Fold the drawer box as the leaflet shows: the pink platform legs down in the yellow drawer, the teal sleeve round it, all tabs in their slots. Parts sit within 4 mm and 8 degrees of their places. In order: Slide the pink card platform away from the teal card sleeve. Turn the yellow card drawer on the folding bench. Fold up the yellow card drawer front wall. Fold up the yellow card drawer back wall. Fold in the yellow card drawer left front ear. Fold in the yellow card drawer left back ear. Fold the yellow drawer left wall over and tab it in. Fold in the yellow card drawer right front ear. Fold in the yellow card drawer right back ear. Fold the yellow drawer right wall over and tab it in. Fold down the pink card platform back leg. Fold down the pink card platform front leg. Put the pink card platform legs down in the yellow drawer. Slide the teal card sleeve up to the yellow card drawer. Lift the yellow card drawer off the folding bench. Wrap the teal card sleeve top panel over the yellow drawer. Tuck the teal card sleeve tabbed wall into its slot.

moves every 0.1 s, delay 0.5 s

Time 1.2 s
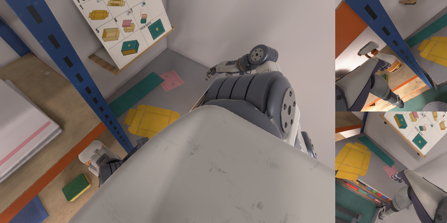C558 R560636378500600500420500560096t515488623i521606624m504606625r487607622l472604602e589606287 L453636285500600500580500440096t515512623i521394624m504394625r487393622l472396602e471630199 E447559

hold
Le491501501
Le476502503
Le464502504
Le460500506
R495501499 L500501498500502500500e463499503
R479506494500501500500 L504504492500508500500e470499489
R460511489501502501500 L508508484501515500500e477498473
R449514485501503501500 L507511480501519500500
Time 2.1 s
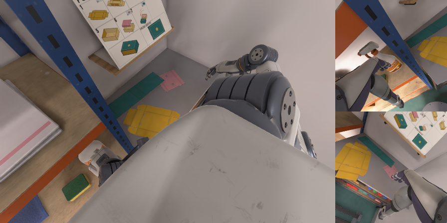C558 R560636378500600500420500560096t515488623i521606624m504606625r487607622l472604602e589606287 L453635285500600500580500440096t515512623i521394624m504394625r487393622l472396602e467631199 E447559

R446514484501503501500 L503513479502520500500
R446514484501503501500 L499514480502520500500
R446515485501503502500 L497515480502520500500
R446515485501503502500 L495515481501520500500
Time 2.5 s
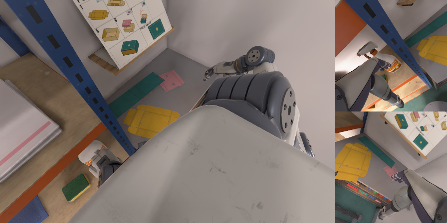C558 R553638376500600500421500561096t515488623i521606624m504606625r487607622l472604602e587608285 L455637282499600500574501432096t515512623i521394624m504394625r487393622l472396602e452631196 E447559

R446515485e479513493 L494515481501520500500
R447514486501502501500e487508497 L492515481501520500500
R448515486501503501500e493505501 L491516481502519500500
R447515485501503501500e489508501 L490516481502519500500
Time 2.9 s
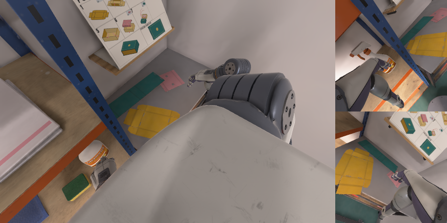C558 R533644370499600502424498564096t515488623i521606624m504606625r487607622l472604602e579615281 L455642275499600503554503416096t515512623i521394624m504394625r487393622l472396602e442628180 E447559

R447515485501503501500e486509504 L489516481502520500500
R447514485501502502500e486508507 L488516481501520500500
R447515485501502502500e484508508 L487517482501520500500
R447515485501503502500e481510510 L487517482501520500500
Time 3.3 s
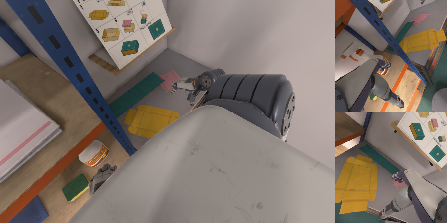C558 R512650365497600503426496567096t515488623i521606624m504606625r487607622l472604602e573619280 L452648267500600504529504405096t515512623i521394624m504394625r487393622l472396602e430619166 E447559

R447515485501503501500e479510512 L486517482502520500500
R447515485501503501500e476510512 L486518481502520500500
R449514486501502501500e476509515 L486517482501518500500
R458512488501502501500e481507515 L488514485501515500500
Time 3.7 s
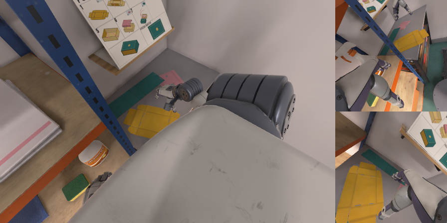C558 R492655359496600504428494569096t515488623i521606624m504606625r487607622l472604602e567622282 L448654260501600506503506400096t515512623i521394624m504394625r487393622l472396602e417607156 E447559

R469508491e488504514 L490510489501511500500
R484504496e494501508 L495505495501506500500
Re498500504
hold
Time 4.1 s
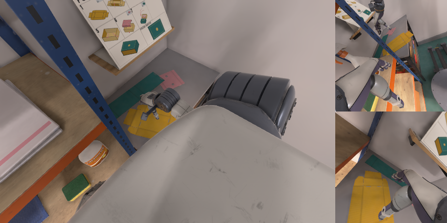C558 R472661354495600506431492572096t515488623i521606624m504606625r487607622l472604602e558626287 L443661253502600508477508403096t515512623i521394624m504394625r487393622l472396602e407595151 E447559

R501500500
hold
B500498500
B500491500
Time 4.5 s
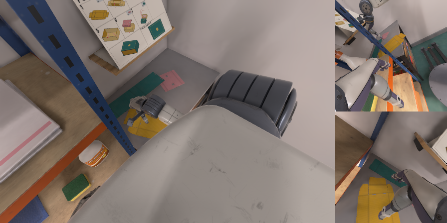C558 R463663351495600506432492573096t515488623i521606624m504606625r487607622l472604602e555627291 L440664250503600509468509406096t515512623i521394624m504394625r487393622l472396602e404590151 E447559

B500482500
B500472500
B500463500
B500454500
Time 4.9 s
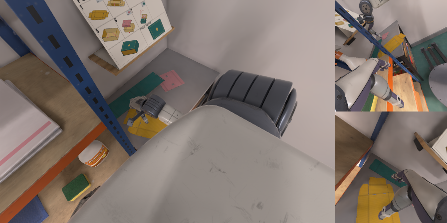C558 R463663352494600506432492573096t515488623i521606624m504606625r487607622l472604602e555627291 L440664251503600509468509406096t515512623i521394624m504394625r487393622l472396602e404590151 E447559

B500448500
L500500500 B500441500
B500436501
B500433501
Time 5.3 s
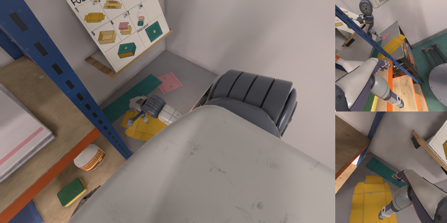C558 R464663352495600507432491573096t515488623i521606624m504606625r487607622l472604602e554627290 L441664251503600509468509406096t515512623i521394624m504394625r487393622l472396602e403590151 E447559

B500429500
B500428500
B500427500
B500429500
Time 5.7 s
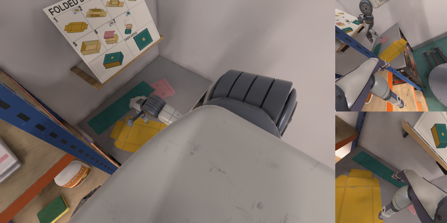C558 R464663352494600506432492573096t515488623i521606624m504606625r487607622l472604602e555627291 L440664251503600509468509406096t515512623i521394624m504394625r487393622l472396602e404590152 E447559

B500431500
B500433500
B500439500
B500444500
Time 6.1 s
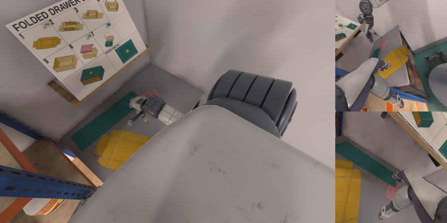C558 R463663351494600506432492573096t515488623i521606624m504606625r487607622l472604602e555627291 L440664250503600509468509406096t515512623i521394624m504394625r487393622l472396602e404590151 E447559

B500451501
B500459501
B500467500
B500475500
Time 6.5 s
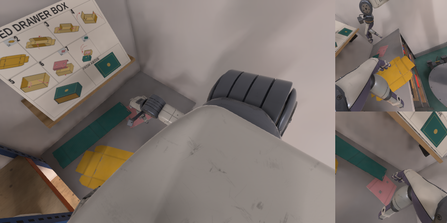C558 R463663351494600506432492573096t515488623i521606624m504606625r487607622l472604602e554627291 L440664250503600508468509406096t515512623i521394624m504394625r487393622l472396602e403590151 E447559

B500484500
hold
hold
hold
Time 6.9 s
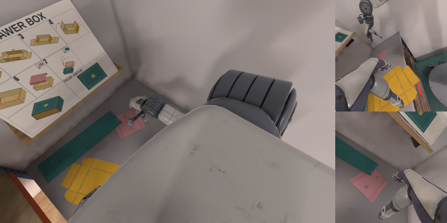C558 R463663351494600506432492573096t515488623i521606624m504606625r487607622l472604602e554627290 L440663250503600508468509406096t515512623i521394624m504394625r487393622l472396602e403590151 E447559

hold
hold
hold
hold
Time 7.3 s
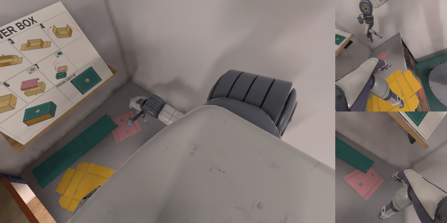C558 R463663351494600506432492573096t515488623i521606624m504606625r487607622l472604602e554627290 L440663250503600508468509406096t515512623i521394624m504394625r487393622l472396602e403590151 E447559

hold
hold
hold
R500504500e500504500 L500504500e500504500
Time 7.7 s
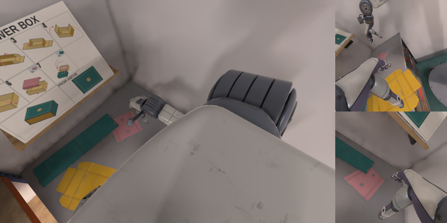C558 R463663351494600506432492573096t515488623i521606624m504606625r487607622l472604602e555627291 L440664250503600509468509406096t515512623i521394624m504394625r487393622l472396602e403590151 E447559

R500511501e500511500 L500511500e500511500
R500520500e500519500 L500520500e500519500
R500527500e500523499 L500527500e501525501
R500529500e500524499 L500529500e501526501
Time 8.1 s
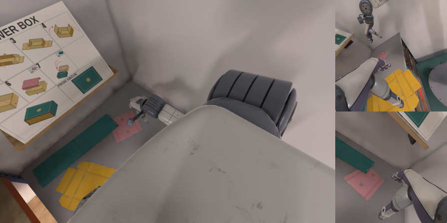C558 R463663352494600506432492573096t515488623i521606624m504606625r487607622l472604602e555627291 L440664250503600509468509406096t515512623i521394624m504394625r487393622l472396602e404590151 E447559

R500528500e500524499 L500528500e501526501
R500524500e500524500 L500524500e500524500
R500523500e500524500 L500523500e500524500
R500522500e500524500 L500522500e500523500
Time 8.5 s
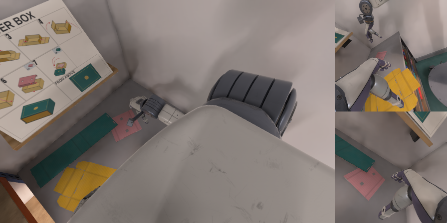C558 R463664351494600506432492573096t515488623i521606624m504606625r487607622l472604602e555627291 L440664250503600509468509406096t515512623i521394624m504394625r487393622l472396602e404591151 E447559

R500524500e500524500 L500523500e500524500
R500523500e500524500 L500523500e500524500
R500519500e500524501 L500519500e499522499
R500511500e500517501 L500511500e499515499
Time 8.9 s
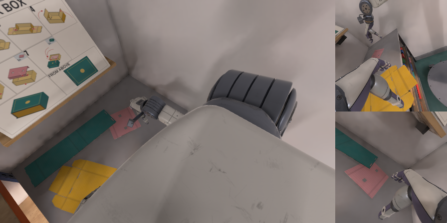C558 R463665351494600506432492573096t515488623i521606624m504606625r487607622l472604602e555627291 L440665250503600509468509406096t515512623i521394624m504394625r487393622l472396602e404591151 E447559

hold
hold
hold
hold
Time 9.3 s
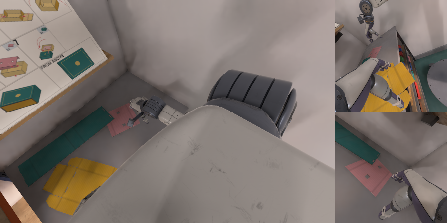C558 R463664351494600506432492573096t515488623i521606624m504606625r487607622l472604602e555627291 L440665250503600509468509406096t515512623i521394624m504394625r487393622l472396602e404591151 E447559

hold
Rt507504501i500503499m500501500
Rt537527501i501509496m500509499r500504499
Rt558557487i503525486m500522495r499513495l497504497
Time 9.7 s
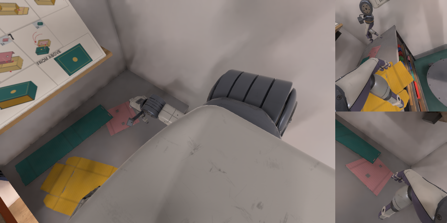C558 R463663352494600506432492573096t515488623i521606624m504606625r487607622l472604602e555627291 L440664250503600509468509406096t515512623i521394624m504394625r487393622l472396602e404590151 E447559

Rt550582467i505530479m500539482r496528485l494509493
Rt510587453i505530475m500535479r496531480l490516486
Rt485561464i503516485r496521484l491516485
Rt480532481m501509491r498511489l493513487
Rt491511491i500503496l497505494
Rt493505497i500501498l499503496
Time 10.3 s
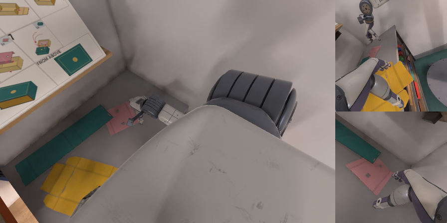C558 R463663352494600506432492573082t565525619i523621617m504623623r487616619l471605602e555627291 L440664250503600509468509406096t515512623i521394624m504394625r487393622l472396602e404590151 E447559

Rt495503499m500501500 Lt507496501i500497499m500499500
Ri500500499l500500499 Lt537473501i501491496m500491499r500496499
Lt558443487i503475486m500474493r498487495l497496497
Ri500501499 Lt550418467i505470479m500466486r496472485l494491493
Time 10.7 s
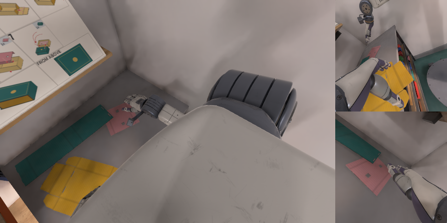C558 R463663352494600506432492573032t561600576i527643598m504652603r482643599l461622587e555627291 L440664250503600509468509406096t515512623i521394624m504394625r487393622l472396602e404590151 E447559

Rt501500500i500501499 Lt510413453i505470475m500470484r496469480l490484486
Lt485439464i503484485m500479484r497479484l491484485
Ri500502498 Lm501488490r498489489l494489489
Rt499500500 Lt488488492i500497497m501494494l497495494
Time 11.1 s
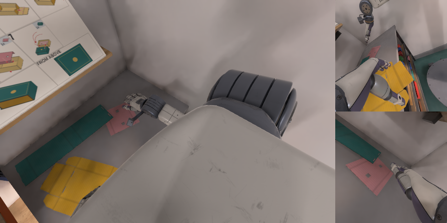C558 R463663351494600506432492573028t556604574i526640601m505654602r482645597l461623585e555627291 L440664250503600509468509406095t539498625i522389622m504388625r487391621l472395602e404590151 E447559

Lt493494497l498497496
Ri500501498 Ll499497496 E510501
Lt497499500l499498497 E535503
Ll500498497 E569505
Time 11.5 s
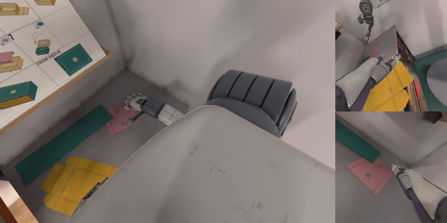C558 R463663351494600506432492573029t557603574i526640601m505654602r482645597l461622585e555627291 L440664250503600509468509406035t566404579i527358599m504351606r483358601l462381590e404590151 E447559

Ri500501499 Ll500499499 E601507
Ri500501499 Ll500498497 E619508
E619509
Ri500502498 E599507
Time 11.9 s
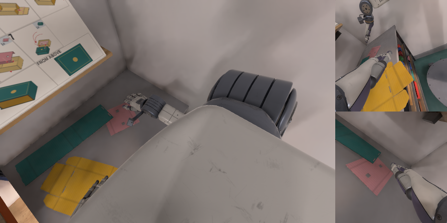C558 R464663352494600506432492573029t556604574i526642599m505654602r482645597l461622585e555627291 L440664251503600509467509406029t557396574i526357598m505347602r482355597l460378587e403590152 E447559

Ri501503497 E565505
hold
hold
hold
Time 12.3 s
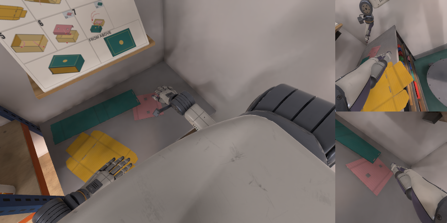C560 R513663357497600508467492594029t556604574i526641600m505654602r482645597l461622585e572627264 L451663274506600507432509427029t555396575i526357598m505347602r482355597l461378587e377590198 E471561

Ri500500499
hold
hold
R482510496e495502499
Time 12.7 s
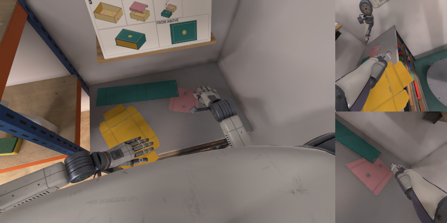C561 R545663349500600508495492599030t556604574i527643597m505654602r482645597l461622585e576626244 L462663286508600505415509449029t555396575i526357598m505347602r482355597l461379587e370590234 E487562

R465520492e490503500
R453530489e492503503
R456532490e498502507
R465530491e497502507
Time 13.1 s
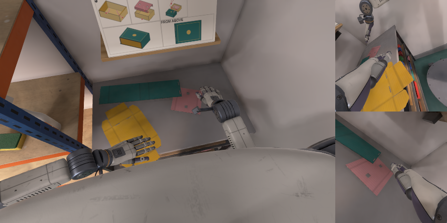C561 R546663348500600508495492600030t556604574i527643597m505654602r482645597l461622585e576626243 L463663286508600505414509449029t555396575i526357598m505347602r482355597l461379587e370590235 E487562

R476524494e496501505
R487513497e498501503
Re500500502
hold
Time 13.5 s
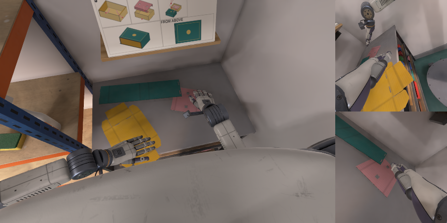C561 R534670345500600508495492600030t556604574i527643596m505654602r482645597l460622585e574627244 L463663286508600505414509449029t555396575i526357598m505347602r482355597l461379587e371590235 E487562

hold
R501503500
R501507500
R500509500
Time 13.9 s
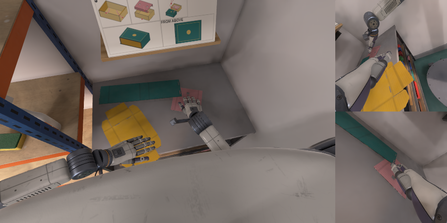C561 R525678343500600509495491600030t556604574i527643596m505654602r482645597l460622585e572628246 L463663286508600505414509449029t555396575i526357598m505347602r482355597l461378587e370590235 E487562

R500510500
R500514500
R500518500
R500520500e502500504
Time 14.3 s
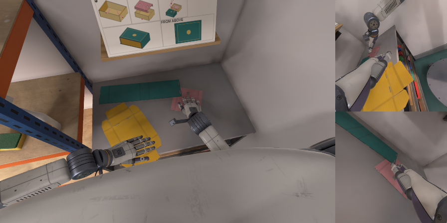C561 R525679343500600508495492600030t556604574i527643596m505654602r482645597l460622585e572628246 L463663286508600505414509449029t555396575i526357598m505347602r482355597l461378587e370590235 E487562

R502518500e505500505
R510515501i500499502e510499506
R519513504i500499502m500495506r500499502e514498507
R530510509i499498503m499494507r499498502e522495511
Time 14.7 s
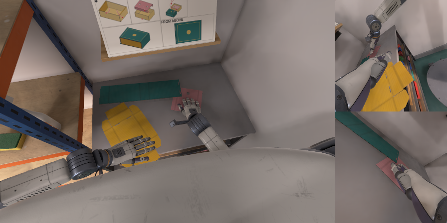C561 R525684343500600508495492600030t556604574i527643596m505654602r482645597l460622585e571628246 L463663286508600505414509449029t555396575i526357598m505347602r482355597l461378587e370590235 E487562

R538509511i498497504m498492509r499497504e527493513
R542508511m498492509r499496505e529491514
R543508510i497496505m498491511r498496505e529490514
R542508510i497496505m498490512r498495506e528490514
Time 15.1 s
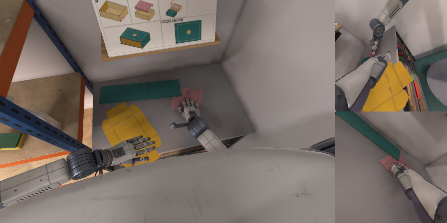C561 R526687345500599513495487599034t556604574i528646594m506658596r483647594l460622585e574627247 L463663287508600505414509449029t555396575i526357598m505347602r482355597l461378587e371590236 E487562

R542509510494502500500i497495506m498490512r498494507e528489514
R541509510i498495506m498489512e528488515
R544509510i498495506m497489512r499494507
R545510511i498495506m497491510
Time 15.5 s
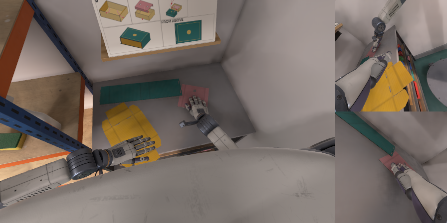C561 R539687349500599514494486599034t556604574i528646593m505658595r483648594l460622585e584624250 L463663287508600505414509449029t555396575i526357598m505347602r482355597l461378587e371590235 E487562

R543511510i498495505m496491510r499495506 Ll499499499
R536511508r499495506
R529510505m496491510r499495505 Ll499499498
R519511502i497495505m495490511r498496504 Ll500498498
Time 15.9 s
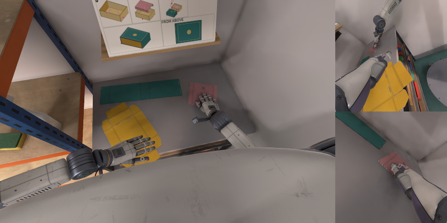C561 R553687354500599514494486599032t556604574i527645595m506656598r482646596l460622585e594620253 L463663287508600505414509449029t555396575i526357598m505347602r482355597l461378586e371590235 E487562

R511511499
Ri498495505m495490511r499495505 Ll500499499
Ri499495506m496489512 Ll500499498
Rm496488513
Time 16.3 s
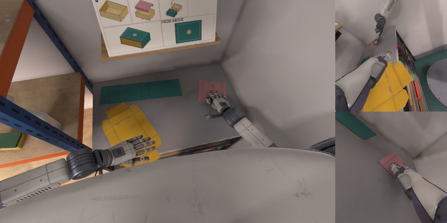C561 R567687358500599515494485599031t556604574i527644596m506656599r483645597l460622585e601616256 L463663287508600505414509449029t555396575i526357598m505347602r482355597l460377586e371590235 E487562

Le502503496
Ri500496505m496487513 Ll500499499e505508488
Ri500496504m497488512r501496504 Ll499498498e508513481
Le510514478
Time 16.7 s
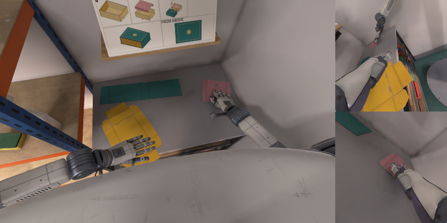C561 R570686359500599515494485599031t556604574i526643597m504655599r481645598l460622585e602615257 L463663287508600505414509449029t555396575i526357598m505347602r482355597l460377585e371590235 E487562

Rm497488512 Ll499498498e512516476
Rm497487513r501497504 Le514516475
Ri500497503r502497504 Le517517475
Rr502497503 Ll500501500e519518474
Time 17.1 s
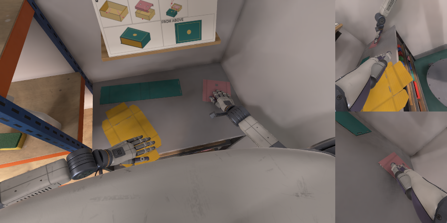C561 R570686359500599515494485599030t556604574i526643598m504655601r481644598l460622585e602615256 L463663287508600505414509449029t555396575i526357598m505347602r482355597l460378586e372592232 E487562

Ri501497503 Ll501501501e522519474
Rm496486513 Le525519473
Rr501498503 Le528519473
Ri500498503 Le525516478
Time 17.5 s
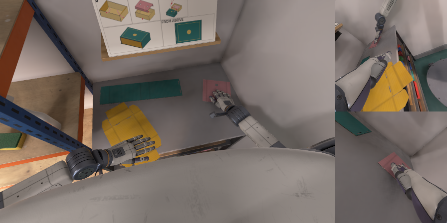C561 R570686359500599515495485599030t556604574i526642598m504655601r482644598l460622585e602615256 L463663287508600505414509449029t555396575i526357598m505347602r482355597l460376584e377598223 E487562

Rm496485514
Ri500498502
Ri500497503r501496503
Ri500497502m496484515
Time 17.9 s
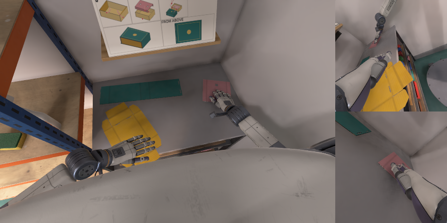C561 R570686359500599515495485599030t556604574i527643598m505655601r482644598l460622585e602615256 L463663287508600505414509449029t555396575i526357598m505347602r482355597l460377584e384603215 E487562

Ri500498502r501498501
Rr501498502
Rr501497504e491506500
Rm495483516e480513494
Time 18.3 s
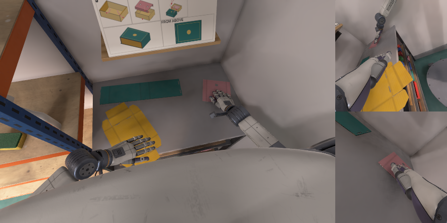C561 R570686359500599515495485599030t556604574i527643597m505655600r482645598l460622585e602615256 L463663287508600505414509449029t555396575i526357598m505347602r482355597l460377585e390608209 E487562

Rr501497503e471517491
Rr501498502e469517493
Ri501499502r501499501e467517494
Ri501499501m495483516r501498502e465516495
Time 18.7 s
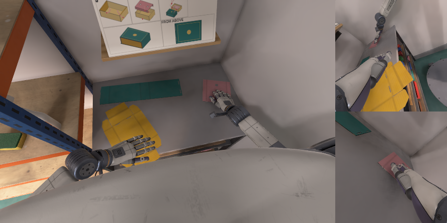C561 R570686359500599515495485599030t556604574i527643597m505654600r482644598l460622585e602615256 L463663287508600505414509449029t555396575i526357598m505347602r482355597l460377585e390607209 E487562

Rm495482517r501498502e473511499
Rr501498502
Rr501498503
Rr501499502
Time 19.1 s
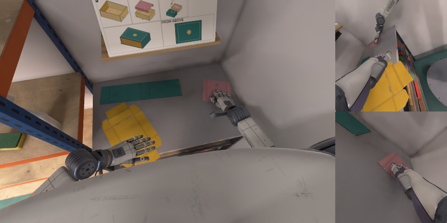C561 R570686359500599515495485599030t556604574i527643597m505654601r483644598l460622585e589622251 L463663287508600505414509449029t555396575i526357598m505347602r482355597l460377585e390608209 E487562

hold
Rm495481517
R502510497r500499501 L500501505500499500500
R502505500 L498503511500497500500
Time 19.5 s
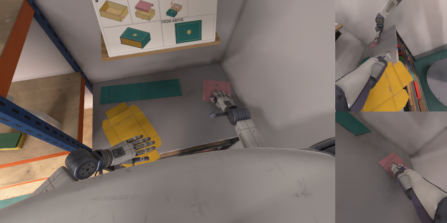C561 R570686359500599515495485599030t556604574i527643597m505655601r483644598l460622585e583625249 L463663287508600505414509449029t555396575i526357598m505347602r482355597l460377585e390607209 E487562

R502500502i500499501m495480517 L496504517500495500500
R501494505 L494505520499494500500
R501486505i500501499r500501499 L494504520500494500500
R502475504m496485512 L494505520500494500500
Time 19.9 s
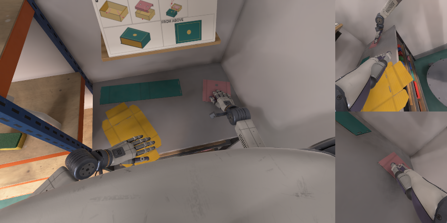C561 R570686359500599515495485599030t556604574i527643597m505654601r483644598l460622585e583625249 L463663287508600505414509449029t555396575i526357598m505347602r482355597l460377585e390608209 E487562

R494472499496498501500m498489508 L495505519500494500500
R478480493498490500500m501501499 L494505518500494500500
R463492485499483500500m503515488 L493506518500494501500
R457498480499480500500m504517486 L492506518500494501500
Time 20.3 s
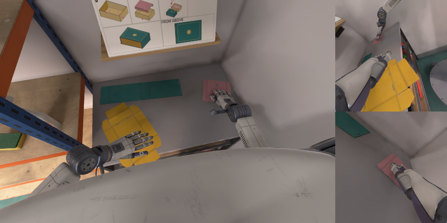C561 R570682360500599512495488599025t556604574i527642598m502645610r483644599l460622585e583625250 L461665293508600505418509443029t555396575i526357598m505347602r482355597l460377585e391610211 E487562

R457499478499479501500 L493506518500493500500
R458500477499479501500m502506494 L493506518500493500500
R459500476500479500500 L494506518500494500500
R459501475500480500500 L493507518500494500500
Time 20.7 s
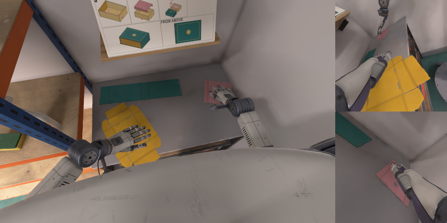C561 R563675358499600509484491598023t556604574i527643597m501640614r483645598l460622585e587623250 L458666300507600506423509437029t555396575i526357598m505347602r482355597l460377585e393612214 E487562

R460501474500480501500e508496501 L492507517500494500500e510507505
R461501473500479501500e508496503 L492507517501494500500
R463501471500479501500 L493507517501494500500
R464502471500479500500 L493508517500494500500
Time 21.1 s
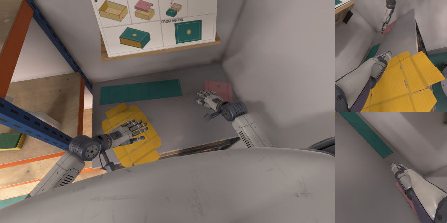C561 R546675349497600508458492590030t556604574i527643597m505653602r483645598l460622585e592621249 L455669307506600506429509430029t555396575i526357598m505347602r482355597l460377585e396615217 E487562

R464502470499480500500 L492508517500493500500
R466503470499480500500 L492508517500493500500
R467503468499480501500 L492508517500494501500
R469503468500479501500 L492508516500494501500
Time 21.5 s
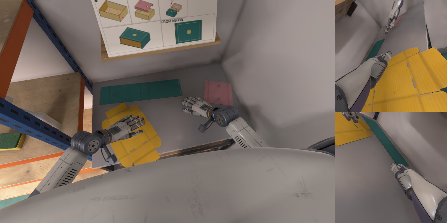C561 R533675340495600507438491578030t556604574i527643597m505654602r483645598l460622585e594620250 L453671313506600507434509426029t555396575i526357598m505347602r482355597l460377585e399617219 E487562

R470503467500479501500 L493508515500494500500
R472503467500479500500 L494507513500495500500
R472504466499480500500 L495506511500496500500
R474505466499480500500e495503508 L495504509500496500500
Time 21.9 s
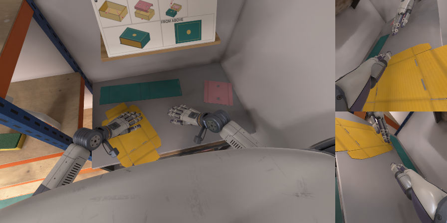C561 R518676327493600505417492556030t556604574i527643597m505654602r483645598l460622585e597618253 L450674320505600507441509420029t555396575i526357598m505347602r482355597l460377585e403620223 E487562

R478504469499482501500 L495504508501497500500
R483503474500485501500 L496504508501497500500
R488502483500490500500 L497504506500497500500
R494502491500495500500 L498502504
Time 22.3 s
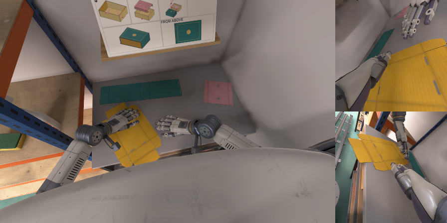C561 R508677316492600503406492534030t556604574i527643597m505654602r483645598l460622585e597618257 L447677325505600507446508416029t555396575i526357598m505347602r482355597l460377585e405621225 E487562

hold
hold
hold
Re497502496
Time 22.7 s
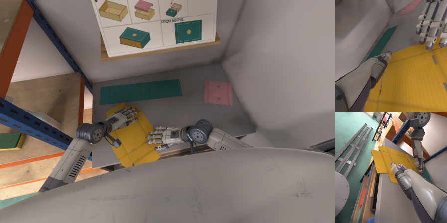C561 R499679304492600501401492511030t556604574i527643597m505654602r483645598l460622585e595619260 L446679329505600507451509413029t555396575i526357598m505347602r482355597l460377585e407622227 E487562

Re491505487
Re485508478
Re482509475
hold
Re493503492
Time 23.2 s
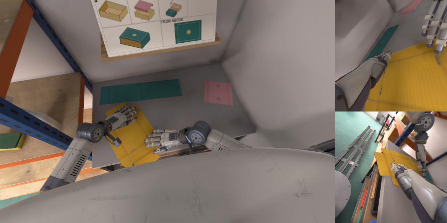C561 R499679303491600501401491509030t556604574i527643597m505654602r483645598l460622585e595619260 L445679329504600507451509413029t555396575i526357598m505347602r482355597l460377585e407622228 E487562

hold
hold
hold
R500502500 L500502500
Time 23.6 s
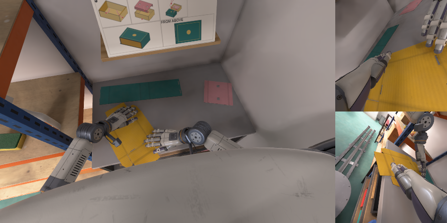C561 R499679303491600501401491509030t556604574i527643597m505654602r483645598l460622585e590622254 L445679329504600507451509413029t555396575i526357598m505347602r482355597l460377585e407622228 E487562

R500504500 L500504500
R500507500 L501507500
R500509500 L500510500
R500514500 L500514500
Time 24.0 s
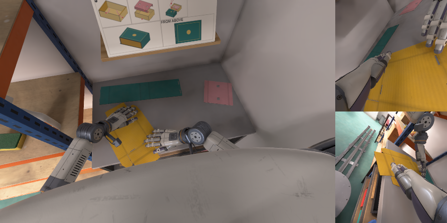C561 R499679303491600501401491509030t556604574i527643597m505654602r483645598l460622585e589622251 L445679329504600507451508413029t555396575i526357598m505347602r482355597l460377585e407622228 E487562

R500518500 L500518500
R500522500 L500522500
R502523501 L500524500i500502501
R510520505m500496505r499500500 L502521501i500500499m499503504
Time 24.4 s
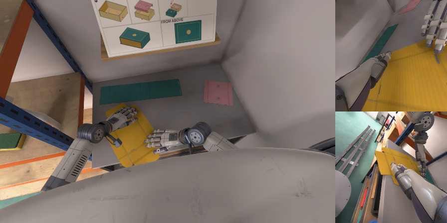C561 R499681303492600501401491509030t556604574i527643597m505654602r483645598l460622585e588623251 L445681329504600507451509413029t555396575i526357598m505347602r482355597l460377585e408623228 E487562

R520516511i499498503r499498503 L505517503m499504505
R532512519498499495500i499497504r499496505e514495510 L508515505i501501501
R543510525498499494500i499494508m499490512r499494507e518491513 L510513505i501502502
R547509527i499495506m498491511r499493508e519490515 L511512502m499508510r501503504
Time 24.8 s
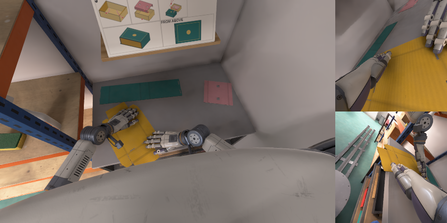C561 R498687305488599502401488510033t556604574i527645594m504658596r483647595l460622585e588623253 L445687331506599511452512413032t555396575i526355596m505343597r482354595l460377585e408623229 E487562

R547509528i498495507m498490512r500492509e518489517 L510511499492500504500i501504504m500509511
R545510530498500494500i498494508m497490512r499494507e515490517 L510512497i501504504m501510512r501504505
R545510532i497491511m497489514r500491510 L511512495i501505504m502510512r501505506
R544510533i497490511m496488515r500491511 L512512493i501504503m503509511r501506507
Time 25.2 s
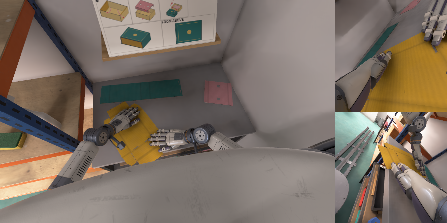C561 R507688310486599502401486508036t556604574i528648590m506660592r482650591l460622585e594620256 L448688333507599514452516414034t555396575i526353593m504341595r482352593l460377585e410624230 E487562

R544510535i497490512m496487515r499490511 L515512491492501503500i502503502m504510512
R543511536497501493500m495487515r499490511 L516512490i501505504r502506508
R542511538i496491510m495486516r499491510 L518512488i501507506m506511513r503507508
R540512538i495489511m495485516 L520513487i501505505m506512514r503507508
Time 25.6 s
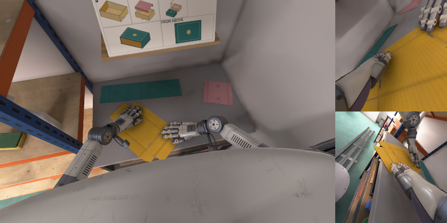C561 R520688319486599503401486506035t556604574i528648591m506660593r483649592l460622585e599617261 L451688334506599514453515413033t555396575i526354594m501342596r482353594l460377585e413625231 E487562

R539512538498502492500i495489511m495484517r499491510 L522513485492501502500i500504505m507513514r504506507
R533512533i494490511m495483517r500491510 L521513486i500504505m507514515r504507508
R526513526i494490510m495482518r500491510 L518513487492502503500i499504506m506514515r505507508
R518513516i494490510m495481518r500491509 Lm506515516
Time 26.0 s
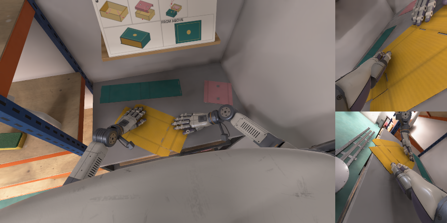C561 R535688333485599502401484505033t556604574i529646594m506658596r482647595l460622585e603613269 L457688331506599514454515413032t555396575i527355593m501342596r480353595l460377585e418627229 E487562

Rm495481518 L506513493i499504506m506516516r505507508
R508514503497502491500i494491509m495481517 Lm506517517r505507508
R506515501m495481517r502493507 L501514495i499504504m506518517r505507508
Li498505505m506518517r505507507
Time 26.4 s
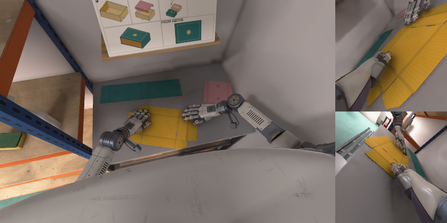C561 R545687344484599503401484504031t556604574i528644596m505656599r482645597l460622585e602612277 L464687328507599515455516412032t555396575i528356594m503343597r481354596l460377585e423628225 E487562

Ri495492508m496481517r502494506
Rr503494506 Li498503504m505518517
Ri495493507m496480518 Li498503504m505519518
R507515505 L504515493491500503500i498504505
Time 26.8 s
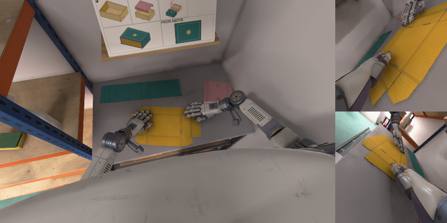C561 R547687346483599503401483503030t556604574i527642598m504654601r481643599l460622585e601612278 L465687328507599515455516412031t555396575i528356596m504344599r482355597l460377585e424628225 E487562

R508515512497500490500r503495505 L508515490491497503500m505520518
R510515520497497490500r503495505 L513516488491494503500i497504505m505520518r504506506
R511515527497496490500i496493507m494479519 L518516486491491503500e531504489
R510515528497495491500 L520516486491488503500m505520518e533503489
R509515528498494490500i496494507m493478519r501496505 L522516485490487503500i498503503m506521518r503505505e534502490
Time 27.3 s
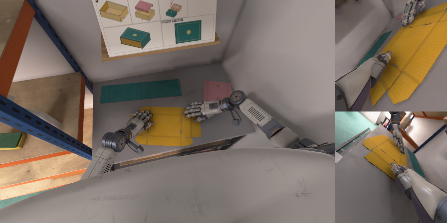C561 R547687346483599503402483503030t556604574i526642598m504654601r481644599l460622585e601612278 L465687328507599515455517412030t555396575i528357597m504345600r482356598l460377585e424628225 E487562

R507515525498495490500 L520516487490488503500m506521519e531501493
R506515520498496490500i497494506m493478519 L517516489490491502500e525500497
R505515514498498490500r500496504 L512516491490495502500r502505505e517500501
Ri499492507m493478519 L507516493490498502500m506522519e508500504
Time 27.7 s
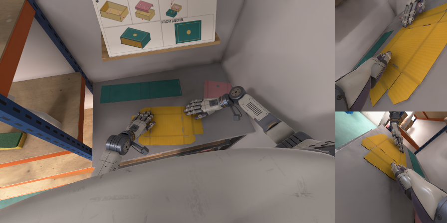C561 R548687353483599502402483496030t556604574i526643598m506655601r483644598l460622585e596612288 L470687326506599516466517408030t555396575i527357598m504345600r483356598l460377585e435629219 E487562

Ri500495505 Li499503503
Rr501497503
Ri501496504m494478518r501497502
Ri502496504r501498502 L500516496m505522519r501503504
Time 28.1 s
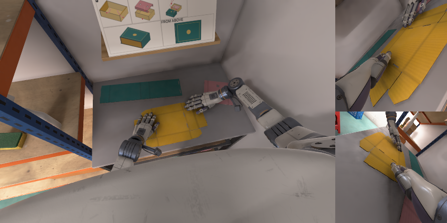C561 R549687361482598500402483487030t556604574i524642598m505654601r483644599l460622585e590610297 L476687323504599517481517403030t555396575i526357597m504345601r484356598l460377585e445629215 E487562

Ri503497504 Li499502502
Rr501498502 Lm505523519r500503504
R503514501i504497503m494477519r501498502 L500515496r500503503
R501510500i504495505 L501511498e493503511
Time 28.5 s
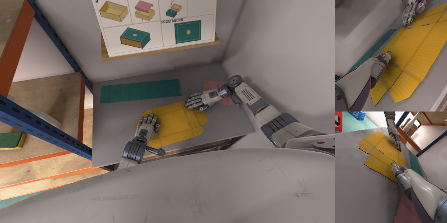C561 R549687362483598500402483486029t556604574i523642598m504654602r482643599l460622585e590610298 L477687322503598517483517403030t555396575i526357598m505346601r484357599l460377585e446628214 E487562

R498504500 L501506500m505523519r499503503e489503513
R496498499i504497502 L501501502m505523519r499502502e484503516
R495490500i503498501r500501499 L502496504e480503518
R496478500i501502498m494481514r499502498 L502487504i501498498r499499499e478502518
R493470502499504494500i499504497r499503497 L502481503494502501500m505519514r500497497e477501518
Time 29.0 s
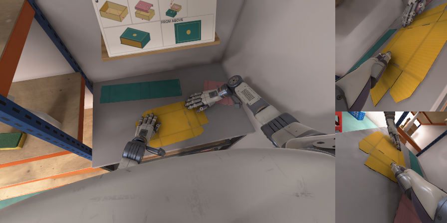C561 R549687362483599500402483486030t556604574i525643598m504654601r483643599l460622585e590610298 L477687322503599517483517403029t555396575i526357598m505346601r484356599l460377585e446629215 E487562

R484474502498510494500i498504496m497496503 L502479502495505501500i501498498m502516511r500497497
R474484502498516495500m504516489 L503481502497508501500m501507505
R469491502498519496500m506520484 L504487502498512500500m497490494r500499499
R468493503498520497500m506516486 L506494501499515500500m496483488
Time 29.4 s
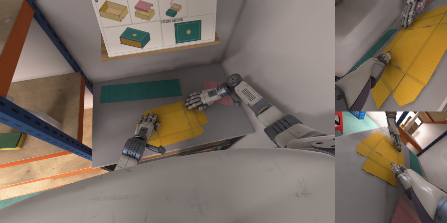C561 R547682361487599499402487487022t556604574i529639601m501643612r483643600l460622585e594609295 L477683323502599514482514402025t555396575i525359599m506354609r483359601l460377585e440629218 E487562

R470494503498520497500m503507493 L505499501499516500500m496483486
R471494502498521497500m501503497 L506500500499517500500m498489490
R472494502498521497500 L505500499499517499500m499492491
R473494501498520497500 L505500498500517499500
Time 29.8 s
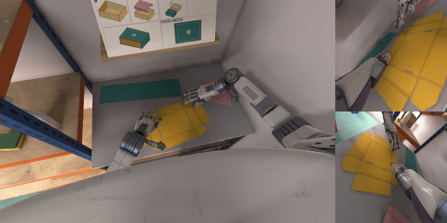C561 R541674361493600499400493501024t556604574i527643597m500642613r483645597l460622585e596609292 L478676323502600509475510404018t555396575i527357597m509370621r482355598l460377585e432629223 E487562

R474495501498520497500 L504501497500516499500
R475495500498520497500 L504502497500516500500
R475496499498520498500 L503502496500516500500
R477496499498520497500 L502502495500517500500
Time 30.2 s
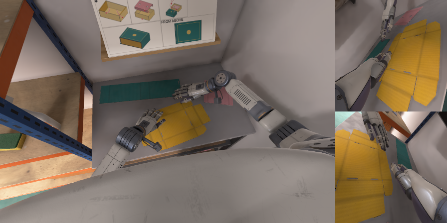C561 R530671362497600497404498528030t556604574i527643597m504653602r483645597l460622585e594611290 L481675323503600508455508411028t555396575i527357597m505350606r482355598l460377585e422628229 E487562

R478496498499520497500 L501502494500517500500
R478496498499520497500 L501503494500517499500
R479497497498520497500 L500504494499516499500
R480497496498520497500 L499504493499516500500
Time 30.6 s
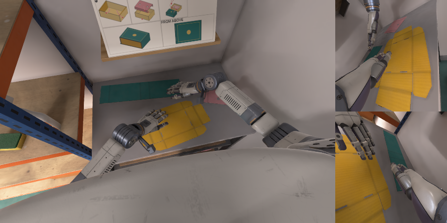C561 R520669362500600495415503552030t556604574i527643597m504654602r482645597l460622585e589615288 L482675322505600507437508423029t555396575i527357597m505347602r482355598l460377585e414625236 E487562

R480497494498520497500 L499503493500516500500
R481498493498520497500 L498504492500516500500
R481498492498520497500 L497504492500516499500
R483498492499518497500 L497504493499515500500
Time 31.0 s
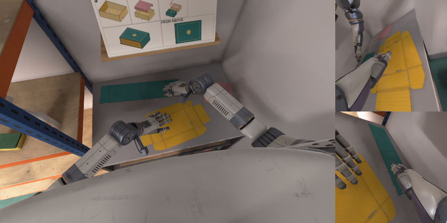C561 R512667362502600493431507573030t556604574i527643597m504654602r482645597l460622585e580620286 L483676319507600506421509439029t555396575i527357597m505347602r482355598l460377585e406621242 E487562

R486498492499515497500 L497504494500512500500
R490499494499511498500e488502500 L498503496500509500500
R495500497499506499500
hold
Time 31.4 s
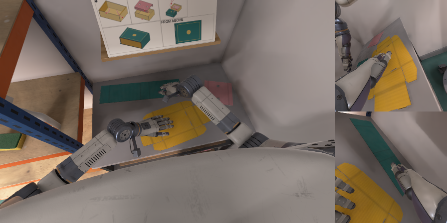C561 R504666359503599489454511588030t556604574i527643597m504654602r482645597l460622585e569624283 L483677317507600504410508457029t555396575i527357597m505347602r482355598l460377585e401618248 E487562

L500500499
R500500500
hold
Rt506497502i499497503m500498501
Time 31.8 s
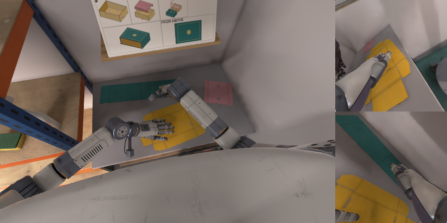C561 R499666356504599487471514595030t556604574i527643597m504654602r482645597l460622585e563625282 L482678315508600503405509471029t555396575i527357597m505347602r482355598l460377585e399616251 E487562

Rt521476515i495488513m499473518r500486512l500497504
Rt519447533i491475521m499421518r503445523l503471518
Rt492420545i490468522m501399482r506406499l513431510
Rt447410536i493474515m503423453r507414459l517423478
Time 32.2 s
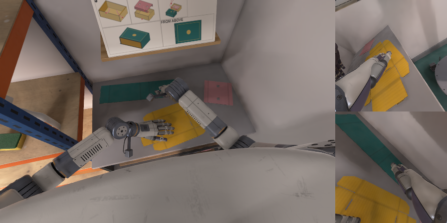C561 R499666356504599486472514595030t556604574i527643597m504654602r482645597l460622585e563625282 L481678314508600503404509472029t555396575i527357597m505347602r482355598l460377585e399616251 E487562

Rt443435518r505452451l512449460
Rt463465502m501495480l508484465
Rt488485497
Rt493494498r500500495l501501494
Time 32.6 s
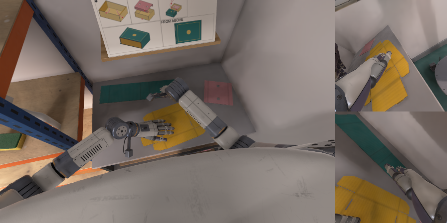C561 R499666356504599486472514595027t576569597i520626613m503598625r484608619l463605599e563625282 L481678314508600503405509472029t555396575i527357597m505347602r482355598l460377585e399616251 E487562

Rm500500499r500501495
hold
hold
R500503500500501500500t499504501i500492502 L508502495500497500500
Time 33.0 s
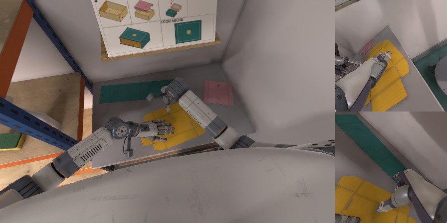C561 R499666356504599486472514595068t521492625i515606623m506544575r490539571l478538563e563625282 L481678314508600503405509472029t555396575i527357597m505347602r482355598l460377585e399616251 E487562

R499505500500502500500t500511501i500483499 L515503491500493500500
R499507499500502500500t500512501i500484498 L515508489500493500500
R499507499500502500500t500512499i500487491 L508511493500495500500
R499508500500502500500t500510494i501487484e500500500 L502517497500497500500
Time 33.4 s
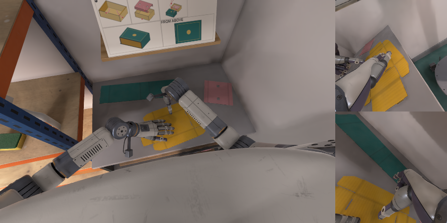C561 R499666356504599486472514595072t515488623i515606623m506544574r490540566l479539559e563625282 L481678314508600503405509472029t555396575i527357597m505347602r482355598l460377585e399616251 E487562

R499508500500502500500t500512486i501490486e503499503 L500520499
R499507500500502500500t500511484i500497493e505498505 L500525500
R500506500500502500500t501508490e505498505 L499527500500501500500m499500500r500499499
R500505501t500505498i501494498m500500499r500500499l500500499e503499503 L493525502499504502500m499502503r500500499
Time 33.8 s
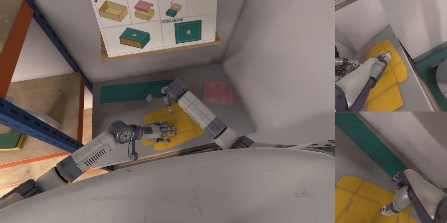C561 R499667356504599486474514595054t515498625i515590624m506544574r490540566l479540559e562626282 L485680312508600503407508466029t555396575i527357597m505347602r482355598l460377585e402618248 E487562

R500505501500501500500t500502498i500498499m500499500r499500500l500499500e501500501 L486519505497508504500i500503504
R500505502500501500500t500504498i501496498m500500499r500500499 L479515510496513506500i500504505m499506509r500504505
R501505502t500500497i500502500m500500501r500500501l500500501 L473513513496515507500i500506507m499508512r499505507
R500505501500501500500 L472513512496513507500i499507509m498509513r498506508
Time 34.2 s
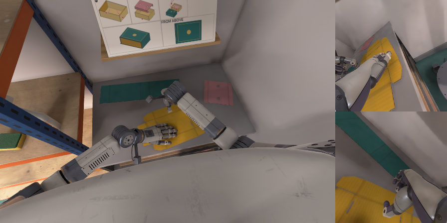C561 R498670356503599486477514596031t516514610i516578608m506544574r490540566l479540559e564625283 L487687312510599505408511463033t555396575i527354594m505342596r482352594l460377585e404619246 E487562

R499504500 L476512508496510507500i499508511m498511515r497507509l499501501
L482512504496506507500i499509511m499513517r497508509
Li499510512m499514518r497508509
Li500510512m500515518r497508509
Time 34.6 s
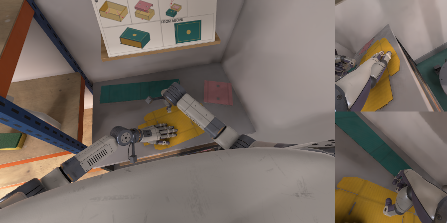C561 R498672357503599487478514597025t516519607i517574607m506543574r490540566l478539559e563625284 L483689315514599506405515474037t555396575i528350588m505338590r484349590l461377585e401617253 E487562

Li500510512m500517519r497508508
R499501502 Li500510512m500517519r497508508
R497506502500497500500 Li499511512m500518519r497508507
R495515502500490500500 Li499512513m501519519r496507506
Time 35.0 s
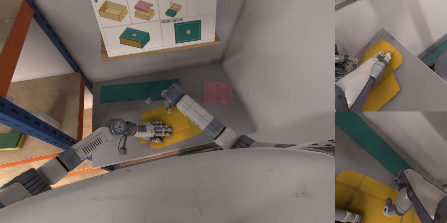C561 R498673357503599487479514597027t516518606i516576607m506544575r490540566l478539560e563625283 L478689318515599504402516486036t555396575i527352590m504340593r483351592l460377585e401615256 E487562

R495520502500488500500 Li499513514m501520520r496506504
R497518502500491500500 Lr497505503
R499512500 Li499514515r498506506
R500508497 Lm501520520r499506507
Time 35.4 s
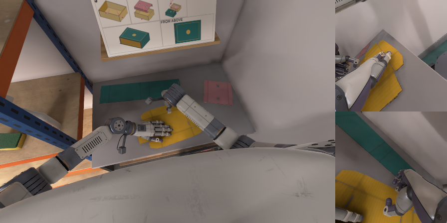C561 R498673357503599487479514597027t516518606i516576607m506544575r490540566l478539560e563625284 L478688319516599505402517487034t555396575i527353593m504341595r483352594l460377585e401615256 E487562

R501505495 Lm501521520
R502504492i500501501 Lm501522521r500506507
R503503491 Lm501522521r500506507
R503502492i499500502 L489517498m501523521r500506507
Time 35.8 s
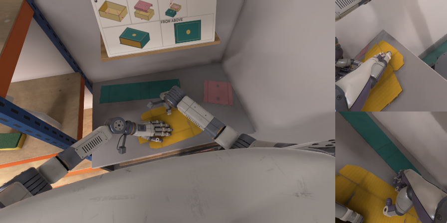C561 R497679357504599487467513593027t516518606i516576607m506544575r490540566l478539560e564625284 L478688318516599504402517487033t555396575i527354594m504342596r481354594l460378585e401615256 E487562

R503501494495500498500 Lr500506507
R502499497490501496500i500495501 Li498514514m500524522r500506508
R501498499485501494500i500493500 Lr500506508
R501497500483501493500i501491499 Lm500524522r500505507
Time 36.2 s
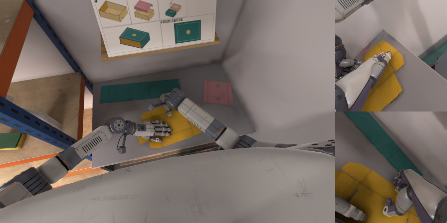C561 R497680355504599488466512593028t516518606i516577607m506544575r490540567l478539560e566625283 L478688319517599504402517486032t555396575i527355595m504343597r481355595l460378585e401615257 E487562

R501496500482500493500i501490498e485490527 Li498514514m500525522r500507507
R500495500482500493500i501488498e490487531 Li497515514m499526523r500507507
R500494499486500495500i501487497e494488526 Lm499526523r500507507
R501494498492500497500i501486497e499493514 Lm499527523
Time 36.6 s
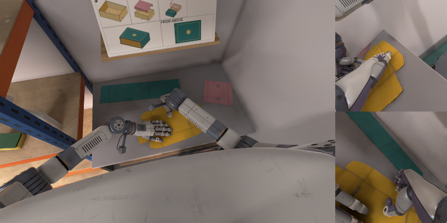C561 R498678353506598482467519592031t516518606i516583609m506544575r490540567l478539560e564624285 L478688319517598504402517486032t555396575i528355595m505344598r481354596l460378585e401615256 E487562

R502494495i502486496 Li496516513m498528523
R502493493499500500500i502486496 Lm498528523
R502495493500500500500i502486497
Li496516513m498529523
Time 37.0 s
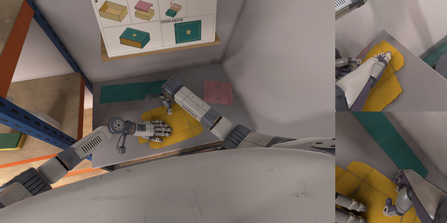C561 R498675353514591462469541586030t516518606i515582609m506544575r490540567l478539560e559620296 L479687319518598504403518487031t555396575i528356597m505345599r482355597l460378585e401615256 E487562

Ri501490499 Li496517514m498529523
R500505495i500493500
Ri500496501
Ri499498502 Li497516513r501504505
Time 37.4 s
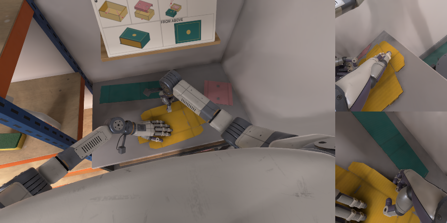C561 R498672353514590459470543585028t516518606i516577606m506544575r490540567l478539560e561620297 L479687319518598504403518487030t555396575i527358597m505345600r482356598l460378585e401615256 E487562

Ri499500503 Lr501504504
Ri499501504 Li497516514
Ri499501504 Li497515514r501504504e507504500
Ri499501503 Lr501503504e513509494
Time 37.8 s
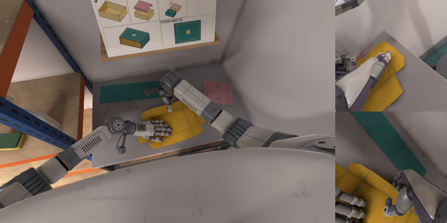C561 R498671353514591460470542585024t516518606i517570604m506544575r490540567l478539560e561620297 L479687319518598505403519487029t555396575i527358598m505346601r482356599l460378585e401615256 E487562

Ri499499502 Li497514513m498528523e517513490
R501506495 Li497513512r501503503e519513489
Ri500496501 Lm497528523r501505505e517511491
Ri500494500 Lr501505504
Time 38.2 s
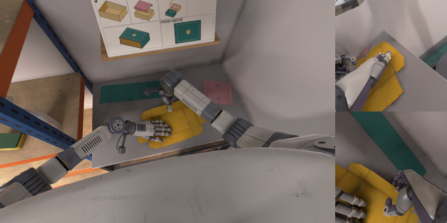C561 R498671353514591460470542585026t516518606i517573606m506544575r490540567l478539560e561620297 L479687319518598505403519487029t555396575i527358598m505346601r482356598l460378585e401616256 E487562

Li497513512r501503503
Ri501493499 Lm497529523
Ri501492499 Lr501504504
Ri501492499 Li497513512m497530523r501503504
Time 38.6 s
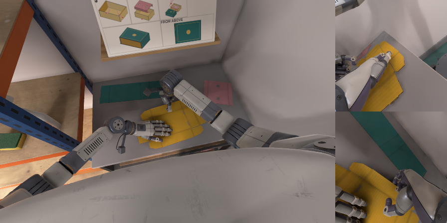C561 R498671353514591460470542585029t516518606i516579609m506544575r490540567l478539560e561620297 L478687319518598504403519487030t555396575i527357598m505345600r482355598l460378585e407620250 E487562

Ri501491499
Li497512512m497530523
Ri501491499 Lr501503503
R502504493499500499500 Li497512511r501502502
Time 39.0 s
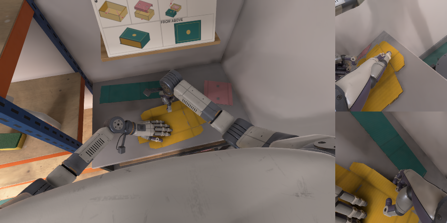C561 R498671353514591460469542585029t516518606i516579609m506544575r490540567l478539560e561620297 L478687319518598504403519487030t555396575i527357597m505345600r482355597l460378585e408621249 E487562

R503503490 Li497511511
R505501485499500499500 Lr501503503
R506499481 Li497511510
R507499477 Li497513512
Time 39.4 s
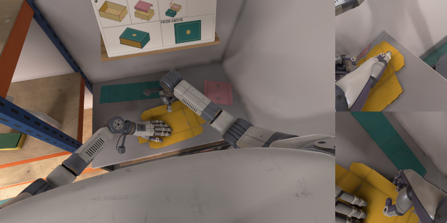C561 R498671353514591460470542585028t516518606i516577608m506544575r490540567l478539560e561620297 L478687319518598504403519487030t555396575i527357598m505345600r482355598l460378585e408621249 E487562

R508502475498499499500i500497503
R507505476i499501504 Li498512511
R506506478i498505505 Li498512510
R505507482i498506503
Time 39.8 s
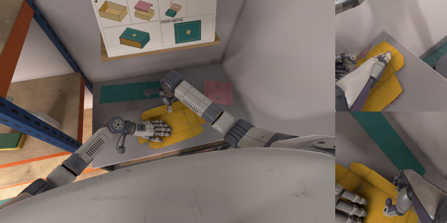C561 R499669351513591462470541586027t516518606i517575605m506544575r490540567l478539560e563620295 L478688319518598504403519487030t555396575i526357597m504345600r482355597l460378585e408621249 E487562

R506508484i499505501 Li498511510
R505509487i499504500 Li498513511
R504509491i499503500
R502507495 Li498513512m498530524
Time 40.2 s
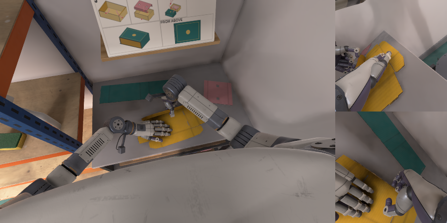C561 R502668343514591461469541586024t516518606i517570607m506544575r490540567l478539560e568622289 L478687319518598504403519487030t555396575i526357597m504345600r482355598l460378585e408621250 E487562

L489519498
R503495501501500500500
R506479507504500501500i500499501
R512465510508500503500i500498500 Li498512512
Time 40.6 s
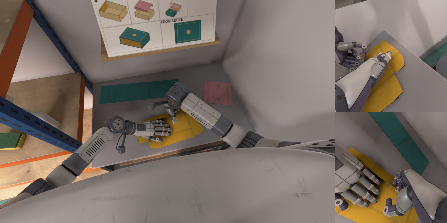C561 R504670337514591461469542586028t516518606i516577608m506544575r490540567l478539560e571623285 L478687319518598504403518487030t555396575i526358597m504345600r482355598l460378585e408621250 E487562

R517458509510500504500i500498500
R522465496511500504500i500499499 L492516498
R524475481511500504500 L496511499i498511511r502502503
R521489467511500504500 L500505499
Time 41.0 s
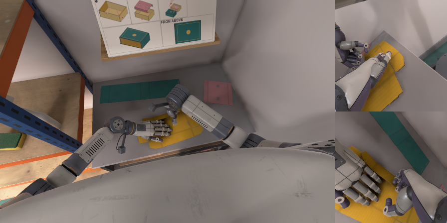C561 R505669336514592462469540586029t516518606i516579608m506544575r490540567l478539560e573623284 L478687319518598504403518487030t555396575i526357597m504345600r482355597l460378585e408621250 E487562

R516500459511500504500 L503499500i499510509
R509513458511500504500 L505487501i499509508r499500500
R502525461512500504500e523493451 L505472501i499507506m498526518r499498498
R495534470512500504500e513495456 L500466504497498512500i500498499m498523514r499498497
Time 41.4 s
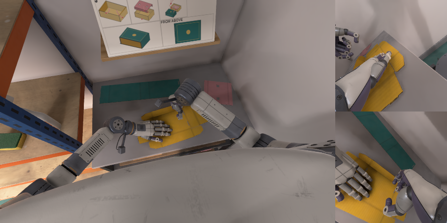C561 R512655337509597475468526591027t516518606i516576608m506544575r490540567l478539560e584621280 L479687319518598504403518487030t555396575i526357598m504346601r482356598l460378585e408621250 E487562

R489540477512500504500e502498461 L494470509495496517500i501490491m500513506r499499498
R488538485510500504500e495501469 L490477513495494520500i501489489m501485490
R490532491508500503500e493503478 L490483513495493521500i501493492m502476484r500501500
R493521496505500502500 L491485512495493521500m502478485r500501500
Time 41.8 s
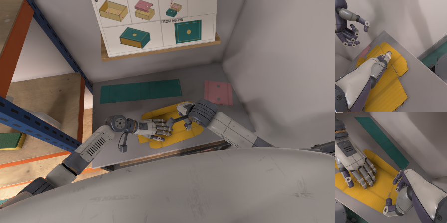C561 R517656322503599490467510594027t516518606i516576608m506544575r490540567l478539560e596618261 L481682318514599503402514486018t555396575i525367607m503359614r483357600l460378585e407620251 E487562

L494487512494493520500m501488490r500497496
L496490510494494520500m501492492
L500494508495494520500
L503497505496495518500
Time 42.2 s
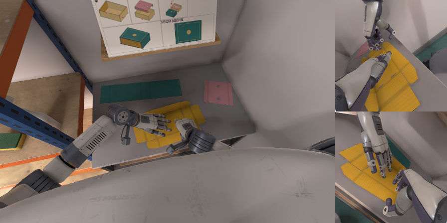C561 R513670314498600505467495594027t516518606i516576608m506544575r490540567l478539560e596619249 L478671321493600498402493481018t556397575i526358599m503368619r483358601l460378585e407617259 E487562

L504500503497496514500
L503506500498497509500m500499499
L501513500
L497521498
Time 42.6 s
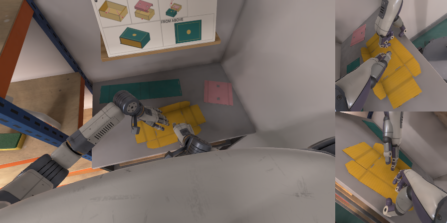C561 R512673313497600508467491594027t516518606i516576608m506544575r490540567l478539560e595619247 L475666325468594489410466474028t555396575i527357597m504349604r483359602l460378585e413615269 E487562

R500501500 L492524497
L489525494m499501502
L492522496m498502503
Lm498506508r499497496
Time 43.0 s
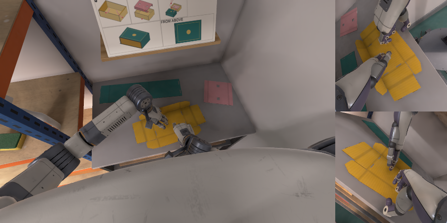C561 R512673313497600508467491594027t516518606i516576608m506544575r490540567l478539560e595619247 L475667326453587483418450471029t555396575i527357597m505347602r483359602l460378585e418615274 E487562

Lr499497496
L499514498494500509500m497507510
Lm497508510r499497495
L499513498m497510512r499497495
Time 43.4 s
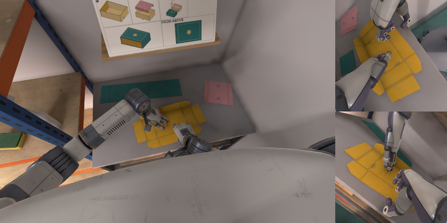C561 R512673314497600509467491594027t516518606i516576608m506544575r490540567l478539560e595619249 L474671327458590487416456469032t555396575i527357597m506341595r483358601l460378585e416616272 E487562

Lm497513515r499497494
Lm496514516r499497494
R501501503 Lm496514516r499497494
R501502505 Lm496515516r500500498
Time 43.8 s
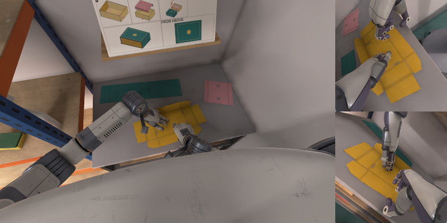C561 R512673314497600508467491594027t516518606i516576608m506544575r490540567l478539560e595619248 L473672327460591488415458469033t555396575i527357597m506340594r483357600l460378585e414616270 E487562

Lm497515517r500501500
R501501504 Lm497516517
Lm497516517r500497496
hold
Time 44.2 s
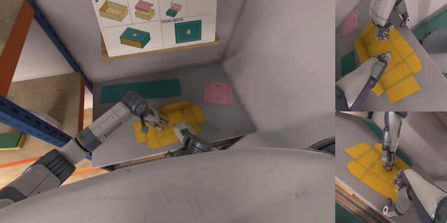C561 R512673314497600508467491594027t516518606i516576608m506544575r490540567l478539560e595619248 L473672326460591488414459469032t555396575i527357597m505342595r482356599l460378585e414616270 E487562

Lr500496494
R497507502500501500500 Lm497516517
R492516501500502500500 Lm497517517r500497496
R490520500 Lm497518518r500501501
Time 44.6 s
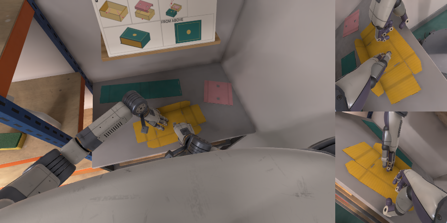C561 R512674315497600508467491594027t516518606i516576608m506544575r490540567l478539560e595619249 L474672327461591488414459469031t555396575i527357597m504343597r482358602l460378585e414616270 E487562

R494517501499501500500 Lm497519519
R498511504 Lm497519519
R499507506 Lm497520519r500495494
R499506509 Lm497521520r499494493
R498505511 Lm498521520r500495494
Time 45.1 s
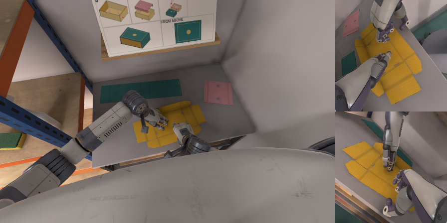C561 R510677315497600509468491594027t516518606i516576608m506544575r490540567l478539560e591621247 L474671327461591488414459469031t555396575i527357597m504343598r483357601l460378585e414616270 E487562

R498505512 Lm498522520r500501500
R498505511 Lr500501500
R499503510505500502500t501501500 Lm498522520r500501500
R500500508511501504500 Lm499523520r499495494
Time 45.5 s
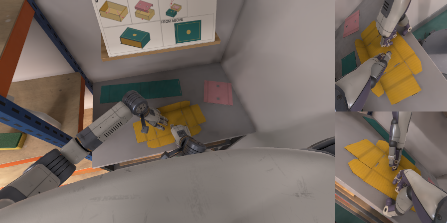C561 R509680315497600508468492595027t516518606i516576608m506544575r490540567l478539560e590621248 L474671327461591489414459469031t555396575i527357597m504344599r483360603l460378585e414616270 E487562

R500497507517501505500 Lm500523520
R500496505519500506500t501504499e500495473 Lm500524521
R500495504518500506500t500504499 Lm501524520
R500494505517500506500t500505498 Lr500501500
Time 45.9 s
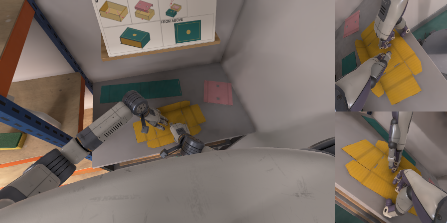C561 R508680318498600507468492595029t515516607i516576608m506544575r490540567l478539560e589622250 L474671327461591489414459469030t555396575i527357597m503345600r483360604l460378585e414616271 E487562

R499493505513500505500 Lm502524521r500497496
R498492506t499506498 Lm502524520
R498491508t499505498
R498490510500500500500 Lm503525521
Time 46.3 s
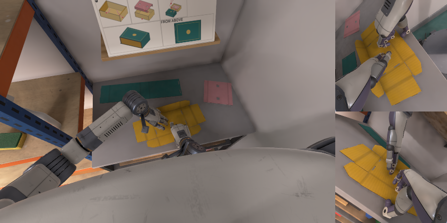C561 R508678318492596527470472591030t517515607i516576608m506544575r490540567l478539560e590620240 L474671327461591489414460469030t555396575i527357597m502345600r482358601l460378585e414616271 E487562

R498493510499500499500t500505498 Lm504525521
R498496509 Lr500501500
Lr500497496
Lm504526521
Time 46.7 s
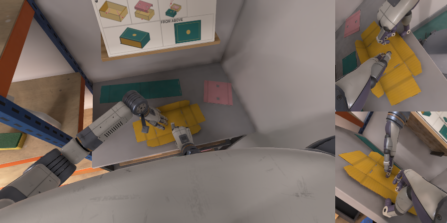C561 R508675318487591539471459586029t517516607i516576608m506544575r490540567l478539560e588619234 L474671327461591489414460468030t555396575i527357597m502346601r483359602l460378585e414616271 E487562

hold
Rt499501499
R499501507t499501500 Lm505526522
R498499510501500501500t499500500
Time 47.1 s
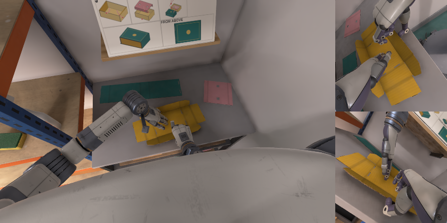C561 R508673319488592538471460587026t516519606i516576608m506544575r490540567l478539560e589619236 L474671327461591489414460468030t555396575i527357597m503346601r483360603l460378585e414616270 E487562

R496497514502500501500 Lm505527522r500501500
R495495520 Lr499497496
R494495524
R496497528499501499500t500501500 Lm507527521
R499501531496501498500 Lm508527521
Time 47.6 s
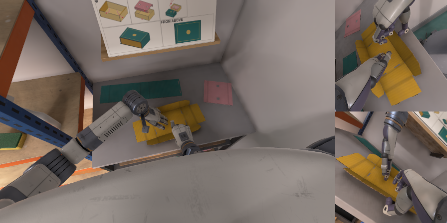C561 R508672319487592538471460587026t516519606i516576608m506544575r490540567l478539560e589620236 L474671327461591489414460468030t555396575i527357597m503346601r483358601l460378585e414616270 E487562

R502503530492500497500 Lr500497496
R504504528490500497500 Lm507526520
R504507525488500496500
R503510523488500496500t499500500
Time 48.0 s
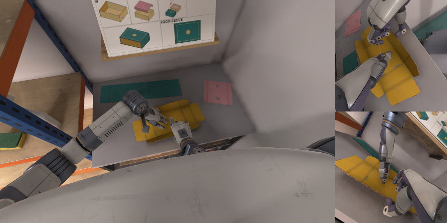C561 R506669324487591539471458586026t516519606i516576608m506544575r490540567l478539560e588621241 L474671328461591489415459467030t555396575i527357597m501346602r482358602l460378585e414616271 E487562

R503511521491500496500e500500531 Lt506501499
R504511517494500497500t496502499 Lt511502499
R502508510t496502499 Lt509502499m505527521
R502501505 Lt502501500
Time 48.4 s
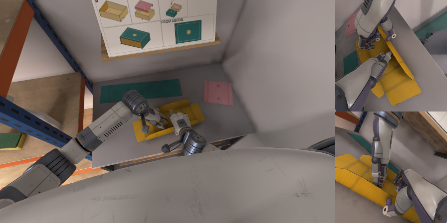C561 R507671333490595530470469590028t518517607i516576608m506544575r490540567l478539560e588623253 L474671328461592489415460467028t551395575i527357597m504346602r483358601l460378585e414616270 E487562

R505485503t496502499
R508468503 L494516494t499500500
R509457509499499500500 L498512495
R511460518498497499500t500499500 L501506495
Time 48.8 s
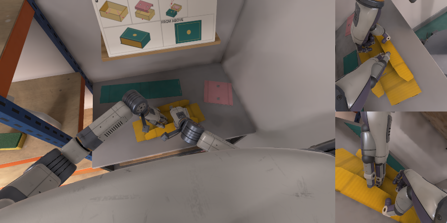C561 R507674337494598519469480593028t518517607i516576608m506544575r490540567l478539560e588623261 L474671327462592488415460467029t555396574i527357597m505347602r483358601l460378585e415616270 E487562

R516472529495493497500t502499501 L505500497
R519486532493490496500 L505496498
R514494523494493497500 L503499498m507522516
Rt501499500 Lm504519512
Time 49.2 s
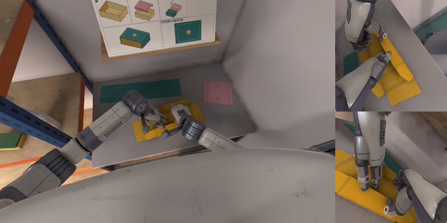C561 R510666338494598519469481593026t514519606i516576608m506544575r490540567l478539560e591621262 L474671327462592489415460467029t556396574i527357597m504347602r483358601l460378585e415616270 E487562

L497505497m502511507
Lm502506504
Lm502502501
Lm501499499
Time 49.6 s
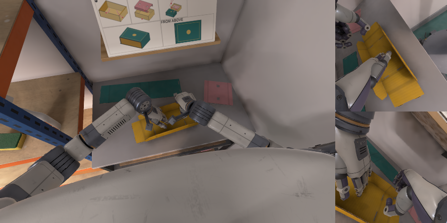C561 R515656347496599512460488591027t516518607i516576608m506544575r490540567l478539560e598615275 L477668327458589486416455468022t556396574i527357597m508361615r483358601l460378585e418615273 E487562

Lm501497498
R499501499 Lm500495497
Lm499493495
Lm499491494
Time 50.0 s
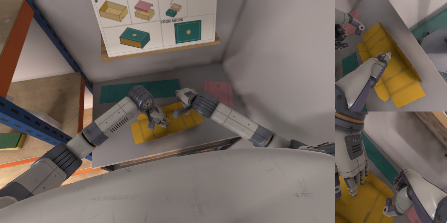C561 R516656348497599510459489591028t517517606i516576608m506544575r490540567l478539560e598615276 L477667327456589485417454469019t556396574i527357597m510366619r483358601l460378585e419615274 E487562

Lm498490492
Lm497488491
Lm497487489
Lm496490491
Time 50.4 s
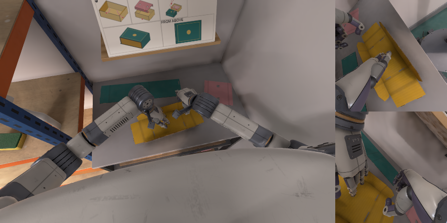C561 R516656348497599511459489591028t517517606i516576608m506544575r490540567l478539560e598615276 L477667327455588485417453470020t556396574i527357597m510365618r483358601l460378585e419615274 E487562

Lm495493492
Lm495494493
Re496504494 Lm496495493
Re488511485 Lm497495494
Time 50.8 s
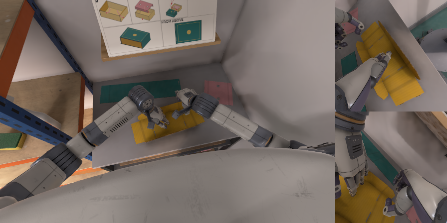C561 R516656348497599510459489591028t517517606i516576608m506544575r490540567l478539560e598615276 L477667327455588485417453470025t555396574i527357597m508356612r483358601l460378585e419615274 E487562

Re481517477 Lm499497496
Re477518474
Re481513480 Lm501501501
hold
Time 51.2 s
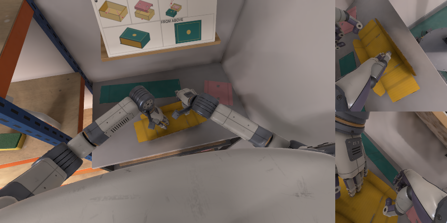C561 R516656348497599510459489591028t517517606i516576608m506544575r490540567l478539560e598615275 L477668326454587484418451471030t555396574i527357597m504346601r483358601l460378585e419615274 E487562

Lm502501501
Lm502502502
Lm502504505
Lm502504506
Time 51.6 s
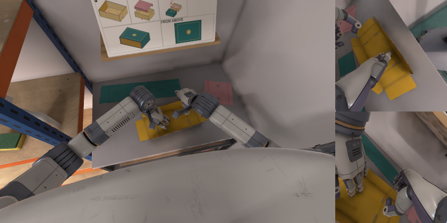C561 R516656348496599510459489591028t517517606i516576608m506544575r490540567l478539560e590621267 L477668326453587483418450471032t555396574i527357597m502342596r483358601l460378585e419615274 E487562

R502501502499498500500 L500497500m502504506
R509502512496493498500 L502482501m502503504
R518502523492489496500 L503470500m502503504
R523503530490486494500 L497480496500501500500
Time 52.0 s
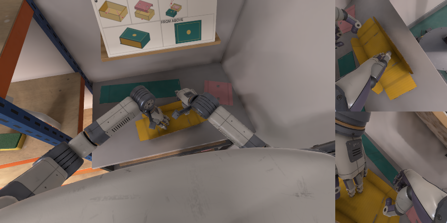C561 R516656348497599510459489591028t517517606i516576608m506544575r490540567l478539560e589622266 L477669326453587483418450471031t555396574i527357597m503343596r483358601l460378585e419615274 E487562

R523504528490486494500 L489501490m499500500
R518503522491488496500 L487515490499502500500r500501500
R513501515494492497500 L492517495r500497496
R507501508497495499500 L498519499
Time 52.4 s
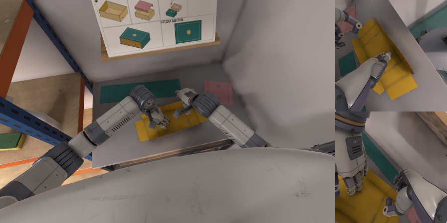C561 R518656350498600507455493589028t517517606i516576608m506544575r490540567l478539560e593619273 L477665326453587483418450471029t555396574i527357597m505346602r483358601l460378585e419614276 E487562

R504501504499498499500 L499521500
L495523498
R499500500 L489525495
L489523495
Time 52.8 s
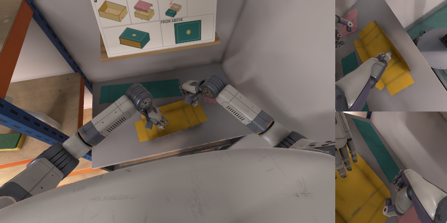C561 R526657359504600495440507580028t517517606i516576608m506544575r490540567l478539560e597612285 L474664323453587484418450473029t555396574i527357597m504347602r483360603l460378585e416614273 E487562

Lm500504505
Lm500506508
Lm499508511r499499498
Lm499510513r499499498
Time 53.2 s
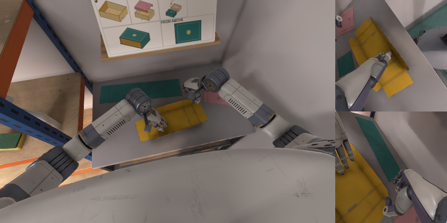C561 R527658361506600493438509578028t517517606i516576608m506544575r490540567l478539560e597611287 L473669324455588485417452472031t555396574i527357597m505344598r483358601l460378585e416615272 E487562

Re493508494 Lm499511515r499499497
Re482517487 Lm499512516r499499497
Re473523481 Lm499513517r499499497
Re468524480 Lm499514517r498499496
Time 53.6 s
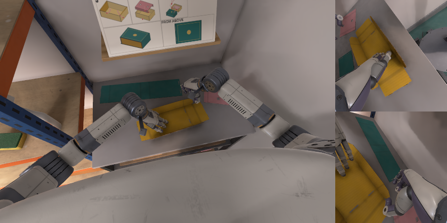C561 R527658361506600494438509578028t517517606i516576608m506544575r490540567l478539560e597611287 L472672324459591488414458471033t555396574i527356596m505339591r483356599l460378585e413616269 E487562

Re465523481 Lm499516518
Re462521482 Lm499517519r498498495
Re460518484 Lm499518519r500499498
Re466513487 Lm499519520r501502503
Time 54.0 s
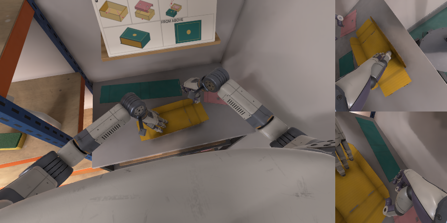C561 R527657361506600494438509578028t517517606i516576608m506544575r490540567l478539560e592616283 L472672324460591488414458471033t555396574i527357597m505339592r483356599l460378585e413616268 E487562

Lm499519520r501502504
Lm499520521r501502504
Lm499521522r501500501
Lr500499499
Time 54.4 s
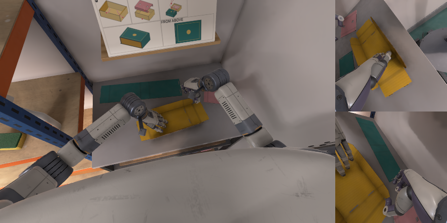C561 R527657361505600493438508578028t517517606i516576608m506544575r490540567l478539560e582623278 L472672324460591488414459471033t555396574i527357597m504340593r481355595l460378585e413616268 E487562

Lm499522523r500499499
R501501503499498500500t499495505i499506507 Lm499523523
R506502507499492500500t499491513i499514518 Lm499524523
R511504511500485500500t497487517i499510516 Lm499525524
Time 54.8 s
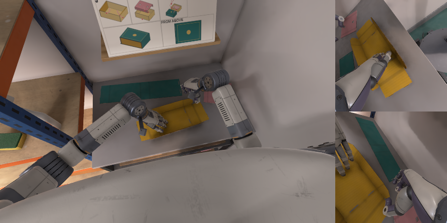C561 R527658361506600493438509578028t517517606i516576608m506544575r490540567l478539560e573626274 L473672324460591488414459471032t555396574i527357597m504341594r482356598l460378585e413616268 E487562

R513505513500481500500t499491512 Lm500526524
R512506512500480501500t500495505i500501501 Lm500527525
R509507511500480501500t502499501 Lm500528525
R507509509500482500500t502499500 Lm500529525
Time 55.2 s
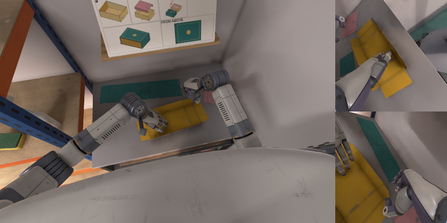C561 R528658361506600493435509576036t516513612i515584617m506544575r490540567l478539560e574626276 L473672324461591489413459471032t555396574i527357597m504342596r482355597l460378585e413616268 E487562

R504506507500488500500t500499500 Lm500528524
R502503504
Lm500528524
Lm499529524
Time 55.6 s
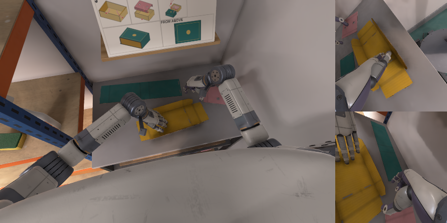C561 R532660365507600495418508557048t515504625i515590625m506544575r490540567l478539560e580622282 L473672324461591489413460471031t555396574i527357597m504344598r482355597l460378585e412616268 E487562

hold
R500505503499496500500
R502509505499488500500 L491515496m500530524
R503518504500487499500
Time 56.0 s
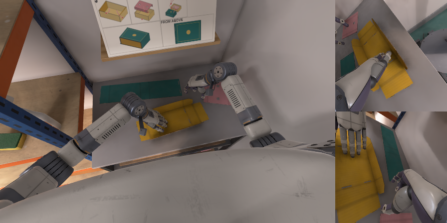C561 R534661367507600496413508548049t515503624i515590625m506544575r490540567l478539560e581620285 L473672324461592489413460471031t555396574i527357597m504344599r482355597l460378585e413616268 E487562

R503529501500492500500 Lm500531524
R504530494
R508521486 Lm500530524
R511507477e511505475
R511499467e516505467
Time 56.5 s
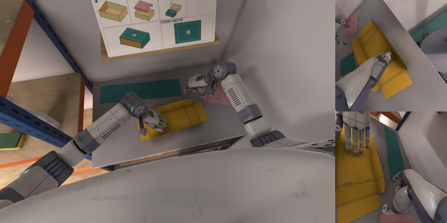C561 R535664368508600497408509538049t515503624i515590625m506544575r490540567l478539560e582619288 L473672324461592489413460471030t555396574i527357597m504345600r482355597l460378585e413616268 E487562

R504496463e514504466
R493497465i501500501
R481498474
R472500482
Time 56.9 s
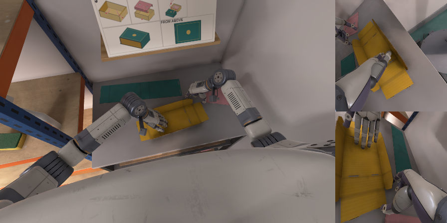C561 R537672362508600497407508536049t515503624i514591625m506544575r490540567l478539560e584620282 L473672324462592489413460471030t555396574i527357597m504345600r482355597l460378585e413616268 E487562

R470501493
R472502503i501500500 Lm499530523
R477502509 Lm499530523
R483502511
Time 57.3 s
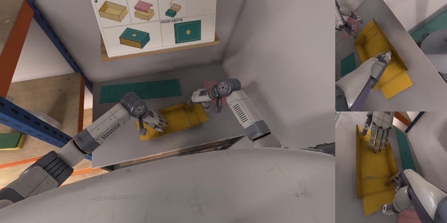C561 R536670350508600497407508537049t515503624i514591626m506544575r490540567l478539560e587622271 L473671324462592489413460471030t555396574i527357597m505346601r482355597l460378585e412616268 E487562

R491498508 Lm498530523
R499492502
R512480496i500501499
R527467493i499501500e522493492
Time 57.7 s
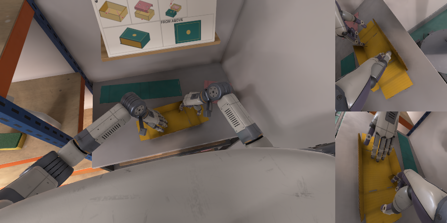C561 R527670348508600497407508536049t515503625i516590626m506544575r490540567l478539560e583623271 L473671325462592489413460471030t555396574i527357597m505346601r482355597l460378585e413616268 E487562

R535469483e529492482
R537482468i499500500e532491466 Lm498529523
R534497455e532489453
R533502451e531486447
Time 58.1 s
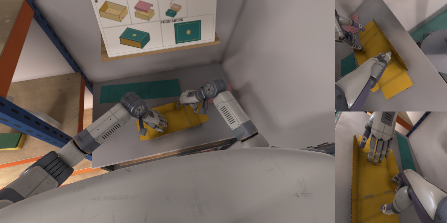C561 R525667349508600497407509536049t515503625i516590626m506544575r490540567l478539560e582623273 L473671324462592489413460471030t555396574i527357597m505346601r482355597l460378585e413616268 E487562

R532508453e527483447
R531516457e521482449
R523525470
R511533487
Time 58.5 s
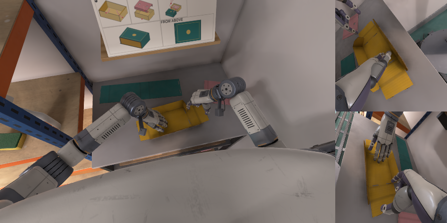C561 R539658338508600497407508536049t515503625i515590626m506544575r490540567l478539560e593620262 L473671324462592489413460471030t555396574i527357597m505346601r482355597l460378585e412616268 E487562

R501531506
R497521519
R493507530
R487498536
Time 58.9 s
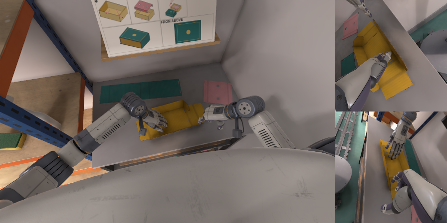C561 R550663321508600497407508536049t515503625i515590625m506544575r490540567l478539560e602614243 L473671324462592489413460471030t555396574i527357597m504346601r482355597l460378585e412616269 E487562

R479496534e483513533
R471497526e479513526 Lt499500500
R468499511i500501500e480512514 Lt501500500
R468499500e483509504
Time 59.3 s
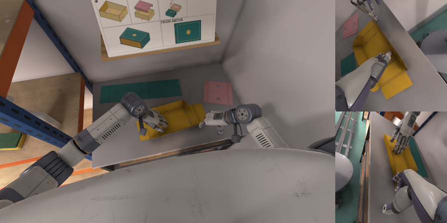C561 R550672326508600497407508536049t515503625i515590625m506544575r490540567l478539560e599616247 L473671324462592489413460471030t555396574i527357597m504346601r482355597l460378585e413616268 E487562

R473500490
R479501485 Lt499500500
R486502482 Lm499530523
R492502484
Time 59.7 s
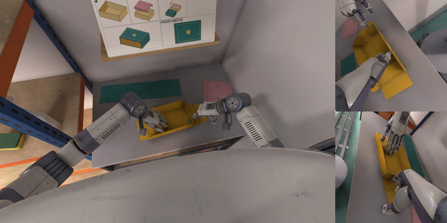C561 R541670335508600497407509536049t515503625i515590625m506544575r490540567l478539560e593621257 L473671324462592489413460471030t555396574i527357597m505346601r482355597l460378585e412616268 E487562

R496498491
R499492502
R506480514
R516468525
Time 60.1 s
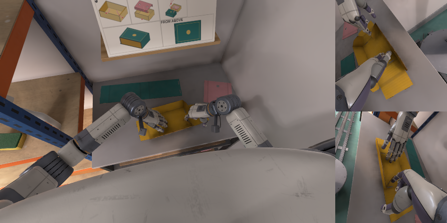C561 R532670330508600497407509536049t515503625i515591626m506544575r490540567l478539560e589622254 L473671324462592489413460471030t555396574i527357597m504346601r482355597l460378585e412616268 E487562

R517468525
R511482515
Lm498529523
hold
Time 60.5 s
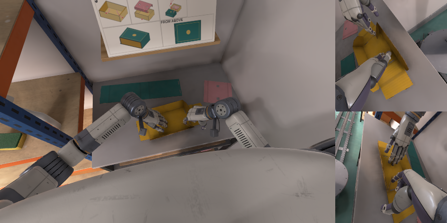C561 R532667329508600497407508536049t515503625i515591626m506544575r490540567l478539560e590622254 L473671324462592489413460471030t555396574i527357597m505346601r482355597l460378585e413616268 E487562

hold
R499501502
hold
hold
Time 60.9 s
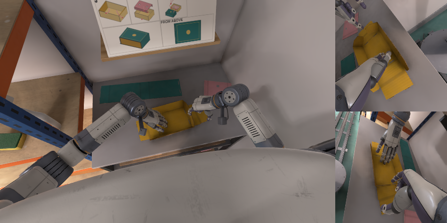C561 R537658335508600497407508536049t515503625i515591626m506544575r490540567l478539560e593620260 L473671324462592489413460471030t555396574i527357597m505346601r482355597l460378585e412616268 E487562

R498501503
hold
hold
hold
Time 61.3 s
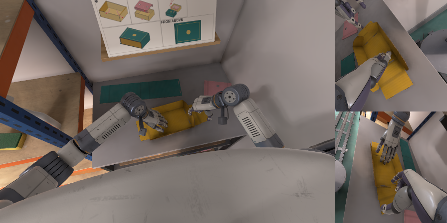C561 R537658335508600497407508536049t515503625i515591626m506544575r490540567l478539560e593620260 L473671324462592489413460471030t555396574i527357597m504346601r482355597l460378585e412616268 E487562

R504503511500493501500t500502498i500496496e501499511
R509506521500486503500t501509492i501489484e503496523
R512508528500481504500t500512483i501489483 Lm499530523
R512510527500481505500t500510484i501492487
R511512525500481505500t499502492
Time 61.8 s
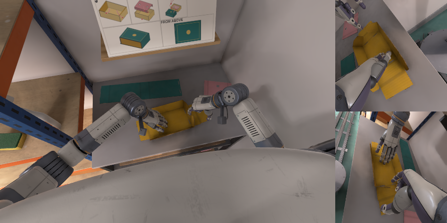C561 R536658335508600497407508536049t515503625i515591626m506544575r490540567l478539560e593620260 L473671324462592489413460471030t555396574i527357597m504346601r482355597l460378585e412616268 E487562

R510513522500481505500t499499500i500501500
R509515520500481505500t500504499i500496499m500500499r500500499l501500499
R508518517500481505500t501503498i500499500l501500500
R506521513500481505500t500503499i500496499l500500499
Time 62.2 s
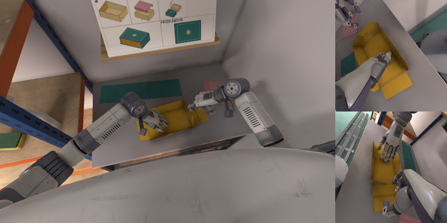C561 R540661343504600498401504516030t516515610i516578609m506544575r490540567l478539560e594618270 L473671324462592489413460471030t555396574i527357597m505346601r482355597l460378585e412616268 E487562

R505523510500481505500t500500499i500502500l500500501
R503522506500484504500m500500501 Lm498529523
R502518503500488502500
R501511502500494501500
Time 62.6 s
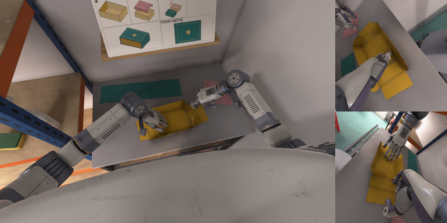C561 R543666350497600499400497491026t516518607i516575607m506544574r490540566l479539559e593616281 L473671324462592489413460471030t555396574i527357597m504346601r482355597l460378585e412616268 E487562

R500505501
hold
hold
hold
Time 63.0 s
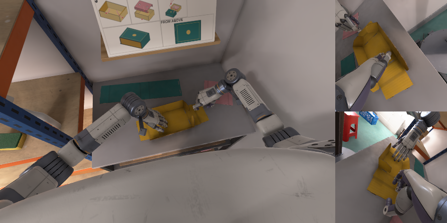C561 R545674353492600498405492470027t516518607i516576607m506544574r490540566l479539560e590615288 L473671324462592489413460471030t555396574i527357597m504346601r482355597l460378585e412616268 E487562

R499508499
R499514497500501500500
R499517497
R499513500500501500500
R497509501
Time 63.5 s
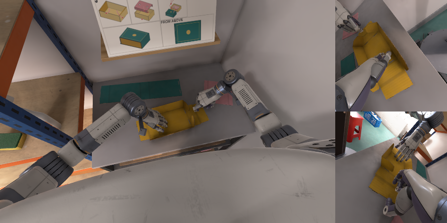C561 R545675353492600497406491468027t516518607i516576607m506544575r490540566l479539560e589615289 L473671324462592489413460471030t555396574i527357597m504346601r482355597l460378585e412616268 E487562

R496506500
R493506499
R491505498499500500500
R490505498 Lm499530523
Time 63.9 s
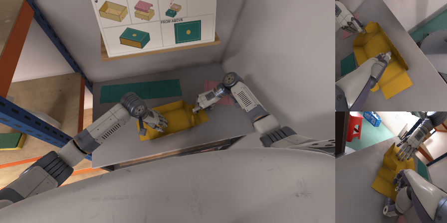C561 R545679351491600498405491469027t516518607i516577607m506544575r490540566l479539560e588616288 L473671324462592489413460471030t555396574i527357597m504346601r482355597l460378585e412616268 E487562

R491504498498501501500
R492501498497504507500
R494499499495507514500 Lm499529523
R496497501495509518500
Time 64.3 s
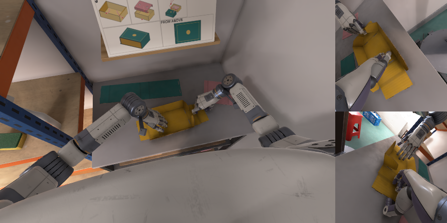C561 R543680352492600498405492469027t516518606i516577607m506544575r490540566l479539560e587616288 L473672325462592489413460471030t555396574i527357597m504346601r482355597l460378585e412616269 E487562

R497496502495510519500
R497495501496510519500t501504498
R497494501497511517500
R495493501498511511500t502504498
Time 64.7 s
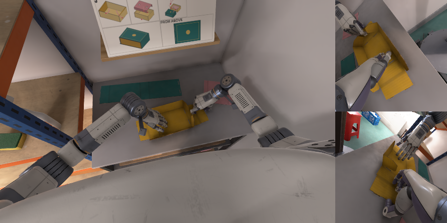C561 R542679351488599497405488473030t515515607i516577607m506544575r490540566l479539560e587617287 L473671325462592489413460471029t555396574i527357597m504347602r482355597l460378585e412616268 E487562

R493493501499511505500t502504498
R492493500499510501500 Lm498527521
R491494500499510500500t502504498
R492497500499507500500t502503499 Lm498526520
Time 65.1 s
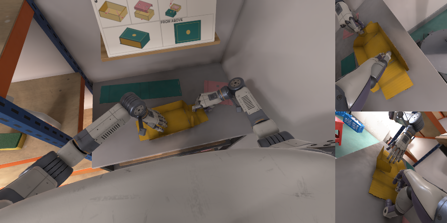C561 R542677351465593495408464486030t515516607i516577607m506544575r490540566l479539560e586618284 L473671324462592489413461471029t555396574i527357597m505347602r482355597l460378585e412616268 E487562

Rt501500500
Rt499497501
hold
hold
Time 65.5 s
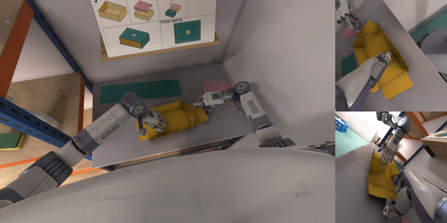C561 R541673352459591500409459499027t515518606i516577607m506544575r490540566l479539560e587620278 L473671325462592489413461471029t555396574i527357597m505348603r482355597l460378585e412616268 E487562

Lm498526520
hold
R500502501
hold
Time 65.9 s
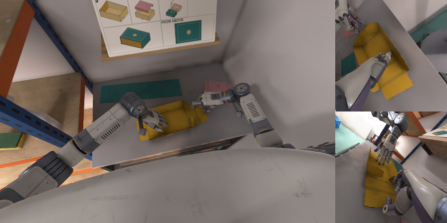C561 R540673352459591502409459503026t517519606i516577607m506544575r490540566l479539560e587621277 L473671324462592489413461471029t555396574i527357597m505347603r482355597l460378585e412616268 E487562

Lm498525520
hold
hold
R504500502500495494500
R507499502501489489500
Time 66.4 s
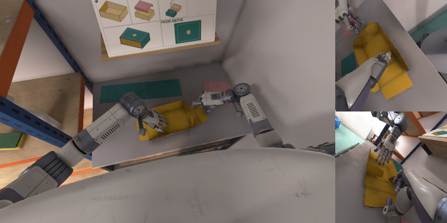C561 R540673352459591502409459503027t516518606i516577607m506544575r490540566l479539560e587621276 L473671324462592489413461471029t555396574i527357597m504347603r482355597l460378585e412616268 E487562

R509499502502485486500
R508502502502485486500
R506505502502485485500 Lm498524520
R505506502501486486500
R502507501501488488500
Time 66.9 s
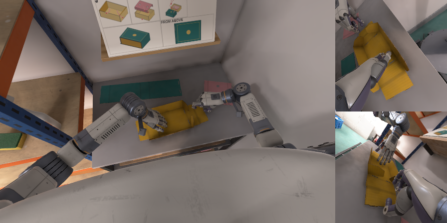C561 R541673352465594500406465497027t516518606i516577607m506544575r490540566l479539560e589619278 L473671325462592489413461471029t555396574i527357597m504347602r482355597l460378585e412616268 E487562

R501507502501491491500 Lm498525520
R500505502500494495500
hold
hold
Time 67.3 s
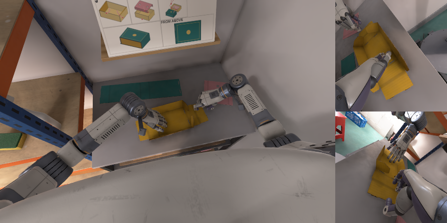C561 R545674351483599498404483478027t516518606i516577607m506544575r490540566l479539560e591616285 L473671324462592489413460471029t555396574i527357597m504347602r482355597l460378585e412616268 E487562

hold
R498508501
R497514500500501500500
R497517500 Lm498524519
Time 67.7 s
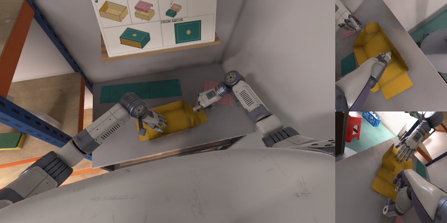C561 R545675351492600497405491469027t516518606i516577607m506544575r490540566l479539560e590615288 L473671324462592489413461471029t555396574i527357597m504347602r482355597l460378585e412616268 E487562

R497514501
R496510501
R495506501
R492506499
R490506498
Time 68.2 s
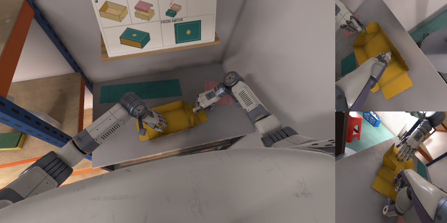C561 R545678351492600497405491470027t516518606i516577607m506544575r490540566l479539560e589616288 L473671324462592489413461471029t555396574i527357597m504347602r482355597l460378585e412616268 E487562

R490505497
R490505497499500502500
R492502498497503508500
R494499500495507514500
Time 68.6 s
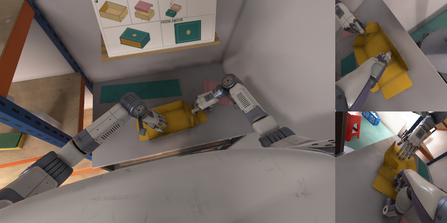C561 R544680351492600498405492470027t516518606i516577607m506544575r490540566l479539560e588616288 L473671325462592489413460471029t555396574i527357597m504347602r482355597l460378585e412616269 E487562

R495498501494509518500t500504499
R495497501495510519500
R496496500496510519500t500505498 Lm498523519
R495495500496511517500
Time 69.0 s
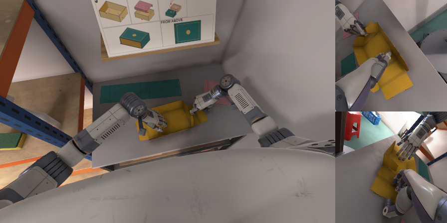C561 R541680351492600499405492471030t516515607i516577607m506544575r490540566l479539560e587617287 L473671325462592489413460471029t555396574i527357597m504347602r482355597l460378585e412616268 E487562

R494494501498511511500t502506497
R492494500499511505500t502506497
R490494500499511501500t502506497 Lm497522518
R489494499499510500500t503506498
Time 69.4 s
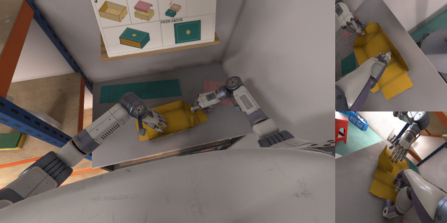C561 R541678351473596496406473481031t516514608i516577607m506544575r490540566l479539560e587618285 L473671324462592489413461471029t555396574i527357597m505347602r482355597l460378585e412616268 E487562

R491497500499507500500 Lm498520517
Rt502501500 Lm499519516
Rt499497501 Lm499519516
Rt499496501 Lm499519516
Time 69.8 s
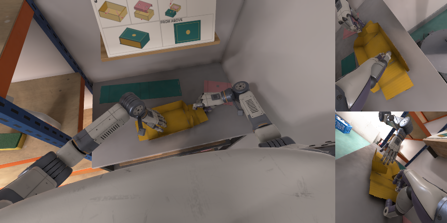C561 R541675352459591499409459496028t515517606i516577607m506544575r490540566l479539560e587620279 L472671324462592490413461471029t555396574i527357597m505348603r482355597l460378585e411616268 E487562

Rt499497501
hold
R500501502500499499500 Lm500518515
R504500502500494495500 Lm500517514
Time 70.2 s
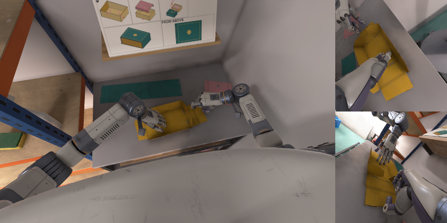C561 R539673351460591502409460504024t517521605i516577607m506544575r490540566l479539560e588621276 L473671325462592490413461471028t555396574i527357597m503348604r482355597l460378585e412616268 E487562

R508500502501489490500
R510500503502486487500 Lm500516513
R509502502502485485500
R507504502501485485500 Lm499515513
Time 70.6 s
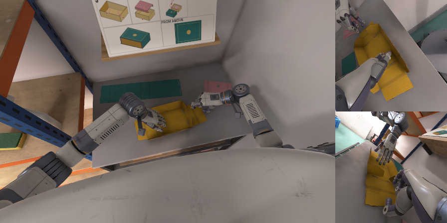C561 R539673351460591502409460504027t516518606i516577607m506544575r490540566l479539560e588621276 L473671325462592490413461471028t555396574i527357597m504349604r482355597l460378585e412616268 E487562

R506506502501486486500
R503507502501488489500
R502507502501491492500
R501505503500495495500 Lm499515513
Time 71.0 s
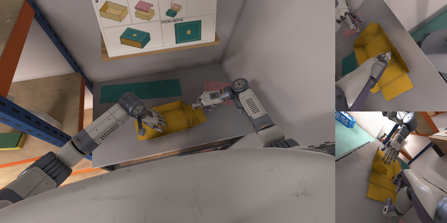C561 R543673351474597499404474488027t516518606i516577607m506544575r490540566l479539560e591618281 L472671325462592490413461470028t555396574i527357597m504349604r482355597l460378585e412616268 E487562

hold
Lm500514513
hold
hold
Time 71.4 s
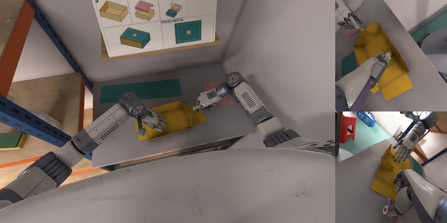C561 R545675351490599498405489472027t516518606i516577607m506544575r490540566l479539560e591615287 L472671325462592489413461470029t555396574i527357597m504348603r482355597l460378585e412616268 E487562

R496509501 Lm499514513
R494515500 Lm499513513
R494517500
R497513501
R497510501500501500500 Lm499513512
R496507501
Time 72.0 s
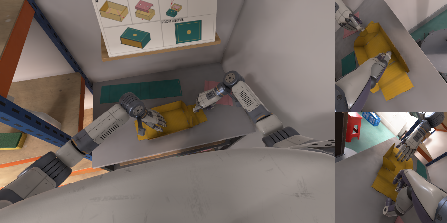C561 R545675351492600497405492470027t516518606i516577607m506544575r490540566l479539560e591615288 L472671325462592489413461470029t555396574i527357597m504347603r482355597l460378585e412616268 E487562

R493506499
R490506498
R489505498
R489505498499500502500 Lm500512511
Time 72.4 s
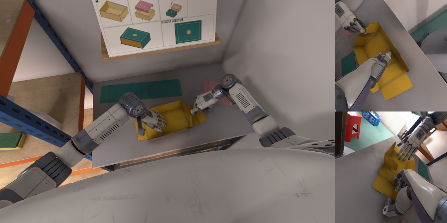C561 R543680351492600497405491470027t516518606i516577607m506544575r490540566l479539560e588616288 L472671325462592489413461470029t555396574i527357597m504347603r482355597l460378585e412616268 E487562

R491502499497503508500
R493500500495507514500t499503499
R494498501494510519500t499505499 Lm500511510
R495497501495510520500
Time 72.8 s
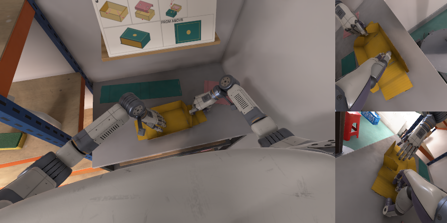C561 R541680350493600498405493471029t516516607i516577607m506544575r490540566l479539560e588617287 L472671325462592489413460470029t555396574i527357597m504347603r482355597l460378585e412616268 E487562

R497496502496510519500t499503499i500499500l500500499 Lm500511510
R498496502497511517500t500505499i500496499m500500498r500500499
R499495503498511511500t501507499i501493499m500500497r500500497l500500497 Lm500512512
R498495502499511505500t501509498i501493498m500500497l501500497 Lm499511512
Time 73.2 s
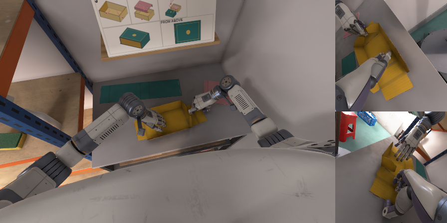C561 R539679350483598496404482477031t516514608i516577607m506544575r490540566l479539560e587618285 L472671325462592489413461470029t555396574i527357597m504348603r482355597l460378585e411616268 E487562

R497493503500511501500t501507499i500496499m500500497r500500497
R496494502500510499500t501507498i500497500m500500497r500500497l501501498
R497496502500507499500t501504499i500500501m500500497l501500498 Lm499511511
R498499502t500497500i499507502m500500504r500501504l500500502
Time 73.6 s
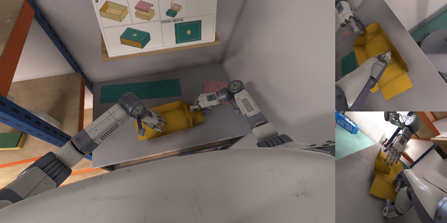C561 R538676350460592496409460491028t515516607i516574607m506544574r490540565l478539559e586620281 L472671325462592489413460470029t555396574i527357597m505347602r482355597l460378585e412616268 E487562

Rr500501504l500500502
Rt500495501l500500502
Rt501497500r500500502l500500502
Lm499511510
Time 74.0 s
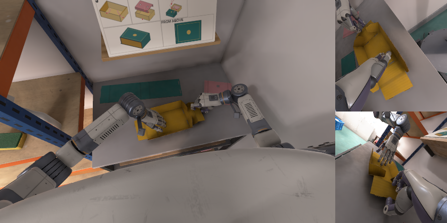C561 R537674351459591502409459503021t516521606i517569606m506544570r490540561l479540556e587621276 L472671325462592489413460470029t555396574i527357597m504346602r482355597l460378585e412616268 E487562

hold
R499499502499502501500t502501499
R497494502499506502500
R494491501499509502500t502501499 Lm499512512
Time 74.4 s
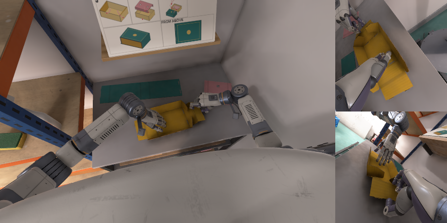C561 R537673351459591503409459504029t515516607i516576608m506544574r490541565l479540558e587621275 L472671325462592489413460470029t555396574i527357597m504347602r482355597l460378585e412616268 E487562

R492492500500511501500
R494491500500511500500t502501499
R499489502500511500500
R507485505499511500500
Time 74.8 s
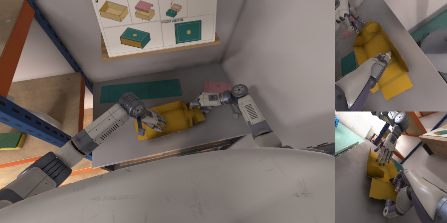C561 R537672351459591503409459506029t516516607i516576608m506544574r490540566l479539559e587621274 L472671324462592489413460470029t555396574i527357597m504347601r482355597l460378585e412616268 E487562

R516482508499511501500
R516485508500509501500 Lm499513513
R510492506t500499500
Rt499499500
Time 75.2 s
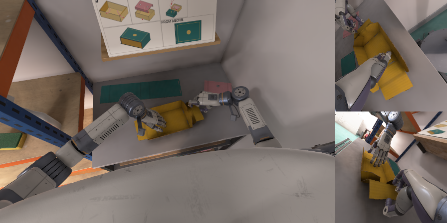C561 R535668351459591509411458518027t516518606i516576608m506544574r490540566l479540559e588623267 L472671325462592489413460470029t555396574i527357597m504346601r482355597l460378585e412616268 E487562

hold
Rt499500500
R501502502t499500500
hold
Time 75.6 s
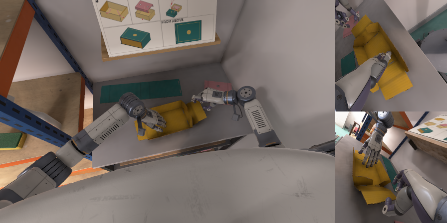C561 R539662353460591514414458529027t518518606i516576608m506544574r490540566l479540559e590622263 L472671325462592489413460470029t555396574i527357597m504346601r482355597l460378585e412616268 E487562

R502502502
R502503503
hold
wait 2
R503502501497502499500 L501511498m500513513
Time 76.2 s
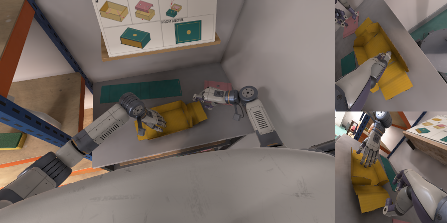C561 R540661353460590514414457529027t516518606i516576608m506544574r490540566l479540559e590622263 L472671325462592489413460470029t555396574i527357597m504346602r482355597l460378585e412616268 E487562

R505502500495504499500 L505506499
R507502499494505498500 L508500501
R507501499494505499500 L510494501
R506501498493505499500 L509483501m501510509
R505501497493506499500 L507473501497499507500
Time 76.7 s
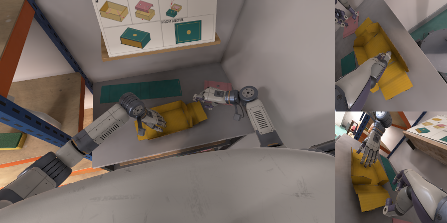C561 R540662353460591514414458530027t516518606i516576608m506544574r490540566l479540559e590622263 L472671324462592489413460470029t555396574i527357597m504347602r482355597l460378585e412616268 E487562

R505500497494506498500 L504473502500493504500m501500500
R506500497494505498500 L502480502503487500500m500491492
R506500497494505498500 L501488501505482498500m500490490
R506501497494505499500 L500491502506481498500m500493493
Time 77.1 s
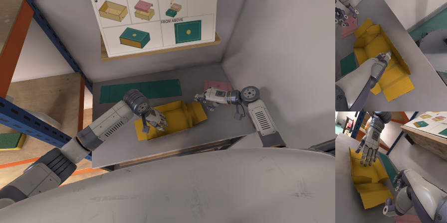C561 R542662351462592509416462539027t516518606i516576608m506544574r490540566l479540559e592621261 L475667324456589486416454472024t555396574i527357597m504357613r482355597l460378585e416615271 E487562

R506501497494506499500 L501492502507481497500m500494493
R506501497494506499500e500500497 L502493502506481497500
R506501497494506498500e500500497 L502494502507481497500
R506501497494505498500 L503495502506481497500
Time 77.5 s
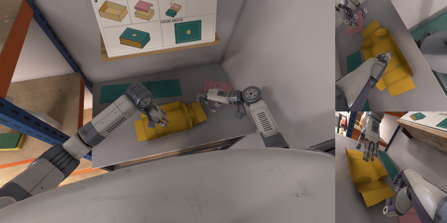C561 R545662350465594503418468548027t516518606i516576608m506544574r490540566l479540559e593620260 L476659325458589482421454459026t555396574i527357597m504353609r482355597l460378585e417615272 E487562

R506501497494505498500 L503496503507481497500
R506501497494505499500 L504497503506481497500
R506501497493505499500 L505497503507481497500
R506501497493505499500 L505497503507482497500
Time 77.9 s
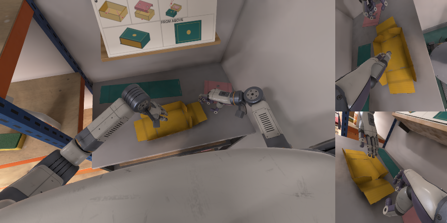C561 R547662349466594498422473557027t516518606i516576608m506544574r490540566l479540559e594620258 L477656325466592480433461437029t555396574i527357597m504347602r482355597l460378585e417618268 E487562

R506501497494505498500 L505498504507482497500
R506501497494506498500 L505500504506482497500
R506500497494506498500 L506500504506481497500
R506500497494505499500 L506500504506481497500
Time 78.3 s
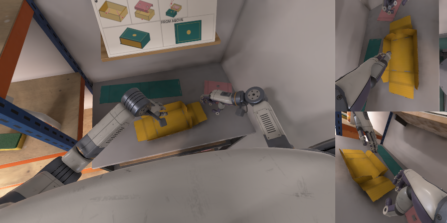C561 R549662347468594493426480564027t516518606i516576608m506544574r490540566l479540559e595619257 L479654326475595480450470418029t555396574i527357597m504347602r482355597l460378585e419620263 E487562

R506501497494505499500 L506501504507481497500
R506501497494505499500 L507502504507482497500
R506501498494505498500 L507502504507482497500
R505501498495504498500 L507502504506481497500
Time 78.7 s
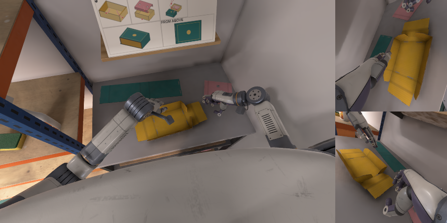C561 R552662346469594487430487571027t516518606i516576608m506544574r490540566l479540559e596619257 L482654328484597484471479407029t555396574i527357597m504347602r482355597l460378585e423623259 E487562

R504501498496504499500 L508503504506481497500
R503501498497503499500 L508504505506481497500
R503500498497503499500 L508504505507482497500
R503500499497502499500 L508503505507482497500
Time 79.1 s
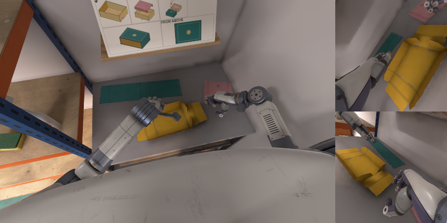C561 R554663344470594482435494576027t516518606i516576608m506544574r490540566l479540559e597618256 L484654330492599489494489401029t555396574i527357597m504347602r482355597l460378585e429626255 E487562

L506503503504488498500
R501500500
hold
hold
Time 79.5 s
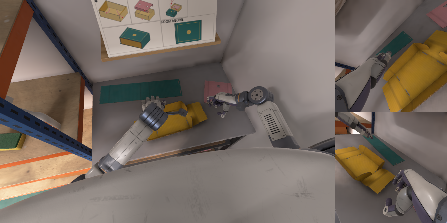C561 R555663344470593479439499579027t516518606i516576608m506544574r490540566l479540559e598617256 L487655332498600496519497402029t555396574i527357597m504347602r482355597l460378585e437628251 E487562

hold
hold
R500499500
R499498499
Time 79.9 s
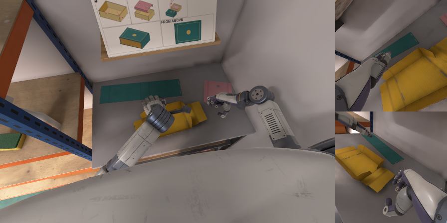C561 R556663343471593477439500580027t516518606i516576608m506544574r490540566l479540559e598617256 L489656333500600500530500404029t555396574i527357597m504347602r482355597l460378585e440628250 E487562

hold
hold
hold
Lt501500500
Lt514509503i499502502m500501501
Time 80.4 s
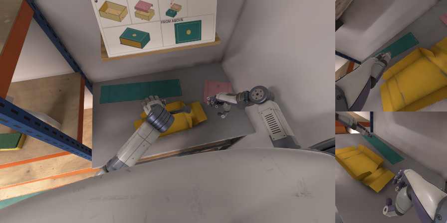C561 R556663343471593477439500580027t516518606i516576608m506544574r490540566l479540559e598617256 L489656333500600500529500404029t555396574i527357597m504347602r482355597l460378585e440628250 E487562

Lt529536517i497506506m500504503r501502502l501499500
Lt523570533i496509508m500514507r503505504l504499499
Lt489596538i496509507m500520506r504511506l507498499
Lt443601521i497508505m500513502r504511505l508498498
Lt435573501l506499499
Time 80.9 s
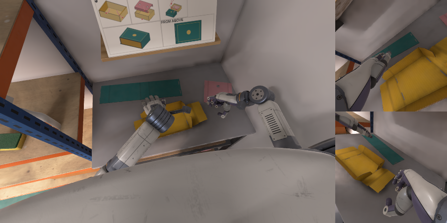C561 R556662343471593477439500580027t516518606i516576608m506544574r490540566l479540559e598617256 L489656333500600500529500404030t556397574i527357597m504347602r482355597l460378585e440628250 E487562

Lt456537492m500503499r501503500
Lt482516490l501500500
Lt496507494
Lt496503496
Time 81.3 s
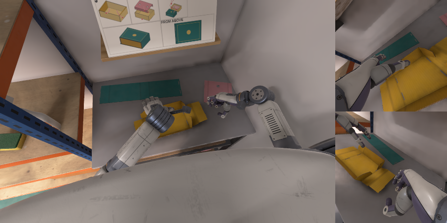C561 R556662343471593477439500580027t516518606i516576608m506544574r490540566l479540559e598617256 L489656333500600500529500404096t573479614i522367605m504365609r486364603l465376584e440628250 E487562

Ri500501501 Lt498501498
Rt501497505i499505507
R500500499t504489514i498514515
Rt501480517i499523515
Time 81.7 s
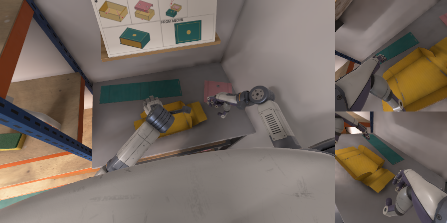C561 R556662343471593477439500580027t516518606i516576608m506544574r490540566l479540559e598617256 L489656333500600500529500404096t517534609i521370607m504369608r487369604l469375584e440628250 E487562

Rt497475511i500522508
Rt497481503
Rt498490499i501505499
hold
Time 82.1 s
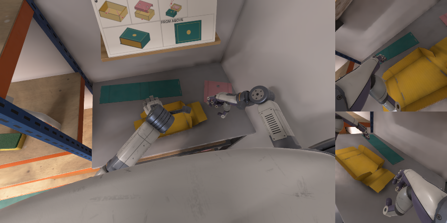C561 R556662343471593477439500580031t517516609i515580613m506544574r490540566l479540559e598617256 L489656333500600500529500404096t515536606i521370607m504369608r487369604l469375583e440628250 E487562

hold
Li504499500m500505506r497503505l493502501
Li505492494m500504506r496500503
Lm500502505r497499501l494501501
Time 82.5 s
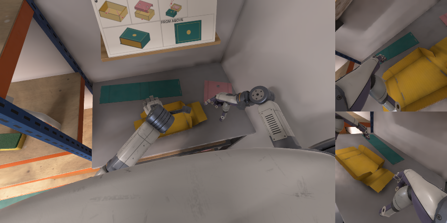C561 R556662343471593477439500580071t516489623i515605624m506544574r490540566l479540559e599617256 L489656333500600500529500404096t515536606i521370607m504369608r487369604l469375583e440628250 E487562

Li502493494m500498501r498495498
Li501496497m500496500r499495497
Li500497498m500495499r500495498
Li500497498m500495499r500495497
Li500497497m500495499r500496497
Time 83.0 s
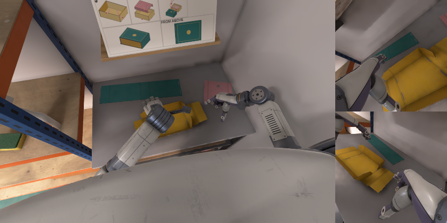C561 R556662343471593477439500580072t515488623i515606624m506544574r490540566l479540559e599617256 L489656333500600500529500404096t515536606i526364603m504373614r484369607l462377585e440628250 E487562

Lm500495499r499495496
Lm500495498r499496496
Lm500495498r500496497
Lm500495497r500497498
Lm500495498
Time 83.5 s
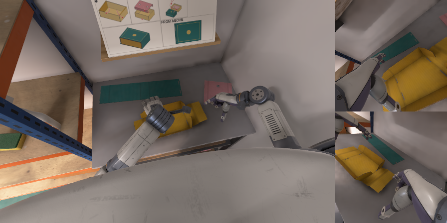C561 R556662343471593477439500580072t515488623i515606624m506544574r490540566l479540559e599617256 L489656333500600500529500404096t515536606i526359599m504367613r483362604l461377585e440628250 E487562

Rt500511502i500489502 L501505499m500495497
L503514498499500500500m500496497r500500499
Rt500514501i500485501 L504522497497500499500m500495497r500499499
Rt500510500i500488500 L505525497497500499500m500496497r500500499
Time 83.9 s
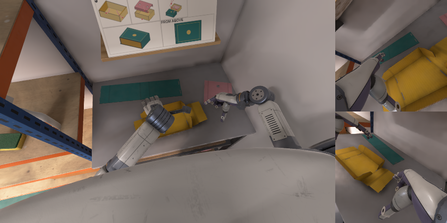C561 R556662343471593477439500580072t515488623i515606624m506544574r490540566l479540559e599617256 L489656333500600500529500404096t515536606i526357597m504359611r482356598l461377585e440628250 E487562

Rt499509499i499489499 L504525498498499499500m500496497e500501499
Rt499509500i499489500 L502523499m500496496
Rt500510500i500488500 L500519500m500497497
Rt500511500i500488500 L500515500
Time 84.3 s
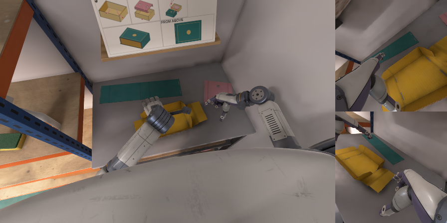C561 R556662343471593477439500580057t516498625i515595626m506544574r490540566l479540559e599617256 L490659332500600499529499404096t515536606i526357597m504353607r482355598l461377585e441628249 E487562

Rt500509500i500495500 L500510499
Rt500509500i500495500
Rt500506499i501490499m500500499r500500499 L500501500
Rt500503500i500497500m500500501r499500500
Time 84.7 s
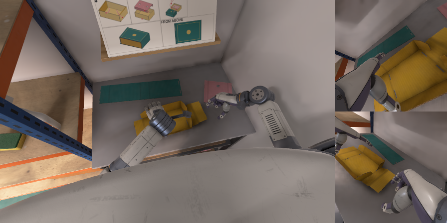C561 R556662343471593477439500580037t515510625i515580625m506544574r490540566l479540559e599617256 L491668331501600496530496405096t515536606i526357597m504347603r482355597l461377585e441629249 E487562

Rt501510498i501490498m500500499r500500499
Rt500501500i499503500m500500501r500500501
Rt500499500 Li495519515m500512509r504515512l509502503
Ri499506501 L500499500i495519516m500532514r505523515
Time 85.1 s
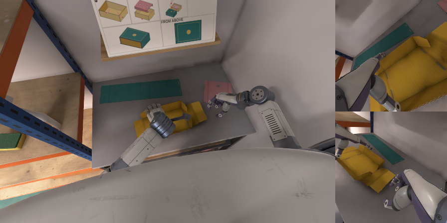C561 R556662343471593477439500580021t515521625i515571625m506544574r490540566l479540559e599617256 L491672331501600496530496405096t515537606i526357597m504347602r482355597l461377585e441629248 E487562

L500497501501500500500t500499501i496511508m500534515r504522514l508504505
L500497501502500501500t500495504i498505502m500532513r502518510l504512511
L500497501i499502500m500511504r501505502l501503503
L500498501502500501500m500511505r500502501l501508506
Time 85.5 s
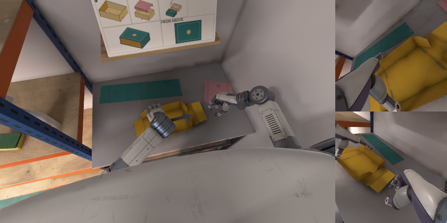C561 R556662343471593477439500580013t515527624i515566625m506543574r490540566l479540559e599617256 L491672331501600496530496405096t515537606i526357597m504347602r483356597l462377585e441629248 E487562

L499499501t500495504m500507503r500501500l500504503
Lt500496503r500499500
L499501501501500500500r500500501
L499502502m500505501l500501501
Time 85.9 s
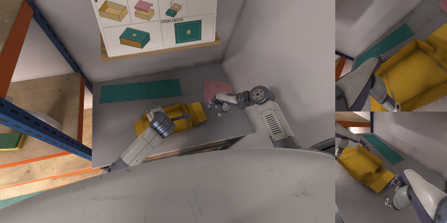C561 R556662343471593477439500580018t515524624i515570625m506544574r490540567l479540559e599617256 L491670332501600498530498405096t515536606i521373609m504384621r487382615l472385594e441629248 E487562

Lt500496503r500502501
L499504502r500503501
L499505501
L499506501
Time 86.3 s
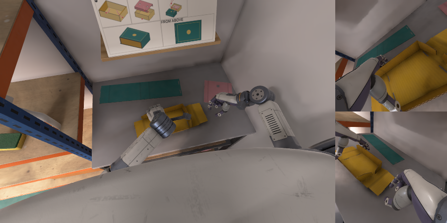C561 R556662343471593477439500580018t515524624i515570625m506544574r490540567l479540559e599617256 L491670332500600499530499405096t515534608i521375610m504387623r488382615l472389598e441629248 E487562

L499505500t500496503i500501501
L499505500t500495503m500503501
R500503500500501500500
R501513494500504500500 L499504500501501501500t500495503
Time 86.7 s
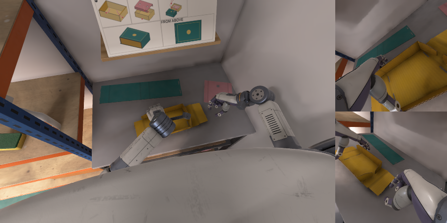C561 R556662343471593477439500580018t515524624i515570625m506544574r490540567l479540559e599617256 L491670333501600499530499405096t515533609i521375610m504389623r488384616l472390598e441629249 E487562

R502524487500506500500 L499504500501502501500
R503527484500506500500 L499504499501503501500
R501522488500505500500 L498504498501503501500t500494504
R496518496 L498504498501504500500
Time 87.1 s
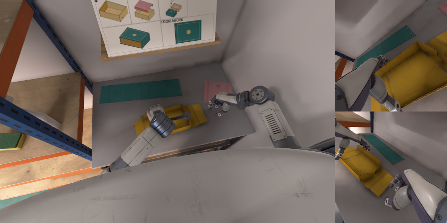C561 R556662343471593477439500580018t515524624i515570625m506544574r490540567l479540559e599617256 L491671333501600499530499405096t515533609i521375611m504390624r488385616l472390598e441629249 E487562

R490515502 L498503498501505500500
R488510503 L498503498
R489504501 L498503498501503501500t498495503
R493501499
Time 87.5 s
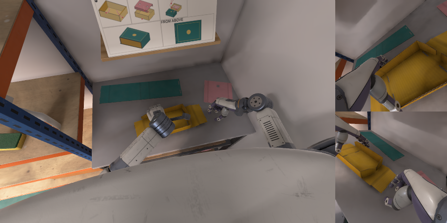C561 R556670339469593480445500584018t515524624i515570625m506544574r490540567l479540559e596618249 L491671333500600499528499404096t515533609i521376611m504390624r488385616l472390598e440629249 E487562

Lm501505501
L499503500500501500500
Lt498496502
hold
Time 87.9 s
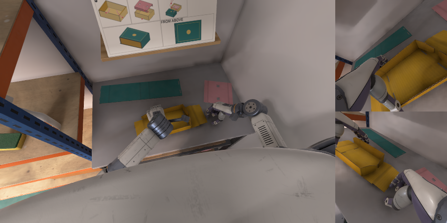C561 R553675338469593480446500584018t515524624i515570625m506544574r490540567l479540559e593620249 L491671332501600499523499403096t516532610i521376611m504388623r488385616l472390598e438629248 E487562

hold
L500500500500500500500
hold
hold
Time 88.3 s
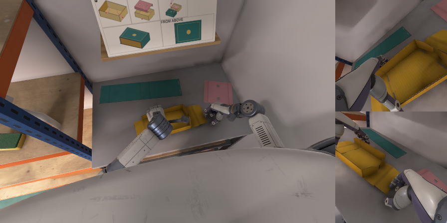C561 R552675338469593480446500584018t515524624i515570625m506544574r490540567l479540559e593620249 L490671332500600499522499402096t516532610i521376611m504388623r488385616l472390598e438629248 E487562

Ri500501500
L500500500500500500500
hold
hold
hold
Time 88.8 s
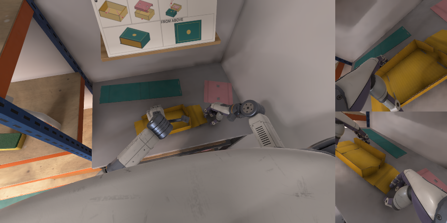C561 R552675338469593480446500584018t515524624i515570625m506544574r490540567l479540559e593620249 L490670332500600499522499402096t515531610i521376611m504388623r488385616l472390598e438629248 E487562

hold
R502500511500496500500 L499502500501497501500t499499501m501503501
R505499520500492500500 L499504500502493501500t501500500m500500501
R508499520500493500500 L499504500t500502498i500499499m500498499r500498499l500498499
R509499511 Li500502502
R506500503 L499502500500499500500
R503499501
Lm499501500
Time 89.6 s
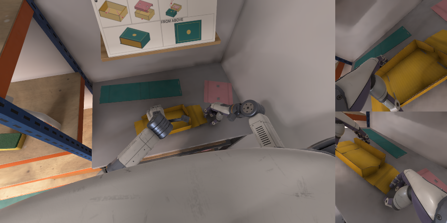C561 R552675340469593479444500583018t515524624i515570625m506544574r490540567l479540559e594620254 L490671332500600499525499403096t515531610i521376611m504387623r488385616l472390598e439629248 E487562

Lt501498502
Lt501497502
Lm500502500
hold
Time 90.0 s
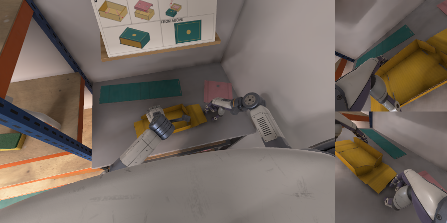C561 R555674344470593478440500580018t515524624i515570625m506544574r490540567l479540559e595619257 L490671332500600499529499404096t514535607i521377613m504385622r488383616l472388597e440629247 E487562

Lt502498502i500495496m500495494r500490492l499491491
L499502501501498500500t502499501i500494495m500482484l498487487
Lt502500500m500482483
L500502501t501501500m500490492r500494495
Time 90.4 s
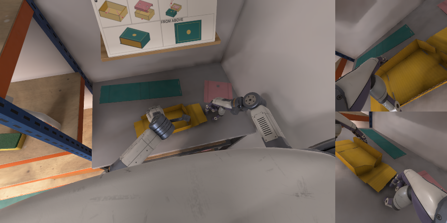C561 R555674344470593478440500580018t515524624i515570625m506544574r490540567l479540559e595619257 L490671332500600499529499404096t514535607i521378613m504385622r488383616l472388597e440629247 E487562

Lt501500500i500499499m500499500
Lt501500500
hold
Lm500501501
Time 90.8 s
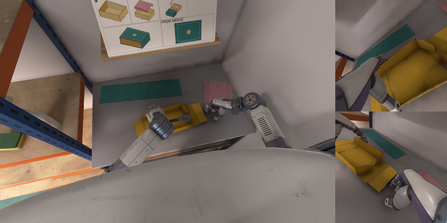C561 R555674344470593478440500580018t515524624i515570625m506544574r490540567l479540559e595619257 L490671332500600499530499405096t515535607i521373609m504374612r487374609l471379589e440629247 E487562

hold
hold
R497502503500499500500 L501500499
R495503505500498500500 L501499497
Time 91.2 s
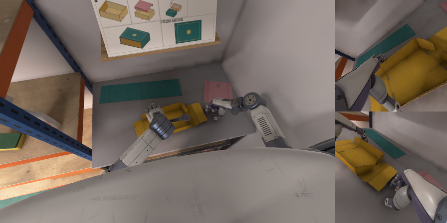C561 R555674344470593478440500580018t515524624i515570625m506544574r490540567l479540559e595619257 L490671332500600500530499405096t515536606i521371608m504370608r487370605l470376584e441629247 E487562

hold
R498501502500499500500
Lt501500500
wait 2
R501501500497505504500 L500501500t500497502i500501501m500501501r500506505l501504505
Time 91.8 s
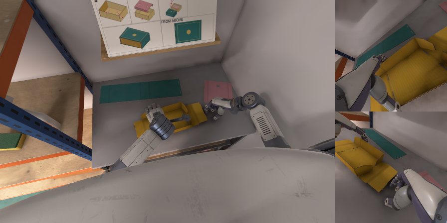C561 R554675345470593477439500579018t515524624i515570625m506544574r490540567l479540559e594620259 L490671331500600500530500405096t515536606i521371607m504370609r487370605l470376584e441629246 E487562

R501501499494510508500 L500502500t499495504i500502502m500502501
R501502498492513511500
R500501498493513512500 Li500502501r500501500l501502502
R500502499493514512500 Lt500496503i500502501m500502501r500501500
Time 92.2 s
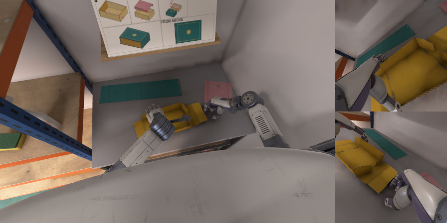C561 R554675345471593477439500579018t515524624i515570625m506544574r490540567l479540559e594620259 L490671331500600500530500405096t516536606i521371607m504370609r487370605l470376584e441629246 E487562

R500502498494514512500 Ll501501501
R499503498495513512500 Lt500496503r500499500
R498503498496511511500 Li500502501m500501501l500501501
R495502498497507507500
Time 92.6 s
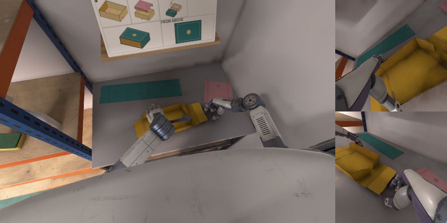C561 R553675345456586475451500587018t515524624i515570625m506544574r490540567l479540559e592621257 L490671331500600500530500405096t515534608i521373609m504372610r487375609l471380589e440629247 E487562

R492502497 Lr500501500
R491500497 Lt500499501i500500501
R491498497 Lt500500499
R492493498501496498500 Lt500501499r500499500
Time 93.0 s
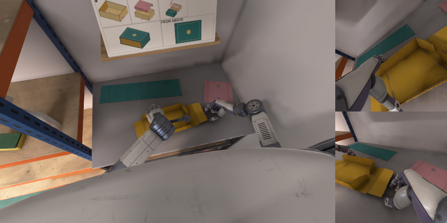C561 R552676344439576478466500594018t515524624i515570625m506544574r490540567l479540559e588623254 L490671331500600500531500405096t515532610i521374610m504374611r487374609l471381590e441629247 E487562

R493488500502493496500 Lm500499500r500498499
R495486501503490494500 Li500499499
R495488500504489494500
R496489500505489493500
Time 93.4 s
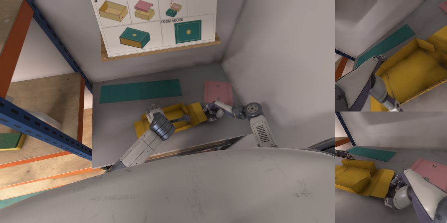C561 R549676343436574479469501595018t515524624i515570625m506544574r490540567l479540559e586623252 L490671331500600500531500405096t515532610i521374610m504374612r487375609l471382591e441629247 E487562

R496490500505489493500
R495490500506490493500
R493491499506490494500i500499500
R492491498507490495500
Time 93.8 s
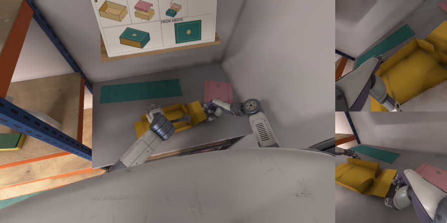C561 R547671343444579475459500591018t515524624i515570625m506544574r490540567l479540559e589622253 L490671331500600500531500405096t515534608i521373610m504373612r487373608l471382591e441629246 E487562

R493491499506490495500
R496494499504493497500
hold
R499500500
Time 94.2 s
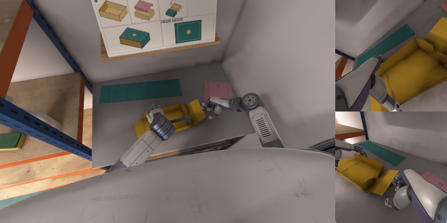C561 R546668343455586474446497584018t515524624i515570625m506544574r490540567l479540559e592621255 L490671331500600500531500405096t515534608i521373609m504373612r487373608l471382591e441629246 E487562

hold
hold
Ri500501500
R500500500501499499500 Lt500498502i500501501
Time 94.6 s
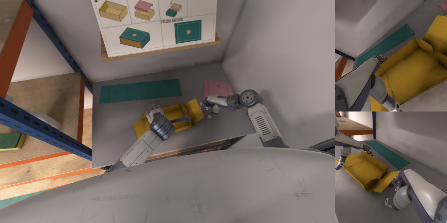C561 R544665342461589475438495579018t515524624i515569625m506544574r490540567l479540559e593620257 L490671331500600500531500405096t515534608i521373609m504373612r487373608l471382591e441629246 E487562

R496497500504495498500 L499502502500499501500t500495504i500503502m500502501
R492494499506491496500 L499502503
R489492499508488495500 Lt500495503i500504502l500501501
R489492499508487495500 Lt501495503m500501501
R488494498509487496500
R487494497509487497500e498501503 Li500501501
R487495497509488498500 Lt500497502
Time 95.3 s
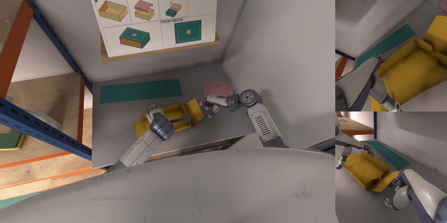C561 R543665342463590476435494576018t515524624i515570625m506544574r490540567l479540559e594620257 L490671332500600499531500405096t515533610i521374610m504374612r487373608l471382591e441629247 E487562

R487495497509488498500
R487497497509488499500 Lm500501500l501501501
R487497497509488500500 Li500502501
R487497497509488500500
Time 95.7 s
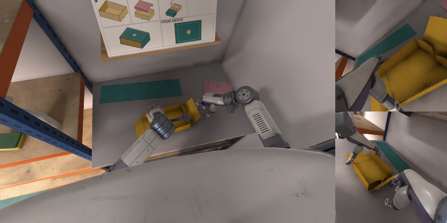C561 R540662342472594481425491565018t515524624i515570625m506544574r490540567l479540559e595619259 L490671332500600499531499405096t515531611i521376611m504376613r487373608l471382592e441629247 E487562

R486497497509488500500i500500501
R484499496508486501500
R481500496508483503500i500499500
R482504497507481504500i500500499
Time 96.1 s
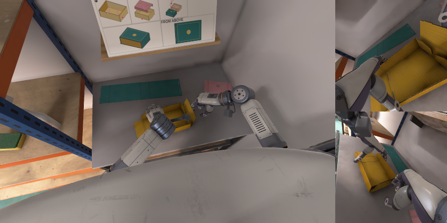C561 R535661341477597489414485549018t515524624i515570625m506544574r490540567l479540559e594620260 L490671332500600499531499405096t514530612i521376611m504376613r487373608l472383592e441629247 E487562

R484508499507480504500
R488511500506480503500
R491513501505480501500i499504501
R494514503503480500500i499504501
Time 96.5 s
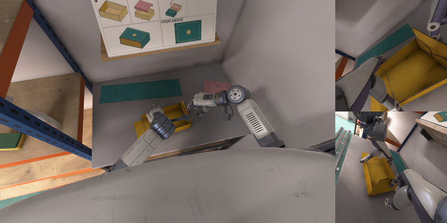C561 R529660340478597497407480531018t515524624i515569626m506544574r490540567l479540559e594620263 L490671332500600499531499405096t514530612i521377612m504377613r487373608l472383593e441629247 E487562

R496513505501480500500i499504501
R498511506500479500500
R499509505500480500500
R499505503500487500500
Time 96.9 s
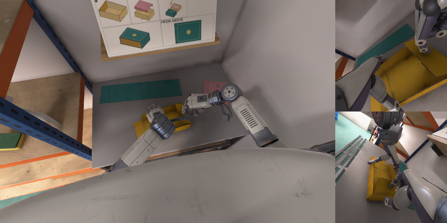C561 R523662339474597499404474504017t515524624i515568625m506544574r490540567l479540559e591620270 L490671332500600499531499405096t514530612i521377612m504377613r487373608l472383593e441629247 E487562

hold
R500501501i500499500 Lt501497502
R501501501500500499500
R500501501
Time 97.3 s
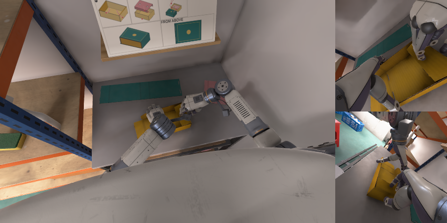C561 R522667340474597495405474480019t515524624i515571626m506544574r490540567l479540559e589619278 L490671332500600499531499405096t514530612i521377612m504377613r487373608l472383593e441629247 E487562

Ri501498499
hold
R500502500t500504500i500499500
R499505500i500501500 L500501499t500498501
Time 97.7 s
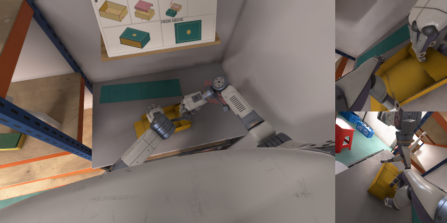C561 R522668341475596492408474470019t515524624i515572626m506544574r490540567l479540559e587618283 L490671332500600499531499405096t514530612i521377612m504377613r487373608l472383593e441629247 E487562

R499508500t500504500 L500501499501499500500
R500509501t500504500i500501500
R502509501t500504500 Li500501501
R503507501i500501500 Lt501499501
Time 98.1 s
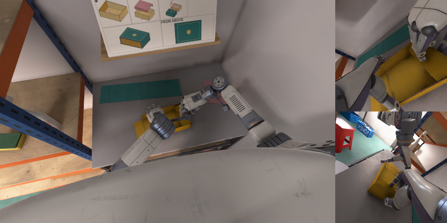C561 R522668341476597492408474469018t515524624i515571625m506544574r490540567l479540559e587618283 L490671332500600499531499405096t515530612i521377612m504377613r487373608l472383593e441629247 E487562

R503505501t500504499i500494499m500500499r500500499
R503503501t500504499i501492499m500500498r500500498l500500499
R503503501i501492499m500500498r500500497l500500498 Lm500501501
Rt500504499 Lt500499501
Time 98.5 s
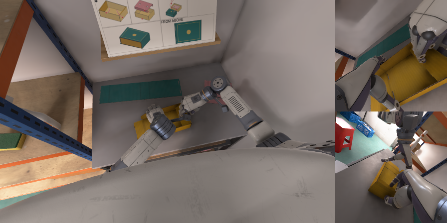C561 R522670341476597492408474469014t515529624i515572625m506544574r490540567l479540559e586619283 L490671332500600500532500405096t514529612i521377612m504377613r487373608l472383593e441629247 E487562

Rt500505499m500500499 Li500502501l500501501
Ri500495499r500500499 Lt500498501
Rt500504499i500495499 Lt500498501i500502502m500501501
Rt500505499i500493499m500500499l500500499
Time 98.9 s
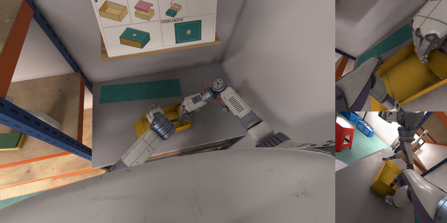C561 R523672341476597492408474469010t515532624i515569625m506544572r490540565l479540559e586619283 L490671332500600500532500405096t515529613i521377612m504377613r487373608l472383593e441629247 E487562

Rt501506498i501492498r500501499
Rt501508498i501492498r500501498l501500499 Li500503501l500501501
Rt501509498i501492498m500500499l501500499 Lt500498501
Rt501509497i501493498
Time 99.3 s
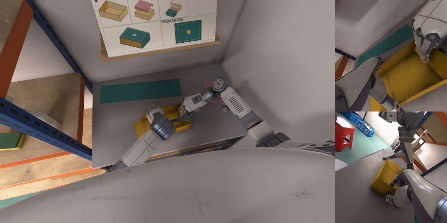C561 R523672342476597492408474469007t515534624i516568625m506544571r490540563l478540557e586619283 L490671332500600500532500405096t515529613i521378613m504378614r487373608l472384594e441629247 E487562

R499500500t501510497i501493498m500500499l500501499 Li500501501
Rt501511496i501492498m500500499r500500499
Rt501512496i501491498l500500499
Rt501513495i501490497m500500499r500500499l500500499
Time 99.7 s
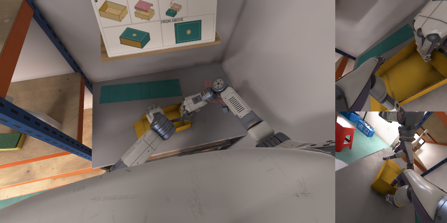C561 R523672342476597492408475469002t516536623i516563624m506544570r490541562l479540556e586619283 L490671332500600500532500405096t515528613i521379614m504378615r487373608l472385594e441629247 E487562

Rt502515495i502489497m500500499
Rt502516494i502488496m500500499r500501499
Rt502517494i502487495m500500499l500500499 Lt502498502
Rt502518493i502485494m500500499r499501499
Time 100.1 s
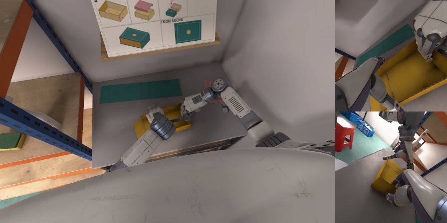C561 R523672342476597492408475469000t516538623i516560623m506544568r490541561l479540555e586619283 L490671332500600500532500405096t514529613i521379614m504378615r487373608l472385595e441629247 E487562

Rt502519493i502484494r499500499
Rt503519492i503483493m500500499r500500499 Lt502497501m500501501
Rt503520491i503482492r500500499l500501499 Li500502501l500501501
R500503500t503519492m500501498r500501498l500501498 Lt501497501m500502501
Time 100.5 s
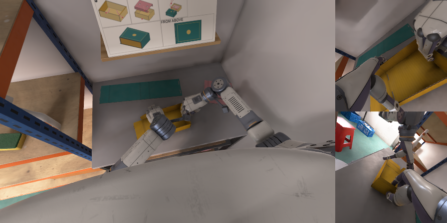C561 R523672342476597492408475469000t516540623i517559624m506544567r490542560l478540554e586619283 L490671332500600500532500405096t513528613i520379614m504378615r487373608l472385595e441629247 E487562

R500508500t501513495i501486495m500501498r500501498 Lt500498501i500504502m500502501l500502502
R499511500t501510496i501489496m500501498r500501498 Lm500502501
R499514500t501507497i501491497 Lt500498501
R499517499500500498500t501506499i501493498m500500499l500501499
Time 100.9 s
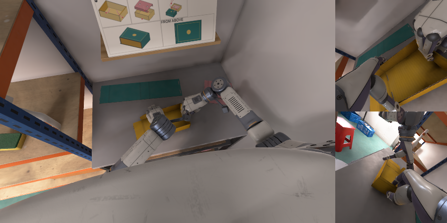C561 R523672342476597492408475469000t516542622i517558624m507544566r490542559l478540554e586619283 L490671332500600500532500405096t515527615i520379614m504379615r487373608l472385595e441629247 E487562

R499520499500500496500t500506498 Li501503502
R499521499500500494500t500506498i501495498r500500499
R499521499500500494500i500496499
R500522499500500495500t500506498 Lt500497502
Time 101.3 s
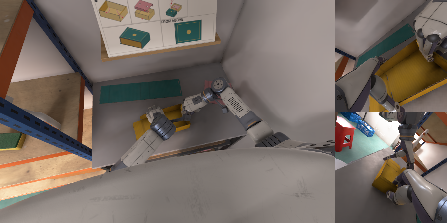C561 R523673342475597492408474469000t516543622i516559624m507546564r490543557l478541552e585619284 L490671332500600500532500405096t515525615i520380614m504381617r487373608l472388596e441629247 E487562

Ri500497499m500499502
hold
Ri500498499 Lt500498501m500501501
Rt499507498
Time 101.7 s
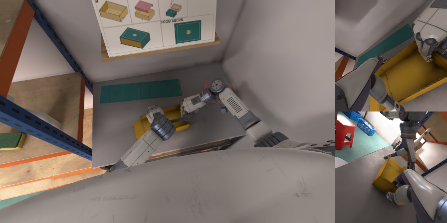C561 R523674343478597495408478469000t516540623i517557624m507546561r490543556l478542551e585619285 L490671332500600501532501405096t515524616i521382616m504381617r487373608l472388597e441629248 E487562

R501519499497500496500t500511496i501494498m500499504r500500501l501499501 Li500503502l500501501
R501513499499501491500t501520492i503486494
R500507499501501486500t501523490i503483493 Lm500501501
R499504499502501483500m500499503 Lt501498501
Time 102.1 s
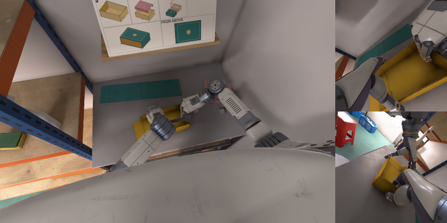C561 R522674343480598497407480468000t517539623i516557623m507546560r490543556l478542551e586619285 L490671332500600501532501405096t515522617i521381616m504382617r487373608l472388597e441629248 E487562

R502502499503500484500i503482492r500500499l500501499 L503501502499501500500t501497502m500501501
R510503500503501486500 L511501504t502496502l500501501
R521503502502502489500 L521501506500502500500
R532503503501504494500 L531501509500503500500i500503502e514495519
R536503504500504497500 L534501509500504500500t502496502e510493528
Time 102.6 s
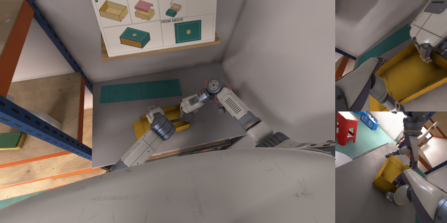C561 R522674342488599498406488468000t516541623i517557623m507545560r490543557l478541552e586618284 L490671332500600501532501405096t514523617i521382616m504382618r487373608l472389597e441629247 E487562

R532503503500503499500 L530501508499503500500i499503502m500501501e505491530
R523504502 L520502506499502500500t502495502i499504502e503493523
R513506501 L510502503m500502501l500501501e501496513
R505508500 Lt503494502i500505502r500501500
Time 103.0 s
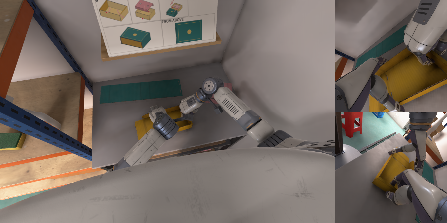C561 R528674342507600502405508470000t518541623i520556624m507545562r490543556l478542551e590616284 L496671333500600500530500405096t514523617i521382616m504383619r487373608l472390598e446628250 E487562

R503508499 L501501501t503493503
Lt502492503m500502500
Rt501522490 Lt501492504i500505503m500503501
R503508499499500499500 Lt502491504i500506503
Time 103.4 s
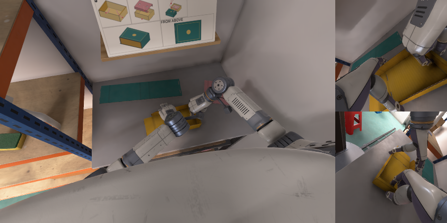C561 R538674344508600503404508474000t518541623i520556624m507545563r490543556l478542551e595615282 L505671335500600500526500404096t514522617i520382617m504384619r487373608l472390598e447626259 E487562

Li500506503
Lt501497501i500502501m500501500
R503509499500500498500 L501501501t498501499i500499499m500499499r500499499l500499499e497498505
L501499501t502503498i500497498m500497498r500497497l500497498e494497508
L501497501t501505497i500496496m500495496l500496496e493496510
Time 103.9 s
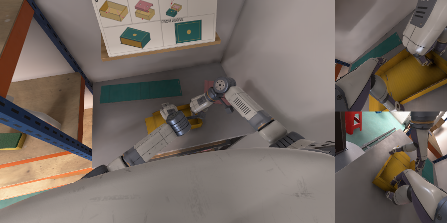C561 R538674344508600503404508474000t518541623i520556623m507545562r490543556l478542551e595615283 L506671336500600500526500403096t514521618i520383617m504385620r487374608l472391599e447626260 E487562

L500493501t500512490i500489490m500487489r500497498l499486487e494497509
L500489501t500512491i501490492m500489491l497485484e493496509
L500482501m500492494l497488487e492495513
L501475502r500499500e493494513
L501468502e497495512
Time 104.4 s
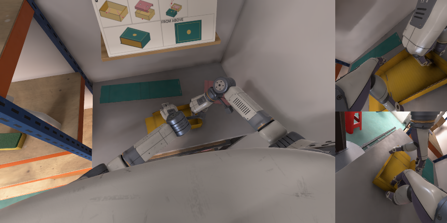C561 R538674344509600503404510474000t518541623i520556623m507545562r490543556l478542551e595615283 L506671336500600500526500404096t514523616i520380615m504382618r487372606l472390598e445625262 E487562

L501463501500501500500t500501499
L497469502499506500500
L492479505499512501500
L486490507498517501500
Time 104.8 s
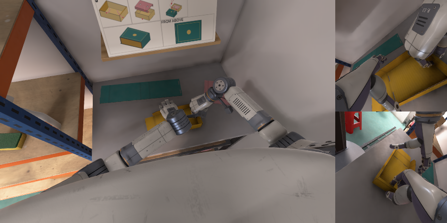C561 R538674344509600503404510474000t518541623i520556623m507545562r490543556l478542551e595615283 L506666336500600500526500404096t514535607i521370607m504371609r487370605l470377586e442623266 E487562

L484496509498519500500
L482499509497519500500
L481501510498519500500
L479502510498518501500
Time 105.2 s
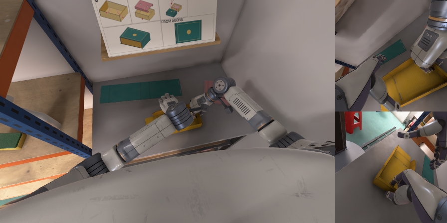C561 R538674344509600503404509474000t518541623i520556623m507545562r490543556l478542551e595615283 L505653336500600500522500402096t515536606i521370607m504370609r487369605l470376585e440622270 E487562

L479503510498518500500
L479503510498518500500
L479504510498518500500
L484503508498513500500
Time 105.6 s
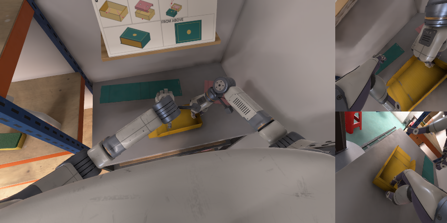C561 R538674344509600503404510474000t518541623i520556623m507545562r490543556l478542551e595615283 L499651339499600497498497400096t515536606i521370607m504370609r487369605l470376585e428619272 E487562

L492502504499506500500
hold
hold
hold
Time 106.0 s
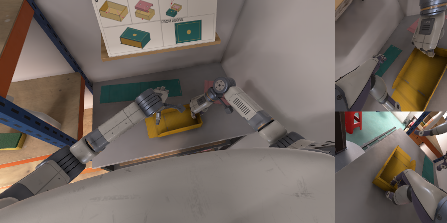C561 R538674344509600503404510474000t518541623i520556623m507545562r490543556l478542551e595615283 L491652342498600495473495404096t515536606i521370607m504370609r487369605l470376585e417615273 E487562

hold
hold
L502501502
hold
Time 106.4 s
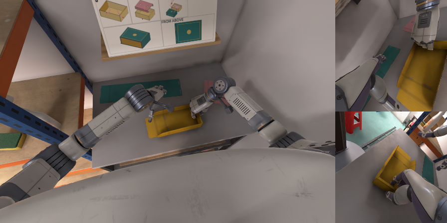C561 R538674344509600503404510474000t518541623i520556623m507545562r490543556l478542551e595615283 L487652343497600494465494406096t515536606i521370607m504370609r487369605l470376585e415614273 E487562

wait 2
Le502502498
Le509508492
Le517515485
Le523518481
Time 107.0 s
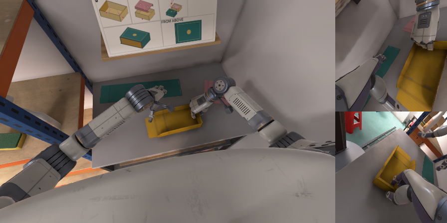C561 R538674344509600503404510474000t518541623i520556623m507545562r490543556l478542551e595615283 L488652343497600494465494406096t515536606i521370607m504370609r487369605l470376585e415614274 E487562

Le526518480
Le521513484
hold
hold
L500501502
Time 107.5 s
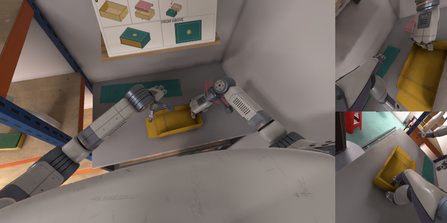C561 R538674344509600503404510474000t518541623i520556623m507545562r490543556l478542551e595615283 L488652343497600494465494406096t515536606i521370607m504370609r487369605l470376585e420618269 E487562

hold
hold
L492502505499507500500
L484504508498514500500
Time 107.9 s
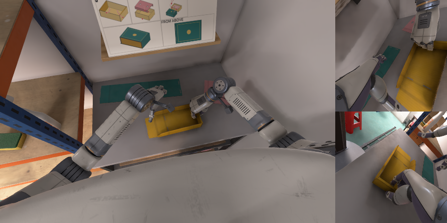C561 R538674344509600503404510474000t518541623i520556623m507545562r490543556l478542551e595615283 L488652343497600494465494406096t515536606i521370607m504370609r487369605l470376585e425622265 E487562

L477505511498519500500
L478505510498518500500
L485503507499512500500
hold
hold
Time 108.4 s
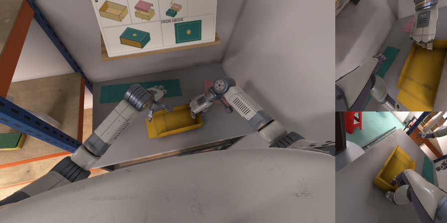C561 R538674344509600503404509474000t518541623i520556623m507545562r490543556l478542551e595615283 L485653345496600494458493410096t515536606i521370607m504370609r487369605l470376585e422620266 E487562

hold
Lt500499500i499501501m500501500
Lt501495505i498507506m500515504r500508504l499500500
Lt501487511i496515512m500557501r500546510l501519515
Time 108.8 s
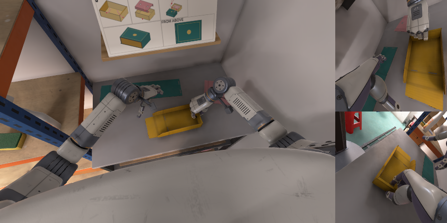C561 R538674344509600503404510474000t518541623i520556623m507545562r490543556l478542551e595615282 L479654347495600493443491418096t515536606i521370607m504370609r487369605l470376585e416617268 E487562

Lt499481515i495522515m502578478r501581488l505560517
Lt499481512i496518511m503564463r502575464l509580488
Lt501488506m503531465r506542456l508561460
Lt501494503r503510474l507526461
Lr500502488l502503480
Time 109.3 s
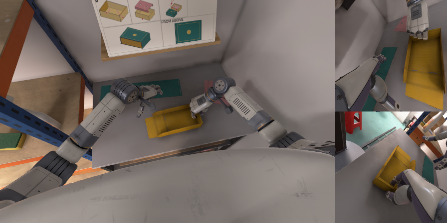C561 R538674344509600503404510474000t518541623i520556623m507545562r490543556l478542551e595615283 L479654347495600493443492418096t515534609i520374611m504380612r487375608l470377586e415617268 E487562

Lm500500499r500501494l500500493
L500508499t500488502i500511502
L499521495500501500500t500488502
L498533492t500488501
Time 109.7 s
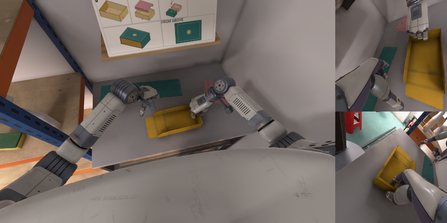C561 R538674344509600503404510474000t518541623i520556623m507545562r490543556l478542551e595615283 L479654347495600493443492418073t515513623i515394623m506456577r490459574l478461572e416617268 E487562

L499538493t500497500i500504500
L501533491t500498500i500504500l501500500
L501524486i500501500
L503514479t500490500i500509501m500500498r500499499l501499498
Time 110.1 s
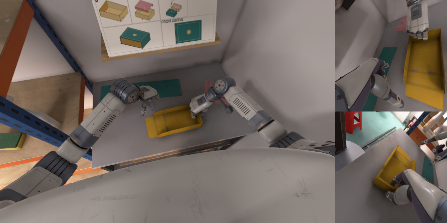C561 R538674344509600503404510474000t518541623i520556623m507545562r490543556l478542551e595615282 L479655346495600493443492418062t515506625i515401625m506456574r490460566l478461560e415618267 E487562

L508507472t500499500i500503500m500500499r500499500l500500499
L516504472t500490500i500513500m500500498r500499498l500500498
L525502477t501481499i502521498m500500497r500500497l500500497
L531502489t500503499i500495499m500500501r500500501l500500501
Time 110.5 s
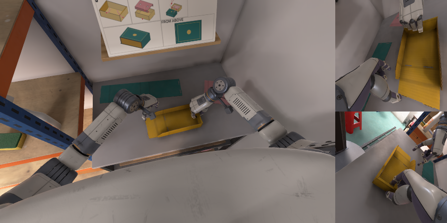C561 R538674344509600503404510474000t518541623i520556623m507545562r490543556l478542551e595615282 L478668343495600493442491419052t515499625i515408626m506456574r490460566l479461560e416620262 E487562

L532501500i500485499
L529501510i499479499r500500502l500500502
L523499516i499488499r500500501l500500501
L516500519i500493499
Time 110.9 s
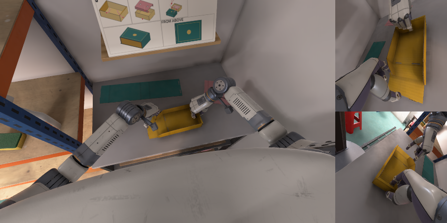C561 R538674344509600503404510474000t518541623i520556623m507545562r490543556l478542551e595615283 L482671333495600493443492419039t515491625i515417626m506456573r490459564l479461558e417623255 E487562

L509500518
L504497512i500499500
L501491502i500502500
L494481491i500503500
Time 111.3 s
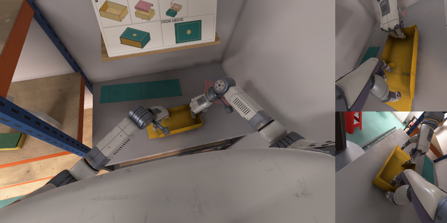C561 R538674344509600503404510474000t518541623i520556623m507545562r490543556l478542551e595615283 L493671332495600493442492419049t515496624i515407625m506456574r490459566l478461559e425624258 E487562

L483470480i500504500
L480469469i500504501
L487479458
L495490450
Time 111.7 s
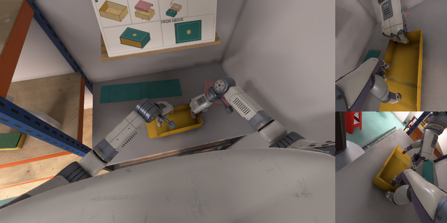C561 R538674344509600503404510474000t518541623i520556623m507545562r490543556l478542551e595615282 L497670337495600493442491419052t515497624i515403625m506456574r490460566l478461560e428623262 E487562

L499496447
L498501448
L498509451
L498519463
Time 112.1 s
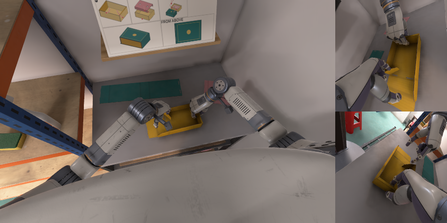C561 R538674344509600503404510474000t518541623i520556623m507545562r490543556l478542551e595615283 L491660329495600494443492419050t515497624i515408625m506456574r490460566l478461560e420624255 E487562

L499529483
L497531502
L493525514
L491514523
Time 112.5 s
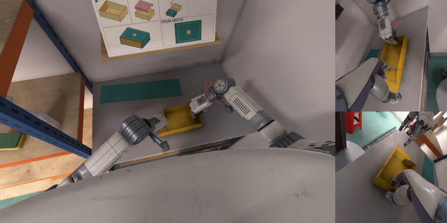C561 R538674344509600503404510474000t518541623i520556623m507545562r490543556l478542551e595615283 L490658309495600494443492419049t515497624i515409626m506456574r490460566l478461560e415625239 E487562

L492507531
L500503534
L510502534
L521501527
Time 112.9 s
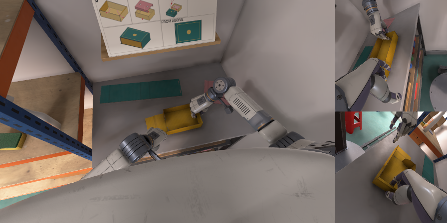C561 R538674344509600503404510474000t518541623i520556623m507545562r490543556l478542551e595615283 L489668303495600493442492419049t515497624i515409626m506456574r490460566l478461560e413625235 E487562

L528501518
L529500508
L527500499e519503508
L522499493
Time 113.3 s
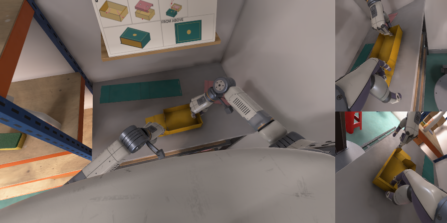C561 R538674344509600503404510474000t518541623i520556623m507545562r490543556l478542551e595615283 L487671313495600493442492419049t515497624i515410626m506456574r490460566l478461560e415625243 E487562

L517500491i499500499
L510497494
L502492500
L489482507i500499500
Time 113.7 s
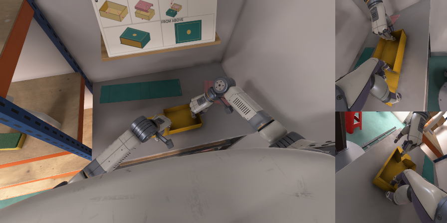C561 R538674344509600503404510474000t518541623i520556623m507545562r490543556l478542551e595615282 L496671319495600493442491419049t515497624i515410626m506456574r490460566l478461560e424627248 E487562

L475470511
L473469511
L484481507
hold
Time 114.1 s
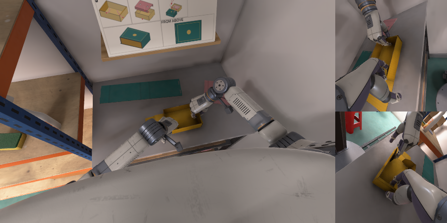C561 R538674344509600503404510474000t518541623i520556623m507545562r490543556l478542551e595615283 L502670316495600493442492419049t515497624i514410625m506456574r490460566l478461560e427627248 E487562

L500500501
hold
L500501501
hold
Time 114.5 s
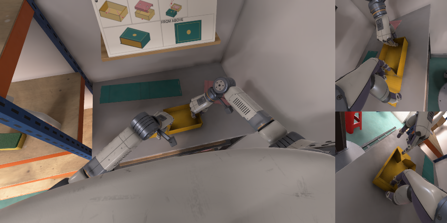C561 R538674344509600503404510474000t518541623i520556623m507545562r490543556l478542551e595615283 L495660319495600493442492419049t515497624i514409625m506456574r490460566l478461560e421625251 E487562

L499502502500501500500t500498499i501504497
L492503507500507499500t501492493i502513483
L482504512501514498500t501488484i502512483
L477506515502518496500t500490484i501508487
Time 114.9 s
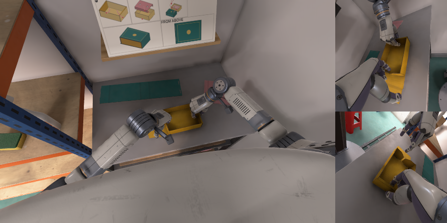C561 R538674344509600503404510474000t518541623i520556623m507545562r490543556l478542551e595615283 L494660319495600493442492419049t515497624i514409625m506456574r490460566l478461560e420625251 E487562

L476508514503519496500t499498492
L479510513503519496500t499500498i500500499
L481512511503519496500t500497499i500503499m500500499r500500499l501500499
L483514510502519495500t501497498i500500501m500500501r500501500l501500500
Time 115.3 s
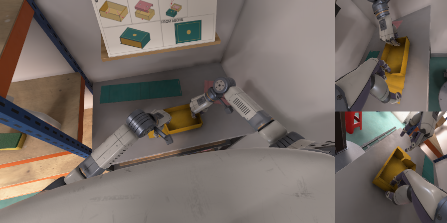C561 R538674344509600503404510474000t518541623i520556623m507545562r490543556l478542551e595615283 L492660321495600494438492422038t516491620i516420615m506456574r490460566l478461560e416623253 E487562

L484517508502519495500t500497500i500503500m500500499r500500499
L487520507502519496500t500500499i500499501m500500501r500500501
L491522504503519496500
L495520502502516497500
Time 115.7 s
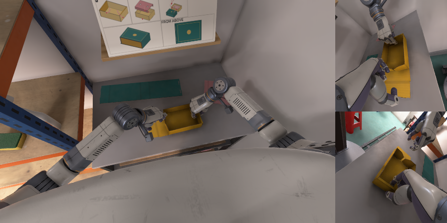C561 R538674344509600503404510474000t518541623i520556623m507545562r490543556l478542551e595615283 L484663326499600498420498440030t516485609i516423607m506456574r490460566l478461560e405618256 E487562

L498518501502512497500
L500511501
hold
hold
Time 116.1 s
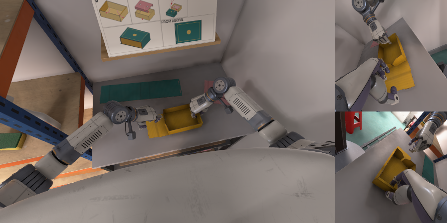C561 R538674344509600503404510474000t518541623i520556623m507545562r490543556l478542551e595615283 L478670328505600501408505461026t516482607i516425607m506456574r490460566l479461559e401613260 E487562

hold
L501507501500501500500
L502513502
L502516502
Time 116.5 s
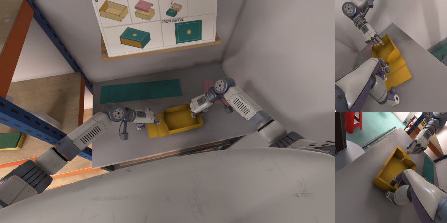C561 R538674344509600503404510474000t518541623i520556623m507545562r490543556l478542551e595615282 L477675329508600502404509475027t516483607i516424608m506456575r490460566l479461560e401613261 E487562

L502513502
L502509502
L505506502
L508506502
L510506502
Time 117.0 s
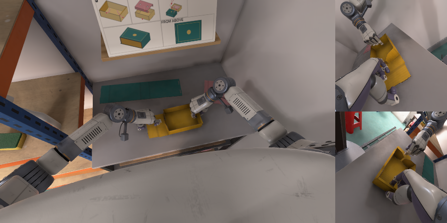C561 R538674344509600503404510474000t518541623i520556623m507545562r490543556l478542551e595615283 L478678329509600502404509475027t516483607i516424608m506456575r490460566l479461560e403614261 E487562

L510506502
L509505502500500498500t500499500
R502509500499500499500t499522490i499484493 L507502502501496493500
L506500502503493486500
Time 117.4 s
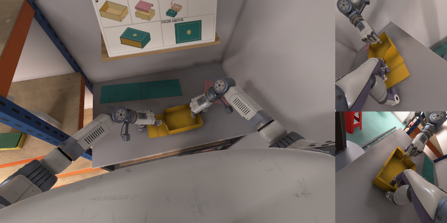C561 R538675344509600503404510474000t518541623i520556623m507545562r490543556l478542551e595615283 L479680330508600503403509475027t516483606i516424608m506456575r490460566l479461560e404615262 E487562

L504498501505490482500t499496499
L502496501506490481500
R499508499 L502495501506490482500
L501494502506489484500t501496499
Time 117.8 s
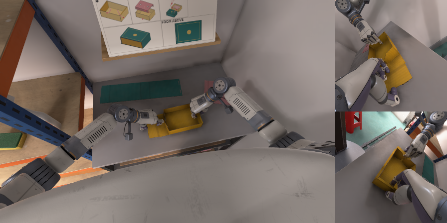C561 R539675344510599503404510474000t518540623i520556623m507545562r490543556l478542551e595615283 L480680331508600503404508475029t517485607i516424608m506456575r490460566l479461560e406615263 E487562

L502493502505489490500
L503493502503489495500
Rt504526489i502489495m500500501 L505492503500489499500
L506492503499490500500t502496499
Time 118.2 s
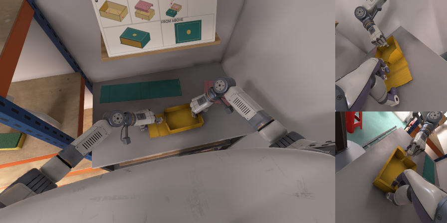C561 R539675344510599503404511474000t515538624i517553622m507545561r490543556l478542551e595614283 L481678331528595511411530465028t515484607i516424608m506456575r490460566l479461560e404618252 E487562

L506494502499493500500t502497499
hold
L505500501t502497499
hold
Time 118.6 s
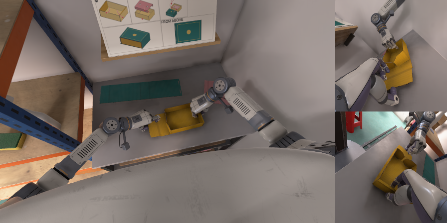C561 R539675344511599503404511474000t515537624i517552622m507545562r490543556l478542551e595614283 L480675332536591521421541455027t515483607i516424608m506456575r490460566l479461560e403619245 E487562

Lt502498499
hold
hold
L506499501501497499500t502500500
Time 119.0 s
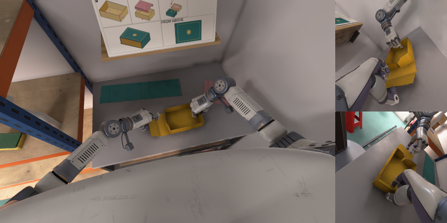C561 R539675344511599503404511474000t516537624i518552622m507545562r490543556l478542551e595614283 L481673332533592523424540449026t515482606i516424608m506456575r490460566l479461560e403619244 E487562

L509495502501493498500
L512492503501491498500
L515492504501490499500t502500500
L512492503500489499500e520511485
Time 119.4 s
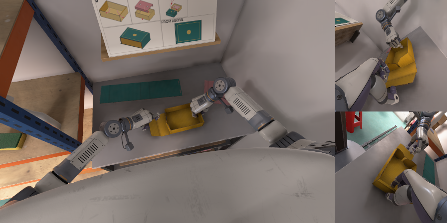C561 R539675344511599503404511474000t516537624i518552622m507545562r490543556l478542551e595614283 L481673332533592523424540449025t516481606i516424608m506456575r490460566l479461560e403619244 E487562

L505490502500489499500e520511480
L494486500500488499500t503501501e516508476
L483481498500489500500t501501501e511506473
L483483497500491500500t499501501e506502479
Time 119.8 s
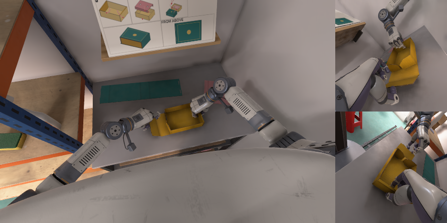C561 R539675344511599503404511474000t516537624i518552622m507545562r490543556l478542551e595614283 L482670333532591526429542443026t516481606i516424608m506456575r490460566l479461560e406622241 E487562

L489491499t498501500
Rt504527488i501489496
hold
hold
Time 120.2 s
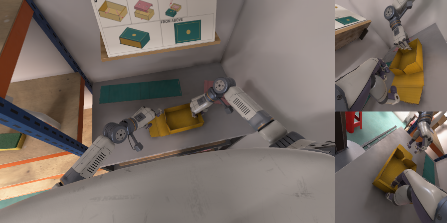C561 R539675344510599503404511474000t516537624i518553622m507545562r490543556l478542551e595614282 L482665333529591531438542434026t518481606i516424608m506456575r490460567l479461560e412625232 E487562

hold
Lt501502504i499496506
Lt502509513i498486515
Lt499520516i498477515
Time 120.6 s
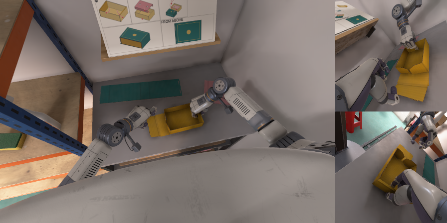C561 R539675344510599503404511474000t516538624i517553622m507545562r490543556l478542551e595615282 L479662333527591532442542430027t516483607i516424608m506456575r490460567l479461560e412625229 E487562

Lt498525512i500479509
Lt500520504i501489502
Lt500509500i501494499
Lt499504499
hold
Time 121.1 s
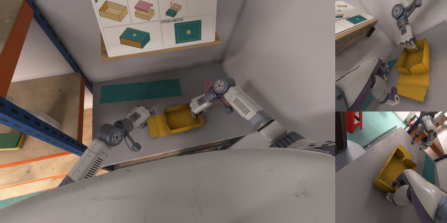C561 R539675344510599503404511474000t516538624i517553622m507545562r490543556l478542551e595614283 L479662333527591532442542430038t518488616i514413620m506456575r490460567l479461560e412625229 E487562

hold
hold
L496503495495495498500t500495501i500504501
L492506489490491497500t500488502i500512501
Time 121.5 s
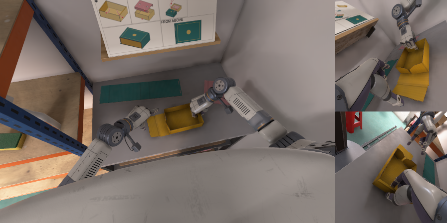C561 R539675344510599503404511474000t516538624i517553622m507545562r490543556l478542551e595614283 L479662333527591532442542430069t516511623i515398625m506456575r490460567l479461560e412625229 E487562

L489508485486488496500t500485501i500511500
L489508486486487496500t500487500i500507499
L489508487486487495500t500490499i500508499
L490509487486487495500t500488500i500512500
L490509488486487495500t500486500i500512500
L490509488486487496500t500488500i500512500
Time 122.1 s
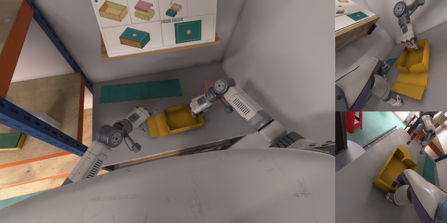C561 R539675344510599503404511474000t516538624i517553622m507545562r490543556l478542551e595614282 L477663330527592529447539425062t515507624i515403626m506456575r490460567l479461560e415625226 E487562

L491510489486488496500t500490500i500507500
L492511490486488496500t500498500i500505500
L494512493486488495500t500499500i500504500e512502497
L496514494487488496500t500501500i500501500e506501500
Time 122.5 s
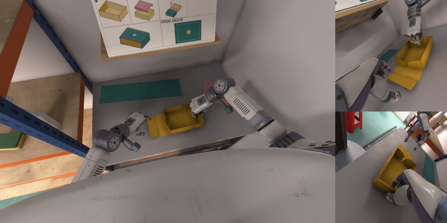C561 R539675344510599503404511474000t516538624i517553623m507545562r490543556l478542551e595615283 L473666324530594515465525410037t515489624i515418625m506456575r490460567l479461560e423627218 E487562

L502516494491492497500t500494499i500506499m500500499r500500499l500500499e502500499
L507516493t500497500i500501500l499500500
L511511497t501493499i501507499l500500499
L513504503t500501500i500499500l500500501e503502504
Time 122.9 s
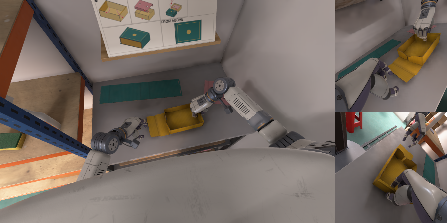C561 R539675344510599503404511474000t516538624i517553623m507545562r490543556l478542551e595615283 L470670319534594502482509402022t515479624i515427625m506456575r490460567l479461560e429628215 E487562

L512499507m500500501e499502509
L510496508t499503501e496502510
L507491507500501501500e497501508
L508487506500502500500i500497501
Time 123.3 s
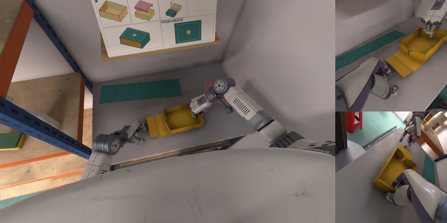C561 R539675344510599503404511474000t516538624i517553623m507545562r490543556l478542551e595615282 L471675316538592496491499400017t515476624i515431625m506456574r490460566l478461559e430628214 E487562

L512490507500503500500t500499500
L515495509500503500500i499496501e499502513
L516498509501505501500
L515498509502507502500
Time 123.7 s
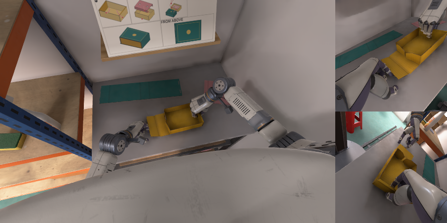C561 R539675344511599503404511474000t516538624i517553623m507545562r490543556l478542551e595614283 L475675318537593496491500400017t515477624i515433625m507457574r490460566l479461560e430628217 E487562

L513492509504509503500
L513488508506510505500i500499500
L513485508507511507500
L514484508507512508500
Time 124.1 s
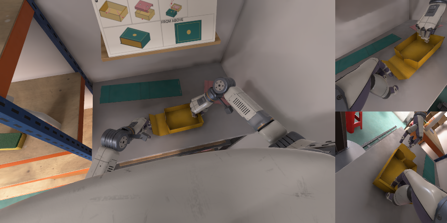C561 R539675344510599503404511474000t516538624i517553623m507545562r490543556l478542551e595615283 L479671320537593496488500401018t515476625i515430626m507456575r490460566l479461560e429629222 E487562

L513486507507512507500
L512490505506511505500
L509492504506510503500i500498500
L509493504505510503500i501499500
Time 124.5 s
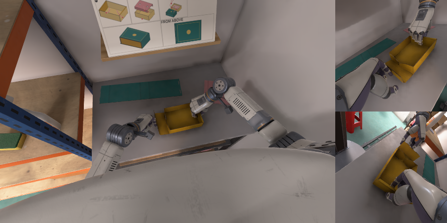C561 R539675344510599503404511474000t516538624i517553623m507545562r490543556l478542551e595615283 L484668323532595497476505403018t515476624i515430626m507456575r490460566l479461560e429629227 E487562

L509494504505510502500
L510496504505510502500
L510497505505510501500
L511498505506511501500
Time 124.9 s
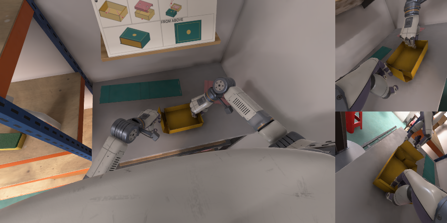C561 R539675344510599503404511474000t516538624i517553623m507545562r490543556l478542551e595615283 L488663325524597501463510408018t515476624i515430625m507456575r490460566l479461560e427629231 E487562

L514499507507514501500
L517501508508517502500i499500500
L517504509508519501500
L514508507507519500500
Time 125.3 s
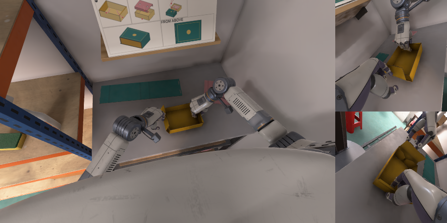C561 R539675344510599503404511474000t516538624i517553623m507545562r490543556l478542551e595615283 L492661327521598506450516415018t515476624i516430625m507456575r490460566l479461560e424628236 E487562

Ri502490496 L510512507506519501500
L507513506504520502500
L503514506502520502500i500498501
L500513506500521500500
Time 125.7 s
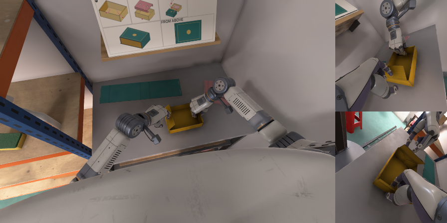C561 R539675344510599503404511474000t516538624i517553623m507545562r490543556l478542551e595615283 L497660329520597511434522428017t515476624i515430625m507456575r490460566l479461560e421626244 E487562

L498512506500521500500
L498509506500520499500
L499506504500513500500i500501500
hold
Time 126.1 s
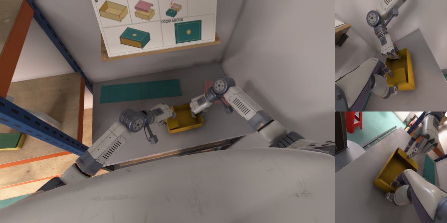C561 R539675344510599503404511474000t516538624i517553623m507545562r490543556l478542551e595615283 L501664332522597513417525450018t515476624i515430625m507456575r490460566l479461560e415622255 E487562

Li500501499
Li500501499
Rt504528487 Li500501499
Li500501500
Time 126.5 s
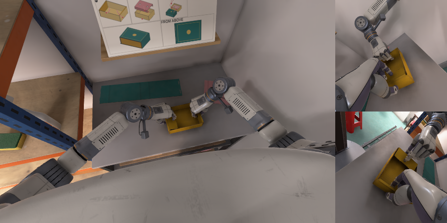C561 R539675344510599503404511474000t516538624i517553623m507545562r490543556l478542551e595615282 L500668333525597507407526473018t515476624i515429626m507456575r490460566l479461560e413617265 E487562

hold
Lt500497500i500499500
L500503501t500495500
L500506501t500495500
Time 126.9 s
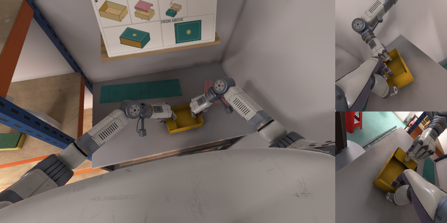C561 R539675344510599503404511474000t516538624i517553623m507545562r490543556l478542551e595615283 L500668333525597507407525475018t515476624i515429625m507456575r490460566l479461560e413617266 E487562

L500508501t500495500i500499500
L498509500t500498500
L497509500t501494498i501507499m500500499l500500499
L496508500m500500498r500500499l500500498
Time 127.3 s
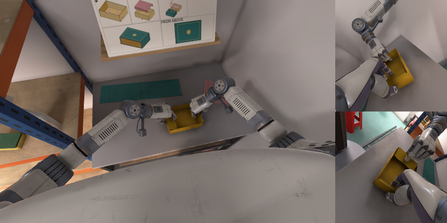C561 R539675344510599503404511474000t516538624i517553623m507546562r490543556l478542551e595615283 L500668333525597507407526475016t515474624i515429625m507456575r490460566l479461560e413617266 E487562

L497505500t500495498m500500497r500500498
Lt500495499l501499498
L498504500r500499498
hold
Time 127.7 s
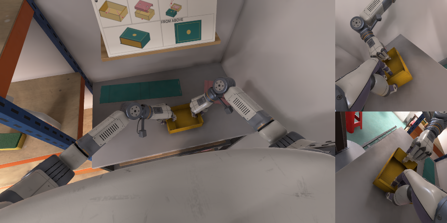C561 R539675344510599503404511474000t516538624i517553623m507546562r490543556l478542551e595615283 L500671333525597507407526475012t515470624i515429625m507456574r490460566l479461560e413618265 E487562

Li500504499l500500499
Li500505499
hold
hold
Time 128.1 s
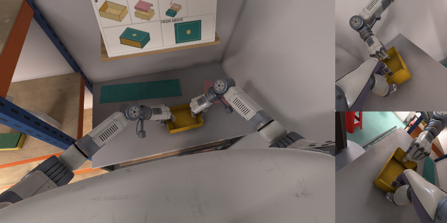C561 R539675344510599503404511474000t516538624i517553623m507546562r490543556l478542551e595615283 L499672333525597507407526475008t515467623i516432625m507456571r490460564l479460557e413618265 E487562

hold
Lt500497499
hold
hold
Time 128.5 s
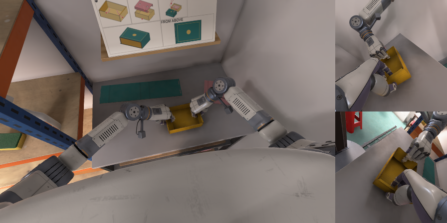C561 R539675344510599503404511474000t516538624i517553623m507546562r490543556l478542551e595615283 L499672333525597507407526475007t515467623i515432625m507456571r490459563l479460557e413618265 E487562

Lt501496499i501506499m500500499
Lt501494499i501507499r500500499
Li501508498l500500499
Lt501492498i501508498
Lt501491498i501508498m500500499r499500499
Lt501490497i501508498l500500499
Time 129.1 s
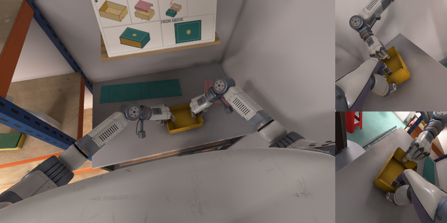C561 R539675344510599503404511474000t516538624i517553623m507546562r490543556l478542551e595615283 L499672333525597507407526475007t515466623i515433625m507456570r490459563l479460557e413618265 E487562

L500502501t501489497i501510498r500500499
Lt501488496i501511497m500500499r500499499
Lt501487496i501512496r500499499
Lt501486495i502514495r500499499l501499499
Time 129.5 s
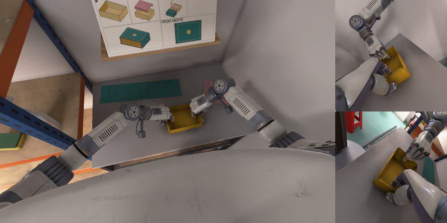C561 R539675344510599503404511474000t516538624i517553623m507546562r490543556l478542551e595615283 L499672333524597507407525475002t516464623i516437624m507456569r490459562l479460556e413618265 E487562

Lt502485495i503515495m500500499r500500499
Lt502484494i503515495
Lt502483493i502516494r500500499l500500499
Lt502482493i502517494m500500499
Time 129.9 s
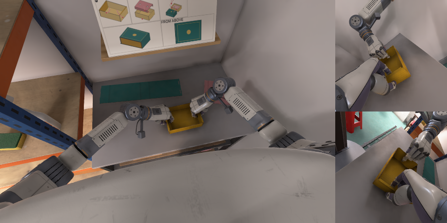C561 R539675344510599503404511474000t516538624i517553623m507546562r490543556l478542551e595615283 L499672333524597507407525475000t516462623i516438624m507456568r490459560l478460555e413618265 E487562

hold
Lt502481492i503518493m500500499r500499499l500500499
Lt502480492i503518492
Lt503479491i504519491m500500499r500499499
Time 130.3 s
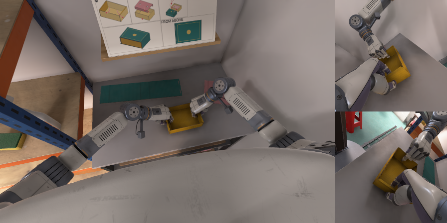C561 R539675344510599503404511474000t516538624i517553623m507546562r490543556l478542551e595615283 L499672333524597507407525475000t516461623i516440624m507456567r490458560l479459554e413618265 E487562

hold
L503501501t502480491m500499498r500500498l500499499
L503505501t501486494i500514494
L504509500t500491497i499510496l500499499
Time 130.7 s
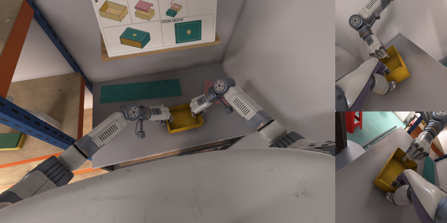C561 R539675344511599503404511474000t516538624i517553623m507546562r490543556l478542551e595615283 L498673333524597507406525475000t516460622i516441624m507456565r490458559l478459553e413618265 E487562

L504513500t500493498i499507498
L503517501t500495499i500505499r499499499
L503520501498501502500i500502499m500501500
L503522500498500505500t500493498
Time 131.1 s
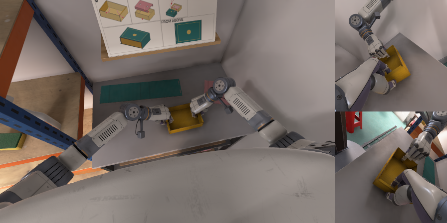C561 R539675344511599503404511474000t516538624i517553623m507546562r490543556l478542551e595615283 L498673333524597507407525475000t517459622i518442624m507455564r490457557l478459552e413618265 E487562

L502522500497500506500i500499500
L501523500497500505500t500492498i500498501
hold
L500522499497500502500i500498500
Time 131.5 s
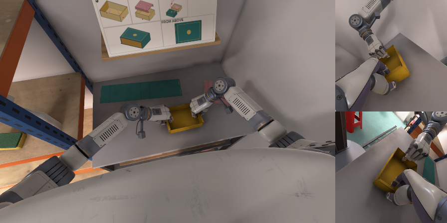C561 R539675345511599504404511474000t516538624i517553623m507546562r490543556l478542551e595615284 L499674334525597507407526475000t516464624i517445623m507453561r490457556l478458551e414618266 E487562

hold
Lt500491497
hold
R500502503499500500500 L500502503499500500500
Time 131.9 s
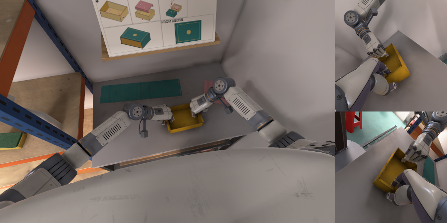C561 R539675345510599504404511474000t516538624i517553623m507546562r490543556l478542551e595615284 L500675335520598508405521475002t516467624i517444623m507455559r489457556l478458551e415618268 E487562

Li500500501
hold
hold
hold
hold
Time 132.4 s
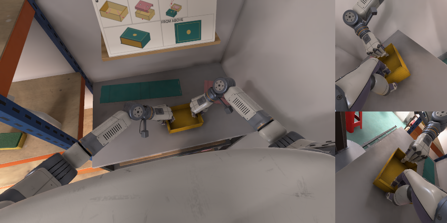C561 R539675345510599504404511474000t516538624i517553623m507546562r490543556l478542551e595615284 L500675335519598508405520475003t516467624i517442623m507455558r489457556l478458551e415618268 E487562

R499504500 L502505500
R499506499t504523490i501493497 L501513498499500500500
R499509497500500501500t503519492i500496499 L501522496497500500500
R499509497t503517494i500498500 L501523496
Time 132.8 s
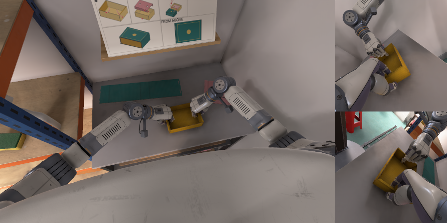C561 R539675345511599503404511474000t516539624i517554623m507545562r490543556l478542551e595614283 L499674334519598507405520475002t516466624i517442624m507455561r489457556l478458551e415618267 E487562

Rt502515495i499499500 L500523495
Rt503513495i500499499
Ri500500499
Rt502512496i500501500
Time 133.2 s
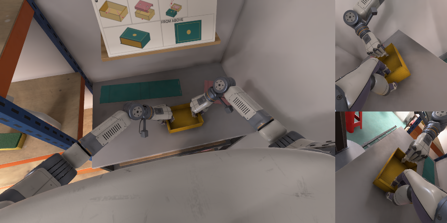C561 R539675345510599504404511475000t516538624i517554623m507545562r490543556l478542551e595615283 L500675335520598508406521475003t516467624i517442624m507454560r489457556l478458551e416618267 E487562

L499523496497501501500
Rt502511497
hold
Ri500501501
hold
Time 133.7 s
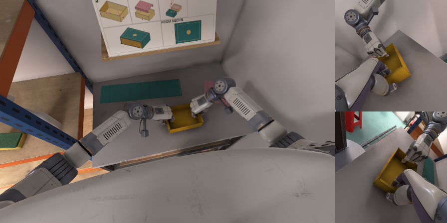C561 R539675345510599504404511475000t516538624i516556623m507546561r490543556l478542551e595615283 L500675335520598507406521475004t516467624i517442624m507455559r489457556l478458551e416618268 E487562

hold
Rt501511496
hold
hold
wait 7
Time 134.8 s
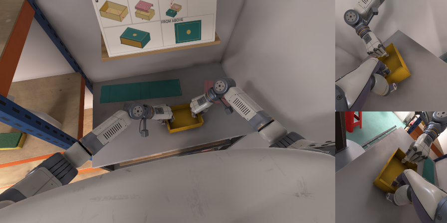C561 R539675345510599504404511475000t516537624i517555624m507545561r490543556l478542551e595615283 L500675335520598507405521475004t516467624i517442624m507455559r489457556l478458551e416618268 E487562

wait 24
Le510507493
Le516512487
L500523496e522515482
Le525515481
Le524513482
L499523496
hold
hold
hold
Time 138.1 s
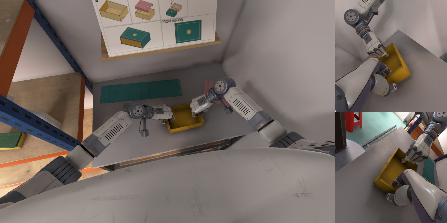C561 R539675345510599504404511475000t516537624i517555624m507545561r490543556l478542551e595615283 L500675335520598507405521475004t516467624i517442624m507455559r489457556l478458551e421621264 E487562

hold
R501499500498501504500t501509497 L498517497497502501500m500500502
R502490500497502507500t501504499i500501500m500500501 L496512499497503501500t499492498i499499500r500501501l501501501
R502483501497502507500t500499500 L497507500497502502500t499497500i499497501m499501506r500502503l501502503
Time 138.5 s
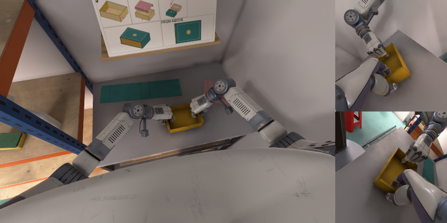C561 R539675345510599504404511475000t516537624i517555624m507545561r490543556l478542551e595615283 L500675335519598507405521475004t516467624i517442624m507455559r489457556l478458551e424623262 E487562

R501479501t501497500i500502500m500500499 L497502501t499502500i499496501m499502511r501504507l500501505
R500471501t500494500i500504500 L499498502498500503500i499496501r500502507l501502507
R501463502500503500500t500483500i499515501m500498503r500500503l500498503 L499496503498500504500t499503500m500501510r500501505
R506469507500513500500t500473500i499527501m500497505r500499504l500499503 L500497504498500505500m500500508r500499503
R511482513500525501500t500470500i499530501m499500508r500497505l501498506 L500499502498500505500m500499507r500500502l500500501
R515493516500532501500t499480500m499501508r500498505l500499504 L493500499m500499508
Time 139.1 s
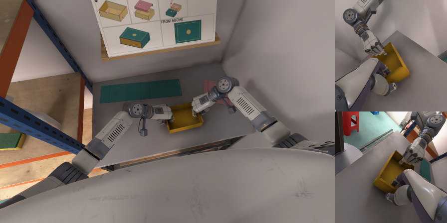C561 R539671343503600501403503476000t516537624i517557624m507546562r490543556l478542551e597613281 L499674334518598505404518477003t516466624i516440624m507455560r490458558l478460553e423623261 E487562

R516495517500534501500m500500506r500500504l500500503e502505480 L483501496m500498508r500500501
R515495518501534501500m500499505r500501503l500500502 L471502493m499498507
R514494519501534501500t500499500r500500502 L463504491i500501500
R515494519501534501500r500500502 L459504490
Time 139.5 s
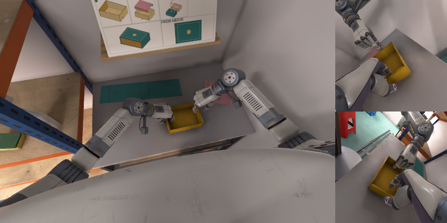C561 R540659345503600501401503486030t516516625i516578625m507543565r490542559l478541553e601611279 L499673335513599503404513477007t515469624i515437625m506457571r490460565l479461559e423622263 E487562

R516495519501534501500l501500501 L459504490i501505499m500499503
R517496519501535501500r500499501 L460501491i500501500m500500499
R517496520500535501500r500499501e483512490 L462500491m500501497
R517496520500534501500l500499501e479514493 L468501492m500501496
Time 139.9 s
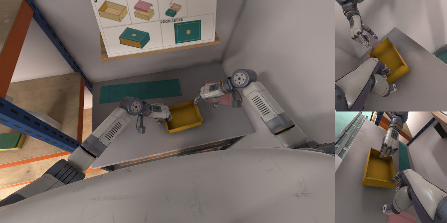C561 R546656351502600500405501531052t515501624i515592625m506543573r490541564l478540558e602613272 L492672333511599503403511477009t515469624i515434626m506456578r490460566l478461560e417621261 E487562

R517497521500534500500 L477501494
R519499523501534500500 L487501497m500501498
R521501525501534500500 Lm500501497
R525508529501531500500
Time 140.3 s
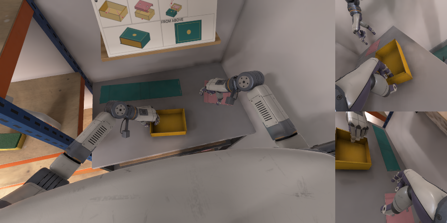C561 R552654359500600501428500570052t515501624i515592625m506543574r490540566l479540559e598616267 L476673329511599503403511477008t515470624i516438625m506455580r490460566l479461560e407619254 E487562

R527516532500528500500 L500501500t500499500m501501497
R527528533500524500500
R523537528500520500500 Lm500501498
R515539518500515499500
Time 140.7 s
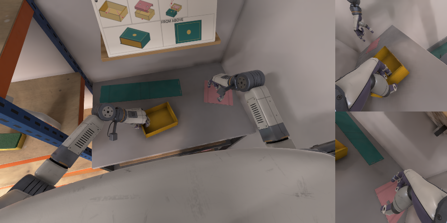C561 R560653367499600501466499594052t515501624i515592625m506543574r490540566l479539560e589621267 L468673327511599503403511477008t515470624i515438625m506456577r490460566l479461560e403618252 E487562

R507532509500510499500 L500500500
R502520503500506499500 Lt501498500
hold
hold
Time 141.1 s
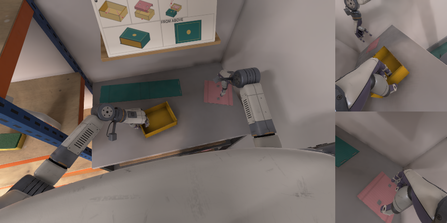C561 R568658377499600501498499600052t515501624i515592625m506543574r490540566l479539560e582623272 L468673327511599502403511477008t515470624i515438625m507456574r490460566l479461560e403618252 E487562

Lt500498500
Lm500500501
hold
hold
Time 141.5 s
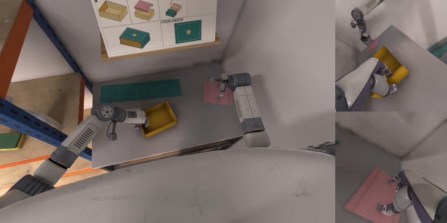C561 R573670382500600501514499599052t515501624i515592625m506543574r490540566l479539560e576625275 L468673327511599502403511477007t515470625i515438625m506457573r490460566l479461560e403618252 E487562

L499501499t500498499
hold
hold
hold
R500508501 L499499500t500499500i500504500
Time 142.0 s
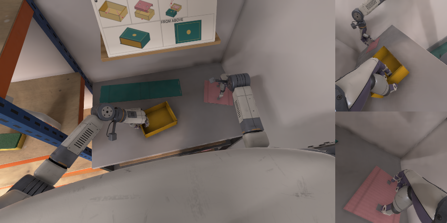C561 R573670382500600501514499599052t515501624i515592625m506543574r490540566l479539560e576625275 L468673327511599502403511477007t515469625i515438625m506457574r490460566l479461560e403618252 E487562

R500515501 L498499501t499500500
R500517501 Lt500501500i501505500
R500513500 Lt501491498i501506498m500500499r500500499l500500499
R500509500 Lt502479493i503516493m500500497r500500497l501500498
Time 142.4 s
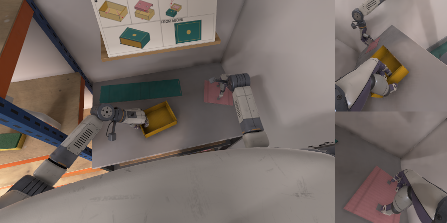C561 R573671382500600501514499599052t515501624i515592625m506543574r490540566l479539560e576625275 L468673327511599502403511477006t515469624i515438625m506457574r490460566l479461560e403618251 E487562

R499507498 L500499500t503470487i505524487l501500497
R496507491500498500500 Lt502475489m500500497r500500497
R493507483500497500500t501501500 L502500501t503474488i504522488m500500497r500500497l501500497
R489508473500495500500 Lt505473488m500500497r500500497
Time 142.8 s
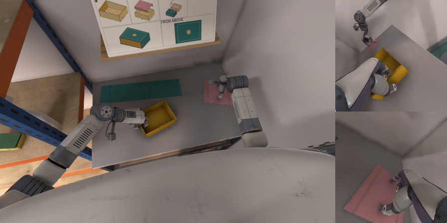C561 R573675382500600501514499599052t515501624i515592625m506543574r490540566l479539560e575625275 L467673327511599502403511477005t515469624i516442625m506457574r490460566l478461560e403617251 E487562

R486508467500494500500 L503500501t505474488i504521489m500500497r500500497l501499498
R484508463500493500500t503495500 L503500501t506476489i503519490m500500497r500500497l500500498
R483508462501493500500t503494500 L503500501t507479491i502517492m500500497l500500498
R483508462501493500500t503493500 L502500501t507481492i502516493m500500497r500499498l500500498
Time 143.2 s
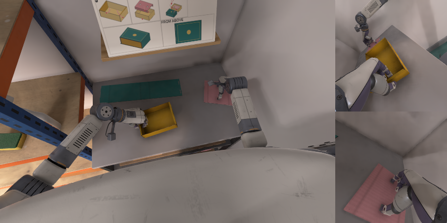C561 R572676383500600501514499599051t513502624i515592625m506543574r490540566l479539560e575625276 L467672327511599502403511477000t514463623i517448623m506456571r490460563l479461557e403617252 E487562

R483508462500494500500t503493500 L502500501t508482493i502515493m500500497r500499498
R483508461500494500500t503493499 Lt507484494i500516492l500499499
R484508462500493500500t503493499 Lt507486495i498514493m500499498r499499499
R484508462501493500500 Lt507486495i499513494l500499499
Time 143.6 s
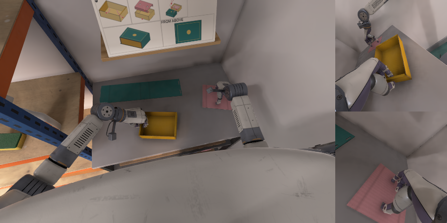C561 R567676371500600501505499600048t514505624i515592625m506543574r490540566l479539560e577627263 L469672328511599502403511477000t512462622i517447623m506456567r490460559l479461554e403618252 E487562

R484507463500493501500 Lt508487495i499512495r499499499l500499499
R483507462500493501500 Li501511496r500498499
R483507462501493500500t503497500 Lt507487495i502511495l500499500
R483507462501493500500 Lt505488496l500499500
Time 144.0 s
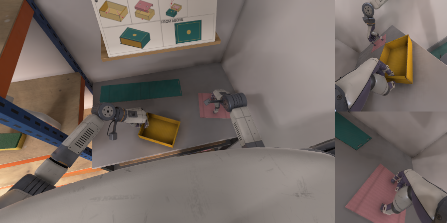C561 R561676358500600501497499600051t515501624i515592625m506543574r490540566l479539560e579626251 L469672328511599502403511477000t513461622i520447624m506456564r491459557l479460552e404618252 E487562

R483507462501494500500t503498500 Lt504487496i502514495
R484507462500494501500t504499500 Lt503486495i502514494
R484507462500493501500t504499501 Lt503484495i503515494
R484507462501493501500 Lt503485495i502513495
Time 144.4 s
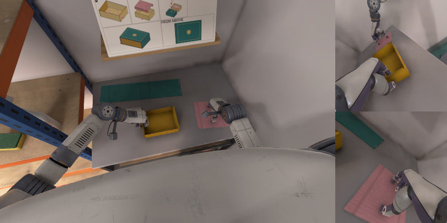C561 R555676345500600501488499599054t515499624i515593625m506543574r490540566l479539560e580624240 L469672328511599502403511477000t516462623i516445624m506455563r490458556l478459551e404618252 E487562

R484507462501494500500t505499501 Lt503487495i502512495
R486507468501495500500 Lt503489496i501511496
R489507475501496501500 Lt503491497i502509496
R494507485501498501500t506498500 Lt502492498i501508497
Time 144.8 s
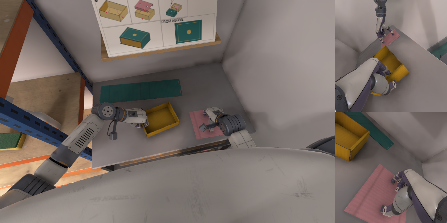C561 R549676333500600501481499598054t514499624i515593625m506543574r490540566l479539560e581622232 L469672328511599502403511477000t517462623i516446624m506455563r490457556l478458551e404618252 E487562

Rt502498500i500498501
Rt500503500i501492501m500500499r500500499l500500499 Li501509497
Rt499506501i501490501m500500497r500500497l501500497
Lt502493498i501508498
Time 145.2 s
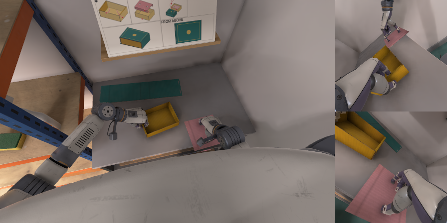C561 R543676320500600501472499596053t515500625i515593625m506543574r490540566l479539560e582617221 L469672328511599502403511477000t517462623i516445625m506455563r490457556l478458551e404618252 E487562

R500503497t500505501i501493501 Lt501496499i501504499
R501499498t500502500i501498501m500500501r500500501l500500501 Lt500499500i500500499
R501487499t500498499i500503500m500500503 L500500501500498500500t500502500i500498500
R501469500499501500500t500496499i500506499r500500502l500500502 L499500502500493500500t500504500i499496500
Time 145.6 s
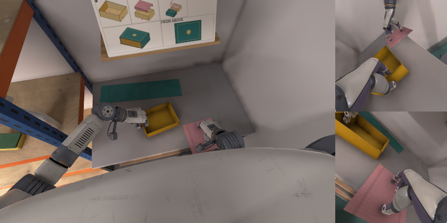C561 R542676318499600502471497596053t516500625i514593625m506543574r490540566l479539559e582616219 L469672328511599502403511477000t516462624i516445625m506455563r490457556l478458551e404618252 E487562

R500454500499501500500i500505499 L499500502500489500500t500511500i499489500m500500502r500501502l500501501
R501449500498502499500l500500501 L498500501500487500500t499522500i499477500m500502506r500500504l501502505
R502459501l500500501 L498497501500490500500m500501504r500501503l500501503
R501477502 L499490501500494500500m500501507r500502506l501501505e501502494
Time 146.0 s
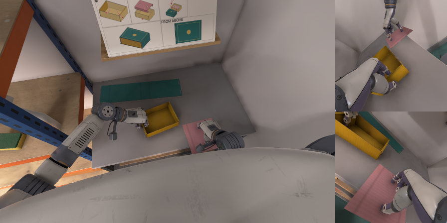C561 R542676317499600502471498596049t515502625i515590626m506543572r490540564l479539557e582616218 L469672328511599502403511477000t516463624i516444625m506455563r490457556l478458551e404618252 E487562

L500479501m500500506r500502505l501501504
R500500500 L501465501m500500506r500501505
L503460500499500502500r500500502l500501502
L507463499497498505500r500500502
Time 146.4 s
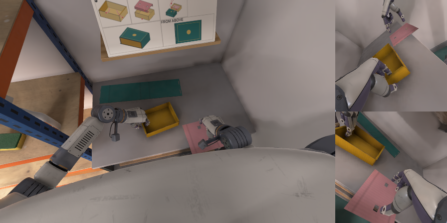C561 R543659317500600501473499596056t515498624i515595625m506543574r490540566l479539559e583616219 L468672329510599504408511464022t516479625i515427625m506456566r490458559l478460554e403619248 E487562

L514471497496497508500l500500501
L521477496495496509500
L527482493495496509500
L530485492496495509500
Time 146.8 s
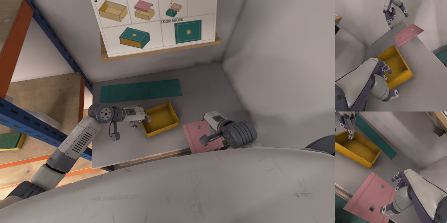C561 R543656317500600500473500596056t515498624i515595625m506543574r490540566l479539560e584616220 L468663329510599504409511461033t515487624i515420625m506456573r490460565l479461558e402618249 E487562

L531489492496495509500
L532492492496496508500
L529494493496497507500
L524496495497498505500
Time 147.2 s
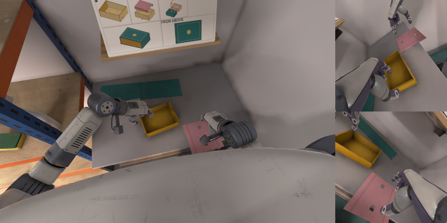C561 R543656317500600500473500596056t515498624i515595625m506543574r490540566l479539560e584616220 L474652327500600499410500457034t515487624i515420625m506456574r490460566l479461559e405618255 E487562

L515498496498498503500
L507499498
hold
hold
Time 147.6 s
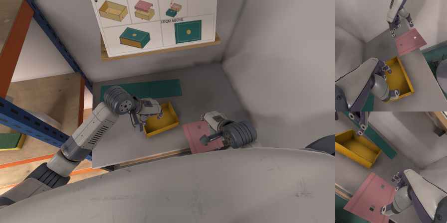C561 R543656318500600500473500596056t515498624i515595625m506543574r490540566l479539560e584616220 L484648324490599494413489452034t515487624i515420625m506456574r490460566l479461559e412619261 E487562

hold
hold
Lt516492501i500489500m500500505r500500501
Lt541472494i503472496m498490532r499500517l501502505
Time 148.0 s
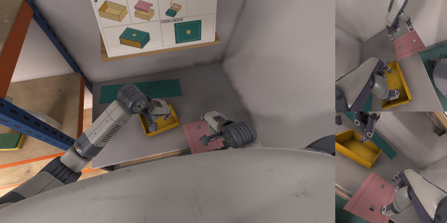C561 R543656317500600500473500596056t515498624i515595625m506543574r490540566l479539560e584616220 L490647322486599491415483450033t515487624i515420625m506456574r490460566l479461559e418620264 E487562

Lt552450478i506451483m497447551r496473548l497493528
Lt537435461i508454478m498403529r491422546l487458544
Lt497432454i509469479m500403494r493402515l477425525
Lt485456469i506485486r496424484l483429500
Lt489481485i503494493m501480484l496455482
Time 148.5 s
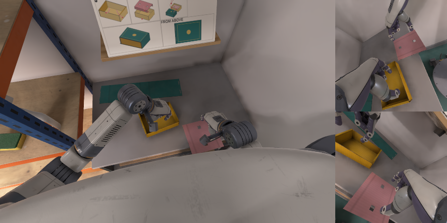C561 R543656317500600500473500596056t515498624i515595625m506543574r490540566l479539560e584616220 L490647322486599491415483450033t519485625i515417625m506456575r490460566l479461559e418620264 E487562

Lt494495497i501496496m500495494r500489490l500484488
Lt497499501m500498498r500496496l501493493
Rt500499500i501502500m500500504
Rt500496500i504505500m499505522 Lt498499500
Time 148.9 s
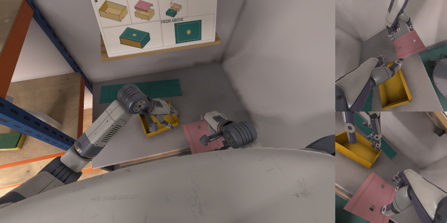C561 R543656317500600500473500596056t515498624i515595625m506543574r490540566l479539560e584616220 L490647322486599491415483450032t567407582i525362603m504357612r482376614l460406604e418620264 E487562

Rt500492499i506507500m499527543
Rt500492499i506506500m500552545 Lt501500499
Rt500494499i505505499m501555527 Lt500500499
Ri503503499m501534507
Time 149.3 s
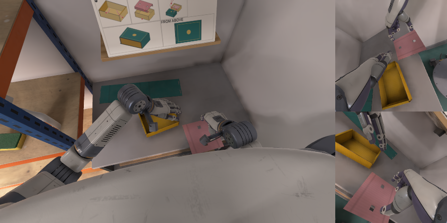C561 R543656317500600500473500596056t515498624i515595625m506543574r490540566l479539560e584616220 L490647322486599491415483450030t557397575i526356597m504347602r482356598l460378586e418620264 E487562

Rm501517500
hold
Rm500504500 Lt505503500i499506507r501506506
Lt503505499i498506507r502511510
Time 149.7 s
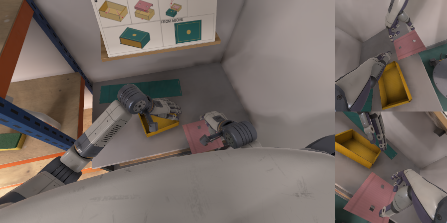C561 R543656317500600500473500596087t515489623i522604625m505579624r490540566l479539560e584616220 L490647322486599491415483450029t556396575i526356597m504347602r482356598l460377585e418620264 E487562

Lt503505499i498507507
Lt503506498i499508508
Lt502507497i499508507
Lt502507496i499508506
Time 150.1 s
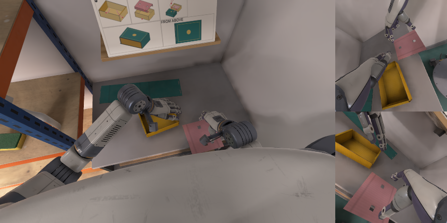C561 R543656317500600500473500596096t515488623i523602625m506606626r490540566l479539560e584616220 L490647322486599491415483450030t556396574i526357597m504347602r482356598l460377585e418620264 E487562

Lt496505496
Lt495503497i500499499
hold
hold
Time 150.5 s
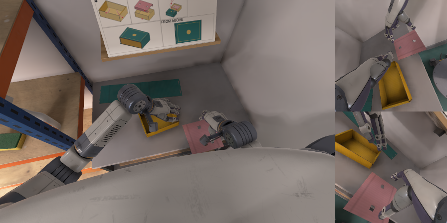C561 R543656317500600500473500596096t515488623i523602625m506606626r490540566l479539560e584616220 L490647322486599491415483450031t560403572i525366607m504347602r484366608l460377585e418620264 E487562

hold
R500499500e498506499 L500499500e502505502
Re498512500 Le503510504
Re500517502 Le502514506
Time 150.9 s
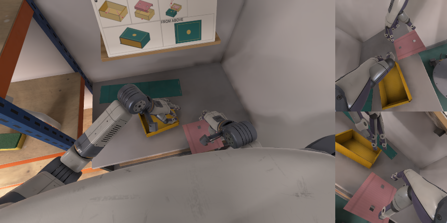C561 R543656317500600500473500596096t515488623i523602625m506606626r490540566l479539560e584616220 L490647322486599491415483450032t557408568i523375615m504347602r484366608l460377585e418620264 E487562

Re502518504 Le501514508
R500500501e502518505 L500500500e501514508
R500501500e501516504 L500501500e502512507
Re501511503 Le501508505
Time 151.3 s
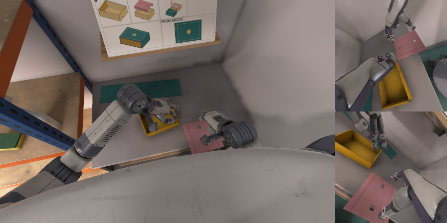C561 R543654317500600500473500596096t515488623i523602625m506606626r490540566l479539560e583616220 L490645322486599491415483450033t555409568i523374614m504347602r484366608l460377585e419620265 E487562

hold
hold
hold
hold
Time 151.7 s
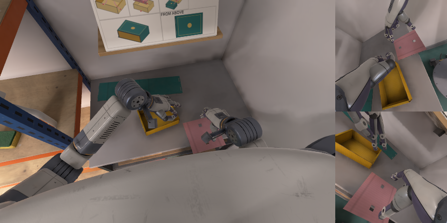C561 R543648318500600500473500596096t515488623i523602625m506606626r490540566l479539560e584617221 L490639322486599491415483450033t555409568i523374614m504347602r484366608l460377585e419619267 E487562

R482506483506496508500t500503501i500499500m500497500
R463511465512492516500t500511501i500490500m500488500
R452512453516491521500
R453507454518493523500t500513500m500489500 L502500497
R459504459519496523500t500511500i500492499m500488500 L514502494499502500500e506500504
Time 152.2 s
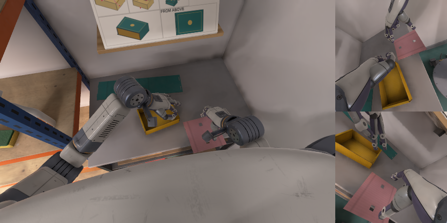C561 R543647317500600500473500596096t515488623i523602625m506606626r490540566l479539560e584617222 L490638322486599491415483450033t555409568i523374614m504347602r484366608l460377585e419618268 E487562

R465503462520498523500t500513500i500489500m500488500 L527504489499504500500e508497511
R474504465522502521500t500513500i500489500m500488500 L536506486498505500500e513497512
R483506467523505519500t500511500i500488500m500488500 L537508484498505500500
R494511470525509514500t500510500i500490500m500493500 L537510483498506500500
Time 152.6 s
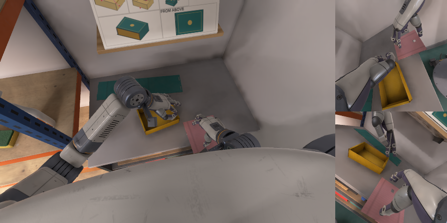C561 R529650306480597514466480592080t515498624i523592626m506595626r490540566l479539560e584603202 L490638323486599491415483450033t555409568i523374614m504347602r484366608l460377585e419618268 E487562

R503516474526511510500t501507499i500496499m500495499l500500499e488505497 L535512484498506500500
R513522479526513504500t500501500i500497500m500497500l500501500e486514504 L535515485498506499500
R521527485525515499500t500504499i500496499m500496499l500501500e489522512 L534518487497506499500
R529529492524517495500t501516496i499489498m500491497r500501498l500500498e490527518 L532523488497506499500
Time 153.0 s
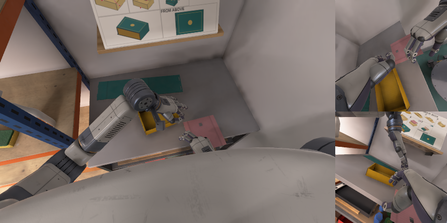C561 R515651293455580539476447581052t515514624i523581626m506581626r490540566l479539560e587592193 L500640318485598490413482455033t555409568i523374614m504347602r484366608l460377585e424618271 E487562

R533529497523517492500t500504500i500498500m500498500r500501500l500499500e491530523 L528527490497506499500
R530523501519514491500t500496501i501503501m500502501e495526523 L522532492498506499500
R524517504514510492500t499491502e498520521 L516534495498506499500
R514509504507506495500e500511513 L509531498499505499500
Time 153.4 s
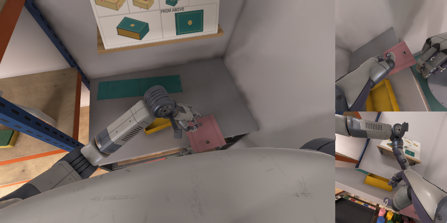C561 R517657284455557569493421561038t515521624i523573625m506573625r490540566l479539559e583596194 L514645312485598488409481462033t555409568i523374614m504347602r484366608l460377585e434620272 E487562

Ri500501500 L504524500499503499500
L501514501
hold
hold
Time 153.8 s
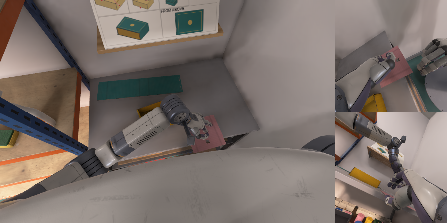C561 R529666283476539589495408538031t515525624i524570625m506571625r491541565l478539559e580606202 L524655308484598486407480470033t555409568i523374614m504347602r484366608l460377585e440621270 E487562

hold
hold
hold
hold
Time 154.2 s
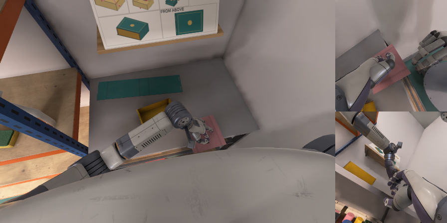C561 R532667284480536591493407535035t515522624i524572625m506572625r491541566l478539559e580607203 L526663308484598485405481474033t555409568i524374614m504347602r484366608l460377585e441621270 E487562

hold
Ri498493501m498492502
Ri498485496m498485494
Ri499485496m499485494
Ri499485495m501485493
Ri499486493m501487492
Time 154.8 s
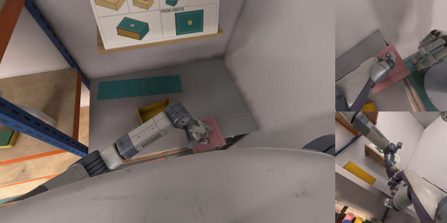C561 R532667284480536591493407535035t515522624i524572625m506572625r491541566l478539559e580607203 L526663308484598485405481474034t555409568i524374614m504347602r484366608l460377585e440621270 E487562

Ri498486493m500487491
Ri498487492m500488491
Ri498488491m500489490
Rm499490489
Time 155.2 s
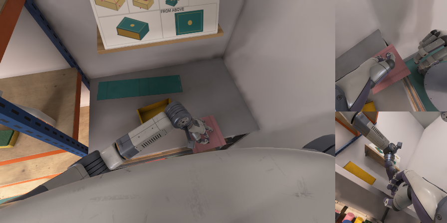C561 R532667284480536591493407535018t515522624i522555622m505555620r491541566l478539559e580607203 L526663308484598485405481474033t555409568i524374613m504347602r484366608l460377585e440621270 E487562

Ri499495494m501491489
Ri500497495m500492488
Ri500498495m501493488
Ri500498495m500496491
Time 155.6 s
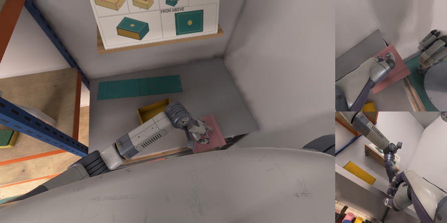C561 R532667284480536591493407535001t515522624i520538612m505539608r491541566l478539559e580607203 L526663308484598485405481474034t555409568i524374613m504347602r484366608l460377585e440621270 E487562

R499500503i500498495m500499493 L499503500
R498500508i500499495m500500494 L498510500500501500500
R497500512i500499495m500501495 L496515499
R496500513i500499495m500501495e502506507 L494515498
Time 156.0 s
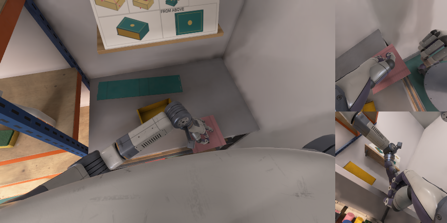C561 R532667284480536591493407535000t515522624i519532604m505528593r491541566l478539559e580607203 L526663308484598485405481474034t555409568i524374613m504347602r484366608l460377585e440621270 E487562

R497500512i500499495m500501495e503505508 L491515498i501496497
R497500509i500500495m500502495e502504506 L489519497i501494495r500501502
R498500506i500500495m500502495 L487522496i501494495r499505505
R499501503500500500500i500500496m500502496 L486524495i499496496r498509508
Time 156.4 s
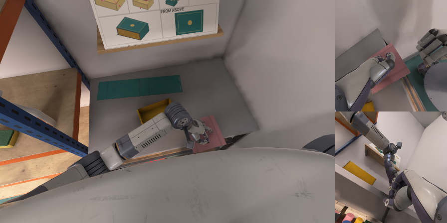C561 R531667286480536591493407535000t515521624i519530597m505527585r491541566l478539559e580608204 L525666308484598485405481475034t555409568i524373613m504347602r484366608l460377585e440622269 E487562

Ri500500495m500502496 L487524496i499499499m500503503r497514511
Ri500500495m500502496 Li499500500m500506506
Ri500501495m500503496 Lm500509510
Ri500501496m500503496 Li499502502m500512513
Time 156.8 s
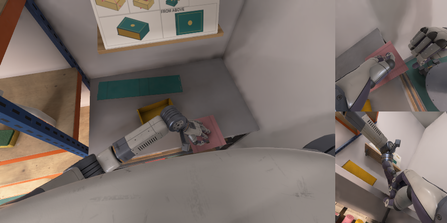C561 R530667290480536591493407535000t515522624i519529591m505529578r491541566l478539559e581609207 L523669308489599488404486475039t555409568i525365606m504345600r485359602l460377585e436623267 E487562

Ri500501496m500503496 Li499501501m500510511
Ri500501496m500503496 Lt501500501i499500500m500510511
Ri500501496m500503497 L492517497t502500501i499499499m500510511
R501500502i500502496m500503497 Li499499499
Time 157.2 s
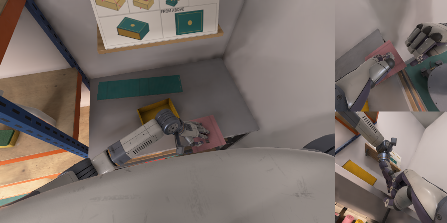C561 R530667291480535591493406535000t515522624i519529585m505532573r491541566l478539559e581610208 L522671308493599490404490475041t555409568i525361602m504344598r485356599l460377585e434623265 E487562

Ri500502496m500503497 Lt499500500i499499499m500511512
Ri500502496m500503497 Li499499499
R500500502i501502496 Li499499498m501513513
Ri501502496
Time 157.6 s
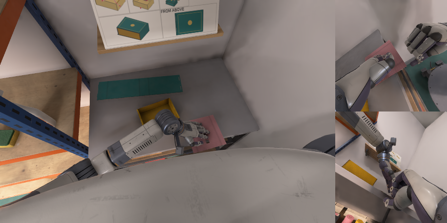C561 R530667291480535591493406535000t515522624i519531579m505536568r491541566l478539559e581609207 L522671308493599490404491475041t556409568i525360602m504344599r485357599l460377585e433623264 E487562

Ri501502496 Lt501500500i499498498
Ri500502496 L492517497494499511500t502500500i502498498
Ri500503497 Li500509509m500512512
Ri500503497 Lt499500500i500509509m500511512
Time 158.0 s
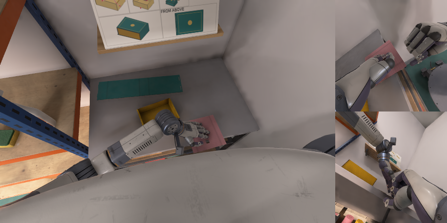C561 R530667291480535591493406535000t515522624i519534574m505540564r491541566l478539559e581609207 L522671308493599490404491475042t555409568i524359600m504344599r485356599l460377585e433623264 E487562

Ri500503497 Lm500510511
Ri500503497 Lm500509510
Ri501503497 Lm500509511
Lt501500500
Lt502500500m500512512
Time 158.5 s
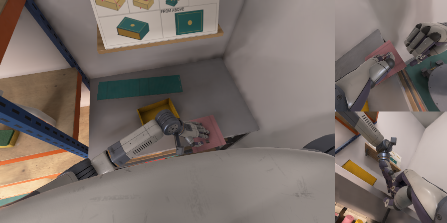C561 R530667291480535591493406535002t515522624i520537568m505540564r491541566l478539559e581610207 L522671308493599490404491475041t556409568i525360602m505345599r485357599l460377585e434623264 E487562

Lm499505506
Lt499500500m499502502
Lm499503503
Lm499501501
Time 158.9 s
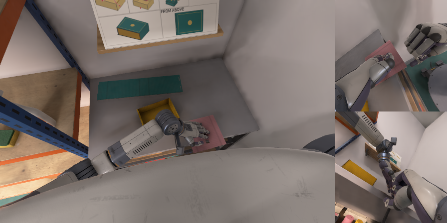C561 R530667291480535591493406535004t515522624i521541564m505540564r491541566l478539559e581610207 L522671308493599490404491475041t555409568i525361603m504344600r485357600l460377585e434623264 E487562

Lm500503503
Lt501500500m500506506
R499501508 Lt502500500m500508508
R496500519 Lm500510511
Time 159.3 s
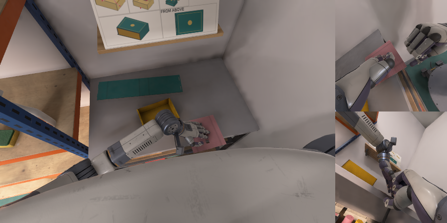C561 R530667291480535591493406535004t515522624i521542564m505540564r491541566l479539559e581610207 L522671308493599490404491475041t555409568i524361602m504344599r485357600l460377585e433623264 E487562

R494497523 Lt499500500m500509510
R495491516 Lm500507508r498516514
R498488506 Lm500506508
R501487501 Lm500505507
R503489501 Lt501500500m500506508
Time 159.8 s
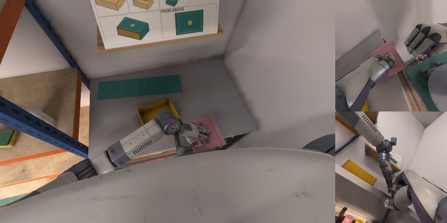C561 R530667292480535591493406535004t515522624i521542564m505540564r491541566l479539559e580610209 L522671308493599490404491475041t556409568i524361602m504345599r485357599l460377585e434623264 E487562

R504490502 Lt502500500m500509510
R506490502 Lm500505506
R508490502 Lt499500500m500502502
R510491503 Lm500501501
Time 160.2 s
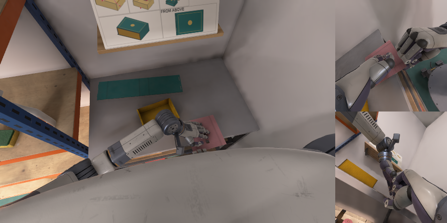C561 R529665297480536591493407535006t515520624i521542564m505540564r491541566l479539559e581610208 L522671308493599490404491475041t555409568i525361603m504344599r485357600l460377585e434623264 E487562

R510493503 Lm499500500
R511495504 Lm499502502
R512497504 Lt501500500m499503503
R513501504 Lt502500500m499504504
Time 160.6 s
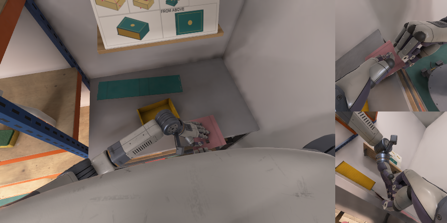C561 R530661297480536591493407535013t518513625i521542564m505540564r491541566l478539559e583608207 L522671308493599490404491475041t556409568i525361603m505344599r485357600l460377585e434623264 E487562

R513506504 Lm500508508
R511510505 Lt499500500m500511512
R509511505 Lm500509511
R507512505 L491517498m500507509
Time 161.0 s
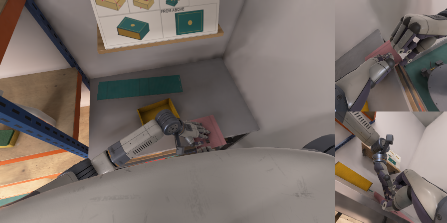C561 R533659298480535591493407535013t521513625i521542564m505540564r491541566l478539559e586607206 L522671308493599490404491475041t555409568i525360602m504343598r485356599l460377585e434623264 E487562

R505513504
R503511504 Lt501500500m500510512
Lt502500500m501513513
R500499502 Lm501511512
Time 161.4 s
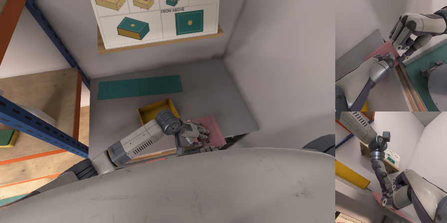C561 R536660299480535591494406535003t523523624i521542564m505540564r491541566l478539559e587607208 L522671308493599490404491475041t556409568i524361602m504345599r485357599l460377585e434623265 E487562

R498488499 Lt499500499m501507508
R496483491 Lm501508509
R495487481 Lm500507508
R506497481500498500500 Lm499506506
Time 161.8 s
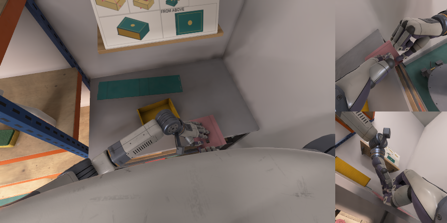C561 R537663299480535591494406535000t520531623i521542564m505540564r490541566l479539559e586608209 L522671308493599490404491475041t555409568i524361602m504344599r485357600l460377585e434623265 E487562

R525508493500495500500 Lt501500501m499505505
R542515505500493500500 Lt502500501
R549517512500492500500 Lm499508509
R550516514500492500500 Lt499501500m499511511
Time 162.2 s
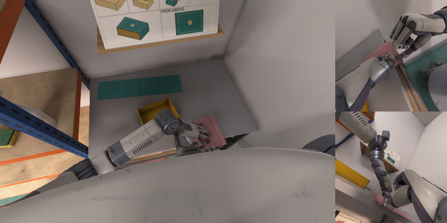C561 R536658297480536591493407535002t516524624i521542564m505540564r490541566l479539559e587604204 L522671308493599490404491475040t555409568i525361603m505345600r485357600l460377585e433623264 E487562

R549515516500492500500e530498530 Lm499512512
R543513515500493500500
R535510514500494500500 Lm500510511
R522507509 Lt501500500m500508510
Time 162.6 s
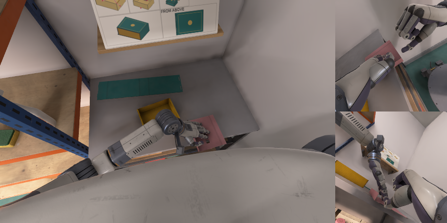C561 R545661294474536590491407534004t515522624i521542564m505540564r490541566l478539559e596602209 L522671308493599490404491475040t556409568i525361603m504345599r485357600l460377585e433623264 E487562

R511504505 Lt502499500m500507509
Lm499510511
Lt499500500m499506506
Lm499502502
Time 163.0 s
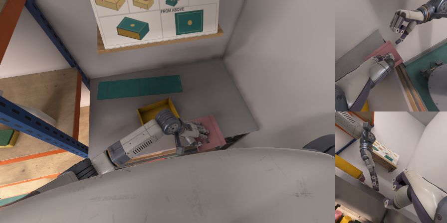C561 R562666299465535587487406533004t515522624i521542564m505540564r490541566l478538559e605602220 L522671308493599490404491475041t555409568i525362603m504346600r485357600l460377585e433623264 E487562

Lm499501501
Lm499504504
R499501501 Lt501500500m499505505
Lt502499500m500507507
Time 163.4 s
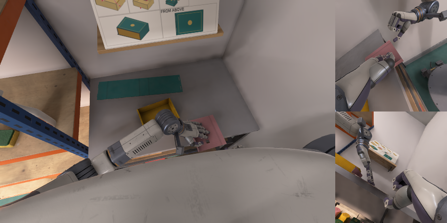C561 R567667300463535586487406532004t515522624i521542564m505540564r490541566l478538559e606602221 L522671308493599490404491475040t556409568i525362603m504345600r485357600l460377585e434623264 E487562

Lm500509510
Lt499500500m500509511
Lm500508509
Lm500509510
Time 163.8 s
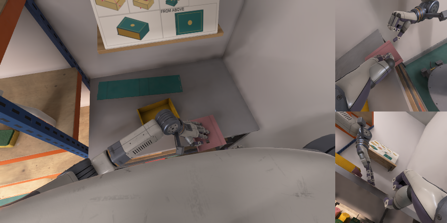C561 R567667300464535586487406532004t515522624i521542564m505540564r490541566l478538559e606602221 L522671308493599490404491475041t555409568i525361603m504344599r485357600l460377585e434623264 E487562

Lm499512512
R500501501500499500500e493502492 Lt501500500m499512513
Re484504484 Lt502500500m499513513
R500501501e477506479 Lm499513513
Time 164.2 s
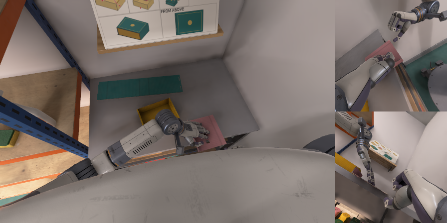C561 R566667300464535586487406532004t515522624i521542564m505540564r490541566l478538559e606602221 L522671308493599490404491475040t555409568i525361603m504345600r485357600l460377585e434623264 E487562

Re474506479 Lt499500500m499512512
Re473507481 Lm499512512
Re473507484
hold
Lt501500500
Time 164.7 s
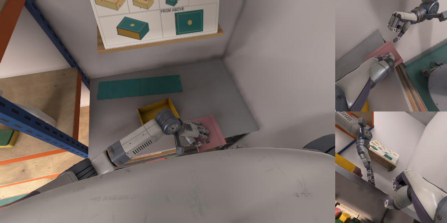C561 R566667300463535586486406532004t515522624i521542564m505540564r490541566l478538559e601603216 L522670308493599490404491475040t556409568i525362603m504345601r485358601l460377585e433623264 E487562

Lt502500500m499513512
hold
Lt499500500m500513513
Lm500511512
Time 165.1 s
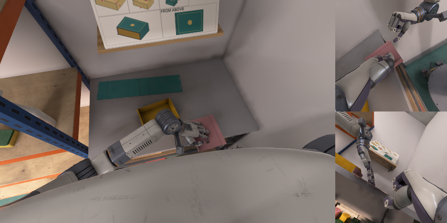C561 R566667300463535586486406532004t515522624i521542564m505540564r490541566l478538559e592606211 L522670308493599490404491475040t555409568i525362603m504346601r485358601l460377585e434623264 E487562

R498500509 Lm500510511
R495500522 Lm500512512
R495497526 Lt501500500m499511511
R497491517 Lt502500500
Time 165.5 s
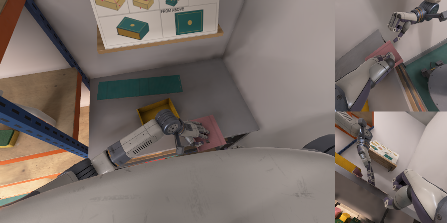C561 R566667300463535586486406532004t515522624i521542564m505540564r490541566l478538559e592606211 L522670308493599490404491475040t556409568i525362604m504346601r485358601l460377585e433623264 E487562

R499487505
R499487500 Lt499500500m499511511
R498489500 Lm499512512
R497491500
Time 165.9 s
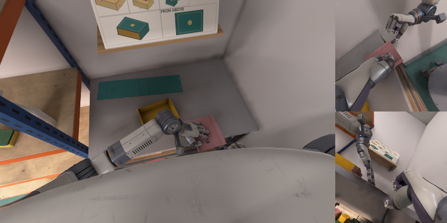C561 R565667305463535586486406532004t515522624i521542564m505540564r490541566l478538559e592607212 L522670308493599490404491475040t554409568i525362604m504346601r485358601l460377585e433623265 E487562

R495491499 Lm499513512
R493490498 Lt501500500m499513513
R492490498 Lt502500500
R492492499 Lm498511511
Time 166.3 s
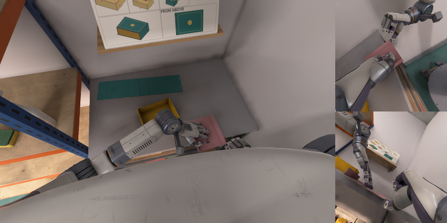C561 R564663307463535586486406532011t514515625i521542564m505540564r490541566l478538559e593606211 L522670308493599490404491475040t555409568i525362604m504346601r485358601l460377585e433623264 E487562

R491495499 Lt499500500
R490499498499499500500
R489502498 Lm497510510
R489506499
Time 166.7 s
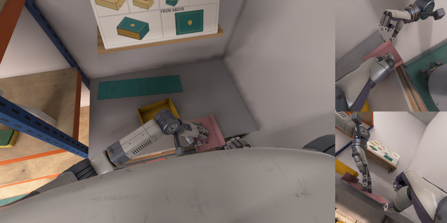C561 R562660306463535586486406532017t513509625i521542564m505540564r490541566l478538559e593604209 L522670308494599490404492475038t555409568i525363605m505347602r485359602l460377585e433623264 E487562

R491509500 Lt501500500m497509509r498513511
R493511500 Lt502500500m498508508
R494512501 Lm498507507r498513511
R495512501 Lt499500500m499507507
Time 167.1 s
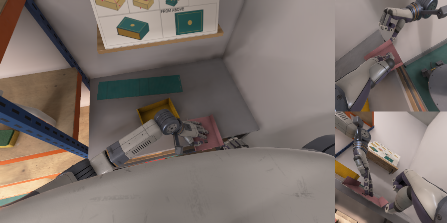C561 R559659305463536586486407532016t508510624i521542564m505540564r491541566l478538559e592603207 L521670308494599490404492475038t554409568i524364606m504347603r484359602l460377585e433623264 E487562

R496509501 Lm499506506
Lm500505506r498513511
R501495500 Lm500505505
R507484498 Lt501500500
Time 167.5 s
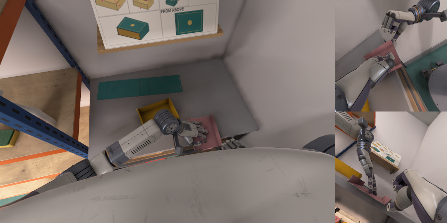C561 R557662305463536586485407532009t505517624i521542564m505540564r491541566l478538559e590605209 L521670308494599490404492474038t556409568i523364606m504347603r483359602l460377585e433623264 E487562

R512480492 Lt502500500m501505506
R516484484
R514490484 Lt499500500m500505506
R508497491 Lm500505505
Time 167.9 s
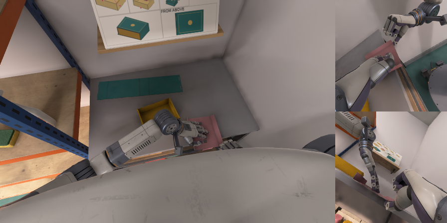C561 R557663305463535586486406532012t511514625i521542564m505540564r491541566l478538559e590606209 L521670308494599490404492475038t554409568i523364605m504346602r483358601l460377585e433623264 E487562

Lm500502502
Lm500502501
R501502501 Lt501500500m500502502
Lt502500500m499503503
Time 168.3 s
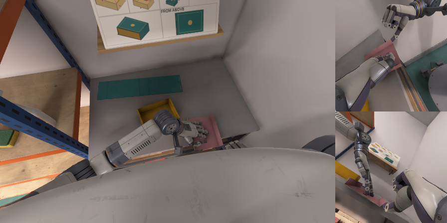C561 R561657300462535586486406532008t514518624i521542564m505540564r490541566l478538559e593600205 L521670308494599490404492474039t556409568i524363605m504346602r483358601l460377585e433623264 E487562

Lm499504504
R502502501 Lt499500500m499505506
Lm500505507
hold
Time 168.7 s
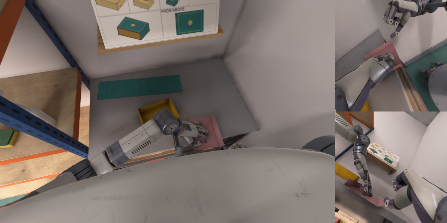C561 R562657300462535586486406532004t515522624i521542564m505540564r491541566l478538559e594600204 L521670308494599490404492474039t555409568i524363604m504346601r483358601l460377585e433623264 E487562

R502501502 Lm500506507
Lt501500500m500505505
Lt503500500m500501500
R501503501500501500500 Lt502500500m500500499
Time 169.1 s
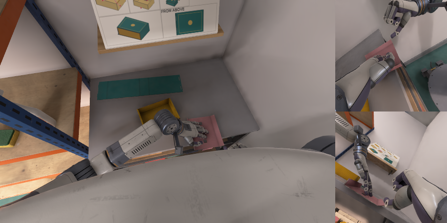C561 R562658299462536586486407533004t515522624i521542564m505540564r490541566l479539559e594600204 L521670308494599490404491474039t555409568i523363605m504346601r483358601l460377585e433623264 E487562

R501511498500504500500 Lt499501500m500502501
R501520496500507500500 Lm500503504
R501526498500509500500 Lm500504506
R500525504500509500500 Lm500505507
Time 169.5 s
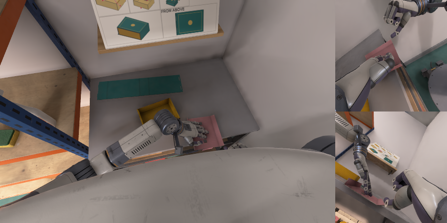C561 R563658299462536586486407533004t515522624i521542564m505540564r490541566l479539559e594600205 L521670308494599490404492474039t556409568i523363605m504346601r483358601l460377585e433623264 E487562

R498517517499506500500 Lt501499500m499507508
R497507525 Lt502499500
R499496521 Lm499505505
R501489510 Lt499500500m499504504
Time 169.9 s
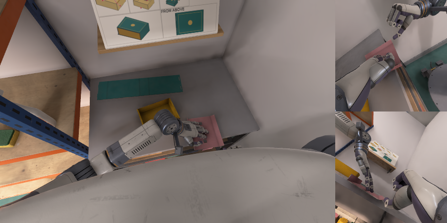C561 R563663298469535588488406533004t515522624i521542564m505540564r490541566l479539559e588604205 L521670308494599490404491474040t555409568i523363604m504345600r483358601l460377585e433623264 E487562

R501487502 Lm499503503
R499488500 Lm499505505
R498491501 Lm500506506
R496492501 Lt501500500m500507507
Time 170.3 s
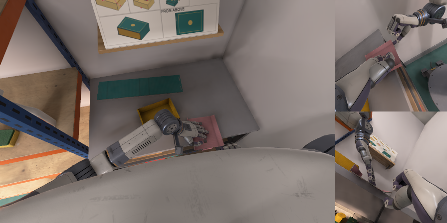C561 R562667305474535590490407534004t515522624i521542564m505540564r490541566l479539559e585608208 L521670308494599490404491474039t556409568i523363605m504346601r483358601l460377585e433623264 E487562

R494492500 Lt502500500m500507508
R492492500 Lm500508509
R491492500 Lt499500499m500507508
R491494500500500501500 Lm500507509
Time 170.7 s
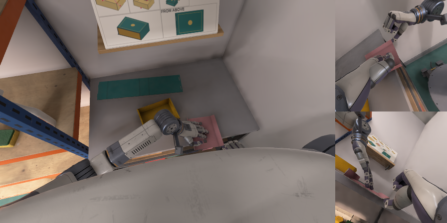C561 R562662305474536590490407534007t514519624i521542564m505540564r490541566l479539559e586605205 L521670308494599490404491474039t555409568i523363604m504346601r483358601l460377585e433623264 E487562

R490497499
R488500499
R488504499e499503502 Lt501500501m499505506
R488507499e501504505 Lt502500501m499500500
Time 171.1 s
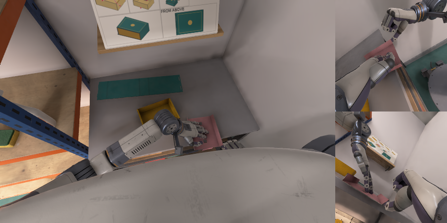C561 R559659305474536590489407534013t509513624i521542564m505540564r491541566l478538559e585604203 L521670308494599490404492474039t556409568i523363605m504346601r483358601l460377585e433623264 E487562

R491510500 Lm499496494
R492512501 Lt499500500m499495493
R493513502 Lm499495493
R493512502 Lm499495493
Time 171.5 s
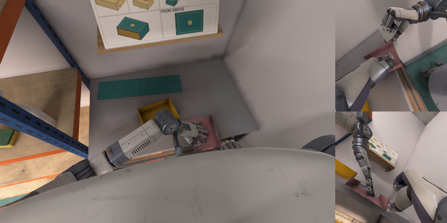C561 R556659304474536590490407534012t504514624i521542564m505540564r491541566l478538559e584604203 L521670308494599490404492474039t555409568i523363605m505346602r483358601l460377585e433623264 E487562

Lm500499499
R496504503 Lt501500500m501503504
R500493501 Lt502500500m501504506
R504484497 Lm501505506
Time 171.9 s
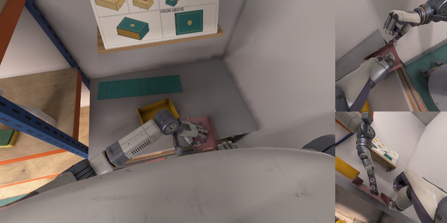C561 R555662304475536590489407534001t500525622i521542564m505540564r491541566l478538559e584606205 L521671309494599490404491474041t555409568i523363604m504342597r482358601l460377585e433623264 E487562

R508485489 Lt499500500
R510490483
R508497486 Lm500505505
Lm500507508
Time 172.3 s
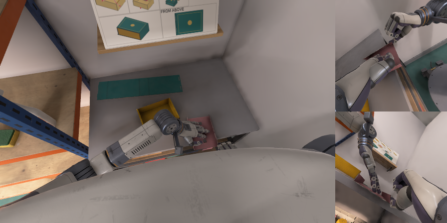C561 R555662304475536590489407534000t501526622i521542564m505540564r491541566l478538559e584606205 L521671308494599490404491474041t556409568i523363604m504343598r482358601l460377585e433623264 E487562

Lt501500500m500509509
Lt502500500m500510511
hold
Lt499501500
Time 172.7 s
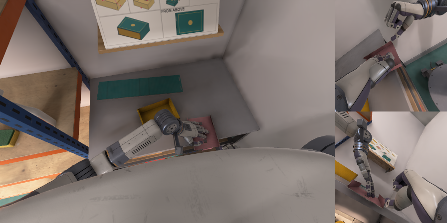C561 R558657298474536590490407534004t514522624i521542564m505540564r491541566l478538559e587600200 L521670308494599490404491474039t555409568i523363604m504345600r483358601l460377585e433623264 E487562

R506504502
R513509505 Lm499510510
R517512509 Lm499510511
R515511514 Lt501499500m499511511
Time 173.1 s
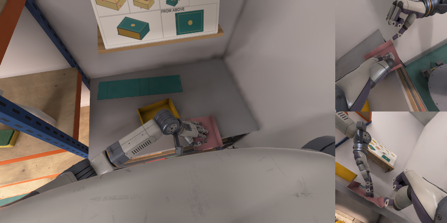C561 R558657298474536590490407534004t515522624i521542564m505540564r490541566l479539559e587600200 L521670308494599490404491474039t556409568i523363605m504346601r483358601l460377585e433623264 E487562

R509508518 Lt502499500
R503505520 Lm499507507
R497502516500501500500 Lt499500500m499506506
R493500509 Lm499506506
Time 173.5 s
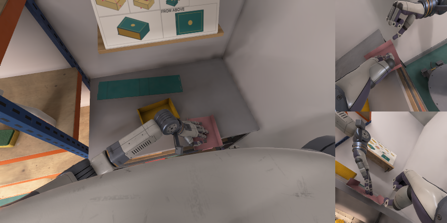C561 R561659299474536590490407534004t515522624i521542564m505540564r491541566l479539559e587601201 L521670308494599490404492474039t554409568i523363605m504346602r483358601l460377585e433623264 E487562

R491498503 Lm499506506
R491496501
R491495500 Lt501500500m500507507
R490496500 Lt502500500
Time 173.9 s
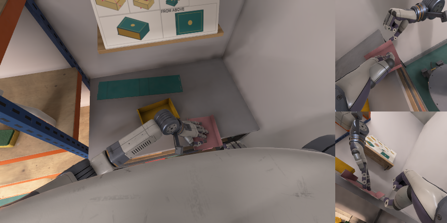C561 R563662305474535590490406534004t515522624i521542564m505540564r490541566l478539559e588605206 L521670308494599490404492474038t556409568i523364605m504346602r483359602l460377585e433623264 E487562

R490497500 Lm500507508
R489499500 Lt499500500
R489502499 Lm500508509
R489505499
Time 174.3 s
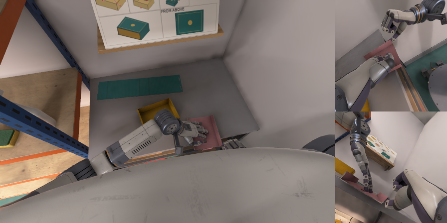C561 R560660306475535590490406534006t513520624i521542564m505540564r490541566l478538559e587605205 L521670308494599490404492474038t555409568i523364605m504346601r483359602l460377585e433623264 E487562

R491508499
R492510499 Lt501500500m500509509
R493511499 Lt502500500m500508508
R494511500 Lm500507506
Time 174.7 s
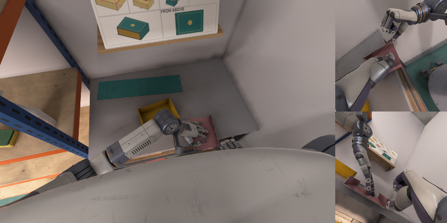C561 R556659305475535590490406534007t508519624i521542564m505540564r490541566l478538559e585605204 L521670308494599490404492474038t555409568i523364605m504346602r483359602l460377585e433623264 E487562

R495510501 Lt499500500
hold
Lm499506507
Lm499505507
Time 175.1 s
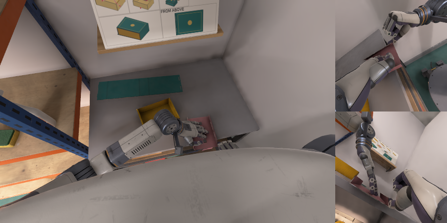C561 R554662304475535590490406533000t503527622i521542564m505540564r491541566l478538559e583606205 L521670309494599490404492474038t555409568i523364605m504346602r482359602l460377585e433623264 E487562

Lt501500500
Lt502500500
Lm500506507
R498504503 Lt499500500m500504505
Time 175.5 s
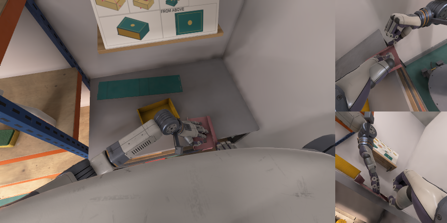C561 R554663304475535590489406533000t504532621i521542564m505540564r490541566l479539559e583607206 L521670308494599490404492474038t555409568i523364605m504347601r482359602l460377585e433623264 E487562

R496501503 Lm501500500
R496499503 Lm500495493
R496501502
R497504501 Lt501500500m500495493
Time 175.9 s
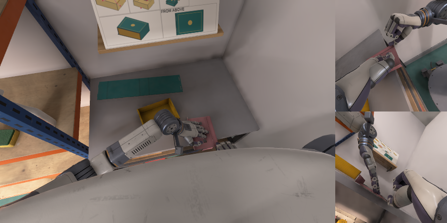C561 R554663304475535590490406534000t508532621i521542564m505540564r490541566l479539559e583607205 L521670309494599490404492474039t556409568i523364605m504346602r482359602l460377585e433623265 E487562

R498507501 Lt502500500
R499508502 Lm500501501
R499508502 Lt499500500m500504505
R501504502 Lm500505506
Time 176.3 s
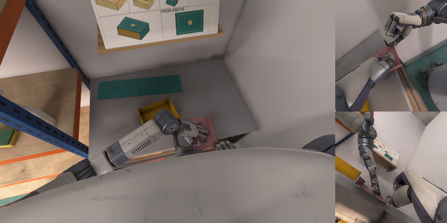C561 R553662304475536590490407534000t510529623i521542564m505540564r490541566l479539559e583606204 L521671308494599490404491474040t554409568i523363604m504343598r482358601l460377585e433623264 E487562

R505493500 Lm500504505
R511485496 Lm500504505
R516485488 Lt501500500m500506507
R517492484 Lt502500500m499508509
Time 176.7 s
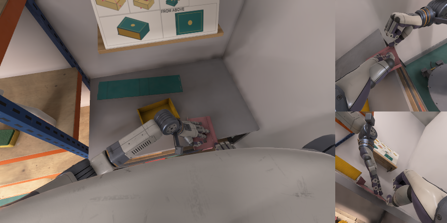C561 R553663304475535590490406534000t510533622i521542564m505540564r490541566l479539559e582607205 L521671309493599490404491474041t556409568i523363604m504343597r482358601l460377585e433623265 E487562

R511498488 Lm499510510
Lt499501500m499511512
Lm499512512
hold
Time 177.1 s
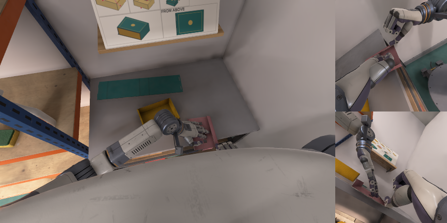C561 R555659302474536590490407534002t514524624i521542564m505540564r490541566l479539559e584604203 L521670308494599490404491474040t554408568i523363604m505345600r483358601l460377585e433623264 E487562

hold
Lt501500500
Lt502499500
R500500502 Lm500510510
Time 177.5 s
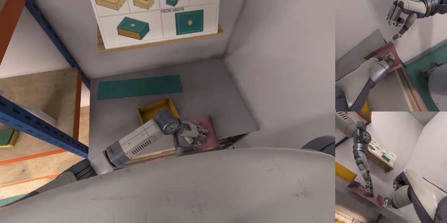C561 R558658298474535590490406534004t515522624i521542564m505540564r490541566l478539559e586600200 L521670308494599490404491474039t555409568i523364605m504346602r482358602l460377585e433623264 E487562

Lt499500500
Lm500509509
R501501502
Lm499509508
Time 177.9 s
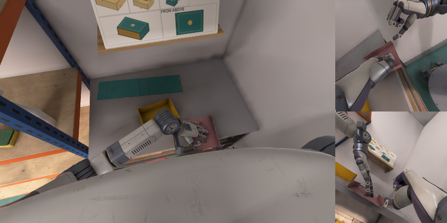C561 R558658298474535590490406534004t515522624i521542564m505540564r490541566l478538559e586600200 L521670308494599490404492474039t555409568i523364605m504347602r482359602l460377585e433623264 E487562

Lt501500500m499508508
R501502501 L494519497t502499500
Re501499504 Le511494506
Re500497506 L494520497t499500500m499508509e512490505
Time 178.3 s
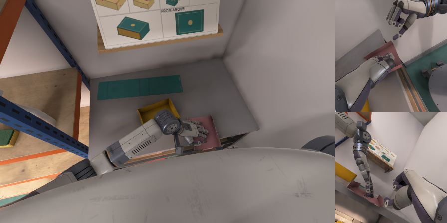C561 R558657298474535590490406534004t515522624i521542564m505540564r490541566l478538559e586600200 L521670308494599490404492474039t554409568i523364605m504347602r482359602l460377585e433623264 E487562

R501502502e498495508 Le513485505
Re495495509 Le513483504
Re495493511 Le515480504
Re495492512 Lt501500500m500509509e516478504
Re494491513 Lt502500500m500508508e516477505
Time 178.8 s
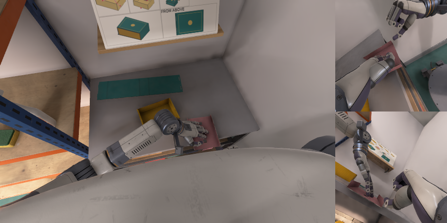C561 R558658298474535590490406534004t515522624i521542564m505540564r490541566l478538559e586601201 L521671308494599490404492474038t556408568i523364605m504346602r482359602l460377585e433623264 E487562

R501501502e494491513 Lm499507507e517477505
Re494492513 Lt499500500e517478505
Re494492512 L494519496m499507507e517480506
Re495493511 Lm498507507e517483506
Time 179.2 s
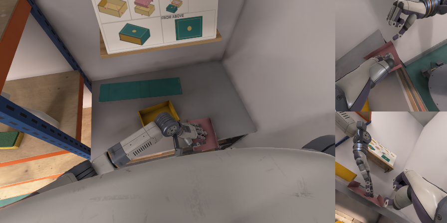C561 R558665298474535590491406534004t515522624i521542564m505540564r490541566l478538559e585605205 L522678308494599490404492474039t554409568i523364605m504346602r482359602l460377585e434623263 E487562

Re496495508 Le517486506
R501500502 Lt501500500
R501500502 Lt502500500
Lm498507508
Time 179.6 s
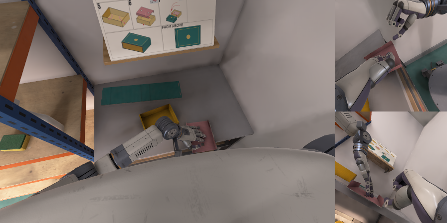C561 R558673298474535590490406534004t515522624i521542564m505540564r490541566l478538559e582610210 L522686309494599490404492474038t555409568i524364605m505346602r483359602l460377585e436624262 E487562

Lt499500500
hold
Lm498508508
hold
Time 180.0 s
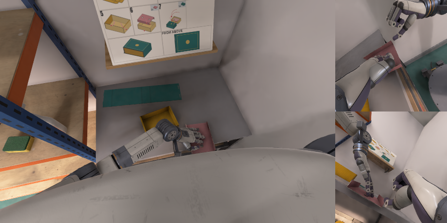C561 R558678298474535590491406534004t515522624i521542564m505540564r490541566l478538559e581613212 L522690309494599490404492474038t554409568i524364605m504347602r483359602l460377585e437625262 E487562

R499503500t500499500i499495525m500501534 Lt501500500m498506506
R494507497i501511552m501530561e501502507 Lt502500500m498507506
R490511495i503531557m501533555e500504510 Lm499507507
R489513494500499500500 Lt500500499
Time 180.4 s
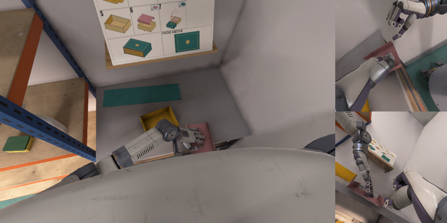C561 R558677298474535590490406534004t515522624i521542564m505540564r490541566l478538559e581613212 L522690309494599490404492474038t554409568i523364605m504346602r483359602l460377585e437625262 E487562

R489513494
R488513494t500490500m500501500 Lm499507508
R488513495500500501500t501500500i500496499m500495499r500500499l501501499 Lm499506508
R489513495501500501500t500501500i500501500m500501500r500500501l500501500 Lt500500501m499506507
R489513496t500506500m500502500 Lt501500501
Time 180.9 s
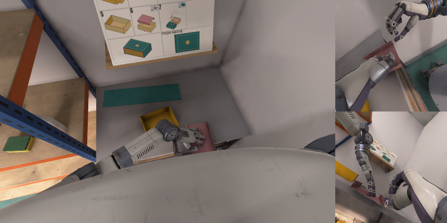C561 R556680296474535590490406534026t515521624i522558621m506565623r490541566l478538559e581615215 L522691309494599490404492474038t556409568i523364605m504347601r483359602l460377585e437625262 E487562

R488513496t500505500i500501500m500501500r500500501 Lm499505505
R489511498t501515497i499493498m500493498r500500498l500500499 Lt499500500m499503503
R491509501500500500500t500501500i500500499m500500501r499500500l501500500 Lm499503502
R495506503t499499501i500503501m500502501
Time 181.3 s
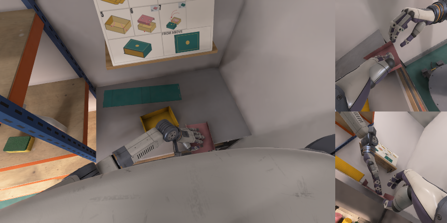C561 R551685294474534590491406533035t515517624i524567625m506567625r491541565l479539559e576618218 L522691309494599490404492474039t555409567i523364605m504346602r483359602l460377585e437625262 E487562

Rt499495501 Lm499504504
Rm500502500 Lt501500500m500504505
Lt502500500m500505507
hold
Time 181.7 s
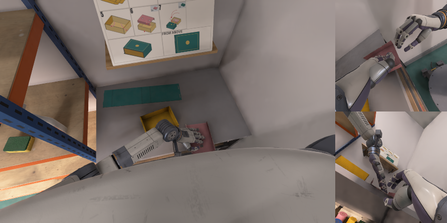C561 R546689292474533590491406532022t516528623i523565624m506566624r490541565l478539559e572621221 L522691308494599490404492474039t555409568i523364605m504346601r483359602l460377585e437625262 E487562

R501501503t500505500i500494500m500495500 Lt499500500m499506507
R501501510 Lm499507507
R499501517i500493499m500495500 Lm499506507
R499501521t500504501i500493500m500495500 Lm499505505
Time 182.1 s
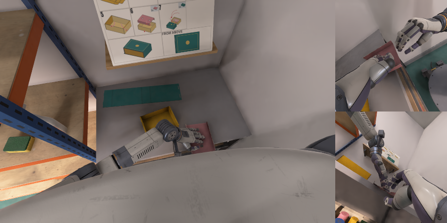C561 R545690292474533591491406532031t515524624i523570626m506569625r490541566l479539559e571621222 L522691308494599490404492474039t555409568i523363605m504346601r483358602l460377585e437625262 E487562

R498501520t500503500i500494500m500495500 Lt501500500m499504504
R499501516t500504500i500495500m500495500 Lt502500500m499500499
R500501511t500505500i500494500m500495500 Lm499501501
R501501506i500494500m500495500 Lt499500500m499503503
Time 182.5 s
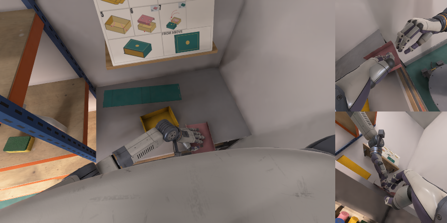C561 R545690294474533591491406532022t515528624i523565626m506566625r490541566l479539559e571622223 L522691309494599490404492474039t555409568i523364605m504346601r483359602l460377585e437625262 E487562

Rt500505500i500494500m500494500 L495518497m499504505
Rt500506500i500498500m500494500 Lm499506506
Rt500506500i500499499m500495500 Lm499507507
Rt500505500m500500499 Lt501500500m499507508
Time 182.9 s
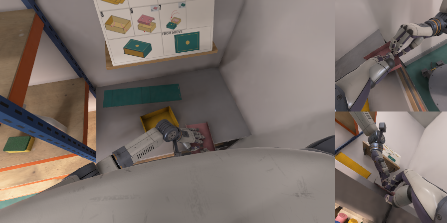C561 R544690300474533591491406532012t515532624i523558626m506560626r490541566l479539559e571623226 L522691308494599490404492474039t556409568i524363605m504345600r483358601l460377585e437625262 E487562

Rt500508497i499493498m499495497 Lt502500500m499507509
Rt502522490i497485495m499488493r500500497l500500498 Lm499507508
Rt504533482i494479491m498481489 Lt499500500m499508509
Rt505536479i493478489m498480488l501500497 Lm499501502
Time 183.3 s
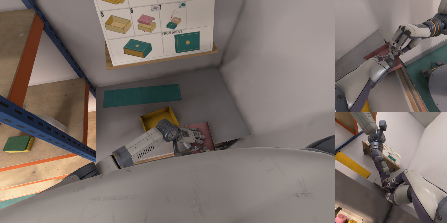C561 R544690301474533591491406532001t515538625i524554626m506554626r490541566l479539559e571623226 L522691309494599490404492474039t554409568i523363605m504346601r483358601l460377585e437625262 E487562

Ri493480490r500500497 Lm499495493
Rm497482489l501501498
Rr500500497l500500498 L498513498t501500500m499495493
Rr500500497l500500498 L506503500t502500500m500495493
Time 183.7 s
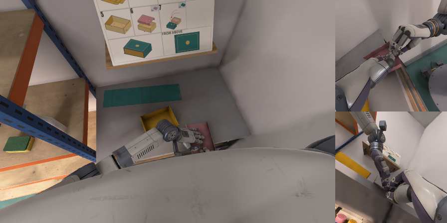C561 R544690301474533591491406532000t515540624i525553626m507553625r490541565l479539558e571623226 L522691309494599490404492474038t556409568i524364605m504347602r483359602l460377585e437625262 E487562

L513490503m500495493
Rr500501497l500501498 L518476504t499501500m501499498e518490525
L509468503496495506500m500503504e502491521
L493466499498485501500m500505507r500504503e482498502
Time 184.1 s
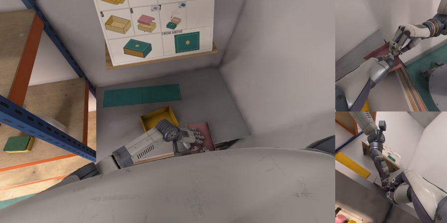C561 R544690301474532591491405531000t515540624i524552626m507553625r490540562l479540556e571623226 L522691309494599490404492474040t554409568i524363605m504344600r483358601l460377585e437625262 E487562

R500500499m497481489r500501498l500501498 L475472495499477497500m500505506
R499497499 L467478494499473495500t501499500
R500485499 L464480498500473495500t502499500
R501466501r500502499e522479470 L464483501500473494500
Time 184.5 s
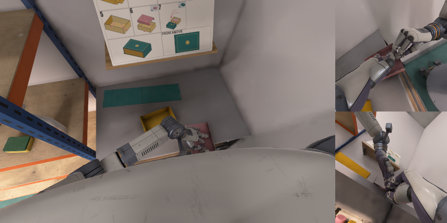C561 R543690301473532591491405531000t515540624i523552626m507553625r490541558l478540553e570623225 L525685309487598487405484474040t555409568i524367608m504341595r481371612l460377585e440622267 E487562

R503451499e532470463 L463485504500473494500t499500500e480505457
R503445495e532466463 L462487504500473494500
R503446493503499498500 L461489505500473494500
R501449495510498495500 L460490506501474494500
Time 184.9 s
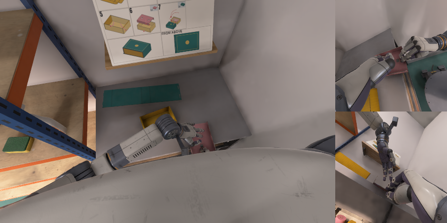C561 R544689301473533591491405531000t515540624i523552626m507552625r490542556l478542551e572621222 L517674307496598483416488448037t555409568i524367608m504347602r481373614l460377585e428625257 E487562

R498455499516497491500 L459490508501473494500
R496465502521496488500 L459490509501473495500
R495474503524495487500t506533481i495479489 L460491509500473495500
R495481504526495486500 L460492509500473494500
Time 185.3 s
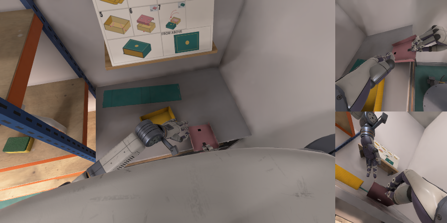C561 R544671300474534590490406533000t515542623i523552626m507552625r490543556l478542551e583610209 L503668308511598484439494421036t555409568i524367608m504347602r481373614l460377585e420627241 E487562

R495485505526495486500 L459493509501473494500
R495487506525494487500 L459493510501474494500
R494488507524494487500 L458494510501473494500
R493487508524494487500 L458494511500473494500
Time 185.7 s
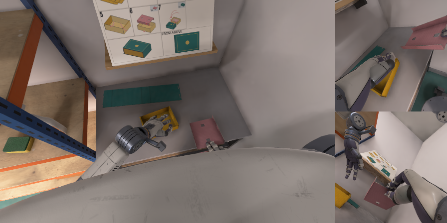C561 R544654299473518595477403512000t515542623i523552626m507552625r490543556l478542551e587607207 L488664312523597491470499404037t554409568i524367608m504347602r481373614l460377585e417626228 E487562

R491487510525494486500 L463495510500475495500
R490486512525494486500 L471496509500481496500
R489487513525494487500 L481497506501487497500
R489488514524494487500
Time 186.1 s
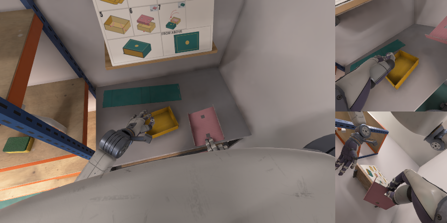C561 R542647301467492594461411478000t515542623i523552626m507552625r490543556l478542551e589611215 L473661316532595502505500400036t554409568i524367608m504347602r481373614l460377585e417625217 E487562

R488490515524494487500
R488491516524494487500
R490493513520495489500
hold
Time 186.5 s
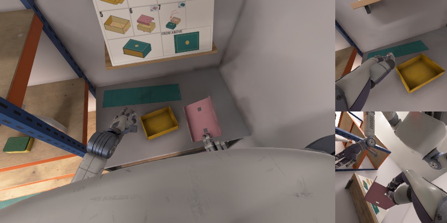C561 R538641304457469584449432448000t515542623i523552626m507552625r490543556l478542551e591615225 L459659320537592513535499406036t554409568i524367608m504347602r481373614l460377585e422626213 E487562

R498499502
hold
hold
hold
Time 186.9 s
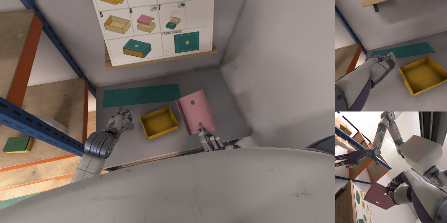C561 R533637309444453568444461427000t515542623i523552626m507552625r490543556l478542551e594617236 L458658320537592515538499408037t554409568i524367608m504347602r481373614l460377585e422626212 E487562

R500500500
R494504500502499497500
R483510502506498491500
R478513505511497485500t506533482m498481488
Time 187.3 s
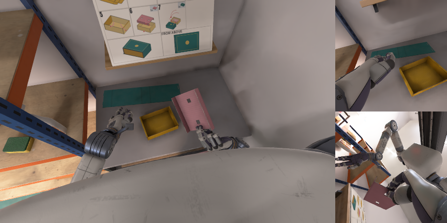C561 R532636310441451564444467424000t515542623i523552626m507552625r490543556l478542551e594618237 L458658320537592515538499407036t554409568i524367608m504347602r481373614l460377585e422626212 E487562

R481511509515496481500
R487507511518496480500
R491505512520496480500 L500500500
R491504513521496480500
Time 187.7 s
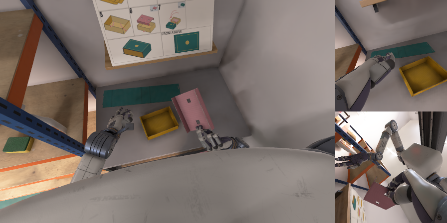C561 R530637310440451563444470423000t515542623i523552626m507552625r490543556l478542551e593618238 L458658320537592514538499407036t554409568i524367608m504347602r481373614l460377585e422626212 E487562

R490505516521496480500
R489505518521495481500
R488505520522495482500
R489505521522494483500
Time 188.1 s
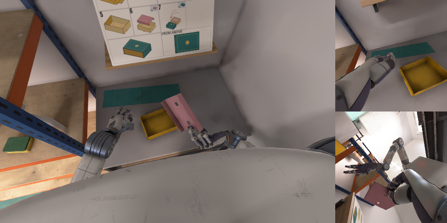C561 R523641313426456551444499417000t515542623i523552626m506552625r490543556l478542551e597618244 L458658320537592514538499407037t554409568i524367608m504347602r481373614l460377585e422626212 E487562

R490505521523494484500
R491504522523493484500
R491504521523492484500
R491504522522492484500
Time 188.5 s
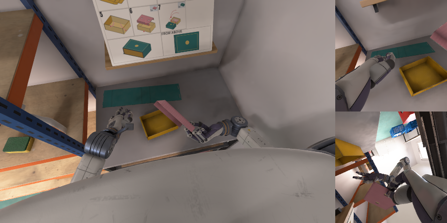C561 R519643319413464534453536419000t515542623i523552626m506552625r490543556l478542551e600616253 L458658320537592514538499407036t554409568i524367608m504347602r481373614l460377585e422626212 E487562

R491504522522491484500
R492504521522491485500
R493504521522490484500
R494505520521489484500
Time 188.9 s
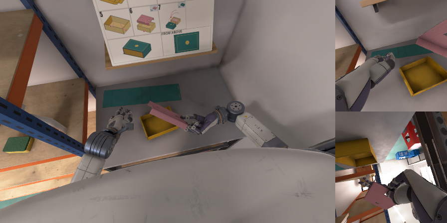C561 R514645326404476517471568432000t515542623i523552626m506552625r490543556l478542551e601615264 L458658320537592514538499407036t554409568i524367608m504347602r481373614l460377585e422626212 E487562

R494504519521489484500
R495505518520489484500
R495504517520488483500e492496523
R495504516519488482500
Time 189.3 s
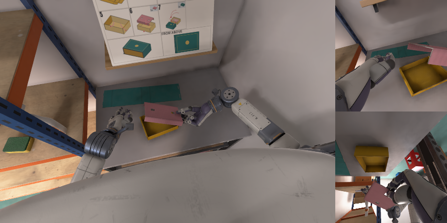C561 R511647333400491503491587451000t515542623i523552626m506552625r490543556l478542551e601613272 L458658320537592514538499407036t554409568i524367608m504347602r481373614l460377585e422626212 E487562

R495505514519488482500
R496505511517490484500
R498504508513491486500
R498502505508494491500
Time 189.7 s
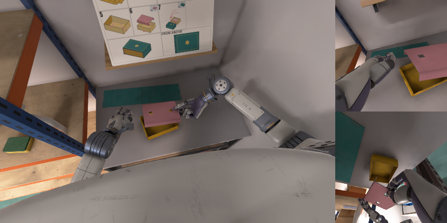C561 R509650340402517487519596481000t515542623i523552626m506552625r490543556l478542551e599611285 L458658320537592514538499407036t554409568i524367608m504347602r481373614l460377585e422626212 E487562

R499501503504497495500
hold
hold
hold
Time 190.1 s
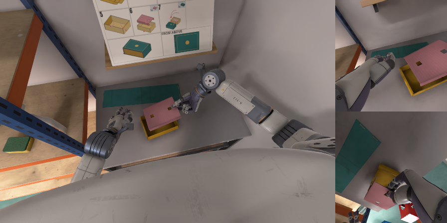C561 R508653345411542480541591508000t515542623i523552626m506552625r490543556l478542551e596609292 L458658320537592514538499407036t554409568i524367608m504347602r481373614l460377585e422626212 E487562

hold
R500500499
R499499498
hold
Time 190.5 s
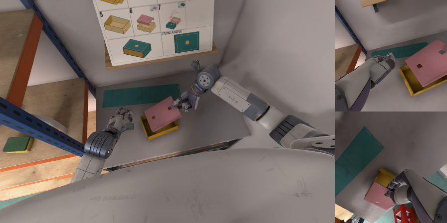C561 R508654346415549479547587515000t515542623i523552626m506552625r490543556l478542551e595608294 L458658320537592514538499407036t554409568i524367608m504347602r481373614l460377585e422626212 E487562

hold
hold
Lt502501500
Lt519511509i499501500m500502502
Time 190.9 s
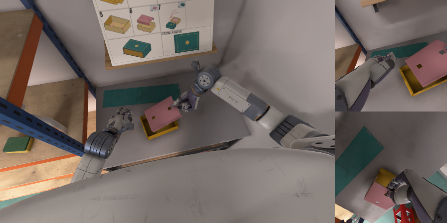C561 R507654346415549479546587514000t515542623i523552626m506552625r490543556l478542551e595608294 L458658320537592514538499407037t554409568i524367608m504347602r481373614l460377585e422626212 E487562

Rt506532482m498480487 Lt530538527i498500499m500508505r501498498l502500500
Lt517570542i498502498m500513505r504497495l504499500
Lt477593539i498499497m500518504r506496493l507499499
Lt436588517i499502499m500511501r505497494l507498499
Lt442559499m500506500r503496494l505499499
Lt464531488m500503500r501499497
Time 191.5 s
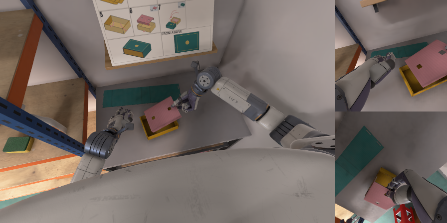C561 R507654346415549479546587514000t515542623i523552626m506552625r490543556l478542551e595608294 L458658320537592514538499407038t559411570i524368609m504347602r481373614l460377585e422626212 E487562

Lt487511492m500503500
Lt494504495
Lt496501497
R500500496500503500500 L503507496498500499500t499501498
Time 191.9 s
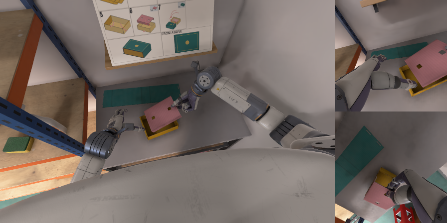C561 R507654346415549479546587514000t515542623i523552626m507552625r490543556l478542551e595608294 L458658320537592514538499407096t539517618i521370607m504366608r487369607l468375583e422626212 E487562

R500501490501508498500 L510521488495499495500
R500502483501512496500 L517534480492499492500
R500503480502514496500 L520540476491499490500
R500503480502515496500 L522540478491499490500
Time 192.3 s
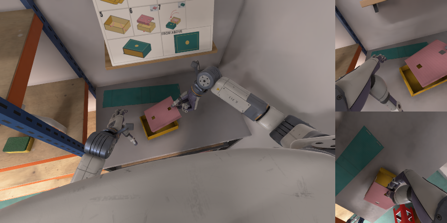C561 R507653346415549479546587514000t515542623i523552626m507552625r490543556l478542551e595608294 L458658320537592514538499407096t516536608i521371607m504370608r487369605l469375583e422626212 E487562

R500503481501515496500 L524540482490498490500e509501498
R500504484501512496500 L524533489491499491500
R499507491 L517519496
R499509497500502499500 L510506501
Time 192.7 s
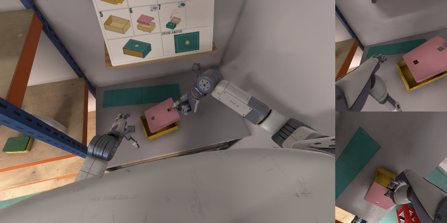C561 R507654342415551488551586510000t515542623i523552626m507552625r490543556l478542551e598610289 L463667315543590508538490408096t515536606i521371607m504370608r487369605l469375583e425625208 E487562

R499508501
R498507503500497500500
R497506507500493500500
R495505511500490500500t507532483
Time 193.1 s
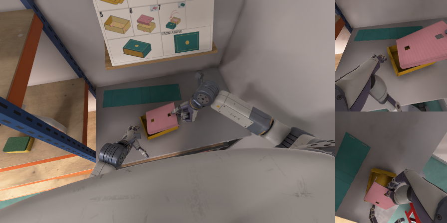C561 R507656336417556504556583502000t515542623i523552626m507552625r490543556l478542551e599612283 L472680309554584499537475411096t515536606i521371607m504370608r487369605l469375583e428626209 E487562

R494505514500488501500
R494506514500487502500
R494509514499487502500
R495512512499489502500
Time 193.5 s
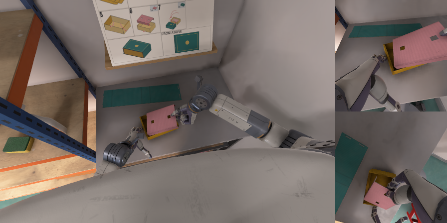C561 R507659336417556503556583503000t515542623i523552626m507552625r490543556l478542551e597612284 L473681309554584498537474411096t515536606i521371607m504370608r487369605l469375583e429626209 E487562

R495515509499492501500
R495516505500494501500
R495515502500497501500
R495514500500498501500
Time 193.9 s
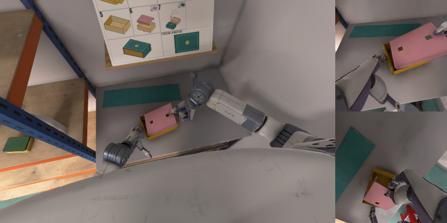C561 R505661341417555490554584512000t515542623i523552626m507552625r490543556l478542551e594611290 L473681309554584498537474411096t515536606i521371607m504370608r487369605l469375583e429626209 E487562

R495511499e493506496
R496508499500500501500
hold
hold
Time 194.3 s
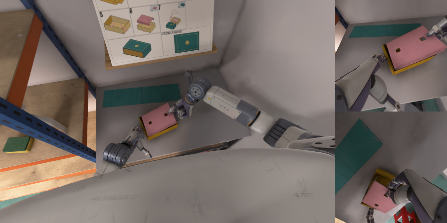C561 R503666343417553480550585516000t516542623i523552626m507552625r490543556l478542551e591612293 L473681309554584498537474411096t515536606i521371607m504370608r487369605l469375583e429626209 E487562

hold
Li501500500
R500500499t505526488i496482492m498484490
R500498498501500497500t502510496i499493497m499493496
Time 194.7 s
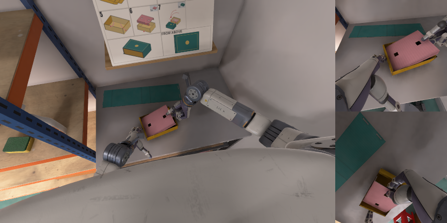C561 R501670343417552479549585517000t516542623i523552626m507552625r490543556l478542551e589614292 L473681309554584498537474411096t515536606i521371607m504370608r487369605l469375583e429626209 E487562

R500497498503500493500t500499500i501501500m500501500 Li501500500
R501497499504500489500t500497500i501503500m501503500
R502498500505500487500t500495500i500504500m500505500
R501497500506500486500t500493500i500506499m500507499r500499502l500499501
R499495500507500485500m499505500r500498506l501498505
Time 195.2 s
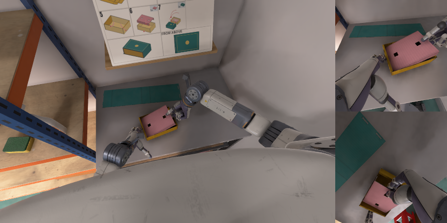C561 R501670343417552480550585517000t515541624i522553626m506552625r490543556l478542551e589614292 L473681309554584498537474411096t515536606i521370607m504370608r487369605l469375583e429626209 E487562

R499498500507500485500t500498501i500502500m500502500r500498504l500499504
R500502501506500485500r500498506l500499503
R501505501505500487500i500499500r500499505l501498503
R501506500504500489500r500499505
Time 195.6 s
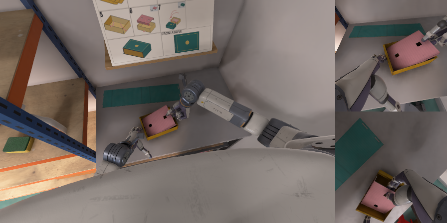C561 R502670343427566484562575522006t515536624i524557626m507558625r490543556l478541551e587613294 L473681309554584498537474411096t515536606i522370607m504370608r487369605l469375583e429626209 E487562

R502504500503500493500r500500502l501499502
R502502500502500496500r500500501l500500501
R502500501501500498500l500501501
hold
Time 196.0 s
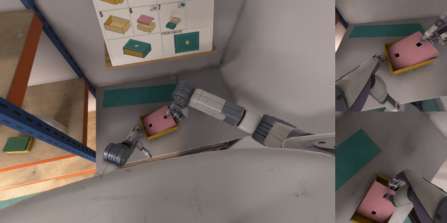C561 R502670343441580489575560528011t515534625i524560626m507560625r490540563l478539556e582613298 L473681309554584498537474411096t515536606i522370607m504370608r487369605l469375583e429626209 E487562

Rl500501501
hold
Rl500500501
R502500500500500501500
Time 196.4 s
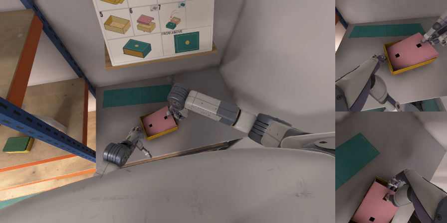C561 R503671343447584492579553529010t515534625i524559625m507560625r490540566l479538558e580613299 L473681309554584498537474411096t515536606i522370607m504370608r487369605l469375583e429626209 E487562

R506500501499500502500
R508498502498500504500
R505492501497500506500
R500490500497500506500
R495493498
R492498497
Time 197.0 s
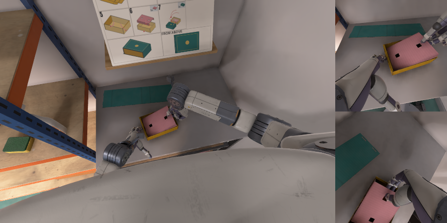C561 R504671343446584492579554529010t515534625i524559625m507560625r490540566l479539559e581613298 L473681309554584498537474411096t515536606i522370607m504370608r487369605l469375583e429626209 E487562

R492500497
R495501498
R498501499
R500503500
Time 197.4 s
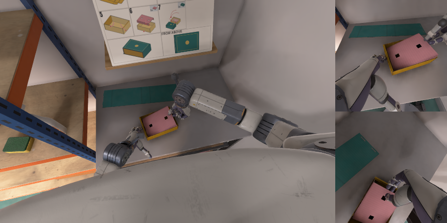C561 R505669344441580490576559528010t515534625i524559625m507560625r490540566l479539559e584612298 L473681309554584498537474411096t515536606i522370607m504370608r487369605l469375583e429626209 E487562

R502505500501500499500
R503506500501500498500
R503506501501500496500e496503498
R503504502502500495500
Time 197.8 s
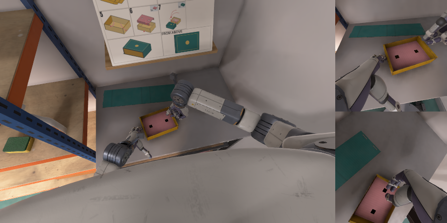C561 R502669343441580489575560527010t515534625i524559625m507560625r490540566l479539559e583613298 L473681309554584498537474411096t515536606i522370607m504370608r487369605l469375583e429626209 E487562

R502503501502500495500
R502501501502500496500
hold
hold
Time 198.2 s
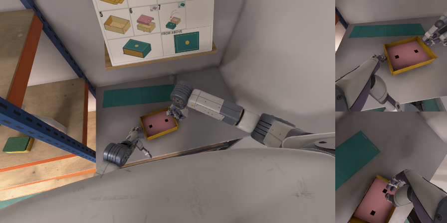C561 R503670343442581490576558528010t515534625i524559625m507560625r490540566l479539559e582613298 L473681309554584498537474411096t515536606i522370607m504370608r487369605l469375583e429626209 E487562

hold
L497491502503506504500
L494482504505512508500
L490479509507517510500
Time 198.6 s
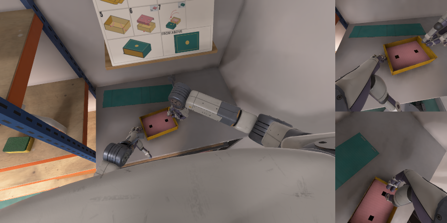C561 R504671343446584491579554529010t515534625i524559625m507560625r490540566l479539559e581613298 L473681309554584498537474411096t515536606i522370607m504370608r487369605l469375583e429626209 E487562

L489484512507518510500
L487488515507518510500
R498500497499500501500 L487491517507517511500
R486498480494499506500 L486494519507517511500
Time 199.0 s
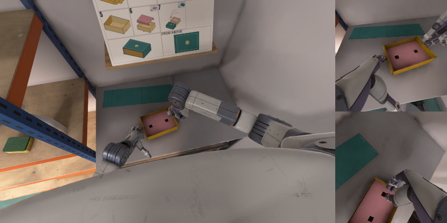C561 R504671343447584492580553529010t515534625i524559625m507560625r490540566l479539559e581613298 L472678310550586497532479408096t515536606i522370607m504370608r487369605l469375583e426626210 E487562

R472494460487498512500 L485497520507517510500
R463490447483497517500 L484499521508517510500
R462485447482497518500 L483500521508517510500
R463481448482497519500e495512480 L484501523507517511500
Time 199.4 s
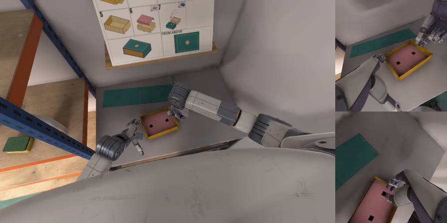C561 R504671343447584491580553529010t515534625i524559625m507560625r490540566l479539559e581613298 L467673315537593496512491401096t515536606i522370607m504370608r487369605l469375583e415625218 E487562

R464476450482498520500 L484502524507517511500
R466472452481499521500 L483504525507517510500
R467467454481499521500 L482505524507517510500
R469462457481500522500 L485505521506514508500
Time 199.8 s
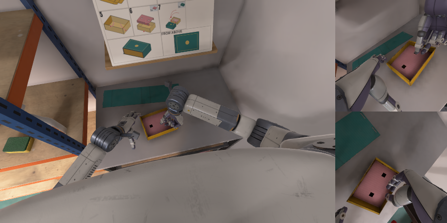C561 R492668326433570475567572520010t515534625i524559625m507560625r490540566l479539559e580617293 L461672323523597498489501401096t515536606i522370607m504370608r487369605l469375583e406622227 E487562

R469457459480501523500e493511475 L489504516505510506500
R472453465479503524500e492511473 L495502508503506503500
R475448469479504524500e491511472 L498500503
R478443475478505525500e491510472
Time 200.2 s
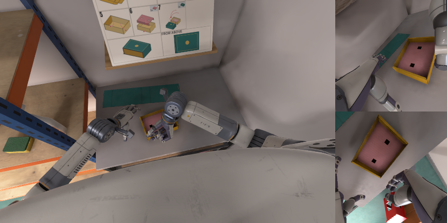C561 R477656306418542460545589501010t515534625i524559625m507560625r490540566l479539559e578621286 L454674332509600504467507406096t515536606i522370607m504370608r487369605l469375583e398618238 E487562

R482441482477506525500e489509471
R486438491475508525500e487508469
R490437499474510524500
R495438507472511523500e489505472
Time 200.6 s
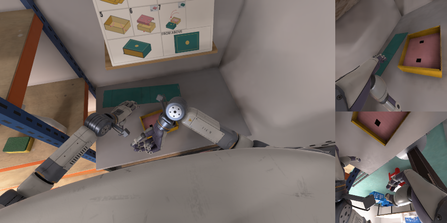C561 R466637292410503457516595475010t515534625i524559625m507560625r490540566l479539559e575625276 L451675337504600508457509410096t515536606i522370607m504370608r487369605l469375583e396615242 E487562

R500441515471512523500e494503479
R505446523470513522500e499501485
R508451530470513520500e501501488
R512458537469513519500e502500490
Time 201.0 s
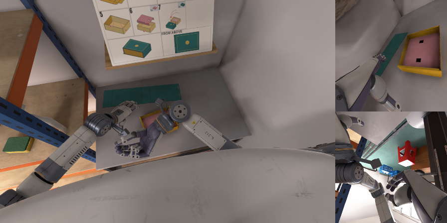C561 R460612288412463472482582446010t515534625i524559625m507560625r490540566l479539559e570628265 L451675337504600508457509410096t515536606i522370607m504370608r487369605l469375583e396615242 E487562

R515465542468513518500e502500492
R519474546466513516500e502500491
R521481549466512515500e502500492
R523491551465511514500e502499492
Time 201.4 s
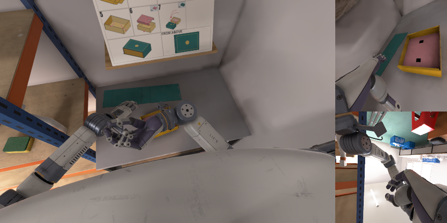C561 R462589297425435506453548426010t515534625i524559625m507560625r490540566l479539559e569629258 L451675337504600508457509410096t515536606i522370607m504370608r487369605l469375583e396615242 E487562

R523499552465511513500e501499493
R524508552464510512500e500500493
R524514551464509511500e495501491
R524522549464508511500e491501487
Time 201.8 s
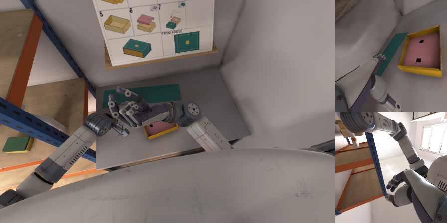C561 R469577315444432547434502425010t515534625i524559625m507560625r490540566l479539559e570629256 L451675337504600508457509410096t515536606i522370607m504370608r487369605l469375583e396615242 E487562

R523528546464508511500e488501486
R521535542463507510500
R521541539462506510500
R519546533463506510500
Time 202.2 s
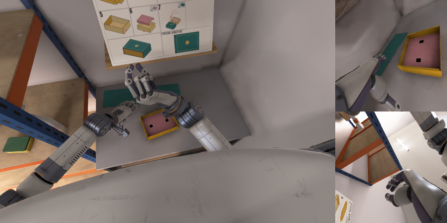C561 R479579336462454580429459443010t515534625i524559625m507560625r490540566l479539559e570629253 L451675337504600508457509410096t515536606i522370607m504370608r487369605l469375583e396615242 E487562

R518550529463505510500
R515552523463504510500
R514554518463504509500
R512556512463504509500
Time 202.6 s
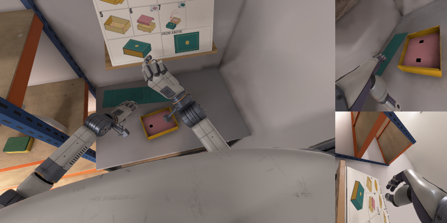C561 R488593354473493596433429476010t515534625i524559625m507560625r490540566l479539559e567629250 L451675337504600508457509410096t515536606i522370607m504370608r487369605l469375583e396615242 E487562

R510557507463503509500
R508557501462502509500
R506556496462502509500e515498513
R504554489463501509500e515498512
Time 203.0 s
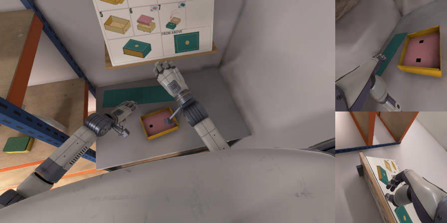C561 R495615363477536590443420518010t515534625i524559625m507560625r490540566l479539559e567629249 L451675337504600508457509410096t515536606i522370607m504370608r487369605l469375583e396615242 E487562

R502548486466501508500e513497512
R501532488476501505500
R501513494489501502500
R500502499
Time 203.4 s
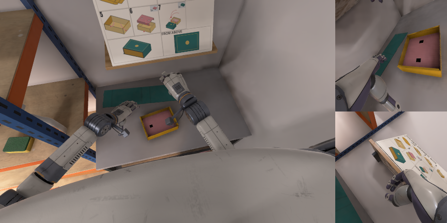C561 R498638363472572563454432557010t515534625i524559625m507560625r490540566l479539559e570629252 L451675337504600508457509410096t515536606i522370607m504370608r487369605l469375583e396615242 E487562

hold
hold
R499515490487499503500
R499530479473499507500
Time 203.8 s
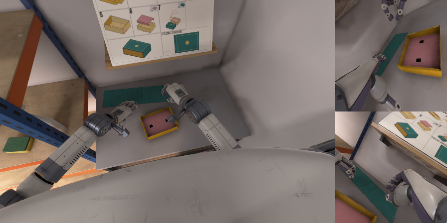C561 R498652358467587537460451577010t515534625i524559625m507560625r490540566l479539559e573628255 L451675336504600508457509410096t515536606i522370607m504370608r487369605l469375583e396615242 E487562

R499539470463499508500
R499535468463499508500
R498527471469499506500
R498518478477499505500
R499509487487499502500
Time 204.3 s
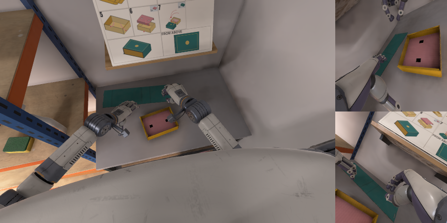C561 R498655355464589528460458582010t515534625i524559625m507560625r490540566l479539559e575627257 L451675337504600508457509410096t515536606i522370607m504370608r487369605l469375583e396615242 E487562

hold
R500501499499500500500
hold
hold
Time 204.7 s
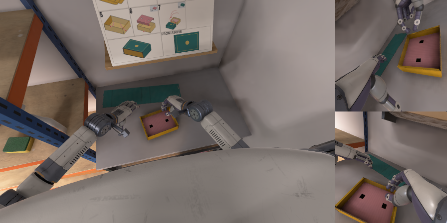C561 R497668342455589488462493592010t515534625i524559625m507560625r490540566l479539559e578626261 L451675336504600508457509410096t515536606i522370607m504370608r487369605l469375583e396615242 E487562

Lt504497502i500499500
Lt532477510i501496498m500496500r500499500
Lt559445506i503492495m500488500r499495498l498500500
Lt562413487i504491493m500484498r497493498l495501501
Lt529398465i504491492m500483493r496490495l493502502
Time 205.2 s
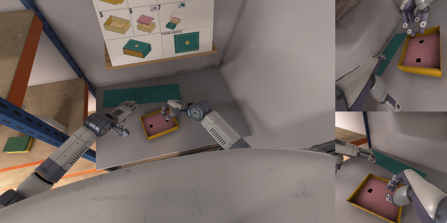C561 R497669340454587481462500592010t515534625i524559625m507560625r490540566l479539559e579626261 L451675337504600508457509410096t515536606i522370607m504370608r487369605l469375583e396615242 E487562

Lt488411459m500490495r496494497l493502501
Lt471445474
Lt477477491r499498498l498500500
Lt487494501
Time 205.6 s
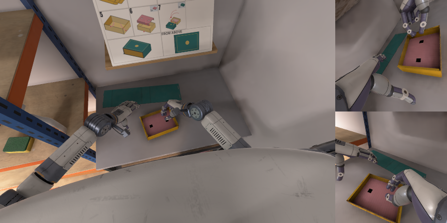C561 R497669340454587481462500592010t515534625i524559625m507560625r490540566l479539559e579626261 L451675337504600508457509410096t574486613i524362602m504357608r486364603l467375584e396615242 E487562

Rt500498500i500504500m500501500 Lt493498501r500498498
Rt499482502i501523501m500512501r499500506l500500501 Lm500499499
Rt499457498i501548495m500537499r498507527l501500515
Rt500441487i500558485m498554491r496544547l497521541
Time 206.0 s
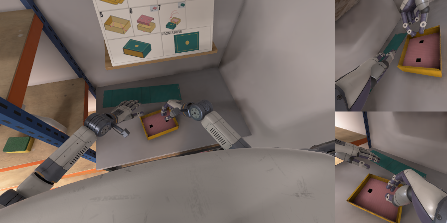C561 R497669340454587481462500592010t515534625i524559625m507560625r490540566l479539559e579626261 L451675337504600508457509410031t562398573i527357597m504347602r482357599l460377585e396615242 E487562

Rt498450483i497546481m497554483r498578536l492563539
Rt498469483i496525486m497533486r499580510l489583508
Rt500487490i497510493r499545494l494561487
Rt502495495m500507496r500516493l499525484
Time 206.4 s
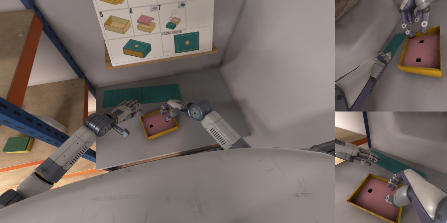C561 R497669340454587481462500592047t515516627i525583626m507574627r488540575l479538563e579626261 L451675337504600508457509410029t555396574i527357597m504346602r482355597l460377585e396615242 E487562

Rm500504497r500508495l501508491
Rr500506496l500505494 Le505504498
Le515511491
L501500500e526518486
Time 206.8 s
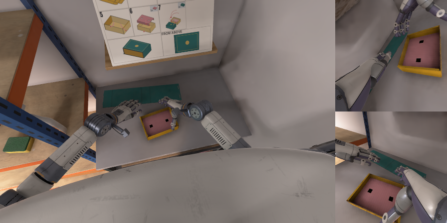C561 R497669340454587481462500592096t513465608i521629608m504626611r488623609l469616593e579626261 L451675337504600508457509410030t555396574i527357597m504346602r482355597l460377585e396615242 E487562

Le532520484
Le534519485
Le537517486
Le539516488
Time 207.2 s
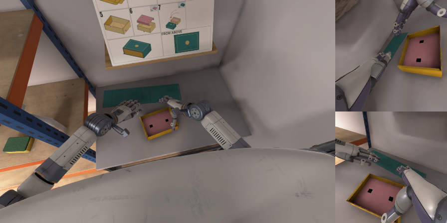C561 R497669340454587481462500592096t515464606i521630607m504630608r488630604l469625584e579626261 L451675337504600508457509410030t555396574i527357597m504346602r482355597l460377585e398617241 E487562

Le531511492
hold
hold
R500500500
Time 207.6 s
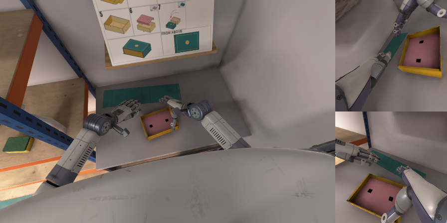C561 R497669340454587481462500592096t515464606i521630607m504630608r488631604l469625583e579626261 L451675337504600508457509410030t555396574i527357597m504346602r482355597l460377585e410624235 E487562

hold
L500500500
R501503500 L498503507
R501510500 L493510523
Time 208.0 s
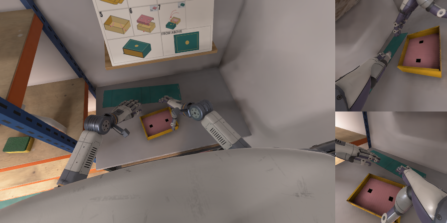C561 R497669340454587481462500592096t515464606i521630607m504630608r488631604l469625583e578626261 L451675337504600508457509410030t555396574i527357597m504346602r482355597l460377585e418627233 E487562

R501517501 L488517539
R501520501500501500500 L485521546
R502518501 L484524547
R501513500 L486526544
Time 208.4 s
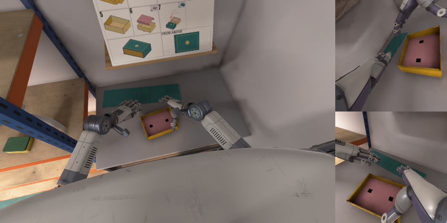C561 R497669340454587481462500592096t515464606i521630607m504630608r488631604l469625583e579626261 L451675337504600508457509410030t555396574i527357597m504346602r482355597l460377585e418627233 E487562

R501509500 L488527538
R500506500 L491526527
R500506500 L494524516
R500504500 L498522506
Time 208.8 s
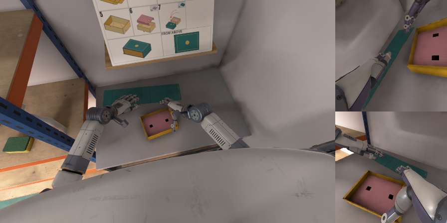C561 R497676340454587481462500593096t515464606i521630607m504630608r488631604l469625583e578626261 L446683353504600507457508410030t555396574i527357597m504346602r482355597l460377585e418625248 E487562

L499520501
R500501500 L500520500
R500502500 L500518499i500500501m500503503
L500515498498500501500i500501502m500504505
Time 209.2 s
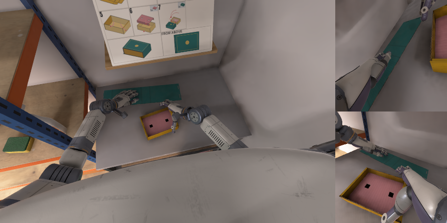C561 R497679340454587481462500593096t515464606i521630607m504630608r488631604l469625583e578626261 L442693364504600507457508410030t555396574i527357597m504346602r482355597l460377585e421621263 E487562

Lm500504506r500503503
R500501502 Lm500507509r500503504
Li500504505
Lm500509510
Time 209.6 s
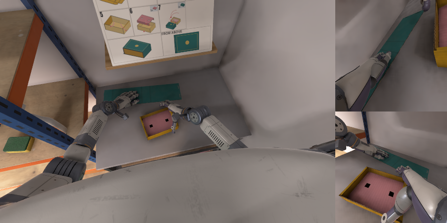C561 R497680341454587482462500593096t515464606i521630607m504630608r488631604l469625583e577627262 L442698367505599511457512410033t555396574i527355594m504342596r482353595l460377585e422620267 E487562

Li500504505m500509511r500504505
R500501502 Li500505505m500508510r500504505
R500501503 Lm500509510
Lm500511511r500505505
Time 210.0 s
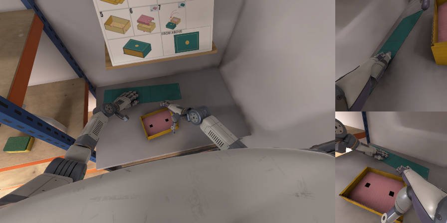C561 R497680341454587482462500593096t515464606i521630607m504630608r488631604l469625583e578627262 L442699366505599513457514411033t555396574i527354594m504342596r482353595l460377585e423621266 E487562

Lm500511512
Li500504505m500510511r500504504
Li500504505r500504504
R499501502t500503503i500496503m500496503r500497503l501498503 Lm500511512
R499502503t500510509i500488510m500488510r500488510l503491510
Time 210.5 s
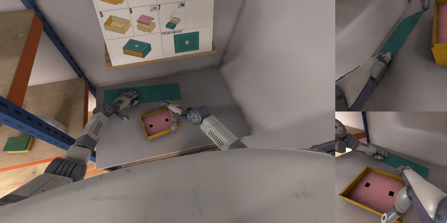C561 R498680341454587482462500593096t515464606i521630607m504630608r488631604l469625583e578627262 L442698367505599514457514411032t555396574i527356595m504343598r482354596l460377585e423621266 E487562

R499503503t500512510i500488510m500488510l502491510 Lm500512512r500504505
R499504504t500510507i500488509m500488509r500488509l502489510 Lm500513513r500504505
R499505504t500507504i500491506m500489507r500489507l500490508 Lm500513513
R499505503t500498500i500499501m500494504r500501499l500495504
R499505502t499494495i500499500r500501499l500499501 Lm500513513
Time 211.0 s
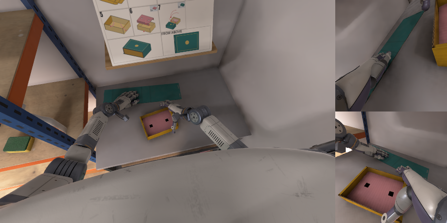C561 R497680341454587482462500593096t515465608i521628609m504628610r488629606l470624585e577627262 L442698367505599514457515411031t555396574i527356597m504344599r482355597l460377585e423621266 E487562

R499505501t498499498i500496501m500501499r499500500l501500500 Lr500503503
Rt498507502i500493503m500500499r500499500l501500500 Lm500513514
R499502501t499512506i500493503m500497500r500499500 Lm500514514
Rr500499500l500499501
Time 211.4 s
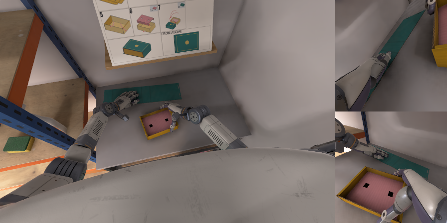C561 R497681342454587482462499593096t517474616i521615620m504613622r488615617l471611597e577627263 L442698367505599514457515411030t555396574i527357597m504345600r482356598l460377585e423621266 E487562

Rt499510504i499490504m500493502 Li500503503m500515514
Rt500508503i499489505m500493503 L499513495m500515515
R499499501l500493505 L500513487492499502500
R500495501t499506502 L502513477m500515515r500502502
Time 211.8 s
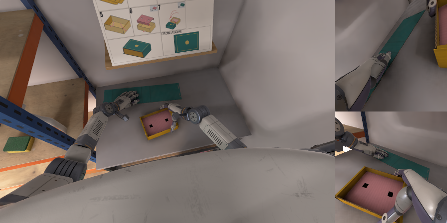C561 R497682342454587482462499593096t516474615i521613620m504613622r488617615l472611597e577627264 L442698367505599514457515411030t555396574i527357597m504345600r482356598l460377585e423621266 E487562

R503488495 L503513465493498502500
R508481488499501500500 L505513455493497502500m501515515
R513482479t497506502i499487504r500501500l502498501 L507512449493496502500m502517516r501502503
R516487473 L507512448493496502500i502503503r502502503e509512454
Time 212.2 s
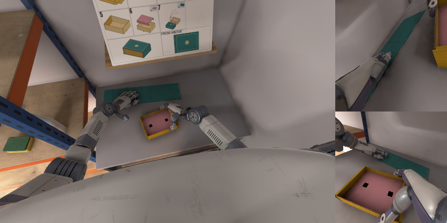C561 R497681342454587482462499593096t517479618i521614620m504612623r488616615l472611598e577627263 L442698367505599514457515411030t555396574i527357598m504345600r482356598l460377585e422621265 E487562

R517493470500501500500 L507512449493497502500m502518517
R518496471i499489504m500494501r500499500l503500500 L507512449493497502500r502502502
R518499471 L508512449493497502500i502503503m502518517
R519500470e517489470 L508512448493496501500i502503504m502519517
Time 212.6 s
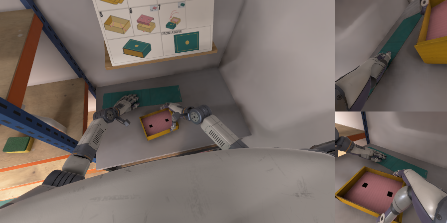C561 R499676339454587482463500593096t517478618i521613621m504611623r488616615l470606601e580626258 L444698356505599514461515409031t555396574i526357597m503345600r481355597l460377585e422626250 E487562

R516501474499501500500t498507502i498487504l503500500e513490474 L508512449492496501500
R512501480 L508512449492496502500i501503503
R507501489 L508512449492497502500m502520518e507495462
Ri498489504l503500500 L508512449493497502500i501502503e506493462
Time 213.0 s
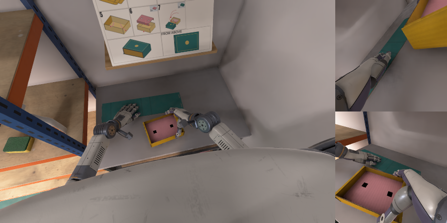C561 R506674328454587483464500593096t517478618i522613621m504611623r488616615l471605602e588622247 L447698340504599514467515407030t555396574i526357597m504345600r482355598l460377585e425629232 E487562

L507512449492497501500
L508512449492496501500m501521519
Ri498487504m499493501l503501499 L508511449492496501500i501502502e510489464
L509511448492496502500m501522519r500502502e511487465
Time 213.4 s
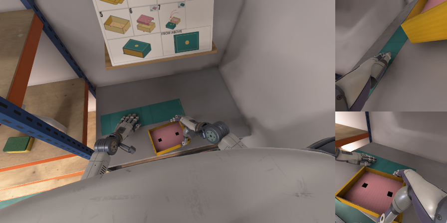C561 R511674318453587483465500594096t516479618i522613621m504611623r488616615l471606601e592619239 L450698324503599515472515405030t555396574i527357597m504345600r483355597l460377585e429628215 E487562

L508511449492497501500i501503503m501522520e514486466
Ri498489504r500499501 L509511449492497501500i501502502m501523520r500502502e521485467
L508512450492497501500e522483468
L508512450492496501500i501501501e522482470
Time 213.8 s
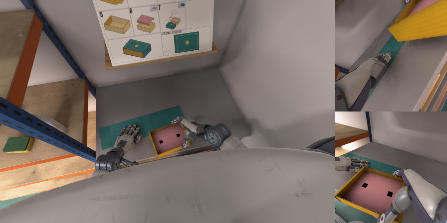C561 R512674318453587482465500594096t516479618i522613621m504611623r488616615l471606601e593619239 L453698307503599515478515404031t555396574i527356597m504345600r483355597l460377585e433624200 E487562

Ri498487504r500497501 L507512455492497501500i501501500m502523520e520483476
L506511463491497501500e516487482
L503511475i500501500m502524520e510493491
L501511484i500501499r500501502
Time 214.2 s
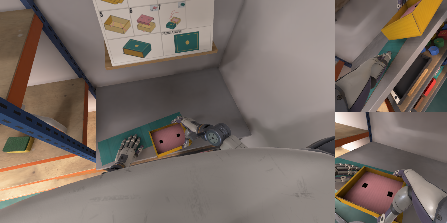C561 R512674318453587482465500594096t516479618i522613621m504611623r488616615l471606601e593619239 L456698291502599515483516403030t555396574i527357598m504346601r483356598l460377585e438617186 E487562

Li500500498
Li501499497
Li501498496m502525521r500502502
Li501498495r500503503
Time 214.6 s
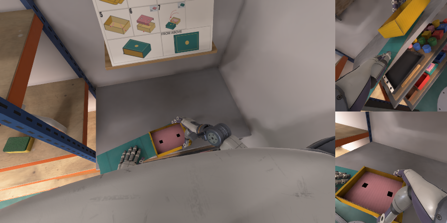C561 R512674318453587482465500594096t516479618i521613621m504611623r488615616l471606601e592619239 L459698279502599516488516402030t555396574i527357598m504345601r483356598l460377585e444611178 E487562

Li501497494r500503502
R499500499 Li500497494m502526522r499501501
Li499501501m502527522
hold
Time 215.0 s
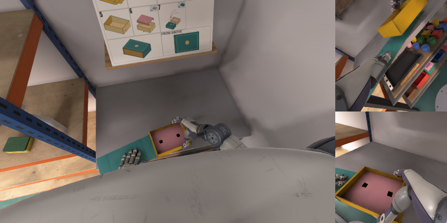C561 R512674318453587482465500594096t516479618i521612621m504611623r488615616l471606601e592619239 L459698277501599515488515402030t555396574i527356597m504345600r483355598l460377585e444611177 E487562

Li499504506m502528523r500502502
hold
Li500501502m502529523
L500511491r500502502
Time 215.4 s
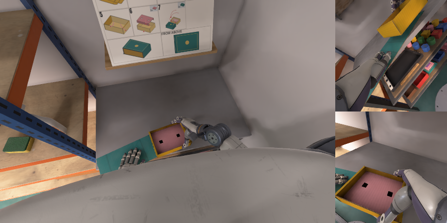C561 R512674317453587482465500594096t516479618i521612621m504611623r488615616l471606601e592619239 L459698277501599515488515402032t555396574i527353591m504345600r482355597l460377585e445611177 E487562

L500511489m502529523
L500511487m502529523r500502502
L501511487
L501511488m502530523r500502503
Rr499498501
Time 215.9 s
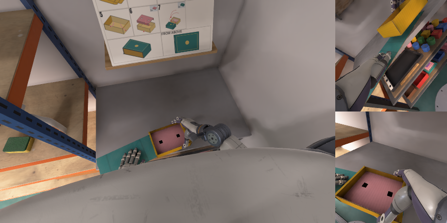C561 R512674317453587482465500594096t516479618i521612621m504611623r488615616l471606601e592619239 L459698277501599515488515402030t555396574i527356596m504345600r482355597l460377585e445611177 E487562

L500511490r500502502
hold
hold
R499503505500498500500
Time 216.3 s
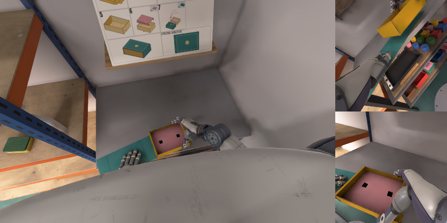C561 R512674317453587482465500594096t516479618i521612621m504611623r488615616l471606601e592619239 L459698276501599515488515402030t555396574i527356596m504345600r482355597l460377585e445610176 E487562

R498506511500496500500
R498509514500495500500 Lr501502502
R498511513500494500500
R498511508500495500500 Lm503529523r501502503
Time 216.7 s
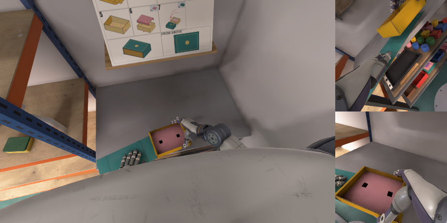C561 R512674317453587482465500594096t516479618i521612621m504611623r488615616l471606601e592619238 L459698276501599515488516402030t555396574i527357597m504346601r482356598l460377585e445610176 E487562

R499509504500496500500 Lr501501502
R499509501 Li501500501
R499509501
R499508500
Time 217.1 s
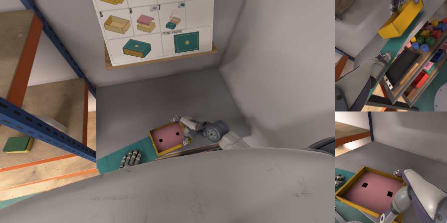C561 R511677321455587480460500591096t516479618i521612621m504611623r488615616l471606601e594619246 L459698275501599516488516402030t555396574i527357597m504346601r482356598l460377585e445610176 E487562

R500507500 Li500503503
L500507495i500504504r500501501
R500506500 L500501497i500503503
L500495500i500500499
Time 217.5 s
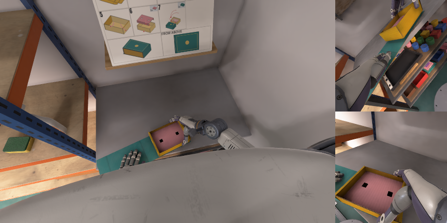C561 R511680322455587478456500590096t516479618i521612621m504611623r488615616l471606601e594619250 L459698275501599516488516402030t555396574i527356596m504346601r483355598l460377585e445610176 E487562

L501490501r500500499
L501485502m503525518r500499499
Rt496506502i496487504l502501499 L501483501496501500500m502520513
L504488498502505498500m501511507
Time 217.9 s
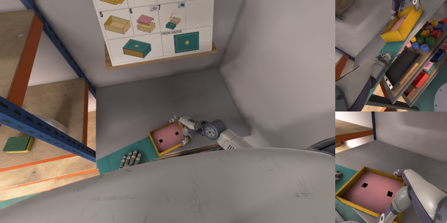C561 R511681323455587480456499590096t517478618i522612621m505611623r488615616l472606601e594620250 L459697276501599515488515402028t555396574i527358599m504348603r483356599l460377585e445610177 E487562

L508496494508509496500m500503501
L510501491513512495500m499486491
L511503491514512494500m498478484
L511502492515512494500m498480484
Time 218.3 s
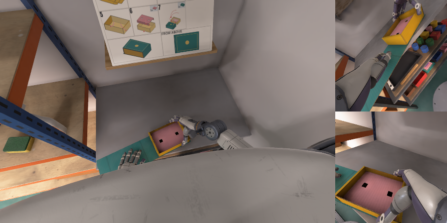C561 R511681323455587480456498590096t517478617i522612621m505611623r488615616l472606601e594620250 L460691277501599511487511401019t555396574i527357597m507367619r483355598l460377585e446609176 E487562

L511503492515512493500m498489489
L511503492515512493500m499495494
L510504492514512494500
L510504492515512494500m500499499
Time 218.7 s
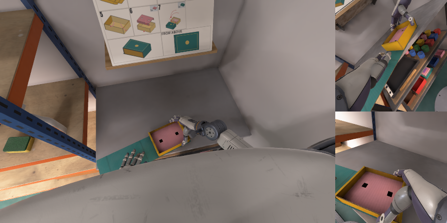C561 R511681323455587480456498590096t517478617i522612621m504611623r488615616l472606601e594620250 L464690275509597525475526407024t555396574i527357597m506358614r483355598l460377585e432607174 E487562

L511504492515512494500
L511504492515512494500
L510503494513512494500
L507502496509508496500
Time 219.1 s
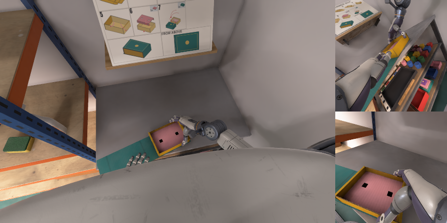C561 R511681323455587480456498590096t517478617i522612621m504611623r488615616l472606601e594620250 L469691272522589541464546419029t555396574i527357597m504347602r483355598l460377585e417607179 E487562

L503501499
hold
hold
hold
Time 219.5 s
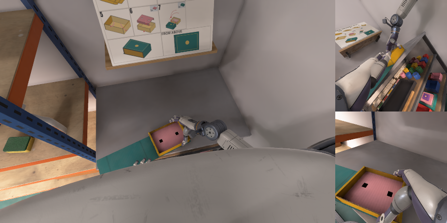C561 R511681323455587480456498590096t517478617i522612621m504611623r488615616l472606601e594620250 L473692269536577553457564436029t555396574i527357597m504347602r483355598l460377585e411610187 E487562

hold
hold
L500501502
Rt495506502r500498501
hold
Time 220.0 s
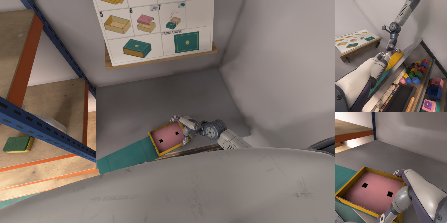C561 R511681323455587480456498590096t517478617i522612621m504611623r488615616l472606601e594620250 L474692268539574554456567440029t555396574i527357597m504347602r483355598l460377585e410611188 E487562

hold
Lt501500500
Lt511508504i499504505m500502502r500501501
Lt523532520i498514514m501513511r500521515l501507507
Lt514562538i497528523m502527519r504572519l506543519
Lt480585545i498530521m502540519r507598485l515576501
Lt441586530i499520512m501530512r506576455l516571471
Lt449557512i499512505m500520504r504533451l506541461
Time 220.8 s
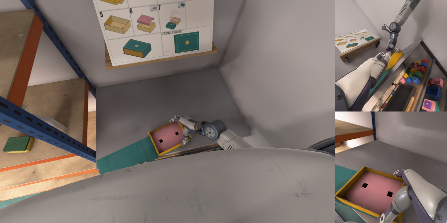C561 R511681323455587480457498590096t516477617i522612621m504611623r488615616l472606601e594620250 L474692269539575554456567440030t556397575i527357597m504347602r483355598l460377585e410611189 E487562

Lt466529499i499505502l505510474
Lt487510497r500501492l504500489
L500502501500500499500t493496500i500505500m500507500l502499494
R501502500 L501512503505496497500t497492501i500505501
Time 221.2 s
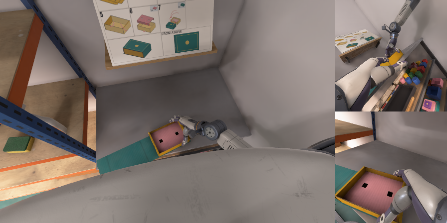C561 R511681323455587480457498590096t516477617i522612621m504611623r488615616l472606601e594620250 L474692269539575554456567440070t563469619i524386621m506381623r488445604l473438599e410611189 E487562

R501498499 L503522506509492495500t499493501i500504500m500506501
R502498499t497507502i497487504 L505528509512489493500m500506500
R503499499 L506528511513488493500i501496498m500504500
R502503499 L505526514512487494500i501496498
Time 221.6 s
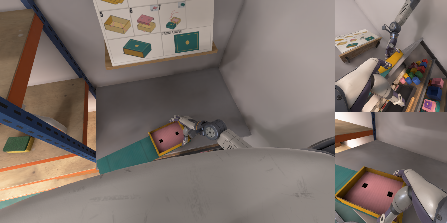C561 R511681323455587480457498590096t516477617i522612621m504611623r488615616l472606601e594620250 L474692269539575554456567440096t517510623i523396625m506394625r490460567l478461562e410611189 E487562

R501507499t500506502 L504523518511487495500t500497500i501493498m500501500r500500499
R500507499 L502518525508486496500t500492501i500496499m500503501r500499498l500500498
L501511529506486497500t500501500i500496498m500501500r500499500l500501500
L501501522502490499500
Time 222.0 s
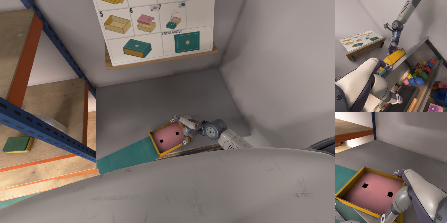C561 R511680322455587479456500590096t515478617i521612621m504611623r488615616l471606601e595619249 L475699271538564567467576444084t515503625i523405627m506403625r490460567l479461560e424620195 E487562

L500492511501495500500t500504499r500500501l500500501
L499484502m500498500
L498478500500500500500
L498477501498502500500i500494498l501500500
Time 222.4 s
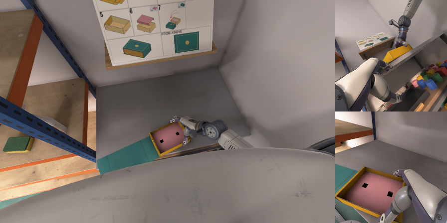C561 R511681323455587479456499590096t516478617i521612621m504611623r488615616l471607601e595619250 L476707280528552581483586451079t515498625i523403627m506405625r490460565l479461559e441628212 E487562

L499478504496504501500i500500498m500493500
L500479505494506502500i500503499m499492500
L501480507494507502500i501501498m499490500
Rt496506502r499499501 L502482507493509502500m499493500
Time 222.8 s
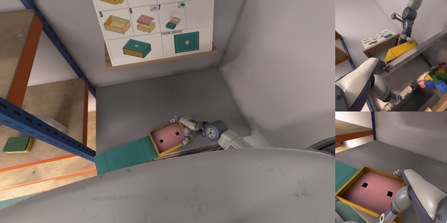C561 R511681322455587480457498590096t517478617i521612621m504611623r488615616l471607601e595619249 L476704284523550583486586452079t515502624i523405627m506411625r490460566l478461560e441627209 E487562

L503484508493510503500
L502485510493513503500m501500500
Rr499497502 L501485511493514503500i500495500m500503500
L494479513493513504500i500495500
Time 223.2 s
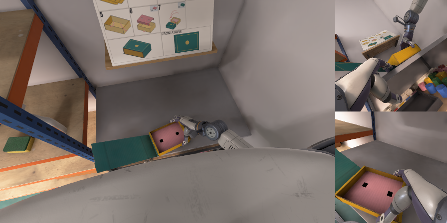C561 R511681323455587480457498590096t517478618i521612621m504611623r488615616l472607601e595619250 L476695285527555579482583448081t515502624i523406626m506405625r490460566l479461560e431622196 E487562

L490471513493510504500i500495499m500503500
Ri497486505r499495502 L484465511495509503500i500497499
L481464510498509501500
L474471510501509499500
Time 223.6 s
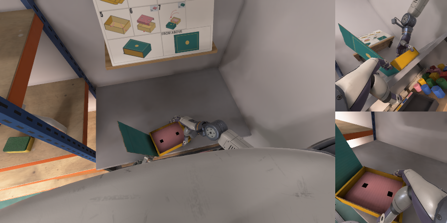C561 R511681323455587480456498590096t516478617i521612621m504611623r488616616l472607601e595619250 L477689287535563569471577444083t515502624i524407625m506401625r490460566l479461560e420619195 E487562

R500506499 L469480510502508498500
R498506500498501499500 L464488509502508498500i500501500
R496506502498503499500 L462491509501508499500
R493505504497505499500 L462495507501507499500i500502500
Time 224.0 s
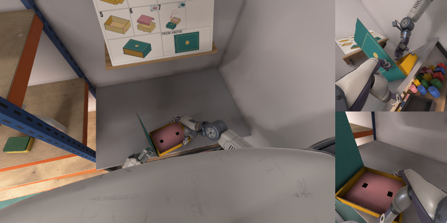C561 R511681323455587480456498590096t516478617i521612621m504611623r488616616l471607601e595619250 L473678291541570558459571443084t515502624i523402625m506404625r490460566l479461560e403612198 E487562

R491506505497506499500 L462496507501506499500
R490506506497507499500 L461499506500505499500
R490506505498507500500 L462499506500505500500
R491506505498506500500 L468500504500504500500
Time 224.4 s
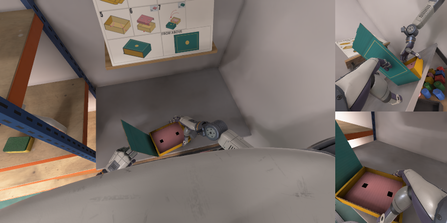C561 R511681323455587481457498590096t516478617i521613621m504611623r488615616l471607601e593620249 L461671294548568555455573449083t515502624i523403625m506404625r490460566l479461560e388605206 E487562

R492506503 L476500503500503500500
R495506502497502499500 L487501503
L495501502
hold
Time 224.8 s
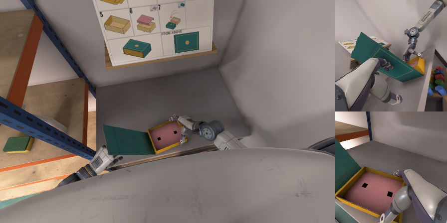C561 R508681325453587483464498593096t517478617i521612621m504611623r488615616l471607601e589622247 L449669296553567552452574453083t515502624i523404625m506404625r490460566l479461560e381600210 E487562

hold
hold
R500504499t497506503i498489504m499495501r499498501l502501499
R500502499t498502501i499497501m500498500r500499500l501500500
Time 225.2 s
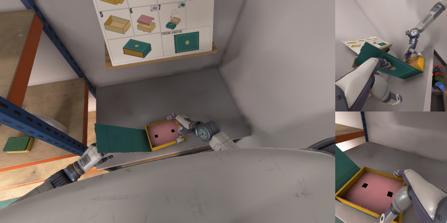C561 R506681327452587486469498595096t517478617i521613621m504611623r488615616l471607601e584624245 L439669297555567550450574455083t515502624i523404625m506404625r490460566l479461560e378597213 E487562

R500499498t499499499i500501499m500501499r500501499l500502499
R500495498t502498498i500503498m500503498r500503498
R500489497t501496497i500505497m500505497r500505497l500507495
R503484498500500500500t499489490i499514488m500515488r500510492l499516485
R520484499504499499500t498490491i500515487m500517486r500509493l498518482
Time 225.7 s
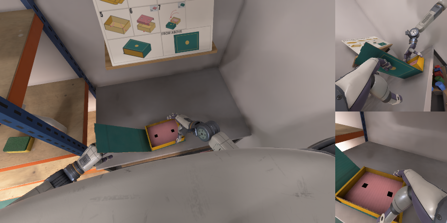C561 R505681327452587486470498595096t516477617i521613621m504611623r488615616l471606601e583624244 L439669297555567550450574455083t515502624i523404625m506404625r490460566l479461560e378597214 E487562

R537487501508499498500i500511490m500512489r499509493l499511487
R544496496512499496500m500505496r499506496l499504495
R539504490516500495500i500500499
R531511485518500495500i500499500
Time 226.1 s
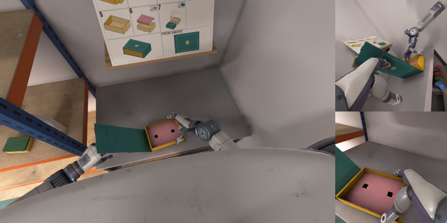C561 R506678325453587485470500595096t517473615i522617618m504616620r488619614l471611598e584624243 L439669297555567550450574455083t515502624i523404625m506404625r490460566l479461560e378597213 E487562

R525514484519499495500
R521516484518499494500
R520517483518499494500
R519517482519499494500
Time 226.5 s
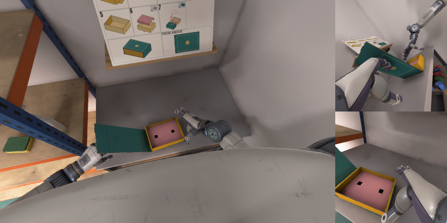C561 R518675325456590494468490594096t515464606i521631606m504631608r487630605l470624585e595617237 L439669297555567549450574455083t515502624i523404625m506404625r490460566l479461560e377597213 E487562

R517516482519499495500
R516516482519499495500
R514516482518500495500
R512513485515500495500
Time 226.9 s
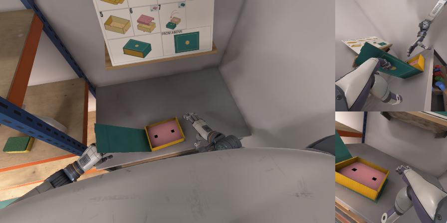C561 R529680320463591516466470589096t515464606i521630606m504631608r487631605l469624585e599611227 L439669297555567550450574455083t515502624i523404625m506404625r490460566l479461560e378597213 E487562

R508510488511500496500
R505505495506500498500
hold
hold
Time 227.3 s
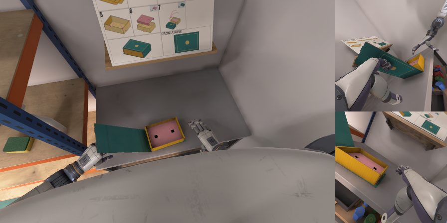C561 R535686314469587539462451579096t515464606i521630606m504631608r487631605l469624585e597609221 L439669297555567550450574455083t515502624i523404625m506404625r490460566l479461560e378597213 E487562

R500500500500500500500
hold
hold
R495513498
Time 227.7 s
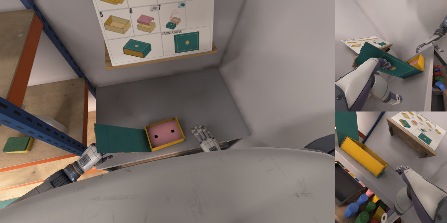C561 R538689310472582550460443572096t515464606i521630606m504631608r487631605l469624585e595609218 L439669297555567550450574455083t515502624i523404625m506404625r490460566l479461560e378597213 E487562

R490525495
R485533493
R483530492 L503500501
R484520494 L517501506500501500500
R487509496 L534501512500502500500
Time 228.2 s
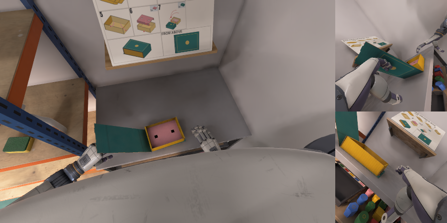C561 R539689310472582550460443572096t515464606i521630606m504631608r487631605l469624585e595609218 L439669297555567550450574455083t515502624i523404625m506404625r490460566l479461560e378597213 E487562

R491502497 L545501516
R493500498 L550501517500501500500
Ri500500501 L550502516
R498500499 L547504514
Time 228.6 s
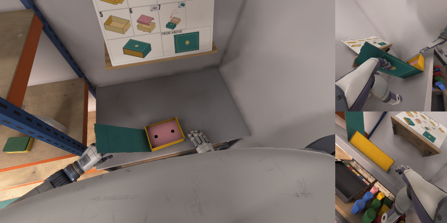C561 R533700308472582550460443572096t515464606i521630606m504631608r487631605l469624585e587616222 L439669297555567549450574455083t515502624i523404625m506404625r490460566l479461560e378598213 E487562

L539507512499500501500i500500501
L531510510498500502500
L526510509498500503500
L525510508497500504500i501500500
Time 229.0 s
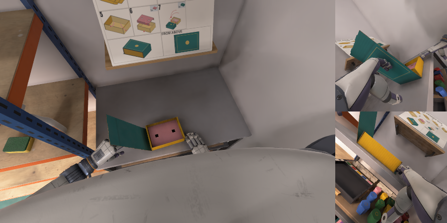C561 R529701307472582550460443572096t515464606i521629606m504631608r487631605l469624585e585616221 L456670303556567548449574456082t515502624i523404625m506404625r490460566l479461560e385606218 E487562

L524509509495500506500
L524507510492500508500
L520506509490500511500
L516505508489500513500
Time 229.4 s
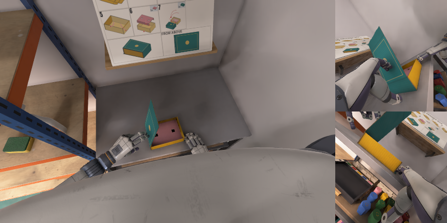C561 R529701306472582550460443572096t515464606i520630607m504631608r487631605l469624585e585616221 L471673307555569547448573455083t515502624i523404626m506404625r490460566l479461560e392613222 E487562

Ri502500500 L510505506489500513500
L508505505489500513500
L505504504490500511500
L504504503491500510500i499500500
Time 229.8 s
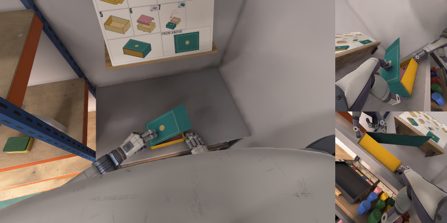C561 R529701306472582550460443572096t515464606i520630607m504631608r487631605l469624585e585616221 L480676311549576542442565450083t515502624i524404626m506404625r490460566l479461560e394615228 E487562

L502505502494500507500t501499501
L501505501496500505500
L499505500t501498501m500500501
L499504500499500501500i500501500
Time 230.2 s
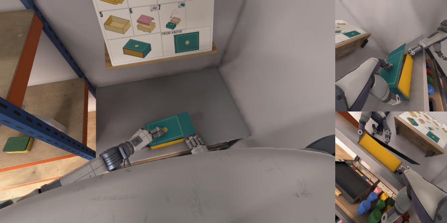C561 R529701306472582550460443572096t515464606i521630607m504631608r487631605l469624585e585616221 L483679313535589530433546442084t514503624i524404626m506404625r490460566l479461560e391612240 E487562

L498503500500500500500t501498500
Ri502500500 L498503499500500499500t500497500m500503501
Lt500493501i500504501m500506501r500500497l500500498
Lt500493501l501500497
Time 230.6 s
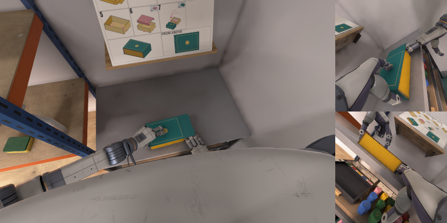C561 R529702307472582550460443572096t515464606i521630607m504630608r487631605l469624585e585616221 L484679313528593524430537439085t515503624i523403625m506403624r490460566l479461560e390610246 E487562

Lr500500497
Lt501495501r500500497l501500497
Lt501494501i500503500r500500497
R504496493499500499500m499500499 L500503500499500501500m500507500r500500497l500500498
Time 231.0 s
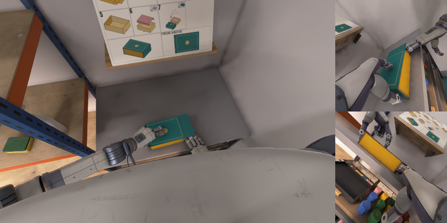C561 R529702306472582550460443572096t515464606i521630607m504630608r487631605l469624585e585616221 L483679313529592525430538440083t515502625i523404625m507402625r490460566l479461560e390611244 E487562

R511491480496500498500 L500504501498500503500t501492501i500504500r500500497l500500498
R517483469494500497500 L499504500497500504500l500499498
R518476468493501496500i499500500 L499504500t500493501r500499497l500499498
R514468479492501496500m500500501 Lt500495501i500502501m499506501
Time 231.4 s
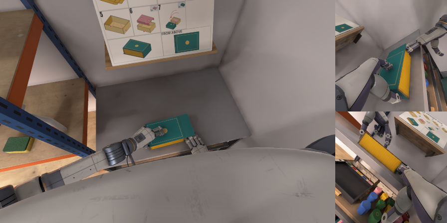C561 R529702306472582550460443572096t515464606i521630607m504630608r487631605l469624585e585616221 L483679313529592525430538440082t515501625i524405626m507403625r490460562l479461555e390610244 E487562

R509463494491502495500 Lt501496500r500499499l500499499
R502465513491501495500 Lt501497500i500501500m500505500r500498500
R496473529491502495500 Lt501493500i500503500m500507500
R493482541491502495500 Lt501492501i500504501r500499499l500499500
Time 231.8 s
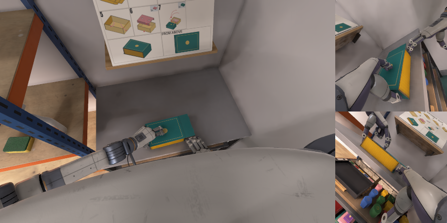C561 R534696297475586545458449575096t515464606i522630607m503630607r487631605l469624585e589608212 L483679313527593523429536439080t514500625i524406625m507403625r490460559l479460553e389610247 E487562

R491490545491502495500 Lt501494501i500504501
R492499538493501496500 Lt501496500i500503500m500506501
R495510523 Lt501498500i500502500r500500501l501501501
R498518509 Lt501497500
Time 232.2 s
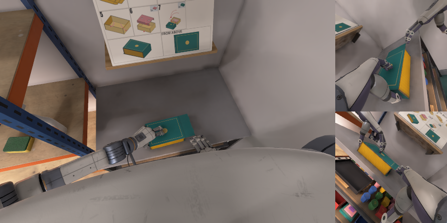C561 R536684299482592534457461581096t515464606i521630607m503630608r487631605l469624585e590603205 L483679313527593523429536439080t514500625i524405625m507403624r490458558l478459552e390610247 E487562

R498520501 Lt501498500m499505501r500501502l501501502
R497519499 L500505500500500500500t501499500i500501500r500501502
R495520499m501500500 L500504500501500498500r500501503l500500502
R494521499 L500503499503500495500t501500500m500504501r500501503l500501502
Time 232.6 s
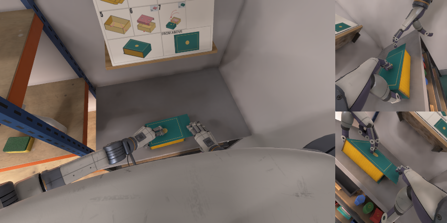C561 R534683312487596526457471585096t515464606i521630607m503630608r487631605l469624585e584612212 L483679313527593523429535439080t514500625i524405626m507403624r490458557l478459552e390610247 E487562

R494522499i500497502 L499501498505500493500l500501503
R495518498 L498500498505500494500r500500502
R495509498i501497503 L499499498504500496500m500501500r500500502
R496501498i502498502 Lt501500500i500498500m500497500r500501503l500500502
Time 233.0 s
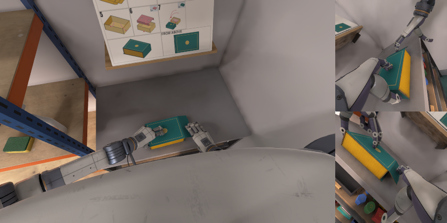C561 R532689313487595527457470585096t515464606i521632605m504630608r487631605l469624585e582614215 L483679313528593524429537440081t514501624i524405625m506404625r490459560l479460554e390610246 E487562

R496497499i502498502 Lr500500502
L500500501r500500502l500500502
Lt501500501
Ri503500500
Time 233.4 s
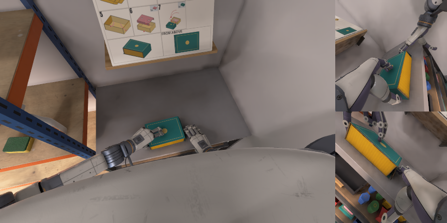C561 R530696312487596526457471585096t515464606i520630607m504630608r487631605l469624585e580616216 L483679312535589530432545442080t514502624i524406626m507407626r490459563l479461557e391612239 E487562

R500500500500500500500i503501499
R500500501 L501500499t502497501
R500499501 L501499499t502497500
R499498501i502501499
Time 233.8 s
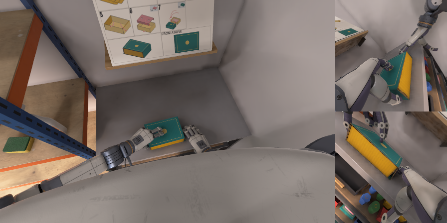C561 R529695312487596526457471586096t515464606i520628608m504630608r487631605l469624585e579616215 L483678312535589530433546442084t514504624i524404626m507404626r491460565l478461559e391612239 E487562

R498498500 L501500501499500501500t501496500
R498501499i502501499 L502502501496500504500
R499504499 L502502502495500506500
R499506500 L502502502495500505500
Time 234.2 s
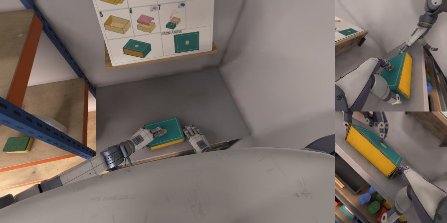C561 R530695312487596526458471586096t515464606i521629608m504630608r487631605l469624585e578616215 L483678312535589530432546442085t515504625i524404626m507404626r491460566l478461559e391612239 E487562

Ri502501500 L501502501497500503500
R498502500 L501503500498499502500t500497500
R498501499500499500500 L500503500
R497501499i502499501 Lm499502500
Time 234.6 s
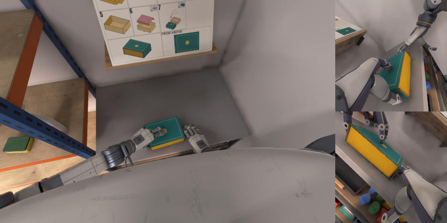C561 R529695312487596526457471586096t515464606i521629607m504630608r487631605l469624585e578616215 L484679312531591527431541441083t516503624i524404626m507404626r491460566l478461559e390611242 E487562

R497501500
R496501500 Lt500497501
R496501499 Lm499502501
Ri504498502
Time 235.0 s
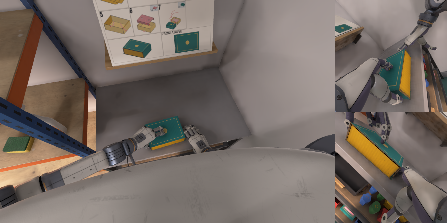C561 R529696312487596526458471586096t515464606i520631606m504630608r487631605l469624585e578616216 L484679313529592525430538440084t515502624i524404625m507403625r491460566l478461559e390611245 E487562

Lt501497501m500503501
R498500500i505499501
hold
hold
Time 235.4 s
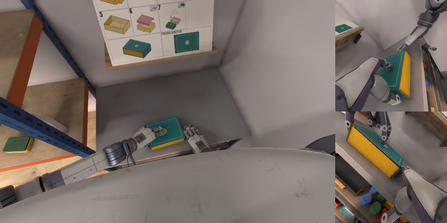C561 R528696312486595527458470586096t515464606i519631606m504630608r487631605l469624585e577616216 L484679313529592525430538440084t515503624i524404625m506403625r491460566l478461559e390611244 E487562

R504498502500498500500i506499501 L496499501499501500500
R513493505500496500500 L490494502500502500500
R519479511499497499500i504500500 L482486501
R520462516498501498500i499501500 L477478496502501498500t501500500m500499500
R512450521498504498500i496501499 L473473492502500497500t500502500
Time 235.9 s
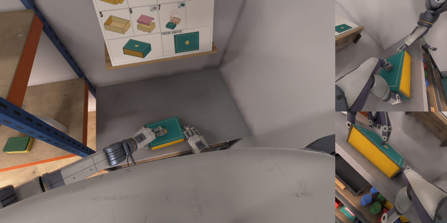C561 R528696312487596526458471586096t515464606i520629607m504630608r487631605l469624585e577616216 L484679313529593525430538439084t514503625i524404625m506404625r491460566l478461559e390611245 E487562

R503446523498504498500 L471471490503500496500t500502499
R496452523498503499500 L475475492502500497500
R494463520498503499500 L481481495502500498500
R495479512 L489489498
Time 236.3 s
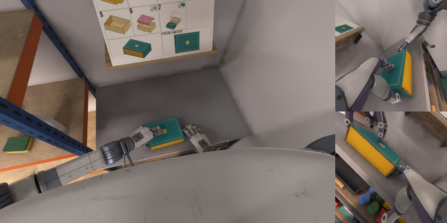C561 R532693313486596525455471585096t515464606i525629608m504630608r487631605l469624585e584615217 L481676313529593524429538441080t515500625i524404625m506406626r491460566l478461559e387607246 E487562

R498491506
hold
hold
L500500500
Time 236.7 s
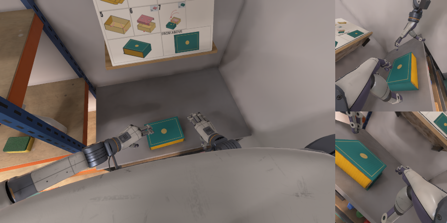C561 R535674322489597523459474587096t515464606i522630607m504630608r487631605l469624585e583615217 L471666310533590527431543442082t515502625i524404625m506405626r491460566l478461559e378599240 E487562

hold
hold
L500500499
hold
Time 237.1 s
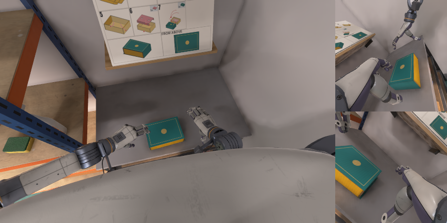C561 R533669325490597522460476588096t515464606i521630607m504630608r487631605l469624585e580617218 L468663309533590528431544442083t515502624i524404625m506405626r491460566l478461559e375596238 E487562

L500500499
hold
hold
hold
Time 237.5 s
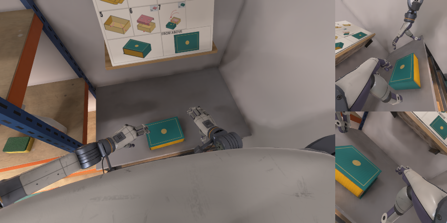C561 R533669325490597522460476588096t515464606i521630607m504630608r487631605l469624585e580617218 L468663309533590528431544442083t515502624i524404625m506405626r491460566l478461559e375596238 E487562

hold
hold
hold
hold
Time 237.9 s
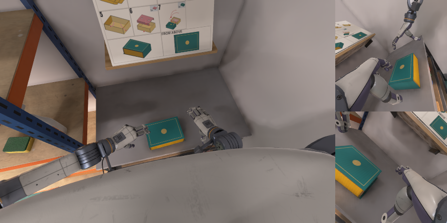C561 R533669325490597522460476588096t515464606i521630607m504630608r487631605l469624585e580617218 L468663309533590528431544442083t515502624i524404625m506405626r491460566l478461559e375596237 E487562

hold
hold
hold
hold
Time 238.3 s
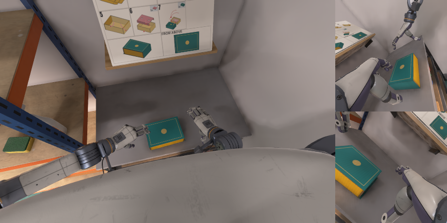C561 R533669325490597522460476588096t515464606i521630607m504630608r487631605l469624585e580617218 L468663309533590528431544442083t515502624i524404625m506405626r491460566l478461559e375596238 E487562

done
